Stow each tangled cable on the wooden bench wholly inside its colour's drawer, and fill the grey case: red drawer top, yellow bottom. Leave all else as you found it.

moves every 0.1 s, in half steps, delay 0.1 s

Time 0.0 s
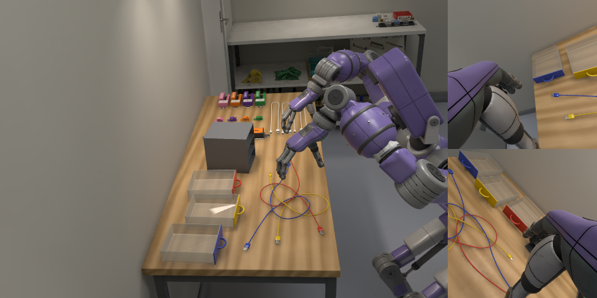C528 R551691637500600500402500479096t515488623i521606624m504606625r487607622e625659697 L536671534500600500598500521096t515512623i521394624m504394625r487393622e603663491

hold
R500496500 L500496500
R502484500e500488502 L502484500e489502505
R502470500e502474502 L502470502e485498510
R502458500e504460500 L502458502e483488514
R500450502500500500500e504454498 L502450500e488478517
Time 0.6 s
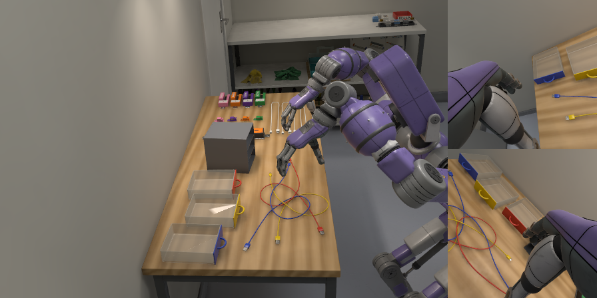C528 R551687637500600500402499479096t515488623i521606624m504606625r487607622e625657697 L537668534500600500598500521096t515512623i521394624m504394625r487393622e601663492

R500450500e504452498 L502448500e492472515
R500454500e504454500 L500454500500500502500e495470513
R500460500e504456500 L500460500e497472510
R500462500e504458500 L498462500e497472510
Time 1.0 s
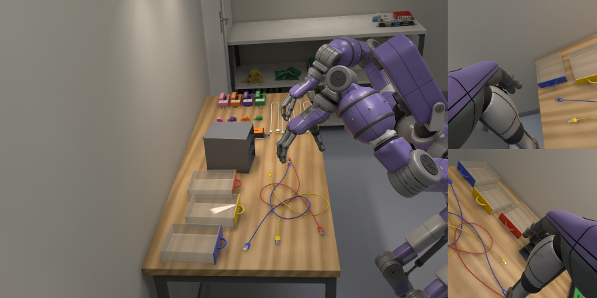C528 R552677637500600500402499479096t515488623i521606624m504606625r487607622e626647696 L537657534499600501598500521096t515512623i521394624m504394625r487393622e599657495

R500462500e504458500 L500460500e497470510
R500458500e504456500 L500460500e497468512
R500456500e504454498 L500456500e497466512
R500460500e502458500 L498462500e497468510
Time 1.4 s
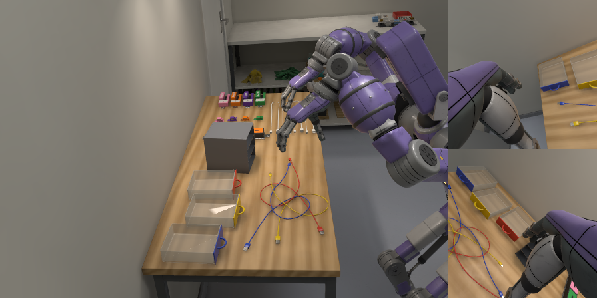C528 R552669637500600500402500479096t515488623i521606624m504606625r487607622e626638696 L537649534499600501598501521096t515512623i521394624m504394625r487393622e599651497

R498460500e502458500 L500460500e497468510
R498458498e502456498 L500458500e497466512
R500458498e504456498 L500458500e495468513
R500462500e502460500 L498464500e495472513
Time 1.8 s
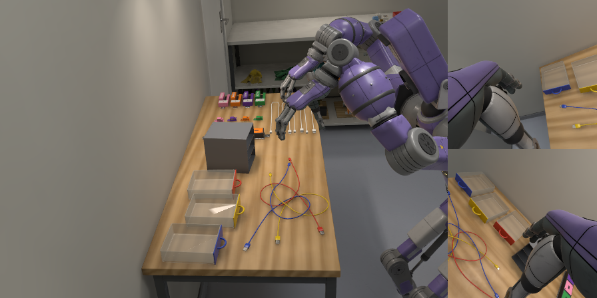C528 R551660637499600500402499479096t515488623i521606624m504606625r487607622e627629695 L537640534499600501598501521096t515512623i521394624m504394625r487393622e598644500

R498464500e502460500 L498464500e495472513
R498470500e500462502 L498472500500500498500e497474508
R498482500e498472502 L498482498e498482504
L498496498
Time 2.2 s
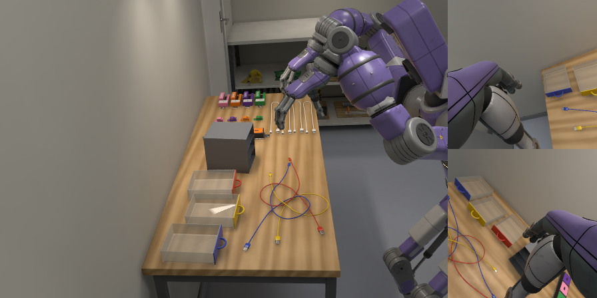C528 R551653637500600500402500479096t515488623i521606624m504606625r487607622e627620695 L537633534500600501598500521096t515512623i521394624m504394625r487393622e597639502

hold
hold
hold
hold
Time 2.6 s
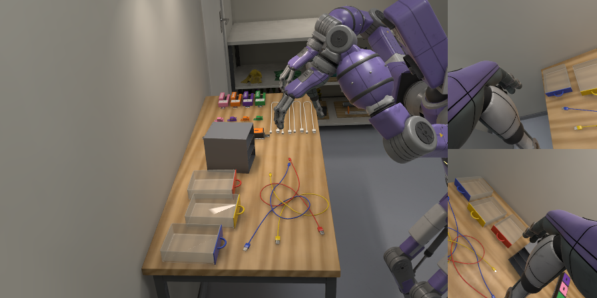C528 R551652637500600500402500479096t515488623i521606624m504606625r487607622e627619695 L536633534500600500598500521096t515512623i521394624m504394625r487393622e597638502

B502500497
B510500487
B524499471
B538498454
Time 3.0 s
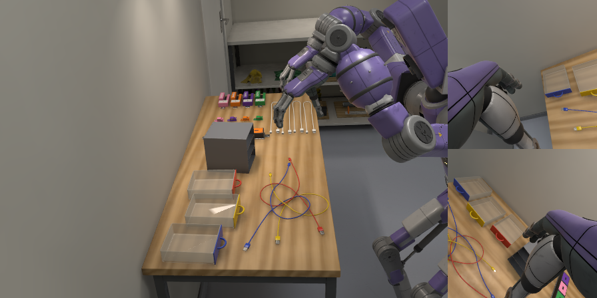C528 R551652638499600500402499480096t515488623i521606624m504606625r487607622e627619696 L535632535500600500598500520096t515512623i521394624m504394625r487393622e595638503

B550497440
B556496433
B558496429
B556496430
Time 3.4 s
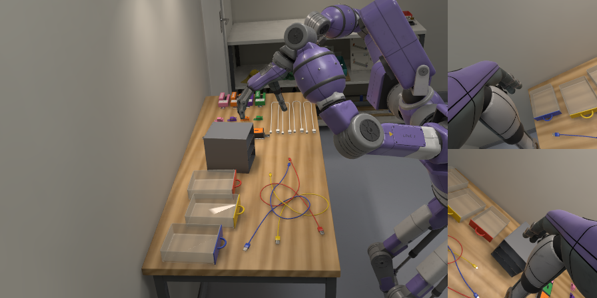C528 R541652654499600500400499495096t515488623i521606624m504606625r487607622e626619699 L509632555500600501600500505096t515512623i521394624m504394625r487393622e564638513

B550496438
B540497451
B527498466
B512499484
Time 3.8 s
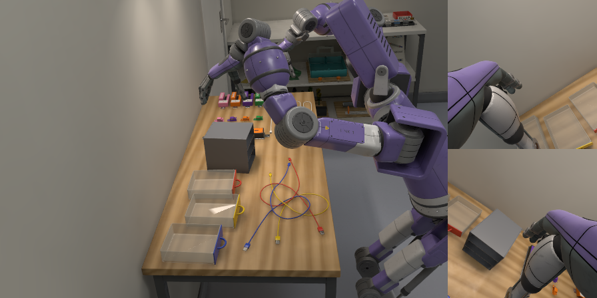C528 R533652674500600500401500513096t515488623i521606624m504606625r487607622e625619703 L484633583500600500599500486096t515512623i521394624m504394625r487393622e531638532

hold
hold
hold
hold
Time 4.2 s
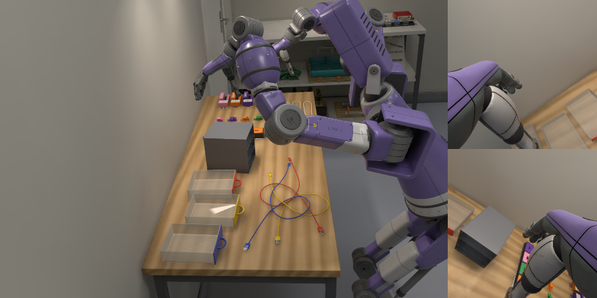C528 R534652677499600500401499516096t515488623i521606624m504606625r487607622e626619704 L482632587500600500599500484096t515512623i521394624m504394625r487393622e527638535

hold
hold
hold
hold
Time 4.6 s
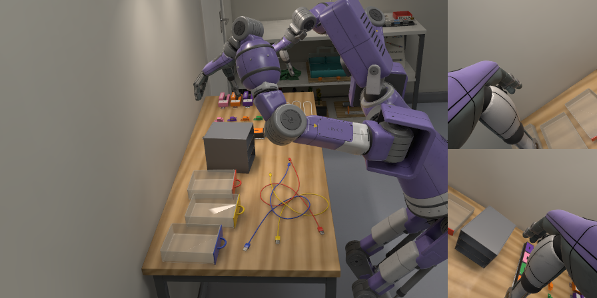C528 R534652677500600500401500516096t515488623i521606624m504606625r487607622e626619704 L482632587500600500599500484096t515512623i521394624m504394625r487393622e527638535

Li499500500m500513500r500505501
Li497500500m500539491r500528499
Li495500500m501557468r501560478
Li495500500m502548453r502560452
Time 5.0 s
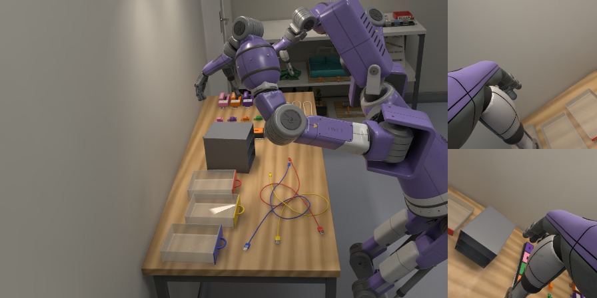C528 R534652677499600500401500516096t515488623i521606624m504606625r487607622e626619704 L482632587500600500599500484090t515512623i519394624m504420622r487410622e527638535

Lm502525459r504536447
Lr502509468
Lm501501492r500501490
Lm500500498r500500496
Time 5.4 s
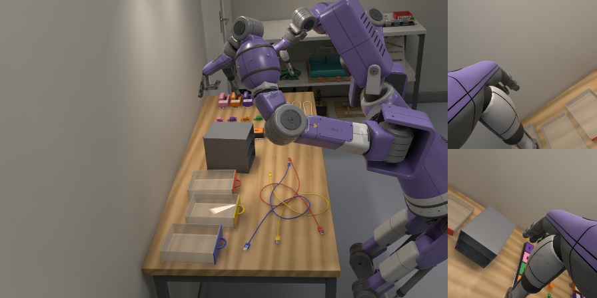C528 R534652677499600500401500516096t515488623i521606624m504606625r487607622e626619704 L482632587500600500599500484071t515512623i515395624m506457576r490460570e527638535

hold
R502500500 L502504500500502500500t500497501i500508502
R510498497498500498500 L512520497500508500500t500492502i500514502e499514476
R519496494496502498500 L523540491500518500500t500489501i500516497e501524452
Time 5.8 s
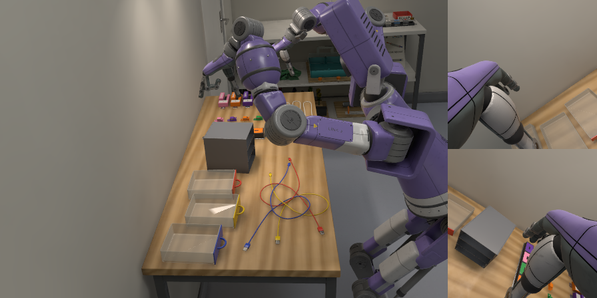C528 R534652677500600500401500516096t515488623i521606624m504606625r487607622e626619704 L482633587500600500598500483068t515511623i515399625m506457575r490460567e527638535

R529492491494502497500 L535562488500528500500t500488501i500512494e506532427
R537492490494502497500 L543576485500534500500t500490498i500510487e514532412
R545490489491502495500 L547586485500536498500t500491493i501511485e522534407
R549488486489504495500 L549588484500538498500t500489487i501511489e523542417
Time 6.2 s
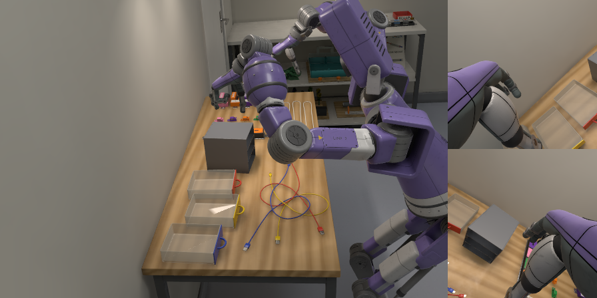C528 R540651675501600495402502518096t515488623i521606624m504606625r487607622e629621705 L490646585499600500593501464044t515497624i515417616m506457575r490460566e528644521

R553488484489504493500 L549588484502538498500t500489484i501510494
R553486484489504493500 L549586484502538498500t501489488i501509499
R553488486489504493500 L549588484500538498500t501489493i501511500
R553488486489504495500 L549586484500538500500t501490497i501505500
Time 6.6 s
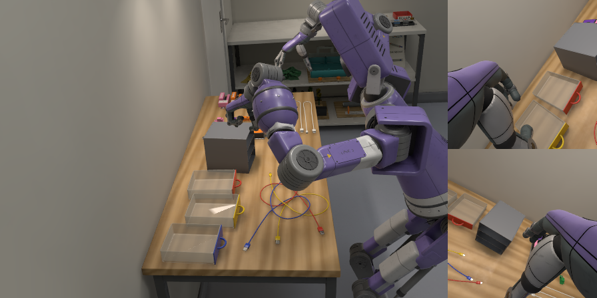C528 R551648672505599487402507520096t515488623i521606624m504606625r487607622e634626707 L500664581500600500580500440024t516483608i517430608m506457575r490460566e532654506

R553488486489504493500 L549584484500538500500t501489499i501505500
R553488486489504493500 L549584484500536498500
R553488486489502493500 L547584485500536498500t501494500
R553490486489502493500 L547584485500536498500t500503499i500504498m500500499r500500499
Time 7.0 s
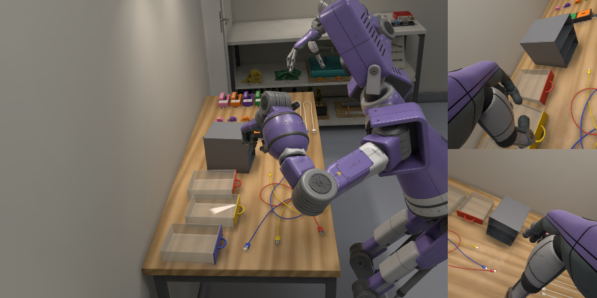C528 R562646669508598479403512522096t515488623i521606624m504606625r487607622e637632708 L510682578500600500562500421009t517471606i518436608m506457575r490460566e539666495

R551490486489504493500 L547582485500536500500t500495497i501510495m500500497r500500497
R551488486489504495500 L547584485500538500500t500499500i499500500m500499500r500500499
R553488486489504495500 L547584485500538498500t500497499i500503499m500499500
R553488486489504493500 L547584485500536498500t500501502i499495503m500500502r500500502
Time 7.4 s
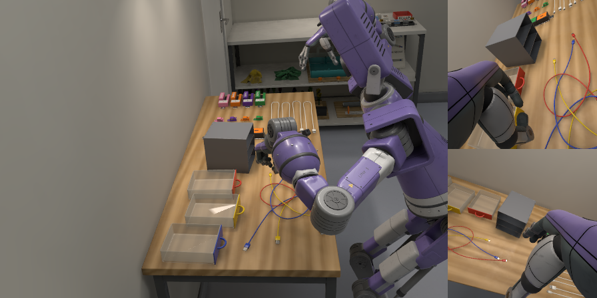C528 R573643665510595471404517523096t515488623i521606624m504606625r487607622e639638710 L519699575500600500538500408004t517468605i518441606m506456573r490460565e549675487

R551488486489502493500 L547586485500536500500
R547490487491502493500 L549586484500538500500
R541492489491502495500 L547582485500536500500
R535492492493502495500 L543578485500534500500
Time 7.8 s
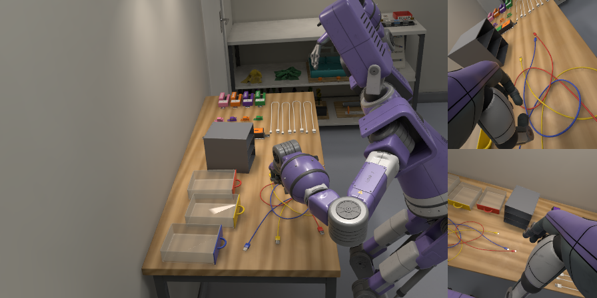C528 R584641662514593465406523524096t515488623i521606624m504606625r487607622e640642711 L529716572500600500513500401007t517469607i518438608m506457574r490460566e557679481

R527494493494502497500 L537564488500528500500
R519496494 L525544491500520500500
R510498497498500498500 L514524496500512498500
hold
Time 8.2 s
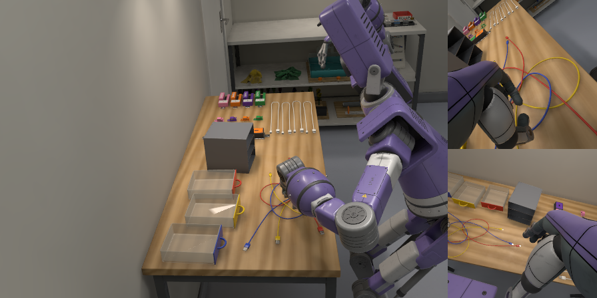C528 R589640661514591461406525524096t515488623i521606624m504606625r487607622e640644711 L536728570500600500495500400007t517469607i518437608m506457574r490460566e562682479

R500500500 L500500500
hold
L500500500500498500500
L500504500500492500500
L500510500500486500500
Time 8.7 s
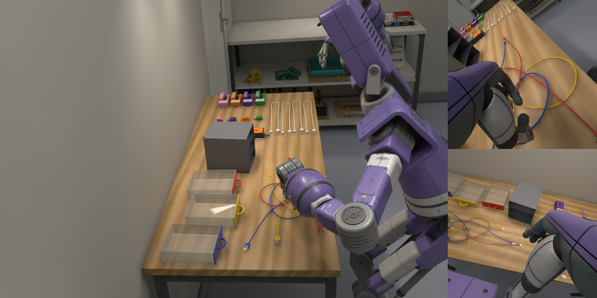C528 R589640661515591461406526524096t515488623i521606624m504606625r487607622e640644711 L536729570500600500494500400007t517469607i518437608m506457574r490460566e562683479

L500512498500482500500
L500514498500480502500
L500514498500480502500
L500514500500482500500
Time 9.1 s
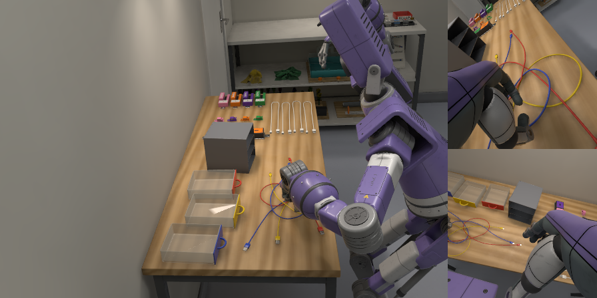C528 R589640661515591461406526524096t515488623i521606624m504606625r487607622e640644711 L536731569500600500506500400007t517469607i518437608m506457574r490460566e565682477

L498516498500482500500
L496516498500480500500
L496514498500480500500
L498514498500480500500
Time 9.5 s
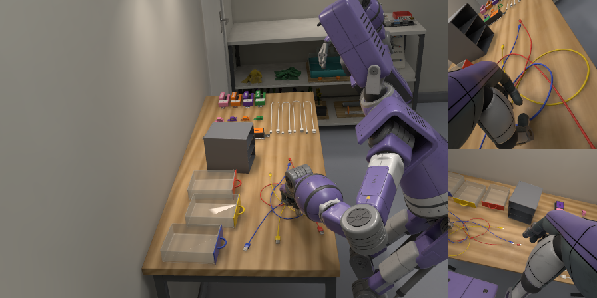C528 R589640661515591461406526524096t515488623i521606624m504606625r487607622e640644711 L535734569500600500520500402007t517469607i518437608m506457574r490460566e566683477

L498516498498480500500
L500516500498482500500
L504522502500488500500
L510528501500492500500
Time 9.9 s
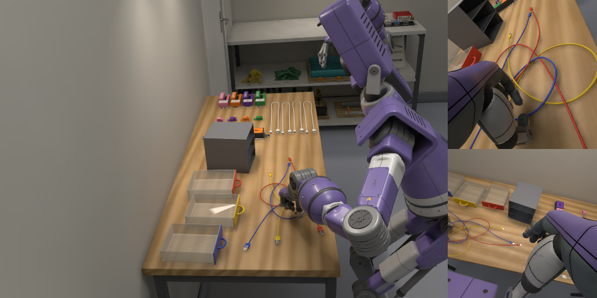C528 R589640661515591461406526524096t515488623i521606624m504606625r487607622e640644711 L535737569500600499533499406007t517469607i518437608m506457574r490460566e568684476

L508520499
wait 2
L500500500
hold
L500504500
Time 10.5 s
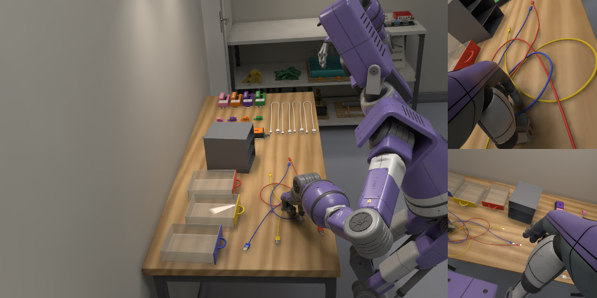C528 R589640661515591461406526524096t515488623i521606624m504606625r487607622e640644711 L536741569500600499537499407007t517469607i518437608m506457574r490460566e569686476

L500508500
L500510500
L500510500
L500510500
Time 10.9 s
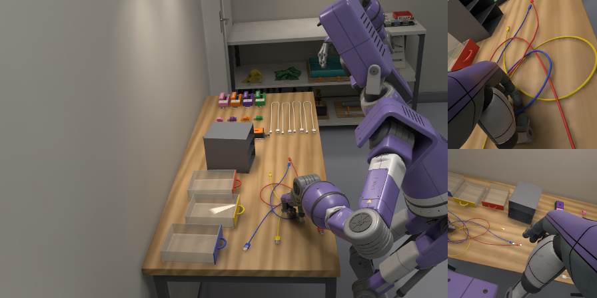C528 R589640661515591461406526524096t515488623i521606624m504606625r487607622e640644711 L536743569500600499537499407007t517469607i518438608m506457574r490460566e569686477

L500500500
L500500500500500500500
L500500500i499499501
Li500499500
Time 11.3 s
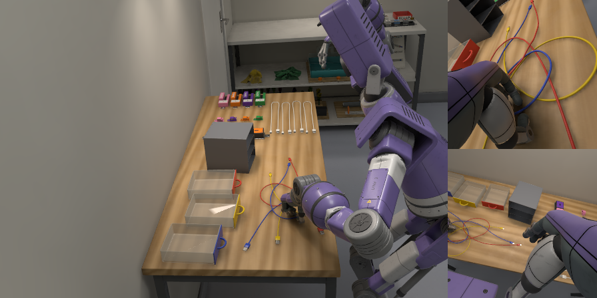C528 R589640661515591461406526524096t515488623i521606624m504606625r487607622e640644711 L536743569500600500537500407007t517469607i518438608m506457574r490460566e569686477

hold
Li500499500
Lt500498500i500501501
Lt500495500i500504501
hold
Li500505500
Lt500498500i501505500
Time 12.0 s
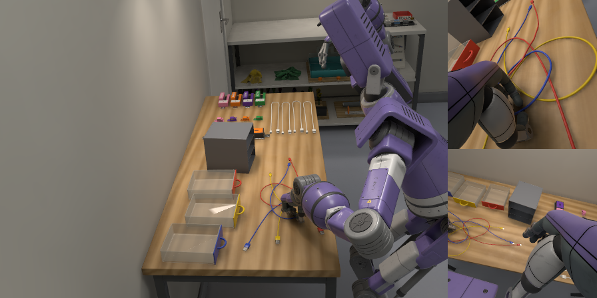C528 R589640661515591461406526524096t515488623i521606624m504606625r487607622e640644711 L536742569500600500537500407002t517466607i518440608m506457574r490460566e569686476

Li501505500
Lt500499500i501505500
Lt500498500i500505500
Lt500497500i500505500
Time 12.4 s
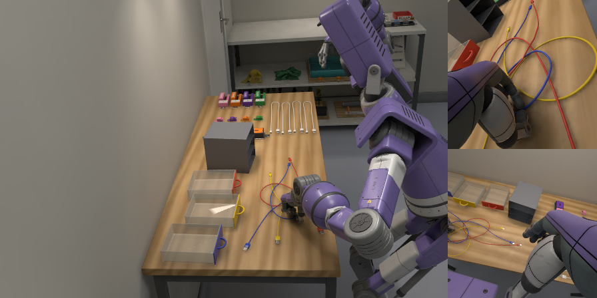C528 R589640661515591461406526524096t515488623i521606624m504606625r487607622e640644711 L536743569500600500537500407000t517464607i519445608m506457574r490460566e569686476

Li500505499
Lt500496500i501505499
L492496499t500495499
L482490498t500499499i500501499
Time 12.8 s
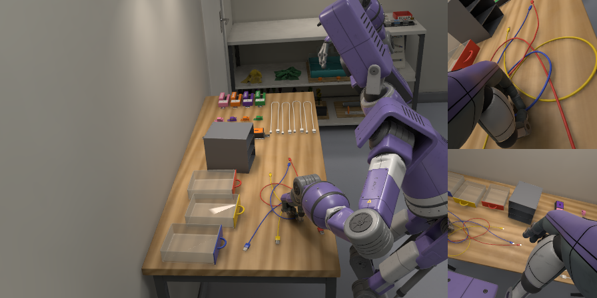C528 R589640661515591461406526524096t515488623i521606624m504606625r487607622e640644711 L536742569500600500537500407000t517462608i519449609m506457574r490460566e569686476

L476478501t500496497i500504497m500500499r500500499
L478464501t500493495i501506495m500500497r500500497
L480442502502502502500t501491495i502508495
L480418504504504502500m500500497r500500497
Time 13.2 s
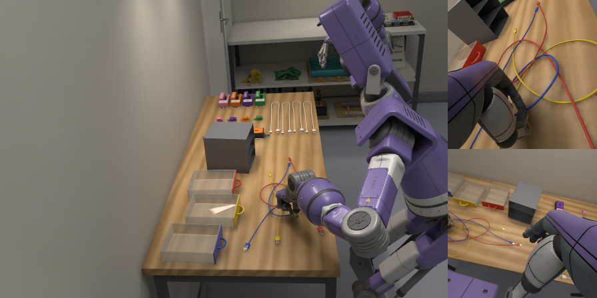C528 R589640661515591461406526524096t515488623i521606624m504606625r487607622e640644711 L532737569500600500537500407000t518462607i519449608m506456573r490460565e567685477

L481400506506504501500m500500497r500500497
L485392506506504501500m500500497
L489388507506504501500m500500497r500500497
L493388507506504501500m500500497r500500497
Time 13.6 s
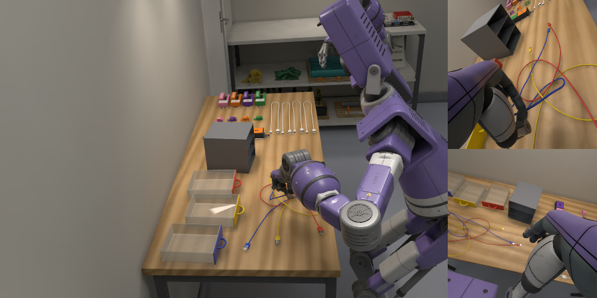C528 R589640661515591461406526524096t515488623i521606624m504606625r487607622e640644711 L528716570498600504534504406000t518462607i519449608m506456569r490460561e564680477

L495390507506502501500m500500497
L497386506506502501500m500500497r500499497e471470511
L499390506506504501500m500500497e469470514
L499388506506504501500e464470520
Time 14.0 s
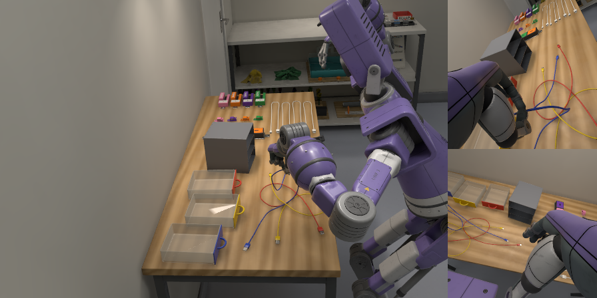C528 R589640661515591461406526524096t515488623i521606624m504606625r487607622e640644711 L528693572497600508532509406000t518462607i519449608m507456565r490459558e559674479

L499388506506504501500m500499498r500499499e461472525
L499388508506504501500e457468529
L501388508506504501500r500499499
L501386508506504501500r500499499
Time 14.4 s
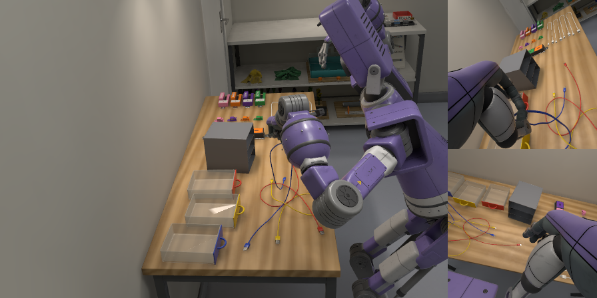C528 R589640661515591461406526524096t515488623i521606624m504606625r487607622e640644711 L527670573496599513529513405000t518462607i519449608m507455563r490458556e551668483

L501388506506504501500
L501388506506504501500
L501390508506504501500
L501388508506504501500
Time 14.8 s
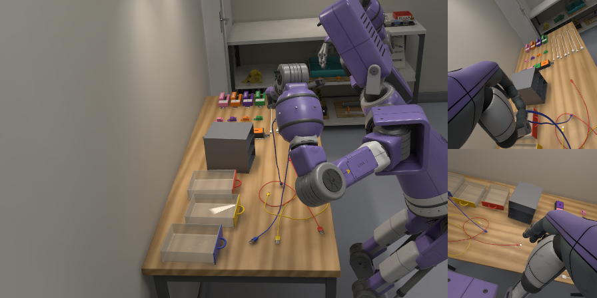C528 R589640661515591461406526524096t515488623i521606624m504606625r487607622e640644711 L528647575496598517526518405000t518462607i519449608m507455563r490457556e542659491

L501390506506504503500e480432540
L501390506506502503500
L501390506506502501500
L501394508506504501500
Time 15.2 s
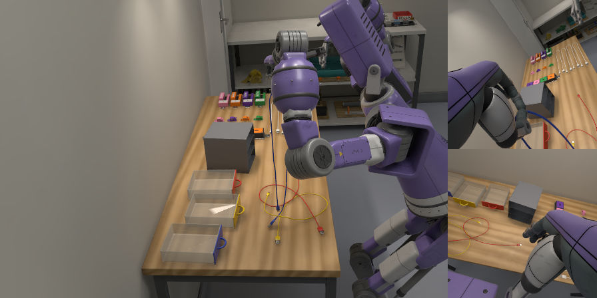C528 R589640660515591461406526524096t515488623i521606624m504606625r487607622e640644711 L528624576495597522523522405000t518462607i519449608m507455563r490457556e538645500

L501412506
L500436504504502502500
L500462502
L500486500502500502500
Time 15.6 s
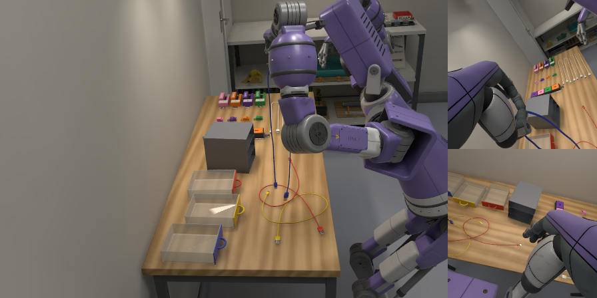C528 R589640661515591461406526524096t515488623i521606624m504606625r487607622e640644711 L528607577495597525521525406000t518462607i519449608m507455563r490457556e537633509

hold
hold
hold
hold
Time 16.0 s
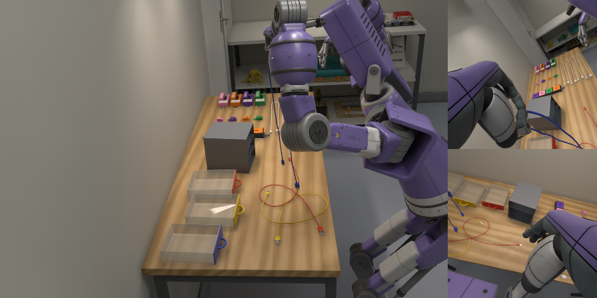C528 R589640661515591461406526524096t515488623i521606624m504606625r487607622e640644711 L528606577494597525521526406000t518462607i519449608m507455563r490457556e537632510

hold
hold
hold
hold
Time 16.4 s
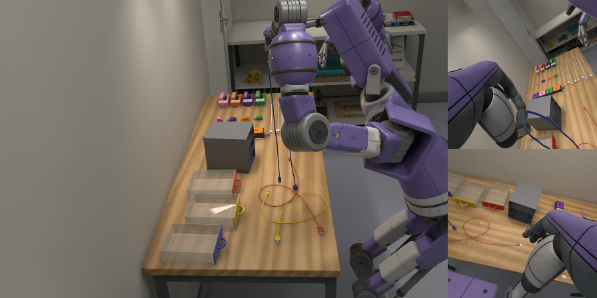C528 R589640661515591461406526524096t515488623i521606624m504606625r487607622e640644711 L528606577494597525521526406000t518462607i519449608m507455563r490457556e537632510

hold
hold
hold
hold
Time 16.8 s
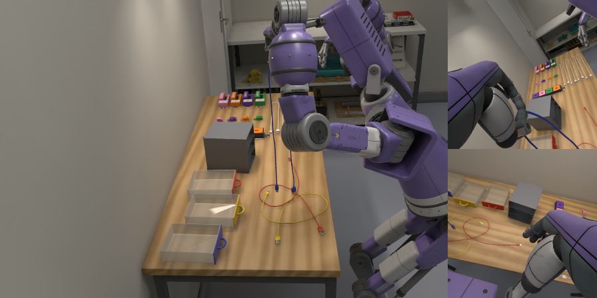C528 R589640661515591461406526524096t515488623i521606624m504606625r487607622e640644711 L528606577494597525521526406000t518462607i519449608m507455563r490457556e537632510

hold
hold
hold
hold
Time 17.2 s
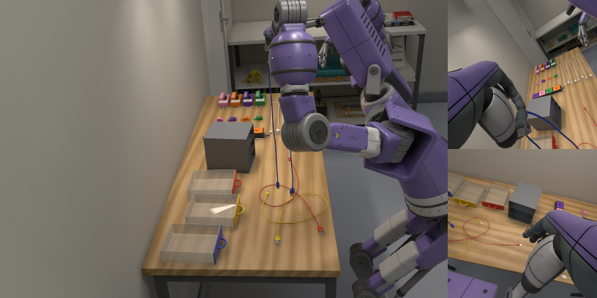C528 R589640661515591461406526524096t515488623i521606624m504606625r487607622e640644711 L528606577494597525521526406000t518462607i519449608m507455563r490457556e537632510

hold
hold
hold
hold
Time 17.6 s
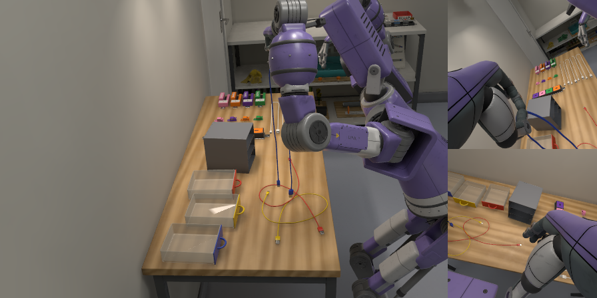C528 R589640661515591461406526524096t515488623i521606624m504606625r487607622e640644711 L528606577494597525521526406000t518462607i519449608m507455563r490457556e537632510

hold
hold
hold
hold
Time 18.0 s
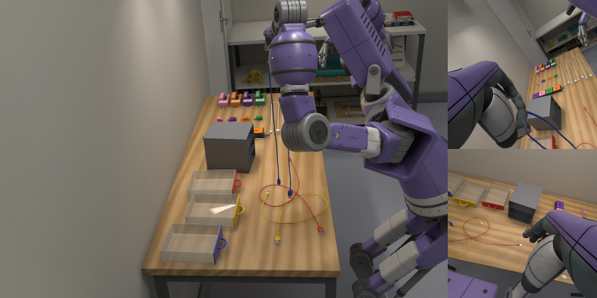C528 R589640661515591461406526524096t515488623i521606624m504606625r487607622e640644711 L528606577494597525521526406000t518462607i519449608m507455563r490457556e537632510

hold
hold
hold
hold
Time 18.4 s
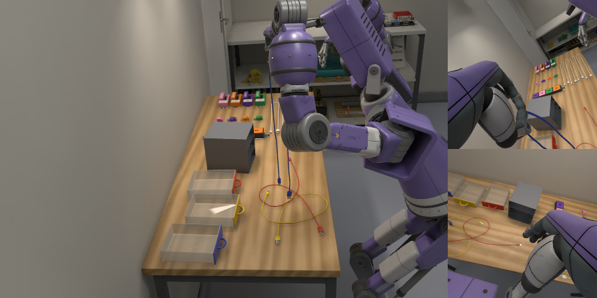C528 R589640661515591461406526524096t515488623i521606624m504606625r487607622e640644711 L528606577494597525521526406000t518462607i519449608m507455563r490457556e537632510

hold
hold
hold
hold
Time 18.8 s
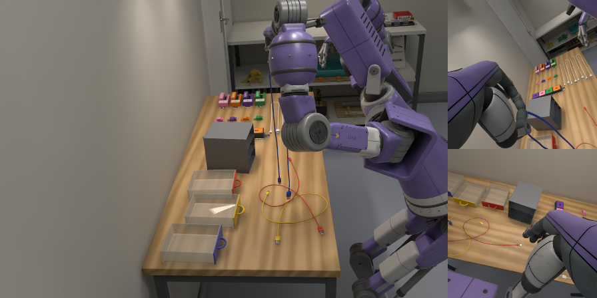C528 R589640661515591461406526524096t515488623i521606624m504606625r487607622e640644711 L528606577494597525521526406000t518462607i519449608m507455563r490457556e537632510

hold
hold
hold
hold
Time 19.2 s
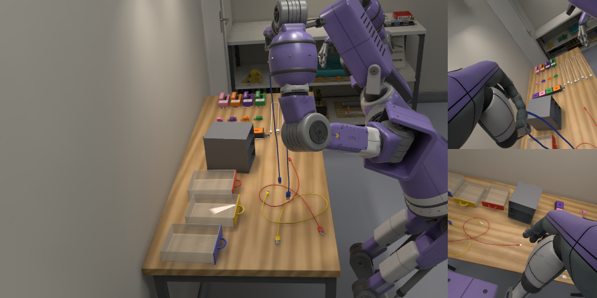C528 R589640661515591461406526524096t515488623i521606624m504606625r487607622e640644711 L528606577494597525521526406000t518462607i519449608m507455563r490457556e537632510

hold
hold
hold
hold
L477498491499498506500
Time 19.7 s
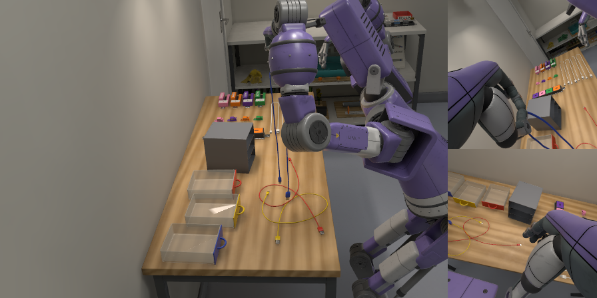C528 R589640661515591461406526524096t515488623i521606624m504606625r487607622e640644711 L528606577494597525521526406000t518462607i519449608m507455563r490457556e537632510

L451498479497498512500
L428498468496496519500
L413500462497496525500
L407498458495494527500e505500491
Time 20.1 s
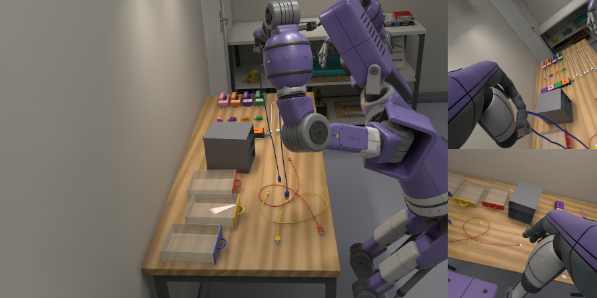C528 R589640661515591461406526524096t515488623i521606624m504606625r487607622e640644711 L517606573485596523520526406000t518462607i519449608m507455563r490457556e537632509

L407498458495494527500e505500491
L407498458495494527500e504498496
L405500459495496527500
L402500457495494529500
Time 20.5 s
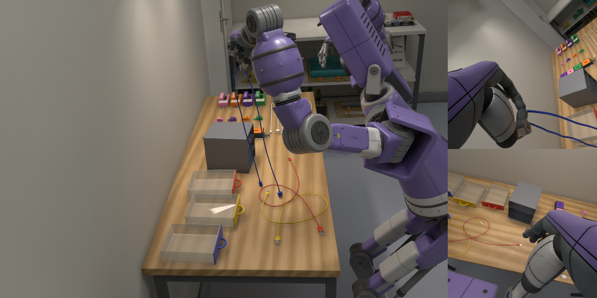C528 R589640661515591461406526524096t515488623i521606624m504606625r487607622e640644711 L497606564466592520519527406000t518462607i519449608m507455563r490457556e537632508

L405498459495494529500
L405498459495494527500
L405498459495494527500
L407500460495494527500
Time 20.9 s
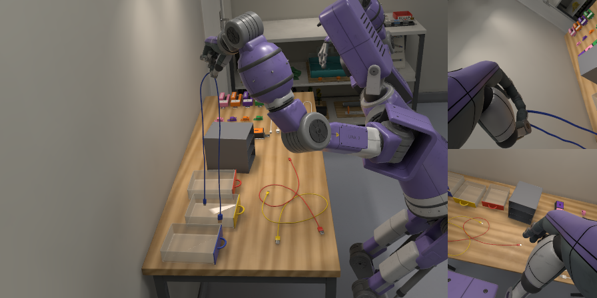C528 R589640661515591461406526524096t515488623i521606624m504606625r487607622e640644711 L476605555449585515517527405000t518462607i519449608m507455563r490457556e537632510

L411500462495496527500
L428500470497496523500
L449498480498496516500
L473498489
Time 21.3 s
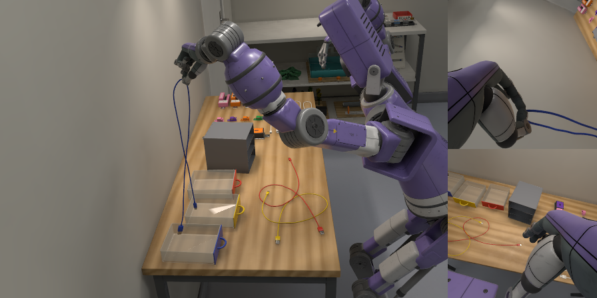C528 R589640661515591461406526524096t515488623i521606624m504606625r487607622e640644711 L459605548436576512515527405000t518462607i519449608m507455563r490457556e536631513

hold
hold
hold
hold
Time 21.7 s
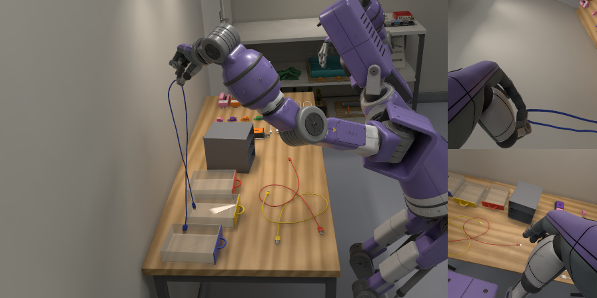C528 R589640661515591461406526524096t515488623i521606624m504606625r487607622e640644711 L457605547434574511515527405000t518462607i519449608m507455563r490457556e536630514

hold
hold
hold
hold
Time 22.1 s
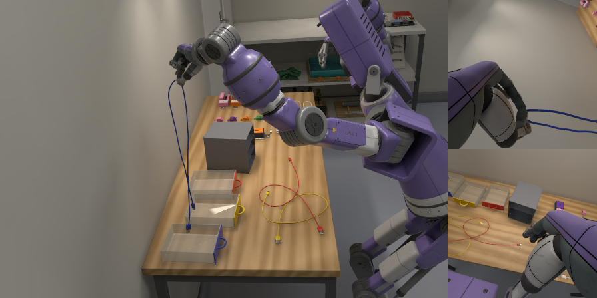C528 R589640661515591461406526524096t515488623i521606624m504606625r487607622e640644711 L457605547434574511515527405000t518462607i519449608m507455563r490457556e536630514

hold
hold
hold
hold
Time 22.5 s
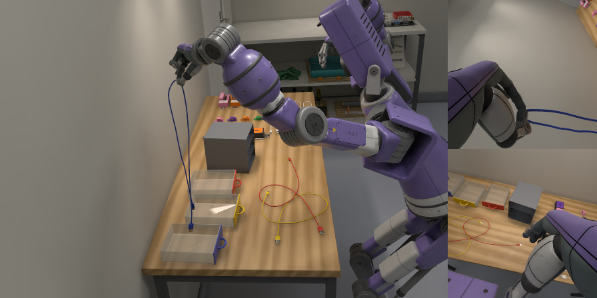C528 R589640661515591461406526524096t515488623i521606624m504606625r487607622e640644711 L457605547434574511515527405000t518462607i519449608m507455563r490457556e536630514

hold
hold
hold
hold
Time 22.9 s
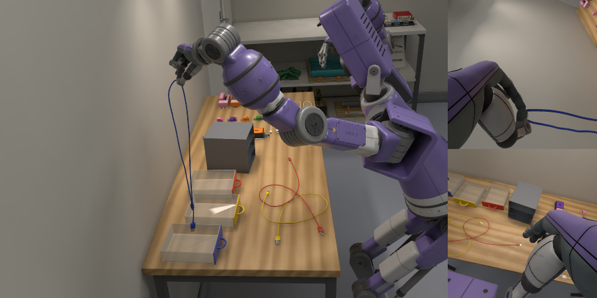C528 R589640661515591461406526524096t515488623i521606624m504606625r487607622e640644711 L457605547434574511515527405000t518462607i519449608m507455563r490457556e536630514

hold
hold
hold
hold
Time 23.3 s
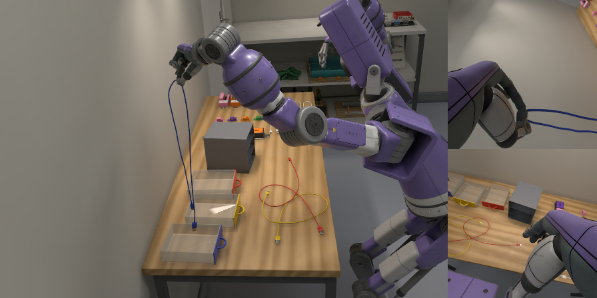C528 R589640661515591461406526524096t515488623i521606624m504606625r487607622e640644711 L457605547434574511515527405000t518462607i519449608m507455563r490457556e536630514

hold
hold
hold
hold
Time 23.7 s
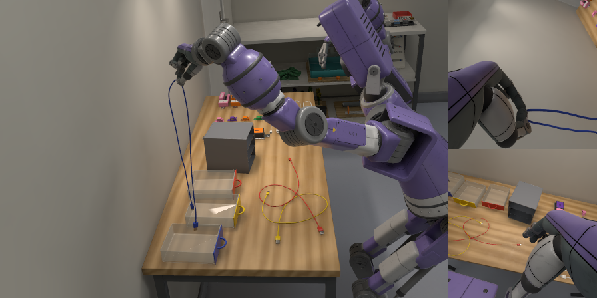C528 R589640661515591461406526524096t515488623i521606624m504606625r487607622e640644711 L457605547434574511515527405000t518462607i519449608m507455563r490457556e536630514

hold
hold
hold
hold
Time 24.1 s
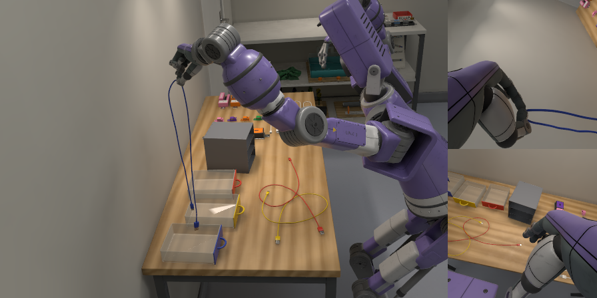C528 R589640661515591461406526524096t515488623i521606624m504606625r487607622e640644711 L457605547434574511515527405000t518462607i519449608m507455563r490457556e536630514

hold
hold
hold
hold
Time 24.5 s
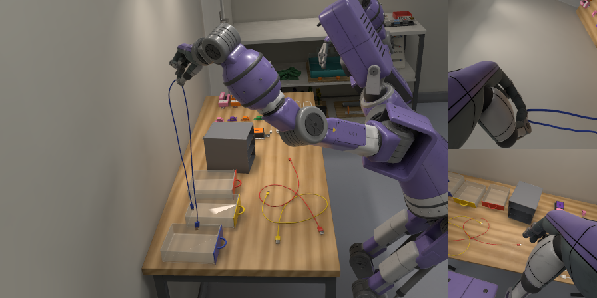C528 R589640661515591461406526524096t515488623i521606624m504606625r487607622e640644711 L457605547434574511515527405000t518462607i519449608m507455563r490457556e536630514

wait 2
L488524503496504500500
L477554507494506501500
L463584510492510501500
L457596513490512499500e485548496
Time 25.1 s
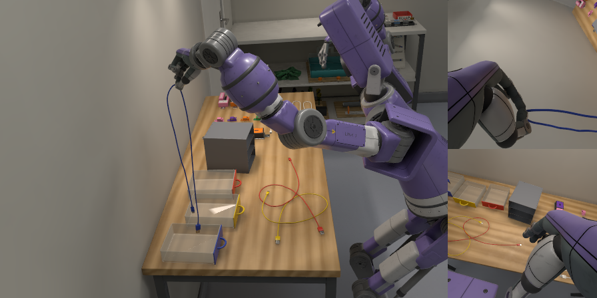C528 R589640661515591461406526524096t515488623i521606624m504606625r487607622e640644711 L455610548434574511513525404000t518462607i519449608m507455563r490457556e534633514

L453604511490512499500
L452596505490506501500
L450566486492490501500
L450530463494476501500
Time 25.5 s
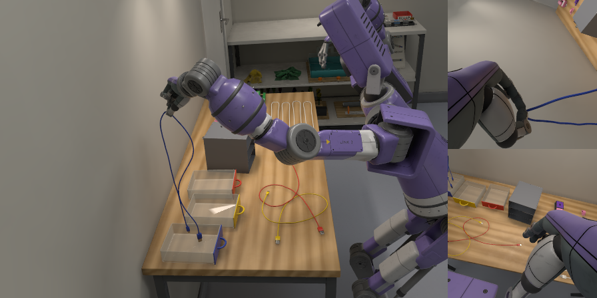C528 R589640661515591461406526524096t515488623i521606624m504606625r487607622e640644711 L445630550435575510506519402000t518462607i519449608m507455563r490457556e531643514

L455510443498466502500
L462516432498466502500
L467542421496470500500
L471566421492478501500
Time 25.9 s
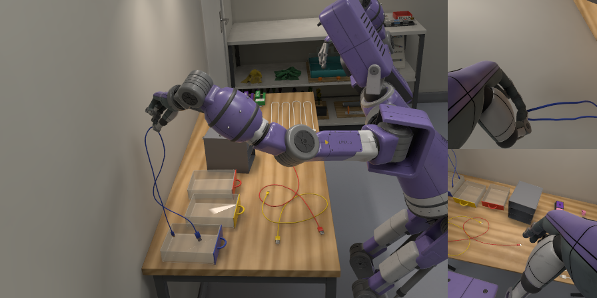C528 R589640661515591461406526524096t515488623i521606624m504606625r487607622e640644711 L436635539434575495526516405000t518462607i519449608m507455563r490457556e531643514

L475580424492484499500
L479582426492488499500
L490584427495488494500
L504578431501488490500
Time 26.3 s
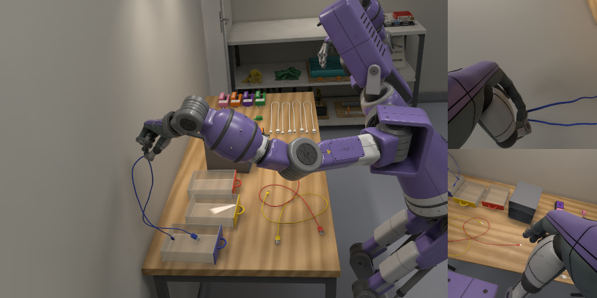C528 R589640661515591461406526524096t515488623i521606624m504606625r487607622e640644711 L431650522436575482538511408000t518462607i519449608m507455563r490457556e532651508

L531554452512492481500e520518462
L555530474519496474500
L569512488525498471500
L572510494527500469500
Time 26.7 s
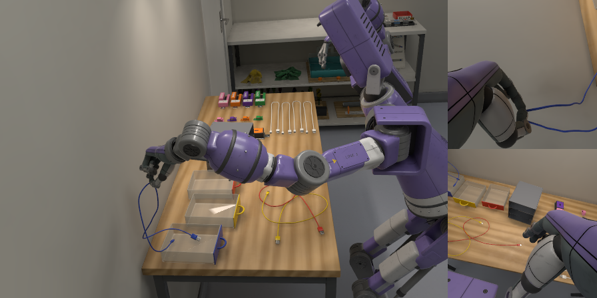C528 R589640660515591461406526524096t515488623i521606624m504606625r487607622e640644711 L436662512446583484545512411000t518462607i519449608m507455563r490457556e536656500

L574510496527498469500
L578516497527494471500
L587526502524484479500
L595538507520474484500
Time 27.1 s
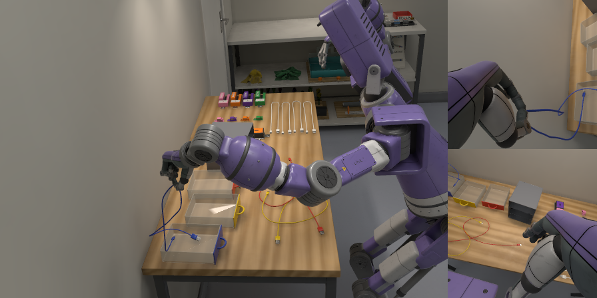C528 R589640661515591461406526524096t515488623i521606624m504606625r487607622e640644711 L452665512465594499550518415000t518462607i519449608m507455563r490457556e542660492

L598544515517468490500
L599546519513464492500
L597548521511464495500
L593548522511464495500
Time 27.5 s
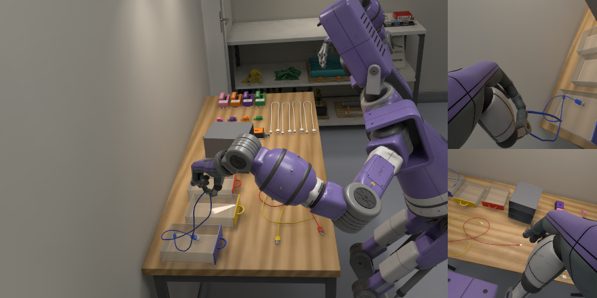C528 R589640660515591461406526524096t515488623i521606624m504606625r487607622e640644711 L472674514472596503569522431000t518462607i519449608m507455563r490457556e563667475

L586546528513464494500
L571542536511464495500
L544534553512464497500
L518528568512464497500
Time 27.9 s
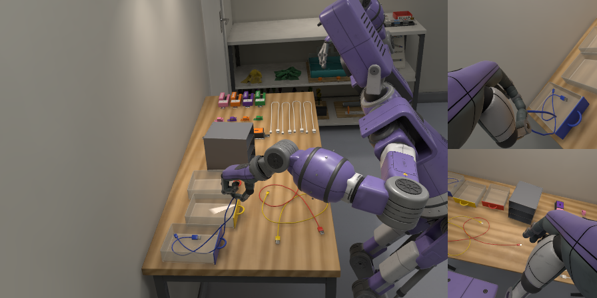C528 R589640660515591461406526524096t515488623i521606624m504606625r487607622e640644711 L490683519474597503585524453000t518462607i519449608m507455563r490457556e584657467

L499522581512462497500
L489518584512460497500e403562533
L486516586510460497500
L487514584510462497500
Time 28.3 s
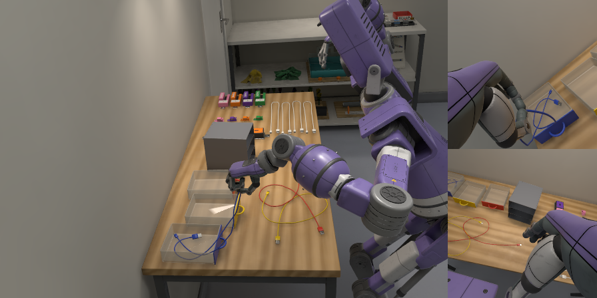C528 R589640660515591461406526524096t515488623i521606624m504606625r487607622e640644711 L491689535476597504595525479000t518462607i519449608m507455563r490457556e573665470

L489518584510462497500
L489518580510462497500
L488518572512464497500
L487518564512464497500
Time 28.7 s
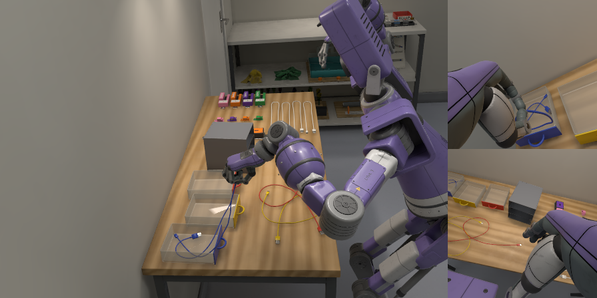C528 R589640661515591461406526524096t515488623i521606624m504606625r487607622e641644711 L489692552476597504597523507000t518462607i519449608m507455563r490457556e551677485

L483518558511464495500
L472516556513464494500
L441514551513468494500e453508578
L412510542510476497500e460496571
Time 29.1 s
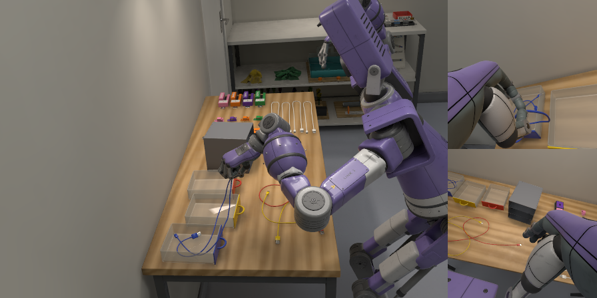C528 R589640660515591461406526524096t515488623i521606624m504606625r487607622e641644711 L485695565478597508592518534000t518462607i519449608m507455563r490457556e538683502

L395506532508482497500e465490566
L387504529508486499500e468488568
L386502525508488499500e470482570
L387502519506490499500e474480569
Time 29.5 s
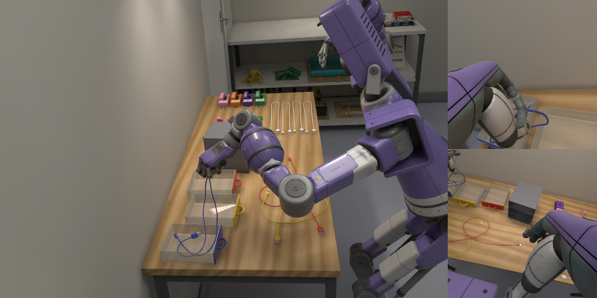C528 R589640661515591461406526524096t515488623i521606624m504606625r487607622e640644711 L465697572480597511587512548000t518462607i519449608m507455563r490457556e530681517

L401504493506490501500e483480546
L419508463508492503500
L461512426507496505500
L502514397507500507500
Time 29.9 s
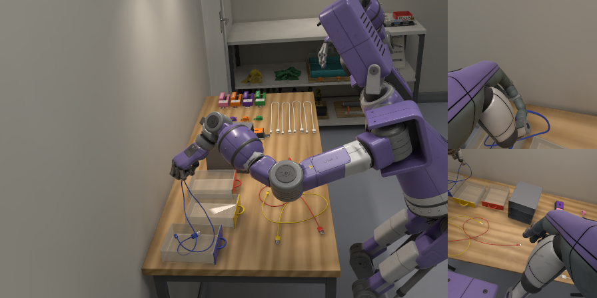C528 R589640661515591461406526524096t515488623i521606624m504606625r487607622e640644711 L445698572480597514583509555000t518462607i519449608m507455563r490457556e526678528

L525516382505502507500
L531514386505502507500e554518391
L531516388503502506500e560510394
L530518390503504506500e565506402
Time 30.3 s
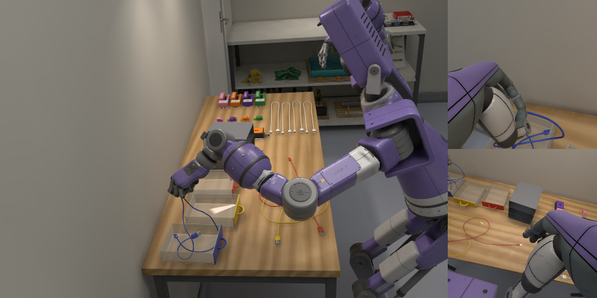C528 R589640660515591461406526524096t515488623i521606624m504606625r487607622e640644711 L448701551476595517583511555000t518462607i519449608m507455563r490457556e534682509

L521528405499508508500e565506418
L512536426495514513500
L500544462492518515500
L492546487490520515500
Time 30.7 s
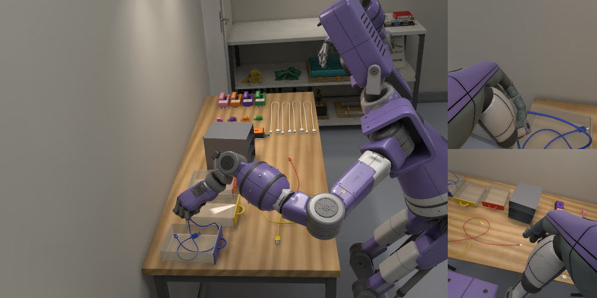C528 R589639660515591461406526524096t515488623i521606624m504606625r487607622e640644711 L452706531470594518585517550000t518462607i519449608m507455563r490457556e547683491

L488546503488520515500
L486546504488520515500
L486546504488520515500
L486546504488520515500
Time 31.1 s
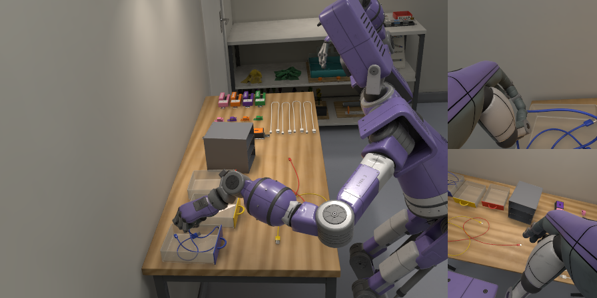C528 R589640661515591461406526524096t515488623i521606624m504606625r487607622e640644711 L450716530463591516588530536000t518462607i519449608m507455563r490457556e552687488

L486544504490520517500
L486546504490522517500
L488546503488520515500
L488546503488520515500
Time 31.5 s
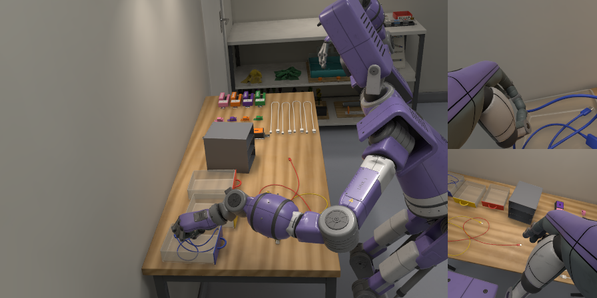C528 R589640661515591461406526524096t515488623i521606624m504606625r487607622e640644711 L446725531454588514588543520000t518462607i519449608m507455563r490457556e554691488

L488538503489518513500
L490532503491514511500
L496518502495508507500
hold
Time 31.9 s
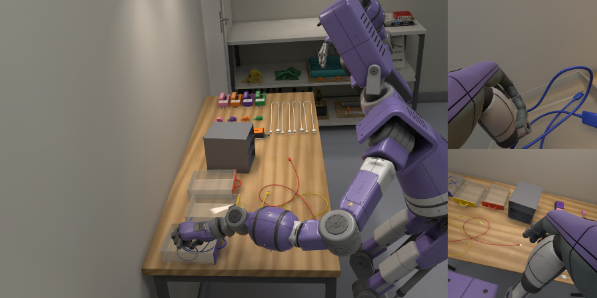C528 R589640661515591461406526524096t515488623i521606624m504606625r487607622e640644711 L444733531448584514586552505000t518462607i519449608m507455563r490457556e555696490

L500500500
hold
Lt501492496
Lt500500503i500499503m500500502r500501502
Lt498517513i497483511m500500504r500501505
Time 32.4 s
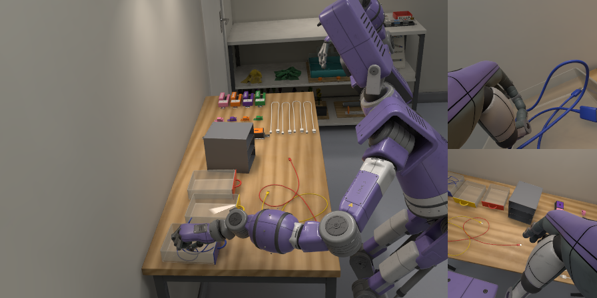C528 R589640661515591461406526524096t515488623i521606624m504606625r487607622e640644711 L444734531447584514585553503000t518462607i519449608m507455563r490457556e555696490

Lt498528515i496467514m500502508r500502509
Lt498530512i496465512m500501509r500502508
Lt499521505m500501507r500501505
Lt499513501r500500503
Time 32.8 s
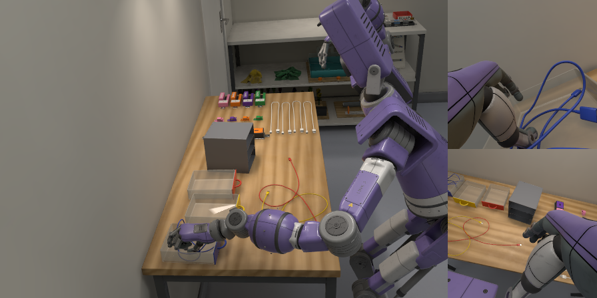C528 R589640661515591461406526524096t515488623i521606624m504606625r487607622e640644711 L444733532447584514585553504034t516486622i515416624m507457572r490460564e555696490

L500506498500500500500t499512501r500500501
L500506498t498513500
L500504498t498514500
L502500500t497514499
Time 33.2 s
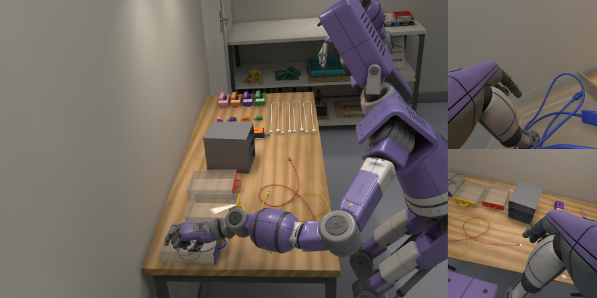C528 R589640661515591461406526524096t515488623i521606624m504606625r487607622e640644711 L443732531447584514585553504040t516490624i515411624m507457574r490460566e555696490

L502498500t497514498
L500496500t498513498e498490496
L500494498t498510498
L500490498t500507499
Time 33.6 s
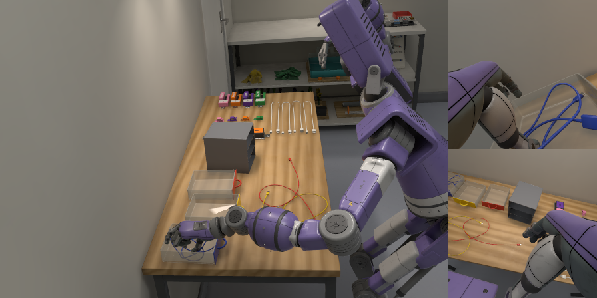C528 R589640661515591461406526524096t515488623i521606624m504606625r487607622e640644711 L444731532447584514585553504051t513501623i515411624m507457574r490460566e555695490

L500488500t500502499
L500484500t502496501
L500476500t502492501
L500468500t502492501
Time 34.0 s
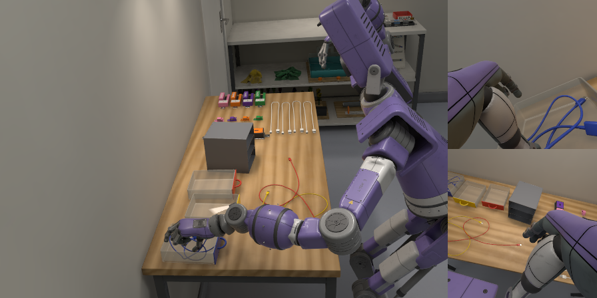C528 R589640661515591461406526524096t515488623i521606624m504606625r487607622e640644711 L444728531447584514585553504053t514503622i515411624m507457574r490460566e555693489

L500466500t500495501
L502464498
L510458499t499499500
L518452496
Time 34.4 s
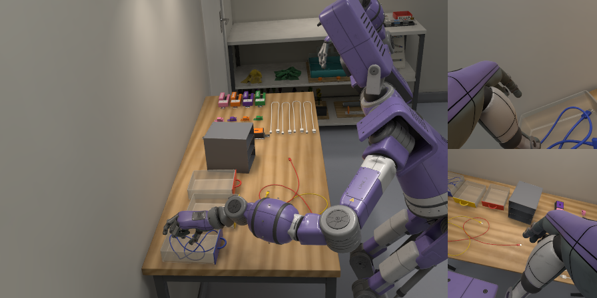C528 R589640661515591461406526524096t515488623i521606624m504606625r487607622e640644711 L444721531447584514585553504047t514496624i515411624m507457574r490460566e555690487

L529440493500500498500t501500500
L541436489497502494500
L554448478494504485500
L563468467491508475500
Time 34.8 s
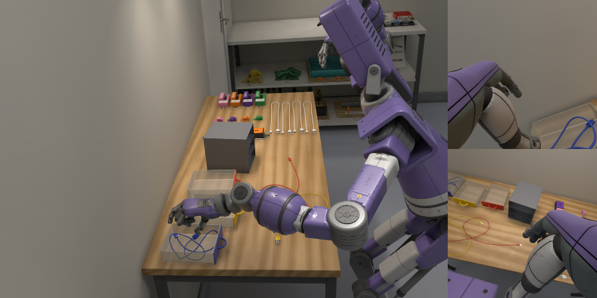C528 R589640661515591461406526524096t515488623i521606624m504606625r487607622e640644711 L451709530449585513586551502047t515496623i515411624m507457574r490460566e558683482

L564490460490510469500
L564500458490510465500
L562504461488510463500
L562504463488510465500
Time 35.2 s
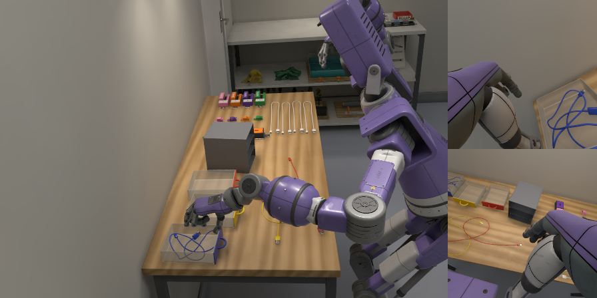C528 R589640661515591461406526524096t515488623i521606624m504606625r487607622e640644711 L465707521470595509595531494047t515496624i515411624m507457574r490460566e565673475

L560504463490510465500
L556504463490508467500
L545504471491508473500
L532502480494506481500
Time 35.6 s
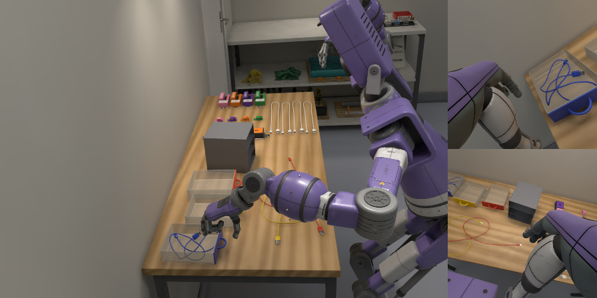C528 R589640661515591461406526524096t515488623i521606624m504606625r487607622e640644711 L478708514493600502599507486047t515496624i515411624m507457574r490460566e570668472

L517500488
L506500495500500496500
hold
hold
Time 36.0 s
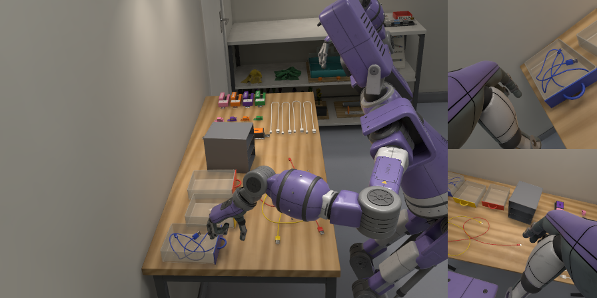C528 R589640661515591461406526524096t515488623i521606624m504606625r487607622e640644711 L481708511500600501599500484047t515496624i515411624m507457574r490460566e571667471

L491504509498500500500t500499499i500502496
L484508516496500500500t500495493i501504492
L478510519496500500500i501504492
L478510519496500500500t500497493i500504492
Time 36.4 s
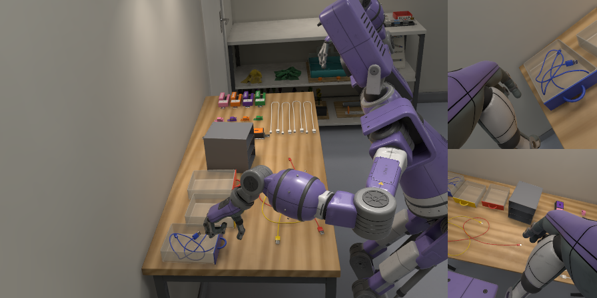C528 R589640661515591461406526524096t515488623i521606624m504606625r487607622e640644711 L479709513500600499599500484042t515493620i515415619m507457574r490460566e569668472

L480510516494500501500t500495491i500504492e475506513
L480510516t500495492i500505493
L480508518496500502500t501494492i501504494
L480510518496500502500t501495495i501505497
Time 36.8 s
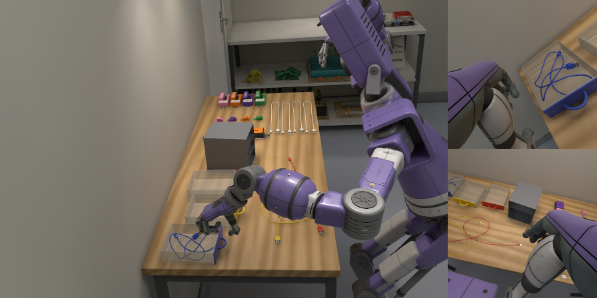C528 R589640661515591461406526524096t515488623i521606624m504606625r487607622e640644711 L475711517499600496599500484033t515487610i516421609m507457574r490460566e564670475

L480510518496500500500t501496497i501504499
L480510516496500500500t500496499i500505500
L480510518494500501500t500495500i500505500
L480510518i500505500
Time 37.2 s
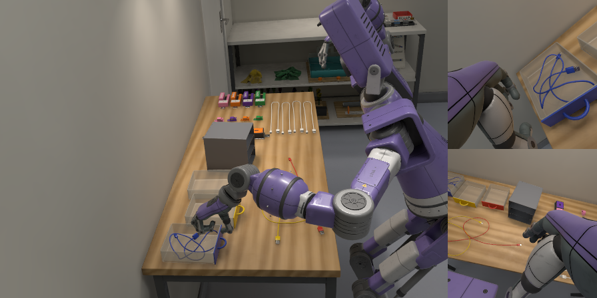C528 R589640661515591461406526524096t515488623i521606624m504606625r487607622e640644711 L471713520499600493599500484025t516482606i516426608m507457574r490460566e559672478

L480508518496500500500t501496500i501505500
L480508516496500502500i501505500
L480510518494500503500i500505500
L480510518t500497500i500505500
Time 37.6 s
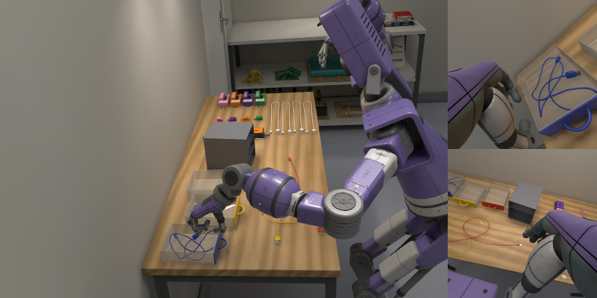C528 R589640661515591461406526524096t515488623i521606624m504606625r487607622e640644711 L467715524498599490599500484017t517477606i517432608m507457574r490460566e554674482

L478510519496498500500t500497500i500505500
L480510516496500500500t500496500i500505500
L480510516494500501500t501496500i501505500
L480510516t501496500i501505500
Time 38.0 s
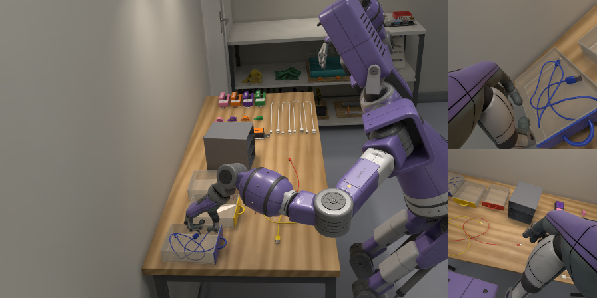C528 R589640661515591461406526524096t515488623i521606624m504606625r487607622e640644711 L462717527498599487599500484011t517473607i518438608m507457574r490460566e549676486

L480514518496500500500t500496500i500505500
L484516516496500500500t500496500i500505500
L485522514496500502500t500496500i501505500
L485530512t500496500i501505500
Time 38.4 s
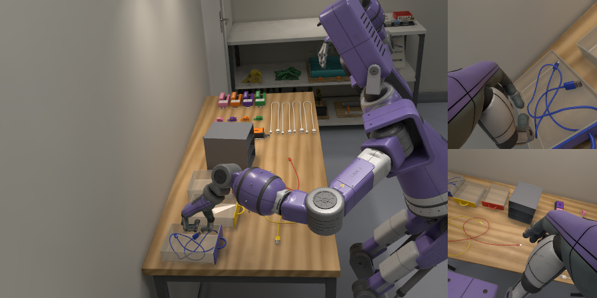C528 R589640661515591461406526524096t515488623i521606624m504606625r487607622e640644711 L458720531498599484599500484003t518469607i519444608m507457574r490460566e545678491

L489546509498500500500t500496500i501504500
L493558507t500496500i500503500
L498564502t500496500e501518506
L500562500t500496500
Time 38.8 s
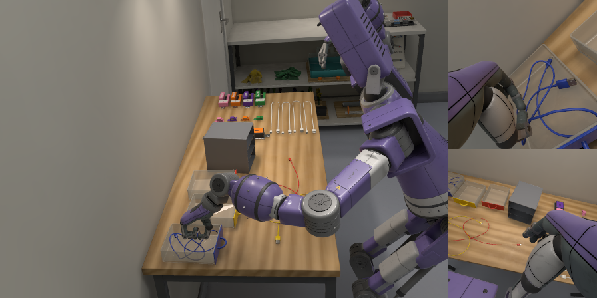C528 R589640661515591461406526524096t515488623i521606624m504606625r487607622e640644711 L456730532498598483599500484000t518464607i519449608m507457574r490460566e544682494

L501554508504500502500t500495499i500502499
L504546520508500499500t500495499i501504498
L506524532514500498500t500495499
L507508540518500498500t500495500
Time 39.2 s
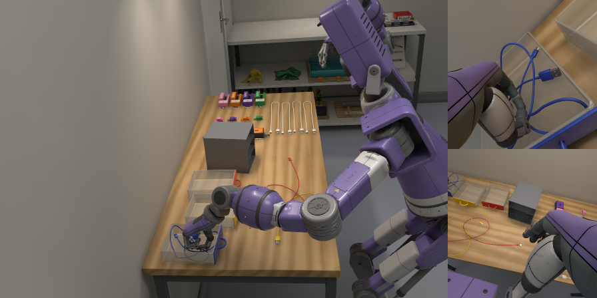C528 R589640661515591461406526524096t515488623i521606624m504606625r487607622e640644711 L457740535498599486599500484000t517460607i519449608m507457574r490460566e544686495

L507504543520500496500
L507504540518500496500t501495500
L505504526t501494499i499501499
L503504510504500500500i500501499
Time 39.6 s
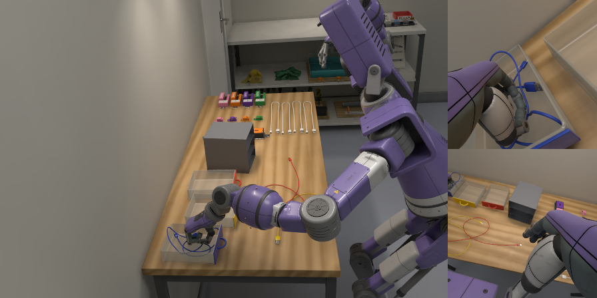C528 R589640661515591461406526524096t515488623i521606624m504606625r487607622e640644711 L458740543500600499599500485000t516459607i520449609m507457574r490460566e544687497

Lt502498498i500502498
Lt502496497i501506497m500500499r500500499
Lt502494495i501508495m500500497r500500497
Lt502493496i502508496
L500494502t502494496i501506496
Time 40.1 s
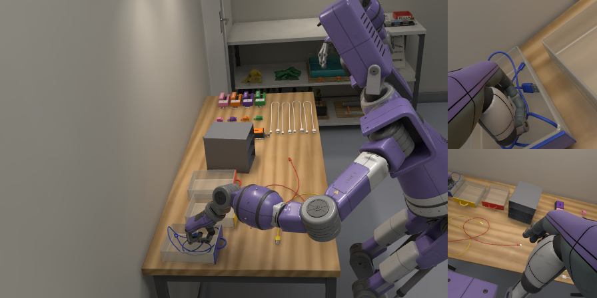C528 R589640661515591461406526524096t515488623i521606624m504606625r487607622e640644711 L458741544500600500599500485000t516458607i519448608m507457573r490460565e544688497

L500476502t502502499i500498499m500500501r500500501
L500458500t501509500i498491500m500500503r500500502
L502450498t501512500i499487500r500500503
L502450500e497476492
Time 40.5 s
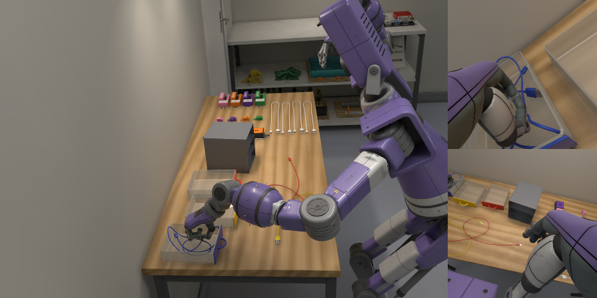C528 R589640661515591461406526524096t515488623i521606624m504606625r487607622e640644711 L458736544500600500599500485000t518461606i519446607m507457572r490460564e544686496

L500452500i499494500e495474494
L502454496
L507456491
L517456476502500500500
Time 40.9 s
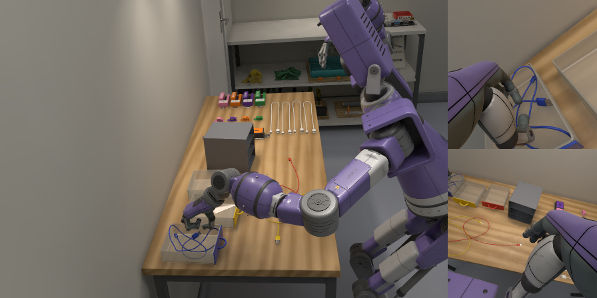C528 R589640661515591461406526524096t515488623i521606624m504606625r487607622e640644711 L459726544500600499599500485009t518470606i518435608m507457574r490460566e543682495

L529460456
L545464432
L557468415
L560470411
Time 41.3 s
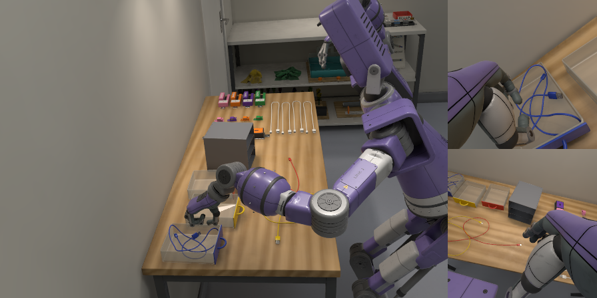C528 R589640661515591461406526524096t515488623i521606624m504606625r487607622e640644711 L464718535499600500599501485009t518470606i518435608m507457574r490460566e549678487

L562470408500500498500
L555474419
L543480437
L527488459
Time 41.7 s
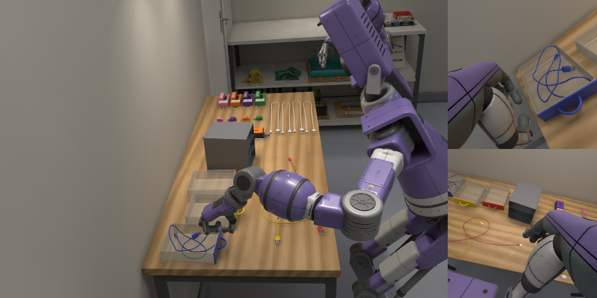C528 R589640660515591461406526524096t515488623i521606624m504606625r487607622e640644711 L476712517500600500599500485009t518470606i518435608m507457574r490460566e565670475

L512496483
hold
L500500500
hold
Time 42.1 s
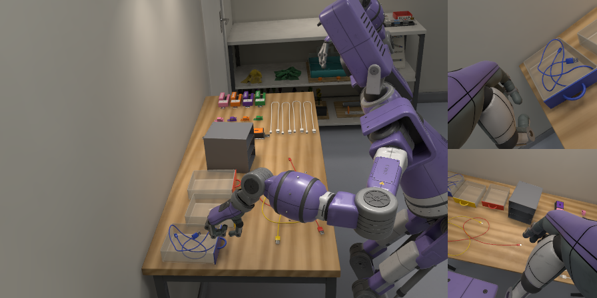C528 R589640661515591461406526524096t515488623i521606624m504606625r487607622e640644711 L480710512500600500599500485009t518470606i518435608m507457574r490460566e570668472

L494500505498504502500t500495500i501505500
L483504512495512507500
L472506521491522509500
L463510526487528512500i500505500
L459510529486532516500i500505500
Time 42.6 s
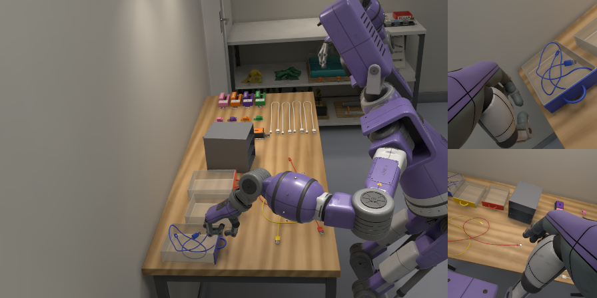C528 R589640661515591461406526524096t515488623i521606624m504606625r487607622e640644711 L477711514496600497597503476003t518466606i519440608m507457574r490460566e568669473

L457510531486532516500t500499500
L457510533486534518500t500498500i501505500
L457510533486534518500t500497500i501505500e470510520
L457510531486534516500t500497500
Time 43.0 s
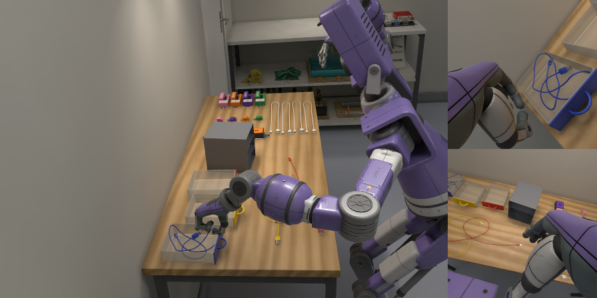C528 R589640661515591461406526524096t515488623i521606624m504606625r487607622e640644711 L468713520484598489588509454000t518465606i519445608m507457574r490460566e561673477

L457508531486534516500t500497500
L457512529486534516500t500496500
L457512529486534518500t500496500
L457512529486532518500t500495500
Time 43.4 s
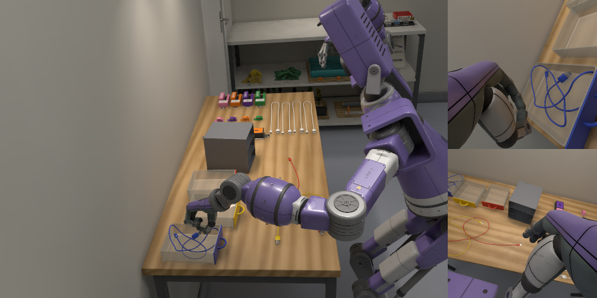C528 R589640661515591461406526524096t515488623i521606624m504606625r487607622e640644711 L459715526470594485573513433000t518462607i520448608m507457574r490460566e555676482

L459510531486532516500t500498498i500503498m500500499r500500499
L459510531486534516500m500500497r500500497
L459510529486534516500t500499498
L457510529486534518500m500500497r500500497
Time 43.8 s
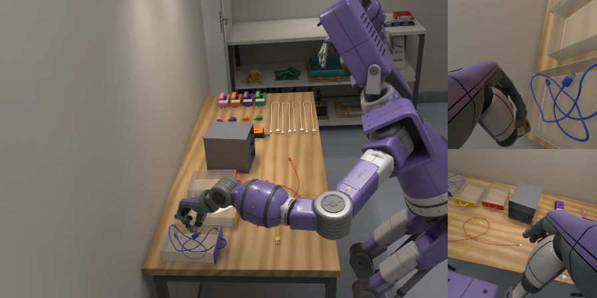C528 R589640661515591461406526524096t515488623i521606624m504606625r487607622e640644711 L449717532456588484554512417000t517460606i519448608m507457573r490460565e549679488

L457510527486532518500m500500497r500500497
L457512529484534518500r500499498
L457512529484534516500
L461514525485530514500r500499499
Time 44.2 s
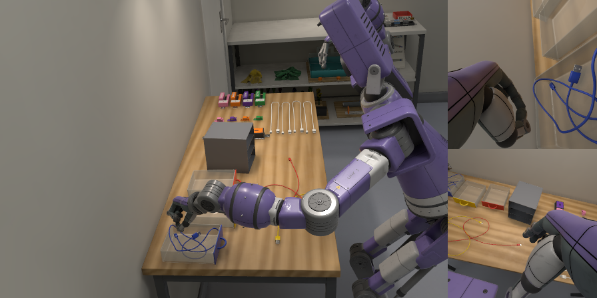C528 R589640661515591461406526524096t515488623i521606624m504606625r487607622e640644711 L440719539442581488531508405000t517460606i519449607m507457569r490459561e542682496

L466522522489526513500
L478532515493516509500
L489546505494508505500
L500550500
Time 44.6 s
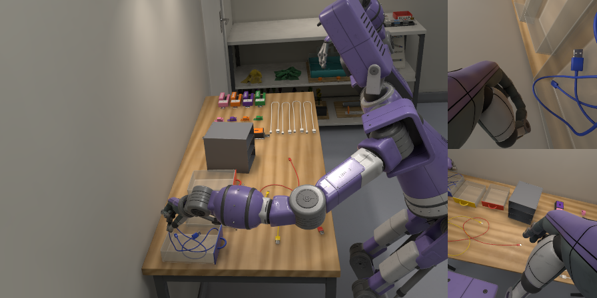C528 R589640661515591461406526524096t515488623i521606624m504606625r487607622e640644711 L433723543434575493514503401000t517460606i519449607m507457569r490458560e536685506

L510546499
L510542497m499499499
L508546497
L505540493t501496498i501504498e504512502
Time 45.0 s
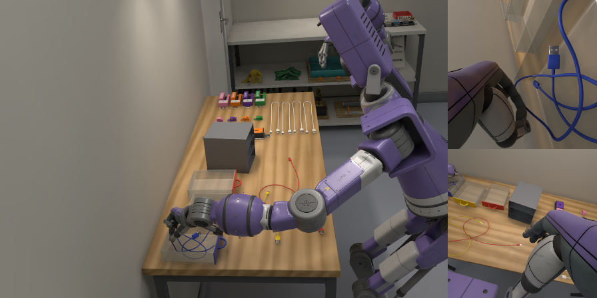C528 R589640661515591461406526524096t515488623i521606624m504606625r487607622e640644711 L434733543434574493513502401000t517460606i519449607m507457569r490458560e537689507

L510524481t501494497i501506497m500500498r500500498
L509510477t501493497i501507497m500500497r500499497
L506502485i501506497
Lm500500497r500499498
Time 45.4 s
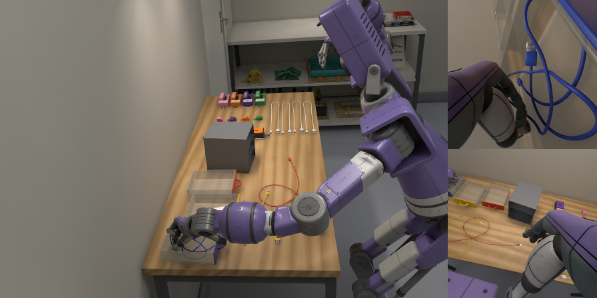C528 R589640661515591461406526524096t515488623i521606624m504606625r487607622e640644711 L435739540434574493513502401000t518460606i519450607m506456566r490458559e539691506

L500500502m500499498r500499498
Li501506496m500499498
hold
hold
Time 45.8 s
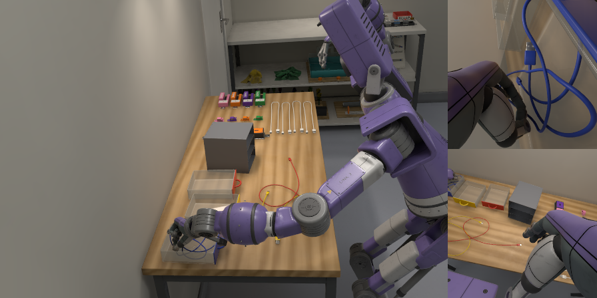C528 R589640661515591461406526524096t515488623i521606624m504606625r487607622e640644711 L436739540434574493513502401000t517460606i519450608m506455564r490457556e539691506

hold
hold
L504478500t501494497i501505497
L506454499t500500498i500499498m500500502r500502503
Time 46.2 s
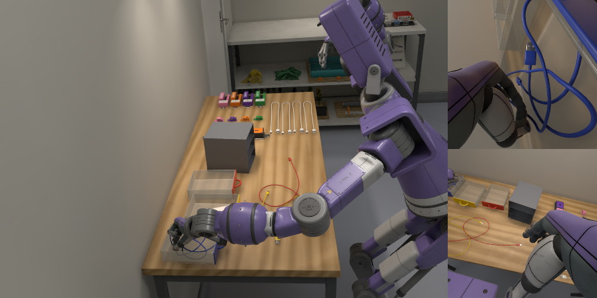C528 R589640661515591461406526524096t515488623i521606624m504606625r487607622e640644711 L436739540434574493513502401000t517460606i519450608m506455563r490457556e539691506

L508438497t500507500i499490500m500501505r500501505
L510438499502500500500t500511501i498486500m500501506r500503508
L513442494504496498500t500510502m500501508r500502507
L519444492506490495500t500506500m500501506r500501505
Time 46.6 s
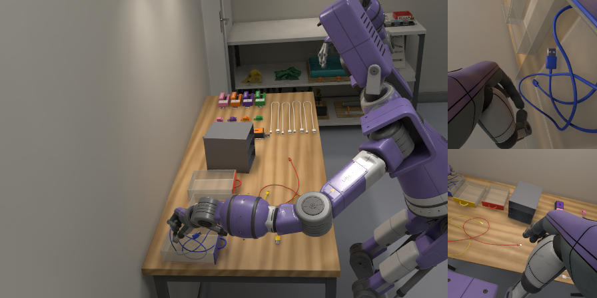C528 R589640661515591461406526524096t515488623i521606624m504606625r487607622e640644711 L437728540433574493513502401001t517465606i518442607m506456567r490458561e541687501

L527460487509480491500m500500505
L532474482513474486500t500500499r500500501e525474459
L536486478514470484500
L535488476514468484500
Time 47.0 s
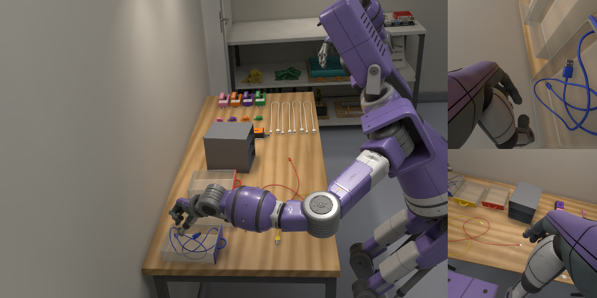C528 R589640661515591461406526524096t515488623i521606624m504606625r487607622e640644711 L442719537439579490525507403010t517471606i518435608m506456574r490460566e545682493

L535490476514468484500
L535488476514468484500
L535488476514470484500
L535488476514468484500
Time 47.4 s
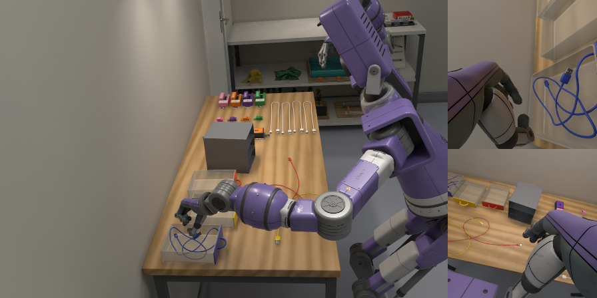C528 R589640661515591461406526524096t515488623i521606624m504606625r487607622e640644711 L450717532451586485547512413009t517470606i518435608m506456574r490460566e550679486

L535488476515468486500
L535488476512468485500
L535488476512470485500
L535488476514468484500
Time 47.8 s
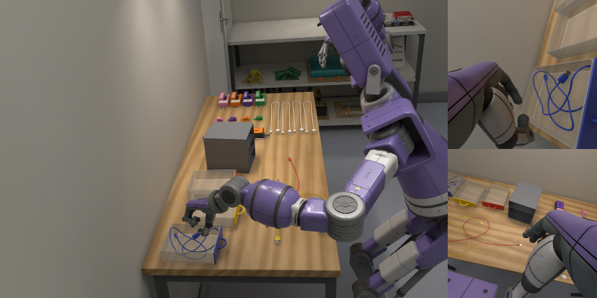C528 R589640661515591461406526524096t515488623i521606624m504606625r487607622e640644711 L458715527464592484567514427009t517470606i518435608m506456574r490460566e556676481

L535490476514468484500
L535488474514468484500
L535488474514470484500
L535488474514470484500
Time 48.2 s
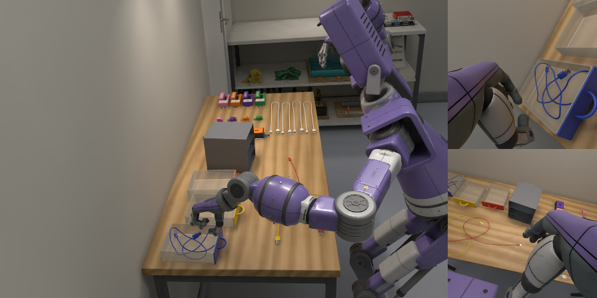C528 R589640661515591461406526524096t515488623i521606624m504606625r487607622e640644711 L466713521477597487583512445009t517470606i518435608m506456574r490460566e561673477

L535490476514468484500
L535490476512468485500
L533490474513470486500
L532490476513472486500
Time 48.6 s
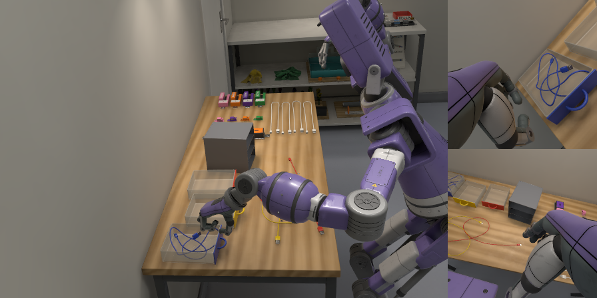C528 R589640661515591461406526524096t515488623i521606624m504606625r487607622e640644711 L474710516490599493594507466009t517470606i518435608m506456574r490460566e566670474

L528492479511476489500
L520494486507482491500
L509496493
L502498498502498498500
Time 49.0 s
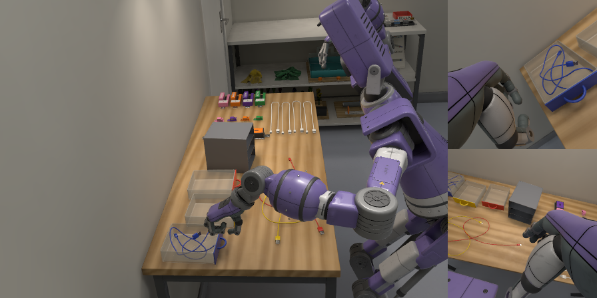C528 R589640661515591461406526524096t515488623i521606624m504606625r487607622e640644711 L480709512499600499599501483009t517470606i518435608m506456574r490460566e570667472

hold
hold
L509506525500496500500
L516512551500492500500t500498499i500502499m500500499
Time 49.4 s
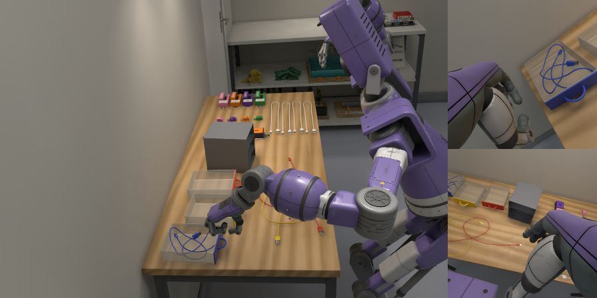C528 R589640661515591461406526524096t515488623i521606624m504606625r487607622e640644711 L480708512500600500599500484009t517470606i518435608m506456574r490460566e570667472

L523518578500490500500t500499500i500502500m500501500
L527520592500488500500t500498500e468520518
L530524603500486500500t501496499i501504499m500500498r500500498e455522527
L530524603500484498500t500500501i500500501m500499500r500500501
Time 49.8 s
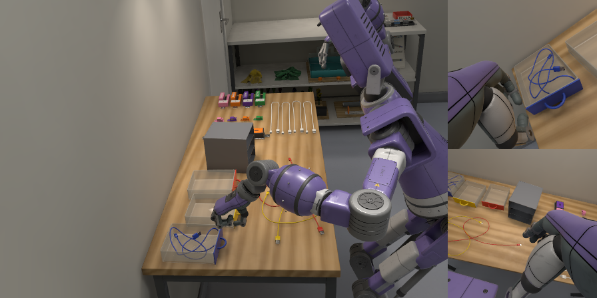C528 R589640661515591461406526524096t515488623i521606624m504606625r487607622e640644711 L485712526500600500600500491007t517469606i518437607m506457574r490460566e566670474

L530524601500484498500i500499500r500500501
L532524605500486500500m500500502r500500501
L530524605500486500500t500501500
L530524603500486500500e434540572
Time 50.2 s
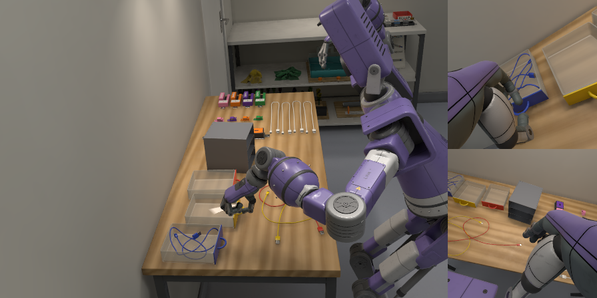C528 R589640661515591461406526524096t515488623i521606624m504606625r487607622e640644711 L491717547500600500600500502007t517469607i518437608m506456574r490460566e554677483

L530524603500486498500e435538582
L530522603500486500500e440538589
L530524601500486500500e447538597
L532524603500484500500e452536606
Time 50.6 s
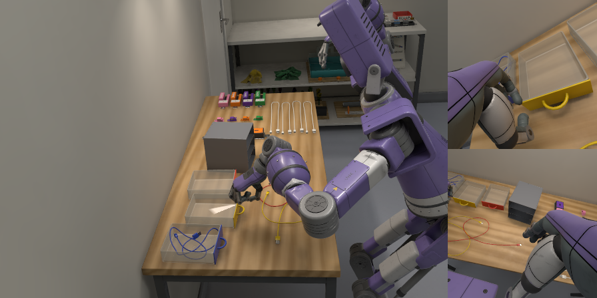C528 R589640661515591461406526524096t515488623i521606624m504606625r487607622e640644711 L497721568500600500599500512007t517469606i518436607m506457574r490460566e541686499

L530522601500484500500e460534609
L530524603500486500500e462516611
L529524599500488498500e464494605
L529520591500488500500e467474598
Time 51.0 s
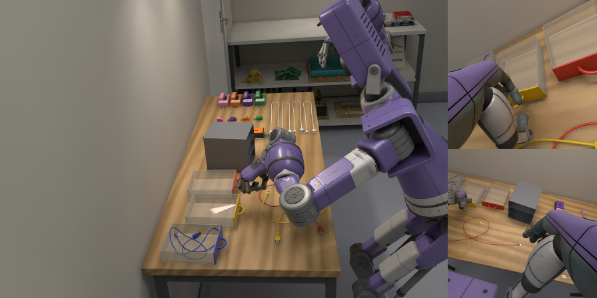C528 R589640661515591461406526524096t515488623i521606624m504606625r487607622e640644711 L504726590500600500597500523007t518469606i518436607m506457574r490460566e532692521

L523516576500488500500e475472581
L516512555500492500500e485476560
L509506529e494486533
L503502510
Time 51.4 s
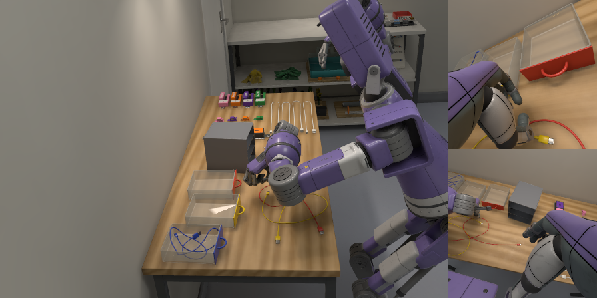C528 R589640661515591461406526524096t515488623i521606624m504606625r487607622e641644711 L508730606500600500595500531007t518469606i518436607m506457574r490460566e527687539

hold
hold
L500518502500492500500e499498508
L500536504500486500500e498496516
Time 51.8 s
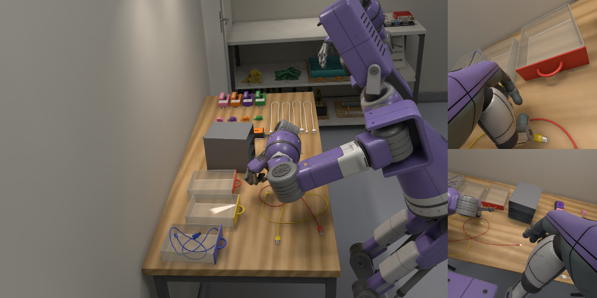C528 R589640661515591461406526524096t515488623i521606624m504606625r487607622e640644711 L509730607500600500595500531007t518469606i518436607m506457574r490460566e527686540

L501544506500484500500e498496518
L498542504502488500500e498494514
L498540502e497492510
L500534500500498500500e495486509
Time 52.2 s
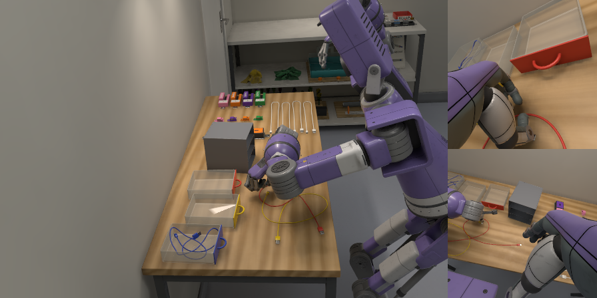C528 R589640661515591461406526524096t515488623i521606624m504606625r487607622e640644711 L509738608500600500592500540007t518469606i518436607m506457574r490460566e527686543

L500518500e497488506
hold
hold
hold
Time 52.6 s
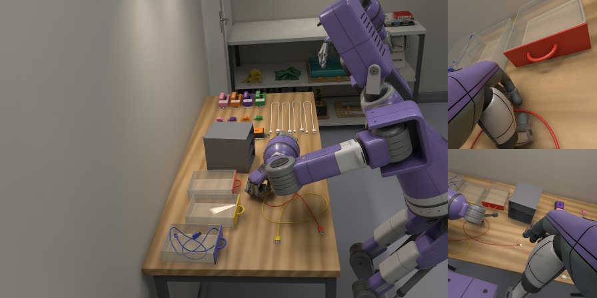C528 R589640661515591461406526524096t515488623i521606624m504606625r487607622e640644711 L509743608500600500591500541007t518469606i518437607m506457574r490460566e526683544

Lt500495500i500504500
hold
Li500504500
Li501504500
Li501504500
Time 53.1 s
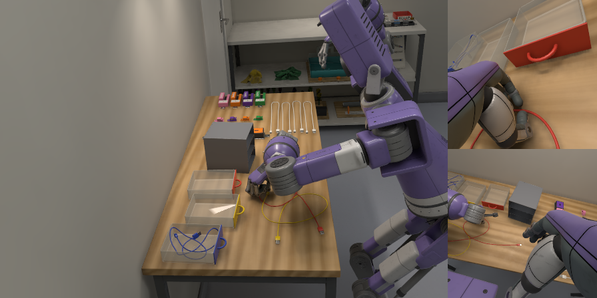C528 R589640661515591461406526524096t515488623i521606624m504606625r487607622e640644711 L509743608500600500591500541001t518465606i518440607m506457574r490460566e526684544

Lt500499500i501504501
Lt500498500i500504501
Lt500497500i500504500
Li500505500
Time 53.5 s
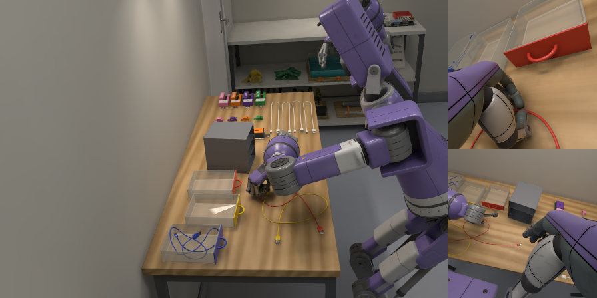C528 R589640661515591461406526524096t515488623i521606624m504606625r487607622e640644711 L509743608500600500591500541000t518463606i519444608m506457574r490460566e526684544

Lt500496500i501505499
L500494500t500496500
L500482500t500495500i501505499
L498462502500508502500t499495499
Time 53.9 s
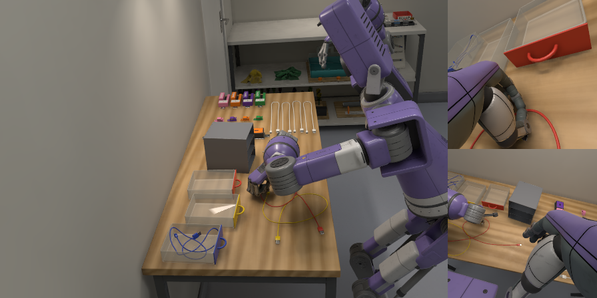C528 R589640661515591461406526524096t515488623i521606624m504606625r487607622e640644711 L509742608500600500591500541000t518461607i519448608m506457574r490460566e526683544

L496446502502518504500t500498498i500503498
L494428503502526504500t500494496i501505496m500500498r500500498
L494414503502532504500t500492494i501508494m500500497r500500497e489440471
L493404505503536506500t500491495
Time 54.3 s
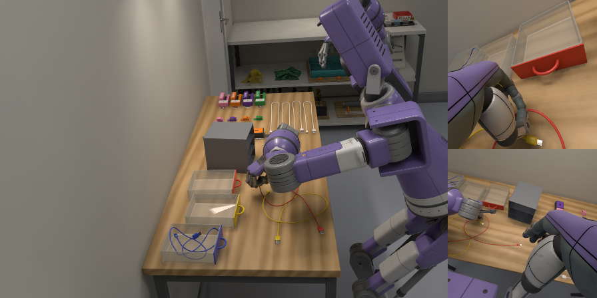C528 R589640661515591461406526524096t515488623i521606624m504606625r487607622e640644711 L508732608498600501595501531000t518461608i519448609m506457574r490460566e525678541

L492402503503538508500t500491495m500500497r500500497
L492400503503538506500m500500497r500500497
L492400503503540506500m500500497e504440463
L493402505503538506500m500500497r500500497e506444465
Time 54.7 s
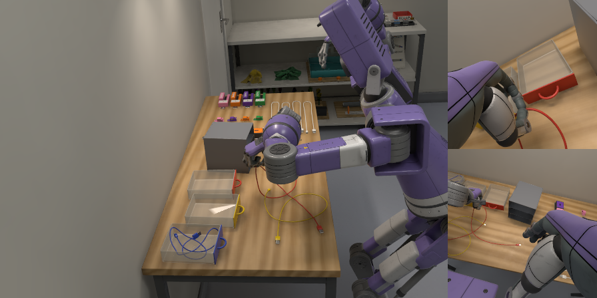C528 R589640661515591461406526524096t515488623i521606624m504606625r487607622e641644711 L506711609494600504600505505000t518460608i520448609m506456570r490460562e523665533

L493400505503538508500m500500497e508450463
L492402503503538506500m500500497r500499497e512454462
L490402503503538506500m500500497e512458466
L488398503503538508500m500500497r500499498e512458466
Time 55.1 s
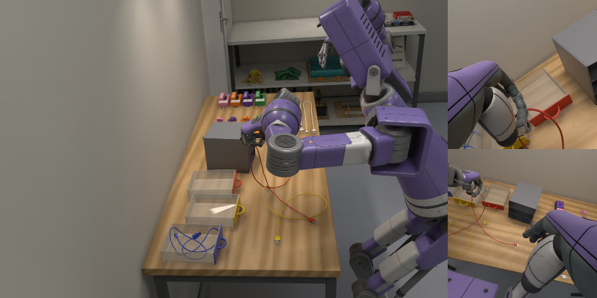C528 R589640661515591461406526524096t515488623i521606624m504606625r487607622e640644711 L505691610492599507597510478000t518460608i520448609m506456566r490460559e525655526

L492406503503538506500m500499498r500499498e513468472
L492398503503538506500m500499498e513464476
L492402503503538506500r500499499
L490404503503538506500m500499499r500499500
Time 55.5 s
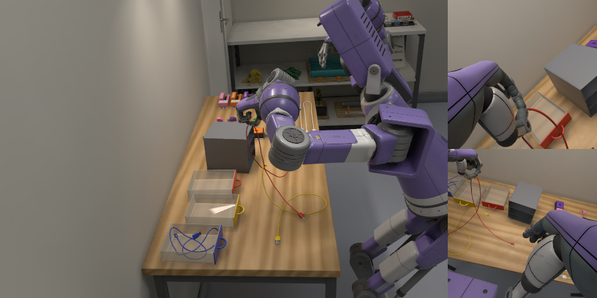C528 R589640661515591461406526524096t515488623i521606624m504606625r487607622e640644711 L503670611490599512587515452000t518460608i520448609m506456563r490458556e528647520

L490400503503540508500
L493400505503540508500
L493402505503538508500
L489402505503538508500
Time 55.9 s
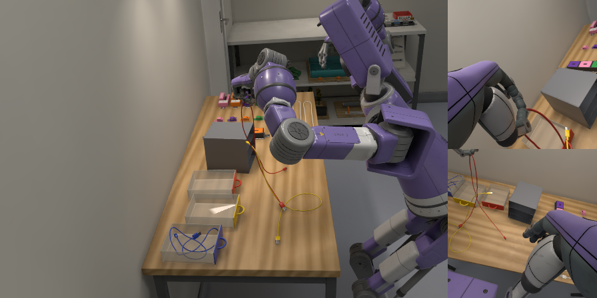C528 R589640660515591461406526524096t515488623i521606624m504606625r487607622e640644711 L501650612489598517570520431000t518460608i520448609m506455562r490457556e529642520

L485404506501538510500e503464528
L479406510498536514500
L474412517494532521500
L465426524493528525500
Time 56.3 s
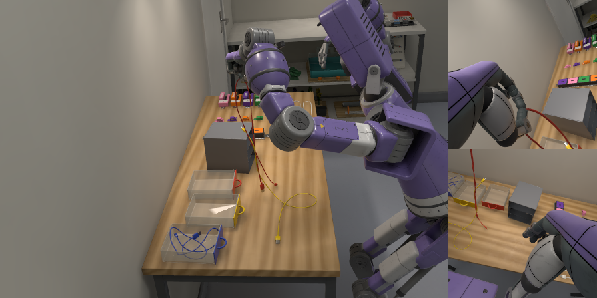C528 R589640660515591461406526524096t515488623i521606624m504606625r487607622e640644711 L498630614487597521548524415000t518460608i520448609m506455562r490457556e530634526

L457440527489520529500
L451456528488514534500
L449464532486510538500
L447472532486506538500
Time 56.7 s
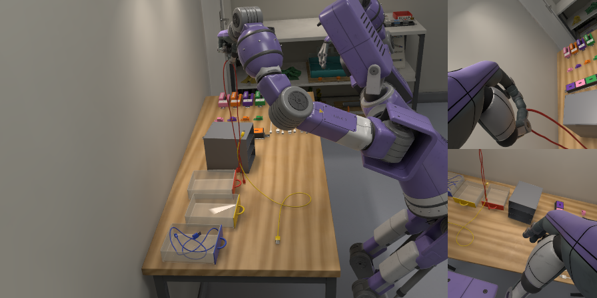C528 R589640661515591461406526524096t515488623i521606624m504606625r487607622e640644711 L489617619471594517528525407000t518460608i520448609m506455562r490457556e531626538

L445474532486506538500
L447476532488506538500
L449476532488506538500
L455478527490504533500
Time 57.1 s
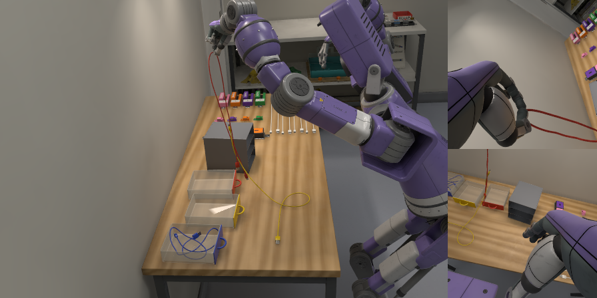C528 R589640661515591461406526524096t515488623i521606624m504606625r487607622e640644711 L478611625449585510517522404000t518460608i520448609m506455562r490457556e533622549

L464484522491504525500
L478490515494502517500
hold
L498498500
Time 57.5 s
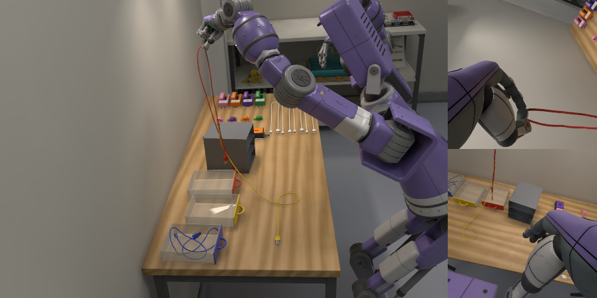C528 R589640661515591461406526524096t515488623i521606624m504606625r487607622e640644711 L470607630434575507511518402000t518460608i520448609m506455562r490457556e536620557

hold
hold
L500500500
hold
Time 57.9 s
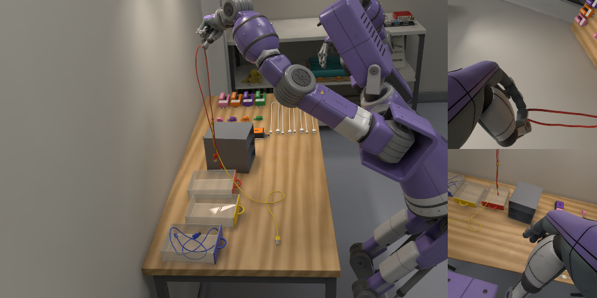C528 R589640661515591461406526524096t515488623i521606624m504606625r487607622e640644711 L469607630434574507511518402000t518460608i520448609m506455562r490457556e536620557

hold
hold
hold
hold
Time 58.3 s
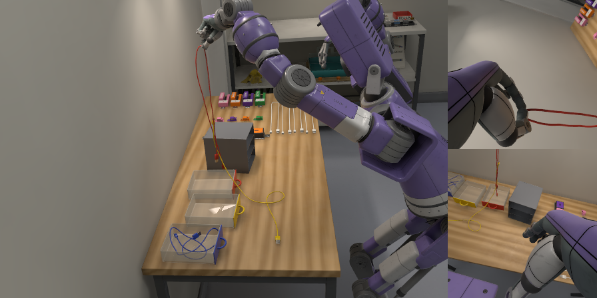C528 R589640661515591461406526524096t515488623i521606624m504606625r487607622e640644711 L469607630434575507511518402000t518460608i520448609m506455562r490457556e536620557

hold
hold
hold
L507500495508496497500
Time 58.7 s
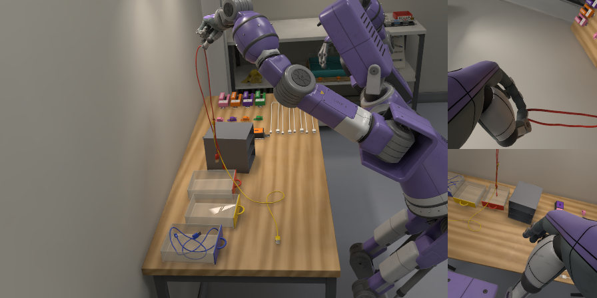C528 R589640661515591461406526524096t515488623i521606624m504606625r487607622e640644711 L469607630434575507511518402000t518460608i520448609m506455562r490457556e536620557

L515498490513490492500
L522496483521484488500e493502455
L528496483524482485500
L532496480526480483500
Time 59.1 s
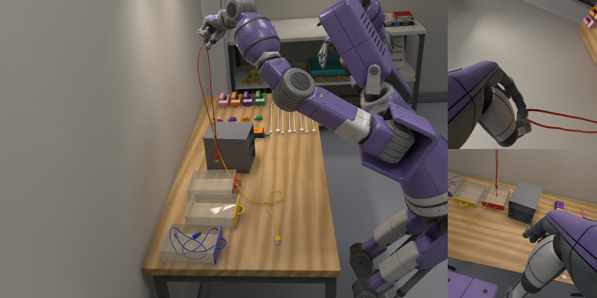C528 R589640661515591461406526524096t515488623i521606624m504606625r487607622e640644711 L472607628437577509518526405000t518460608i520448609m506455562r490457556e534621552

L530496480526480483500
L530496480526478483500
L530498480528478483500
L530496478526480483500
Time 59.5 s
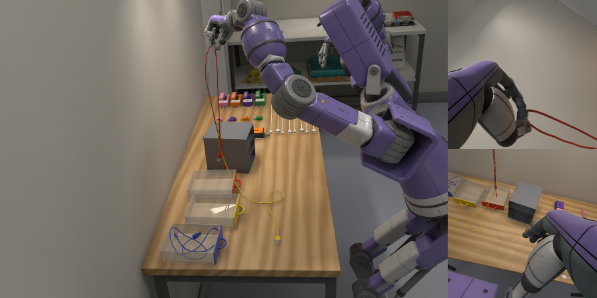C528 R589640661515591461406526524096t515488623i521606624m504606625r487607622e640644711 L479606624444582515535540415000t518460608i520448609m506455562r490457556e533622542

L530496478526480483500
L532496480528478483500
L532498480528478483500
L532498478526480483500
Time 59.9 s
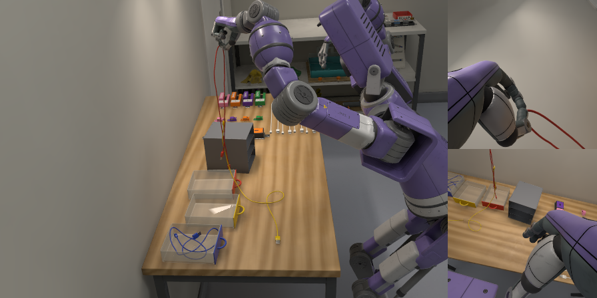C528 R589640661515591461406526524096t515488623i521606624m504606625r487607622e640644711 L485605621451584524552550431000t518460608i520448609m506455562r490457556e533623534

L532498480526480483500e507498469
L532498480526478483500
L530496480526478483500
L530496478528478483500
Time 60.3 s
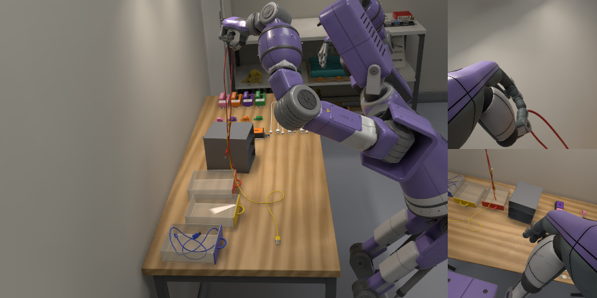C528 R589640660515591461406526524096t515488623i521606624m504606625r487607622e640644711 L492605617457584533567555450000t518460608i520448609m506455562r490457556e534623528

L532496480526480483500
L532498480526480483500
L532498480526480483500
L530498480526480483500
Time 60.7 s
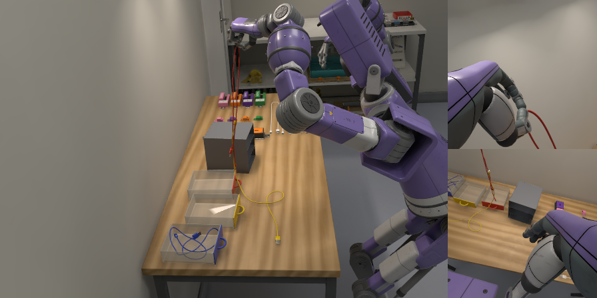C528 R589640661515591461406526524096t515488623i521606624m504606625r487607622e640644711 L499604613461581543580553472000t518460608i520448609m506455562r490457556e535624524

L530498480524480485500
L524498485521484488500
L519498490515488490500
L509500495
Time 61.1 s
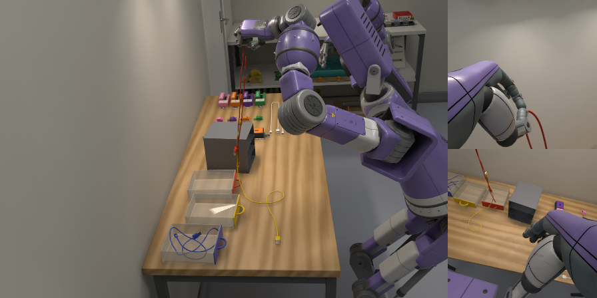C528 R589640661515591461406526524096t515488623i521606624m504606625r487607622e640644711 L505604609463577552587548492000t518460608i520448609m506455562r490457556e536623521

L504500498502498498500e506494495
hold
hold
hold
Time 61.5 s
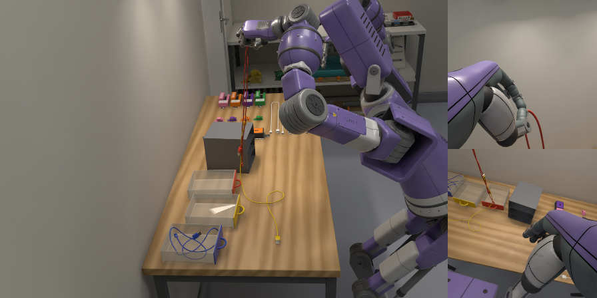C528 R589640661515591461406526524096t515488623i521606624m504606625r487607622e640644711 L506604609463576553589546496000t518460608i520448609m506455562r490457556e537623520

hold
hold
hold
hold
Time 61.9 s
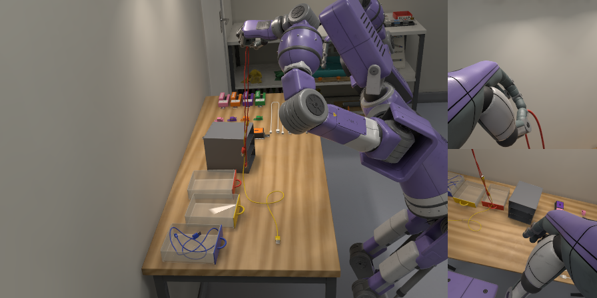C528 R589640661515591461406526524096t515488623i521606624m504606625r487607622e640644711 L506604609463576553589546496000t518460608i520448609m506455562r490457556e537623520

hold
hold
hold
hold
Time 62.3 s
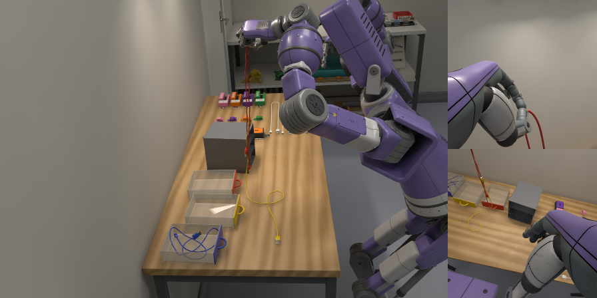C528 R589640661515591461406526524096t515488623i521606624m504606625r487607622e640644711 L506604609463576553589546496000t518460608i520448609m506455562r490457556e537623520

hold
hold
hold
hold
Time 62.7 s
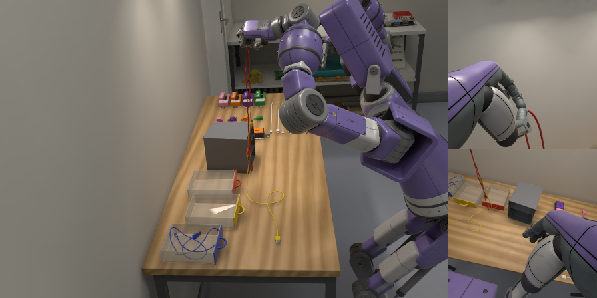C528 R589640661515591461406526524096t515488623i521606624m504606625r487607622e640644711 L506604609463576553589546496000t518460608i520448609m506455562r490457556e537623520

hold
hold
hold
hold
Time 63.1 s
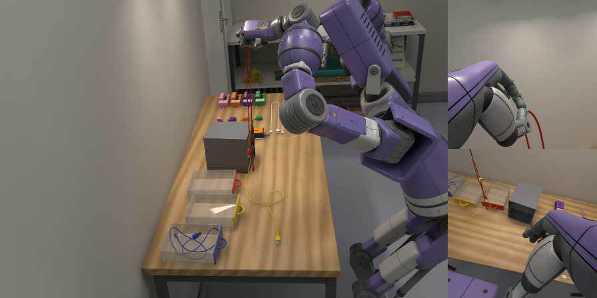C528 R589640661515591461406526524096t515488623i521606624m504606625r487607622e640644711 L506604609463576553589546496000t518460608i520448609m506455562r490457556e537623520

hold
hold
hold
hold
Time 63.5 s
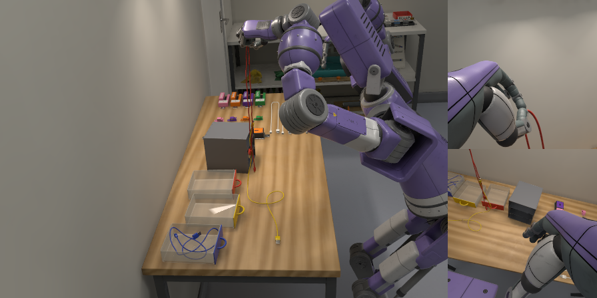C528 R589640661515591461406526524096t515488623i521606624m504606625r487607622e640644711 L506604609463576553589546496000t518460608i520448609m506455562r490457556e537623520

hold
hold
hold
hold
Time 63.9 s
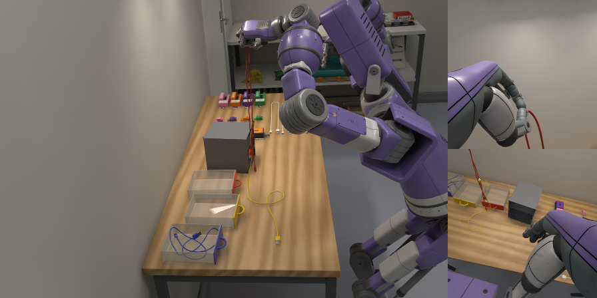C528 R589640661515591461406526524096t515488623i521606624m504606625r487607622e640644711 L506604609463576553589546496000t518460608i520448609m506455562r490457556e537623520

hold
hold
hold
L500422500
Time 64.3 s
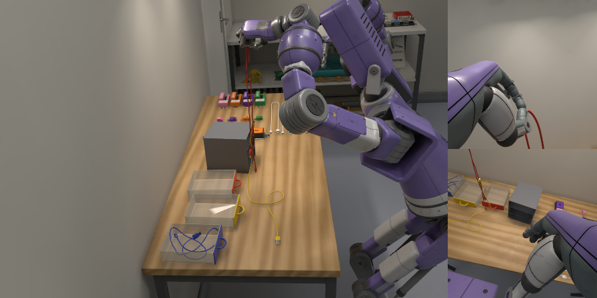C528 R589640661515591461406526524096t515488623i521606624m504606625r487607622e640644711 L506604609463576553589546496000t518460608i520448609m506455562r490457556e537623520

L500342500
L504384502e520448556
L504538504
L496628498
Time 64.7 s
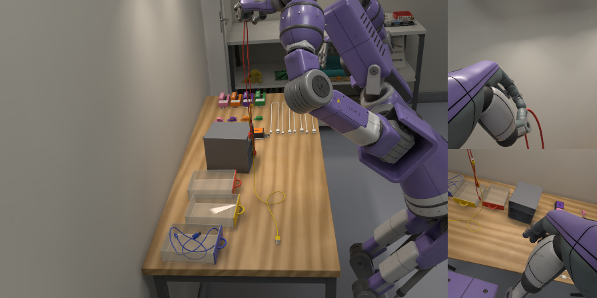C528 R589640661515591461406526524096t515488623i521606624m504606625r487607622e640644711 L506584609464577553589545495000t518460608i520448609m506455562r490457556e541613529

L493540495
L500396498
L509396505
L509536505e492518483
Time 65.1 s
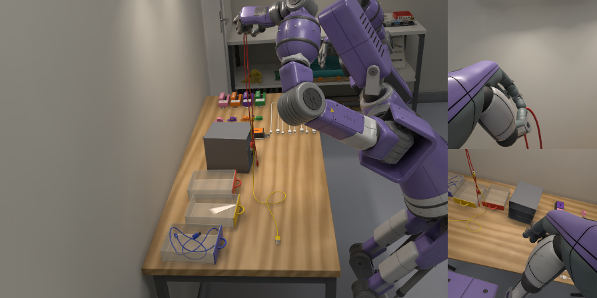C528 R588640660515591461407526524096t515488623i521606624m504606625r487607622e640644711 L505588608463576554589546496000t518460608i520448609m506455562r490457556e538617528

L496642498e465574444
L491618493
L500552498
hold
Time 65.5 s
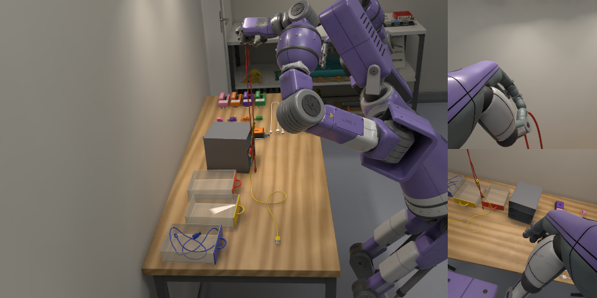C528 R588640660515591461407526524096t515488623i521606624m504606625r487607622e640644711 L505603608463576553589546496000t518460608i520448609m506455562r490457556e535624523

hold
L498500500
hold
hold
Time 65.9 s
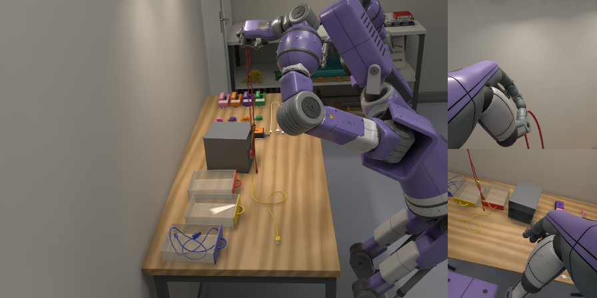C528 R589640661515591461406526524096t515488623i521606624m504606625r487607622e640644711 L506604609463576553589546496000t518460608i520448609m506455562r490457556e535625522

hold
hold
hold
hold
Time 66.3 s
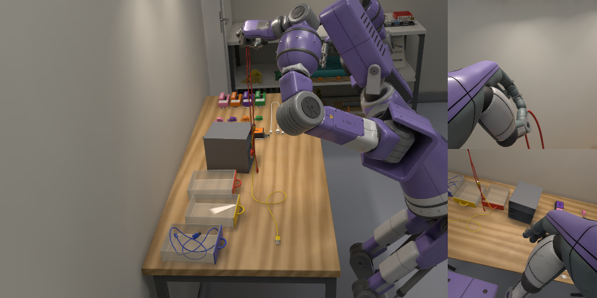C528 R589640661515591461406526524096t515488623i521606624m504606625r487607622e640644711 L506604609463576553589546496000t518460608i520448609m506455562r490457556e535625522

hold
hold
L500472500502496500500
L500442500504494498500
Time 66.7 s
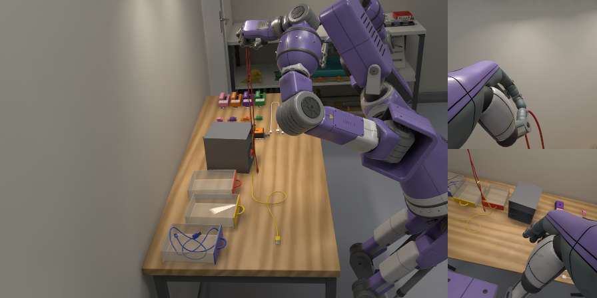C528 R589640661515591461406526524096t515488623i521606624m504606625r487607622e640644711 L506604609463576553589546496000t518460608i520448609m506455562r490457556e535625522

L502412502506492497500
L502400502506490495500
L502392500506488497500
L502398500506488497500e548434547
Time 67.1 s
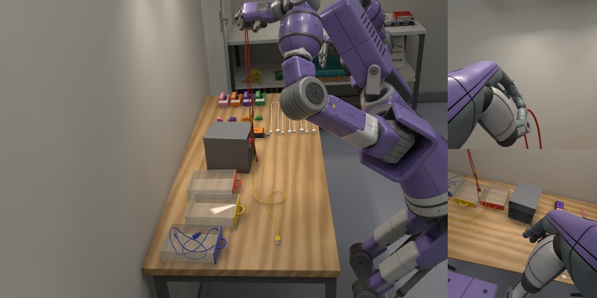C528 R589640661515591461406526524096t515488623i521606624m504606625r487607622e640644711 L506588609462576554590543502000t518460608i520448609m506455562r490457556e539615530

L502416500506490497500
L502436500504492500500
L500466500
hold
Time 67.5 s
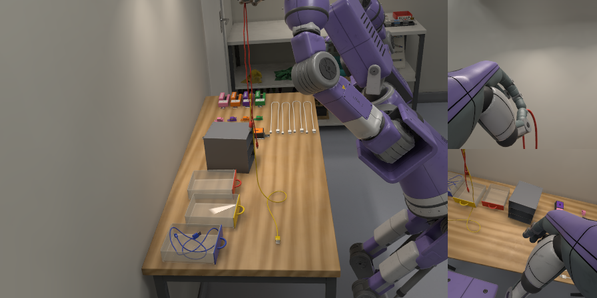C528 R589640661515591461406526524096t515488623i521606624m504606625r487607622e641644711 L506570609460575553591541510000t518460608i520448609m506455562r490457556e548604539

hold
hold
hold
hold
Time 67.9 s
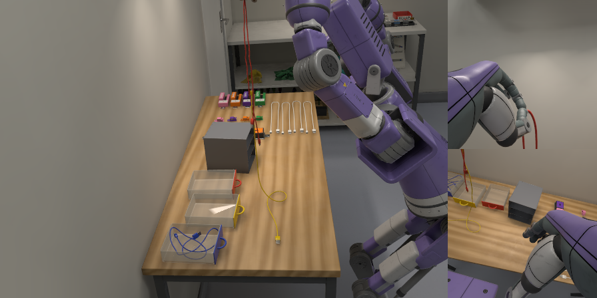C528 R589640661515591461406526524096t515488623i521606624m504606625r487607622e640644711 L506569609460574553590542510000t518460608i520448609m506455562r490457556e549603539

hold
hold
hold
hold
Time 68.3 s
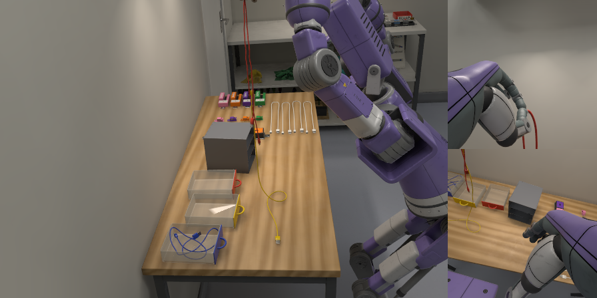C528 R589640661515591461406526524096t515488623i521606624m504606625r487607622e640644711 L506569609460574553590542510000t518460608i520448609m506455562r490457556e548603539

hold
hold
hold
hold
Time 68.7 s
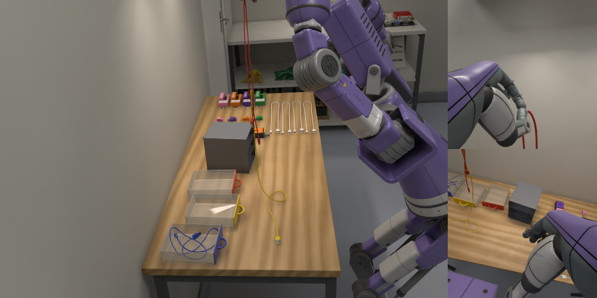C528 R589640661515591461406526524096t515488623i521606624m504606625r487607622e640644711 L506569609460574553590542510000t518460608i520448609m506455562r490457556e548603539

Ri499500500m500493500r500499500
Ri497500500m500467494r500480501
Ri495500500m501444473r501448487
Ri495500500m502448456r502436457
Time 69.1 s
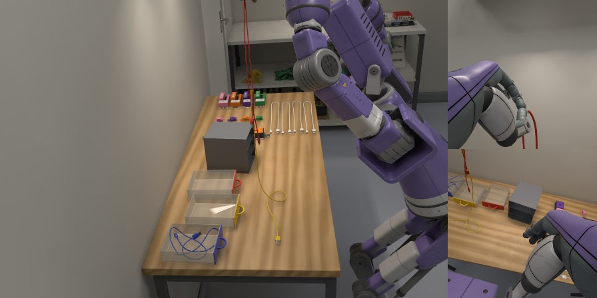C528 R589640661515591461406526524096t515488623i520606624m504596625r487602622e640644711 L506569609460574553590542510000t518460608i520448609m506455562r490457556e548603539

Rm502470459r502456447
Rm501491477r502484459
Rm501498492r501498485
Rm500499495r500500494
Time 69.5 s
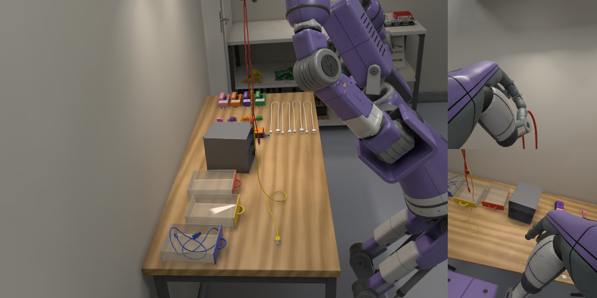C528 R589640661515591461406526524072t515488623i515605624m506544580r490540572e640644711 L506569609460574553590542510000t518460608i520448609m506455562r490457556e548603539

Rr500500497
R498500498t500502501i500492502m500500497 L500502500500500498500
R479508494502496502500t500507502i500487502 L503520512499502494500
R456518487504492504500t500512501i500484497 L505542526499504488500
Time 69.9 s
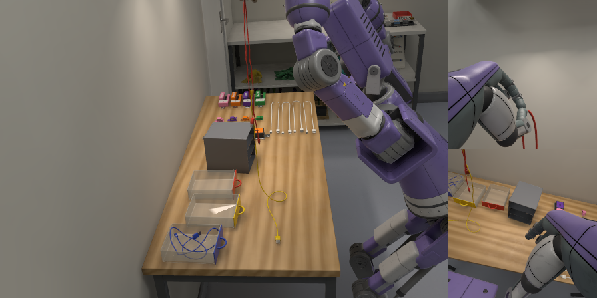C528 R589640660515591461406526524071t515488623i515604624m506543575r490540567e641644711 L506569609460575553590541510000t518460608i520448609m506455562r490457556e548603539

R431528478504490504500t500513501i500488494 L508568537498506480500
R412534472505488506500t500510500i500489487 L511584547497508474500
R404540469507486507500i501489485 L512594551495508474500
R404544467507484509500t500501498i501489489 L512596555495510472500e472532519
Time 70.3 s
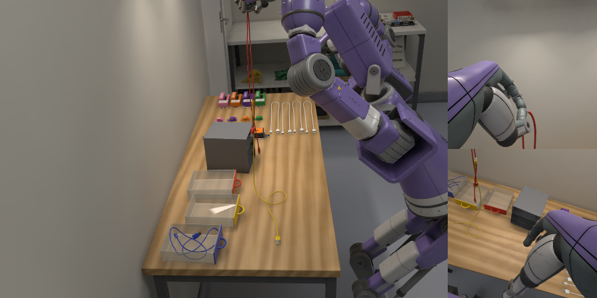C528 R576645657516592465404523518046t515503626i515585619m506544574r490540566e640637709 L508581616471580553595530506000t518460608i520448609m506455562r490457556e544608542

R405546465507484509500t500505493i501490494 L512596553495508472500
R407548462507484509500t500510486i501491499 L514596553497508472500
R411552462507484509500t501511483i502489500 L514592551497510474500e476532519
R413556460507484509500t501510487i501495500 L514590551495510474500e483524514
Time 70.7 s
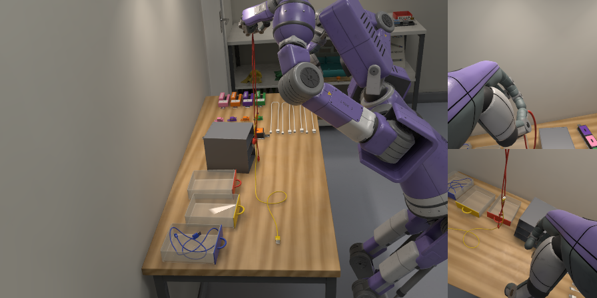C528 R557654650515595472402518508033t516509619i517571608m506544574r490540566e633622704 L512601627490585552599512500000t518460608i520448609m506455562r490457556e538615546

R417562457507484509500t501509494i500495500 L511574541496508478500e487520514
R420566455507482509500t501510498 L508556531498504484500
R428570454505482509500t501511499i500498500 L504530516499502490500
R434574453505482509500t501509500e408472468 L501512506
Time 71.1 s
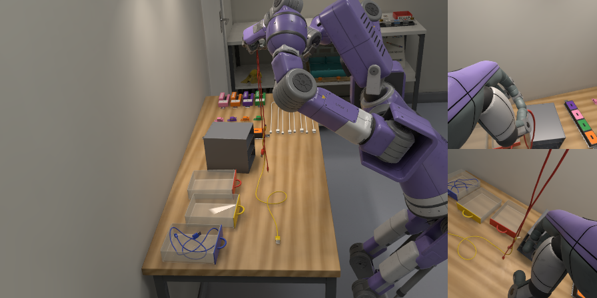C528 R540667642513597479401513497017t517521607i518564608m506543574r490540566e618610698 L515617635506586550600496495000t518460608i520448609m506455562r490457556e535620549

R442580450507482509500t500499499i501497499r500500499e399492475
R448582448507484509500t500504497i502490495m500500498r500500498e393514484
R456586449507484509500t501500500i500499500m499500500r500501500e394532490
R462588448507482509500t500502501i499502501m500500501r500500501e394546492
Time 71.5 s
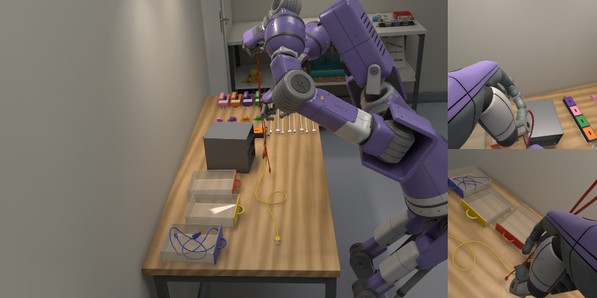C528 R527683632511598486402509485010t517527606i519561607m506544574r490540566e597608692 L515619636508587550600494494000t518460608i520448609m506455562r490457556e534621550

R470592445507482509500t500501502m500500501r500500501e395564494
R474594445507484509500e397582496
R478592446505484509500i500501500e405598495
R480594446505484509500e410610490
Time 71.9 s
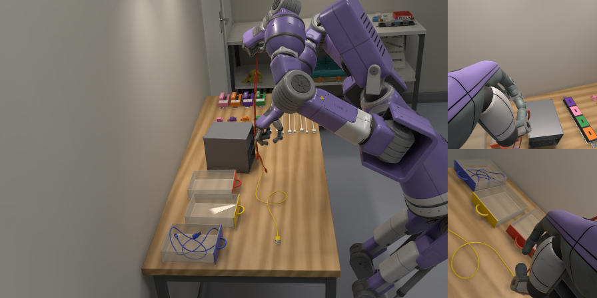C528 R521701621507600493404505473007t517530607i518562608m506543574r490540566e576620691 L515619636508587550600494494000t518460608i520448609m506455562r490457556e534621550

R484594445505484509500e422616489
R486588449505486507500e435618481
R489572459505490506500e454600485
R493556471505492506500e471582489 Le500500500
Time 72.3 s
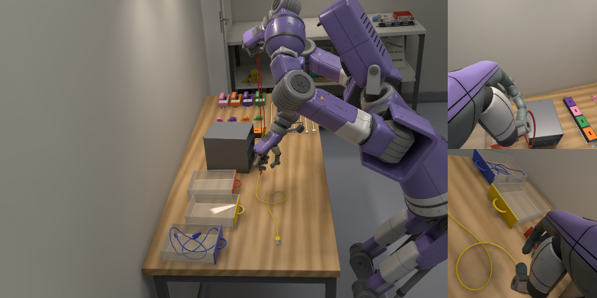C528 R517720611502600498407501462007t517531607i518563608m506543574r490540566e559642688 L515619636508587550600494494000t518460608i520448609m506455562r490457556e534621550

R496530484e487552495
hold
R500500500
hold
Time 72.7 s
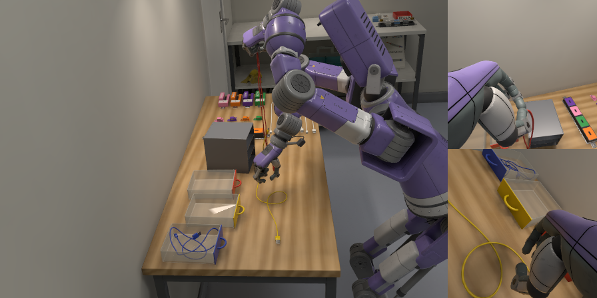C528 R516728607500600500409500459007t517531607i518563608m506543574r490540566e555654686 L515618636508586550600495494000t518460608i520448609m506455562r490457556e534620549

hold
hold
hold
hold
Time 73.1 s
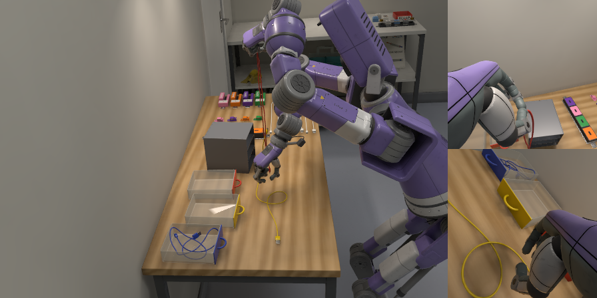C528 R516728607500600500409500459007t517531607i518563608m506543574r490540566e555654686 L515618636508586550600494494000t518460608i520448609m506455562r490457556e534621549

hold
hold
hold
hold
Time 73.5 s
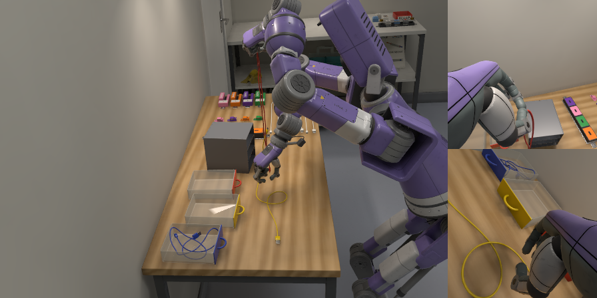C528 R516728607500600500409500459007t517531607i518563608m506543574r490540566e555654686 L515618636508586550600494494000t518460608i520448609m506455562r490457556e534621549

hold
hold
hold
hold
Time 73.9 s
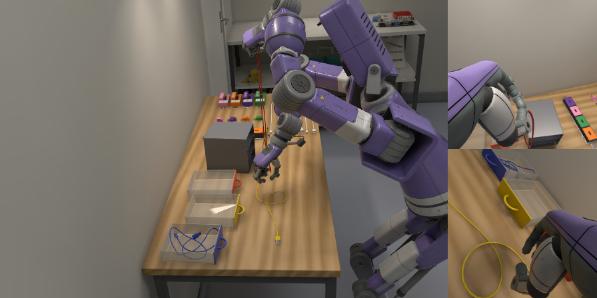C528 R516728607500600500409500459007t517531607i518563608m506543574r490540566e555654686 L515618636508586550600494494000t518460608i520448609m506455562r490457556e534621549

hold
hold
R489510507500506500500
R478522515500512500500
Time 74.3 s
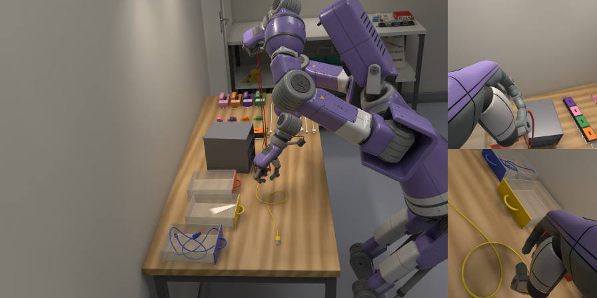C528 R516728607500600500409500459007t517531607i518563608m506543574r490540566e555654686 L515618636508586550600494494000t518460608i520448609m506455562r490457556e534621549

R472528517500516500500e498532502 L500500500
R470528520500520500500e498538500
R470530520500520500500e500540504
R472530519500518500500e500536500
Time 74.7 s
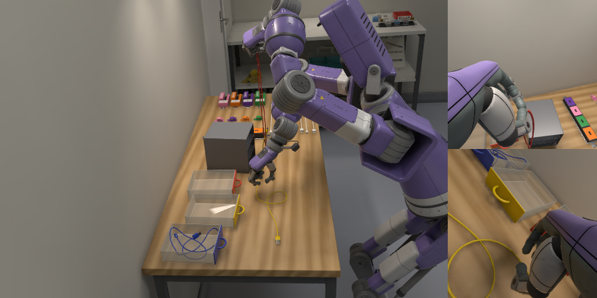C528 R511733610500600500405500469007t517531607i518563608m506543574r490540566e555659686 L515619636508586550600494494000t518460608i520448609m506455562r490457556e534621550

R481532512500512500500e500536498
R489530507e502534500
R496530502500502502500e502534498
R498528500e504532502
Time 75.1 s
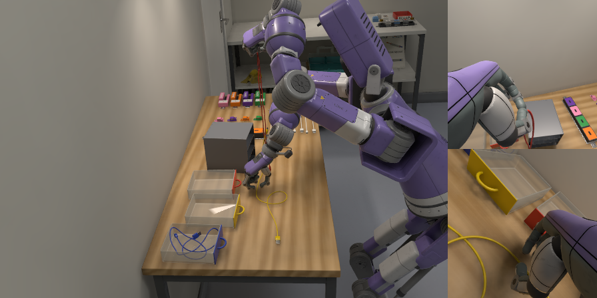C528 R507739613500600500402500478007t517531607i518563608m506543574r490540566e555666686 L515618636508586550600494494000t518460608i520448609m506455562r490457556e534621550

R500518498
R500508500
hold
hold
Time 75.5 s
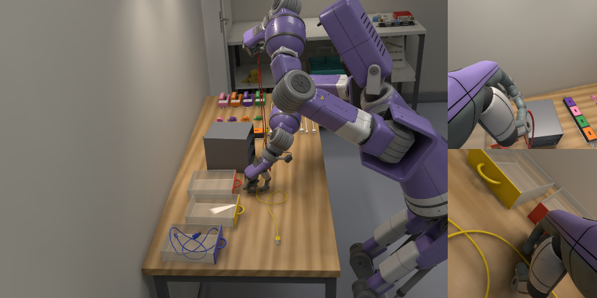C528 R506743613500600500402500478007t517531607i518563607m506543574r490540566e555671686 L515618636508586550600494494000t518460608i520448609m506455562r490457556e534621550

Rt500505500i500496501
hold
Ri500496501
Ri500495500
Rt500501500i500495500
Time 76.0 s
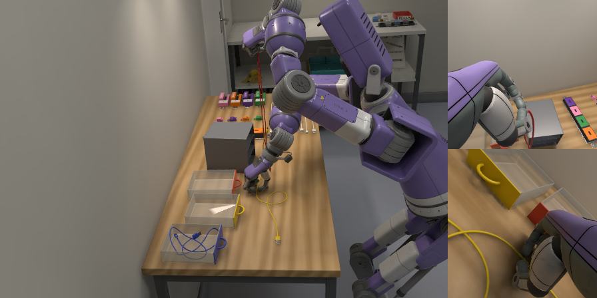C528 R506742613499600500402499478001t517535607i518560608m506543574r490540566e555671686 L515618636508586550600494494000t518460608i520448609m506455562r490457556e534621550

Rt500501500i500495500
Rt500502500i500495500
Rt500503500
Rt500503500i500496500
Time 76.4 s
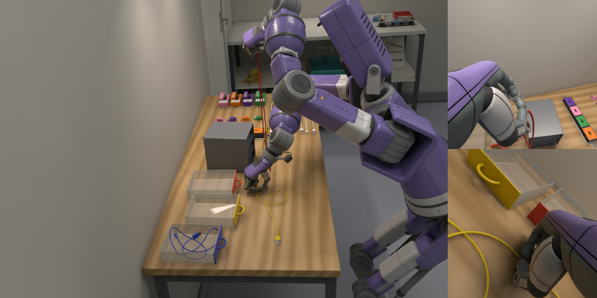C528 R506742613499600500402499478000t517537607i519554608m506543574r490540566e555671686 L515618636508586550600494494000t518460608i520448609m506455562r490457556e534621550

Rt500504500i500496500
Rt500504500
Rt500505500i501496499
R502504500t500503499i500499499
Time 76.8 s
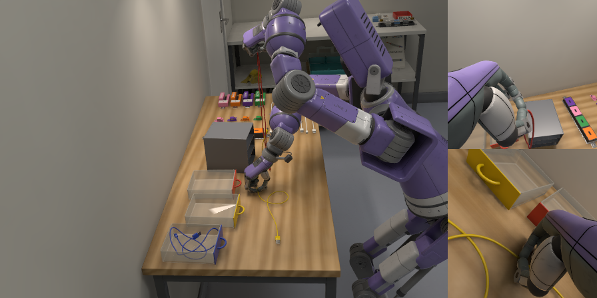C528 R506742613499600500402499478000t517539607i519552608m506543574r490540566e555671686 L515618636508586550600494494000t518460608i520448609m506455562r490457556e534621550

Rt501503498i501497498
Rt501506496i501494496m500500497r500500497
Rt501507496i501492496
R502500500m500500497r500500497
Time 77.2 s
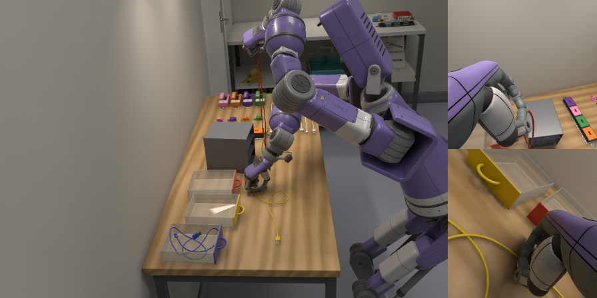C528 R506742613499600500402499478000t517539607i519552608m506543574r490540566e555671686 L515618636508586550600494494000t518460608i520448609m506455562r490457556e534621550

R502492500m500500497r500500497
R500488500m500500497r500500497 L500488500502502504500
Rt501508495m500500497 L498466502509506509500
Rm500500497r500500497 L498440504514508517500
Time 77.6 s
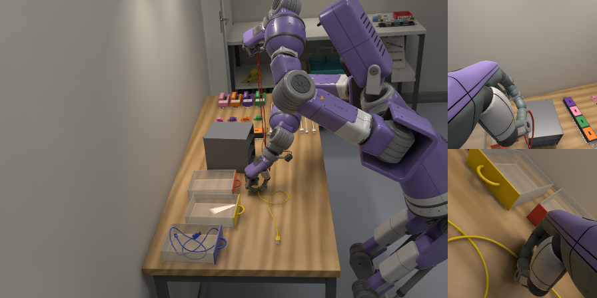C528 R506741613500600500402500478000t517539607i519551608m506544569r490540561e555670686 L515618636507586550600495494000t518460608i520448609m506455562r490457556e534620549

Rm500500497 L496420504521510522500
Rm500500497r500501497 L497410506523512526500
Rm500500497 L495406507523514526500
Rr500501498 L497406508523514526500e513480494
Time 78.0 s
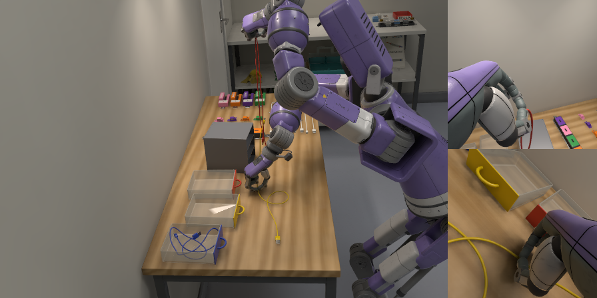C528 R506741613500600500402500478000t517539607i519551608m507544566r490540558e555669686 L514603637500580560599510487000t518460608i520448609m506455562r490457556e536618548

Rm500501498r500501499 L497414508523512524500
Rr500501499 L496420504521510522500
Rr500501499 L496430504518510520500
Rr500501499 L496434504518510520500
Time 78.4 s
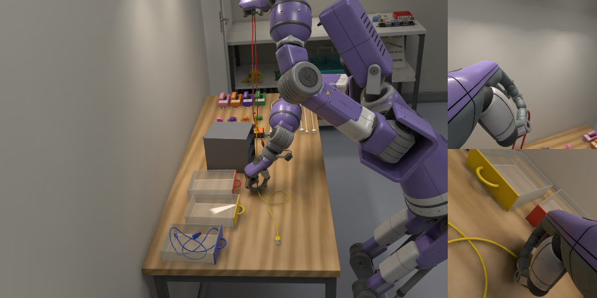C528 R506741613500600500402500478000t517539607i519551608m507544563r490542556e555669686 L513584639493569572594529481000t518460608i520448609m506455562r490457556e539614548

L497436506518510518500
L497434506518510518500
L497436506516508518500
L496436504516508518500
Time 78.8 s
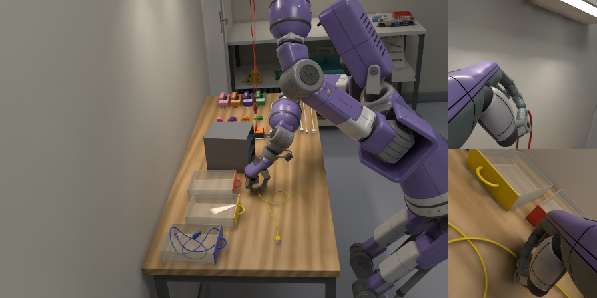C528 R506741613500600500402500478000t517539607i519551608m507545563r490543556e555669686 L512570641490559580588544479000t518460608i520448609m506455562r490457556e540613550

L496436504516510518500
L496440504516510516500
L496446504516508514500e511488509
L496464504511504511500
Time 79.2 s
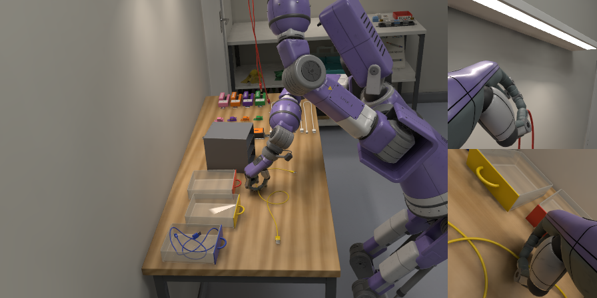C528 R506741613500600500402500478000t517539607i519551608m507545563r490543556e555669686 L512556642489548587580557479000t518460608i520448609m506455562r490457556e542611553

L498482502
hold
hold
hold
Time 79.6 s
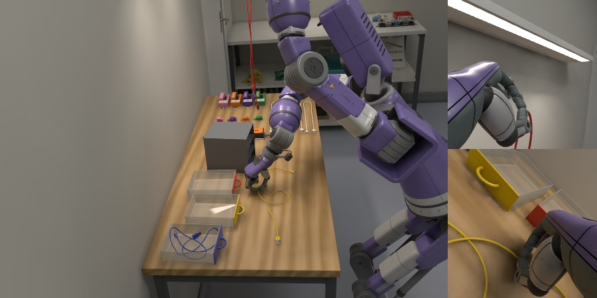C528 R506741613500600500402500478000t517539607i519551608m507545563r490543556e555669686 L511551643488543589577561480000t518460608i520448609m506455562r490457556e543609554

hold
hold
hold
hold
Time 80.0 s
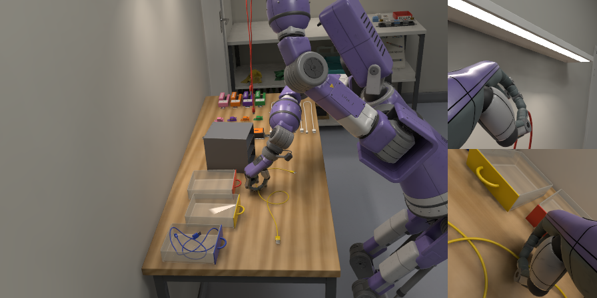C528 R506741613500600500402500478000t517539607i519551608m507545563r490543556e555669686 L511551643488543589577561480000t518460608i520448609m506455562r490457556e543609554

hold
hold
hold
hold
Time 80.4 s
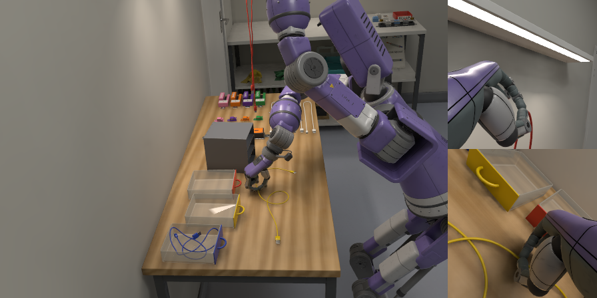C528 R506741613500600500402500478000t517539607i519551608m507545563r490543556e555669686 L511551643488543589577561480000t518460608i520448609m506455562r490457556e543609554

hold
hold
hold
hold
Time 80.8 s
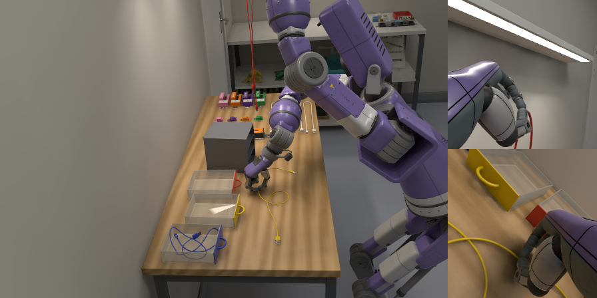C528 R506741613500600500402500478000t517539607i519551608m507545563r490543556e555669686 L511551643488543589577561480000t518460608i520448609m506455562r490457556e543609554

hold
hold
hold
hold
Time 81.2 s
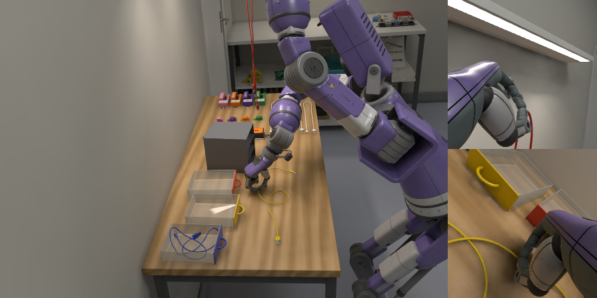C528 R506741613500600500402500478000t517539607i519551608m507545563r490543556e555669686 L511551643488543589577561480000t518460608i520448609m506455562r490457556e543609554

hold
hold
hold
hold
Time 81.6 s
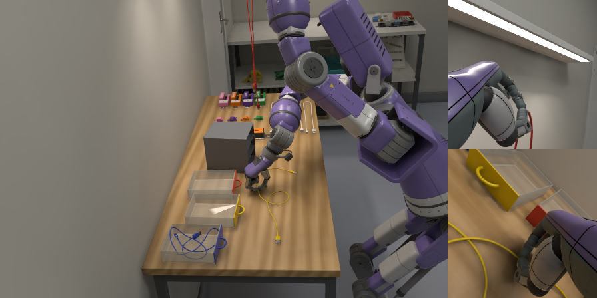C528 R506741613500600500402500478000t517539607i519551608m507545563r490543556e555669686 L511551643488543589577561480000t518460608i520448609m506455562r490457556e543609554

hold
hold
hold
hold
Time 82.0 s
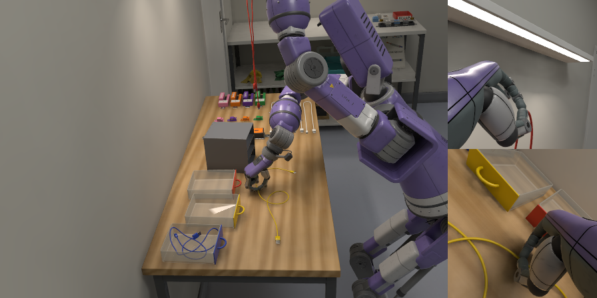C528 R506741613500600500402500478000t517539607i519551608m507545563r490543556e555669686 L511551643488543589577561480000t518460608i520448609m506455562r490457556e543609554

hold
hold
hold
hold
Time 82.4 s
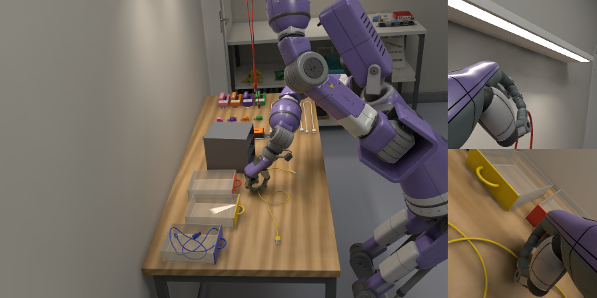C528 R506741613500600500402500478000t517539607i519551608m507545563r490543556e555669686 L511551643488543589577561480000t518460608i520448609m506455562r490457556e543609554

hold
hold
hold
L489510495493502507500
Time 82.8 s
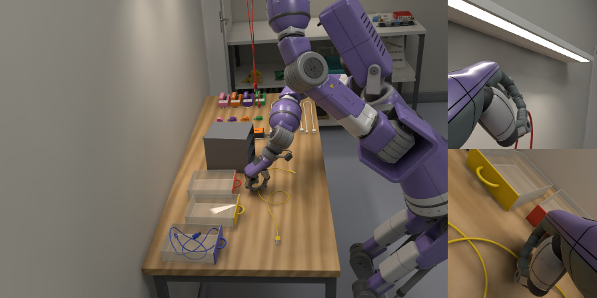C528 R506741613500600500402500478000t517539607i519551608m507545563r490543556e555669686 L511551643488543589577561480000t518460608i520448609m506455562r490457556e543609554

Rt501504497i501497497m500500501r500500501 L479520488485502514500
R500496500t500494499i499508499m500500502r500499505 L466530482476504519500
R502490500t500486499i498518500m500499507r500497507e498482500 L459536478470504522500
R502484502t499483501i497520500m500500506r500499506e498474502 L459540478468504524500
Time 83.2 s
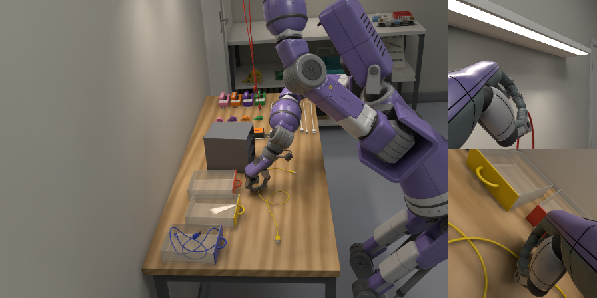C528 R506741613500600500402500478000t518539607i519552607m507545564r490543557e555669686 L507555640486550585571565474000t518460608i520448609m506455562r490457556e542610553

R500482500m500500506r500499506e498476502 L459540478469504526500
R500474502t499494500m500500506e500478502 L459540478469504526500
R498462502r500499503 L460540480469504526500
R498450504 L460540480469504526500
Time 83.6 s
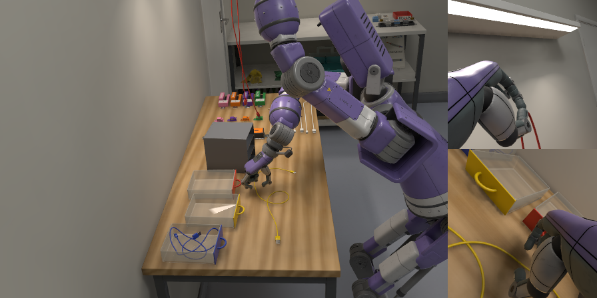C528 R507737613500600500402500478020t517523607i517572608m507544572r490541565e555664687 L498564636478565573558569457000t518460608i520448609m506455562r490457556e541612552

R498446504 L460542482468504524500
R501442506 L462544486468504524500
R507440507 L465546490468504524500
R515426510 L467548494467506524500
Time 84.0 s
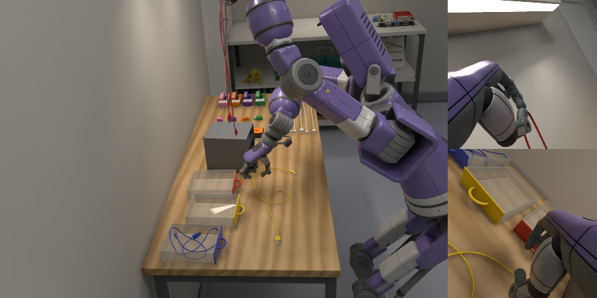C528 R507726614500600500402500478021t516522607i517572608m507544575r490540566e556657688 L490573631468575558545566440000t518460608i520448609m506455562r490457556e540613552

R526410515e529452523 L468552498466506522500e499502506
R533402520498502498500e537452528 L470552501466506522500e497506510
R535398526498504496500e544452531 L470554501466506522500
R538402532496506496500 L472554503466506520500
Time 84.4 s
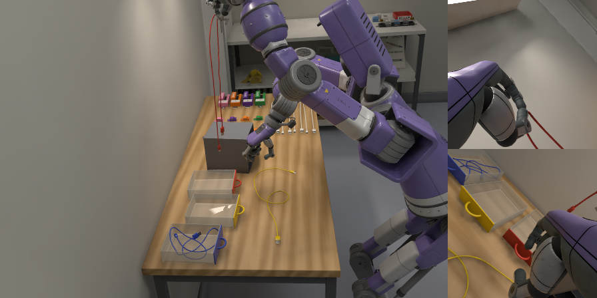C528 R511709617500600499402499479021t516522607i517572608m507544575r490540566e562648693 L483583630457580541532557424000t518460608i520448609m506455562r490457556e539615554

R541404540493508495500 L472554503466506520500
R544408547491512493500 L472554503466506520500
R546410551491514491500 L472554503466506522500
R552412552489516491500e573484536 L470554503466508522500
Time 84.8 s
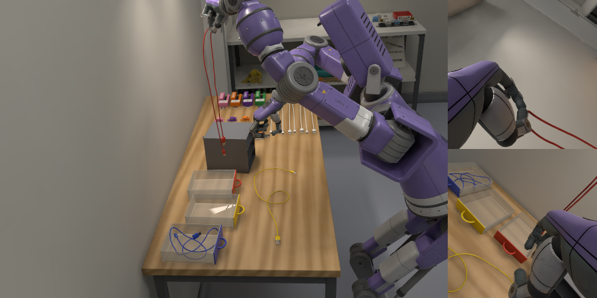C528 R520689625502600495401501485021t516522607i517572608m507544575r490540566e574639700 L476595630446581524521541411000t518460608i520448609m506455562r490457556e537617556

R554416552489516489500e570494534 L472550503468506520500
R560420553489516489500e572496530 L478544502474504515500
R564424553489516491500e571500526 L486530502481504512500
R572430550491516491500 L492516499
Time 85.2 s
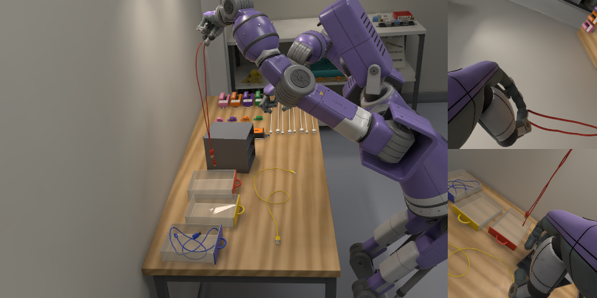C528 R531671635507599486400507495021t516522607i517572608m507544575r490540566e590636708 L470605630436576509512522403000t518460608i520448609m506455562r490457556e536620558

R578432549491516489500
R582438547489516489500 L500500500500500500500
R584444545489516491500
R590448544489516491500
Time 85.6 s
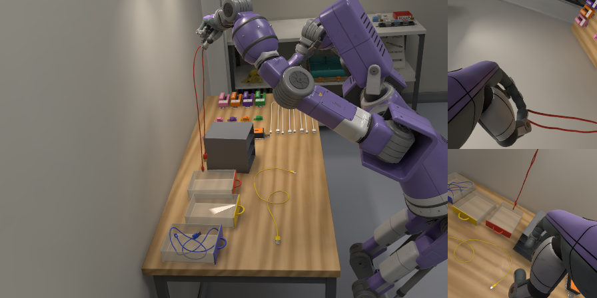C528 R547658644511597478401512506021t516522607i517572608m507544575r490540566e604638712 L469607630434575507510518402000t518460608i520448609m506455562r490457556e535621558

R593452542491516491500
R597456541491516489500
R599458539491514489500
R597462537491514491500
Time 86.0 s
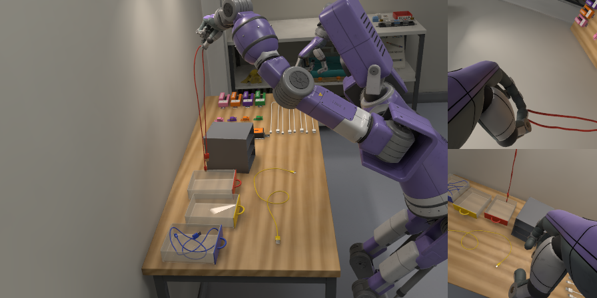C528 R567648653513594469403518516021t516522607i517572608m507544575r490540566e617643715 L469607630434575507510518402000t518460608i520448609m506455562r490457556e535621558

R590468534491512493500
R563478525493510493500
R534488514
R517492508
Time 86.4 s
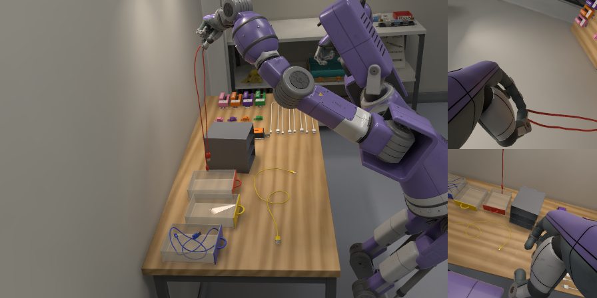C528 R584641659514591462405524522021t516522607i517572608m507544575r490540566e624648715 L469607630434575507510518402000t518460608i520448609m506455562r490457556e535621558

R515494504500502498500
R515494506498504498500e518500498
R515496506e520500498
Re512502499
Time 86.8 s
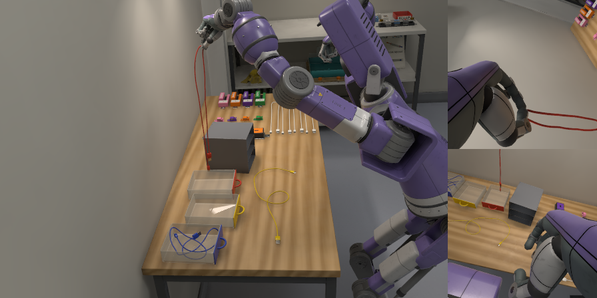C528 R588640660515591461406525524021t516522607i517572608m507544575r490540566e626648715 L469607630434575507510518402000t518460608i520448609m506455562r490457556e535621558

hold
hold
R500498500 L500500500
hold
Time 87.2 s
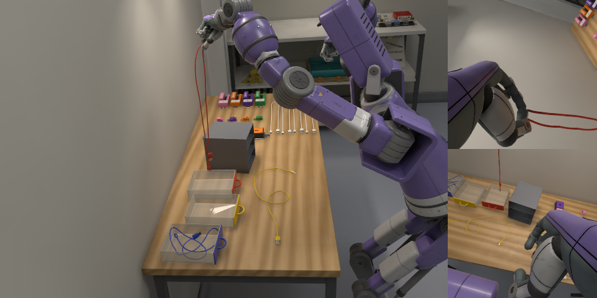C528 R589640661515591461406526524021t516522607i517572608m507544575r490540566e627648715 L469607630434575507510518402000t518460608i520448609m506455562r490457556e535621558

hold
hold
hold
hold
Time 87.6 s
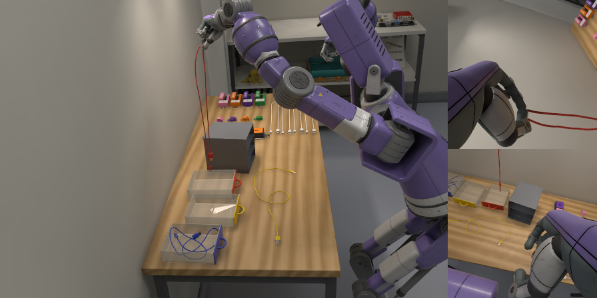C528 R589640661515591461406526524021t516522607i517572608m507544575r490540566e627648715 L469607630434575507510518402000t518460608i520448609m506455562r490457556e535621558

hold
hold
hold
hold
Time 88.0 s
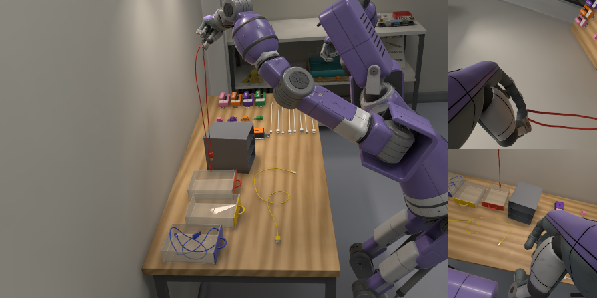C528 R589640661515591461406526524021t516522607i517572608m507544575r490540566e627648715 L469607630434575507510518402000t518460608i520448609m506455562r490457556e535621558

hold
L488526503
L477554507498502500500
L463584508
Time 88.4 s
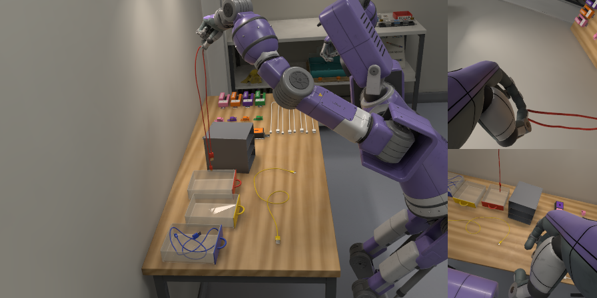C528 R589640661515591461406526524021t516522607i517572608m507544575r490540566e627648715 L469608630434575507510518402000t518460608i520448609m506455562r490457556e535622558

L457596509498502498500
L453604507498502498500e473558489
L450596502e480552486
L446562468504496498500
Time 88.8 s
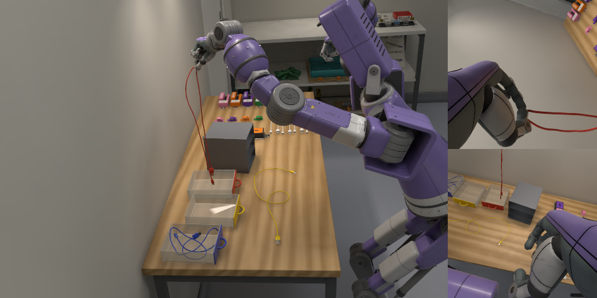C528 R589640661515591461406526524021t516522607i517572608m507544575r490540566e627648715 L460627632435575507509517402000t518460608i520448609m506455562r490457556e529634556

L446522432507492495500
L456522410507492491500
L470550411505492487500
L478574414502494484500
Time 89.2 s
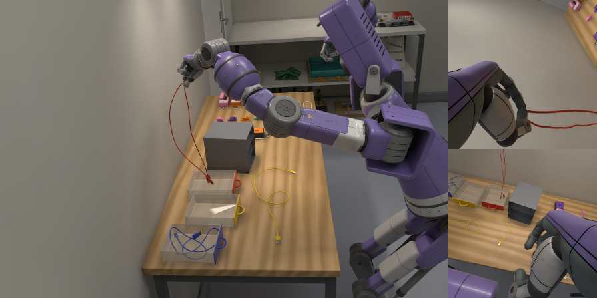C528 R589640661515591461406526524021t516522607i517572608m507544575r490540566e627648715 L450636621437577507513520403000t518460608i520448609m506455562r490457556e526640549

L483582421502494482500
L487586423502494480500
L496580428502492480500
L526568443505486477500e506536431
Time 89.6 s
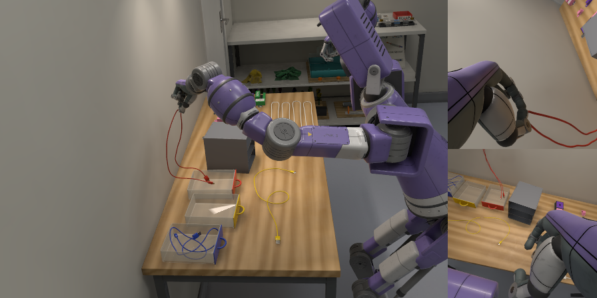C528 R589640661515591461406526524021t516522607i517572608m507544575r490540566e627648715 L446653604446584505520519404000t518460608i520448609m506455562r490457556e524651536

L560552459507478475500e513534424
L584532480509472477500e518524427
L596520493512468479500
L601522503512466479500
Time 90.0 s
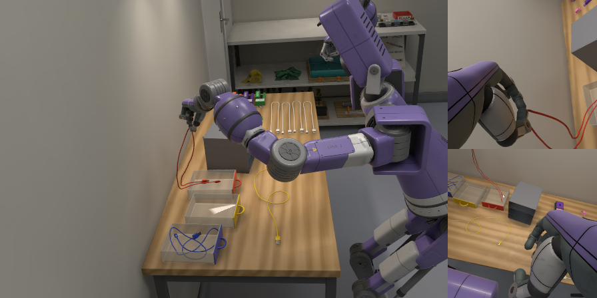C528 R589639661515591461406526524021t516522607i517572608m507544575r490540566e627648715 L457664595460591504537520409000t518460608i520448609m506455562r490457556e526658521

L602522509512466481500
L600532515511466487500
L597540521511464491500
L595546523511462493500
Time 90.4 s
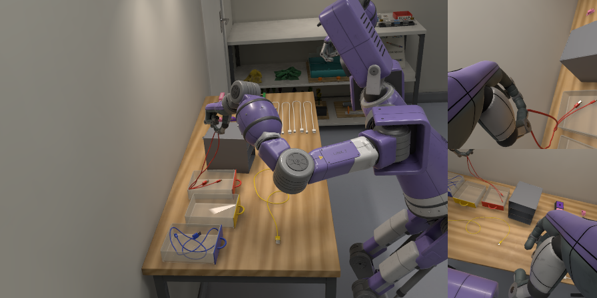C528 R589640661515591461406526524021t516522607i517572608m507544575r490540566e627648715 L478670596470595503560521423000t518460608i520448609m506455562r490457556e529661512

L595548525511462495500
L594548526509462495500e489512525
L592548528509462495500
L573542536510462497500
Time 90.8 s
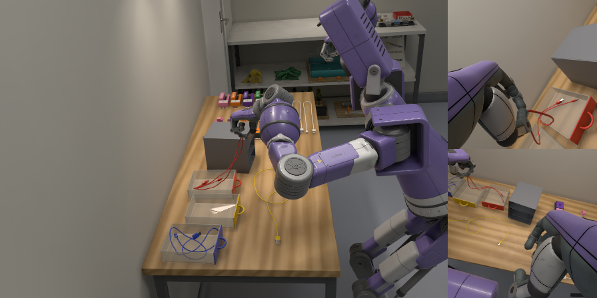C528 R589640661515591461406526524021t516522607i517572608m507544575r490540566e627648715 L498680601473596502579524443000t518460608i520448609m506455562r490457556e528665514

L552538548512462497500
L523530564511462495500e479490599
L503524576509462495500e481466601
L489516582508462497500e490450606
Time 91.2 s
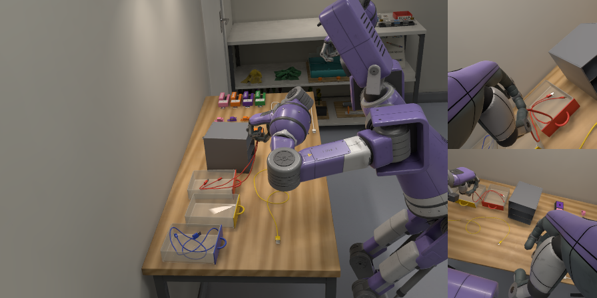C528 R589640661515591461406526524021t516522607i517572608m507544575r490540566e627648715 L509688610475597503592525469000t518460608i520448609m506455562r490457556e524667530

L485518584510462497500e498452609
L484516586510462499500e506456606
L483518582510462499500e514464601
L483514578514464496500e521464596
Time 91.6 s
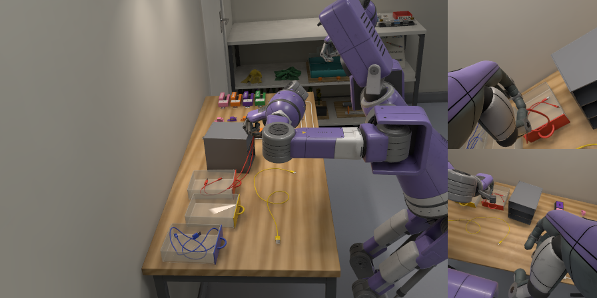C528 R589640661515591461406526524021t516522607i517572608m507544575r490540566e627648715 L506692627476597502597524496000t518460608i520448609m506455562r490457556e523657552

L484516572518466496500e523472582
L485516560524470495500e519494562
L486516550527472493500
L481514544529474493500
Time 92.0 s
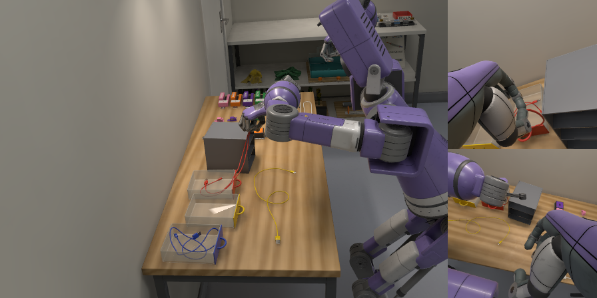C528 R589640661515591461406526524021t516522607i517572608m507544575r490540566e627648715 L503695642478597507595520523000t518460608i520448609m506455562r490457556e528652570

L473514543530478495500
L444512541529488505500
L413508534528498515500
L396506524523506522500
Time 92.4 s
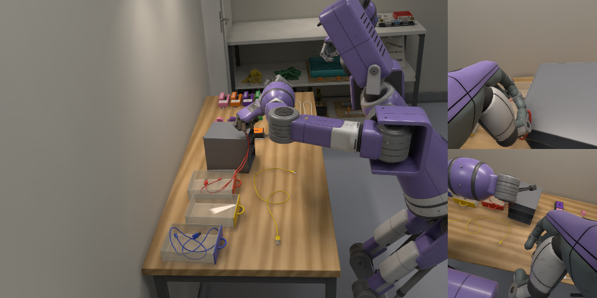C528 R589640661515591461406526524021t516522607i517572608m507544575r490540566e627648715 L496697652478595524591511540000t518460608i520448609m506455562r490457556e529658575

L389502517517510524500
L387502517515512526500
L387502513515512526500
L395504496513508523500e499516492
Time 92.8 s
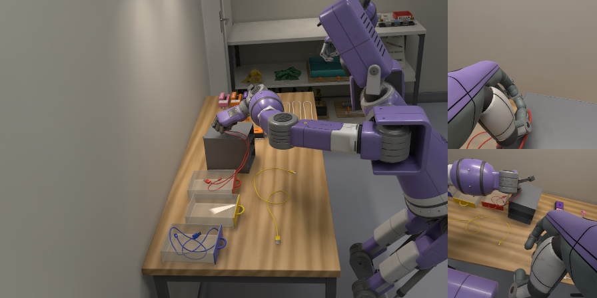C528 R589640661515591461406526524021t516522607i517572608m507544575r490540566e627648715 L474698657466586538591519538000t518460608i520448609m506455562r490457556e529662575

L410508470510502517500e494510479
L454510435500492504500
L499514405493484489500
L526512392488478481500
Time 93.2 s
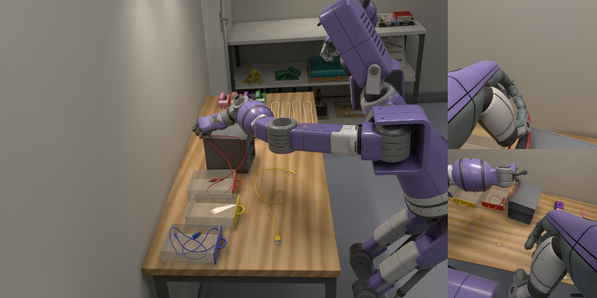C528 R589640661515591461406526524021t516522607i517572608m507544575r490540566e627648715 L457699652458580543589526538000t518460608i520448609m506455562r490457556e528665571

L534514391488476479500e482490428
L536516391485476478500e486486431
L532516394486478480500e490490433
L525524403484484484500e493500442
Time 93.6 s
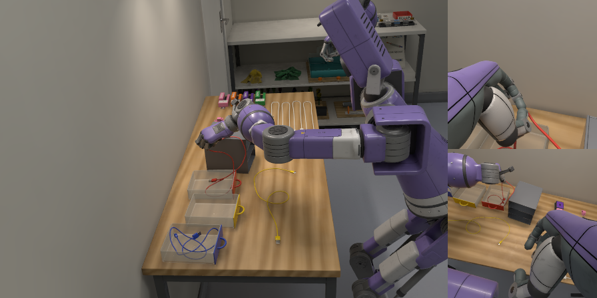C528 R589640661515591461406526524021t516522607i517572608m507544575r490540566e627648715 L463703630463588530585518550000t518460608i520448609m506455562r490457556e524664556

L517536420481494492500e497506452
L504546449480506500500
L492546481483514508500
L484544500485518514500
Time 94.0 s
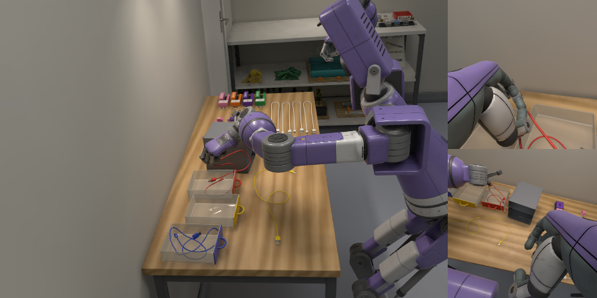C528 R589640661515591461406526524021t516522607i517572608m507544575r490540566e627648715 L466709613467593517583520552000t518460608i520448609m506455562r490457556e523665545

L482546502486520516500
L484544502488522515500
L484544502488522515500
L484544504488522515500e502516500
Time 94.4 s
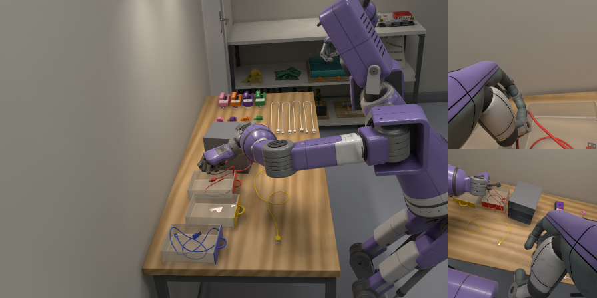C528 R589640661515591461406526524021t516522607i517572608m507544575r490540566e627648715 L463719613460591513587533538000t518460608i520448609m506455562r490457556e523669544

L482544504486520516500e502514504
L484544504488520515500e502518504
L484546502487520514500
L486538502489518513500
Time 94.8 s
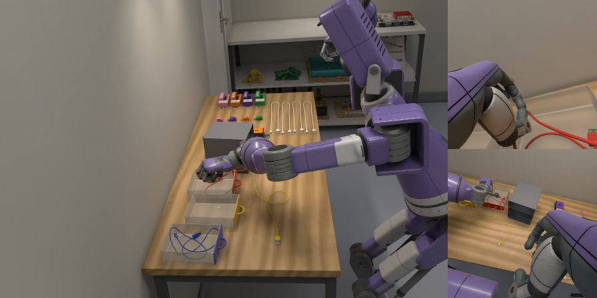C528 R589640661515591461406526524021t516522607i517572608m507544575r490540566e627648715 L459728613452587511587545521000t518460608i520448609m506455562r490457556e524673544

L488530501491514511500
L494518501495508507500
L498504500498504502500
hold
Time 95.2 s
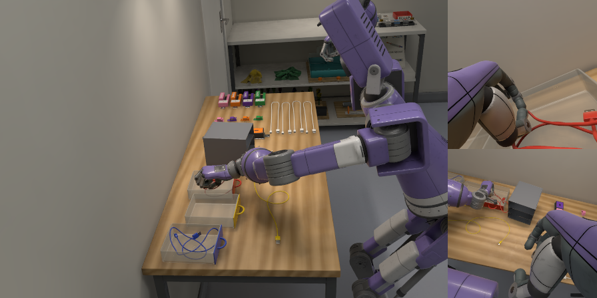C528 R589640661515591461406526524021t516522607i517572608m507544575r490540566e627648715 L456734613446584510584553509000t518460608i520448609m506455562r490457556e524677545

L500500500
Lt500492495i501508495
Lt499500503i499500503m500501503r500501502
Lt498516512i497484511m500502507r500502506
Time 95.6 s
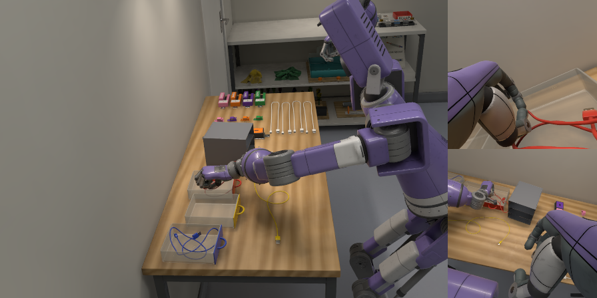C528 R589640661515591461406526524021t516522607i517572608m507544575r490540566e627648715 L456734614447584511585553508000t518460608i520448609m506455562r490457556e524677544

Lt498529514i496468514m500501507r500502508
Lt498532511i497465511m500502508r500501508
Lt498523505i498477505m500500506
Lt499514502
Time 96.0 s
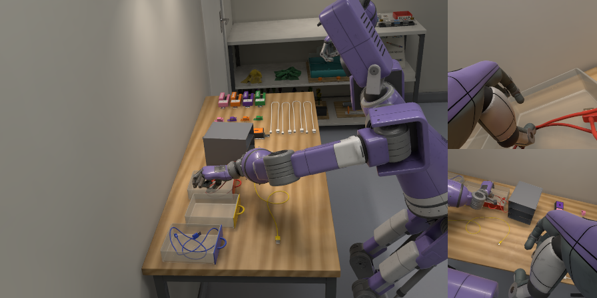C528 R589640661515591461406526524021t516522607i517572608m507544575r490540566e627648715 L456734614447584511585553508029t516483621i516421623m506457570r490460564e524677544

Lt499513501
Lt497514501
L500504498t496515500
L500500498t496516499
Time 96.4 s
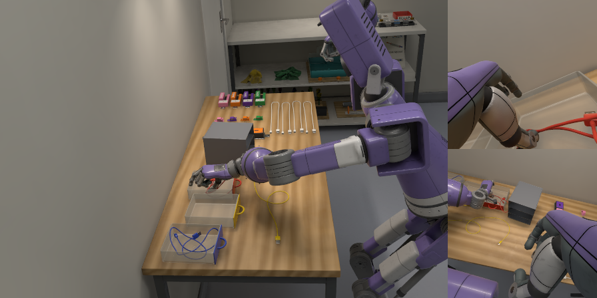C528 R589640661515591461406526524021t516522607i517572608m507544575r490540566e627648715 L456733614446584511584553509039t516488623i515411624m506457574r490459566e524676544

L500498498t496517498
L502496500t497515498
L502496500t499512498
L500494500t501509498
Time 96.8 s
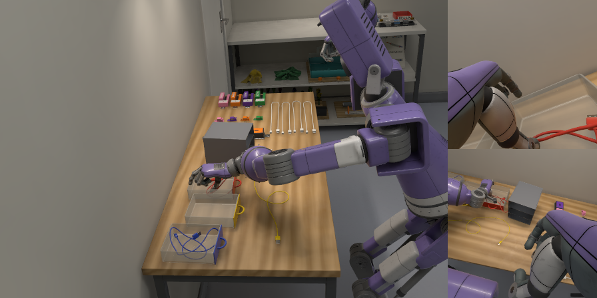C528 R589640661515591461406526524021t516522607i517572608m507544575r490540566e627648715 L456731614447584511585553508049t513498623i515411624m506457574r490459566e524675544

L500490500t502504499
L500486500t502499500
L500478500t502492502e498482496
L500470500t501491502e496476498
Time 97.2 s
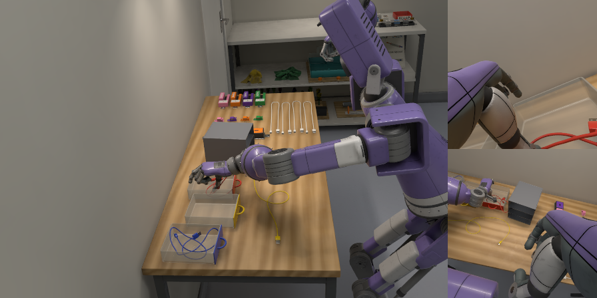C528 R589640661515591461406526524021t516522607i517572608m507544575r490540566e627648715 L456729613447584511585553508056t514505622i515411624m506457574r490459566e524674543

L500464500t500493501
L504462500t499496500
L508456499
L518452498
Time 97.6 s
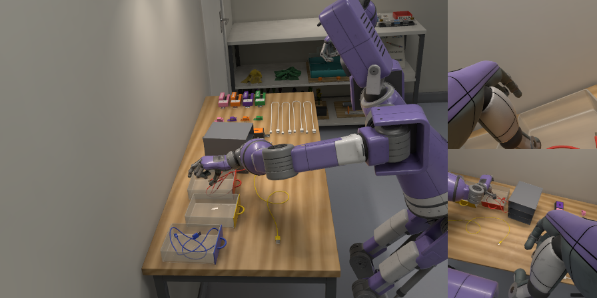C528 R589640661515591461406526524021t516522607i517572608m507544575r490540566e627648715 L456722613447584511584553508047t515496623i515411624m506457574r490459566e523670542

L530440495500500498500e498460482
L543434491499500494500t501500500e499450476
L556450481496504484500e504450461
L565470472491508475500
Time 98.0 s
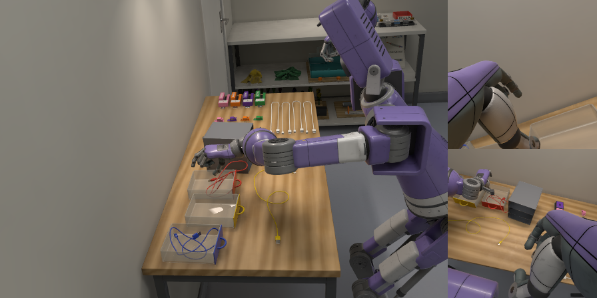C528 R589640661515591461406526524021t516522607i517572608m507544575r490540566e627648715 L462711612448585511585551508047t514496623i515411624m506457574r490459566e523662538

L566488464490510467500
L564500464490510465500
L562504465490510465500
L564504464490508463500e512474460
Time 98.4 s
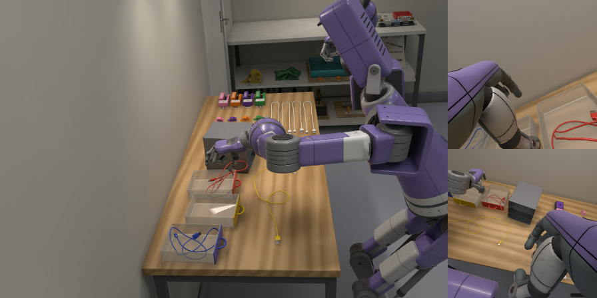C528 R589640661515591461406526524021t516522607i517572608m507544575r490540566e627648715 L476707606467594508594534500046t515496623i515411624m506457574r490459566e524655528

L563504467490508465500
L559504469490508467500
L547506472493508473500
L534502480494506479500
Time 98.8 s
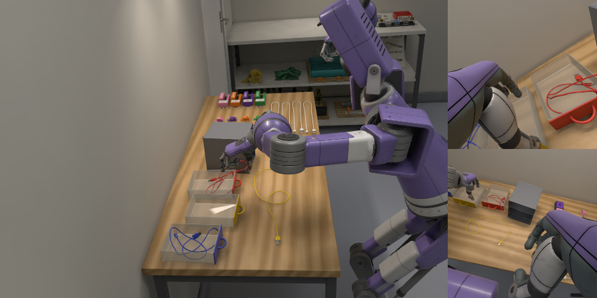C528 R589640661515591461406526524021t516522607i517572608m507544575r490540566e627648715 L490708599490599503599510493046t515496623i515411624m506457574r490459566e527652520

L519502490
hold
hold
L500500500
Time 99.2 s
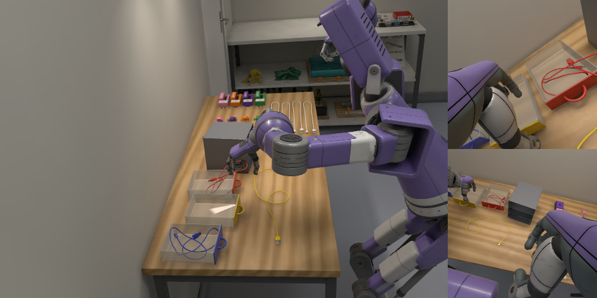C528 R589640661515591461406526524021t516522607i517572608m507544575r490540566e627648715 L495709596500600500599500490046t515496623i515411624m506457574r490459566e528651518

L500500504t500499499i500502496
L503506524502496504500t500495493i500508487
L503512546505492507500t501489484i501511484e485504548
L505516564507488511500t501490485i501510488e481510567
L506518570508486513500t501489489i502510494e483512576
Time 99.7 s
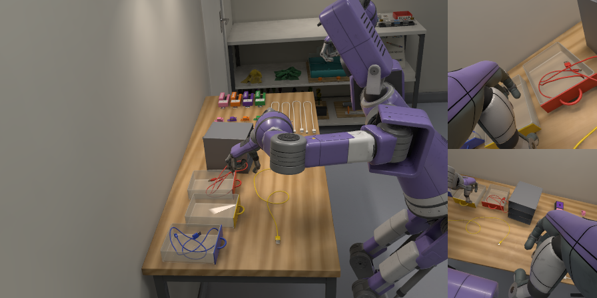C528 R589640661515591461406526524021t516522607i517572608m507544575r490540566e627648715 L496710600497600502600503492036t515490617i515420613m506457574r490459566e526652523

L506520572508486513500t501492497i501505499e485520582
L506518574508486515500t500497499i500503499m500500499r500500499e489520584
L506522574508486513500i500502500m499500500r500501500e493524581
L506520574508486513500t500498500e499520583
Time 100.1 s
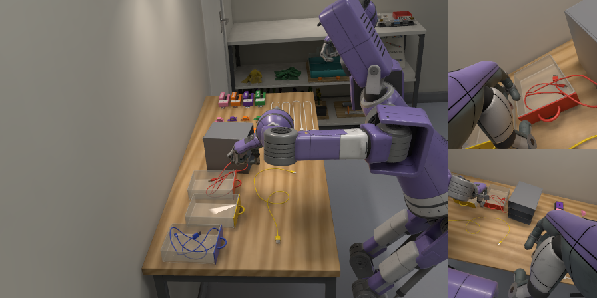C528 R589640661515591461406526524021t516522607i517572608m507544575r490540566e627648715 L496714615488599506599512503021t517479607i517428608m506457574r490459566e523655539

L506518572508488515500i500502500m500500501
L508520572508488515500
L508526568508488513500t500499499i500502499
L506526566507488511500t501497499i501504499m500500498r500499498
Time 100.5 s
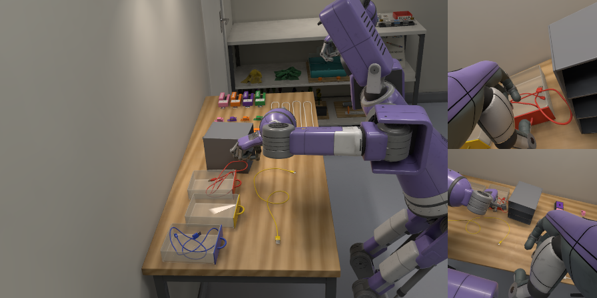C528 R589640661515591461406526524021t516522607i517572608m507544575r490540566e628648715 L497718630477597509597522513019t516477607i517430608m506457574r490460566e524660556

L503534546505492509500t500500499i500501500m500500499r500499500e514552549
L503542526503496506500t500498500i500502500r500500499e511562525
L501546506502498502500t500500501i500498501m500500501r500500501e509562505
L500546502e510556499
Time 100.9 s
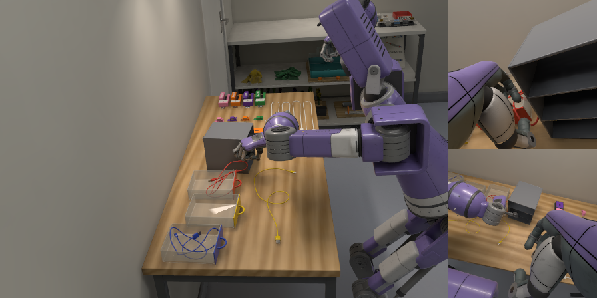C528 R589640661515591461406526524021t516522607i517572608m507544575r490540566e627648715 L498725640471595511594527520016t517476606i517432607m506457573r490460565e527670567

L500548498e509558495
L500544500e511552495
L500528498e508534497
hold
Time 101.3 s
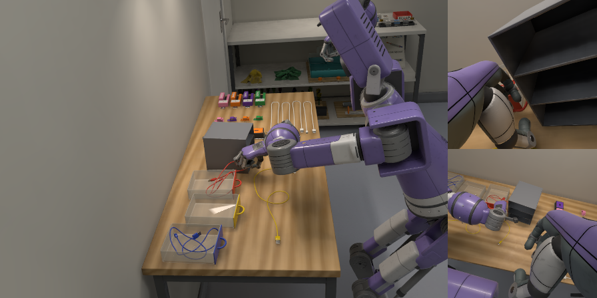C528 R589640661515591461406526524021t516522607i517572608m507544575r490540566e627648715 L498734640471595511594527520017t517476607i517431608m506457574r490460566e529681566

hold
hold
L500502500t500497500i500503500
L500504500t500495499i500505500e504512500
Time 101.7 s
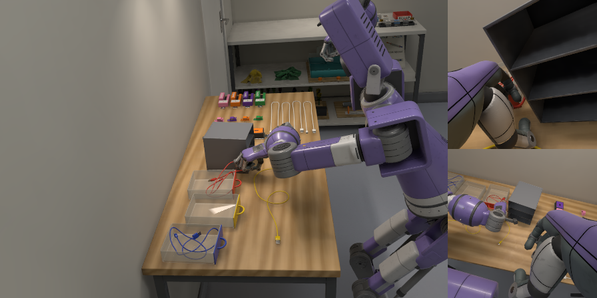C528 R589640661515591461406526524021t516522607i517572608m507544575r490540566e627648715 L498735640470595512594527520017t517476607i517431608m506457574r490460566e529683566

L500504500i500505500e504514500
Li500505500
Lt501498500i501505500
Li501505500
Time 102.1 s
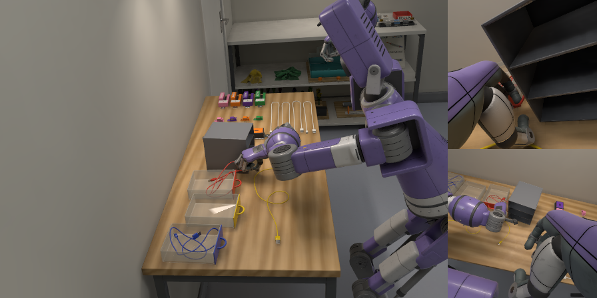C528 R589640661515591461406526524021t516522607i517572608m507544575r490540566e627648715 L498736640471595512594527520009t517471606i518437608m506457574r490460566e530685566

Lt501498500i501505500
L500496500t500497500i501505500
L498478498t499496500i500505500
L497456494502500496500t499496500i500505500
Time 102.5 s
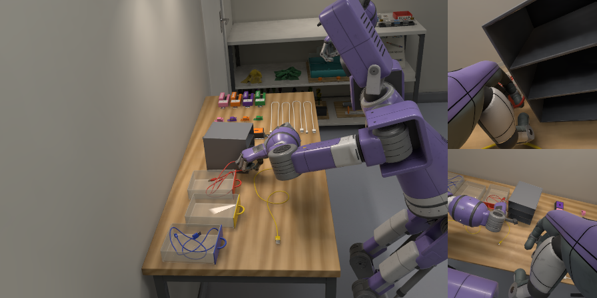C528 R589640661515591461406526524021t516522607i517572608m507544575r490540566e627648715 L498735640471595512594527520003t518468606i519443608m506457574r490460566e530685566

L493436489501500492500t500496500i500505500
L486428481501498490500t500497500i500504500e483460476
L464436470497498490500t500497500e483458472
L443452460493498493500t500497500i500502499e484460470
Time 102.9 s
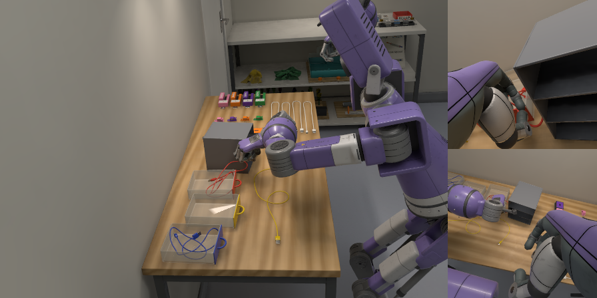C528 R589640661515591461406526524021t516522607i517572608m507544575r490540566e627648715 L496722638475596512595522521000t517464607i519448608m506457574r490460566e527679562

L422464453489498495500t500497500
L412474452488498499500t500496500
L412486452488502503500t500495500
L414498451491506509500t500499499i500502499
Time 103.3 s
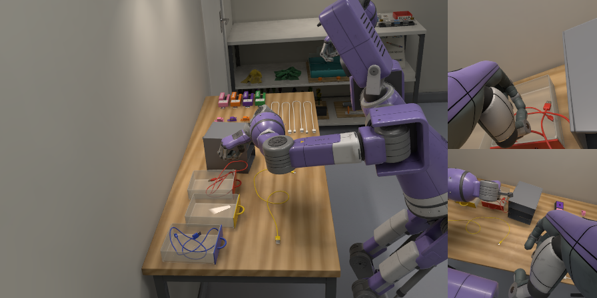C528 R589640661515591461406526524021t516522607i517572608m507544575r490540566e627648715 L480716628478597504596521520000t517461607i519448608m506457574r490460566e524672556

L418510453496510515500t501498498i501504498m500500498r500500498
L420520453496514521500i501504498m500500497r500500497
L422526455497516523500m500500497
L429530460498516520500t500498499m500500497r500500497
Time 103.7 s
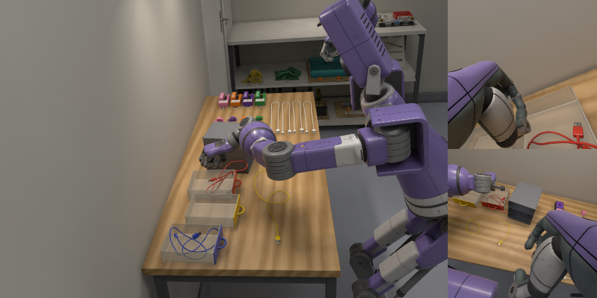C528 R589640661515591461406526524021t516522607i517572608m507544575r490540566e627648715 L463718618468595503594532512000t518460606i520449608m506457572r490459564e524673548

L451544473500512514500m500500497r500499498
L477556489499506508500r500499498
L498562504e507530511
L507558511e508528515
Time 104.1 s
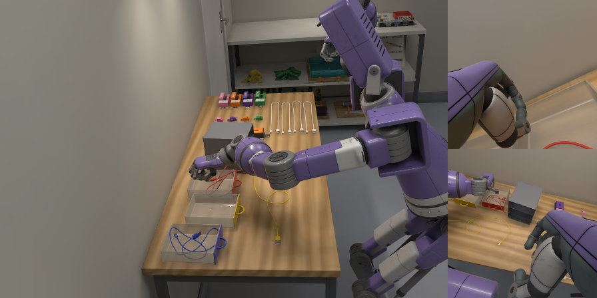C528 R589640661515591461406526524021t516522607i517572608m507544575r490540566e627648715 L454727613460592504592540505000t517460606i520449608m506457569r490459561e524678543

L512552515i500502499e508526517
L514548513e508526515
L509526511e505514511
hold
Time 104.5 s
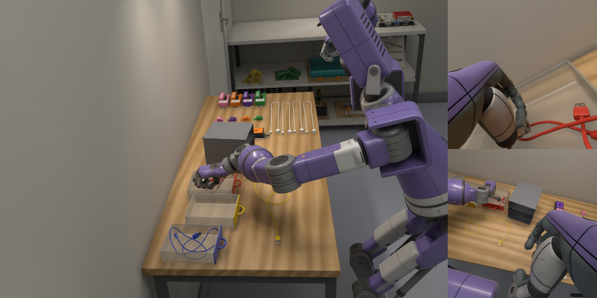C528 R589640661515591461406526524021t516522607i517572608m507544575r490540566e627648715 L456737616460592504592540505000t517460606i519449608m506457568r490459561e526683547

hold
Lt501496498i501504498
L500496500t501495497i501505497m500499499r500500499
L502474500500504496500t500500499i500499498m500500501r500501500
L508446501499506488500t499509501i498488500m500500502r500501503
L521428506496506482500t499514499i497480500m500500502r500501505
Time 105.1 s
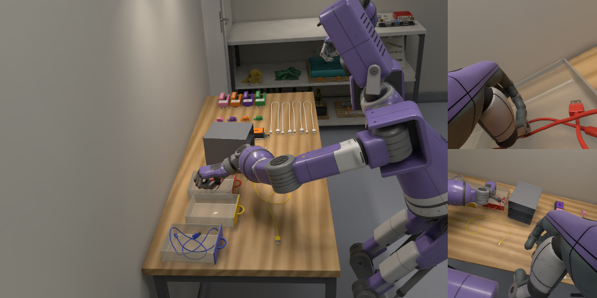C528 R589640661515591461406526524021t516522607i517572608m507544575r490540566e627648715 L456736616461592504592539504000t517460606i519449607m506456568r490459560e526683547

L536424512496506478500t500515501i498482501m500500502r500500505e489444489
L559436521495506476500t500511501m500500502r500500503
L576450532497506476500t500505500m500500504
L585472541501508478500t500501500
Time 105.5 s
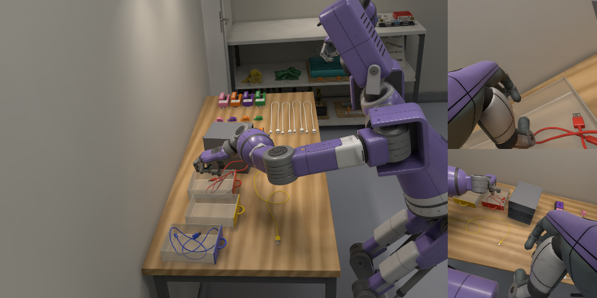C528 R589640661515591461406526524021t516522607i517572608m507544575r490540566e627648715 L464722619474596503596526499017t517475606i517430608m506456571r490460566e524673544

L579490543504508483500e500494514
L580502545507508487500i500501500e500500520
L576506548509506491500
L576508548509506491500
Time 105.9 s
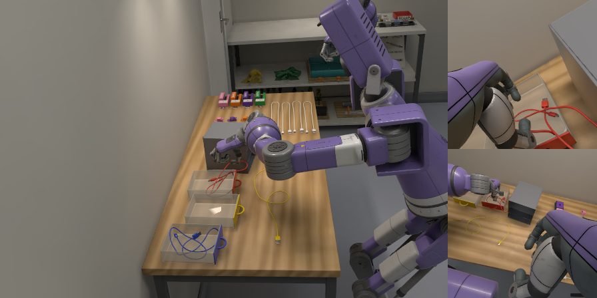C528 R589640661515591461406526524021t516522607i517572608m507544575r490540566e627648715 L481718627486599507599514494018t517476606i517429608m506456574r490460566e523671547

L574510546509506491500
L563506539507506491500
L548506529505504493500
L528504517
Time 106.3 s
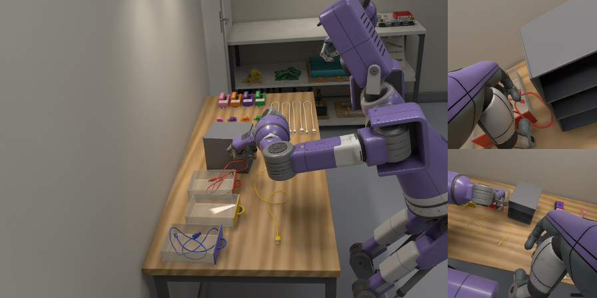C528 R589640661515591461406526524021t516522607i517572608m507544575r490540566e627648715 L496720637492599513599509491018t517476606i517430608m506456574r490460566e524675552

hold
hold
L500500500
hold
L498504502501498506500e501498506
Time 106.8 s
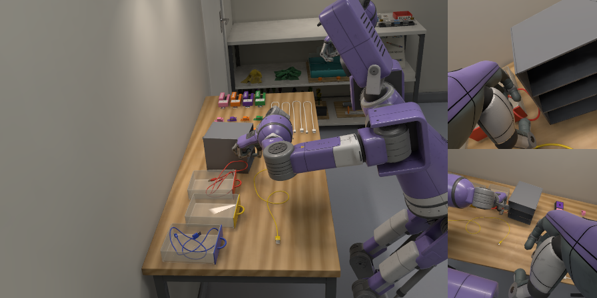C528 R589640661515591461406526524021t516522607i517572608m507544575r490540566e627648715 L500720639494599515599508490018t517476606i517430608m506456574r490460566e525676553

L498508504499494512500e502498514
L498512504498490518500e502500520
L496512504496490519500e504506522
L496512504496490519500e507510523
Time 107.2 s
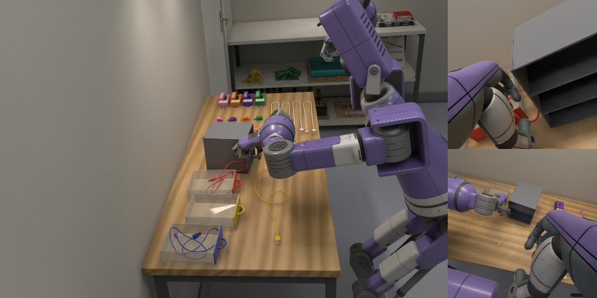C528 R589640661515591461406526524021t516522607i517572608m507544575r490540566e627648715 L499722640484598513598517494018t517476606i517430608m506456574r490460566e525676556

L496512504498490518500e507508525
L498512504498490520500
L498514504498490520500
L498522504498492516500
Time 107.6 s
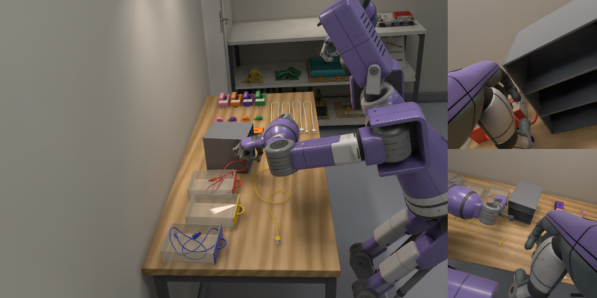C528 R589640661515591461406526524021t516522607i517572608m507544575r490540566e627648715 L498724640470595510595530501018t517476606i517430608m506456574r490460566e526677560

L498530502497492512500
L498536502
L500542500
L500544500500500502500
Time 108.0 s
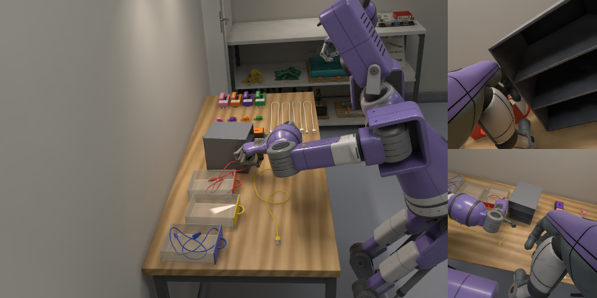C528 R589640661515591461406526524021t516522607i517572608m507544575r490540566e627648715 L498731641463593507593537505018t517476606i517430608m506456574r490460566e528681565

L500540500e512538501
L500524500e510530499
L500510500
hold
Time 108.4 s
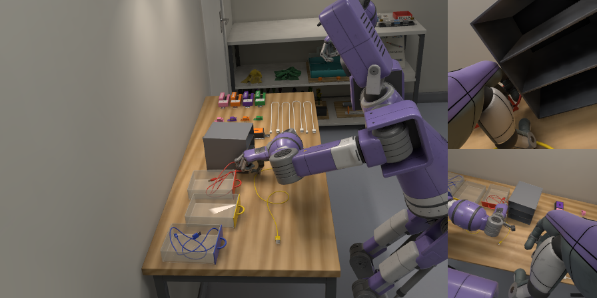C528 R589640661515591461406526524021t516522607i517572608m507544575r490540566e627648715 L497737641462592507593538505018t517476606i517430608m506456574r490460566e530688565

hold
L500504500t500495500i500505500
L500508500
L500510500i500505500
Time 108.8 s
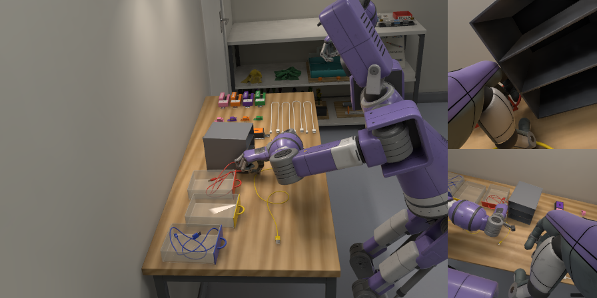C528 R589640661515591461406526524021t516522607i517572608m507544575r490540566e627648715 L497738641462592507593538505015t517474607i517432608m506456574r490460566e531688565

L500506500i501505500
L500504500i501505500
Lt501498500i501505500
Lt500497500i500505500
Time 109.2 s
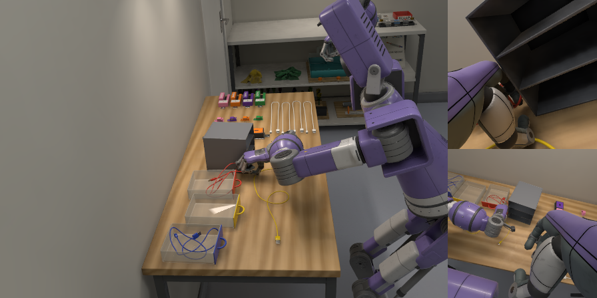C528 R589640661515591461406526524021t516522607i517572608m507544575r490540566e627648715 L498739641462592507593538505009t517471607i518438608m506456574r490460566e531689565

L500496500t500496500i500505500
L500482498500498498500t500496500i500505500
L500468496502496496500t500496500i500505500
L497456494505494491500t500497500i501505500
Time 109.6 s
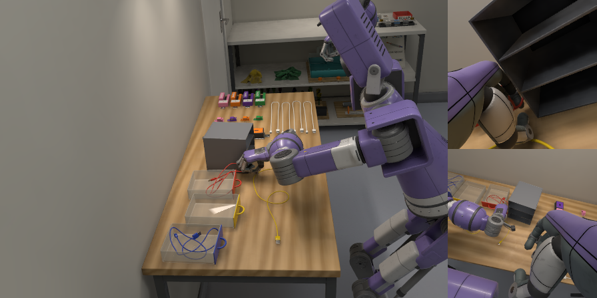C528 R589640661515591461406526524021t516522607i517572608m507544575r490540566e627648715 L498737641463593507593537505002t517467607i518444608m506456574r490460566e531688565

L497450490509490487500t500497500i501505500
L496446486510488483500t500497500i501505499e486472487
L497448488510486483500t500496500i500502500e489474489
L497454490508488485500
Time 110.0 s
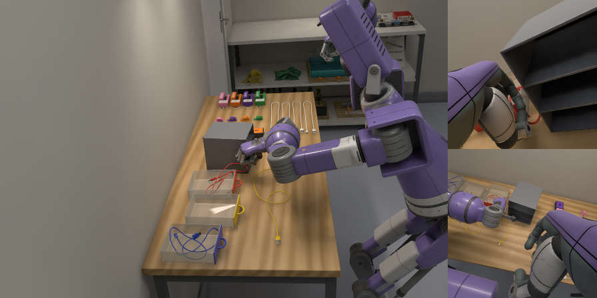C528 R589640661515591461406526524021t516522607i517572608m507544575r490540566e627648715 L497727639471595510595527514000t517464607i520449608m506456574r490460566e529684562

L497462490507490487500t500495500
L497478494503494494500t500495499
Lt500498498i500502498
Lt501498498i501503498m500500498r500500498
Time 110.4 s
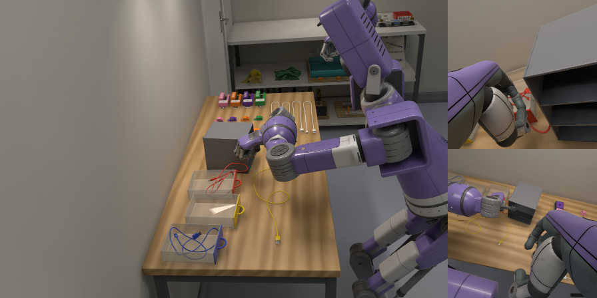C528 R589640661515591461406526524021t516522607i517572608m507544575r490540566e627648715 L497720637478597513596520521000t517460607i519448609m506456574r490460566e527682561

Lm500500497r500500497
L502500498500502500500
L507502489498508500500t500500499i499499499m500500499r500500499
L512504479496518498500t500505500i499492500m500500502r500500502
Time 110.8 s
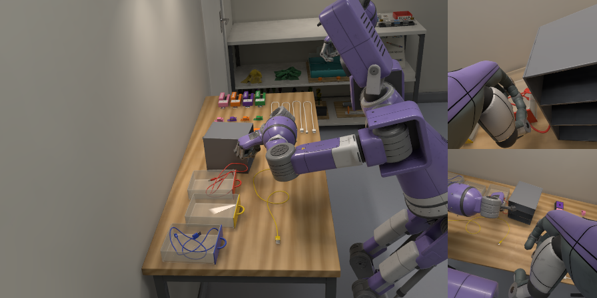C528 R589640661515591461406526524021t516522607i517572608m507544575r490540566e627648715 L497720637478597513596520520000t518461606i520449608m507456571r490460563e527682561

L516508468496528498500t500508500i498488500r500500503
L520508462494534497500t500508500
L522510459494536497500t500505500m500500502e492490428
L524508461494536497500
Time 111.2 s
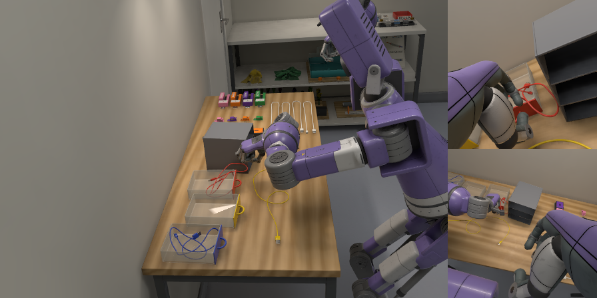C528 R589640661515591461406526524021t516522607i517572608m507544575r490540566e627648715 L501722630481597513598519499006t517468606i518438608m507456573r490460566e526682550

L524508459494536497500
L524508459492536497500
L524510459492538497500
L524510459494536497500
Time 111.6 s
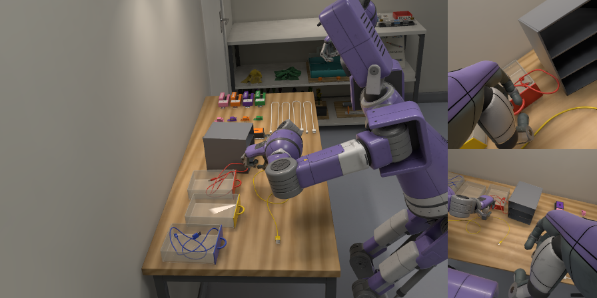C528 R589640661515591461406526524021t516522607i517572608m507544575r490540566e627648715 L506723622486598512595517473007t517469606i518437608m507456575r490460566e525680536

L524508459494536497500e510484430
L524508459494538497500e512480432
L524508459494538497500e517480434
L524508459494536497500e519482437
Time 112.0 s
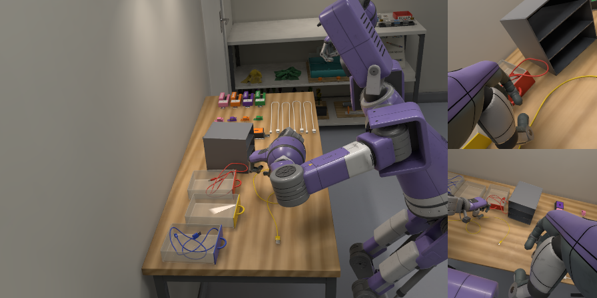C528 R589640661515591461406526524021t516522607i517572608m507544575r490540566e627648715 L511725614491599511584513448007t517469606i518437608m507456575r490460566e527677522

L524508459494536497500
L524510459494536497500
L524510459494538497500
L524510459492538497500
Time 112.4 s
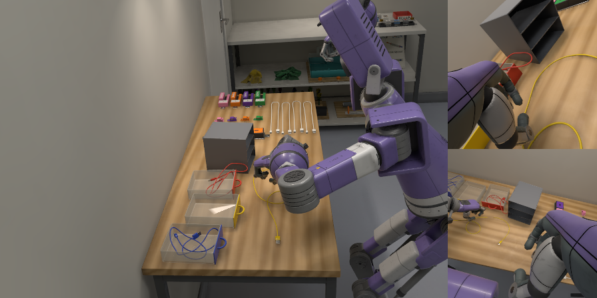C528 R589640661515591461406526524021t516522607i517572608m507544575r490540566e627648715 L516727605495600508568509427007t517469606i518437608m507456575r490460566e532674509

L524510459492538497500
L524508461494536497500
L524508461494534497500e520472465
L522508461494534497500
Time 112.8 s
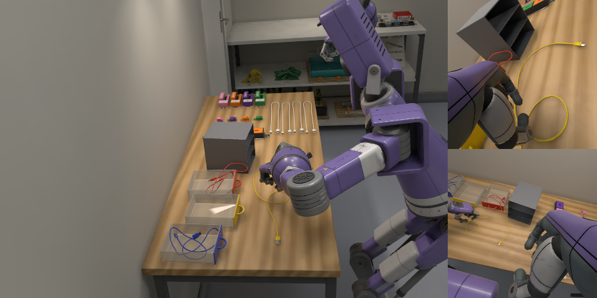C528 R589640661515591461406526524021t516522607i517572608m507544575r490540566e627648715 L522729596498600503547504412007t517469606i518437608m507456575r490460566e536670500

L517506470494528499500
L514506478496520498500
L507502489498510498500
hold
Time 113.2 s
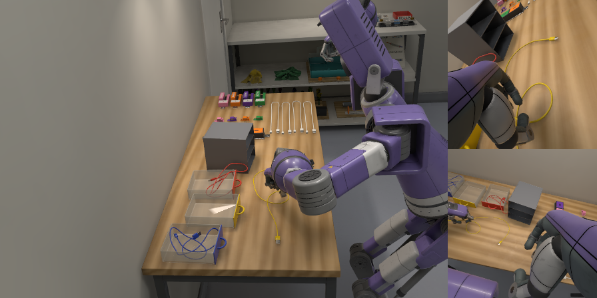C528 R589640661515591461406526524021t516522607i517572608m507544575r490540566e627648715 L525730591500600500530500405007t517469606i518437608m507456575r490460566e540666495

hold
L500500500500500500500
L500504500500502500500
L500520500500504500500
L500538502500508500500
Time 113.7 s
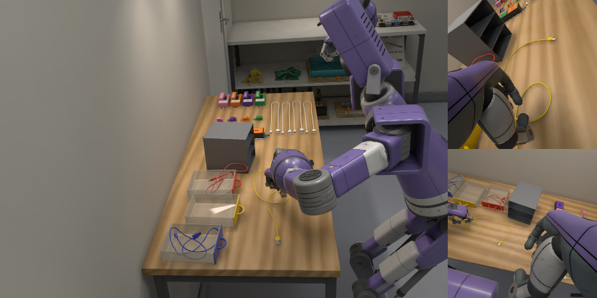C528 R589640661515591461406526524021t516522607i517572608m507544575r490540566e627648715 L525730590500600500529500404007t517469606i518437608m507456575r490460566e540665495

L500544504500508500500
L500542504500506500500
L500536502
L500530500
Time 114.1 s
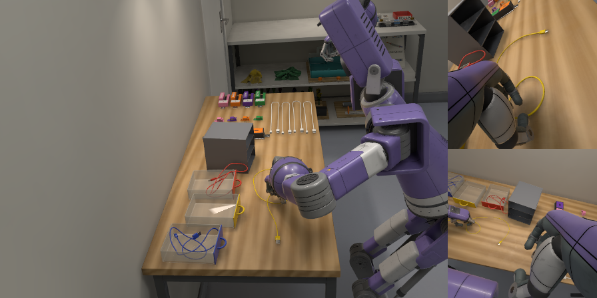C528 R589640661515591461406526524021t516522607i517572608m507544575r490540566e627648715 L525739591500600500525500403007t517469606i518437608m507456575r490460566e539669496

L498518498
hold
L500502500
hold
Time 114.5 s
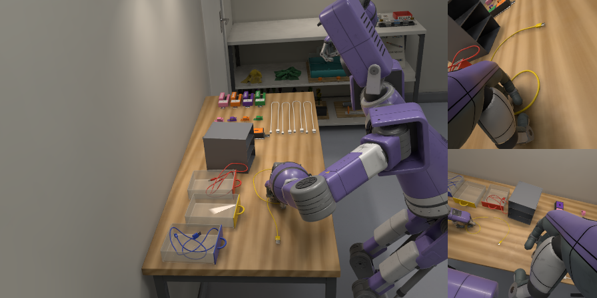C528 R589640661515591461406526524021t516522607i517572608m507544575r490540566e627648715 L525743591500600500524500403007t517469606i518437607m507456575r490460566e539672497

hold
Lt500497500i500502500
Lt500495500i500504500
hold
L500500500i500504501
Li500504501
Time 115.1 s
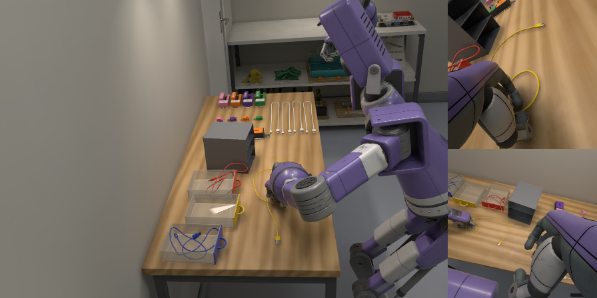C528 R589640661515591461406526524021t516522607i517572608m507544575r490540566e627648715 L525743591500600500524500403001t518465606i518440607m507456575r490460566e539672497

Lt500499500i500504500
Lt500498500i501505500
Lt500498500i501505500
Lt500497500i501505500
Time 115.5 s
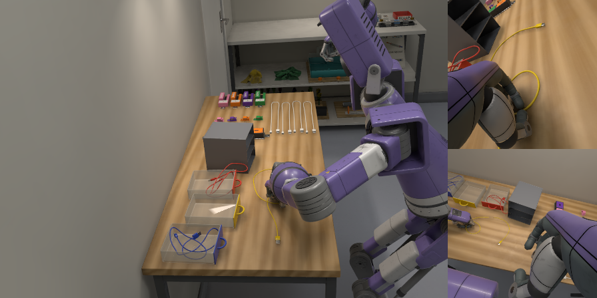C528 R589640661515591461406526524021t516522607i517572608m507544575r490540566e627648715 L525743591500600500524500403000t517463606i519445608m507456575r490460566e539672497

Li500503500
L500500500t500496500i500504499
L500488500t500496500i500504499
L498472498t500495500e500478496
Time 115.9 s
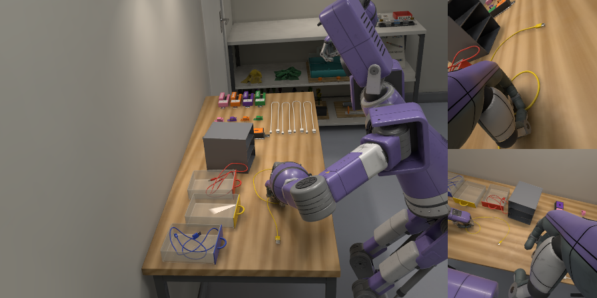C528 R589640661515591461406526524021t516522607i517572608m507544575r490540566e627648715 L525742591500600500524500403000t517461607i519448608m507456575r490460566e539672497

L496450498502502502500t500498498i500503498m500500499e501464492
L492432499504504502500t501495496i501505496m500500498r500500498
L488410499506506501500t501493495i502508495m500500497r500500497
L486396500508508499500i502508495m500500497
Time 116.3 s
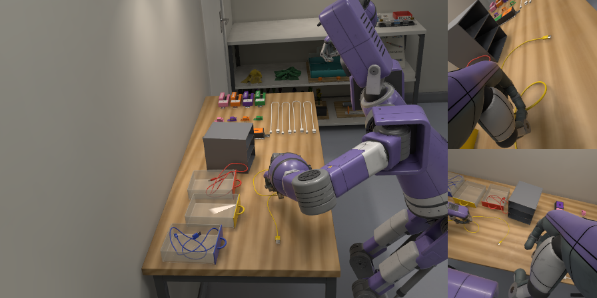C528 R589640661515591461406526524021t516522607i517572608m507544575r490540566e627648715 L524731591499600502523502403000t517461607i519448608m507456573r490460565e539666495

L486388498508508499500m500500497r500500497
L486388498508508501500m500500497r500500497
L486388498508508501500m500500497e513458488
Re500500500 L486388500508508501500m500500497r500500497e509460495
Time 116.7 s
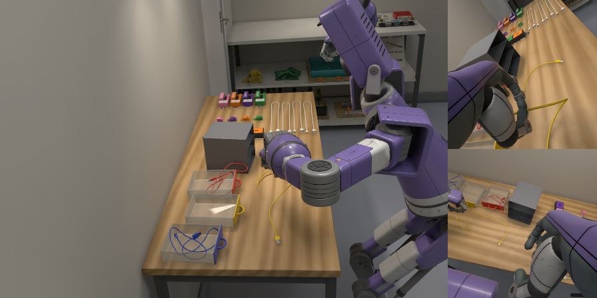C528 R589640661515591461406526524021t516522607i517572608m507544575r490540566e627648715 L521708591499600508517508402000t519461607i521449608m507456570r490460561e542657492

L486386500508508501500m500500497e509464495
L486390498508506499500m500500497r500499497e504468504
L484388498508506499500m500500497r500499497
L486390498508508501500m500500497
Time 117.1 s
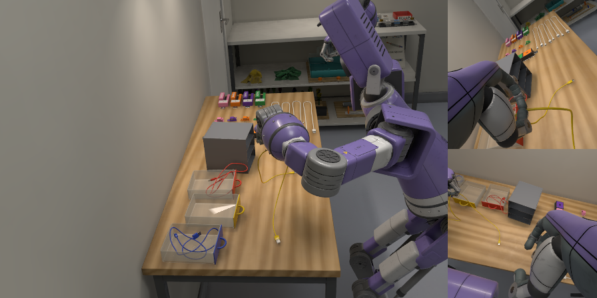C528 R589640661515591461406526524021t516522607i517572608m507544575r490540566e627648715 L518684591499599514512514402000t519461607i521449608m507456566r490459558e544649491

L486390498508508501500m500499498r500499498
L486390500508508501500m500499498e496464517
L482386500506508501500r500498499
L478390499506506503500
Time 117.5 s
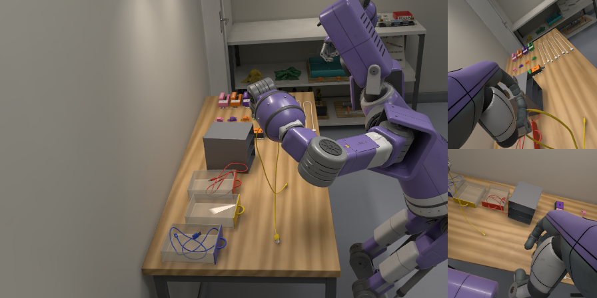C528 R589640661515591461406526524021t516522607i517572608m507544575r490540566e627648715 L515661590499598520506520402000t519461607i521449608m507455563r490458556e544643493

L466394498505506506500
L451400498501506510500
L437414499496504517500e482452554
L423424499492502521500e485450560
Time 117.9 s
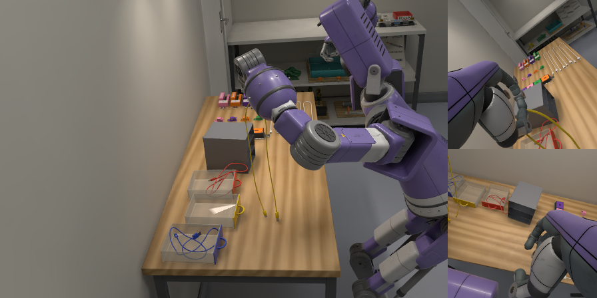C528 R589640661515591461406526524021t516522607i517572608m507544575r490540566e627648715 L507640590495597522500522402000t519461607i521449608m507455563r490456555e541636500

L411438498489500525500e485452566
L401448499487498528500e484456574
L401460499485498530500e485462578
L405468497485498528500e489466580
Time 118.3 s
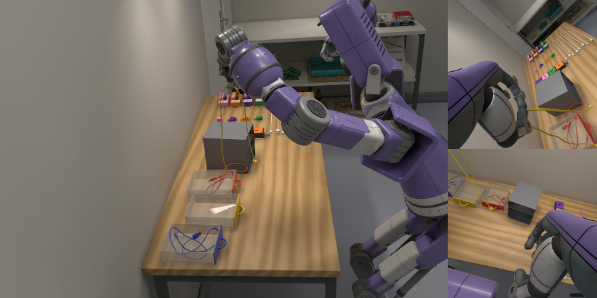C528 R589640661515591461406526524021t516522607i517572608m507544575r490540566e627648715 L488627589478596515497514401000t519461607i521449608m507455563r490456555e537626514

L419474497487498524500
L441480499490498519500
L466490500493498513500
hold
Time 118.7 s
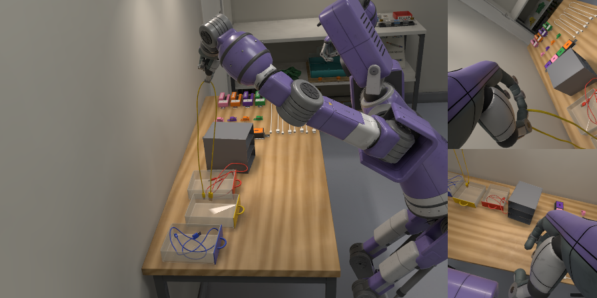C528 R589640661515591461406526524021t516522607i517572608m507544575r490540566e627648715 L473622589464593507496506400000t519461607i521449608m507455563r490456555e536620529

L496500498
hold
hold
hold
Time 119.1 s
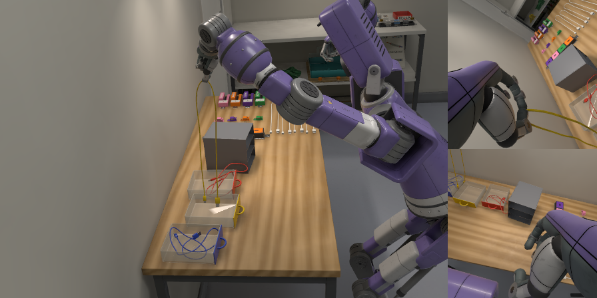C528 R589640661515591461406526524021t516522607i517572608m507544575r490540566e627648715 L472622589463593506496505400000t519461607i521449608m507455563r490456555e536620531

hold
hold
hold
hold
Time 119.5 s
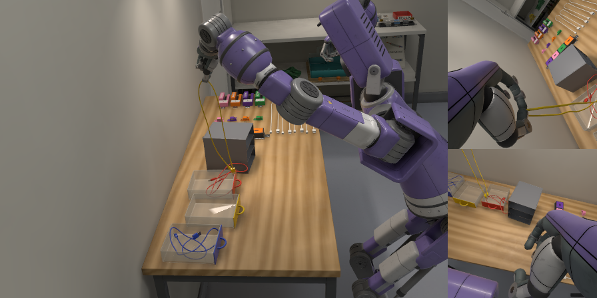C528 R589640661515591461406526524021t516522607i517572608m507544575r490540566e627648715 L472622589463593506496505400000t519461607i521449608m507455563r490456555e536620531

hold
hold
hold
hold
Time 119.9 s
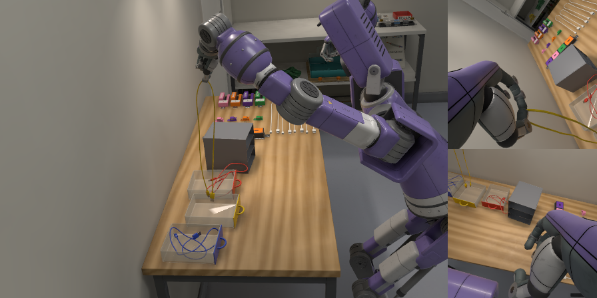C528 R589640661515591461406526524021t516522607i517572608m507544575r490540566e627648715 L472622589463593506496505400000t519461607i521449608m507455563r490456555e536620531

hold
hold
hold
hold
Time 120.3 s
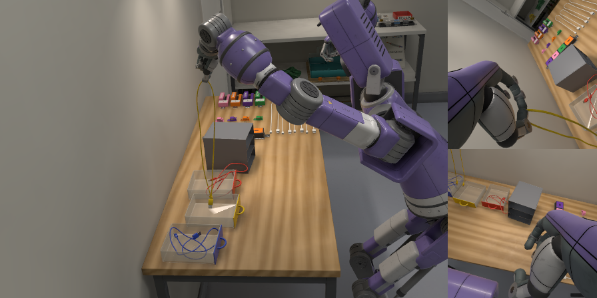C528 R589640661515591461406526524021t516522607i517572608m507544575r490540566e627648715 L472622589463593506496505400000t519461607i521449608m507455563r490456555e536620531

hold
hold
hold
hold
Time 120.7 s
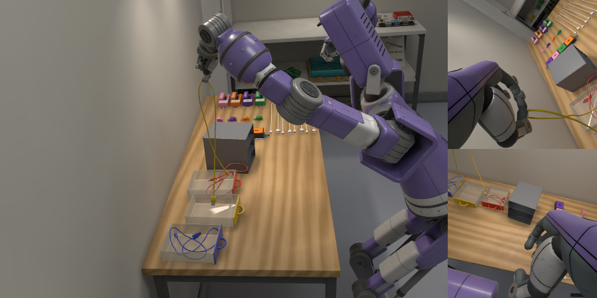C528 R589640661515591461406526524021t516522607i517572608m507544575r490540566e627648715 L472622589463593506496505400000t519461607i521449608m507455563r490456555e536620531

hold
hold
hold
hold
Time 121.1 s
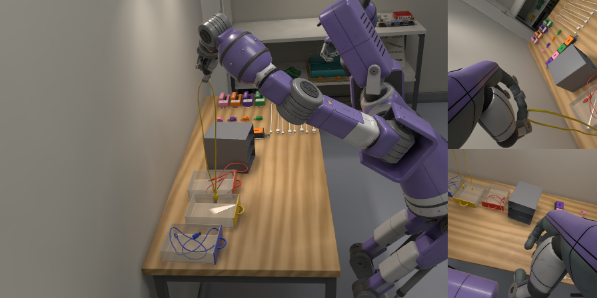C528 R589640661515591461406526524021t516522607i517572608m507544575r490540566e627648715 L472622589463593506496505400000t519461607i521449608m507455563r490456555e536620531

hold
hold
hold
hold
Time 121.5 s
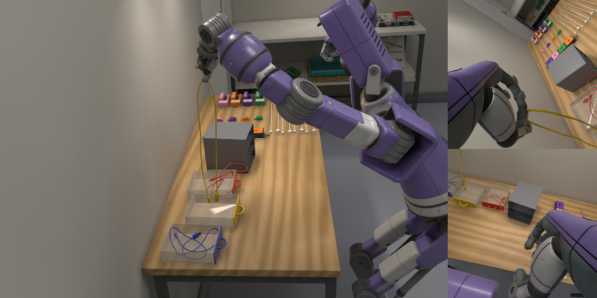C528 R589640661515591461406526524021t516522607i517572608m507544575r490540566e627648715 L472622589463593506496505400000t519461607i521449608m507455563r490456555e536620531

hold
hold
hold
hold
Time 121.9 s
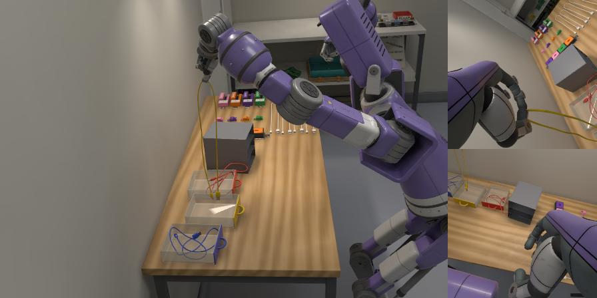C528 R589640661515591461406526524021t516522607i517572608m507544575r490540566e627648715 L472622589463593506496505400000t519461607i521449608m507455563r490456555e536620531

hold
hold
hold
hold
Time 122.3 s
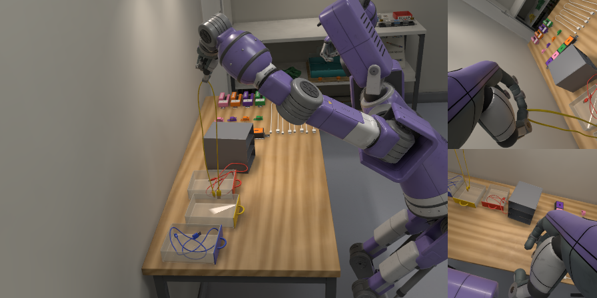C528 R589640661515591461406526524021t516522607i517572608m507544575r490540566e627648715 L472622589463593506496505400000t519461607i521449608m507455563r490456555e536620531

hold
hold
hold
hold
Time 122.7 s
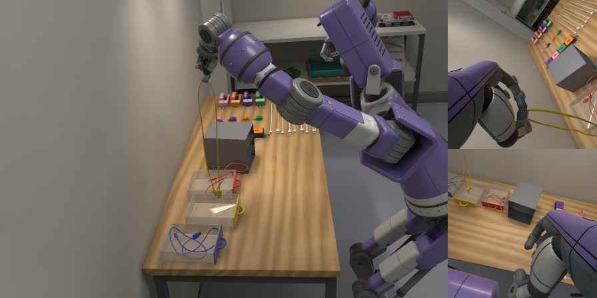C528 R589640661515591461406526524021t516522607i517572608m507544575r490540566e627648715 L472622589463593506496505400000t519461607i521449608m507455563r490456555e536620531

hold
hold
hold
hold
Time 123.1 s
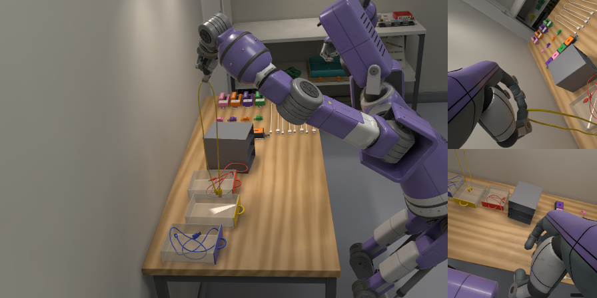C528 R589640661515591461406526524021t516522607i517572608m507544575r490540566e627648715 L472622589463593506496505400000t519461607i521449608m507455563r490456555e536620531

hold
hold
hold
hold
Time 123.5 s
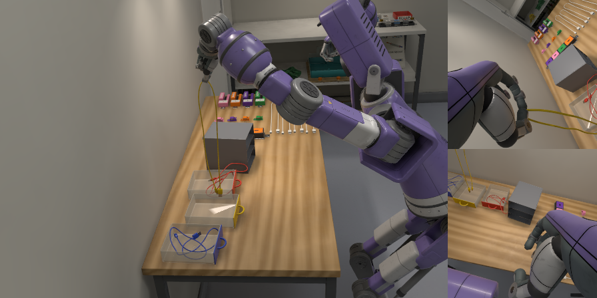C528 R589640661515591461406526524021t516522607i517572608m507544575r490540566e627648715 L472622589463593506496505400000t519461607i521449608m507455563r490456555e536620531

hold
hold
hold
hold
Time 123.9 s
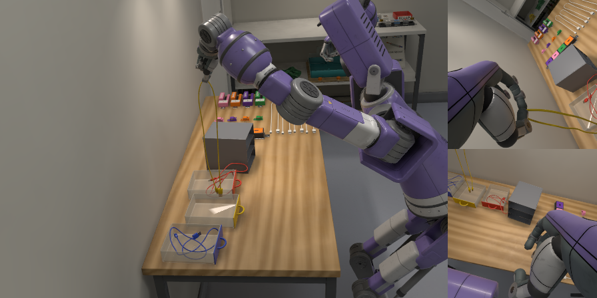C528 R589640661515591461406526524021t516522607i517572608m507544575r490540566e627648715 L472622589463593506496505400000t519461607i521449608m507455563r490456555e536620531

hold
hold
hold
hold
L484522504502496498500
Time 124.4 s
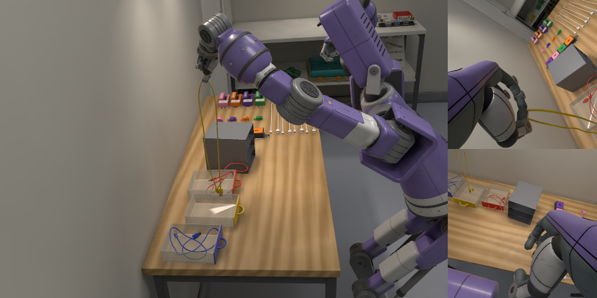C528 R589640661515591461406526524021t516522607i517572608m507544575r490540566e627648715 L472622589463593506496505400000t519461607i521449608m507455563r490456555e536620531

L469548510502492498500
L449574516504490498500
L441580515504488500500
L433568494509486507500
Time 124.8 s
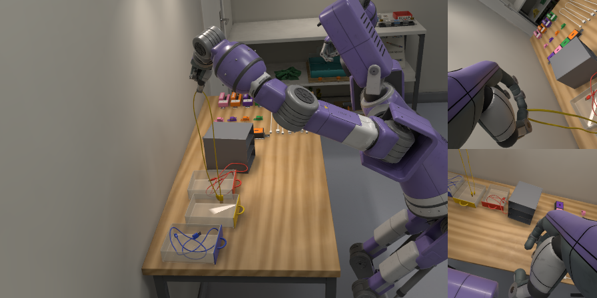C528 R589640661515591461406526524021t516522607i517572608m507544575r490540566e627648715 L465632591464593506502507400000t519461607i521449608m507455563r490456555e533624531

L430542468510484517500e494532466
L438528435510486521500e503530441
L452528417508488519500e508532429
L464550412507490511500e507544425
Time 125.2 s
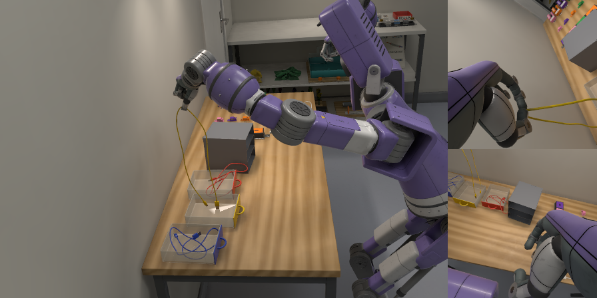C528 R589640661515591461406526524021t516522607i517572608m507544575r490540566e627648715 L451641583454588507511514402000t519461607i521449608m507455563r490456555e531632526

L473570419504494502500e507546439
L477582426504496496500
L484582427503494494500
L508576433505486489500
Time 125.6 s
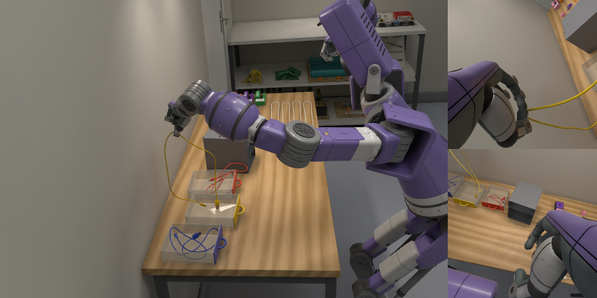C528 R589640661515591461406526524021t516522607i517572608m507544575r490540566e627648715 L445656566452587508515517403000t519461607i521449608m507455563r490456555e532641512

L536564442506478485500
L566542464508474481500
L585522484508470479500e556496427
L592512497508470479500
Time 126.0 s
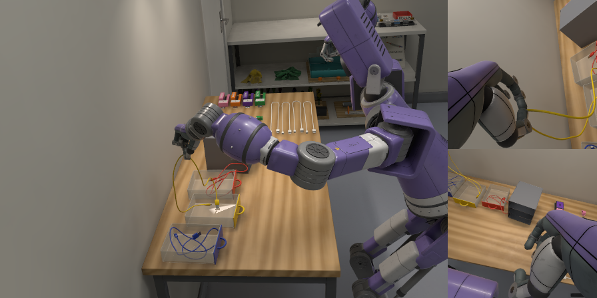C528 R589640660515591461406526524021t516522607i517572608m507544575r490540566e627648715 L455667556461592506532519407000t519461607i521449608m507455563r490456555e539648498

L593516501507468477500
L587522506507468477500
L582530509505468475500
L578534513501468476500
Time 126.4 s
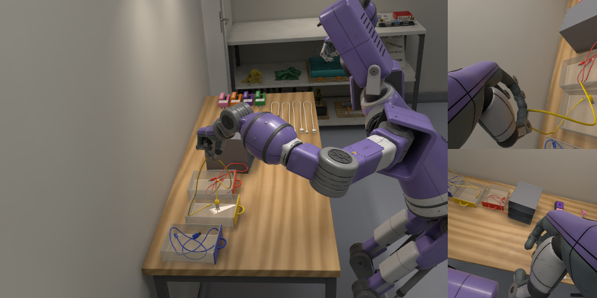C528 R589640661515591461406526524021t516522607i517572608m507544575r490540566e627648715 L473671556474597503555517418000t519461607i521449608m507455563r490456555e549647487

L574536516499468476500e517492488
L573536518499468476500e515488490
L572538516501468476500
L572538516501468476500
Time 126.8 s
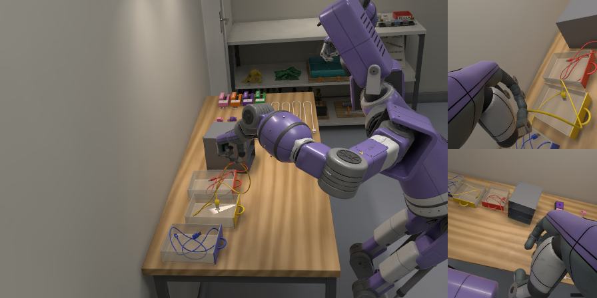C528 R589640661515591461406526524021t516522607i517572608m507544575r490540566e627648715 L489679559490599499574506433000t519461607i521449608m507455563r490456555e554646483

L573538518501466478500
L563536527502464482500
L548532537503464490500
L526524553504464502500
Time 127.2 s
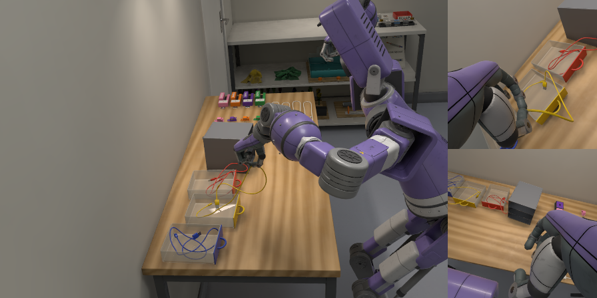C528 R589640661515591461406526524021t516522607i517572608m507544575r490540566e627648715 L504686564504600499588496453000t519461607i521449608m507455563r490456555e554646483

L507518564505464511500
L494516571506466515500e445474563
L492516571506466517500
L492512571506466517500
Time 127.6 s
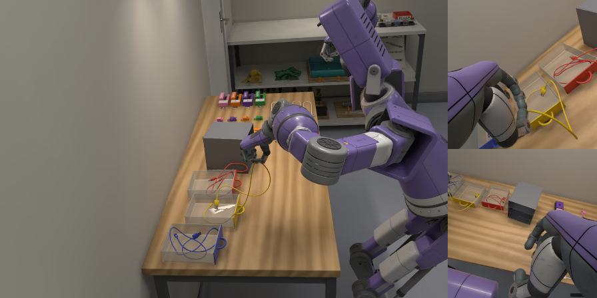C528 R589640661515591461406526524021t516522607i517572608m507544575r490540566e627648715 L505690577496600503597505476000t519461607i521449608m507455563r490456555e545642493

L492514571506466517500
L490514572508466517500
L490516572508464517500
L492516567509464511500e462498611
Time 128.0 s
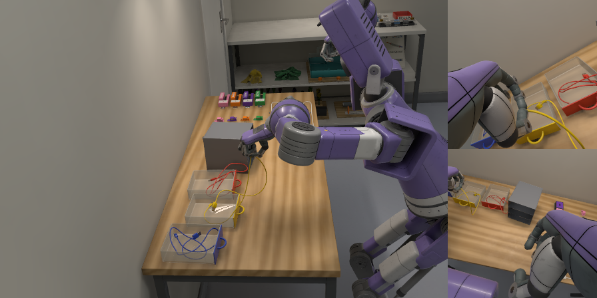C528 R589640661515591461406526524021t516522607i517572608m507544575r490540566e627648715 L502693591483598505599517501000t519461607i521449608m507455563r490456555e533640511

L491518565511462507500
L487518560512462501500
L480518555514464496500
L453514550514468496500
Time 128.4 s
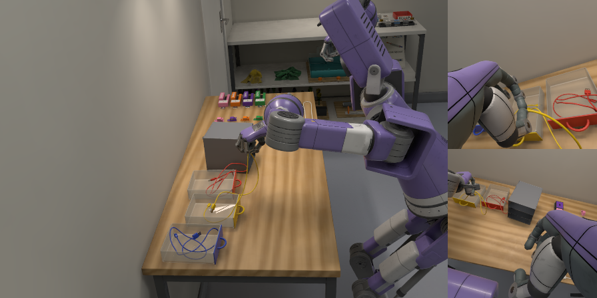C528 R589640661515591461406526524021t516522607i517572608m507544575r490540566e627648715 L500697605478597507594519528000t519461607i521449608m507455563r490456555e526641533

L425510545512472497500
L404508537510478497500e495518547
L393504528510484497500e499510540
L384500523508488499500
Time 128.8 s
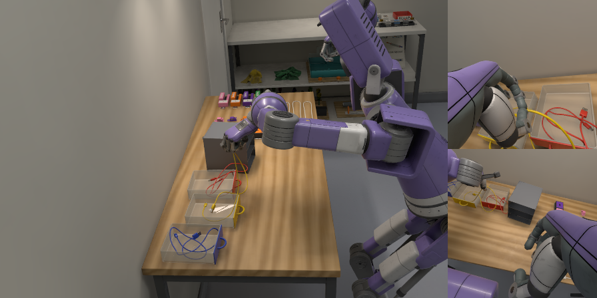C528 R589640661515591461406526524021t516522607i517572608m507544575r490540566e627648715 L484699614480597510587513547000t519461607i521449608m507455563r490456555e524646545

L385500519508488499500
L395504500508490501500
L412508474508492503500
L454512433507496505500e494506446
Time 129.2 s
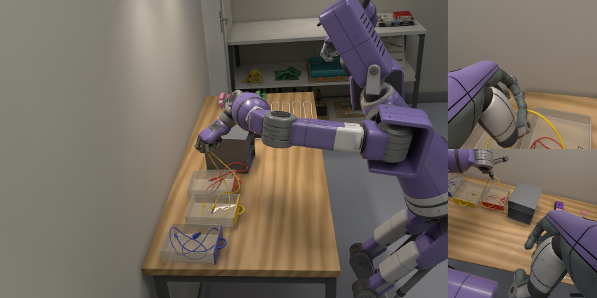C528 R589640661515591461406526524021t516522607i517572608m507544575r490540566e627648715 L462700616480597514583510555000t519461607i521449608m507455563r490456555e524650554

L495512402507498505500e496496396
L523512387505502507500e503492371
L529514386505502506500
L531516386505502506500
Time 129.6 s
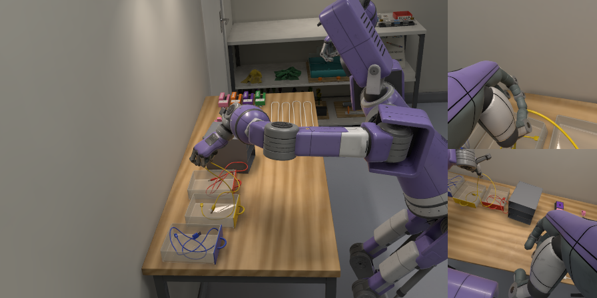C528 R589640661515591461406526524021t516522607i517572608m507544575r490540566e627648715 L461702596476595517582511556000t519461607i521449608m507455563r490456555e524650537

L528518394503504506500
L520528409499508508500e533510404
L512538426495514511500
L499542460491518513500
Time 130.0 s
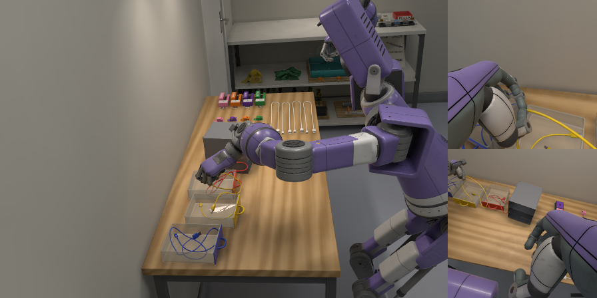C528 R589640661515591461406526524021t516522607i517572608m507544575r490540566e627648715 L466707576471594520584515552000t519461607i521449608m507455563r490456555e529653513

L490544485488520515500
L486544502488520515500
L486544502488520515500
L486542502488520515500
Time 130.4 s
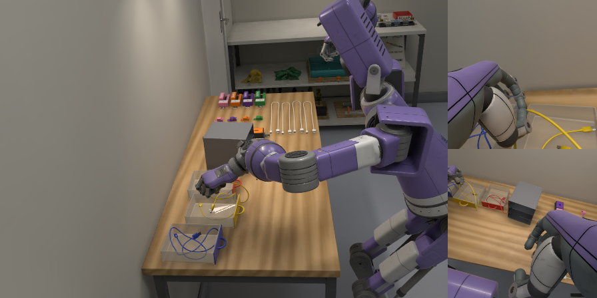C528 R589640661515591461406526524021t516522607i517572608m507544575r490540566e627648715 L464716573464592517588527539000t519461607i521449608m507455563r490456555e532657507

L486544502488522517500e498520502
L486542502488520517500
L486542502488520515500
L488542501488520515500
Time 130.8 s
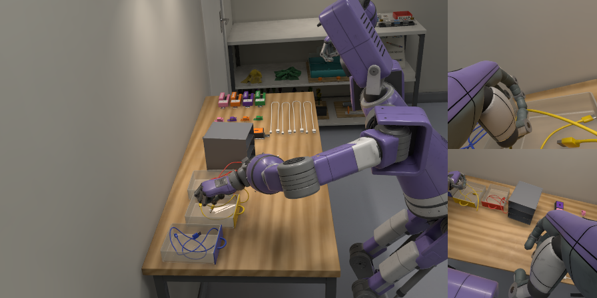C528 R589640661515591461406526524021t516522607i517572608m507544575r490540566e627648715 L461724573455588514588541523000t519461607i521449608m507455563r490456555e532662507

L488542501488520515500
L488538501489518513500
L490532503493516511500
L494516503497508506500
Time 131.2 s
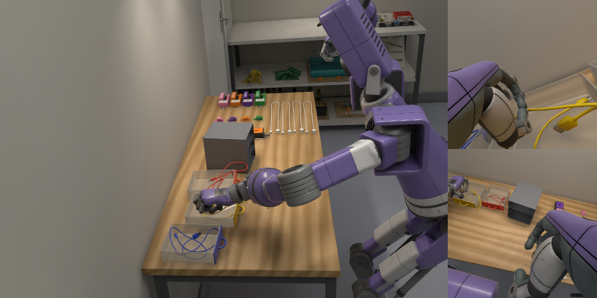C528 R589640661515591461406526524021t516522607i517572608m507544575r490540566e627648715 L458732573449585514586551507000t519461607i521449608m507455563r490456555e532668508

L498506500
hold
hold
Lt500495499i499505497m500500501r500501501
Lt499508508i497492508m500501505r500502504
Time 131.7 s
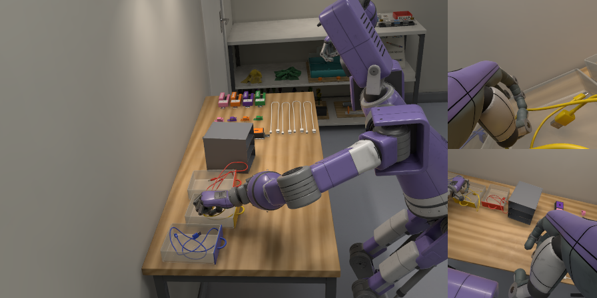C528 R589640661515591461406526524021t516522607i517572608m507544575r490540566e627648715 L458734573448584514585552504000t519461607i521449608m507455563r490456555e532670508

Lt497527515i495471515m500502508r500502507
Lt497531514i495466513m500500507r500500507
Lt498526508i497472507m499500506r500501506
Lt499515503i498485502m499500505r500501504
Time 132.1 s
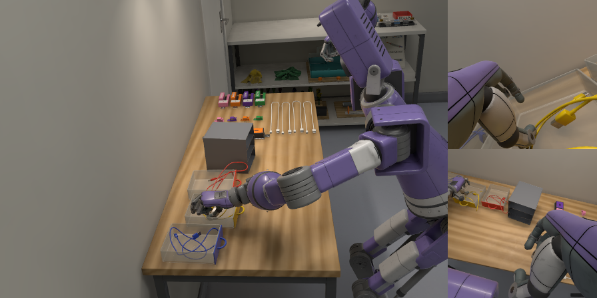C528 R589640661515591461406526524021t516522607i517572608m507544575r490540566e627648715 L457733573447584514585553504029t516483621i516420623m507456570r490458563e532670508

Lt499515502i499494501
Lt499516501m500500502
L504508500t498517500
L504504500t497519499
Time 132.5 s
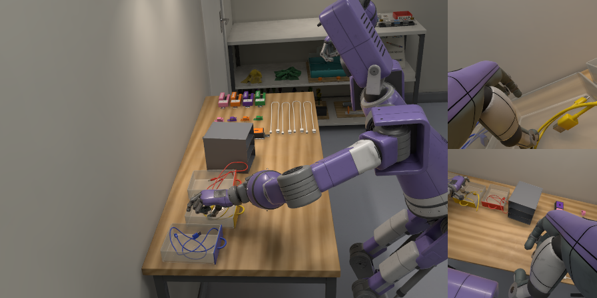C528 R589640661515591461406526524021t516522607i517572608m507544575r490540566e627648715 L457732573447584514585553505038t516487624i515411624m506457574r490460566e532669508

L504500500t498519498e500492500
L502498500t498518498
L502498500t498516497
L502498500
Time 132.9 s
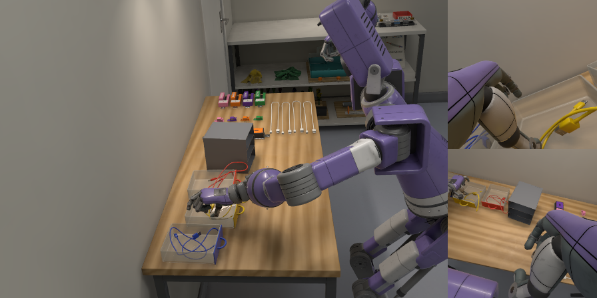C528 R589640661515591461406526524021t516522607i517572608m507544575r490540566e627648715 L457731573447584514585552505050t515499623i515411624m506457575r490460566e532668508

L500494500t499508498
L500490500t499503499
L500484500t500498499
L500472500t501491502
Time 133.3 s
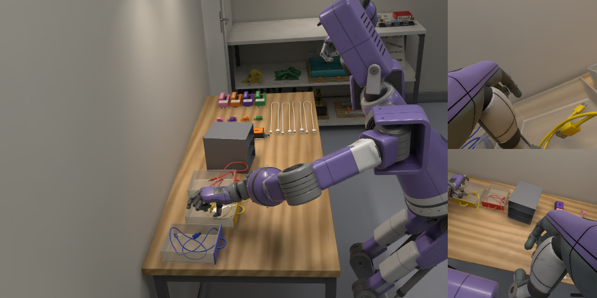C528 R589640661515591461406526524021t516522607i517572608m507544575r490540566e627648715 L458729573448584514585552504058t514507621i515411624m506457575r490460566e532667507

L500466500t501491502
L502462498t500492502e503474492
L506462497t500496501e505472489
L512454499e508474485
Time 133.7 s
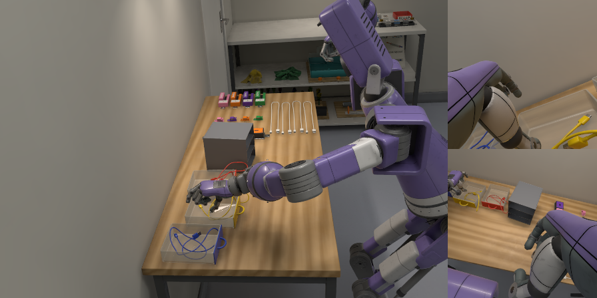C528 R589640661515591461406526524021t516522607i517572608m507544575r490540566e627648715 L458722573448584514585552504048t514497623i515411624m506457575r490460566e533664505

L524446495t501500500e514468478
L537434492498502498500t499499500e521460469
L548440482495504491500t499500500e526456465
L557460473494506479500t500500499e535458454
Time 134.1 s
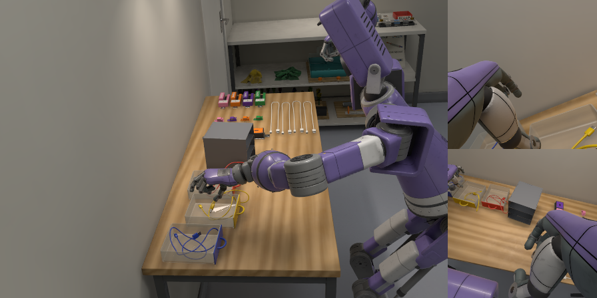C528 R589640661515591461406526524021t516522607i517572608m507544575r490540566e628648715 L464710572448585514586552503047t514496624i515411624m506457575r490460566e535657501

Re500500500 L562482465491508471500t501500500e541462453
L564492460488510467500
L564506460488510465500
L562502463488510465500
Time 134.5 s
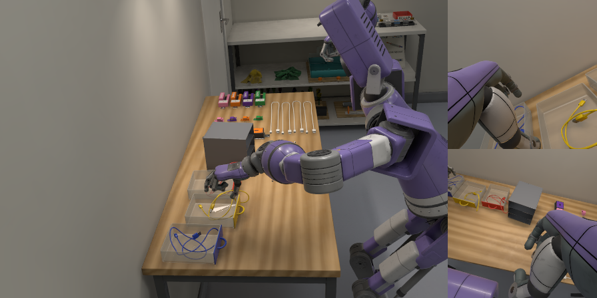C528 R589640661515591461406526524021t516522607i517572608m507544575r490540566e627648715 L478707564467594510594533495047t515496624i515411624m506457575r490460566e543649492

L560504461488510465500e538494465
L558502463488510465500e533498472
L553502468490508469500
L541502475491506477500
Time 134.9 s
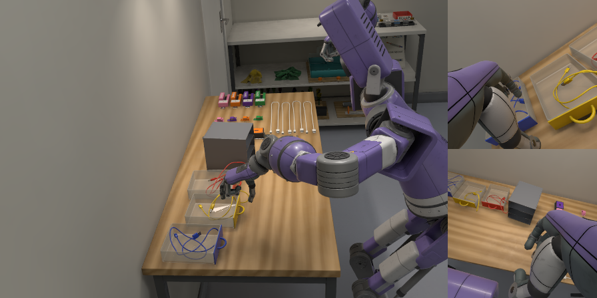C528 R589640661515591461406526524021t516522607i517572608m507544575r490540566e627648715 L491708556491600503599509486047t515496624i515411624m506457575r490460566e551647485

L526502485494504485500
L511502493
hold
hold
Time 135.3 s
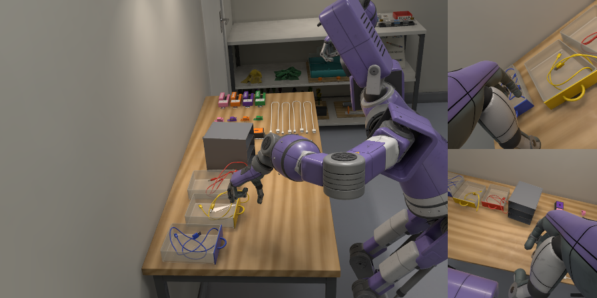C528 R589640661515591461406526524021t516522607i517572608m507544575r490540566e627648715 L496708553500600500599500484047t515496624i515411624m506457575r490460566e554647482

hold
L499504510498510502500t500497496i500505492
L498506520496518504500t501492489i501511483
L499508530495526507500t501489484i501511485
L500510536495532509500t501490487i502509491
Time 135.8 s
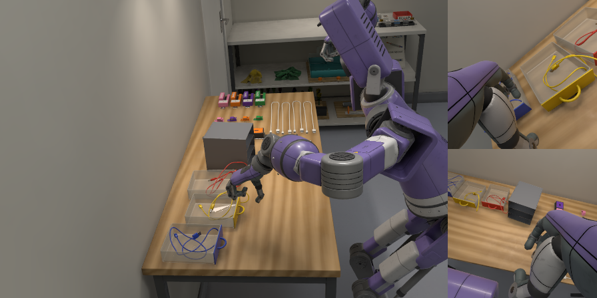C528 R589640661515591461406526524021t516522607i517572608m507544575r490540566e627648715 L496709556498600499597502476036t516490617i515420613m506457575r490460566e553647483

L500512538495536509500t501490492i501503497
L498512538493536509500t500497497i501503499e483494514
L499512540493536509500t500496499i500503500e482494516
L499512540493536509500t500500499i500502500m500500499e482496516
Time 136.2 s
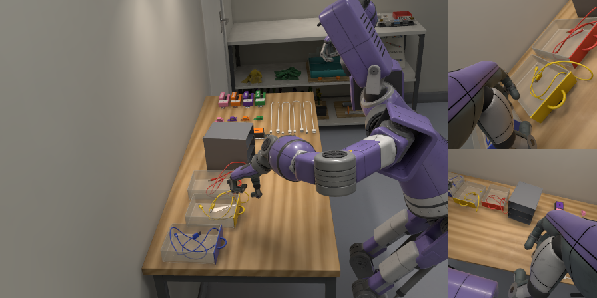C528 R589640661515591461406526524021t516522607i517572608m507544575r490540566e627648715 L495711564491599495588506452024t516480607i517426607m506457575r490460566e550647486

L500512538495536509500e482496520
L500510538495536509500i500501500e482494520
L500510538495536509500t500498500i500504499m500500499r500500499
L500512538495534509500t500501501i500501500m500500501r500500501
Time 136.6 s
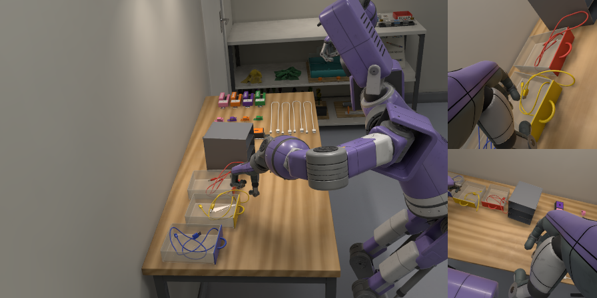C528 R589640661515591461406526524021t516522607i517572608m507544575r490540566e627648715 L495714572483598494572508431022t516480606i517428607m506457574r490460566e546646490

L499512540493536509500t500498500i500502499m501500500r500500499
L499512540493536509500t500499500i499498500m500500501r500500501
L500510538495534509500i500498501
L500510536495534509500i500498501
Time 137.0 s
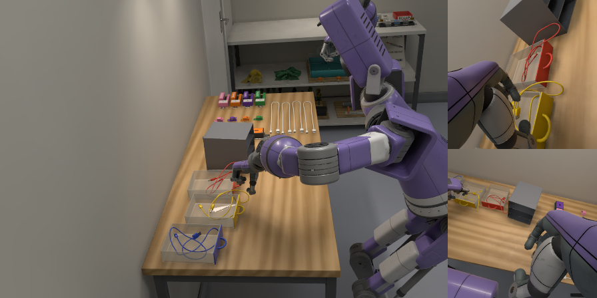C528 R589640661515591461406526524021t516522607i517572608m507544575r490540566e627648715 L495716580476597494551508415020t516478606i517429607m506457574r490460566e542645495

L500512536493536509500
L498512538493536509500e481504524
L499512540495536509500e479502531
L498512538495534509500e481500528
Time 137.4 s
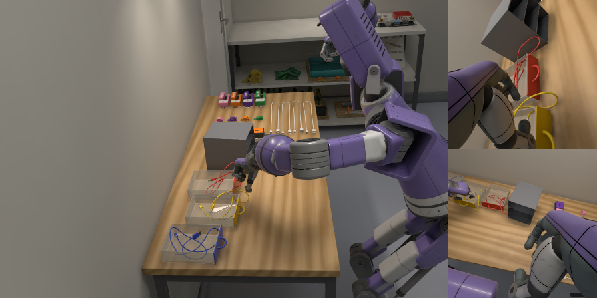C528 R589640661515591461406526524021t516522607i517572608m507544575r490540566e627648715 L494718588469595497528506404021t516478606i517428608m506457574r490460566e538645500

L498510538493536509500e481502528
L500512538493536509500e481510528
L500514536495536509500e481512530
L499518530495530509500e483514528
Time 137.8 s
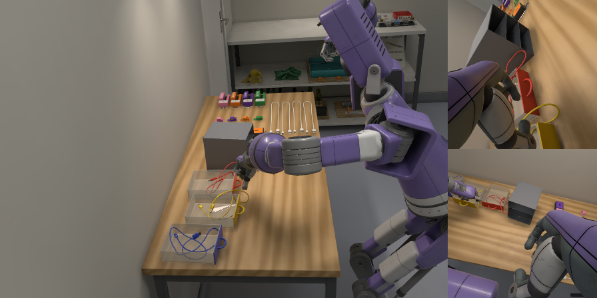C528 R589640661515591461406526524021t516522607i517572608m507544575r490540566e627648715 L494721596463593501503503400021t516478606i517428608m506457574r490459566e534646507

L499530524497524506500e485518524
L502548516496516502500e484524522
L501554506e490526515
L500552502e491530511
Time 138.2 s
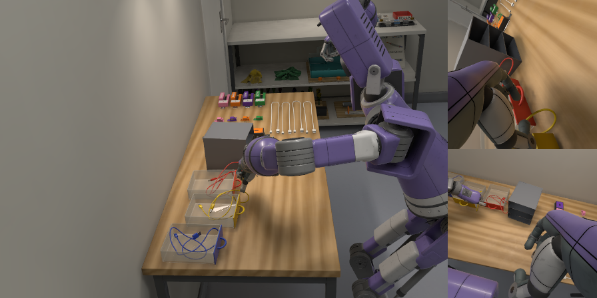C528 R589639661515591461406526524021t516522607i517572608m507544575r490540566e627648715 L494728601460592505487500401021t516478606i517428608m506457574r490459566e530649512

L500552498e493530509
L500544500
L500526500
L500512500
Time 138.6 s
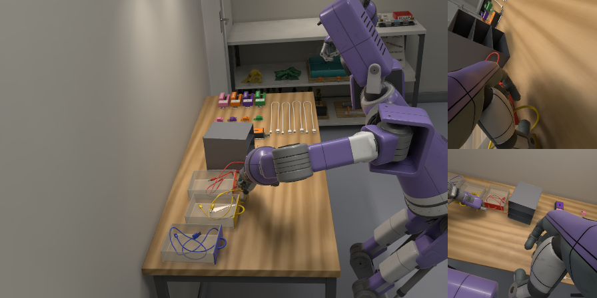C528 R589640661515591461406526524021t516522607i517572608m507544575r490540566e628648715 L494738601460592505487500401021t516478606i517428608m506457574r490459566e529655514

hold
hold
Lt501498500i500503500
Lt501495500i500505500
hold
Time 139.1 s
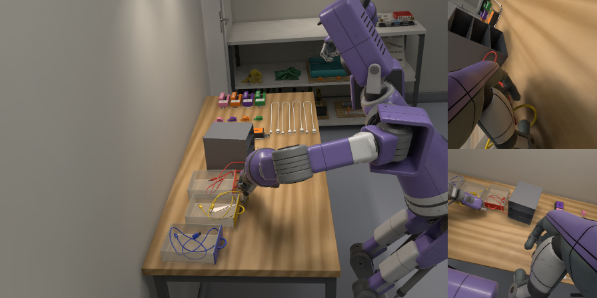C528 R589640661515591461406526524021t516522607i517572608m507544575r490540566e628648715 L494738601460592505487500401020t516478606i517428608m506457574r490460566e528656514

Li500505500
Li501505500
Lt500499500i501505500
Lt500498500i501505500
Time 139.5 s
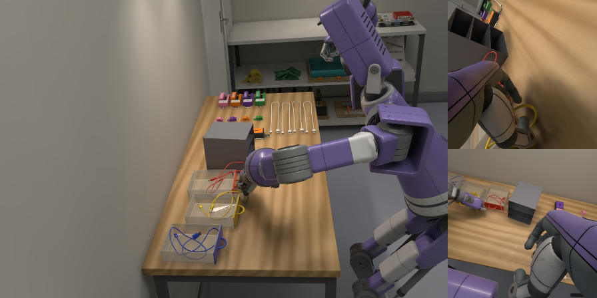C528 R589640661515591461406526524021t516522607i517572608m507544575r490540566e628648715 L494738601460592505487500401012t517473606i517434608m506457574r490459566e529656514

Lt500497500i500505500
Lt500496500i500505500
Lt500496500i500505500
Lt500496500i501505500
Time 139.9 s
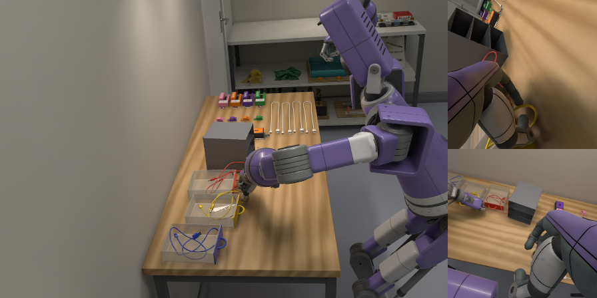C528 R589640661515591461406526524021t516522607i517572608m507544575r490540566e628648715 L494738601460592505487500401007t517470606i518440608m506457574r490459566e529656514

Lt500497500i501506500
Lt500497500i501506499
Lt500497500i500505499
Lt500497500i500505499
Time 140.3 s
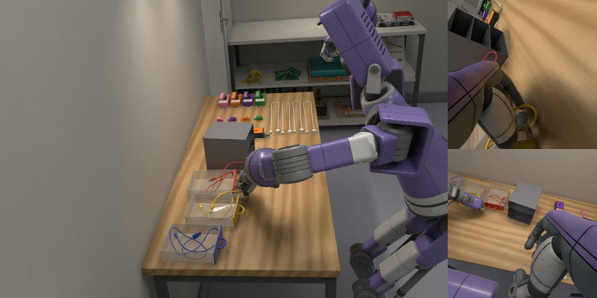C528 R589640661515591461406526524021t516522607i517572608m507544575r490540566e628648715 L494738601460592505487500401000t517466606i519446608m506457574r490460566e529656514

Lt500496500i500504499
Lt500496500
Lt500495500i500503499
Lt500495500
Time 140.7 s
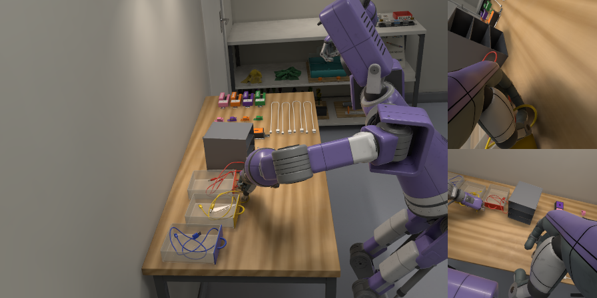C528 R589640661515591461406526524021t516522607i517572608m507544575r490540566e628648715 L494738601460592505487500401000t517463607i519450608m506457574r490460566e529656514

Lt500495500
Lt501494499
Lt501494498
Lt501493498i501503498
Lt501495498i501502498
L500496500t501496497i501504497m500500499r500500499
L502480500502498500500t501494495i501507495m500500497r500500497
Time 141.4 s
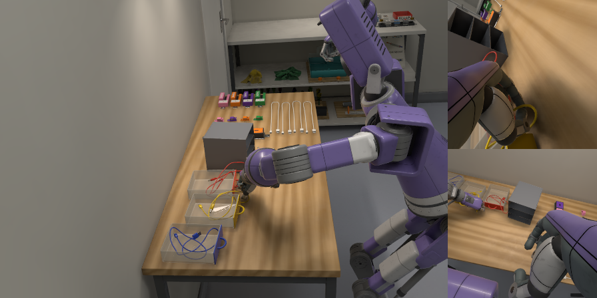C528 R589640661515591461406526524021t516522607i517572608m507544575r490540566e628648715 L494738601460592505487500401000t517459608i520448609m506457574r490459566e529656514

L502462500504494498500t501492495i501508495
L504442502505486491500m500500497r500500497
L508434501507478487500m500500497r500500497
L508428501508474485500m500500497r500500497
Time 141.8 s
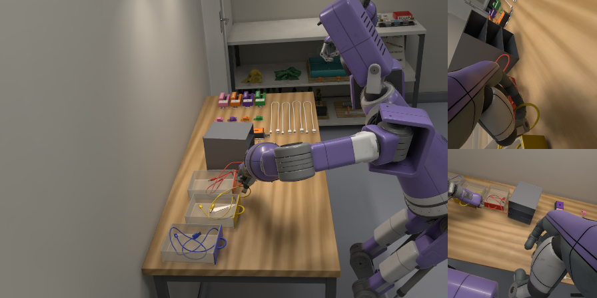C528 R589640661515591461406526524021t516522607i517572608m507544575r490540566e628648715 L494729601463593505494503400000t517459607i520449608m506456571r490459563e530653512

L506432497508472485500m500500497r500500497
L495442493509470487500m500500497r500500497e514476480
L484458486509470491500m500500497e512484483
L473478479509470493500m500500497r500499497
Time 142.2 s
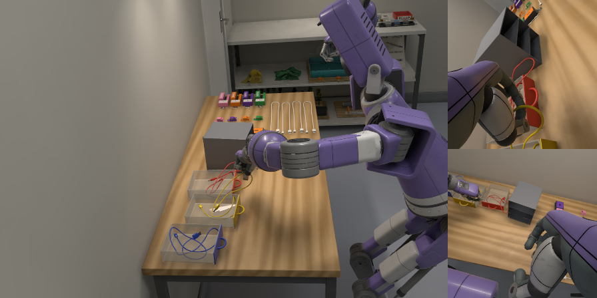C528 R589640661515591461406526524021t516522607i517572608m507544575r490540566e627648715 L495717600471596504516509402000t517459607i520449608m506456567r490459559e533648508

L465492472509468495500m500500497
L458502469510466497500
L456502469508468497500m500499498r500499499
L456502467508468497500
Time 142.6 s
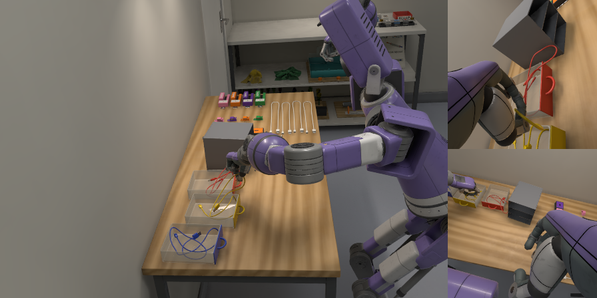C528 R589640661515591461406526524021t516522607i517572608m507544575r490540566e627648715 L488715594474596504538514409000t517459607i520449608m506456564r490458557e534650504

L456502469508468497500m500499499r499499499
L456504467508466499500
L458502469508468499500
L458504469508468499500
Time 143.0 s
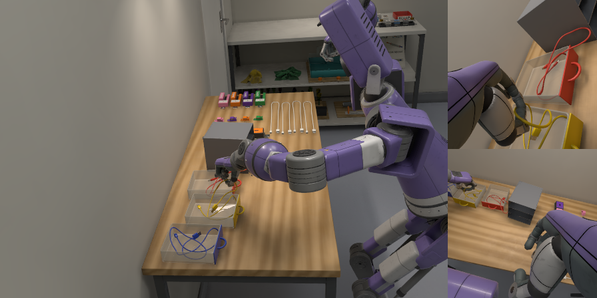C528 R589640661515591461406526524021t516522607i517572608m507544575r490540566e627648715 L479715588475597504558518421000t516458607i520449608m506455563r489457556e536654501

L461506472508468499500e502512496
L463510474510468501500
L465510478510470503500
L467514478509472505500
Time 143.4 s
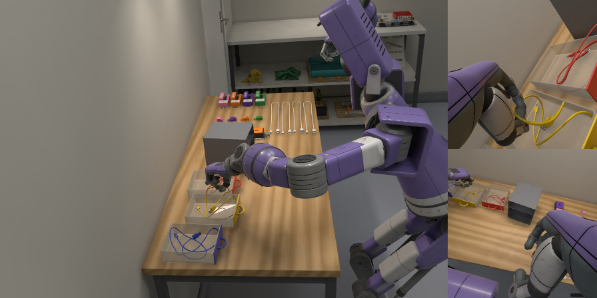C528 R589640661515591461406526524021t516522607i517572608m507544575r490540566e627648715 L470717582474597505575523437000t516458607i520449608m506455563r489457556e536657500

L467514480509472505500
L467514480509472505500
L468514482509472505500
L470514481509472505500
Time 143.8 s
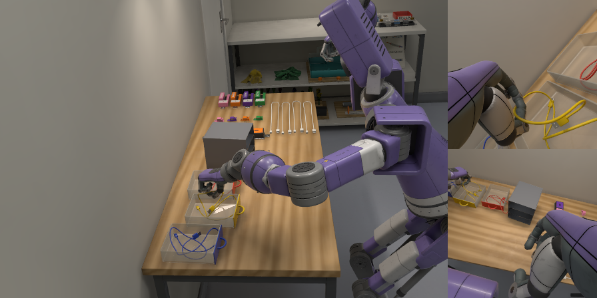C528 R589640661515591461406526524021t516522607i517572608m507544575r490540566e627648715 L464720578471595505585528455000t516458607i520449608m506455563r489457556e536663500

L470514481509472505500
L474512483509476505500
L480510486506482503500e497510506
L489504493502490502500
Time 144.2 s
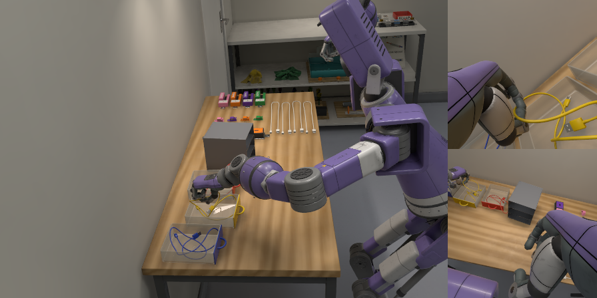C528 R589640661515591461406526524021t516522607i517572608m507544575r490540566e627648715 L458722574467594506590533473000t516458607i520449608m506455563r489457556e535668502

L496500498500496502500
hold
hold
hold
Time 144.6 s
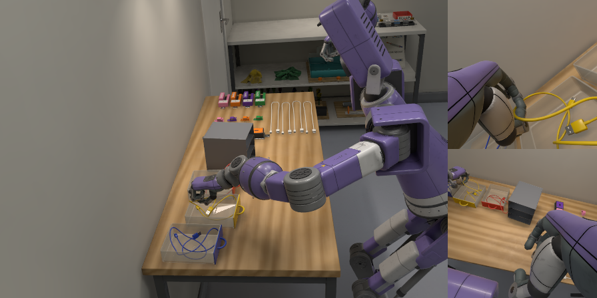C528 R589640661515591461406526524021t516522607i517572608m507544575r490540566e627648715 L457722573466594505591535476000t516458607i520449608m506455563r489457556e535668502

hold
hold
hold
hold
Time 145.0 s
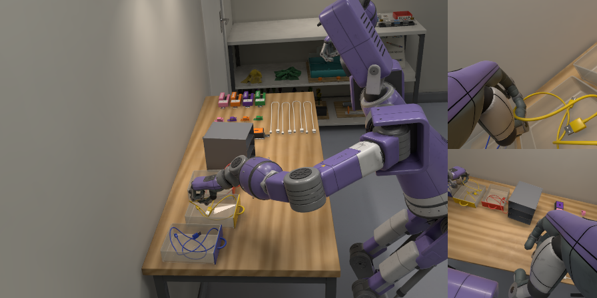C528 R589640661515591461406526524021t516522607i517572608m507544575r490540566e627648715 L457722573466594505591535476000t516458607i520449608m506455563r489457556e535668502

L506524501501498492500
L512546503500494484500
L517558506500492482500
L515556506500492482500
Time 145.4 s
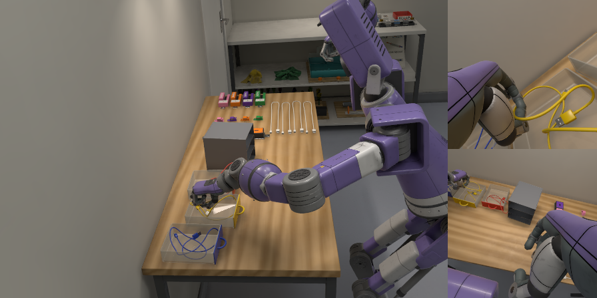C528 R589640661515591461406526524021t516522607i517572608m507544575r490540566e627648715 L459729574472596504594528479000t516458607i520449608m506455563r489457556e534670503

L513552507500492484500e489512523
L509544507498492486500
L505528506
L502510502500498496500
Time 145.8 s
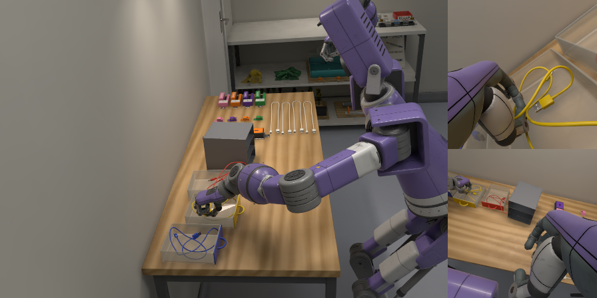C528 R589640661515591461406526524021t516522607i517572608m507544575r490540566e627648715 L461739575483598503597518484000t516458607i520449608m506455563r489457556e532673508

hold
hold
L500500500
hold
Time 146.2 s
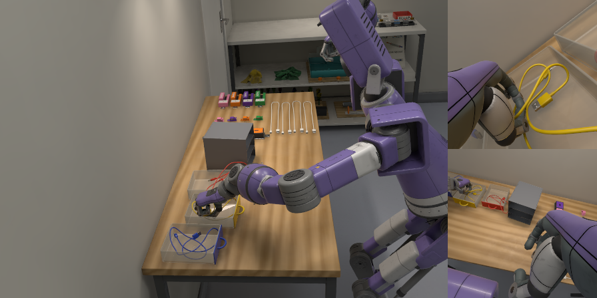C528 R589640661515591461406526524021t516522607i517572608m507544575r490540566e627648715 L462739575483599503597517484000t516458607i520449608m506455563r489457556e532673508

hold
hold
hold
hold
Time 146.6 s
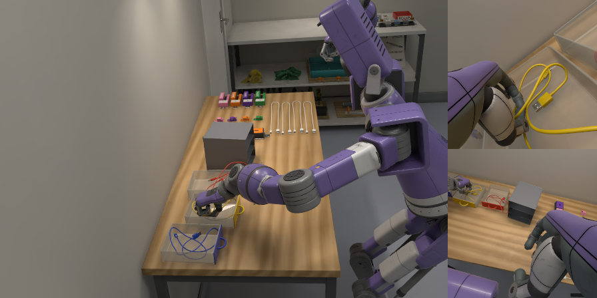C528 R589640661515591461406526524021t516522607i517572608m507544575r490540566e627648715 L461739575483599503597517484000t516458607i520449608m506455563r489457556e532673508

Lt502496499i500505499m500500501r500500501
Lt501508508i498490509m500501505r501501504
Lt500528515i496472514m500501509r501503507
Lt499534514i496465513m500501509r501501506
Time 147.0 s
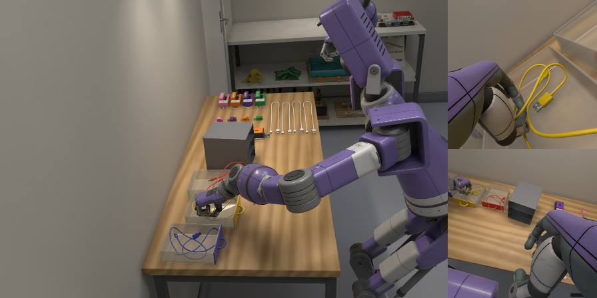C528 R589640661515591461406526524021t516522607i517572608m507544575r490540566e627648715 L461739575483599503597517484000t516462611i519445614m506456565r490458558e532673508

Lt498531509i497470507m500500507r500501506
Lt498531505i499484502r500500504
Lt498531502i500494500
Lt498532500i500499500
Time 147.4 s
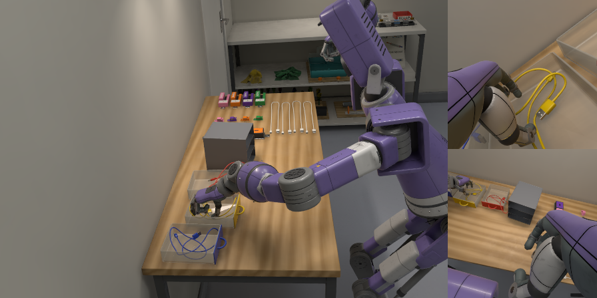C528 R589640661515591461406526524021t516522607i517572608m507544575r490540566e627648715 L461736576483598503597518484032t516481622i515411624m506456574r490460565e532672508

Lt498531498r500500501
Lt498527497
L506528495t497522496
L506524495t498515496
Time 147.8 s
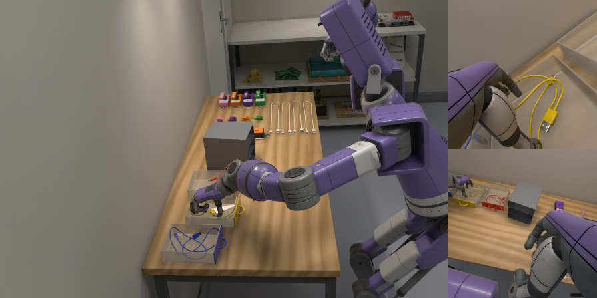C528 R589640661515591461406526524021t516522607i517572608m507544575r490540566e627648715 L461735576484599503597517484052t515501623i515411624m506456574r490460566e532671508

L506520495t500509497
L504512498t501501499
L504508498t502496500
L502502498t502491500
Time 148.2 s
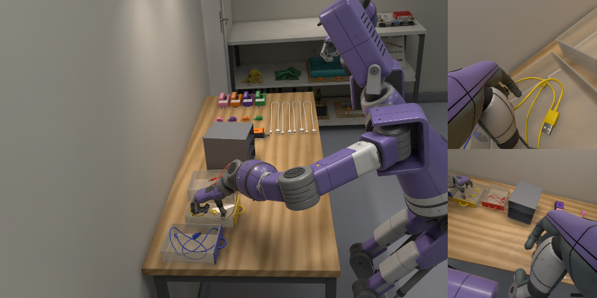C528 R589640661515591461406526524021t516522607i517572608m507544575r490540566e627648715 L461736575485599503598515484061t513510620i515411624m506456574r490460566e532671508

L500498498t500492500
L498494498t499493500
L500488500t500494502
L500480500t500493503
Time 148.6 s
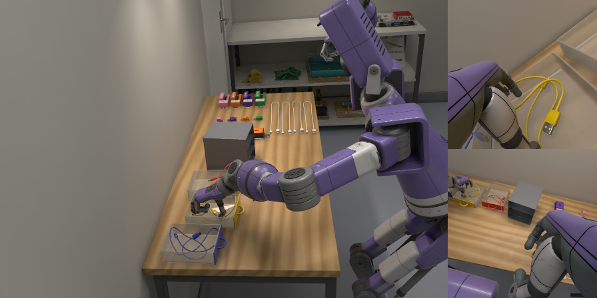C528 R589640661515591461406526524021t516522607i517572608m507544575r490540566e627648715 L461735575484599503597517484052t513501620i515411624m506456574r490460566e532671508

L500474500
L500470500t501498501
L502468500t500500501
L504470500t501501500e501478494
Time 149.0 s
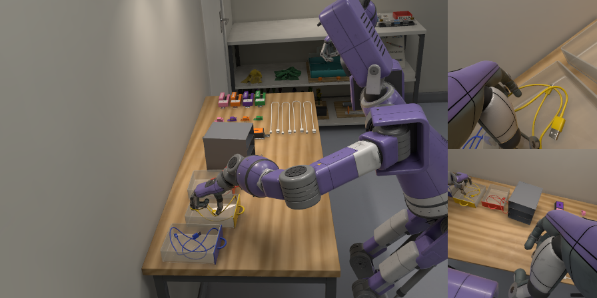C528 R589640661515591461406526524021t516522607i517572608m507544575r490540566e627648715 L461730575483599503597517484047t514495623i515411624m506456574r490460566e532669507

L510462499
L518450498
L529442493
L543438485500500496500
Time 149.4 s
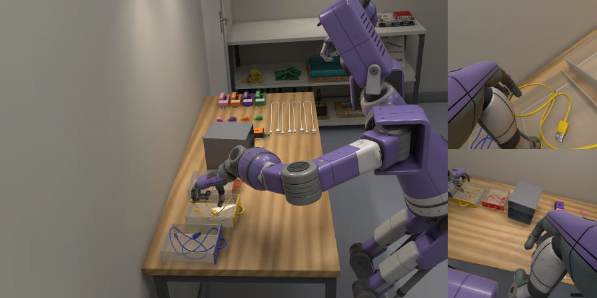C528 R589640661515591461406526524021t516522607i517572608m507544575r490540566e627648715 L464721575483599503597517484047t515496623i515411624m506456574r490460566e533665505

L557446473499500492500
L574460457499500488500e538470447
L582480446498500484500e546478442
L584490444496500482500e550488442
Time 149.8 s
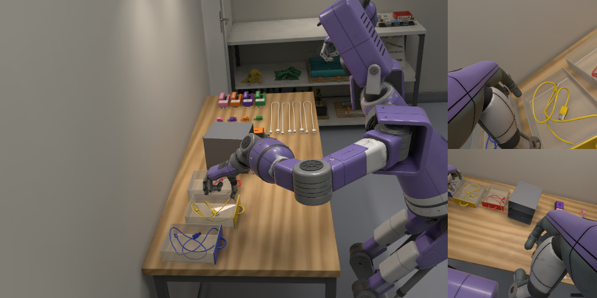C528 R589640661515591461406526524021t516522607i517572608m507544575r490540566e627648715 L477711568488599502598512484047t515496623i515411624m506456574r490460566e539659496

L575496449496500482500e545494453
L558494459498500486500e540492461
L535498476499500490500
L517500488
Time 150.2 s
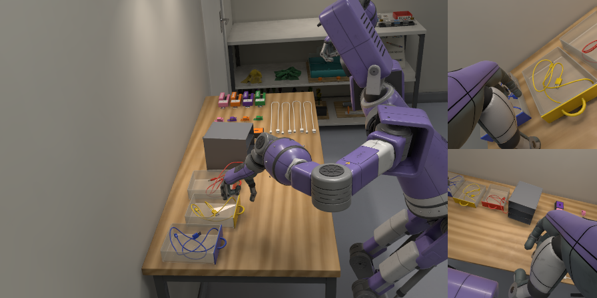C528 R589640661515591461406526524021t516522607i517572608m507544575r490540566e627648715 L491710558498600501599502484047t515496623i515411624m506456574r490460566e548657486

hold
hold
hold
L503502528502500498500
L507504558504500498500
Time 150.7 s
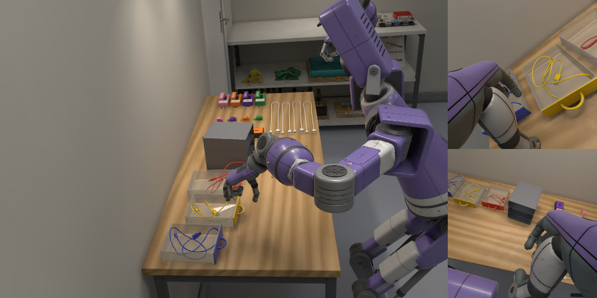C528 R589640661515591461406526524021t516522607i517572608m507544575r490540566e627648715 L493710558500600500599500484047t515496623i515411624m506456574r490460566e549657485

L512506587506500499500
L514506601506500499500e441498567
L515508611508500499500e439500579
L515508613508500499500e443500583
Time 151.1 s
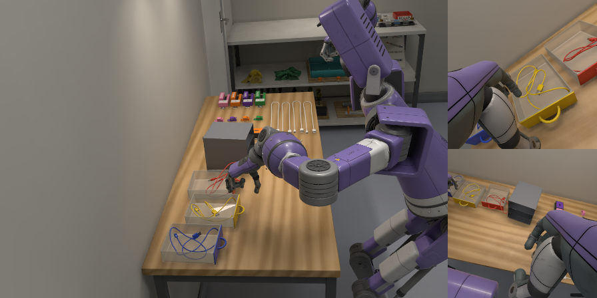C528 R589640661515591461406526524021t516522607i517572608m507544575r490540566e627648715 L495711574501600504599500484047t515496623i515411624m506456574r490460566e540657495

L515508613508500499500e448506590
L515506611508500499500e454508594
L517510613508500499500e461510595
L515508613508500499500e467510598
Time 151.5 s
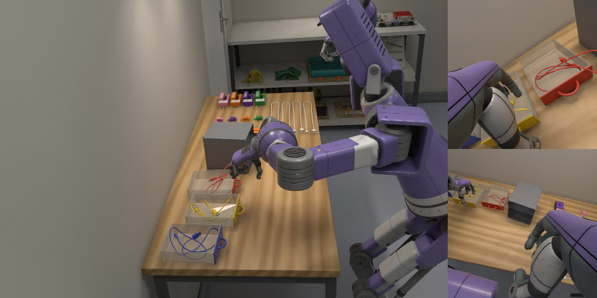C528 R589640661515591461406526524021t516522607i517572608m507544575r490540566e627648715 L498712597502600509599499484047t515496623i515411624m506456574r490460566e529658513

L515506613508500499500e475510597
L515510611508500499500e481514601
L515510611508500499500e489514596
L516518601508500499500e496518587
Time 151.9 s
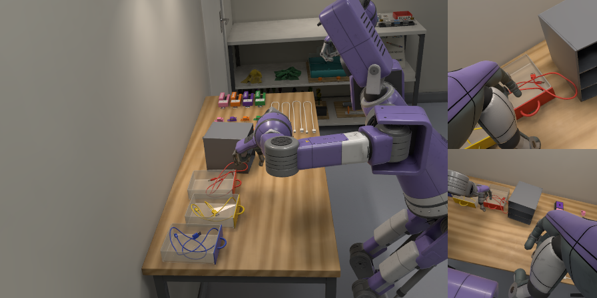C528 R589640661515591461406526524021t516522607i517572608m507544575r490540566e627648715 L501714621503599514599499484047t515496623i515411624m506456574r490460566e523660534

L511528577
L508548549504500500500
L505558524
L503562508
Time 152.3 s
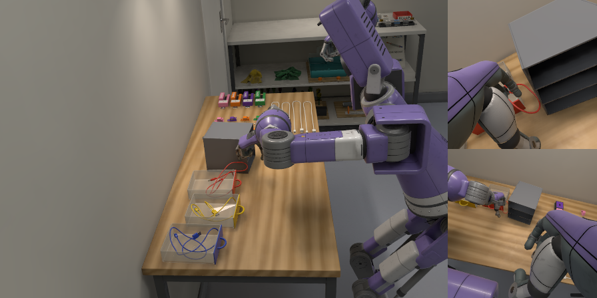C528 R589640661515591461406526524021t516522607i517572608m507544575r490540566e627648715 L504720638504598518599499484047t515496623i515411624m506456574r490460566e523665549

L504562502e502532504
L506554501
L512542501
L518534502
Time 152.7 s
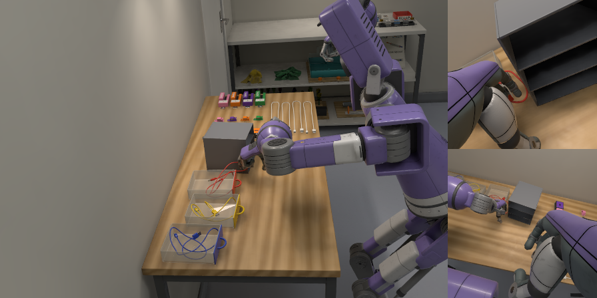C528 R589640661515591461406526524021t516522607i517572608m507544575r490540566e627648715 L504732639504598518599499484047t515496623i515411624m506456574r490460566e524672551

L524522499
L526512499
L518504498
L508502499
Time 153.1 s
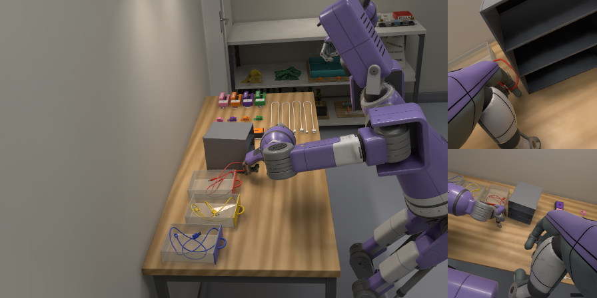C528 R589640661515591461406526524021t516522607i517572608m507544575r490540566e627648715 L509737639504598519599499484047t515496623i515411624m506456574r490460566e524675552

hold
hold
hold
Lt500497496i500505492
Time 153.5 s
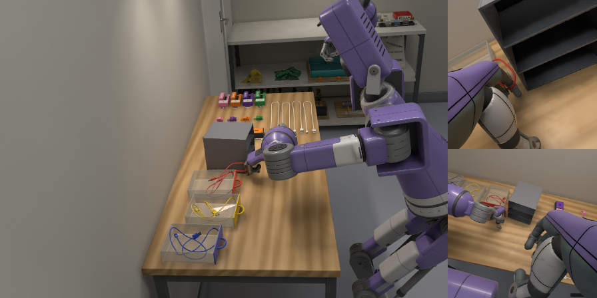C528 R589640661515591461406526524021t516522607i517572608m507544575r490540566e627648715 L510738639504598518599499484047t515496623i515411624m506456574r490460566e524676552

Lt500495493
Lt500495493i500504492
Lt500494491i500504492
Lt501494492i501505493
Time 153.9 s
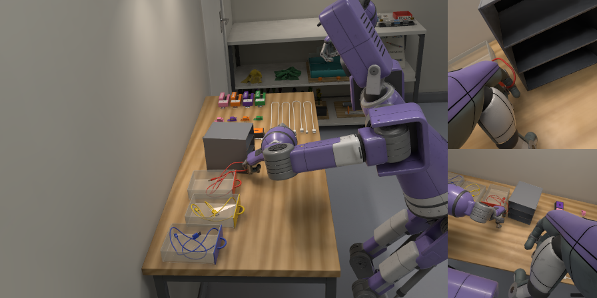C528 R589640661515591461406526524021t516522607i517572608m507544575r490540566e627648715 L510738639504598518599499484039t515491616i515417615m506456574r490460566e524676552

Lt501494492i501505493
Lt501495495i501504497
Li500504499
Lt500496499i500505500
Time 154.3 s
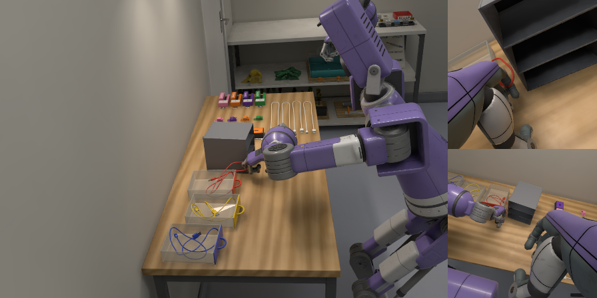C528 R589640661515591461406526524021t516522607i517572608m507544575r490540566e627648715 L510738639504598518599499484029t516484607i516423608m506456574r490460566e524676552

Lt500495499i500505500
Li501505500
Lt501496500i501505500
Lt501498500i501505500
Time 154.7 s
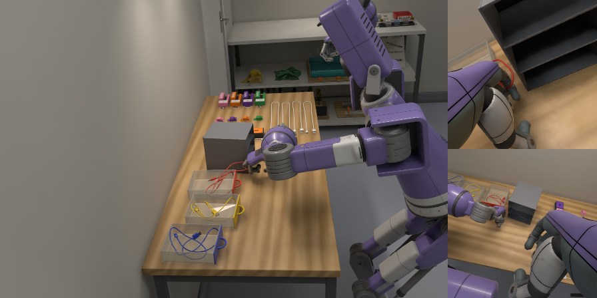C528 R589640661515591461406526524021t516522607i517572608m507544575r490540566e627648715 L510738639504598518599499484021t516479606i517428608m506457574r490460566e524676552

Li501505500
Lt500499500i500505500
Lt500497500i500506500
Lt500496500i500506500
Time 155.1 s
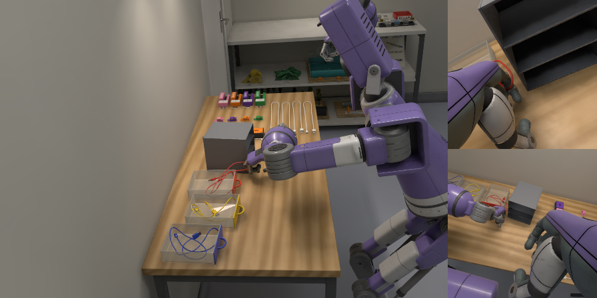C528 R589640661515591461406526524021t516522607i517572608m507544575r490540566e627648715 L510738639504598518599499484017t517477607i517432608m506457574r490460566e524676552

Lt500496500i500501499
Lt501496500
Li500499499
Lt501497500
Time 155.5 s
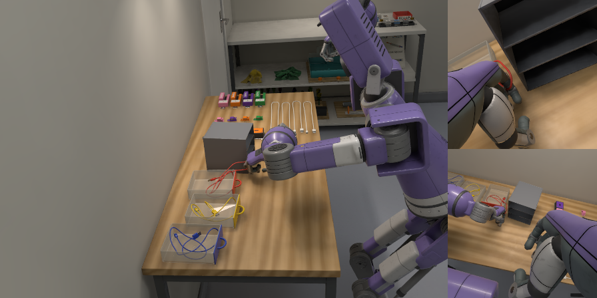C528 R589640661515591461406526524021t516522607i517572608m507544575r490540566e627648715 L510738639504598518599499484012t517472607i517433608m506457574r490460566e524676552

Lt500497500
Lt500497500
Lt500497500
hold
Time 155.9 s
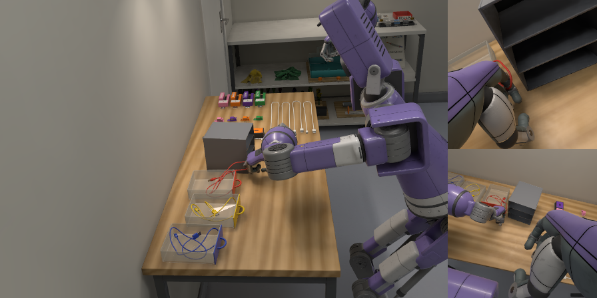C528 R589640661515591461406526524021t516522607i517572608m507544575r490540566e627648715 L510738639504598518599499484009t518469607i517433608m506456574r490460566e524676552

Lt500498500
hold
hold
Lt500499500
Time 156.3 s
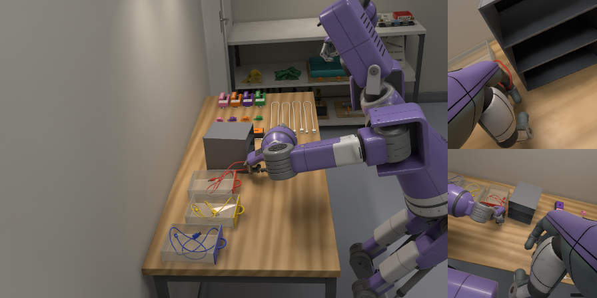C528 R589640661515591461406526524021t516522607i517572608m507544575r490540566e627648715 L510738639504598518599499484007t518467607i517433608m506456574r490460566e524676552

Lt500499500
Lt500499500
Lt500499500
Lt500499500
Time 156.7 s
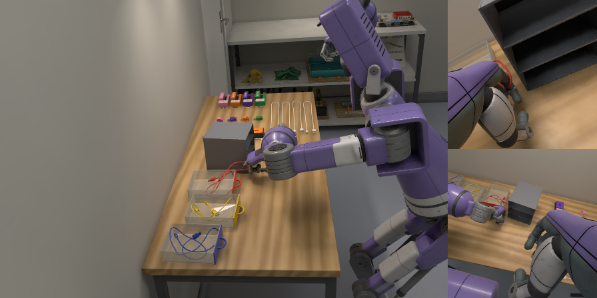C528 R589640661515591461406526524021t516522607i517572608m507544575r490540566e627648715 L510738639504598518599499484006t518466607i517433608m506456574r490460566e524676552

Lt500502500
Lt500501499i500503499m500500499r500500499
Li500503500m500500501r499500500
Lt500498500i501505500r499500500
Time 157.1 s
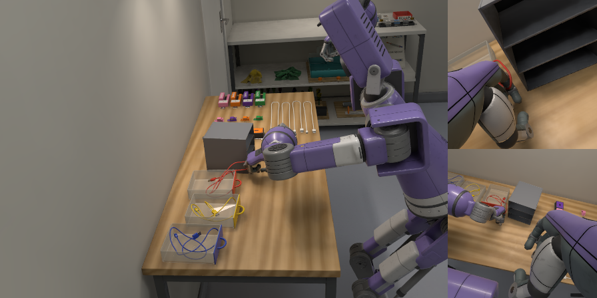C528 R589640661515591461406526524021t516522607i517572608m507544575r490540566e627648715 L510738639504598518599499484006t518466606i517434608m506457573r490460566e524676552

Li501505500m500500501r500500501
Li500500499r501500500
hold
Lt500499500
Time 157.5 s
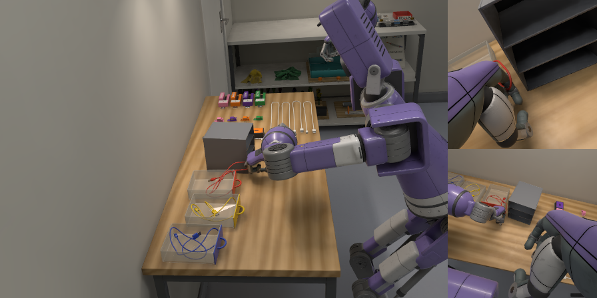C528 R589640661515591461406526524021t516522607i517572608m507544575r490540566e627648715 L510738639504598518599499484003t518465607i518435608m506457574r490460566e524676552

Lt500503499i500501500
Lt500501498i500504499m500500499r500500499
Lt500498500i500505500m500499500r499500500
Lm500499500
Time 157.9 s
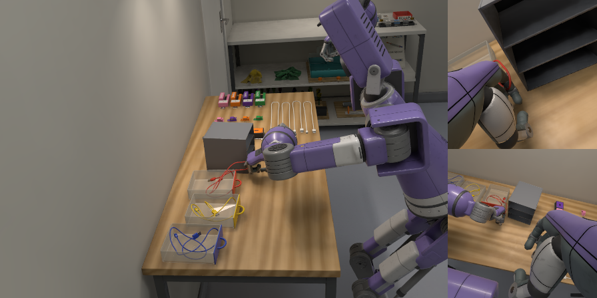C528 R589640661515591461406526524021t516522607i517572608m507544575r490540566e627648715 L510738639504598518599499484004t518466605i518436607m506457573r490460566e524676552

Lt500498501i500499500r500500501
Lt500499500i500499500
hold
hold
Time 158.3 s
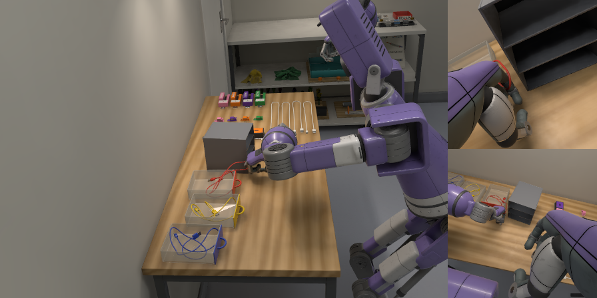C528 R589640661515591461406526524021t516522607i517572608m507544575r490540566e627648715 L510738639504598518599499484002t518463606i518435608m506457574r490460566e524676552

Lt500502499i500503499r500500499
Lt500502500
Lt500499501i501505500
Lt500498501i500501500
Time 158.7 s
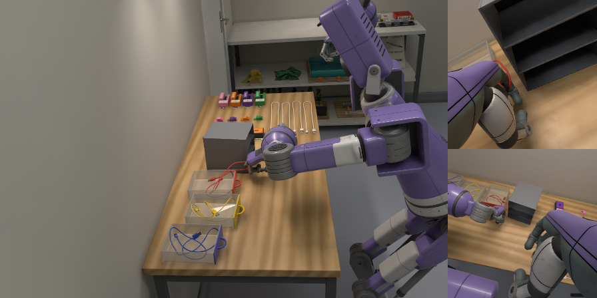C528 R589640661515591461406526524021t516522607i517572608m507544575r490540566e627648715 L510738639504598518599499484002t518464606i518436608m507457573r490460566e524676552

Lr500500501
hold
hold
Lt500504499i500502499
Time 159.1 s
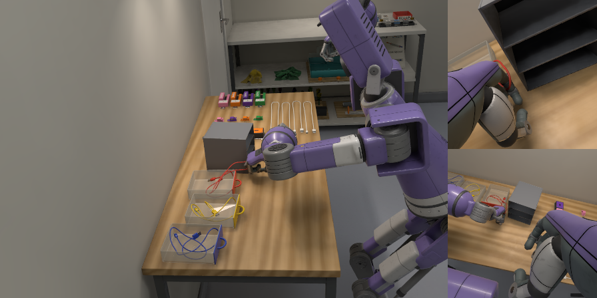C528 R589640661515591461406526524021t516522607i517572608m507544575r490540566e627648715 L510738639504598518599499484001t518462607i518436608m507457573r490460566e524676552

Lt500501498i501504498m500500499r500500499
Lt500499500i501505500m500500501
Li500501500
hold
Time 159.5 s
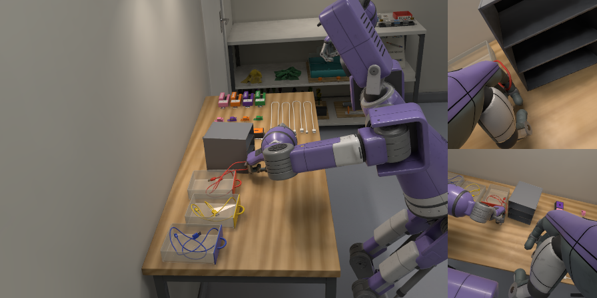C528 R589640661515591461406526524021t516522607i517572608m507544575r490540566e627648715 L510738639504598518599499484000t518463606i518438608m507457573r490460566e524676552

Lr500500501
hold
Lt500499500
L498492500500500502500t500502499i500503499r500500499
L496476498t500502500i500503500r500500499e496478498
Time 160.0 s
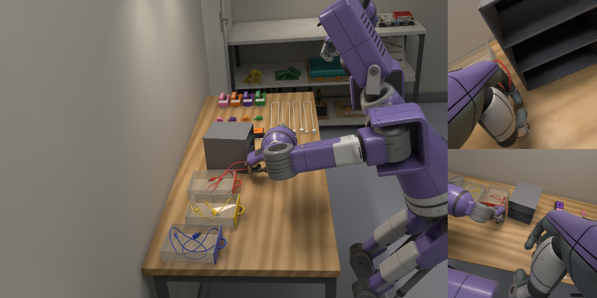C528 R589640661515591461406526524021t516522607i517572608m507544575r490540566e627648715 L510738639504598518599499484000t518461607i518437608m507457574r490460566e524676552

L490456497501496506500t500499500i501505500
L481442494499492510500i500501500
L471436489497488512500i500500499r500500501
L460438486495486513500t500498500
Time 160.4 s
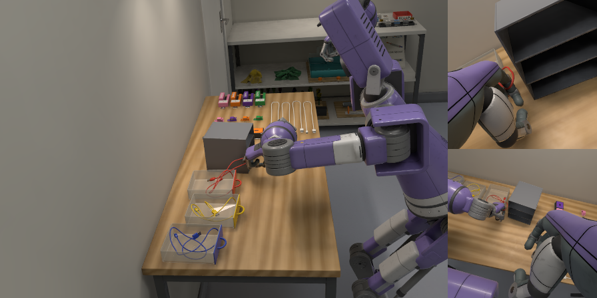C528 R589640661515591461406526524021t516522607i517572608m507544575r490540566e627648715 L508730638499598519599503487000t518461606i518439609m507457574r490460565e524671551

L447446480493486513500t500498500
L433458473493486513500e497466494
L422472467493486513500t500497500e499472490
L415476463491484511500
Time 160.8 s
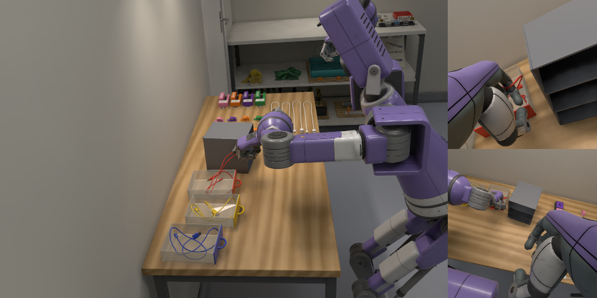C528 R589640661515591461406526524021t516522607i517572608m507544575r490540566e627648715 L497719634489598514599512496000t518459606i518438608m507457574r490460566e523664551

L415484461491486511500t500497500
L419496463493490511500t500497500
L419506461493494513500
L425516462494500515500t500501500e498504486
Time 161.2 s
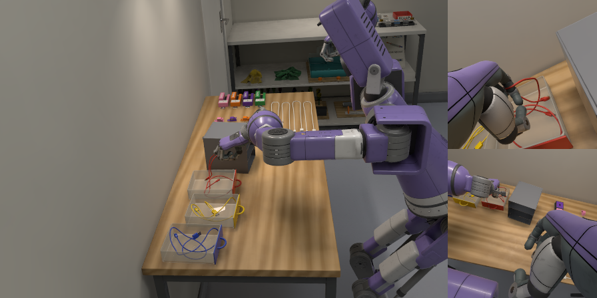C528 R589640661515591461406526524021t516522607i517572608m507544575r490540566e627648715 L479715626480598507598520505000t518456606i518438608m507457574r490460566e523662549

L425522460496504515500t500499499i500504499m500500499r500500499e498508484
L427524460498504514500t500499500i500502500m499500500e500514480
L436524465497504512500t499497500i500505500e502516480
L451522473497504510500i500505500m500499501e501516488
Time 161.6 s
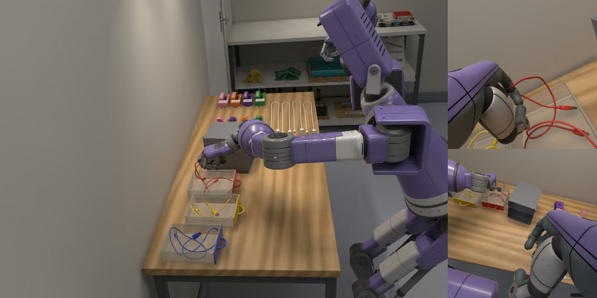C528 R589639661515591461406526524021t516522607i517572608m507544575r490540566e627648715 L463719618471596504596529503000t518455606i518439608m507457573r490460566e523664545

L466514482499504508500r500500501e499512494
L485506492t501498499i501503499r499500500
L496500496500500502500t501496497i501506497m500499499r500500498
L500500500t501494496i501508496m500500497r500500497
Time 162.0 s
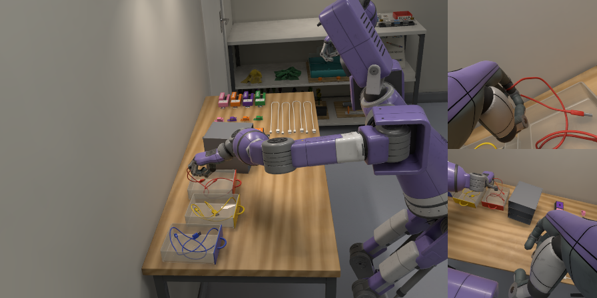C528 R589640661515591461406526524021t516522607i517572608m507544575r490540566e627648715 L455722614466594504594534500000t517453607i518440609m507457573r490460566e523666544

Lm500500497r500500497
L502500502t501495497i501506497m500500497r500500497
L512504503499502492500m500500497r500500497
L525506503498504484500i501506497m500500497r500500497
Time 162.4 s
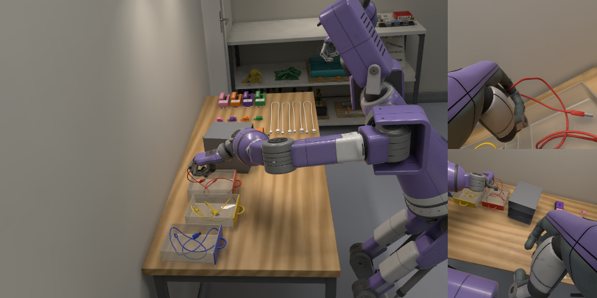C528 R589640661515591461406526524021t516522607i517572608m507544575r490540566e627648715 L455722614466594504594534501000t517452606i518442608m507457570r490460562e523666544

L531506505496506480500m500500497r500499497
L533508506496506478500m500500497r500499497
L533512506495506476500m500500497r500499497
L531514507497506476500t501494497m499500497
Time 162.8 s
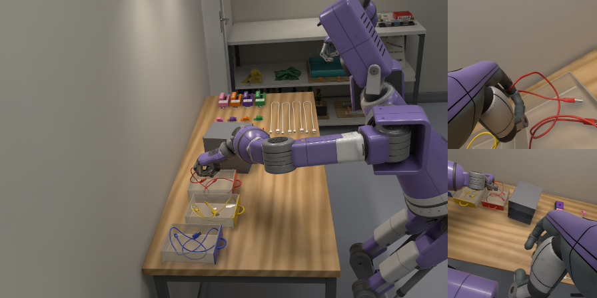C528 R589640661515591461406526524021t516522607i517572608m507544575r490540566e627648715 L462724615478597502597522497000t517453606i518443608m507456567r490459559e523665543

L525522505498506478500m499500497r500499498
L519532504498506480500m500499498e499504510
L513542505496506480500m500499498r500499499
L509548505498504482500
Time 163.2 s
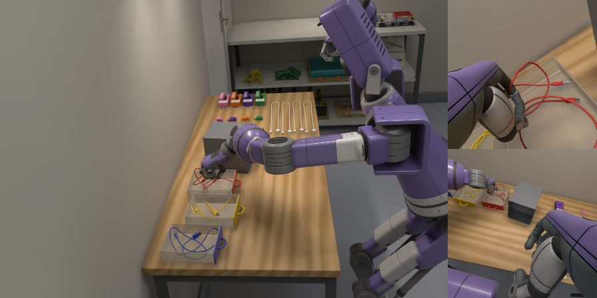C528 R589640661515591461406526524021t516522607i517572608m507544575r490540566e627648715 L468729616493600501599507492000t517452606i518442608m506456564r490458556e523666544

L504550504498502486500r500499500
L502544504499502490500
L500526502499500494500
hold
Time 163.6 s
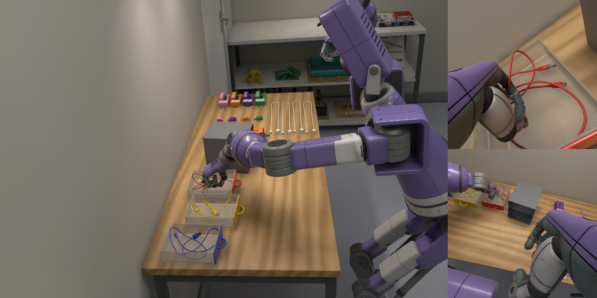C528 R589640661515591461406526524021t516522607i517572608m507544575r490540566e627648715 L469738616504600499599496490000t517452606i518442608m507455563r490457556e523670547

L500500500500500500500
hold
hold
hold
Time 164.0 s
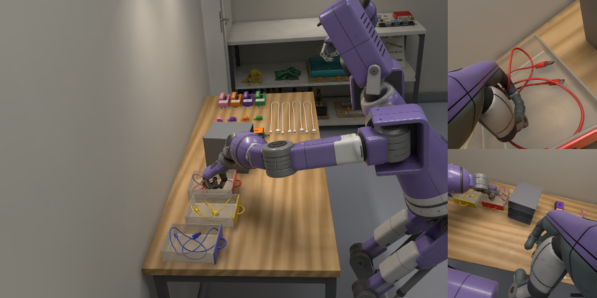C528 R589640661515591461406526524021t516522607i517572608m507544575r490540566e627648715 L469739617505600499599495490000t517452606i518442608m507455563r490457556e523671548

hold
hold
hold
hold
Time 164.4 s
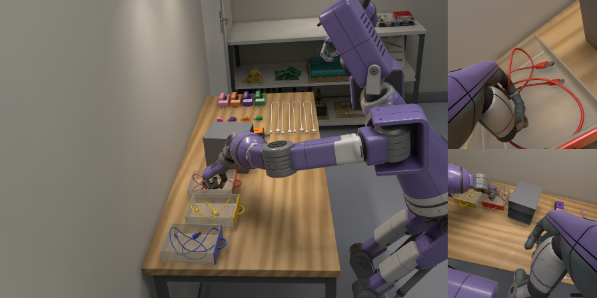C528 R589640661515591461406526524021t516522607i517572608m507544575r490540566e627648715 L469739617505600499599495490000t517452606i518442608m507455563r490457556e523671548

hold
hold
hold
hold
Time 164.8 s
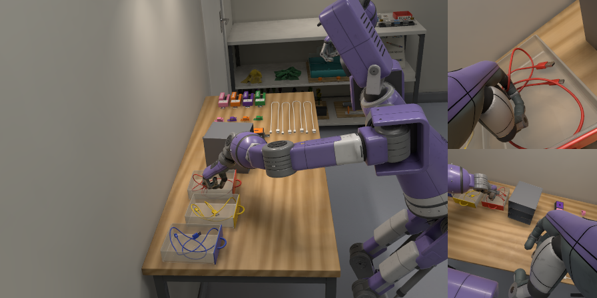C528 R589640661515591461406526524021t516522607i517572608m507544575r490540566e627648715 L469739617505600499599495490000t517452606i518442608m507455563r490457556e523671548

hold
Lt501497499i501504499m500500501
Lt499511510i498494508m500501504r500502504
Lt498533517i497479514m500501506r500502507
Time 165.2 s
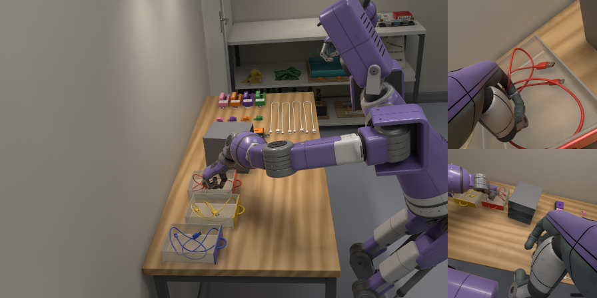C528 R589640661515591461406526524021t516522607i517572608m507544575r490540566e627648715 L469739617505600499599495490000t517452606i518442608m507455563r490457556e523671548

Lt498537515i497470514m500502508r500501507
L500502500t498533508i498470508m500501509r500501506
Lt499525502i499472504m499499509r500501504
Lt500510501i500475501m499499504
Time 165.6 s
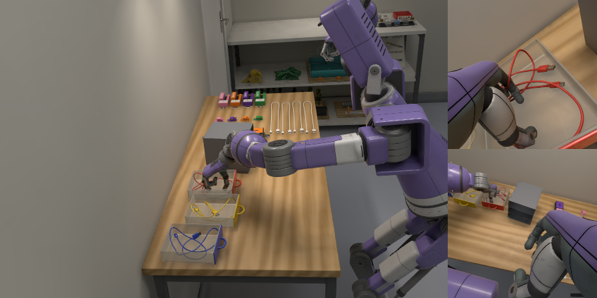C528 R590639661515591461406526524021t516522607i517572608m507544575r490540566e627648715 L469737617504600500599496490031t515487623i516423623m507457571r490459563e523670548

Lt500503500i500481499m500499500
Lt500498500
Lt500498500i501499501
Lt500494501i501513503m500500499
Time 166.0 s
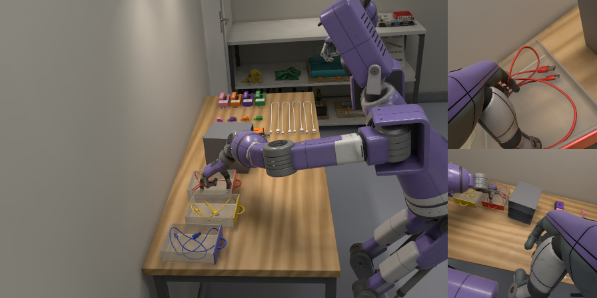C528 R589640661515591461406526524021t516522607i517572608m507544575r490540566e627648715 L469738617503600500599497490054t515497623i515398623m506456575r490460566e523670547

Lt500490501i501520504m500500497r500500497
L500514496t501488501i501523503
L502512498i501521502m500500497r500500497
L504512498m500500497r500500497
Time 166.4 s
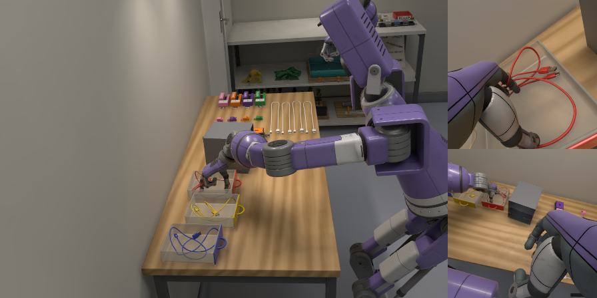C528 R589640661515591461406526524021t516522607i517572608m507544575r490540566e627648715 L468737617502600500599498490045t515489624i515402625m506456572r490460564e523670547

L504512498t500498500i501514501m500500497r500500497
L504510498t499511499i500501499m500500504r500500504
L504508498i500499498
L502506498
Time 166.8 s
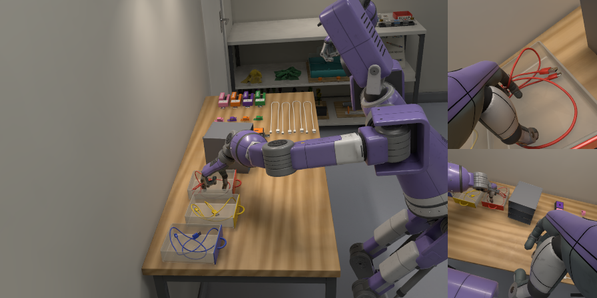C528 R589640661515591461406526524021t516522607i517572608m507544575r490540566e627648715 L468737617503600500599497490036t516485625i515413625m506456570r490460561e523670547

L500502498
L500498500
L500496500
L498492500t499500500
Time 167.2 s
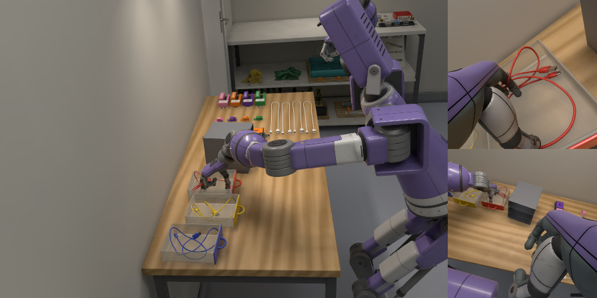C528 R589640661515591461406526524021t516522607i517572608m507544575r490540566e627648715 L469737617504600499599496490047t515495624i515410623m506456574r490460566e523670548

L498484500t499500500
L500478500i500500501
L500474500
L500474500
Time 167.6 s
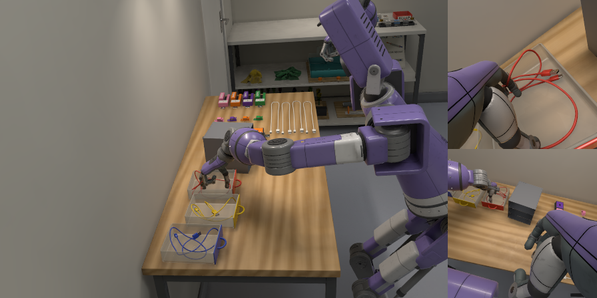C528 R589640661515591461406526524021t516522607i517572608m507544575r490540566e627648715 L468734617505600499599495490047t514496624i515410624m506456574r490460566e523668547

L500472500e500478496
L504472500
L506470499
L512464499
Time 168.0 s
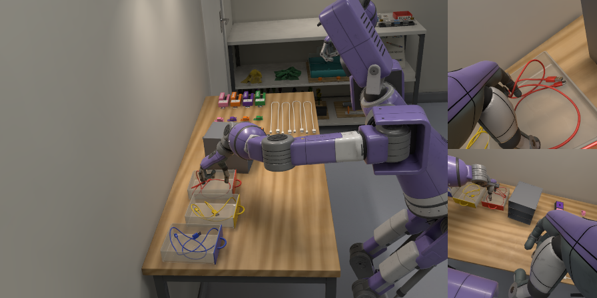C528 R589640661515591461406526524021t516522607i517572608m507544575r490540566e627648715 L469728617505600499599495490047t514496624i515410624m506456574r490460566e523665547

L522448498
L537438490
L554436476500500502500e503454453
L566448460
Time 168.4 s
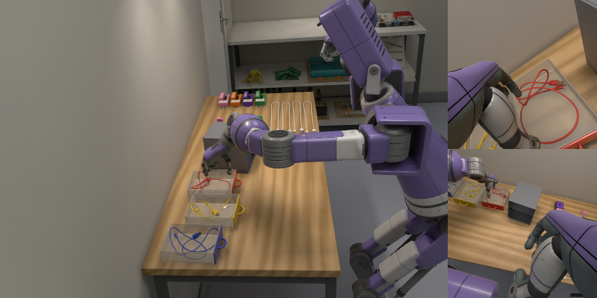C528 R589640661515591461406526524021t516522607i517572608m507544575r490540566e627648715 L473718616505600499599495490047t514496624i515410624m506456574r490460566e523659543

L576466441500500504500
L571484436500500504500
L558492443500500504500
L538496461
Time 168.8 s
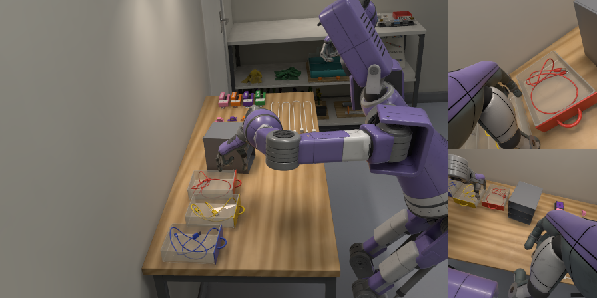C528 R589640661515591461406526524021t516522607i517572608m507544575r490540566e627648715 L487710605501600500599499490047t514496624i515410624m506456574r490460566e525654528

L518500482
hold
hold
hold
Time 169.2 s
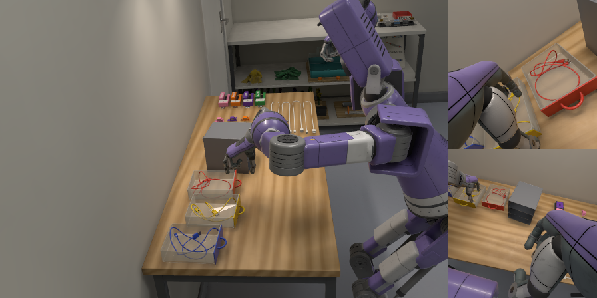C528 R589640661515591461406526524021t516522607i517572608m507544575r490540566e627648715 L492710600500600500599500490047t514496624i515410624m506456574r490460566e526653522

L485504510502500500500t501498496i500505492
L472506521504498500500t501496493e494500521
L465508526504496500500i500504492
L465508526506496499500t500495491i500504492
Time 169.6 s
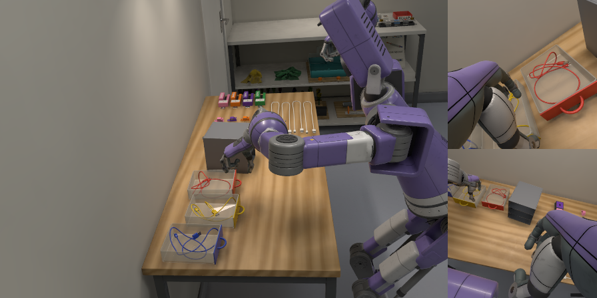C528 R589640661515591461406526524021t516522607i517572608m507544575r490540566e627648715 L490710602501600501600500490042t515493621i515416619m506456574r490460566e525654524

L467510524506496499500t500495491i500505493
L465510524506496501500t500494492i501505493
L465508524506496501500t501495494i501504496
L465508526506498499500t501496497i501504498
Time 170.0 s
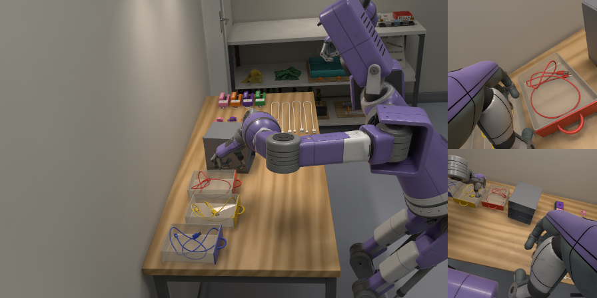C528 R589640661515591461406526524021t516522607i517572608m507544575r490540566e627648715 L482712607501600505600499493033t515487610i515421610m506456574r490460566e524656529

L467508524506496499500t501495498i501504499
L467508524506496499500t501495499i501505500
L465508524506496499500t500495499i500505500e497504529
L465508524506496501500i500505500
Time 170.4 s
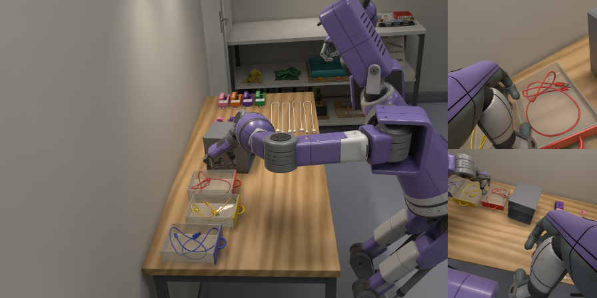C528 R589640661515591461406526524021t516522607i517572608m507544575r490540566e627648715 L475714613502600509600499496025t516481607i517426607m506456574r490460566e523658535

L467508524506496501500t500498500i500505500
L467510524506496499500t501498500i501505500
L465508524506496499500i501505500
L465508524506496499500t501496500i501505500
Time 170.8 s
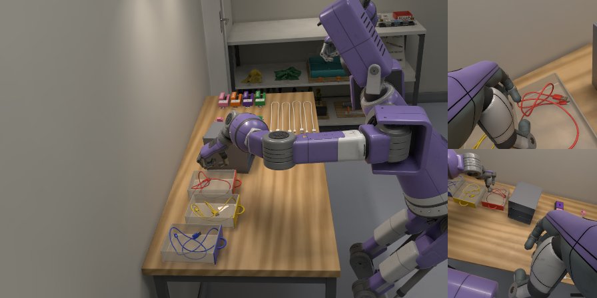C528 R589640661515591461406526524021t516522607i517572608m507544575r490540566e627648715 L468716618502599513600498498018t517477606i517432608m506456574r490460566e523660542

L467508524t500496500i500505500
L467508526506496501500t500496500i500505500
L467512526506496501500t500496500i500505500
L468518522506496499500t500496500i500505500
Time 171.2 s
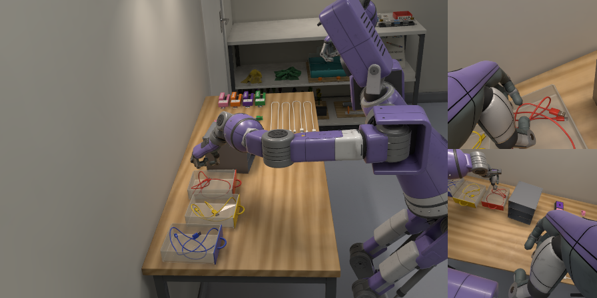C528 R589640661515591461406526524021t516522607i517572608m507544575r490540566e627648715 L461717623502599517600498501011t517473606i518438608m506456574r490460566e523663550

L478526517t500496500i500505500
L487536512t500496500i500505500
L497542506502500502500t500496500i500505500
L506542503t500496500i500505500e500516500
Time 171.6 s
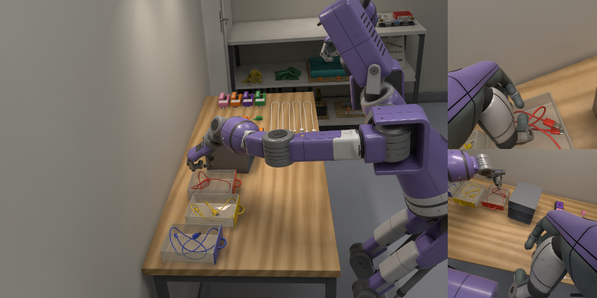C528 R589640661515591461406526524021t516522607i517572608m507544575r490540566e627648715 L456722627502598520600497503003t517468606i518444608m506456574r490460566e524667557

L518538500t500496500i500504500
L528530501t500496500
L534528500t500496500i501505498
L536530500
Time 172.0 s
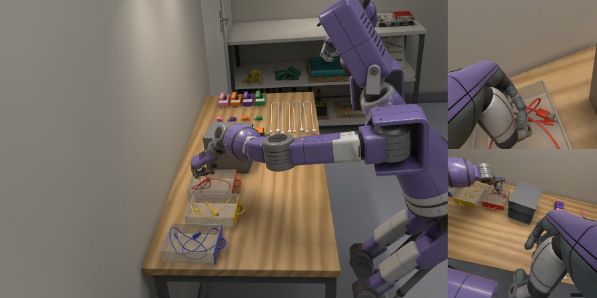C528 R589640661515591461406526524021t516522607i517572608m507544575r490540566e627648715 L459730628502598521600498503000t517464607i519448608m506456574r490460566e524670555

L536532500t501495500
L532530500t500495499
L528530499t500499499i500502499
L526530497t501497497i501505496m500500499r500500499
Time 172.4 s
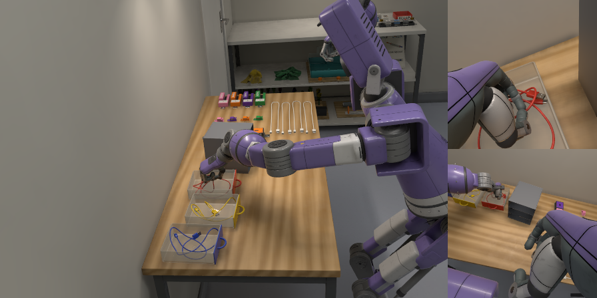C528 R589640661515591461406526524021t516522607i517572608m507544575r490540566e627648715 L466736628502598521600498503000t517462608i519449609m506456574r490460566e524673552

L516518498t501494496i501507495m500500497r500500497
Lt501492496i502508495
Lm500500497r500500497
Lm500500497r500500497
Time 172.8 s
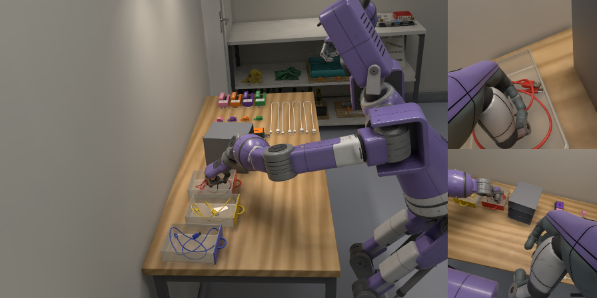C528 R589640661515591461406526524021t516522607i517572608m507544575r490540566e627648715 L470740627502598521600498503000t517462607i519449608m507456572r490460564e524675550

L500498500m500500497
L500484500m500500497r500500497
L500470500m500500497r500499497e496476498
L502458496498500500500m500500497
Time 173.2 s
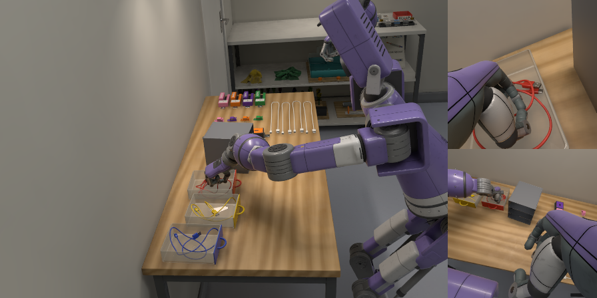C528 R589640661515591461406526524021t516522607i517572608m507544575r490540566e627648715 L470739627502598521600498503000t517462607i519450608m507456569r490460561e524675550

L503450492496502500500m500500497r500499497
L506434483492506501500m500500497
L511424473490510501500m500500497r500499498
L518434446488512501500m500499498
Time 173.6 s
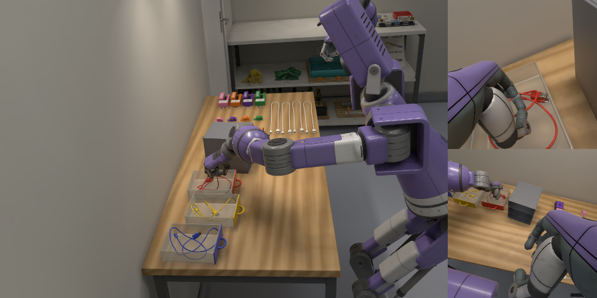C528 R589640661515591461406526524021t516522607i517572608m507544575r490540566e627648715 L471729626502598518600498501000t517462607i519450608m507456565r490458557e523668547

L523456423486512502500r500499499e502460425
L527480402486512502500m500499499e508466411
L528498394488512501500
L528506390488510501500
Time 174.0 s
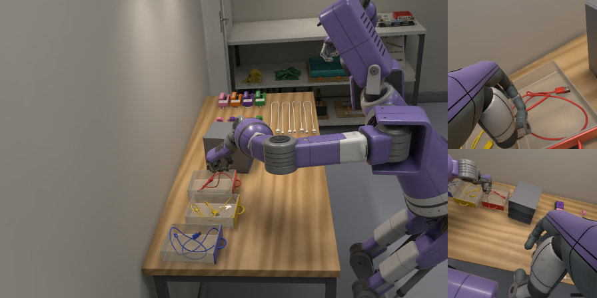C528 R589640661515591461406526524021t516522607i517572608m507544575r490540566e627648715 L475719611501600509600500493000t517462607i519450608m507455563r490457556e523660533

L526506396488510501500
L523504417490508499500e526490427
L517504438492506499500e522492445
L509500469e511494475
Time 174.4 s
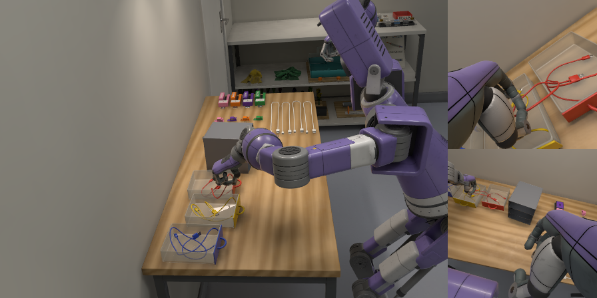C528 R589640661515591461406526524021t516522607i517572608m507544575r490540566e627648715 L480720590500600501599500486000t517462607i519450608m507455563r490457556e528658514

hold
hold
hold
hold
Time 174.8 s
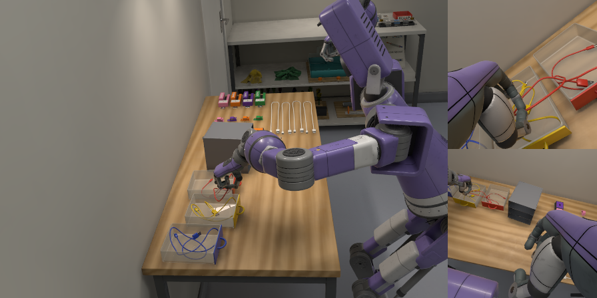C528 R589640661515591461406526524021t516522607i517572608m507544575r490540566e627648715 L481720586500600500599500484000t517462607i519450608m507455563r490457556e530658511

hold
hold
hold
hold
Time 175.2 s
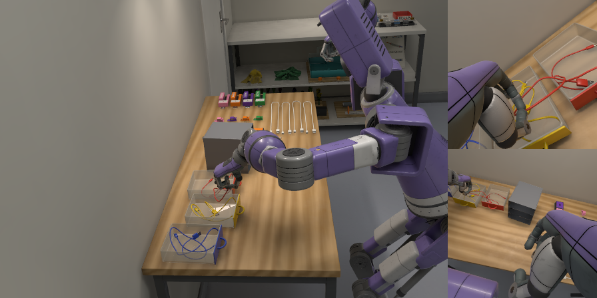C528 R589640661515591461406526524021t516522607i517572608m507544575r490540566e627648715 L481720586500600500599500484000t517462607i519450608m507455563r490457556e530658511

L500500500500502500500
hold
hold
L490502503500504502500
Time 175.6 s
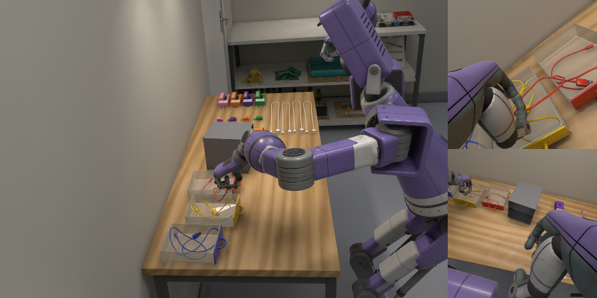C528 R589640661515591461406526524021t516522607i517572608m507544575r490540566e627648715 L481720586500600500599500484000t517462607i519450608m507455563r490457556e530658511

L475504507500514504500
L461506512499522506500
L453506515499528508500
L449506516501530508500
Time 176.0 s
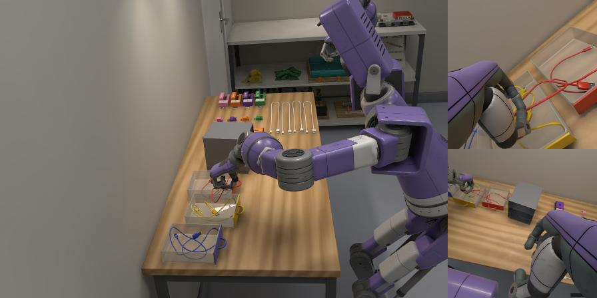C528 R589640661515591461406526524021t516522607i517572608m507544575r490540566e627648715 L477720587498600499597502475000t517462607i519450608m507455563r490457556e529659512

L447506516501530508500e494504515
L452508520499530510500e492502519
L456506523499530510500
L463506528499530508500
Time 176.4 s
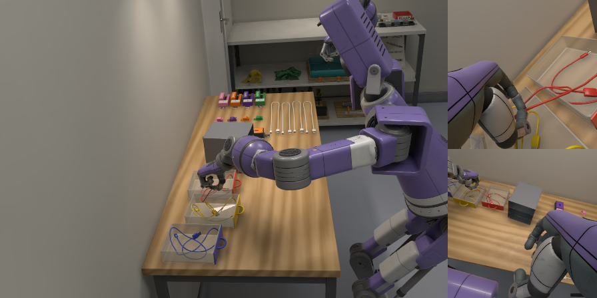C528 R589640661515591461406526524021t516522607i517572608m507544575r490540566e627648715 L466722591492600500589507455000t517462607i519450608m507455562r490457556e528660515

L468504534499530508500
L474504539497530510500
L476502541497530510500
L478502541497528510500
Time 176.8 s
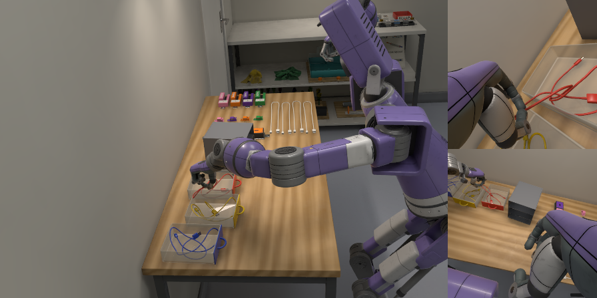C528 R589640661515591461406526524021t516522607i517572608m507544575r490540566e627648715 L459723598486599501576512436000t517462607i519450608m507455562r490457556e526662521

L478502541495530509500
L483504542495530509500
L487506548497528508500
L496508553497528506500
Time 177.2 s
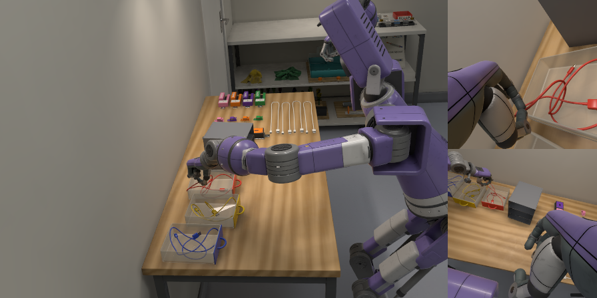C528 R589640661515591461406526524021t516522607i517572608m507544575r490540566e627648715 L454723606480598502560513421000t517462607i519450608m507455562r490457556e524664530

L503510558494526505500e494512555
L507510558494522505500
L510510555494520505500
L508508537496514502500
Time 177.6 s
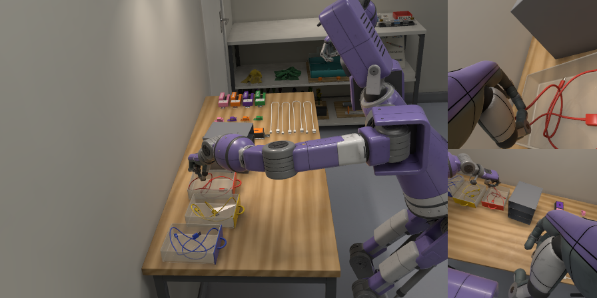C528 R589640661515591461406526524021t516522607i517572608m507544575r490540566e627648715 L454725618477597502545513411000t517462607i519450608m507455562r490457556e523667540

hold
hold
L500500500
hold
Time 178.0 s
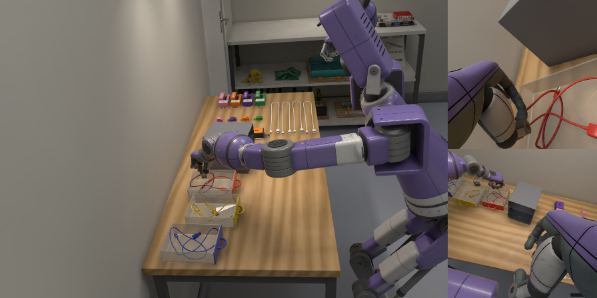C528 R589640661515591461406526524021t516522607i517572608m507544575r490540566e627648715 L455726623476597502539512409000t517462607i519450608m507455563r490457556e523669544

hold
hold
L504502500504494498500
L510506501505486493500
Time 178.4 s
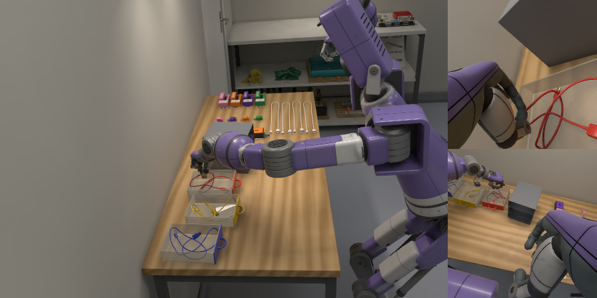C528 R589640661515591461406526524021t516522607i517572608m507544575r490540566e627648715 L455726623476597502539512409000t517462607i519450608m507455562r490457556e523669545

L512508501505482493500
L514508502505482493500
L512508503505482493500
L512508503505482493500
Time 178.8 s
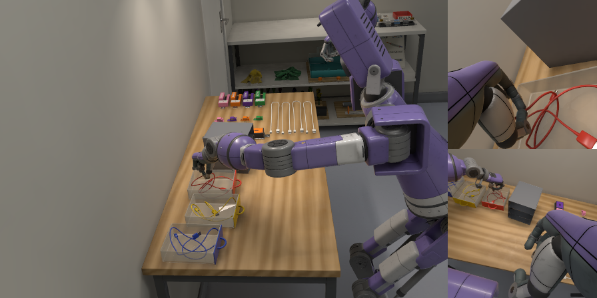C528 R589640661515591461406526524021t516522607i517572608m507544575r490540566e627648715 L458728623480598503549513414000t517462607i519450608m507455562r490457556e523667543

L512508503505480491500e500486500
L514508502505480491500e500488498
L514508502505480493500
L514510500505482493500
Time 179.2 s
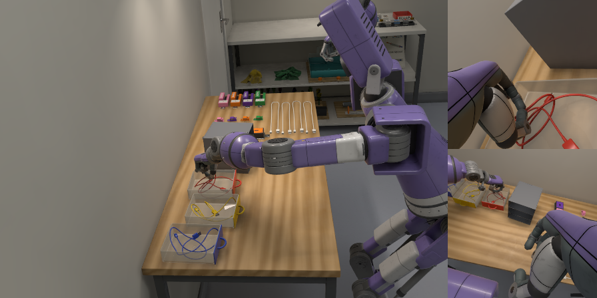C528 R589640661515591461406526524021t516522607i517572608m507544575r490540566e627648715 L461729624485599505561513422000t517462607i519450608m507455562r490457556e523665543

L512510501505482493500
L510512503505482491500
L510512503503484492500
L508512503501484494500
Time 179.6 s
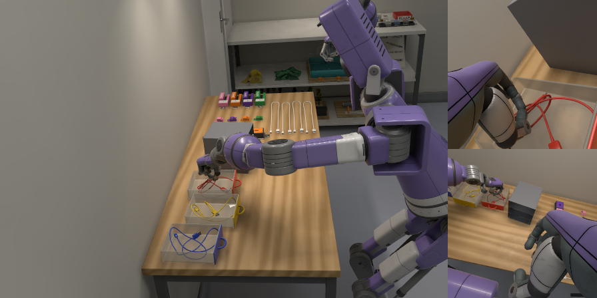C528 R589640661515591461406526524021t516522607i517572608m507544575r490540566e627648715 L463731624489599507572513431000t517462607i519450608m507455562r490457556e523666542

L508514501501484494500
L508514501501484494500
L508514501501486494500
L508512501501486494500
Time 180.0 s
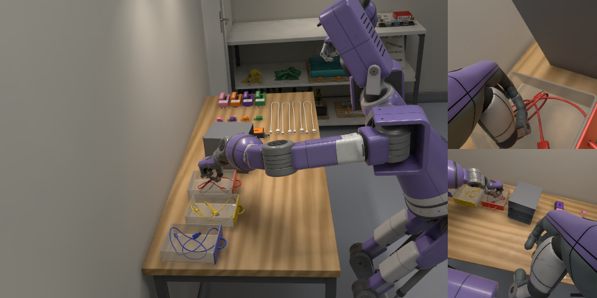C528 R589640661515591461406526524021t516522607i517572608m507544575r490540566e627648715 L465734624493600507580510440000t517462607i519450608m507455562r490457556e523668543

L508512501503484494500
L508512501503484494500
L508514501501486494500e501502508
L508514501501486494500e501500508
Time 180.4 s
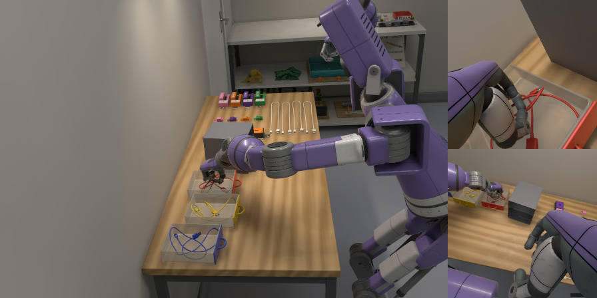C528 R589640661515591461406526524021t516522607i517572608m507544575r490540566e627648715 L467737625497600508586507450000t517462607i519450608m507455562r490457556e523669544

L506512501501486494500
L506514499501486494500
hold
L502502500
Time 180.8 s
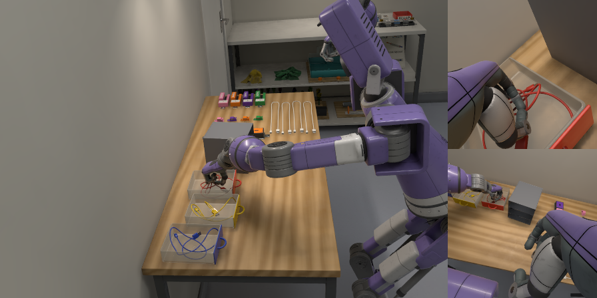C528 R589640661515591461406526524021t516522607i517572608m507544575r490540566e627648715 L469739625500600509591504458000t517462607i519450608m507455562r490457556e523670545

hold
hold
Lt501493496i502507495
Lt500500504i499499503m500500502r500501502
Lt499517513i497483511m500502506r500502506
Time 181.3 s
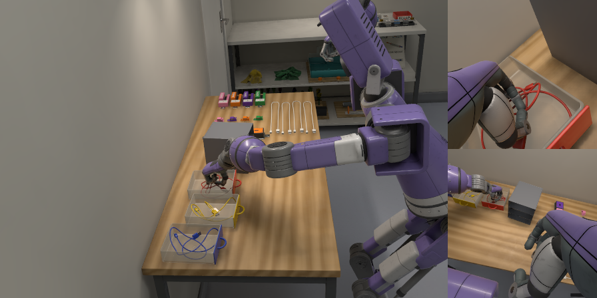C528 R589640661515591461406526524021t516522607i517572608m507544575r490540566e627648715 L469740625500600509591503459000t517462607i519450608m507455562r490457556e523670545

Lt498528515i495467514m500503508r500501507
Lt498529511i496464511m499501508r500500507
Lt498532507i499476505m499500506r500501505
L504516498t498532503i501488501m500499504
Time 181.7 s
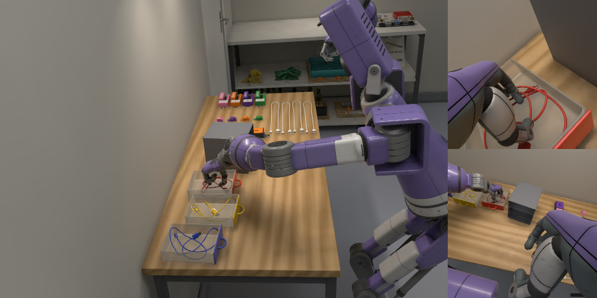C528 R589640661515591461406526524021t516522607i517572608m507544575r490540566e627648715 L468738625500600510591504459020t517475619i515421623m507457570r490459563e523669545

Lt498535502i501491501r500501502
Lt497534499i500491500m500500501
L506522497498500498500t497534498i500489500
Lt496533496i499488499
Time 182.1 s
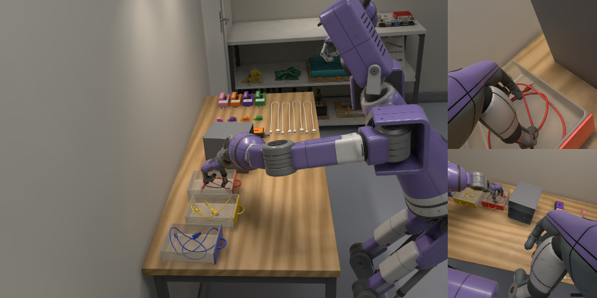C528 R589640661515591461406526524021t516522607i517572608m507544575r490540566e627648715 L468737625500600510591504459033t517485623i516416625m506456574r490460566e523669546

L506520497t496532495i499487498
L506516497i499485498
L506512497t496530494i499483498
L506510497t497526494i499481498
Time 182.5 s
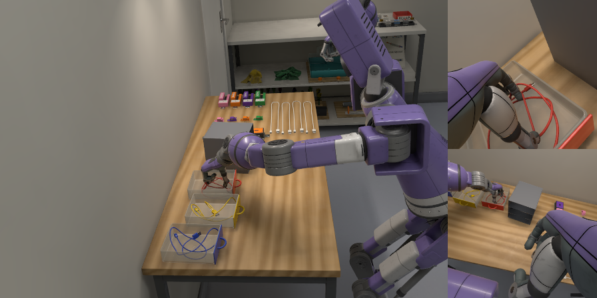C528 R589640661515591461406526524021t516522607i517572608m507544575r490540566e627648715 L468736625501600509591502460038t516491624i516419625m506457574r490460566e523669546

L504506498t497520494i499480497
L500494500t499494501i500498499
L500488500t500487503i500508501
L500488500t502484504i500510502
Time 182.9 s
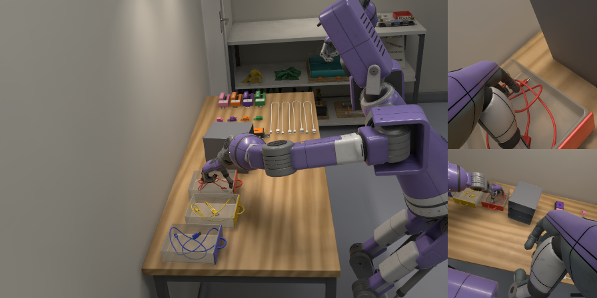C528 R589640661515591461406526524021t516522607i517572608m507544575r490540566e627648715 L469737625501600509591502459069t513513619i515400622m506457574r490460566e523669545

L498486500t501489502i500507501
L498482500t501494501
L500474500
L502470500
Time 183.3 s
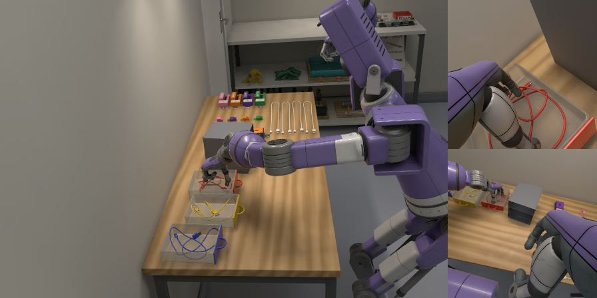C528 R589640661515591461406526524021t516522607i517572608m507544575r490540566e627648715 L469734625501600509591503459048t514497623i515410624m506457574r490460566e523667545

L502468500
L504468500
L510460501e499472492
L518452498e500464486
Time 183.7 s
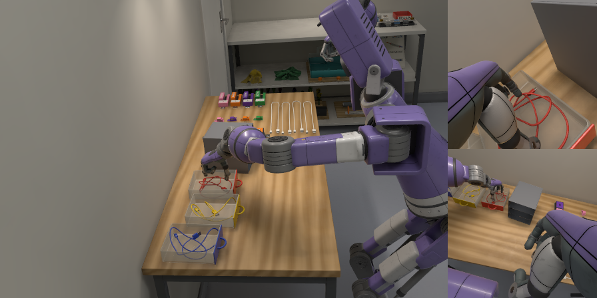C528 R589640661515591461406526524021t516522607i517572608m507544575r490540566e627648715 L469727625501600509591503459047t515496623i515411624m506457574r490460566e523664543

L531440490500498500500e501458476
L542436479498494500500e504456465
L549448454496484498500e507458453
L552466430492474497500e510462445
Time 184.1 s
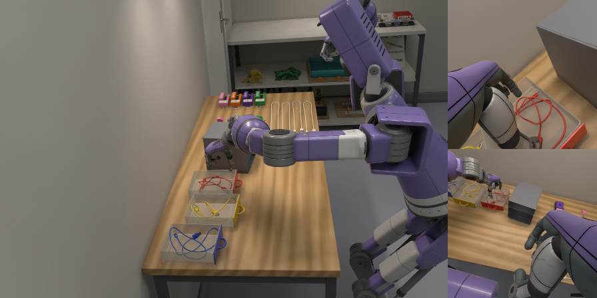C528 R589640661515591461406526524021t516522607i517572608m507544575r490540566e627648715 L475716623500600509592503461047t515496623i515411624m506457574r490460566e523656538

L552486411490468497500e512472442
L550494412490468499500e512478446
L538496427492472499500
L528500444494478497500
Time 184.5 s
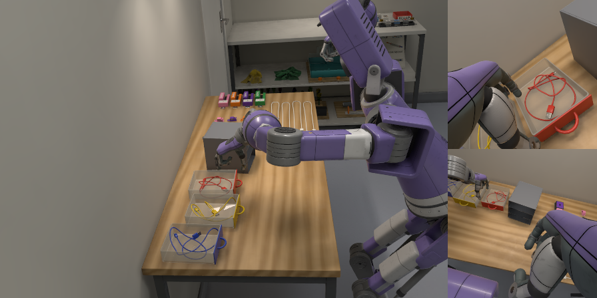C528 R589640661515591461406526524021t516522607i517572608m507544575r490540566e627648715 L486711607499600503598501480047t515496623i515411624m506457574r490460566e525650527

L515502470
hold
L500500498498500500500
hold
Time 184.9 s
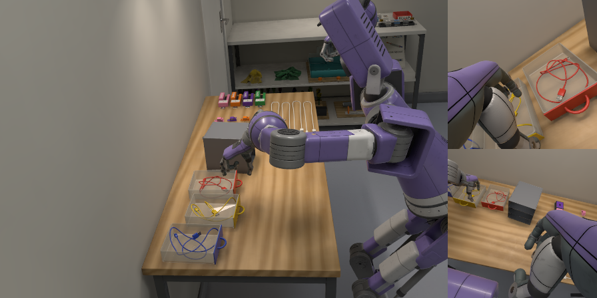C528 R589640661515591461406526524021t516522607i517572608m507544575r490540566e627648715 L490711599500600501599500490047t515496623i515411624m506457574r490460566e527649522

L500502498498500498500
L503504490499500490500
L506508479498502482500
L507510471497504476500
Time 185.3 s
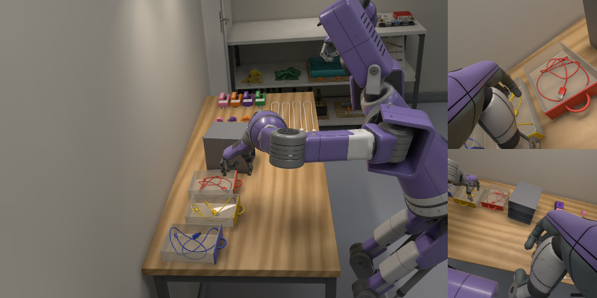C528 R589640661515591461406526524021t516522607i517572608m507544575r490540566e627648715 L490711598503600499599497490047t515496623i515411624m506457574r490460566e527649522

L506512465495504472500
L506512465495504470500
L508512465497504470500
L510512465497504470500e504502485
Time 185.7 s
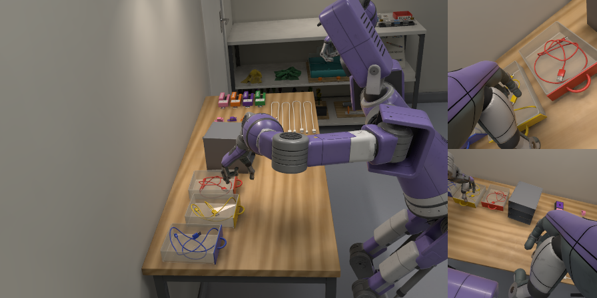C528 R589640661515591461406526524021t516522607i517572608m507544575r490540566e627648715 L492714592521598496597479487047t515496623i515411624m506457574r490460566e528650518

L508516465495504472500
L503528473496504478500
L500542484498502486500
L497550494499500494500
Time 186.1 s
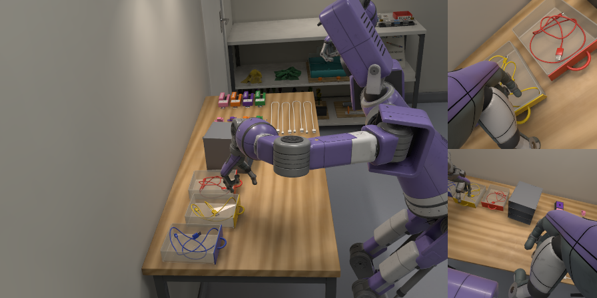C528 R589640661515591461406526524021t516522607i517572608m507544575r490540566e627648715 L494717585539592493591460485047t515496623i515411624m506457574r490460566e528652516

L494550499
L484544502
L474538505
L466528506
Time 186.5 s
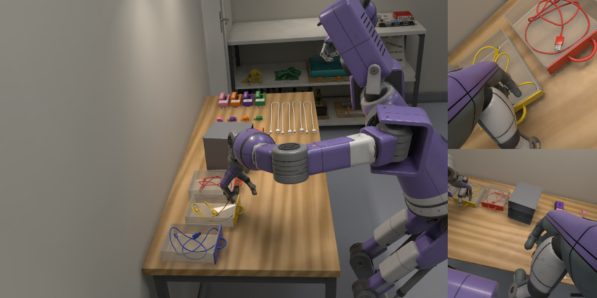C528 R589640661515591461406526524021t516522607i517572608m507544575r490540566e627648715 L493727584542591492589458486047t515496623i515411624m506457574r490460566e527657517

L464522506
L464516506e491506527
L468512506
L478506504
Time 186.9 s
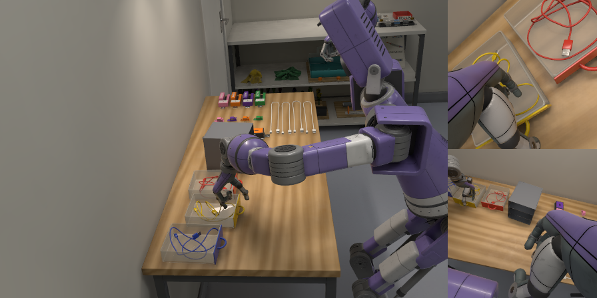C528 R589640661515591461406526524021t516522607i517572608m507544575r490540566e627648715 L486732585542590492589457486047t515496623i515411624m506457574r490460566e526660522

hold
hold
hold
L506484499
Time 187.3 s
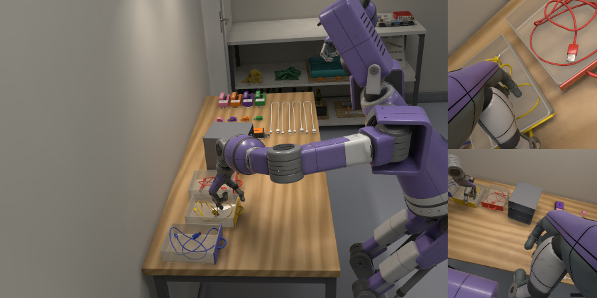C528 R589640661515591461406526524021t516522607i517572608m507544575r490540566e627648715 L483733586541591492590458486047t515496623i515411624m506457574r490460566e525661524

L510470497
L513460494502500504500
L515458492503500508500
L517448486504500516500
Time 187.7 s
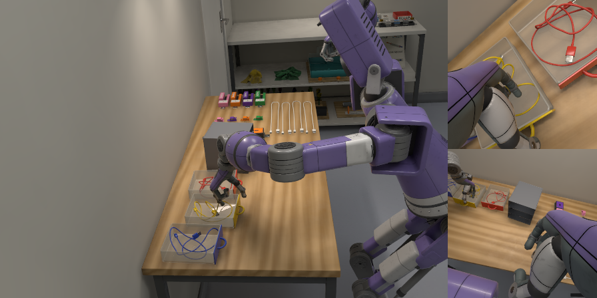C528 R589640661515591461406526524021t516522607i517572608m507544575r490540566e627648715 L485728585540591493590459485047t515496623i515411624m506457574r490460566e526658521

L517444476503500524500
L518448460503500530500e531468434
L514462446505500530500e540478425
L511472434506500532500e549488416
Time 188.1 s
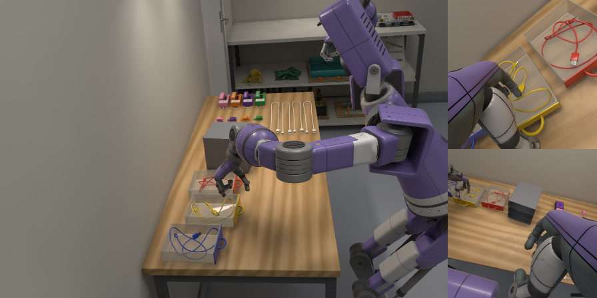C528 R589640661515591461406526524021t516522607i517572608m507544575r490540566e627648715 L488717581525597495595474485047t515496623i515411624m506457574r490460566e530652511

L506480431506500532500
L505488441505500526500
L505492455502500518500
L503496477501500510500
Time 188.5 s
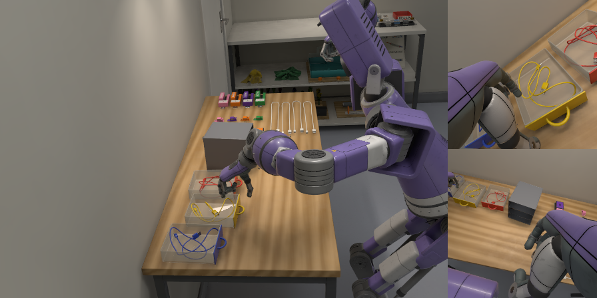C528 R589640661515591461406526524021t516522607i517572608m507544575r490540566e627648715 L488713568504600499599496484047t515496623i515411624m506457574r490460566e540652495

hold
L498500500
hold
B499500500
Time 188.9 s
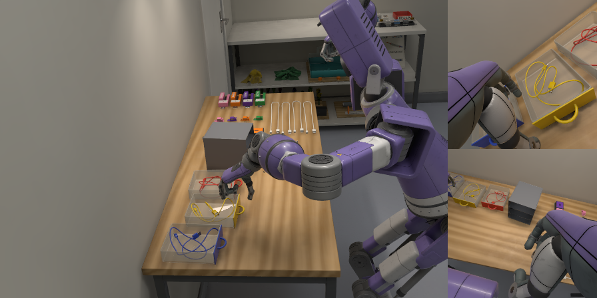C528 R589640661515591461406526524021t516522607i517572608m507544575r490540566e627648715 L489712565500600500599500484047t515496623i515411624m506457574r490460566e543653491

B492498499
B479494499
B464490498
B451487497
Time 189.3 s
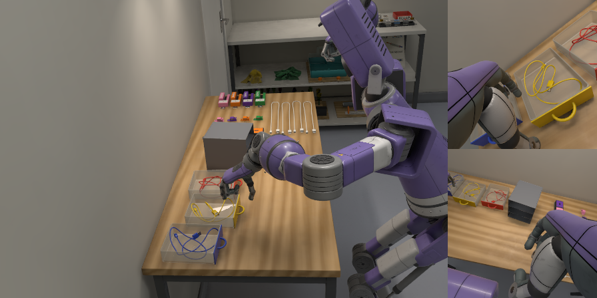C528 R591640661515591461407526524021t516522607i517572608m507544575r490540566e631648715 L491713565500600500599500484047t515496623i515411624m506457574r490460566e546653492

B443485496
B442484496
B444485496
B452487497
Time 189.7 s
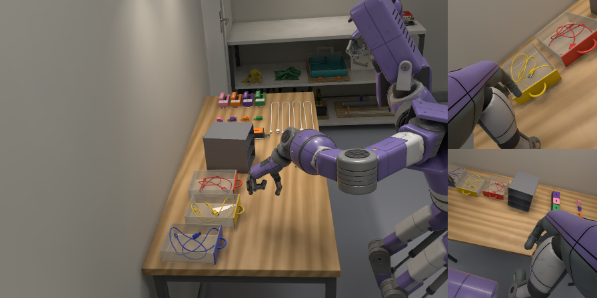C528 R616640663514591461407526525021t516522607i517572608m507544575r490540566e655648717 L514712569500600500599500483047t515496623i515411624m506457574r490460566e568653495

B463490497
B478494498
hold
R490502499500500498500
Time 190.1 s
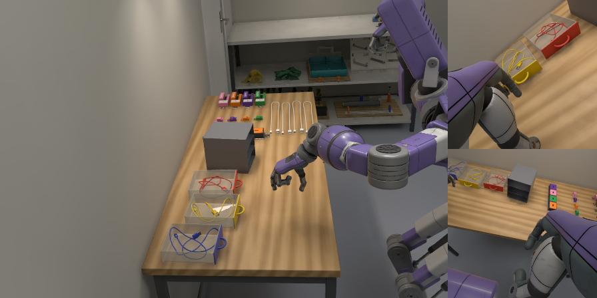C528 R634639665514591460407525526021t516522607i517572608m507544575r490540566e673648719 L532712571499600500598501482047t515496623i515411624m506457574r490460566e584653497

R492500499
hold
hold
hold
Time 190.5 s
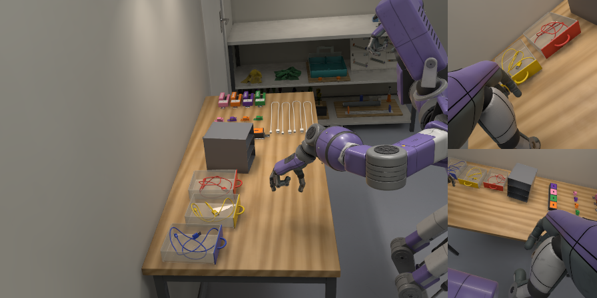C528 R632640665514591460407526526021t516522607i517572608m507544575r490540566e672648719 L530712571500600500598500482047t515496623i515411624m506457574r490460566e583653497

hold
Lt501500501
Lt501501501i501498501m500500502
Lt501505502i503493502m499497518
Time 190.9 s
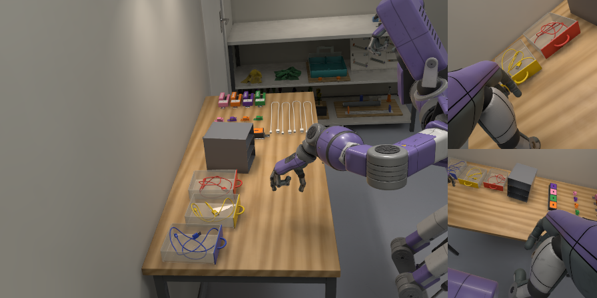C528 R633640665514591460407526526021t516522607i517572608m507544575r490540566e672648719 L530712571500600500598500482047t515496623i515411624m506457574r490460566e584653497

Lt500511501i506491502m499483539
Lt500513500i506487500m500452547
Lt500511499i506491499m501441533
Lm501455513
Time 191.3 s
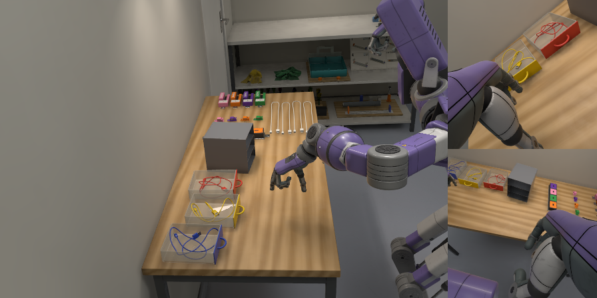C528 R633640665514591460407526526021t516522607i517572608m507544575r490540566e672648719 L530712571500600500598500482071t515507625i520400626m505441613r490460566e584653497

Li502498499m501477500
hold
Lt500499501i500504501m500501500
L494502501500500502500t500493501i500509501m500509500
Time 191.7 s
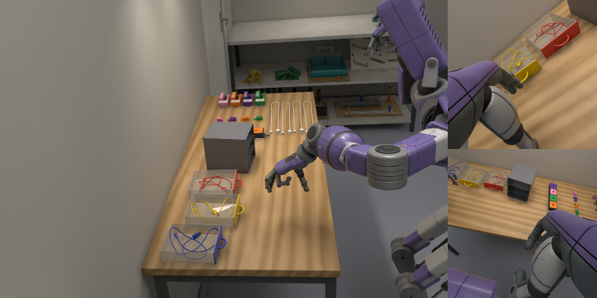C528 R633639665514591460407526526021t516522607i517572608m507544575r490540566e672648719 L531712571500600500598500482096t515512623i524395624m506395625r490460566e584653497

L486502502t500488501i500514501m500513500
L480504502500500504500t500486501i500513500m500512500
L476506503501500506500i500511500m500512500
L470508503501500508500i500512500m500512500
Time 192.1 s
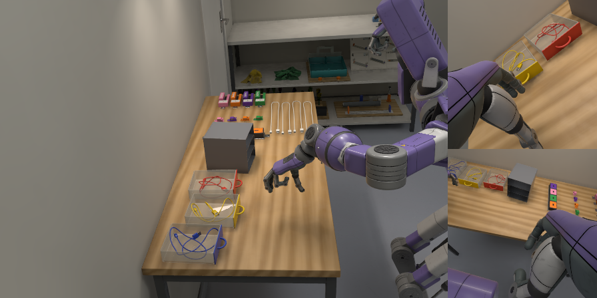C528 R633639665514591460407526526021t516522607i517572608m507544575r490540566e672648719 L528713572498600500598502482079t515502625i523408625m506407625r490460566e583653498

L464508506503500510500t500497498i500512500m500512500
L462508506503498510500t500492500i500512500m500512500
L460508507501498510500t500488500i500512500m500512500
L458508505501500510500t500488500i500512500m500512500
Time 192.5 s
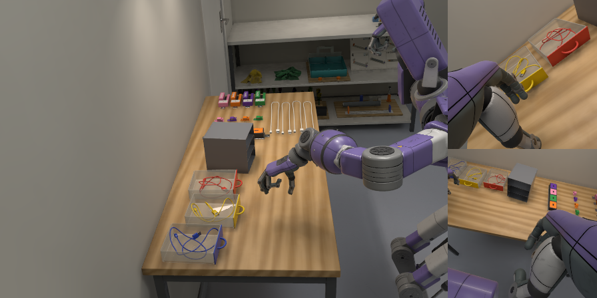C528 R633639665514591460407526526021t516522607i517572608m507544575r490540566e672648719 L521714573492600502598508482057t515494624i523423625m506421625r490460566e581655500

L458510505501500510500t500489500i500505500m500511500e489504513
L458510505503500512500t500489500i500505500m500505500
L458508507503500512500t500489500i500503500m500503500
L458508507501500510500t500499500i500501500
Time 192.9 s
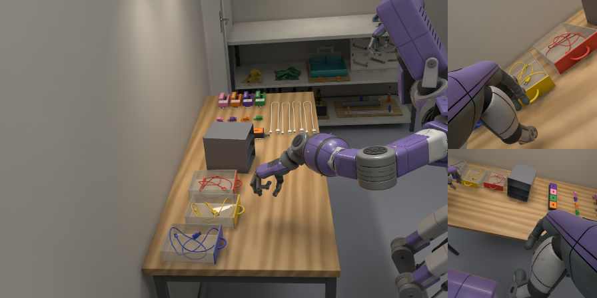C528 R633640665514591460407526526021t516522607i517572608m507544575r490540566e672648719 L512716574485599502597515483032t515480625i523432625m506434625r490460566e579657503

L458508507501498510500t500496499i500504499m500504499r500500499
L458508505501498510500t500497500i500501500m500501500r501500500
L458510505501500512500r500500499
L460510505503500512500t499500500r500500501e488510519
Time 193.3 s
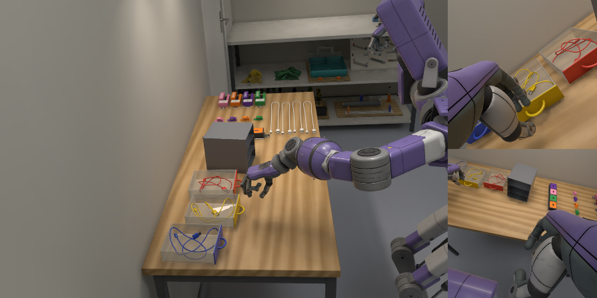C528 R633639665514591460407526526021t516522607i517572608m507544575r490540566e672648719 L503718575478598503596522484022t515474624i524436625m506437625r490460566e576659506

L460508507503500510500t500499500
L462508506501500510500t500498500
L466510504501500508500
L472506503501500508500t500498500
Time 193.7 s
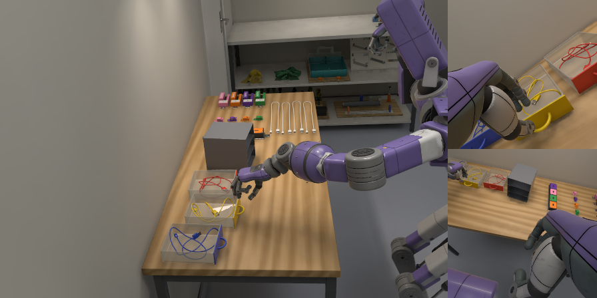C528 R633639665514591460407526526021t516522607i517572608m507544575r490540566e673648719 L494720576472596505594529484021t515472624i524436625m506436625r490460567e574661510

L476504503501500506500
L480502504501500506500
L484504504
L492502501502498502500
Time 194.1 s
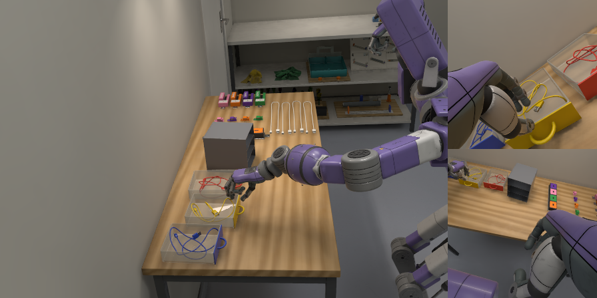C528 R633639665514591460407526526021t516522607i517572608m507544575r490540566e672648719 L489720577467594505593533484019t515471624i524436625m506436625r490460567e573664513

hold
L500500500500500502500
hold
hold
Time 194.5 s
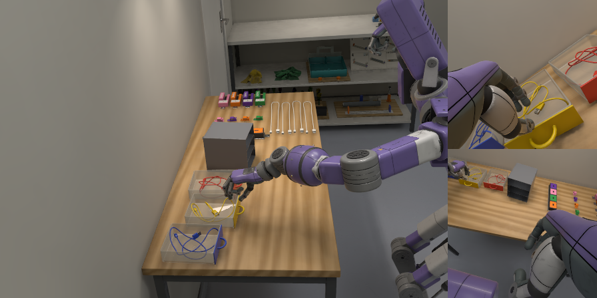C528 R633639665514591460407526526021t516522607i517572608m507544575r490540566e672648719 L488721577466594506593534485019t515471624i524436625m506436625r490460567e572664513

L500520498t500499500i500501500m500501500
L500542498
L500550500e497522508
L500542502
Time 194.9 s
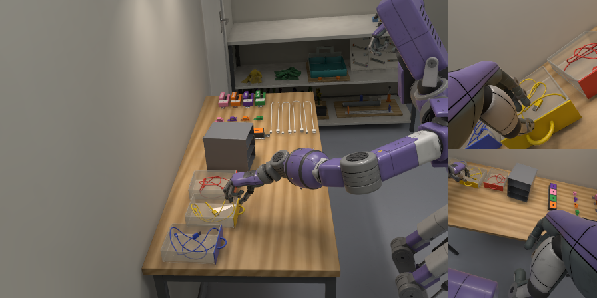C528 R633639665514591460407526526021t516522607i517572608m507544575r490540566e672648719 L488725577466594506593534485018t516470624i524436625m506437625r490460567e572667514

L500526500
hold
Lt499501500
hold
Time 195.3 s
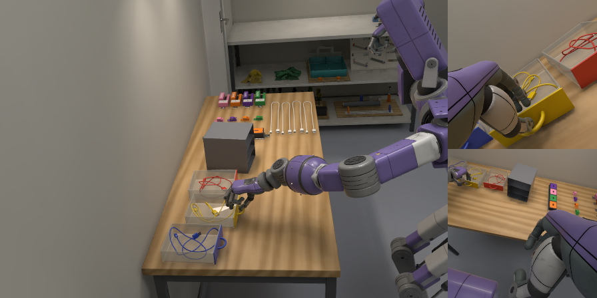C528 R633639665514591460407526526021t516522607i517572608m507544575r490540566e672648719 L488731577466594506593534485017t516469624i524437625m506437625r490460567e572669515

Lt499498500i500503500m500503500
Lt500496500i500505500m500505500
Li500505500m500505500
Lt500496500i500505500m500505500
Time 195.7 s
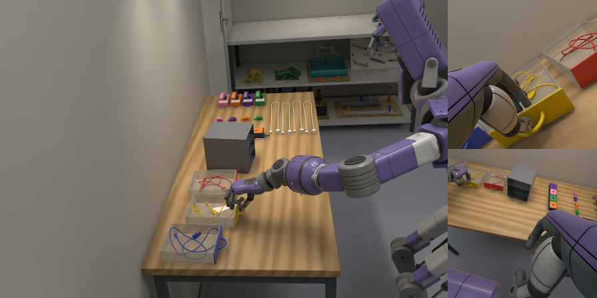C528 R633639665514591460407526526021t516522607i517572608m507544575r490540566e672648719 L488731577466594506593534485011t515467624i524440626m506440625r490460567e572670515

Lt500496500i500505500m500505500
Lt500496500i500506500m500505500
Lt500498500i500506500m500505500
Lt500497499i500502499m500502499r500500499
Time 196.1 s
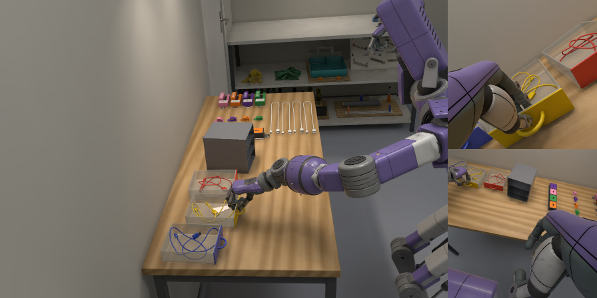C528 R633639665514591460407526526021t516522607i517572608m507544575r490540566e672648719 L488731577466594506593535485004t515464625i524445626m506445626r490460567e572669515

Lt501490496i499504497m500504497r500500497
Lt502483494i498506497m499506496
Lt502482494i498507497m499507496r500500497
Lt502484494i498508497m499508496r500500497
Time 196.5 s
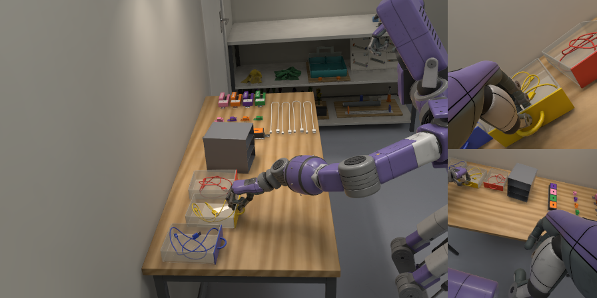C528 R633640665514591460407526526021t516522607i517572608m507544575r490540566e672648719 L488731577466594506593534485002t515462624i524445625m506445625r490460564e572670515

Lr500500497
Li498509497r500500497
Lr500500497
hold
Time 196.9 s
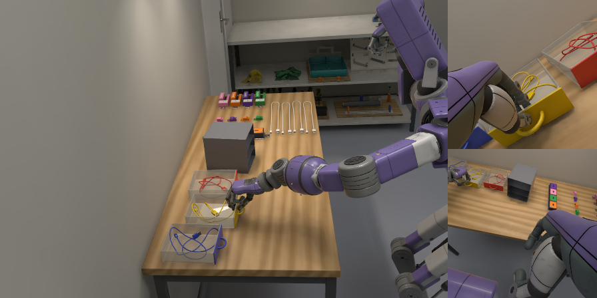C528 R633639665514591460407526526021t516522607i517572608m507544575r490540566e672648719 L488731577466594506593534485001t515462624i524445626m506445625r490460560e572670515

Lr500499497
hold
L502496500
L504476500r500499499
L508452499500500504500
L510430497501500506500
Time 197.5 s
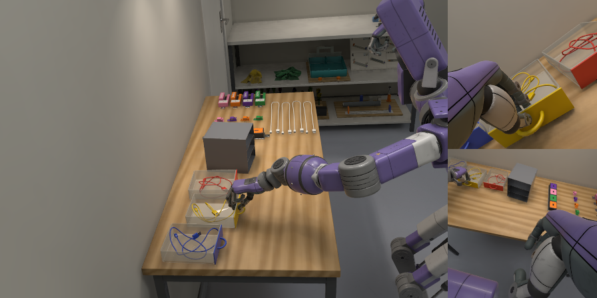C528 R633640665514591460407526526021t516522607i517572608m507544575r490540566e672648719 L488729577466594506593534485001t515462624i524446626m506445625r490459557e572669514

L514422498501500506500i498509496r500499499e508462481
L510428499501500506500e508462483
L508448499
L504474498
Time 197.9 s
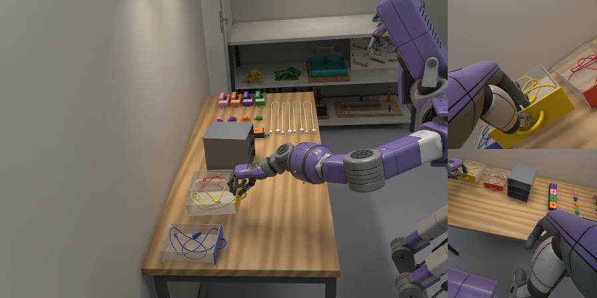C528 R633639665514591460407526526021t516522607i517572608m507544575r490540566e672648719 L490714577462592506591538485001t515462624i524445626m506445626r490457556e574662510

L502488500
hold
hold
L500500500500500502500
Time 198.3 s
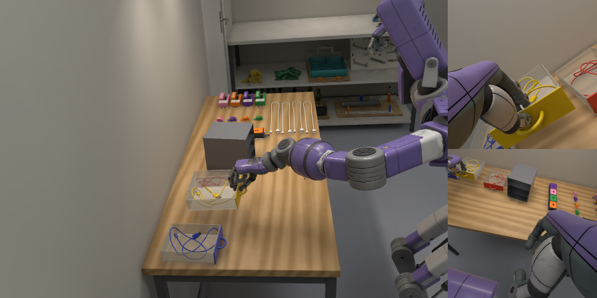C528 R633640665514591460407526526021t516522607i517572608m507544575r490540566e672648719 L491711577462592506591538485001t515462624i524445626m506445626r490457556e575660509

hold
L504500504
L522498516
L544498533
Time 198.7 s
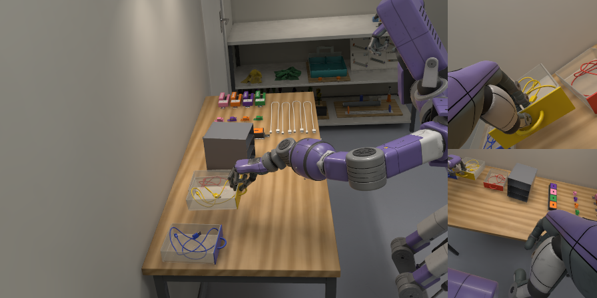C528 R633639665514591460407526526021t516522607i517572608m507544575r490540566e672648719 L491711577461592506591539485001t515462624i524445626m506445626r490457556e575660509

L564496549500502500500
L579496561e492498515
L584496565498504502500e488496521
L584498565t501486495m500509495e485496528
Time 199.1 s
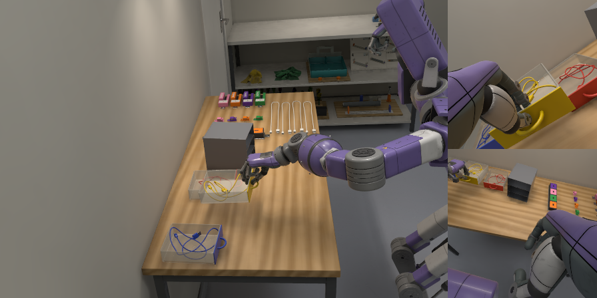C528 R633640665514591460407526526021t516522607i517572608m507544575r490540566e672648719 L503710586462592507591539484001t515462624i524445626m506445626r490457556e574661510

L586498567
L586498565500502500500
L586498567500504500500
L582498567e479502559
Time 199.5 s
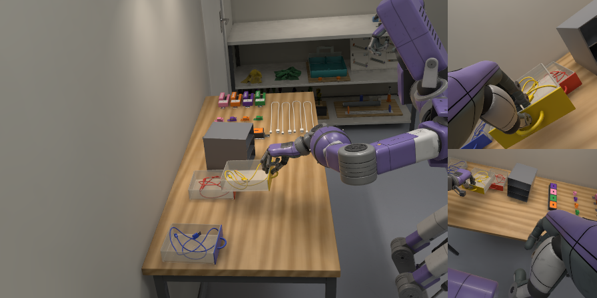C528 R633639665514591460407526526021t516522607i517572608m507544575r490540566e672648719 L521710600461592507590540482001t515462624i524445625m507445626r490457556e570661517

L579500574498502498500e476500575
L572500580498500496500e476498589
L561504590497500494500e479504601
L549504595499498492500e486506606
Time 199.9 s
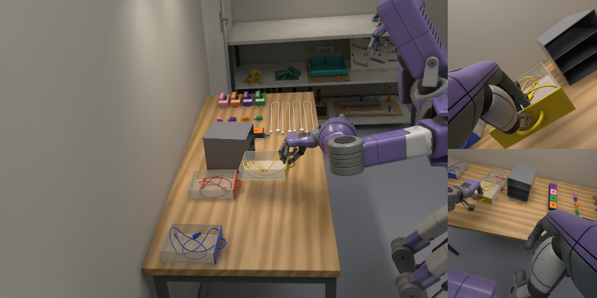C528 R633640665514591460407526526021t516522607i517572608m507544575r490540566e672648719 L537710614462592507590539481001t515462624i524445625m507445625r490457556e566662532

L537508598499496490500e497514613
L529512599497496488500e504514608
L521512594497496488500e512514601
L516516583499496490500e514514585
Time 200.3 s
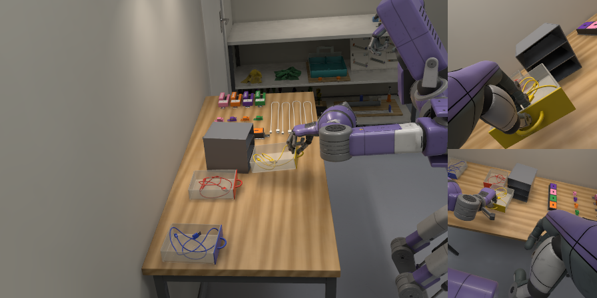C528 R633639665514591460407526526021t516522607i517572608m507544575r490540566e672648719 L546712634468595504593532482001t515462624i524445625m507445625r490457556e565664555

L510520567499496492500e516516571
L504524556499496492500
L501524548501498492500e518530548
L499522540501498494500e516536534
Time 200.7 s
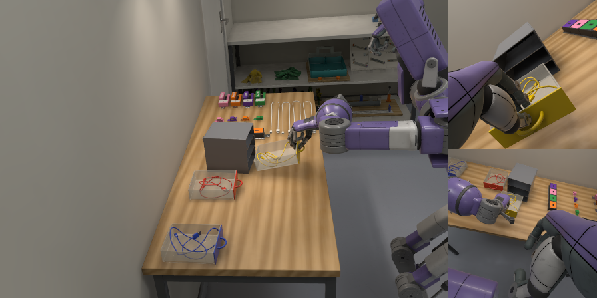C528 R633639665514591460407526526021t516522607i517572608m507544575r490540566e672648719 L549716649475597501596525485001t515462624i524445625m507445625r490457556e568667571

L499514522
hold
L500498500500500500500
hold
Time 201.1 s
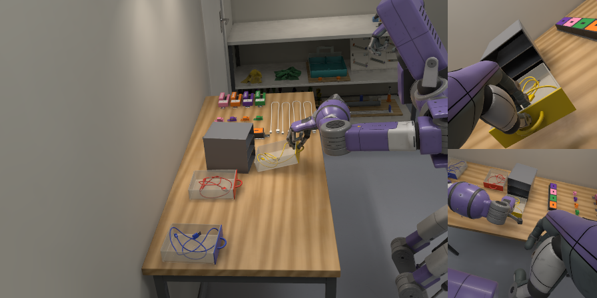C528 R633640665514591460407526526021t516522607i517572608m507544575r490540566e672648719 L549719655478598501597522486001t515462624i524445625m507445625r490457556e570672576

hold
Lt502486495m499510494
L500500498
L492502499500498502500
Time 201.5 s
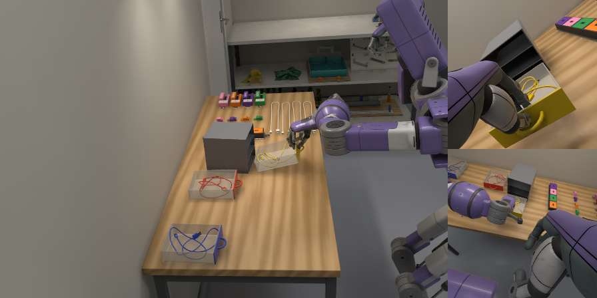C528 R633640665514591460407526526021t516522607i517572608m507544575r490540566e672648719 L549719655479598501597521486001t515462624i524445625m507445625r490457556e570672576

L482504502500494500500
L481502506
L485496512
L496492517502500502500
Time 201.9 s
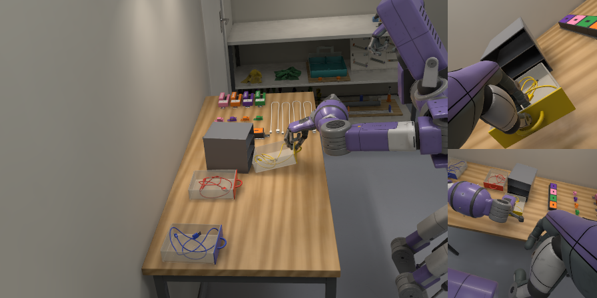C528 R633640665514591460407526526021t516522607i517572608m507544575r490540566e672648719 L546720655479598501597521488001t515462624i524445625m507445625r490457556e571672576

L502492518502500504500
L503504512501500510500
L503516506502500514500
L504526502502500518500e506532503
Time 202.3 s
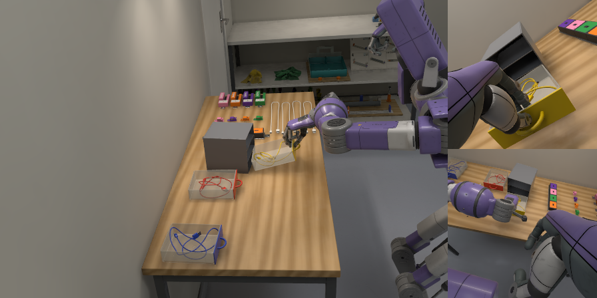C528 R633639665514591460407526526021t516522607i517572608m507544575r490540566e672648719 L545719658477597501597523489002t515462624i524445625m507445625r490457556e572672579

L504528500502500518500e508538501
L502526498502500518500e508536499
L496520496504502516500e505528493
L489520493503506512500e500526484
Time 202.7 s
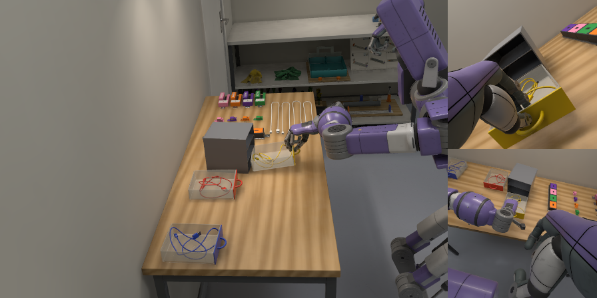C528 R633639665514591460407526526021t516522607i517572608m507544575r490540566e672648719 L546724658465594503593535489002t515462624i524445625m507445625r490457556e573679580

L481514488501508508500e495520476
L474510487501508506500e495522470
L469508489501510506500e497524470
L463508490501510506500e499526470
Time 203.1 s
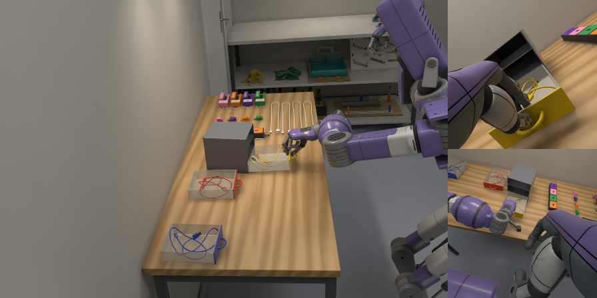C528 R633640665514591460407526526021t516522607i517572608m507544575r490540566e672648719 L542728656460591506590541485001t515462624i524445625m507445625r490457556e573684575

L459508491503508506500e501530472
L471504493e500520482
L488500497500502502500t503486495m498510495
L498498500
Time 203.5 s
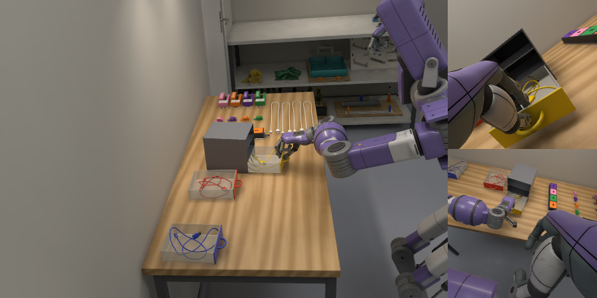C528 R633640665514591460407526526021t516522607i517572608m507544575r490540566e672648719 L534729655458590509588543481002t515462624i524445625m507445625r490457556e573689570

hold
L498500500
L482502504
L459502509502500502500
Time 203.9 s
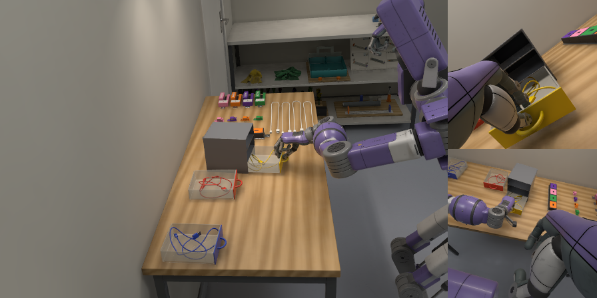C528 R633639665514591460407526526021t516522607i517572608m507544575r490540566e672648719 L534729655457590509588544480002t515462624i524445625m506445625r490457556e573689570

L441502515
L436502517
L437502515500498504500e505488526
L445502512
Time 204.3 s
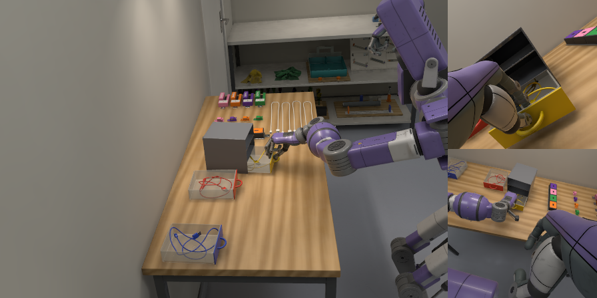C528 R633640665514591460407526526021t516522607i517572608m507544575r490540566e672648719 L524730658457590509588544480002t515462624i524445625m506445625r490457556e573688573

L467500508
hold
hold
hold
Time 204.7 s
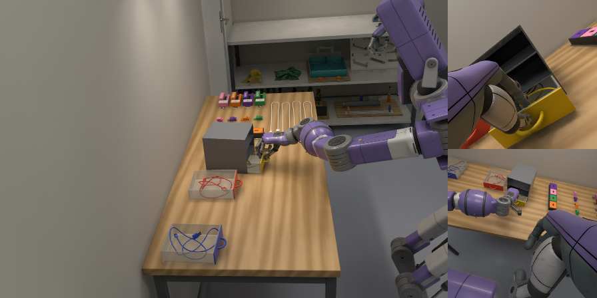C528 R633640665514591460407526526021t516522607i517572608m507544575r490540566e672648719 L516730659456589509587545481002t515462624i524445625m506445625r490457556e574687576

L500500500
Lt501492498i499506498m500506497
L498500502t500499500i500501500m500501500
L498500502t500501500i500499500m500499500
L496500500t500501500i500498500m500498500
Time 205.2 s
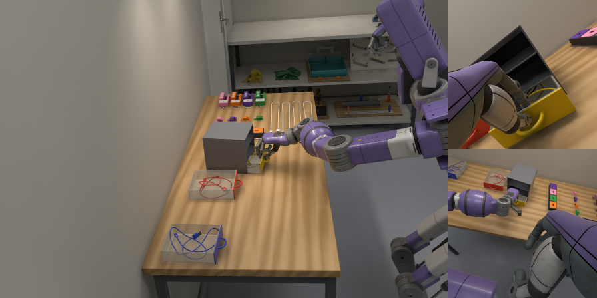C528 R633639665514591460407526526021t516522607i517572608m507544575r490540566e672648719 L516730659456589509587545481003t515463624i524445626m506444626r490457556e574687577

L498492500500502500500t500502499i500498499m500498499
L498472500500502498500t500502500i500497500m500497500
L498454500500504496500t500507500i500492500m500493500r500501503
L498444500499506492500i500493500r500502506
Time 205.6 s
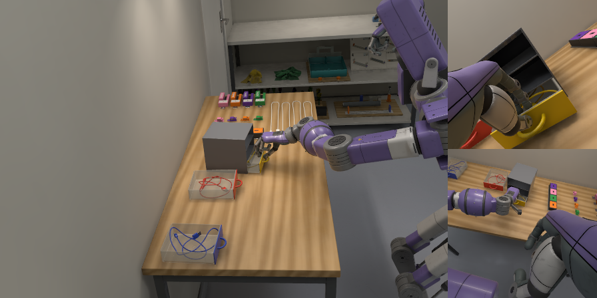C528 R633640665514591460407526526021t516522607i517572608m507544575r490540566e672648719 L515728660456589509587545480008t515465624i524443625m506442625r490457556e574686576

L500454500499506492500t500504501r500503507
L500474500t500501500r500502506
Lr500500505
hold
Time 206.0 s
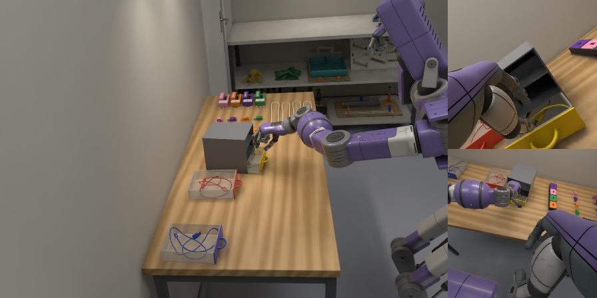C528 R633639665514591460407526526021t516522607i517572608m507544575r490540566e672648719 L515719660460591510588541477020t515471625i524436625m506436626r490460563e572681574

Lr500500502
hold
Lt500499500i500501500m500502499
L517506494t501497500i499501500e497498490
L541512489500500498500t500500501i500501500m500501500e496504482
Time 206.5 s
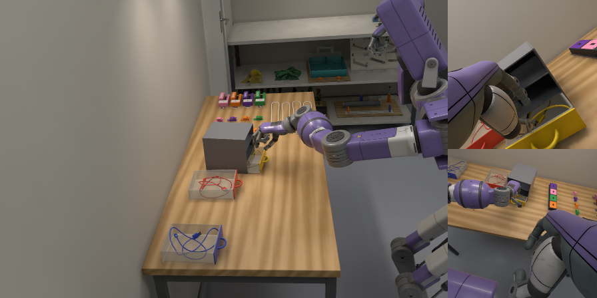C528 R633640665514591460407526526021t516522607i517572608m507544575r490540566e672648719 L515719660460591510588541477019t515470624i524436625m506436626r490460566e572681574

L561518485t500497500i499502500m500502500e497514476
L568528482t500501500i500501500m501500500e499524478
L555542486e504528485
L531556492t500501500m500499500e509530495
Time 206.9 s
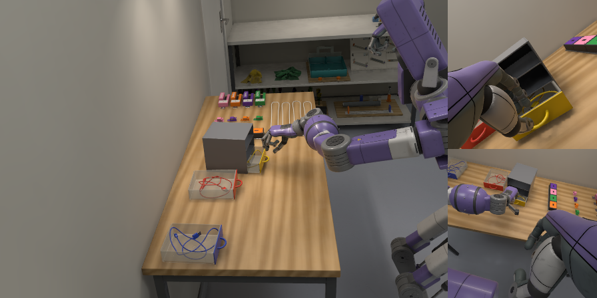C528 R633640665514591460407526526021t516522607i517572608m507544575r490540566e672648719 L526723657461591511589541477015t515468624i523438625m506438625r490460566e571684570

L504558500
L484550504
L467530508
L457512511
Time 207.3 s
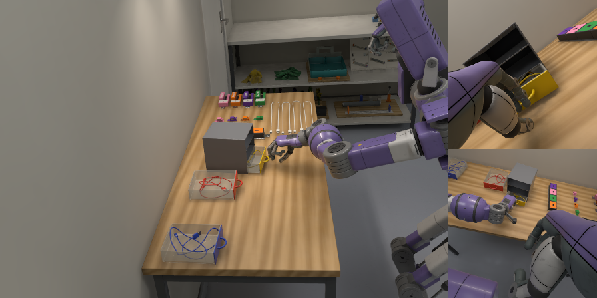C528 R633640665514591460407526526021t516522607i517572608m507544575r490540566e672648719 L529733656461592510589540477017t515469624i524438625m506437625r490460566e573689570

L453500513
L453502511
L461502509m501497502
L473502507
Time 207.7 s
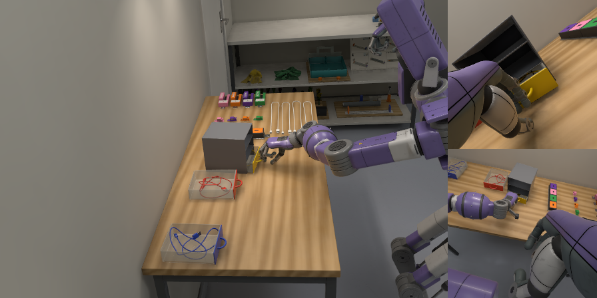C528 R633639665514591460407526526021t516522607i517572608m507544575r490540566e672648719 L520735658461591510589540477015t515469624i523438625m506439624r490460566e574689574

L484502504m501496502e499490510
Lm500495502e497492506
hold
hold
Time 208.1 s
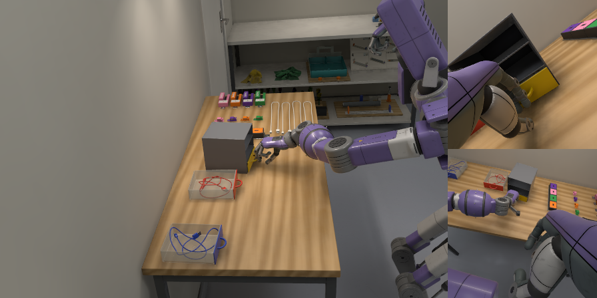C528 R633640665514591460407526526021t516522607i517572608m507544575r490540566e672648719 L516735659461591510589541477016t515469624i523438625m507438625r490460566e574687576

L519488494t500501500i500498500m500494501
L543472489
L551442484m500499500
L544422477t500501500m500502499
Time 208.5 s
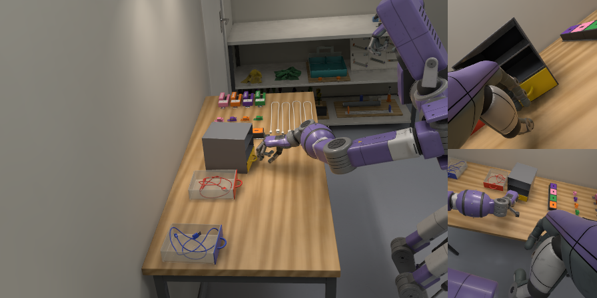C528 R633640665514591460407526526021t516522607i517572608m507544575r490540566e672648719 L520732658461591510589540477020t515470624i524436625m506433626r490460566e573687573

L525422451498500496500e474462445
L505440421e471464421
L484462399497500494500m500501500e477474404
L475474390497500494500e486484393
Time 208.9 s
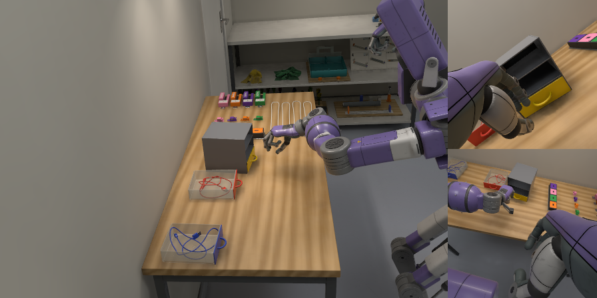C528 R633640665514591460407526526021t516522607i517572608m507544575r490540566e672648719 L526718649462592510589539477020t515470624i524436625m506435625r490460566e568681562

L469482391499500494500e494484394
L467488389499498494500e500484397
L461492392
L458496396498498496500
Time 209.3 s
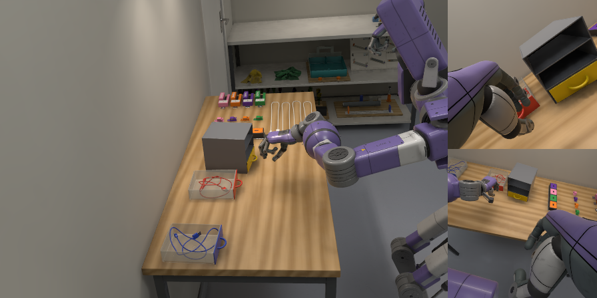C528 R633640665514591460407526526021t516522607i517572608m507544575r490540566e672648719 L520714626465593509590536477020t515471624i524436625m506436625r490460566e566678540

L454502397
L448506397500496498500e523488419
L448510399e524488429
L444508402500496500500e525492437
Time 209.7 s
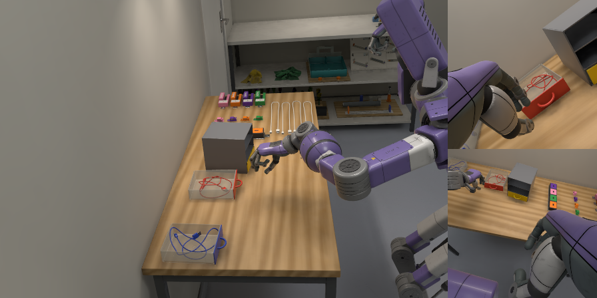C528 R633639665514591460407526526021t516522607i517572608m507544575r490540566e672648719 L511714605467594508591534478020t515471624i524436625m506436625r490460566e570676522

L444512402e526494443
L444510400500496500500e526492447
L444510398e525494455
L444510402500496500500e524494461
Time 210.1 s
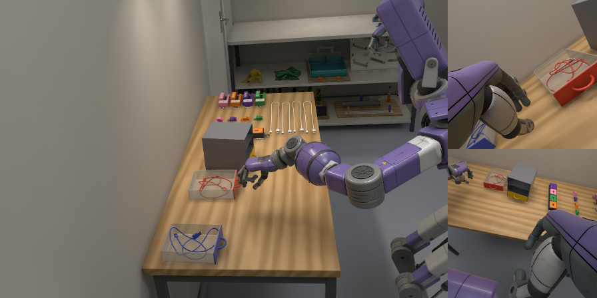C528 R633640665514591460407526526021t516522607i517572608m507544575r490540566e672648719 L499716584467594507592534480020t515471624i524436625m506436625r490460566e576675510

L444510402e520492467
L446510401500496500500e517492474
L444510400e512490481
L447512403500496500500
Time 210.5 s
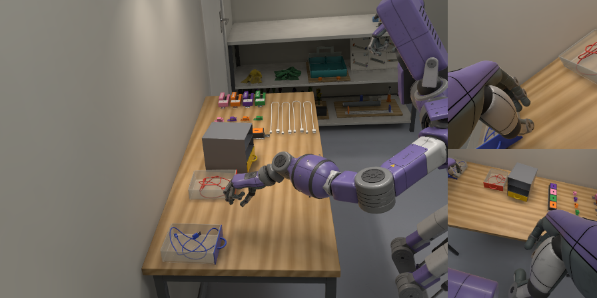C528 R633639665514591460407526526021t516522607i517572608m507544575r490540566e672648719 L488718563467594506592534482020t515471624i524436625m506436625r490460566e580673503

L447510403
L449508409500498502500
L457506426500498502500
L469506443
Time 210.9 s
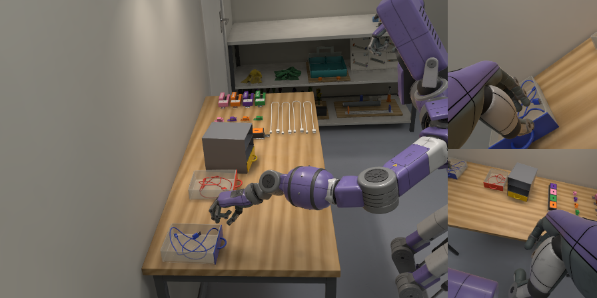C528 R633639665514591460407526526021t516522607i517572608m507544575r490540566e672648719 L477720544467594506593534484020t515471624i524436625m506436625r490460566e581672501

L482502470
hold
hold
hold
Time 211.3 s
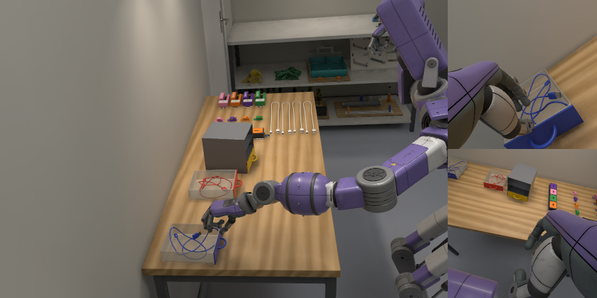C528 R633639665514591460407526526021t516522607i517572608m507544575r490540566e672648719 L472721536466594506593534485020t515471624i524436625m506436625r490460566e580672502

L500524500500498500500t500497500m500501500
L502544500498498500500t501493499i500503500m500503499r500500498
L502552500t500498500i500501500m500501500r500499500
L500542500t500502500e499514508
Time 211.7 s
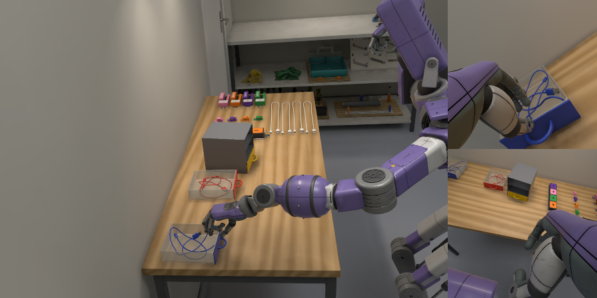C528 R633640665514591460407526526021t516522607i517572608m507544575r490540566e672648719 L473725536466594505593534485017t515468624i524436625m506437625r490460566e580674503

L498526500r500500501e495506509
L500510502
hold
hold
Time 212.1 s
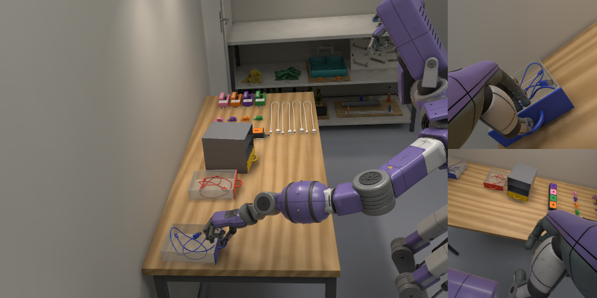C528 R633639665514591460407526526021t516522607i517572608m507544575r490540566e672648719 L473731536466594505593534485017t515469624i524437625m506437625r490460566e579676504

hold
hold
Lt500497500i500503500m500504500
Lt500496500i500504500m500505500
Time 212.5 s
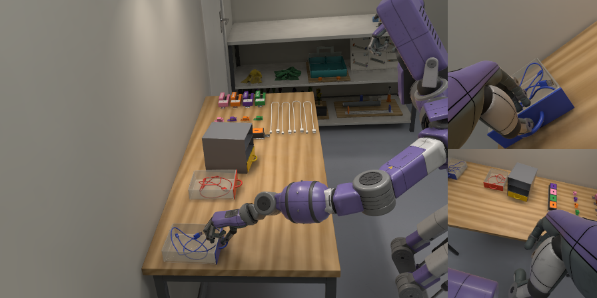C528 R633640665514591460407526526021t516522607i517572608m507544575r490540566e672648719 L473731536466594505593534485017t515470624i524437625m506437625r490460566e579676504

Lt500495500i500504500m500505500
Lt500496500i500505500m500505500
Lt500496500i500505500m500505500
Lt500496500i500505500m500505500
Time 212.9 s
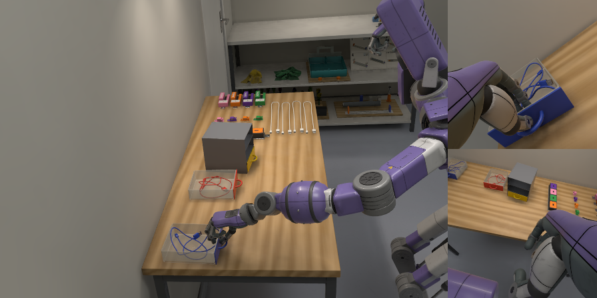C528 R633640665514591460407526526021t516522607i517572608m507544575r490540566e672648719 L473731536466594505593534485007t515465624i524442625m506443626r490460566e579676504

Lt500499500i500505500m500506500
Lt500501500m500500499
Lt500493498i499502499m500503498
Lt501486495i499504497m499505496r500500497
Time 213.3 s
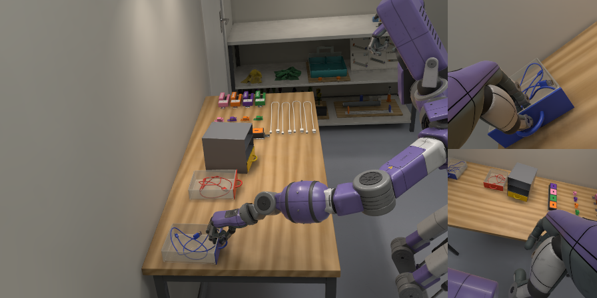C528 R633640665514591460407526526021t516522607i517572608m507544575r490540566e672648719 L473731536466594505593534485004t515466625i524446626m506446626r490460566e579676504

Lt502480493i498506497m499508496
Li498507497r500500497
Lt502484494m500509496r500500497
Li499508497r500500497
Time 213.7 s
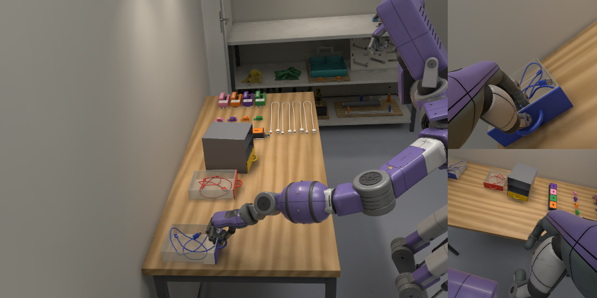C528 R633640665514591460407526526021t516522607i517572608m507544575r490540566e672648719 L473731536466594505593534485001t515462624i523445625m506446625r490460563e579676504

Li499508497
Lr500500497
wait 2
Lr500499498
hold
L500492500
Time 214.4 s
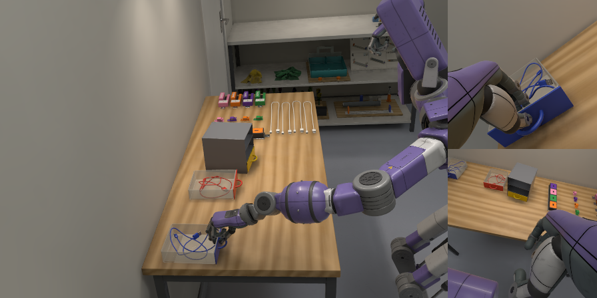C528 R633639665514591460407526526021t516522607i517572608m507544575r490540566e672648719 L473731536466594505593534485001t515462624i524445625m507446625r490459558e579676504

L504470498500500502500r500499499
L508446497500500504500
L512428499503500506500
L514422498503500506500m498510495r499499499
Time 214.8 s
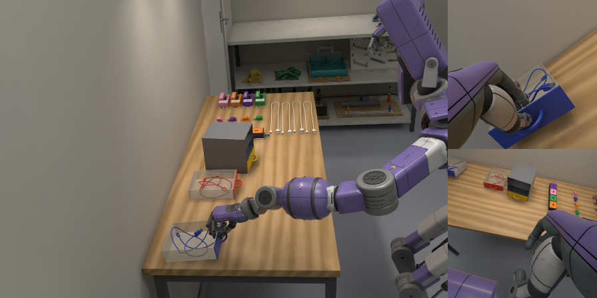C528 R633639665514591460407526526021t516522607i517572608m507544575r490540566e672648719 L474724536465593505592536485002t515462624i524445625m508445626r490458556e581674502

L512432499501500506500
L508448499
L504476500500500502500
hold
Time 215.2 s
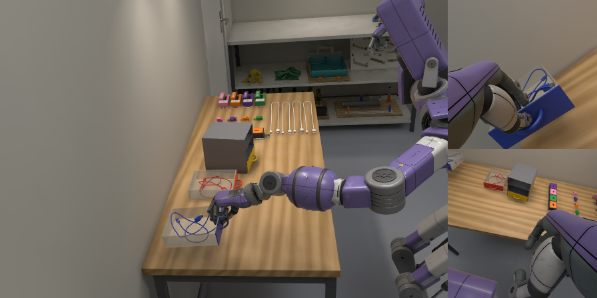C528 R633639665514591460407526526021t516522607i517572608m507544575r490540566e672648719 L476711536462592505591539486002t515462624i524445625m507445626r489457556e584670497

L500500500
hold
hold
hold
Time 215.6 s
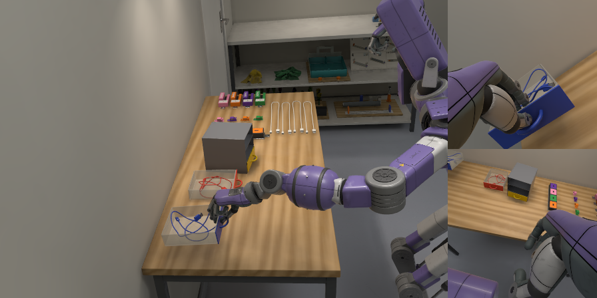C528 R633640665514591460407526526021t516522607i517572608m507544575r490540566e672648719 L476711536462592505591539486002t515462624i524445625m507445626r489457556e584669497

hold
L507498509499502508500
L519498522498504514500
L542498548497504512500e514510484
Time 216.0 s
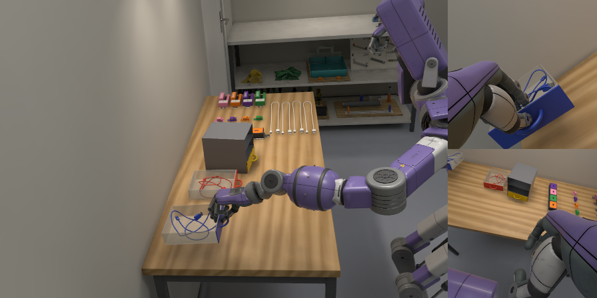C528 R633640665514591460407526526021t516522607i517572608m507544575r490540566e672648719 L477711537459591505590542485002t515462624i524445625m507445626r489457556e584670496

L561498572e511506489
L570498587500502500500
L573498588500502498500
L571498589500504498500
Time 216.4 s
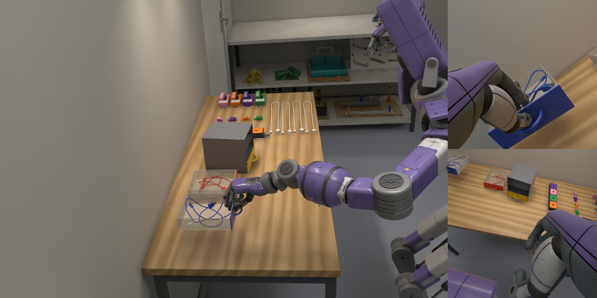C528 R633639665514591460407526526021t516522607i517572608m507544575r490540566e672648719 L489711551456590505588544483002t515462624i524445625m507445626r489457556e587672494

L571498589
L571500589500502498500e484506518
L570500587500502498500
L570498587500502498500
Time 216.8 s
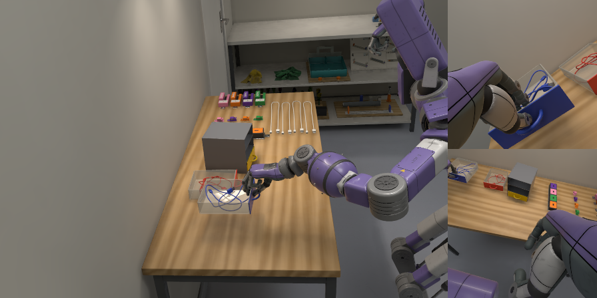C528 R633640665514591460407526526021t516522607i517572608m507544575r490540566e672648719 L503710569457590506588544481002t515462624i524445625m507445626r489457556e585674496

L573498590500504498500
L570498587e469512546
L570498587500502498500t502486495m499510494e464510556
L573498588500502498500e463512565
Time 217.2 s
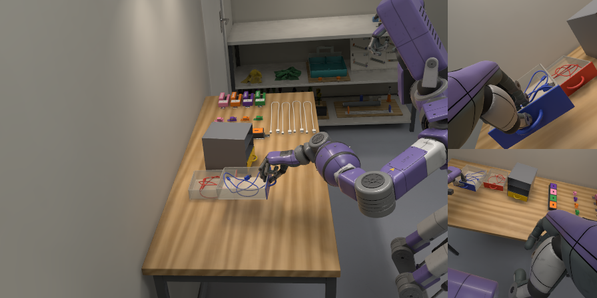C528 R633639665514591460407526526021t516522607i517572608m507544575r490540566e672648719 L518710587458590506588543480002t515462624i524445625m507445626r489457556e580677504

L570500587e464514573
L569498589500502498500
L565496589500502496500
L559494596497502494500
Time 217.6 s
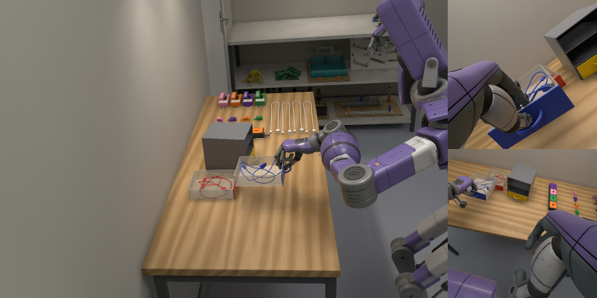C528 R633639665514591460407526526021t516522607i517572608m507544575r490540566e672648719 L533710606459591507589541479002t516462624i524445625m507446625r489457556e572680519

L551494597497500492500e475504612
L544494604499498490500e482498621
L536492607499496490500e490496622
L528490603499496490500e499494619
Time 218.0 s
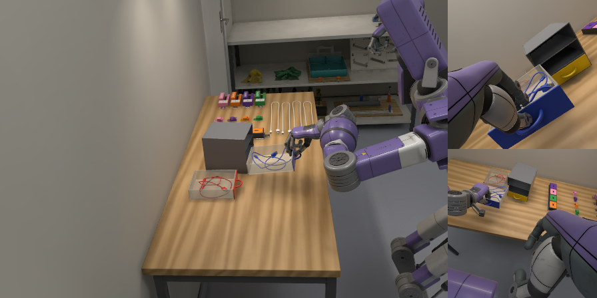C528 R633639665514591460407526526021t516522607i517572608m507544575r490540566e672648719 L543709626465594505591535479002t516462624i524445625m507446625r489457556e567681541

L524490600497496488500e509494614
L516492585497496488500e513492593
L510494573499496490500e515488579
L503496558499496492500e511478559
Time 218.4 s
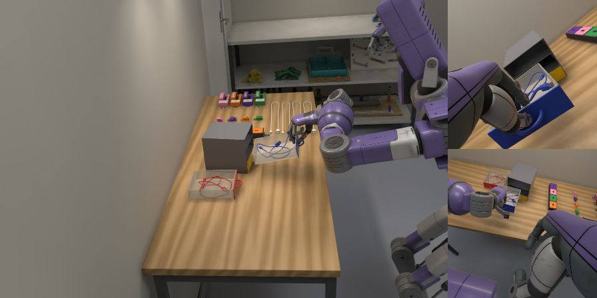C528 R633640665514591460407526526021t516522607i517572608m507544575r490540566e672648719 L548707645473596501595527481002t516462624i524445625m507445625r489457556e568680565

L500496550501496492500e510470551
L499498530e506478532
Le501488510
L500500500
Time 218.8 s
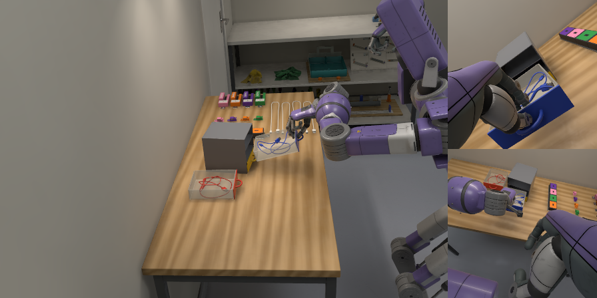C528 R633640665514591460407526526021t516522607i517572608m507544575r490540566e672648719 L548707654478598501596522483002t516462624i524445625m507446625r489457556e570675575

hold
hold
hold
hold
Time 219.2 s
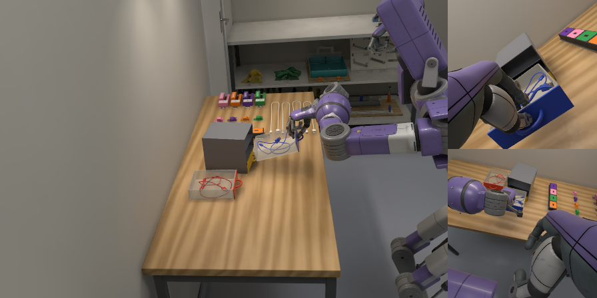C528 R633640665514591460407526526021t516522607i517572608m507544575r490540566e672648719 L548707654478597501596522483002t516462624i524445625m507446625r489457556e570675575

L498498498
hold
hold
hold
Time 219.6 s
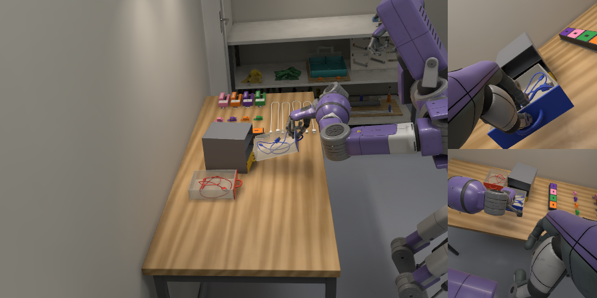C528 R633640665514591460407526526021t516522607i517572608m507544575r490540566e672648719 L548707654478597501596522483002t516462624i524445625m507446625r489457556e570675574

hold
L492502503500502496500
L485502506501504494500e495488494
L483500508501504494500e496480496
L485496510e496474502
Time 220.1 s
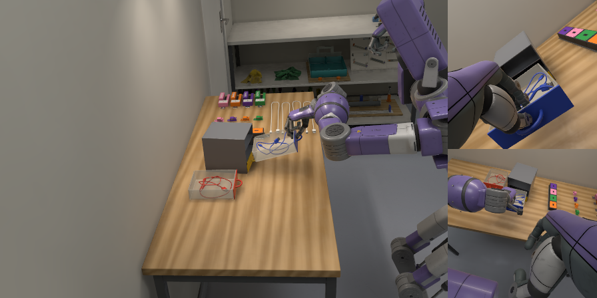C528 R633640665514591460407526526021t516522607i517572608m507544575r490540566e672648719 L547707654480598502596520482002t516462624i524445625m507446625r489457556e570674574

L494492517500500500500e501476512
L500490518500500502500t500486495i498509496e504480518
L504500514501500508500e503490510
L503516506504500514500
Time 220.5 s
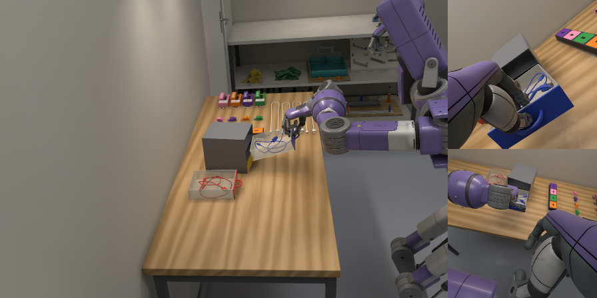C528 R633639665514591460407526526021t516522607i517572608m507544575r490540566e672648719 L545706657481598502596519481002t515462624i524445625m507446625r489457556e570670576

L504526502504500518500
L504528500504500520500
L502526498502502518500
L498526496502502516500
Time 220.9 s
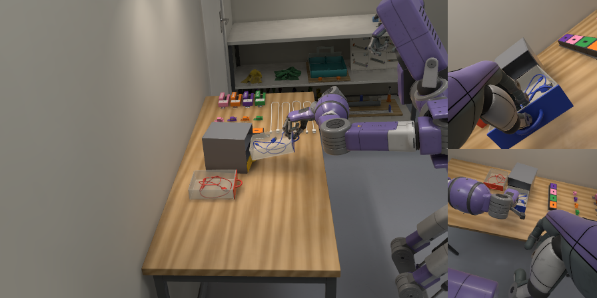C528 R633639665514591460407526526021t516522607i517572608m507544575r490540566e672648719 L545710658471595504594530482002t515462624i524445625m507446625r489457556e570672576

L489518493501506512500
L481514490503508508500e495518476
L470510487503508506500e495524470
L466510488501510506500e495520470
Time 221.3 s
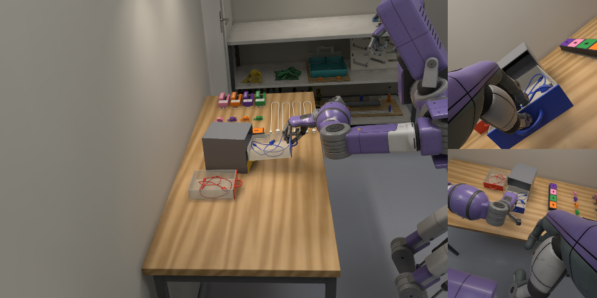C528 R633639665514591460407526526021t516522607i517572608m507544575r490540566e672648719 L543714657463593506590538479002t515462624i524445625m507446625r489457556e570675574

L460508488501510506500
L459506491501508506500
L471504495
hold
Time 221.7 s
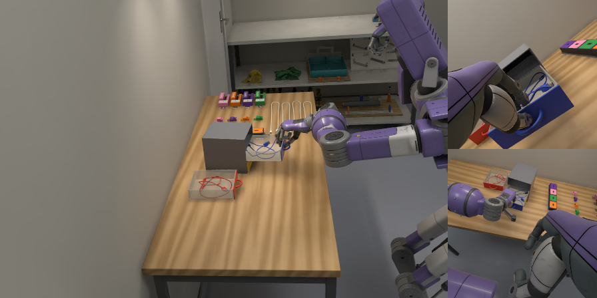C528 R633639665514591460407526526021t516522607i517572608m507544575r490540566e672648719 L535716655460591509587541474002t515462624i524445625m507446625r489457556e569678568

hold
hold
hold
hold
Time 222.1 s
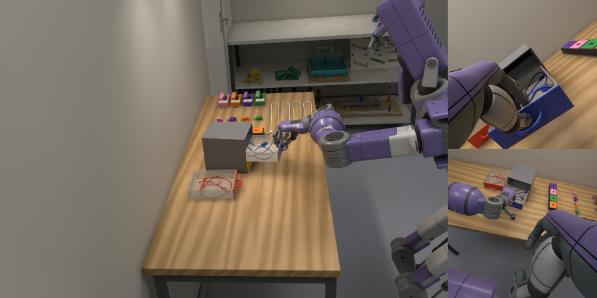C528 R633640665514591460407526526021t516522607i517572608m507544575r490540566e672648719 L533717655459591509587542474002t515462624i524445625m507446625r489457556e569678568

L476500505
L453502511502502502500
L437504515e501494512
L436504517e504494516
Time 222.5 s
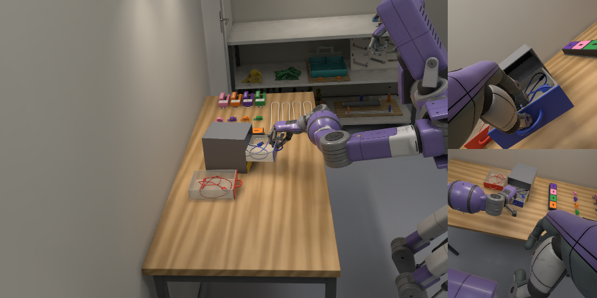C528 R633640665514591460407526526021t516522607i517572608m507544575r490540566e672648719 L527717656459591510587542473002t515462624i524445625m507446625r489457556e569678568

L442502517502500502500e504494522
L451502514502500504500
L471500507
hold
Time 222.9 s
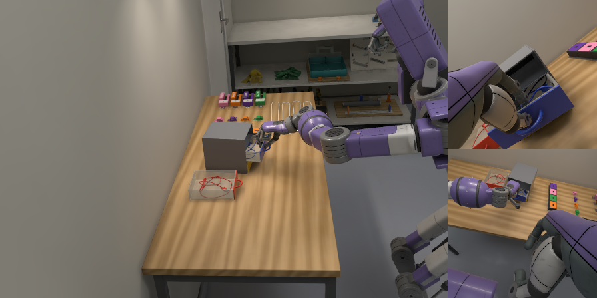C528 R633640665514591460407526526021t516522607i517572608m507544575r490540566e672648719 L516718659458590511586543474002t515462624i524445625m507446625r489457556e570677572

hold
hold
hold
L498500500500500500500t501490497i498507498m499507497
Lt500496499i499502499m500502499
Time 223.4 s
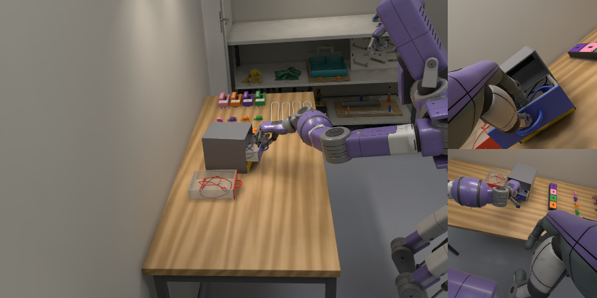C528 R633639665514591460407526526021t516522607i517572608m507544575r490540566e672648719 L515718659458590511586544474002t515462624i524445625m507446625r489457556e570677573

L498500500t500501500i500499500m500499500
L498496500500500500500t500501500
L498478500500498498500t500502500i500498500m500498500
L498456502t500502500i500498500m500498500
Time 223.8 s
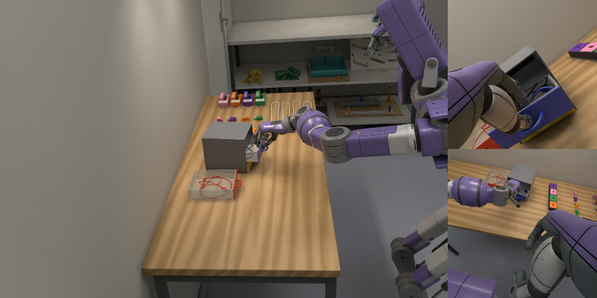C528 R633640665514591460407526526021t516522607i517572608m507544575r490540566e672648719 L515717659458590511586543474006t515465624i524443625m507444626r489457556e570677573

L500446502502496496500t500505500i500494500m500493500r500501502
L500450500501494494500t500506500i500494500m500493500r500501505
L500470500t500504500i500495500r501503506
Lr501502507
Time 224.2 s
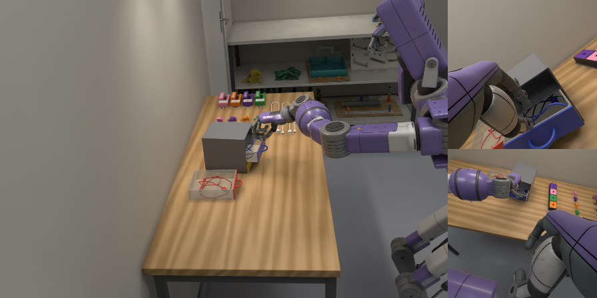C528 R633639665514591460407526526021t516522607i517572608m507544575r490540566e672648719 L515707659461591510588541477017t515469624i524438625m507437626r489458559e569672574

L500500500
Lr500500504
L504500500t500499500m500501499
L523506493500498500500i500501500e497498490
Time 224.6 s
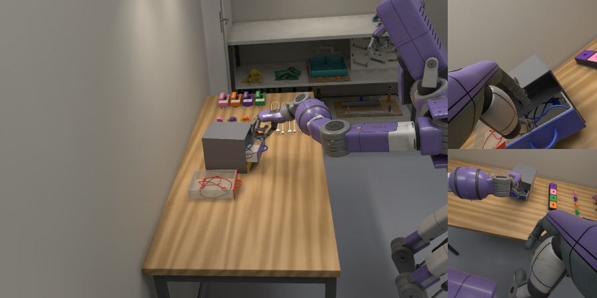C528 R633640665514591460407526526021t516522607i517572608m507544575r490540566e672648719 L515707660461592510589540477019t515470624i524436625m507436626r490460565e569672574

L545512487e494502485
L560520483e496512478
L564530483500500500500e498522480
L551548488e501526488
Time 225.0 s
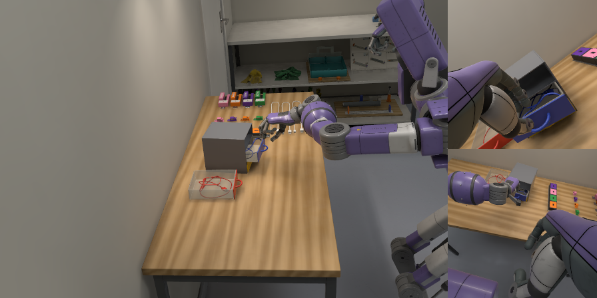C528 R633639665514591460407526526021t516522607i517572608m507544575r490540566e672648719 L524709657461591510589541478017t515469624i524437625m507437625r490460566e569673571

L525560493
L498556500
L478544504
L465526510
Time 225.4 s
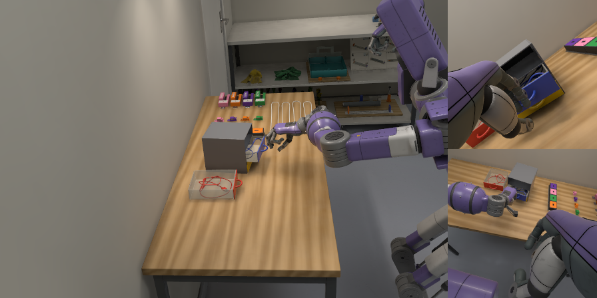C528 R633639665514591460407526526021t516522607i517572608m507544575r490540566e672648719 L528720656461591510589541478017t515469624i524437625m507437625r490460566e569678569

L457508511
L453500511m500500501
L457500511
L467500510
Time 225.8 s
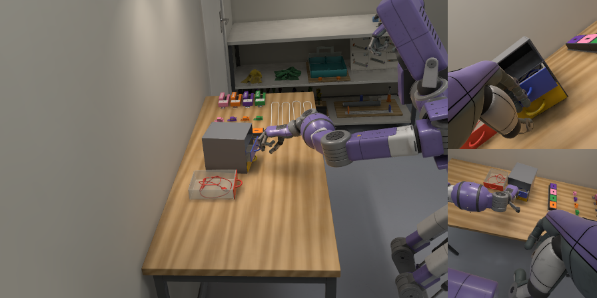C528 R633639665514591460407526526021t516522607i517572608m507544575r490540566e672648719 L519722658461591510589540478017t515469624i524437625m507438625r490460566e571680572

L475500507
L486500504m500499500
Le498492502
hold
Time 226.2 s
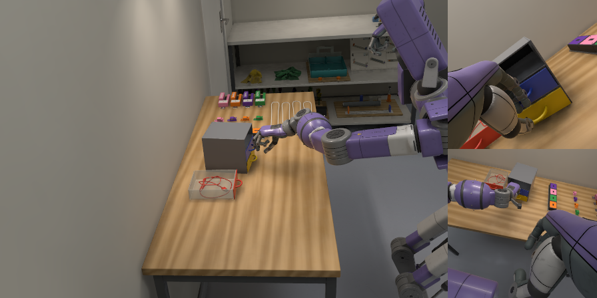C528 R633639665514591460407526526021t516522607i517572608m507544575r490540566e672648719 L515722659461591510589540478016t515469624i524437625m506439625r490460566e571680575

Lm500497501
L502498498t500501500i500499500m499495501
L521492494
L539482488m500495501
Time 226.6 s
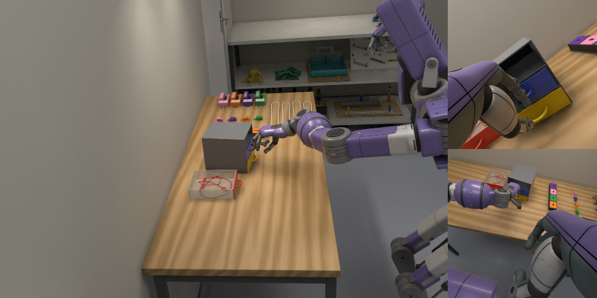C528 R633640665514591460407526526021t516522607i517572608m507544575r490540566e672648719 L516722659461591510589541478018t515470624i524437625m506436625r490460566e571679575

L541478473500498500500i500499500m500499500
L523478455500496498500m501501500
L483490442500494496500e486490449
L444502432500494496500e486490449
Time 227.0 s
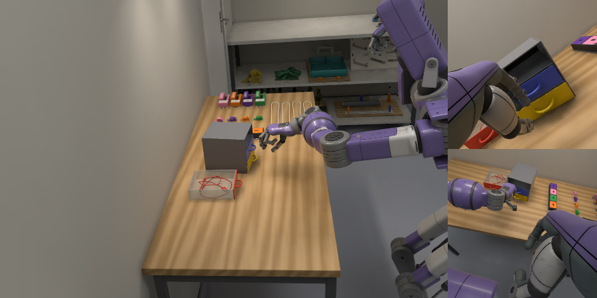C528 R633639665514591460407526526021t516522607i517572608m507544575r490540566e672648719 L522718652461592510589540479020t515470624i524436625m506434626r490460566e569678568

L423508428500492496500e490496449
L419510425500492496500e491498455
L421506426500492496500e493494458
L423506428500492496500e496494462
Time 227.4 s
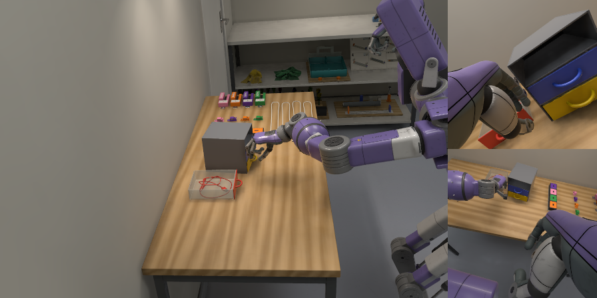C528 R633640665514591460407526526021t516522607i517572608m507544575r490540566e672648719 L507719637463593507591538484020t515470624i524436625m507435626r490460566e566677558

L421506428500492496500e497496470
L428506434500492496500e498496478
L442506446500494498500
L457504461500496500500
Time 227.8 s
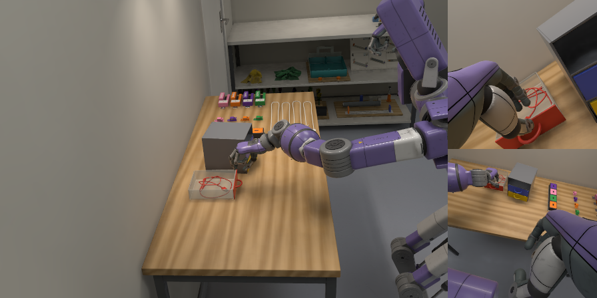C528 R633640665514591460407526526021t516522607i517572608m507544575r490540566e672648719 L491721623466594505593535489020t515470624i524436625m507435626r490460566e566676551

L477502478
hold
hold
hold
hold
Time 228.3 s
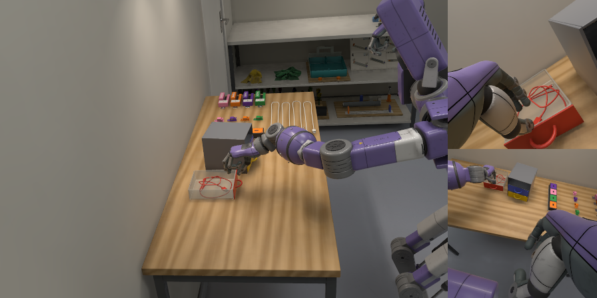C528 R633639665514591460407526526021t516522607i517572608m507544575r490540566e672648719 L487721619465594504593535490020t515470624i524436625m507435626r490460566e566676550

hold
hold
L502500502
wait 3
L498522500498500498500t500498500i500501500m500502499
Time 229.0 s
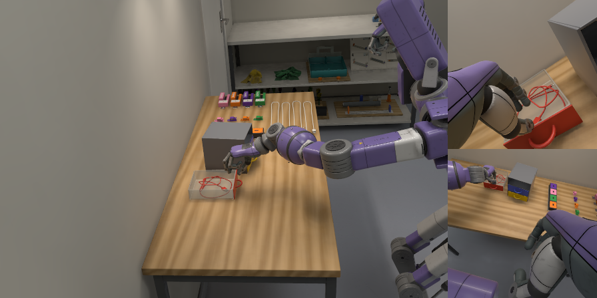C528 R633639665514591460407526526021t516522607i517572608m507544575r490540566e672648719 L488721620465594504593535490020t515470624i524436625m507435626r490460566e566676550

L498544498t501493498i500503499m499504498r500500499
L498552498t500498500i500501500m500502500r500500501
L498542498t500501500m500500501
L500526500r500500501
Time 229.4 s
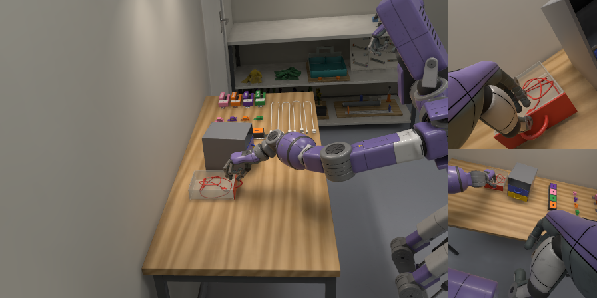C528 R633640665514591460407526526021t516522607i517572608m507544575r490540566e672648719 L487729619466594503594534490014t515466624i524437625m506438625r490460566e566679551

Lm500499500
hold
hold
hold
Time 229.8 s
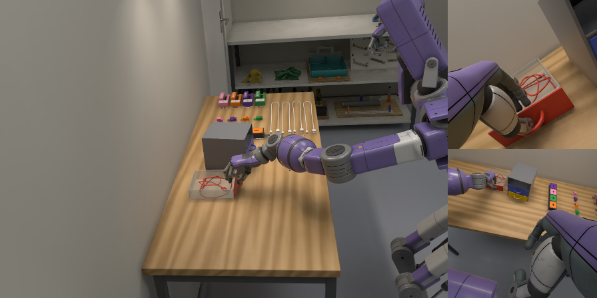C528 R633639665514591460407526526021t516522607i517572608m507544575r490540566e672648719 L487731619466594503593534490017t515469624i524437625m506437625r490460566e567681552

Lt500498500i500504500m500504500
Lt500497500i500505500m500505500
Li500505500m500505500
Lt500497501i500505500m500505500
Lt500497501i500505500m500505500
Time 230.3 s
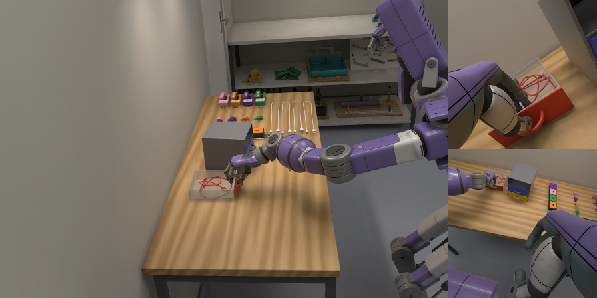C528 R633640665514591460407526526021t516522607i517572608m507544575r490540566e672648719 L487731619466594503593534490010t515467624i524441625m506441625r490460566e567681552

Lt500496500i500505500m500505500
Lt500494500i500506500m500505500
Lt500495498i499502499m500502499
Lt501488496i499505497m499504497r500500497
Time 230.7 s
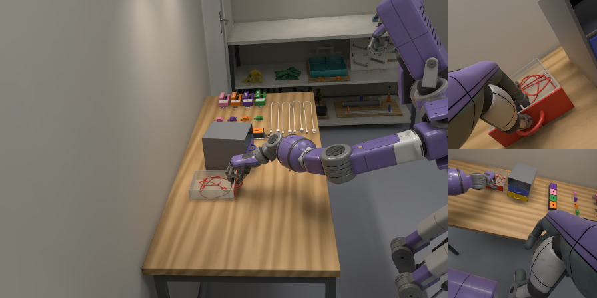C528 R633639665514591460407526526021t516522607i517572608m507544575r490540566e672648719 L487731619466594503593534490004t515465625i524445626m507445626r490460566e567681552

Lt502482493i498507496m499507495
Li498508496r500500497
Li498509497m499509496r500500497
Lr500500497
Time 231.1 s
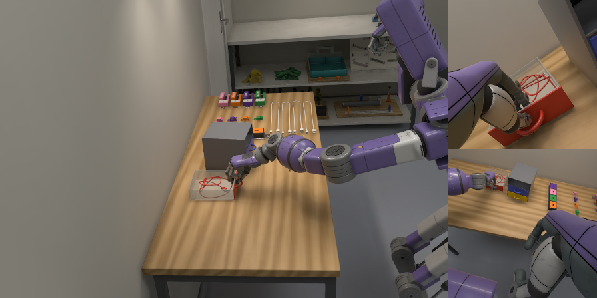C528 R633640665514591460407526526021t516522607i517572608m507544575r490540566e672648719 L487731619466594503594534490001t515462624i524446625m506445625r490460564e567681552

Lr500500497
Lr500500497
hold
Lm500508496r500499497
hold
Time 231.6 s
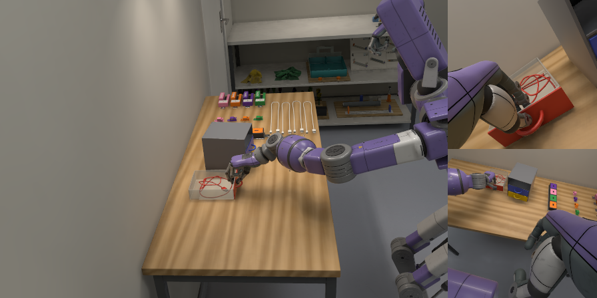C528 R633639665514591460407526526021t516522607i517572608m507544575r490540566e672648719 L487731619466594503594534490001t515462624i524446625m505446625r490460559e567681552

L502494500
L506476499500498502500r500499499e495484493
L508456499500498504500e494476485
L510440499501500506500e494472481
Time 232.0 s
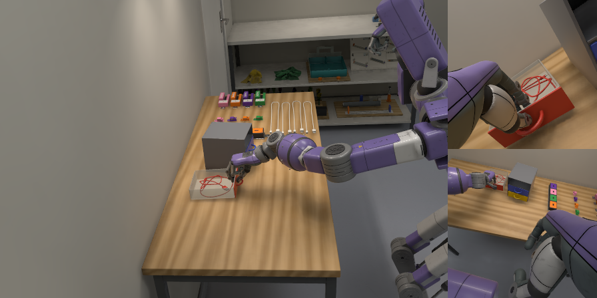C528 R633640665514591460407526526021t516522607i517572608m507544575r490540566e672648719 L488728619465594503593535491002t515462624i524446626m506446625r490458557e567680551

L512436499501500506500r500499499e496472478
L512442499501500506500e496474482
L508462499
L504480500500500502500
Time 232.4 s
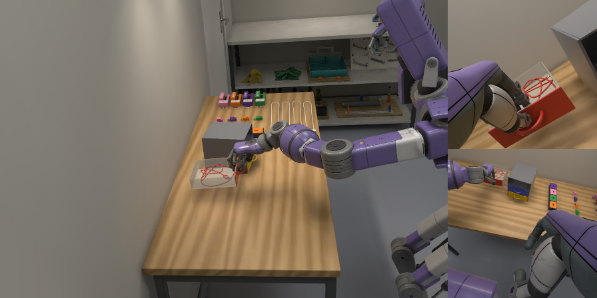C528 R633639665514591460407526526021t516522607i517572608m507544575r490540566e672648719 L490716619462592504592538491002t515462624i524446626m506445626r490457556e565674547

hold
hold
hold
hold
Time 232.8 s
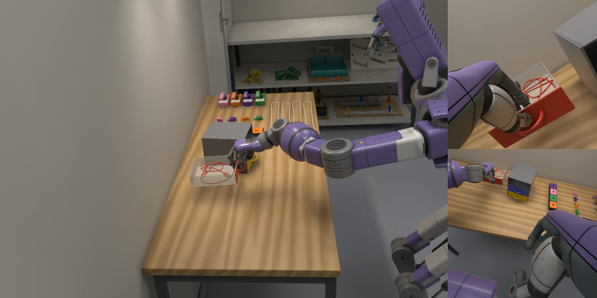C528 R633640665514591460407526526021t516522607i517572608m507544575r490540566e672648719 L490715619462592504592539491002t515462624i524446626m506445626r490457556e565673547

L523492493500502500500
L551484484
L576476475500502500500e502488443
L591472471498504500500e505484437
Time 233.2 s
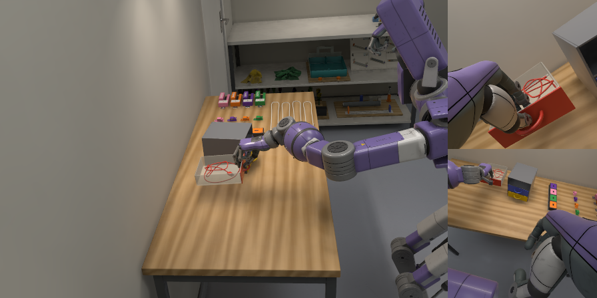C528 R633640665514591460407526526021t516522607i517572608m507544575r490540566e672648719 L497713617462592504592539490002t515462624i524446626m506445626r490457556e565673543

L601468468498504498500e507484439
L603468468500504498500e510486445
L605470468500504498500i497510496m500509495e510486450
L603468472498504498500e508486463
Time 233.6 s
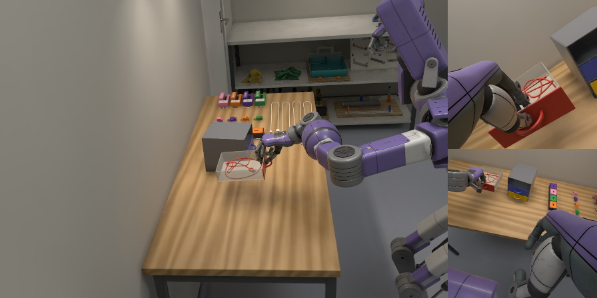C528 R633639665514591460407526526021t516522607i517572608m507544575r490540566e672648719 L518707611462592505591538487002t515462624i524446626m506445626r490457556e567670530

L600468493497504494500e501484490
L593468520e493486523
L569472559497502492500e483486566
L548476589497500490500e479486601
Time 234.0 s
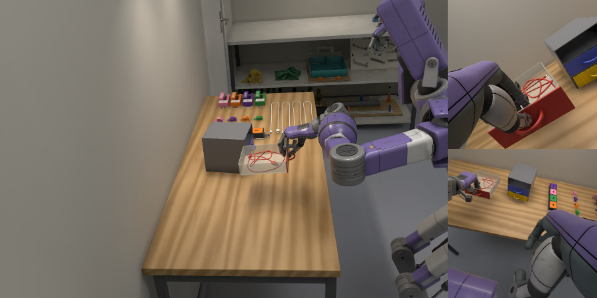C528 R633639665514591460407526526021t516522607i517572608m507544575r490540566e672648719 L537701611465593505592536484002t515462624i523446626m507445626r490457556e567668528

L532480607497500488500e485484618
L529480609499500490500e493486616
L526482604499500492500e502486606
L525486598499500490500e510490604
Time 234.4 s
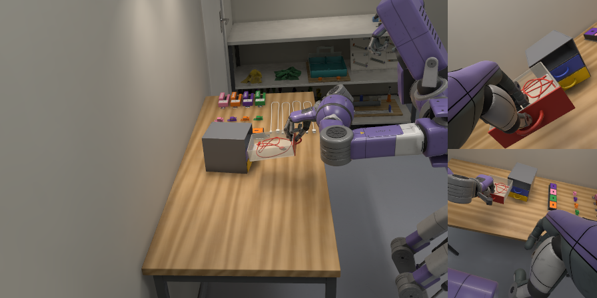C528 R633640665514591460407526526021t516522607i517572608m507544575r490540566e672648719 L544697632472596504595528483002t515462624i523446626m507445625r490457556e564665550

L516486587499498490500e514488587
L508492572499498492500e516490573
L503496558499496492500e517480560
L501496548499496492500e515472547
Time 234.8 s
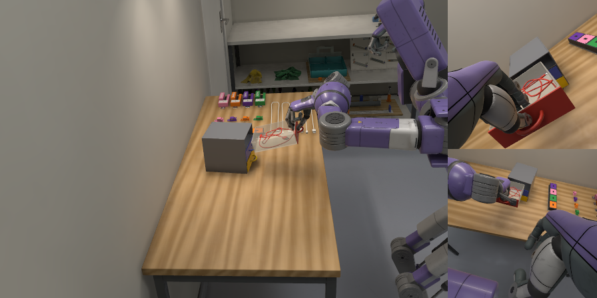C528 R633639665514591460407526526021t516522607i517572608m507544575r490540566e672648719 L547695649479598502597521484002t515462624i523446626m507445626r490457556e567662569

L499498530e509478527
L499498512
hold
hold
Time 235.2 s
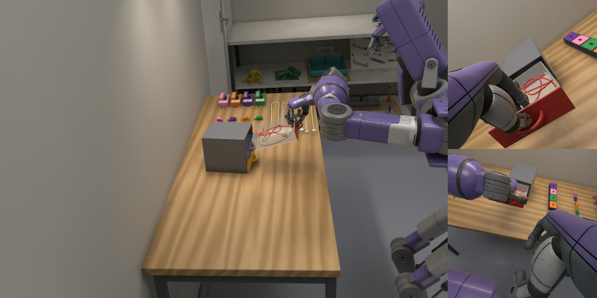C528 R633640665514591460407526526021t516522607i517572608m507544575r490540566e672648719 L548695654482598501597518486002t515462624i523446626m507445626r490457556e569659575

hold
hold
hold
hold
L488502503502498500500e500490500
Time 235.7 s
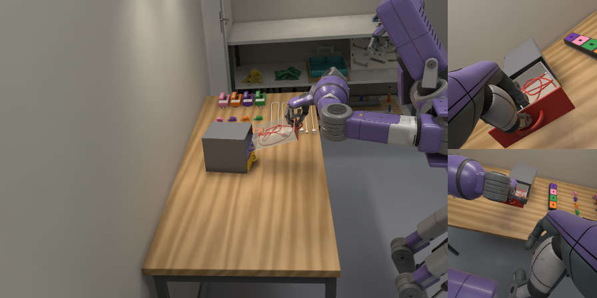C528 R633640665514591460407526526021t516522607i517572608m507544575r490540566e672648719 L548695654482598501597518486002t515462624i523446626m507445626r490457556e569658575

L477502507e502478502
L477500511e504478504
L485494514e505488509
L496494517
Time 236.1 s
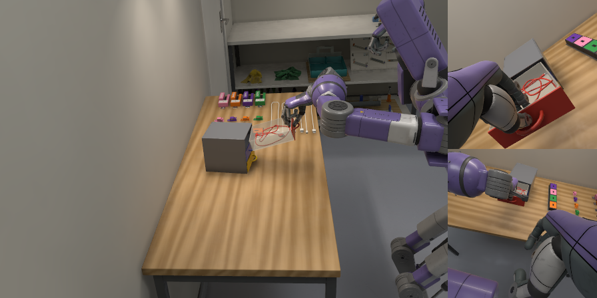C528 R633639665514591460407526526021t516522607i517572608m507544575r490540566e673648719 L544695655482598501598518487002t515462624i523446626m507445626r490457556e570655576

L502492518500500502500
L503500512503500508500
L502518504504500514500
L504528500502500518500t502485495m499510495
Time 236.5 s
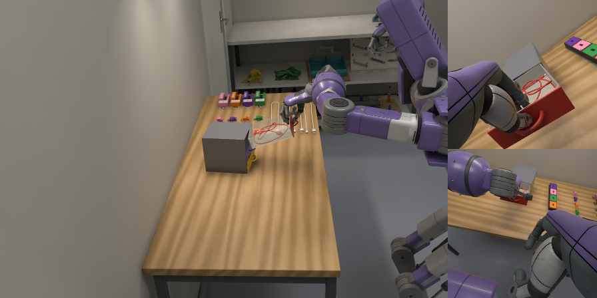C528 R633639665514591460407526526021t516522607i517572608m507544575r490540566e672648719 L544694658481598502597519487002t515462624i523445626m507446625r490457556e571655578

L504528500502500520500e498526498
L502526500502502518500
L496524496504504516500
L487516491503506512500
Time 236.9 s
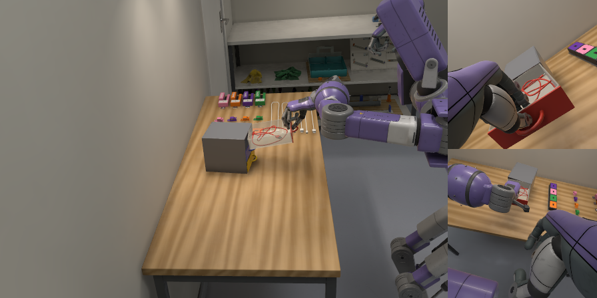C528 R633640665514591460407526526021t516522607i517572608m507544575r490540566e672648719 L544700658469595504594531487002t515463624i523446626m507446625r490457556e570660578

L479514488501508508500e491518475
L473510489501508506500
L467510490501508506500e493526475
L463508490500508504500e493528473
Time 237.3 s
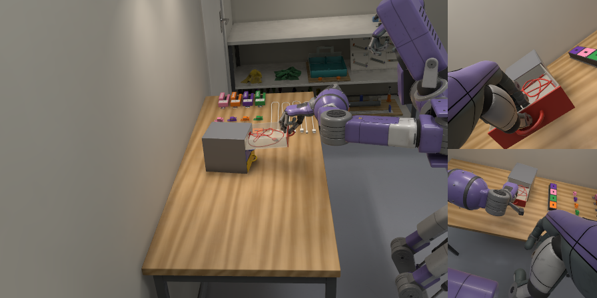C528 R633639665514591460407526526021t516522607i517572608m507544575r490540566e672648719 L540703657463593507591538483002t515463624i523446626m507446625r490457556e569663574

L459506491500508504500
L473504493
hold
hold
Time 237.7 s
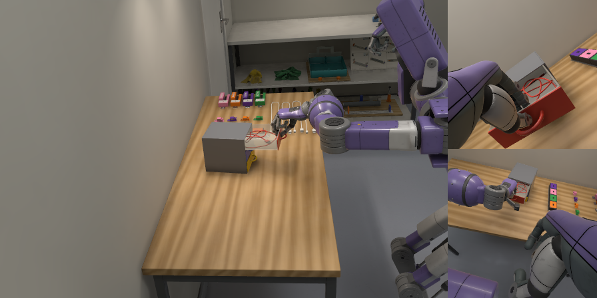C528 R633640665514591460407526526021t516522607i517572608m507544575r490540566e672648719 L532704655461592509589540479002t515463624i523446626m507446626r490457556e568667569

hold
L477500507502500502500
L453502513
L438504517500500504500
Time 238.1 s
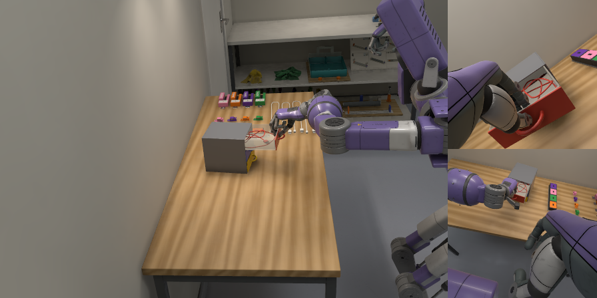C528 R633639665514591460407526526021t516522607i517572608m507544575r490540566e672648719 L529704656461591509589540479002t515463624i523446626m507446626r490457556e568667570

L438504517500502504500
L441502515e506500515
L449502512502500504500e506498515
L471500507
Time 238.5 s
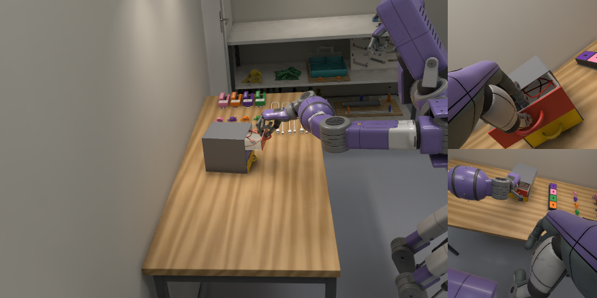C528 R633639665514591460407526526021t516522607i517572608m507544575r490540566e672648719 L517705659460591510588541478002t515463624i523446626m507446625r490457556e569668573

L490500503
hold
hold
L498500500500500500500t501488496i499507497m499508495
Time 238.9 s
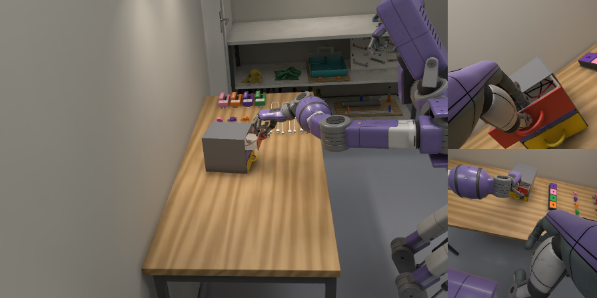C528 R633640665514591460407526526021t516522607i517572608m507544575r490540566e672648719 L514705660459590510588543479002t515463624i523446626m507446625r490457556e569668575

Lt500496499i500502499m499503499
L498500502t500501500i500499500m500499500
L498496502t500501500i499499500m500499500
L498478500t500502500i499498500m500498500
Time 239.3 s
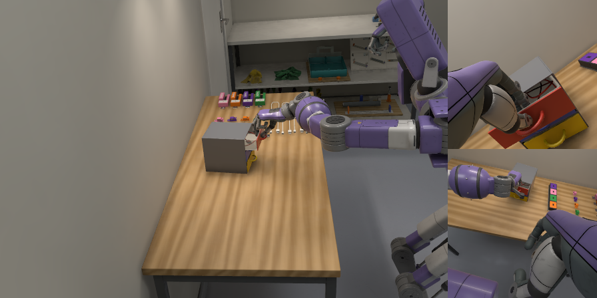C528 R633640665514591460407526526021t516522607i517572608m507544575r490540566e672648719 L514705660459591510588542479005t515464625i524444626m507445626r490457556e569668575

L498458500500502498500t500502500i500498500m500498500
L498446500t500505500i500494500m500493500r500501502
L500448500500502496500t500506500i500492500m500492500r500501505
L500470500t500504500i500494500r500501505
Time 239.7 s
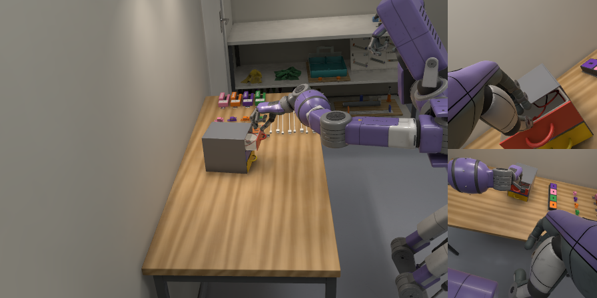C528 R633639665514591460407526526021t516522607i517572608m507544575r490540566e672648719 L514697660460591510588541478012t515468625i523441626m507440626r490458557e569664575

L500488500r500501506
L500500500i501499500r500501505
Lr500501505
hold
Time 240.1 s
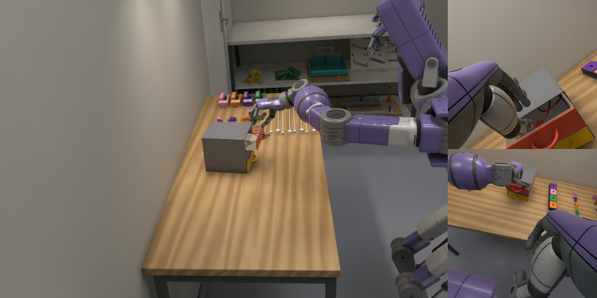C528 R633640665514591460407526526021t516522607i517572608m507544575r490540566e672648719 L514694660461591510589540477020t515471625i523436626m507435626r490459564e569662575

hold
L523506493t500498500i500501500m499502500e496496486
L547512487e492498481
L562520483e492506479
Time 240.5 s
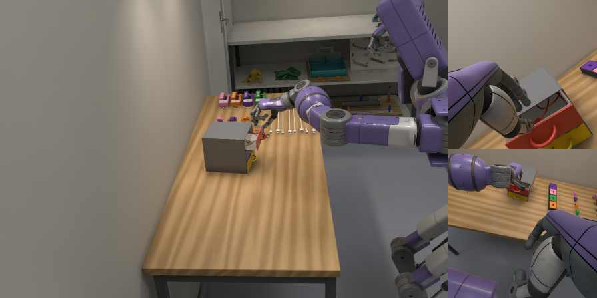C528 R633639665514591460407526526021t516522607i517572608m507544575r490540566e672648719 L517695659461591510589541477019t515470625i524436626m506436626r490460566e569662574

L564528483498500500500i500501500e494516481
L549542486e498524486
L525558493e501530494
L500558500e502526502
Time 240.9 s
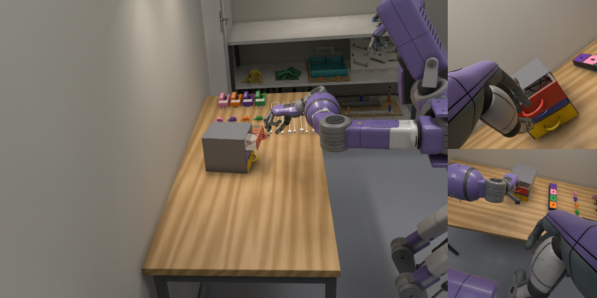C528 R633639665514591460407526526021t516522607i517572608m507544575r490540566e672648719 L528702656460591510588541477017t515469625i524437626m506437626r490460566e567665569

L485548506
L467526508
L457510511
L453500511m501499500
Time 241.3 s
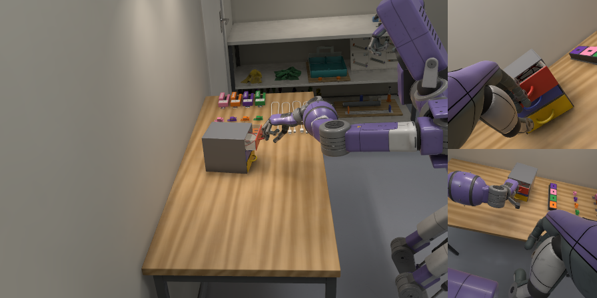C528 R633639665514591460407526526021t516522607i517572608m507544575r490540566e672648719 L524710657460591510588541477016t515469625i524437626m506438626r490460566e568670570

L459500511
L467500510m501499500
L477500507m500498500
L486500504
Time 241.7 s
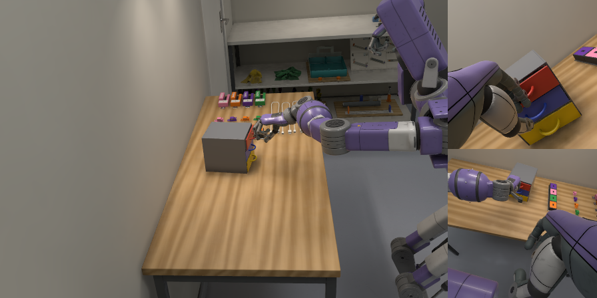C528 R633639665514591460407526526021t516522607i517572608m507544575r490540566e672648719 L516710659461591509589540477016t515469625i524437626m507438625r490460566e569670573

hold
L500500500
hold
L504500500
L524502495503500506500
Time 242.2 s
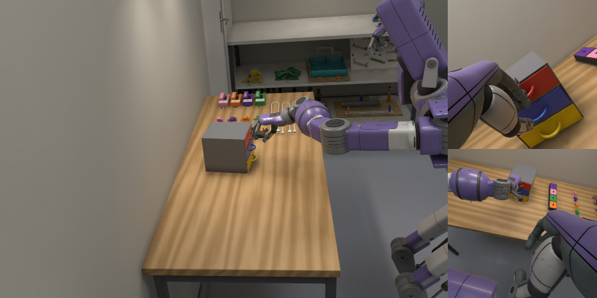C528 R633639665514591460407526526021t516522607i517572608m507544575r490540566e672648719 L515710659460591510588541477017t515469625i524437626m506437625r490460566e569670574

L545508491503498512500m500501500e498526482
L547528491506498519500e502544484
L533550492507498523500e507550491
L518570496507500527500e514560498
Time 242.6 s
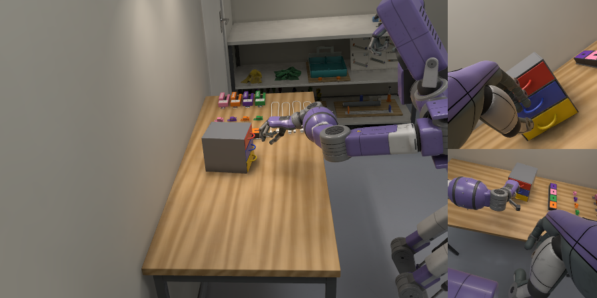C528 R633639665514591460407526526021t516522607i517572608m507544575r490540566e672648719 L522713658452587512584550479016t515469625i524437626m506437625r490460566e569675571

L510576499505500528500e522576501
L506564501505500524500e527576503
L504552500504500518500e526566501
L502526500503500510500
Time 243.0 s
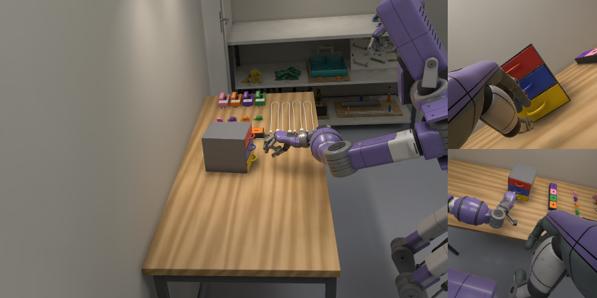C528 R633640665514591460407526526021t516522607i517572608m507544575r490540566e672648719 L524727658437576515574565482016t515469625i524437626m506438625r490460566e573689571

L500512500
hold
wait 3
L498500498
L498500496
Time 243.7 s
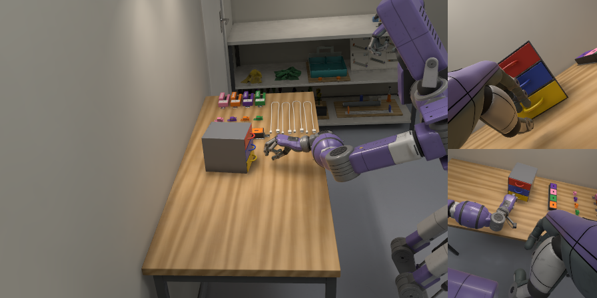C528 R633640665514591460407526526021t516522607i517572608m507544575r490540566e672648719 L524729658435574516572567482016t515469625i524437626m506438625r490460566e575693571

hold
hold
hold
Li500499500
Lt515494499i501487501m500494502r500500501
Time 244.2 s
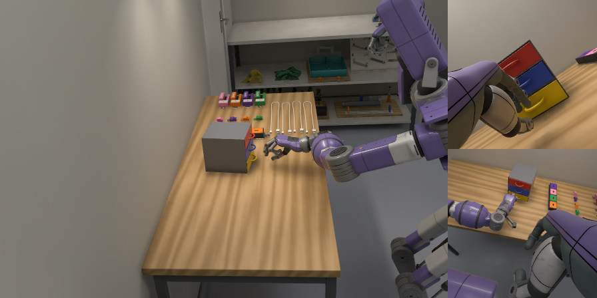C528 R633640665514591460407526526021t516522607i517572608m507544575r490540566e672648719 L523729657435574516572567482016t515469625i524437626m506438625r490460566e575693571

Lt539477491i503460498m500472506r500501516
Lt549459476i503440487m500441499r497475548
Lt537447461i502435472m498428485r493423548
Lt505445455i500461478m498439474r493401519
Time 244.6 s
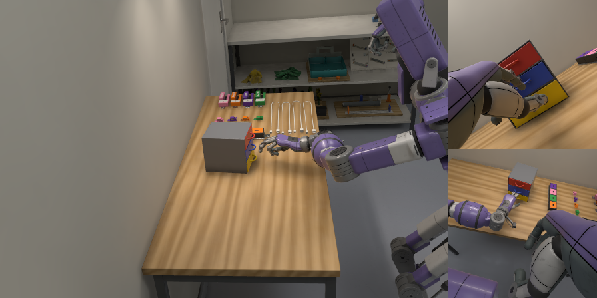C528 R633640665514591460407526526021t516522607i517572608m507544575r490540566e672648719 L523729657435574516572567482034t559442612i527390621m507396630r489454600e575693571

Lt490463469i499482486m498465476r496422489
Lt491482485i499494494m499491492r499466482
Lt496498500i496506506m499503502r500490491
Lt499514509i491537523m499540517r500519511
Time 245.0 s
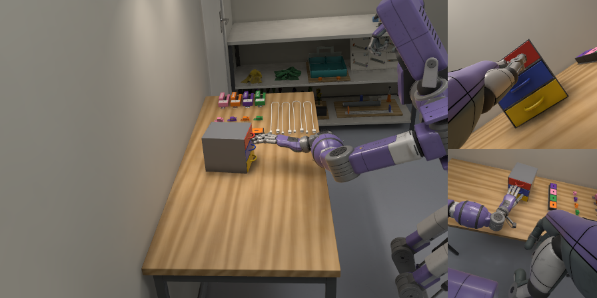C528 R633640665514591460407526526021t516522607i517572608m507544575r490540566e672648719 L523729657435575516573567482025t559398575i526360601m504354610r483362604e575693571

L500498500t490529514i491570527m500586502r503566514
Lt478541509i495577516m502593467r506595483
Lt468544497i500559501m503561449r506575455
Lt475532493i501527497m502521461r504536449
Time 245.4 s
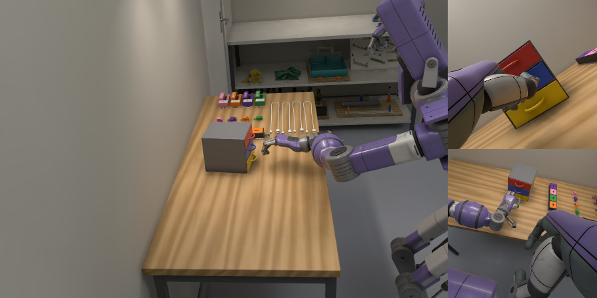C528 R633640665514591460407526526021t516522607i517572608m507544575r490540566e672648719 L523729657435574516572567482000t543429588i517433628m505448601r488443607e575693571

Lt486518494i500508498m501503485
Lt495505497i500502499m500501496r501501491
L496502500t497503498i500504499r500500498
L485510506e509514505
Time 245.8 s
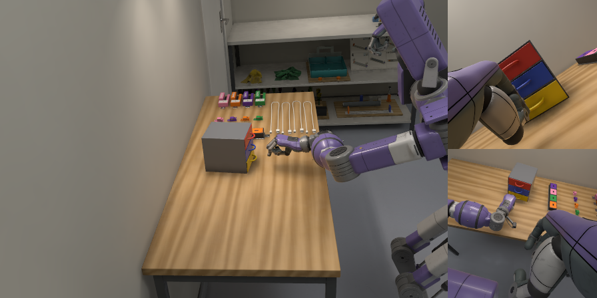C528 R633639665514591460407526526021t516522607i517572608m507544575r490540566e672648719 L523729657435574516572567482000t524453581i517450625m506456575r490460566e575693571

L471520509e517524512
L463526510t499501500e522528516
L461520511e518520518
L467512508e512512517
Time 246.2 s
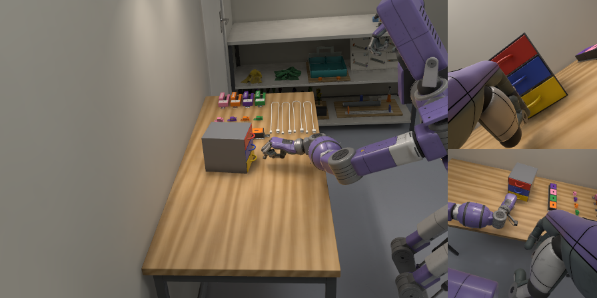C528 R633639665514591460407526526021t516522607i517572608m507544575r490540566e672648719 L517733659435575516572567482000t521455580i517452625m506456574r490460566e578697573

L475504507e506500513
L481500506
L484500504
L490498501
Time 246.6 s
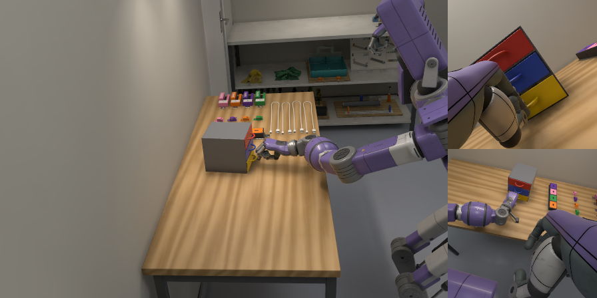C528 R633639665514591460407526526021t516522607i517572608m507544575r490540566e672648719 L512734661435575516572567482000t521456580i517452625m506456574r490460566e580698576

hold
hold
hold
hold
L524492495
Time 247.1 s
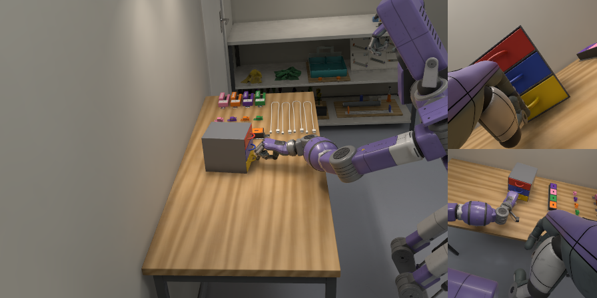C528 R633639665514591460407526526021t516522607i517572608m507544575r490540566e672648719 L511734661435574516572567482000t521456580i517452624m506456574r490460566e580698577

L547480487
L556460476500500496500
L550440464497500492500e474484449
L539420453496500486500e465468444
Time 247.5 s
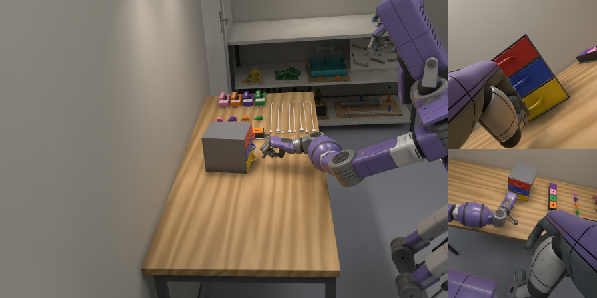C528 R633640665514591460407526526021t516522607i517572608m507544575r490540566e672648719 L519730658436575516573566482000t521456580i517452625m506456574r490460566e578699571

L530410448496500480500e466460446
L526404445494498479500e470456451
L524402445494498479500e473452457
L524404445494500481500e478452462
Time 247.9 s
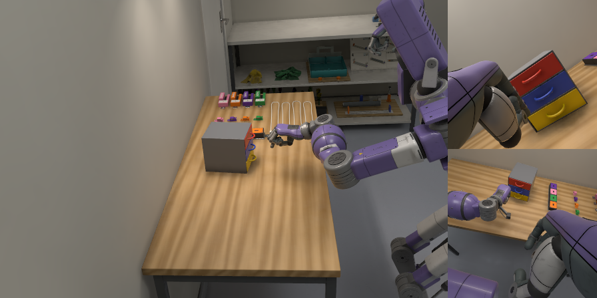C528 R633639665514591460407526526021t516522607i517572608m507544575r490540566e672648719 L526712648445582514580557481000t521456580i517452625m506456574r490460566e571691560

L522408447494500481500e480452468
L519426458494500485500e485460478
L514444468496500486500e490470485
L508470483
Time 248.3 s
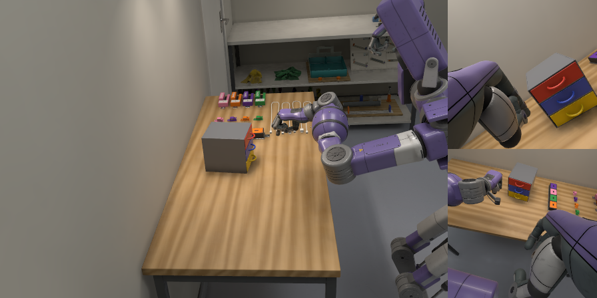C528 R633640665514591460407526526021t516522607i517572608m507544575r490540566e672648719 L531695638456589511586546479000t521456580i517452625m506456574r490460566e567682553

L501488494
hold
hold
L500500500
Lt500500508i499491502m500500504
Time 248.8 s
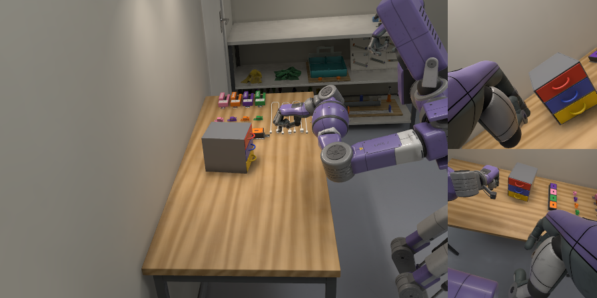C528 R633640665514591460407526526021t516522607i517572608m507544575r490540566e672648719 L532691635459590510588543478000t521456580i517452625m506456574r490460566e567680553

Lt498509530i500472505m499496522
Lt495533543i503456503m498475542
Lt495551535i504455500m500451544
Lt496546516i506466496m501442529
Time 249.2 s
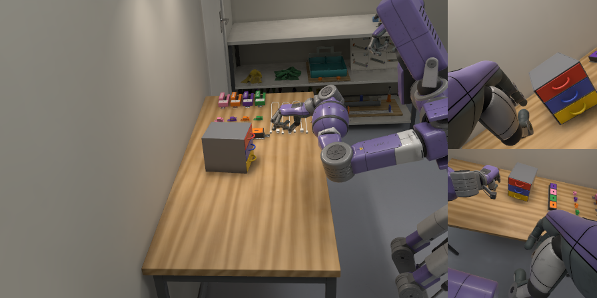C528 R633640665514591460407526526021t516522607i517572608m507544575r490540566e672648719 L532691635459590510588543478023t518472617i518421629m505446607r490460566e567680553

Lt498530501i505481496m502462510
Li503490497m501480501
hold
Lm500496500
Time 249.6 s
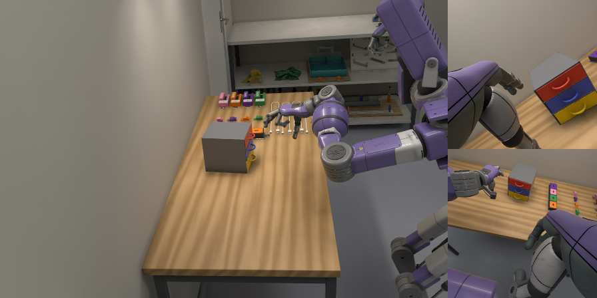C528 R633639665514591460407526526021t516522607i517572608m507544575r490540566e672648719 L532691635459590510588543478096t515511623i524395625m506396625r490460566e567680552

Lt500501500
hold
hold
hold
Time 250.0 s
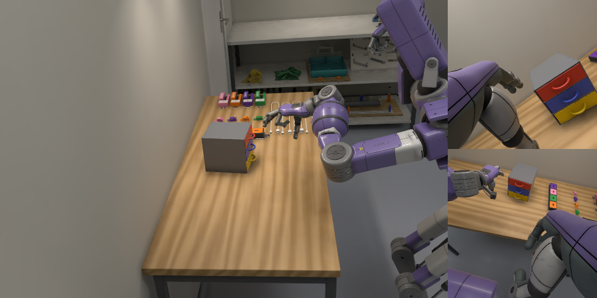C528 R633639665514591460407526526021t516522607i517572608m507544575r490540566e672648719 L532691635459590510588543478096t515512623i524394624m506394626r490460566e567680552

hold
hold
hold
hold
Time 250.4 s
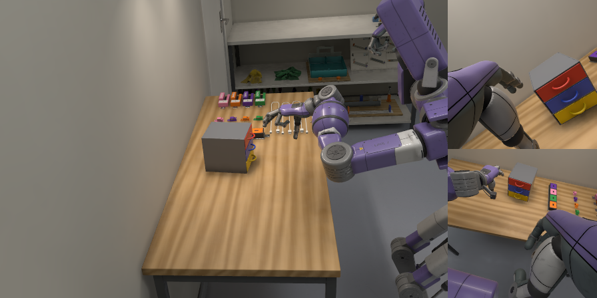C528 R633639665514591460407526526021t516522607i517572608m507544575r490540566e672648719 L532691635459590510588543478096t515512623i524394624m506394626r490460566e567680552

done
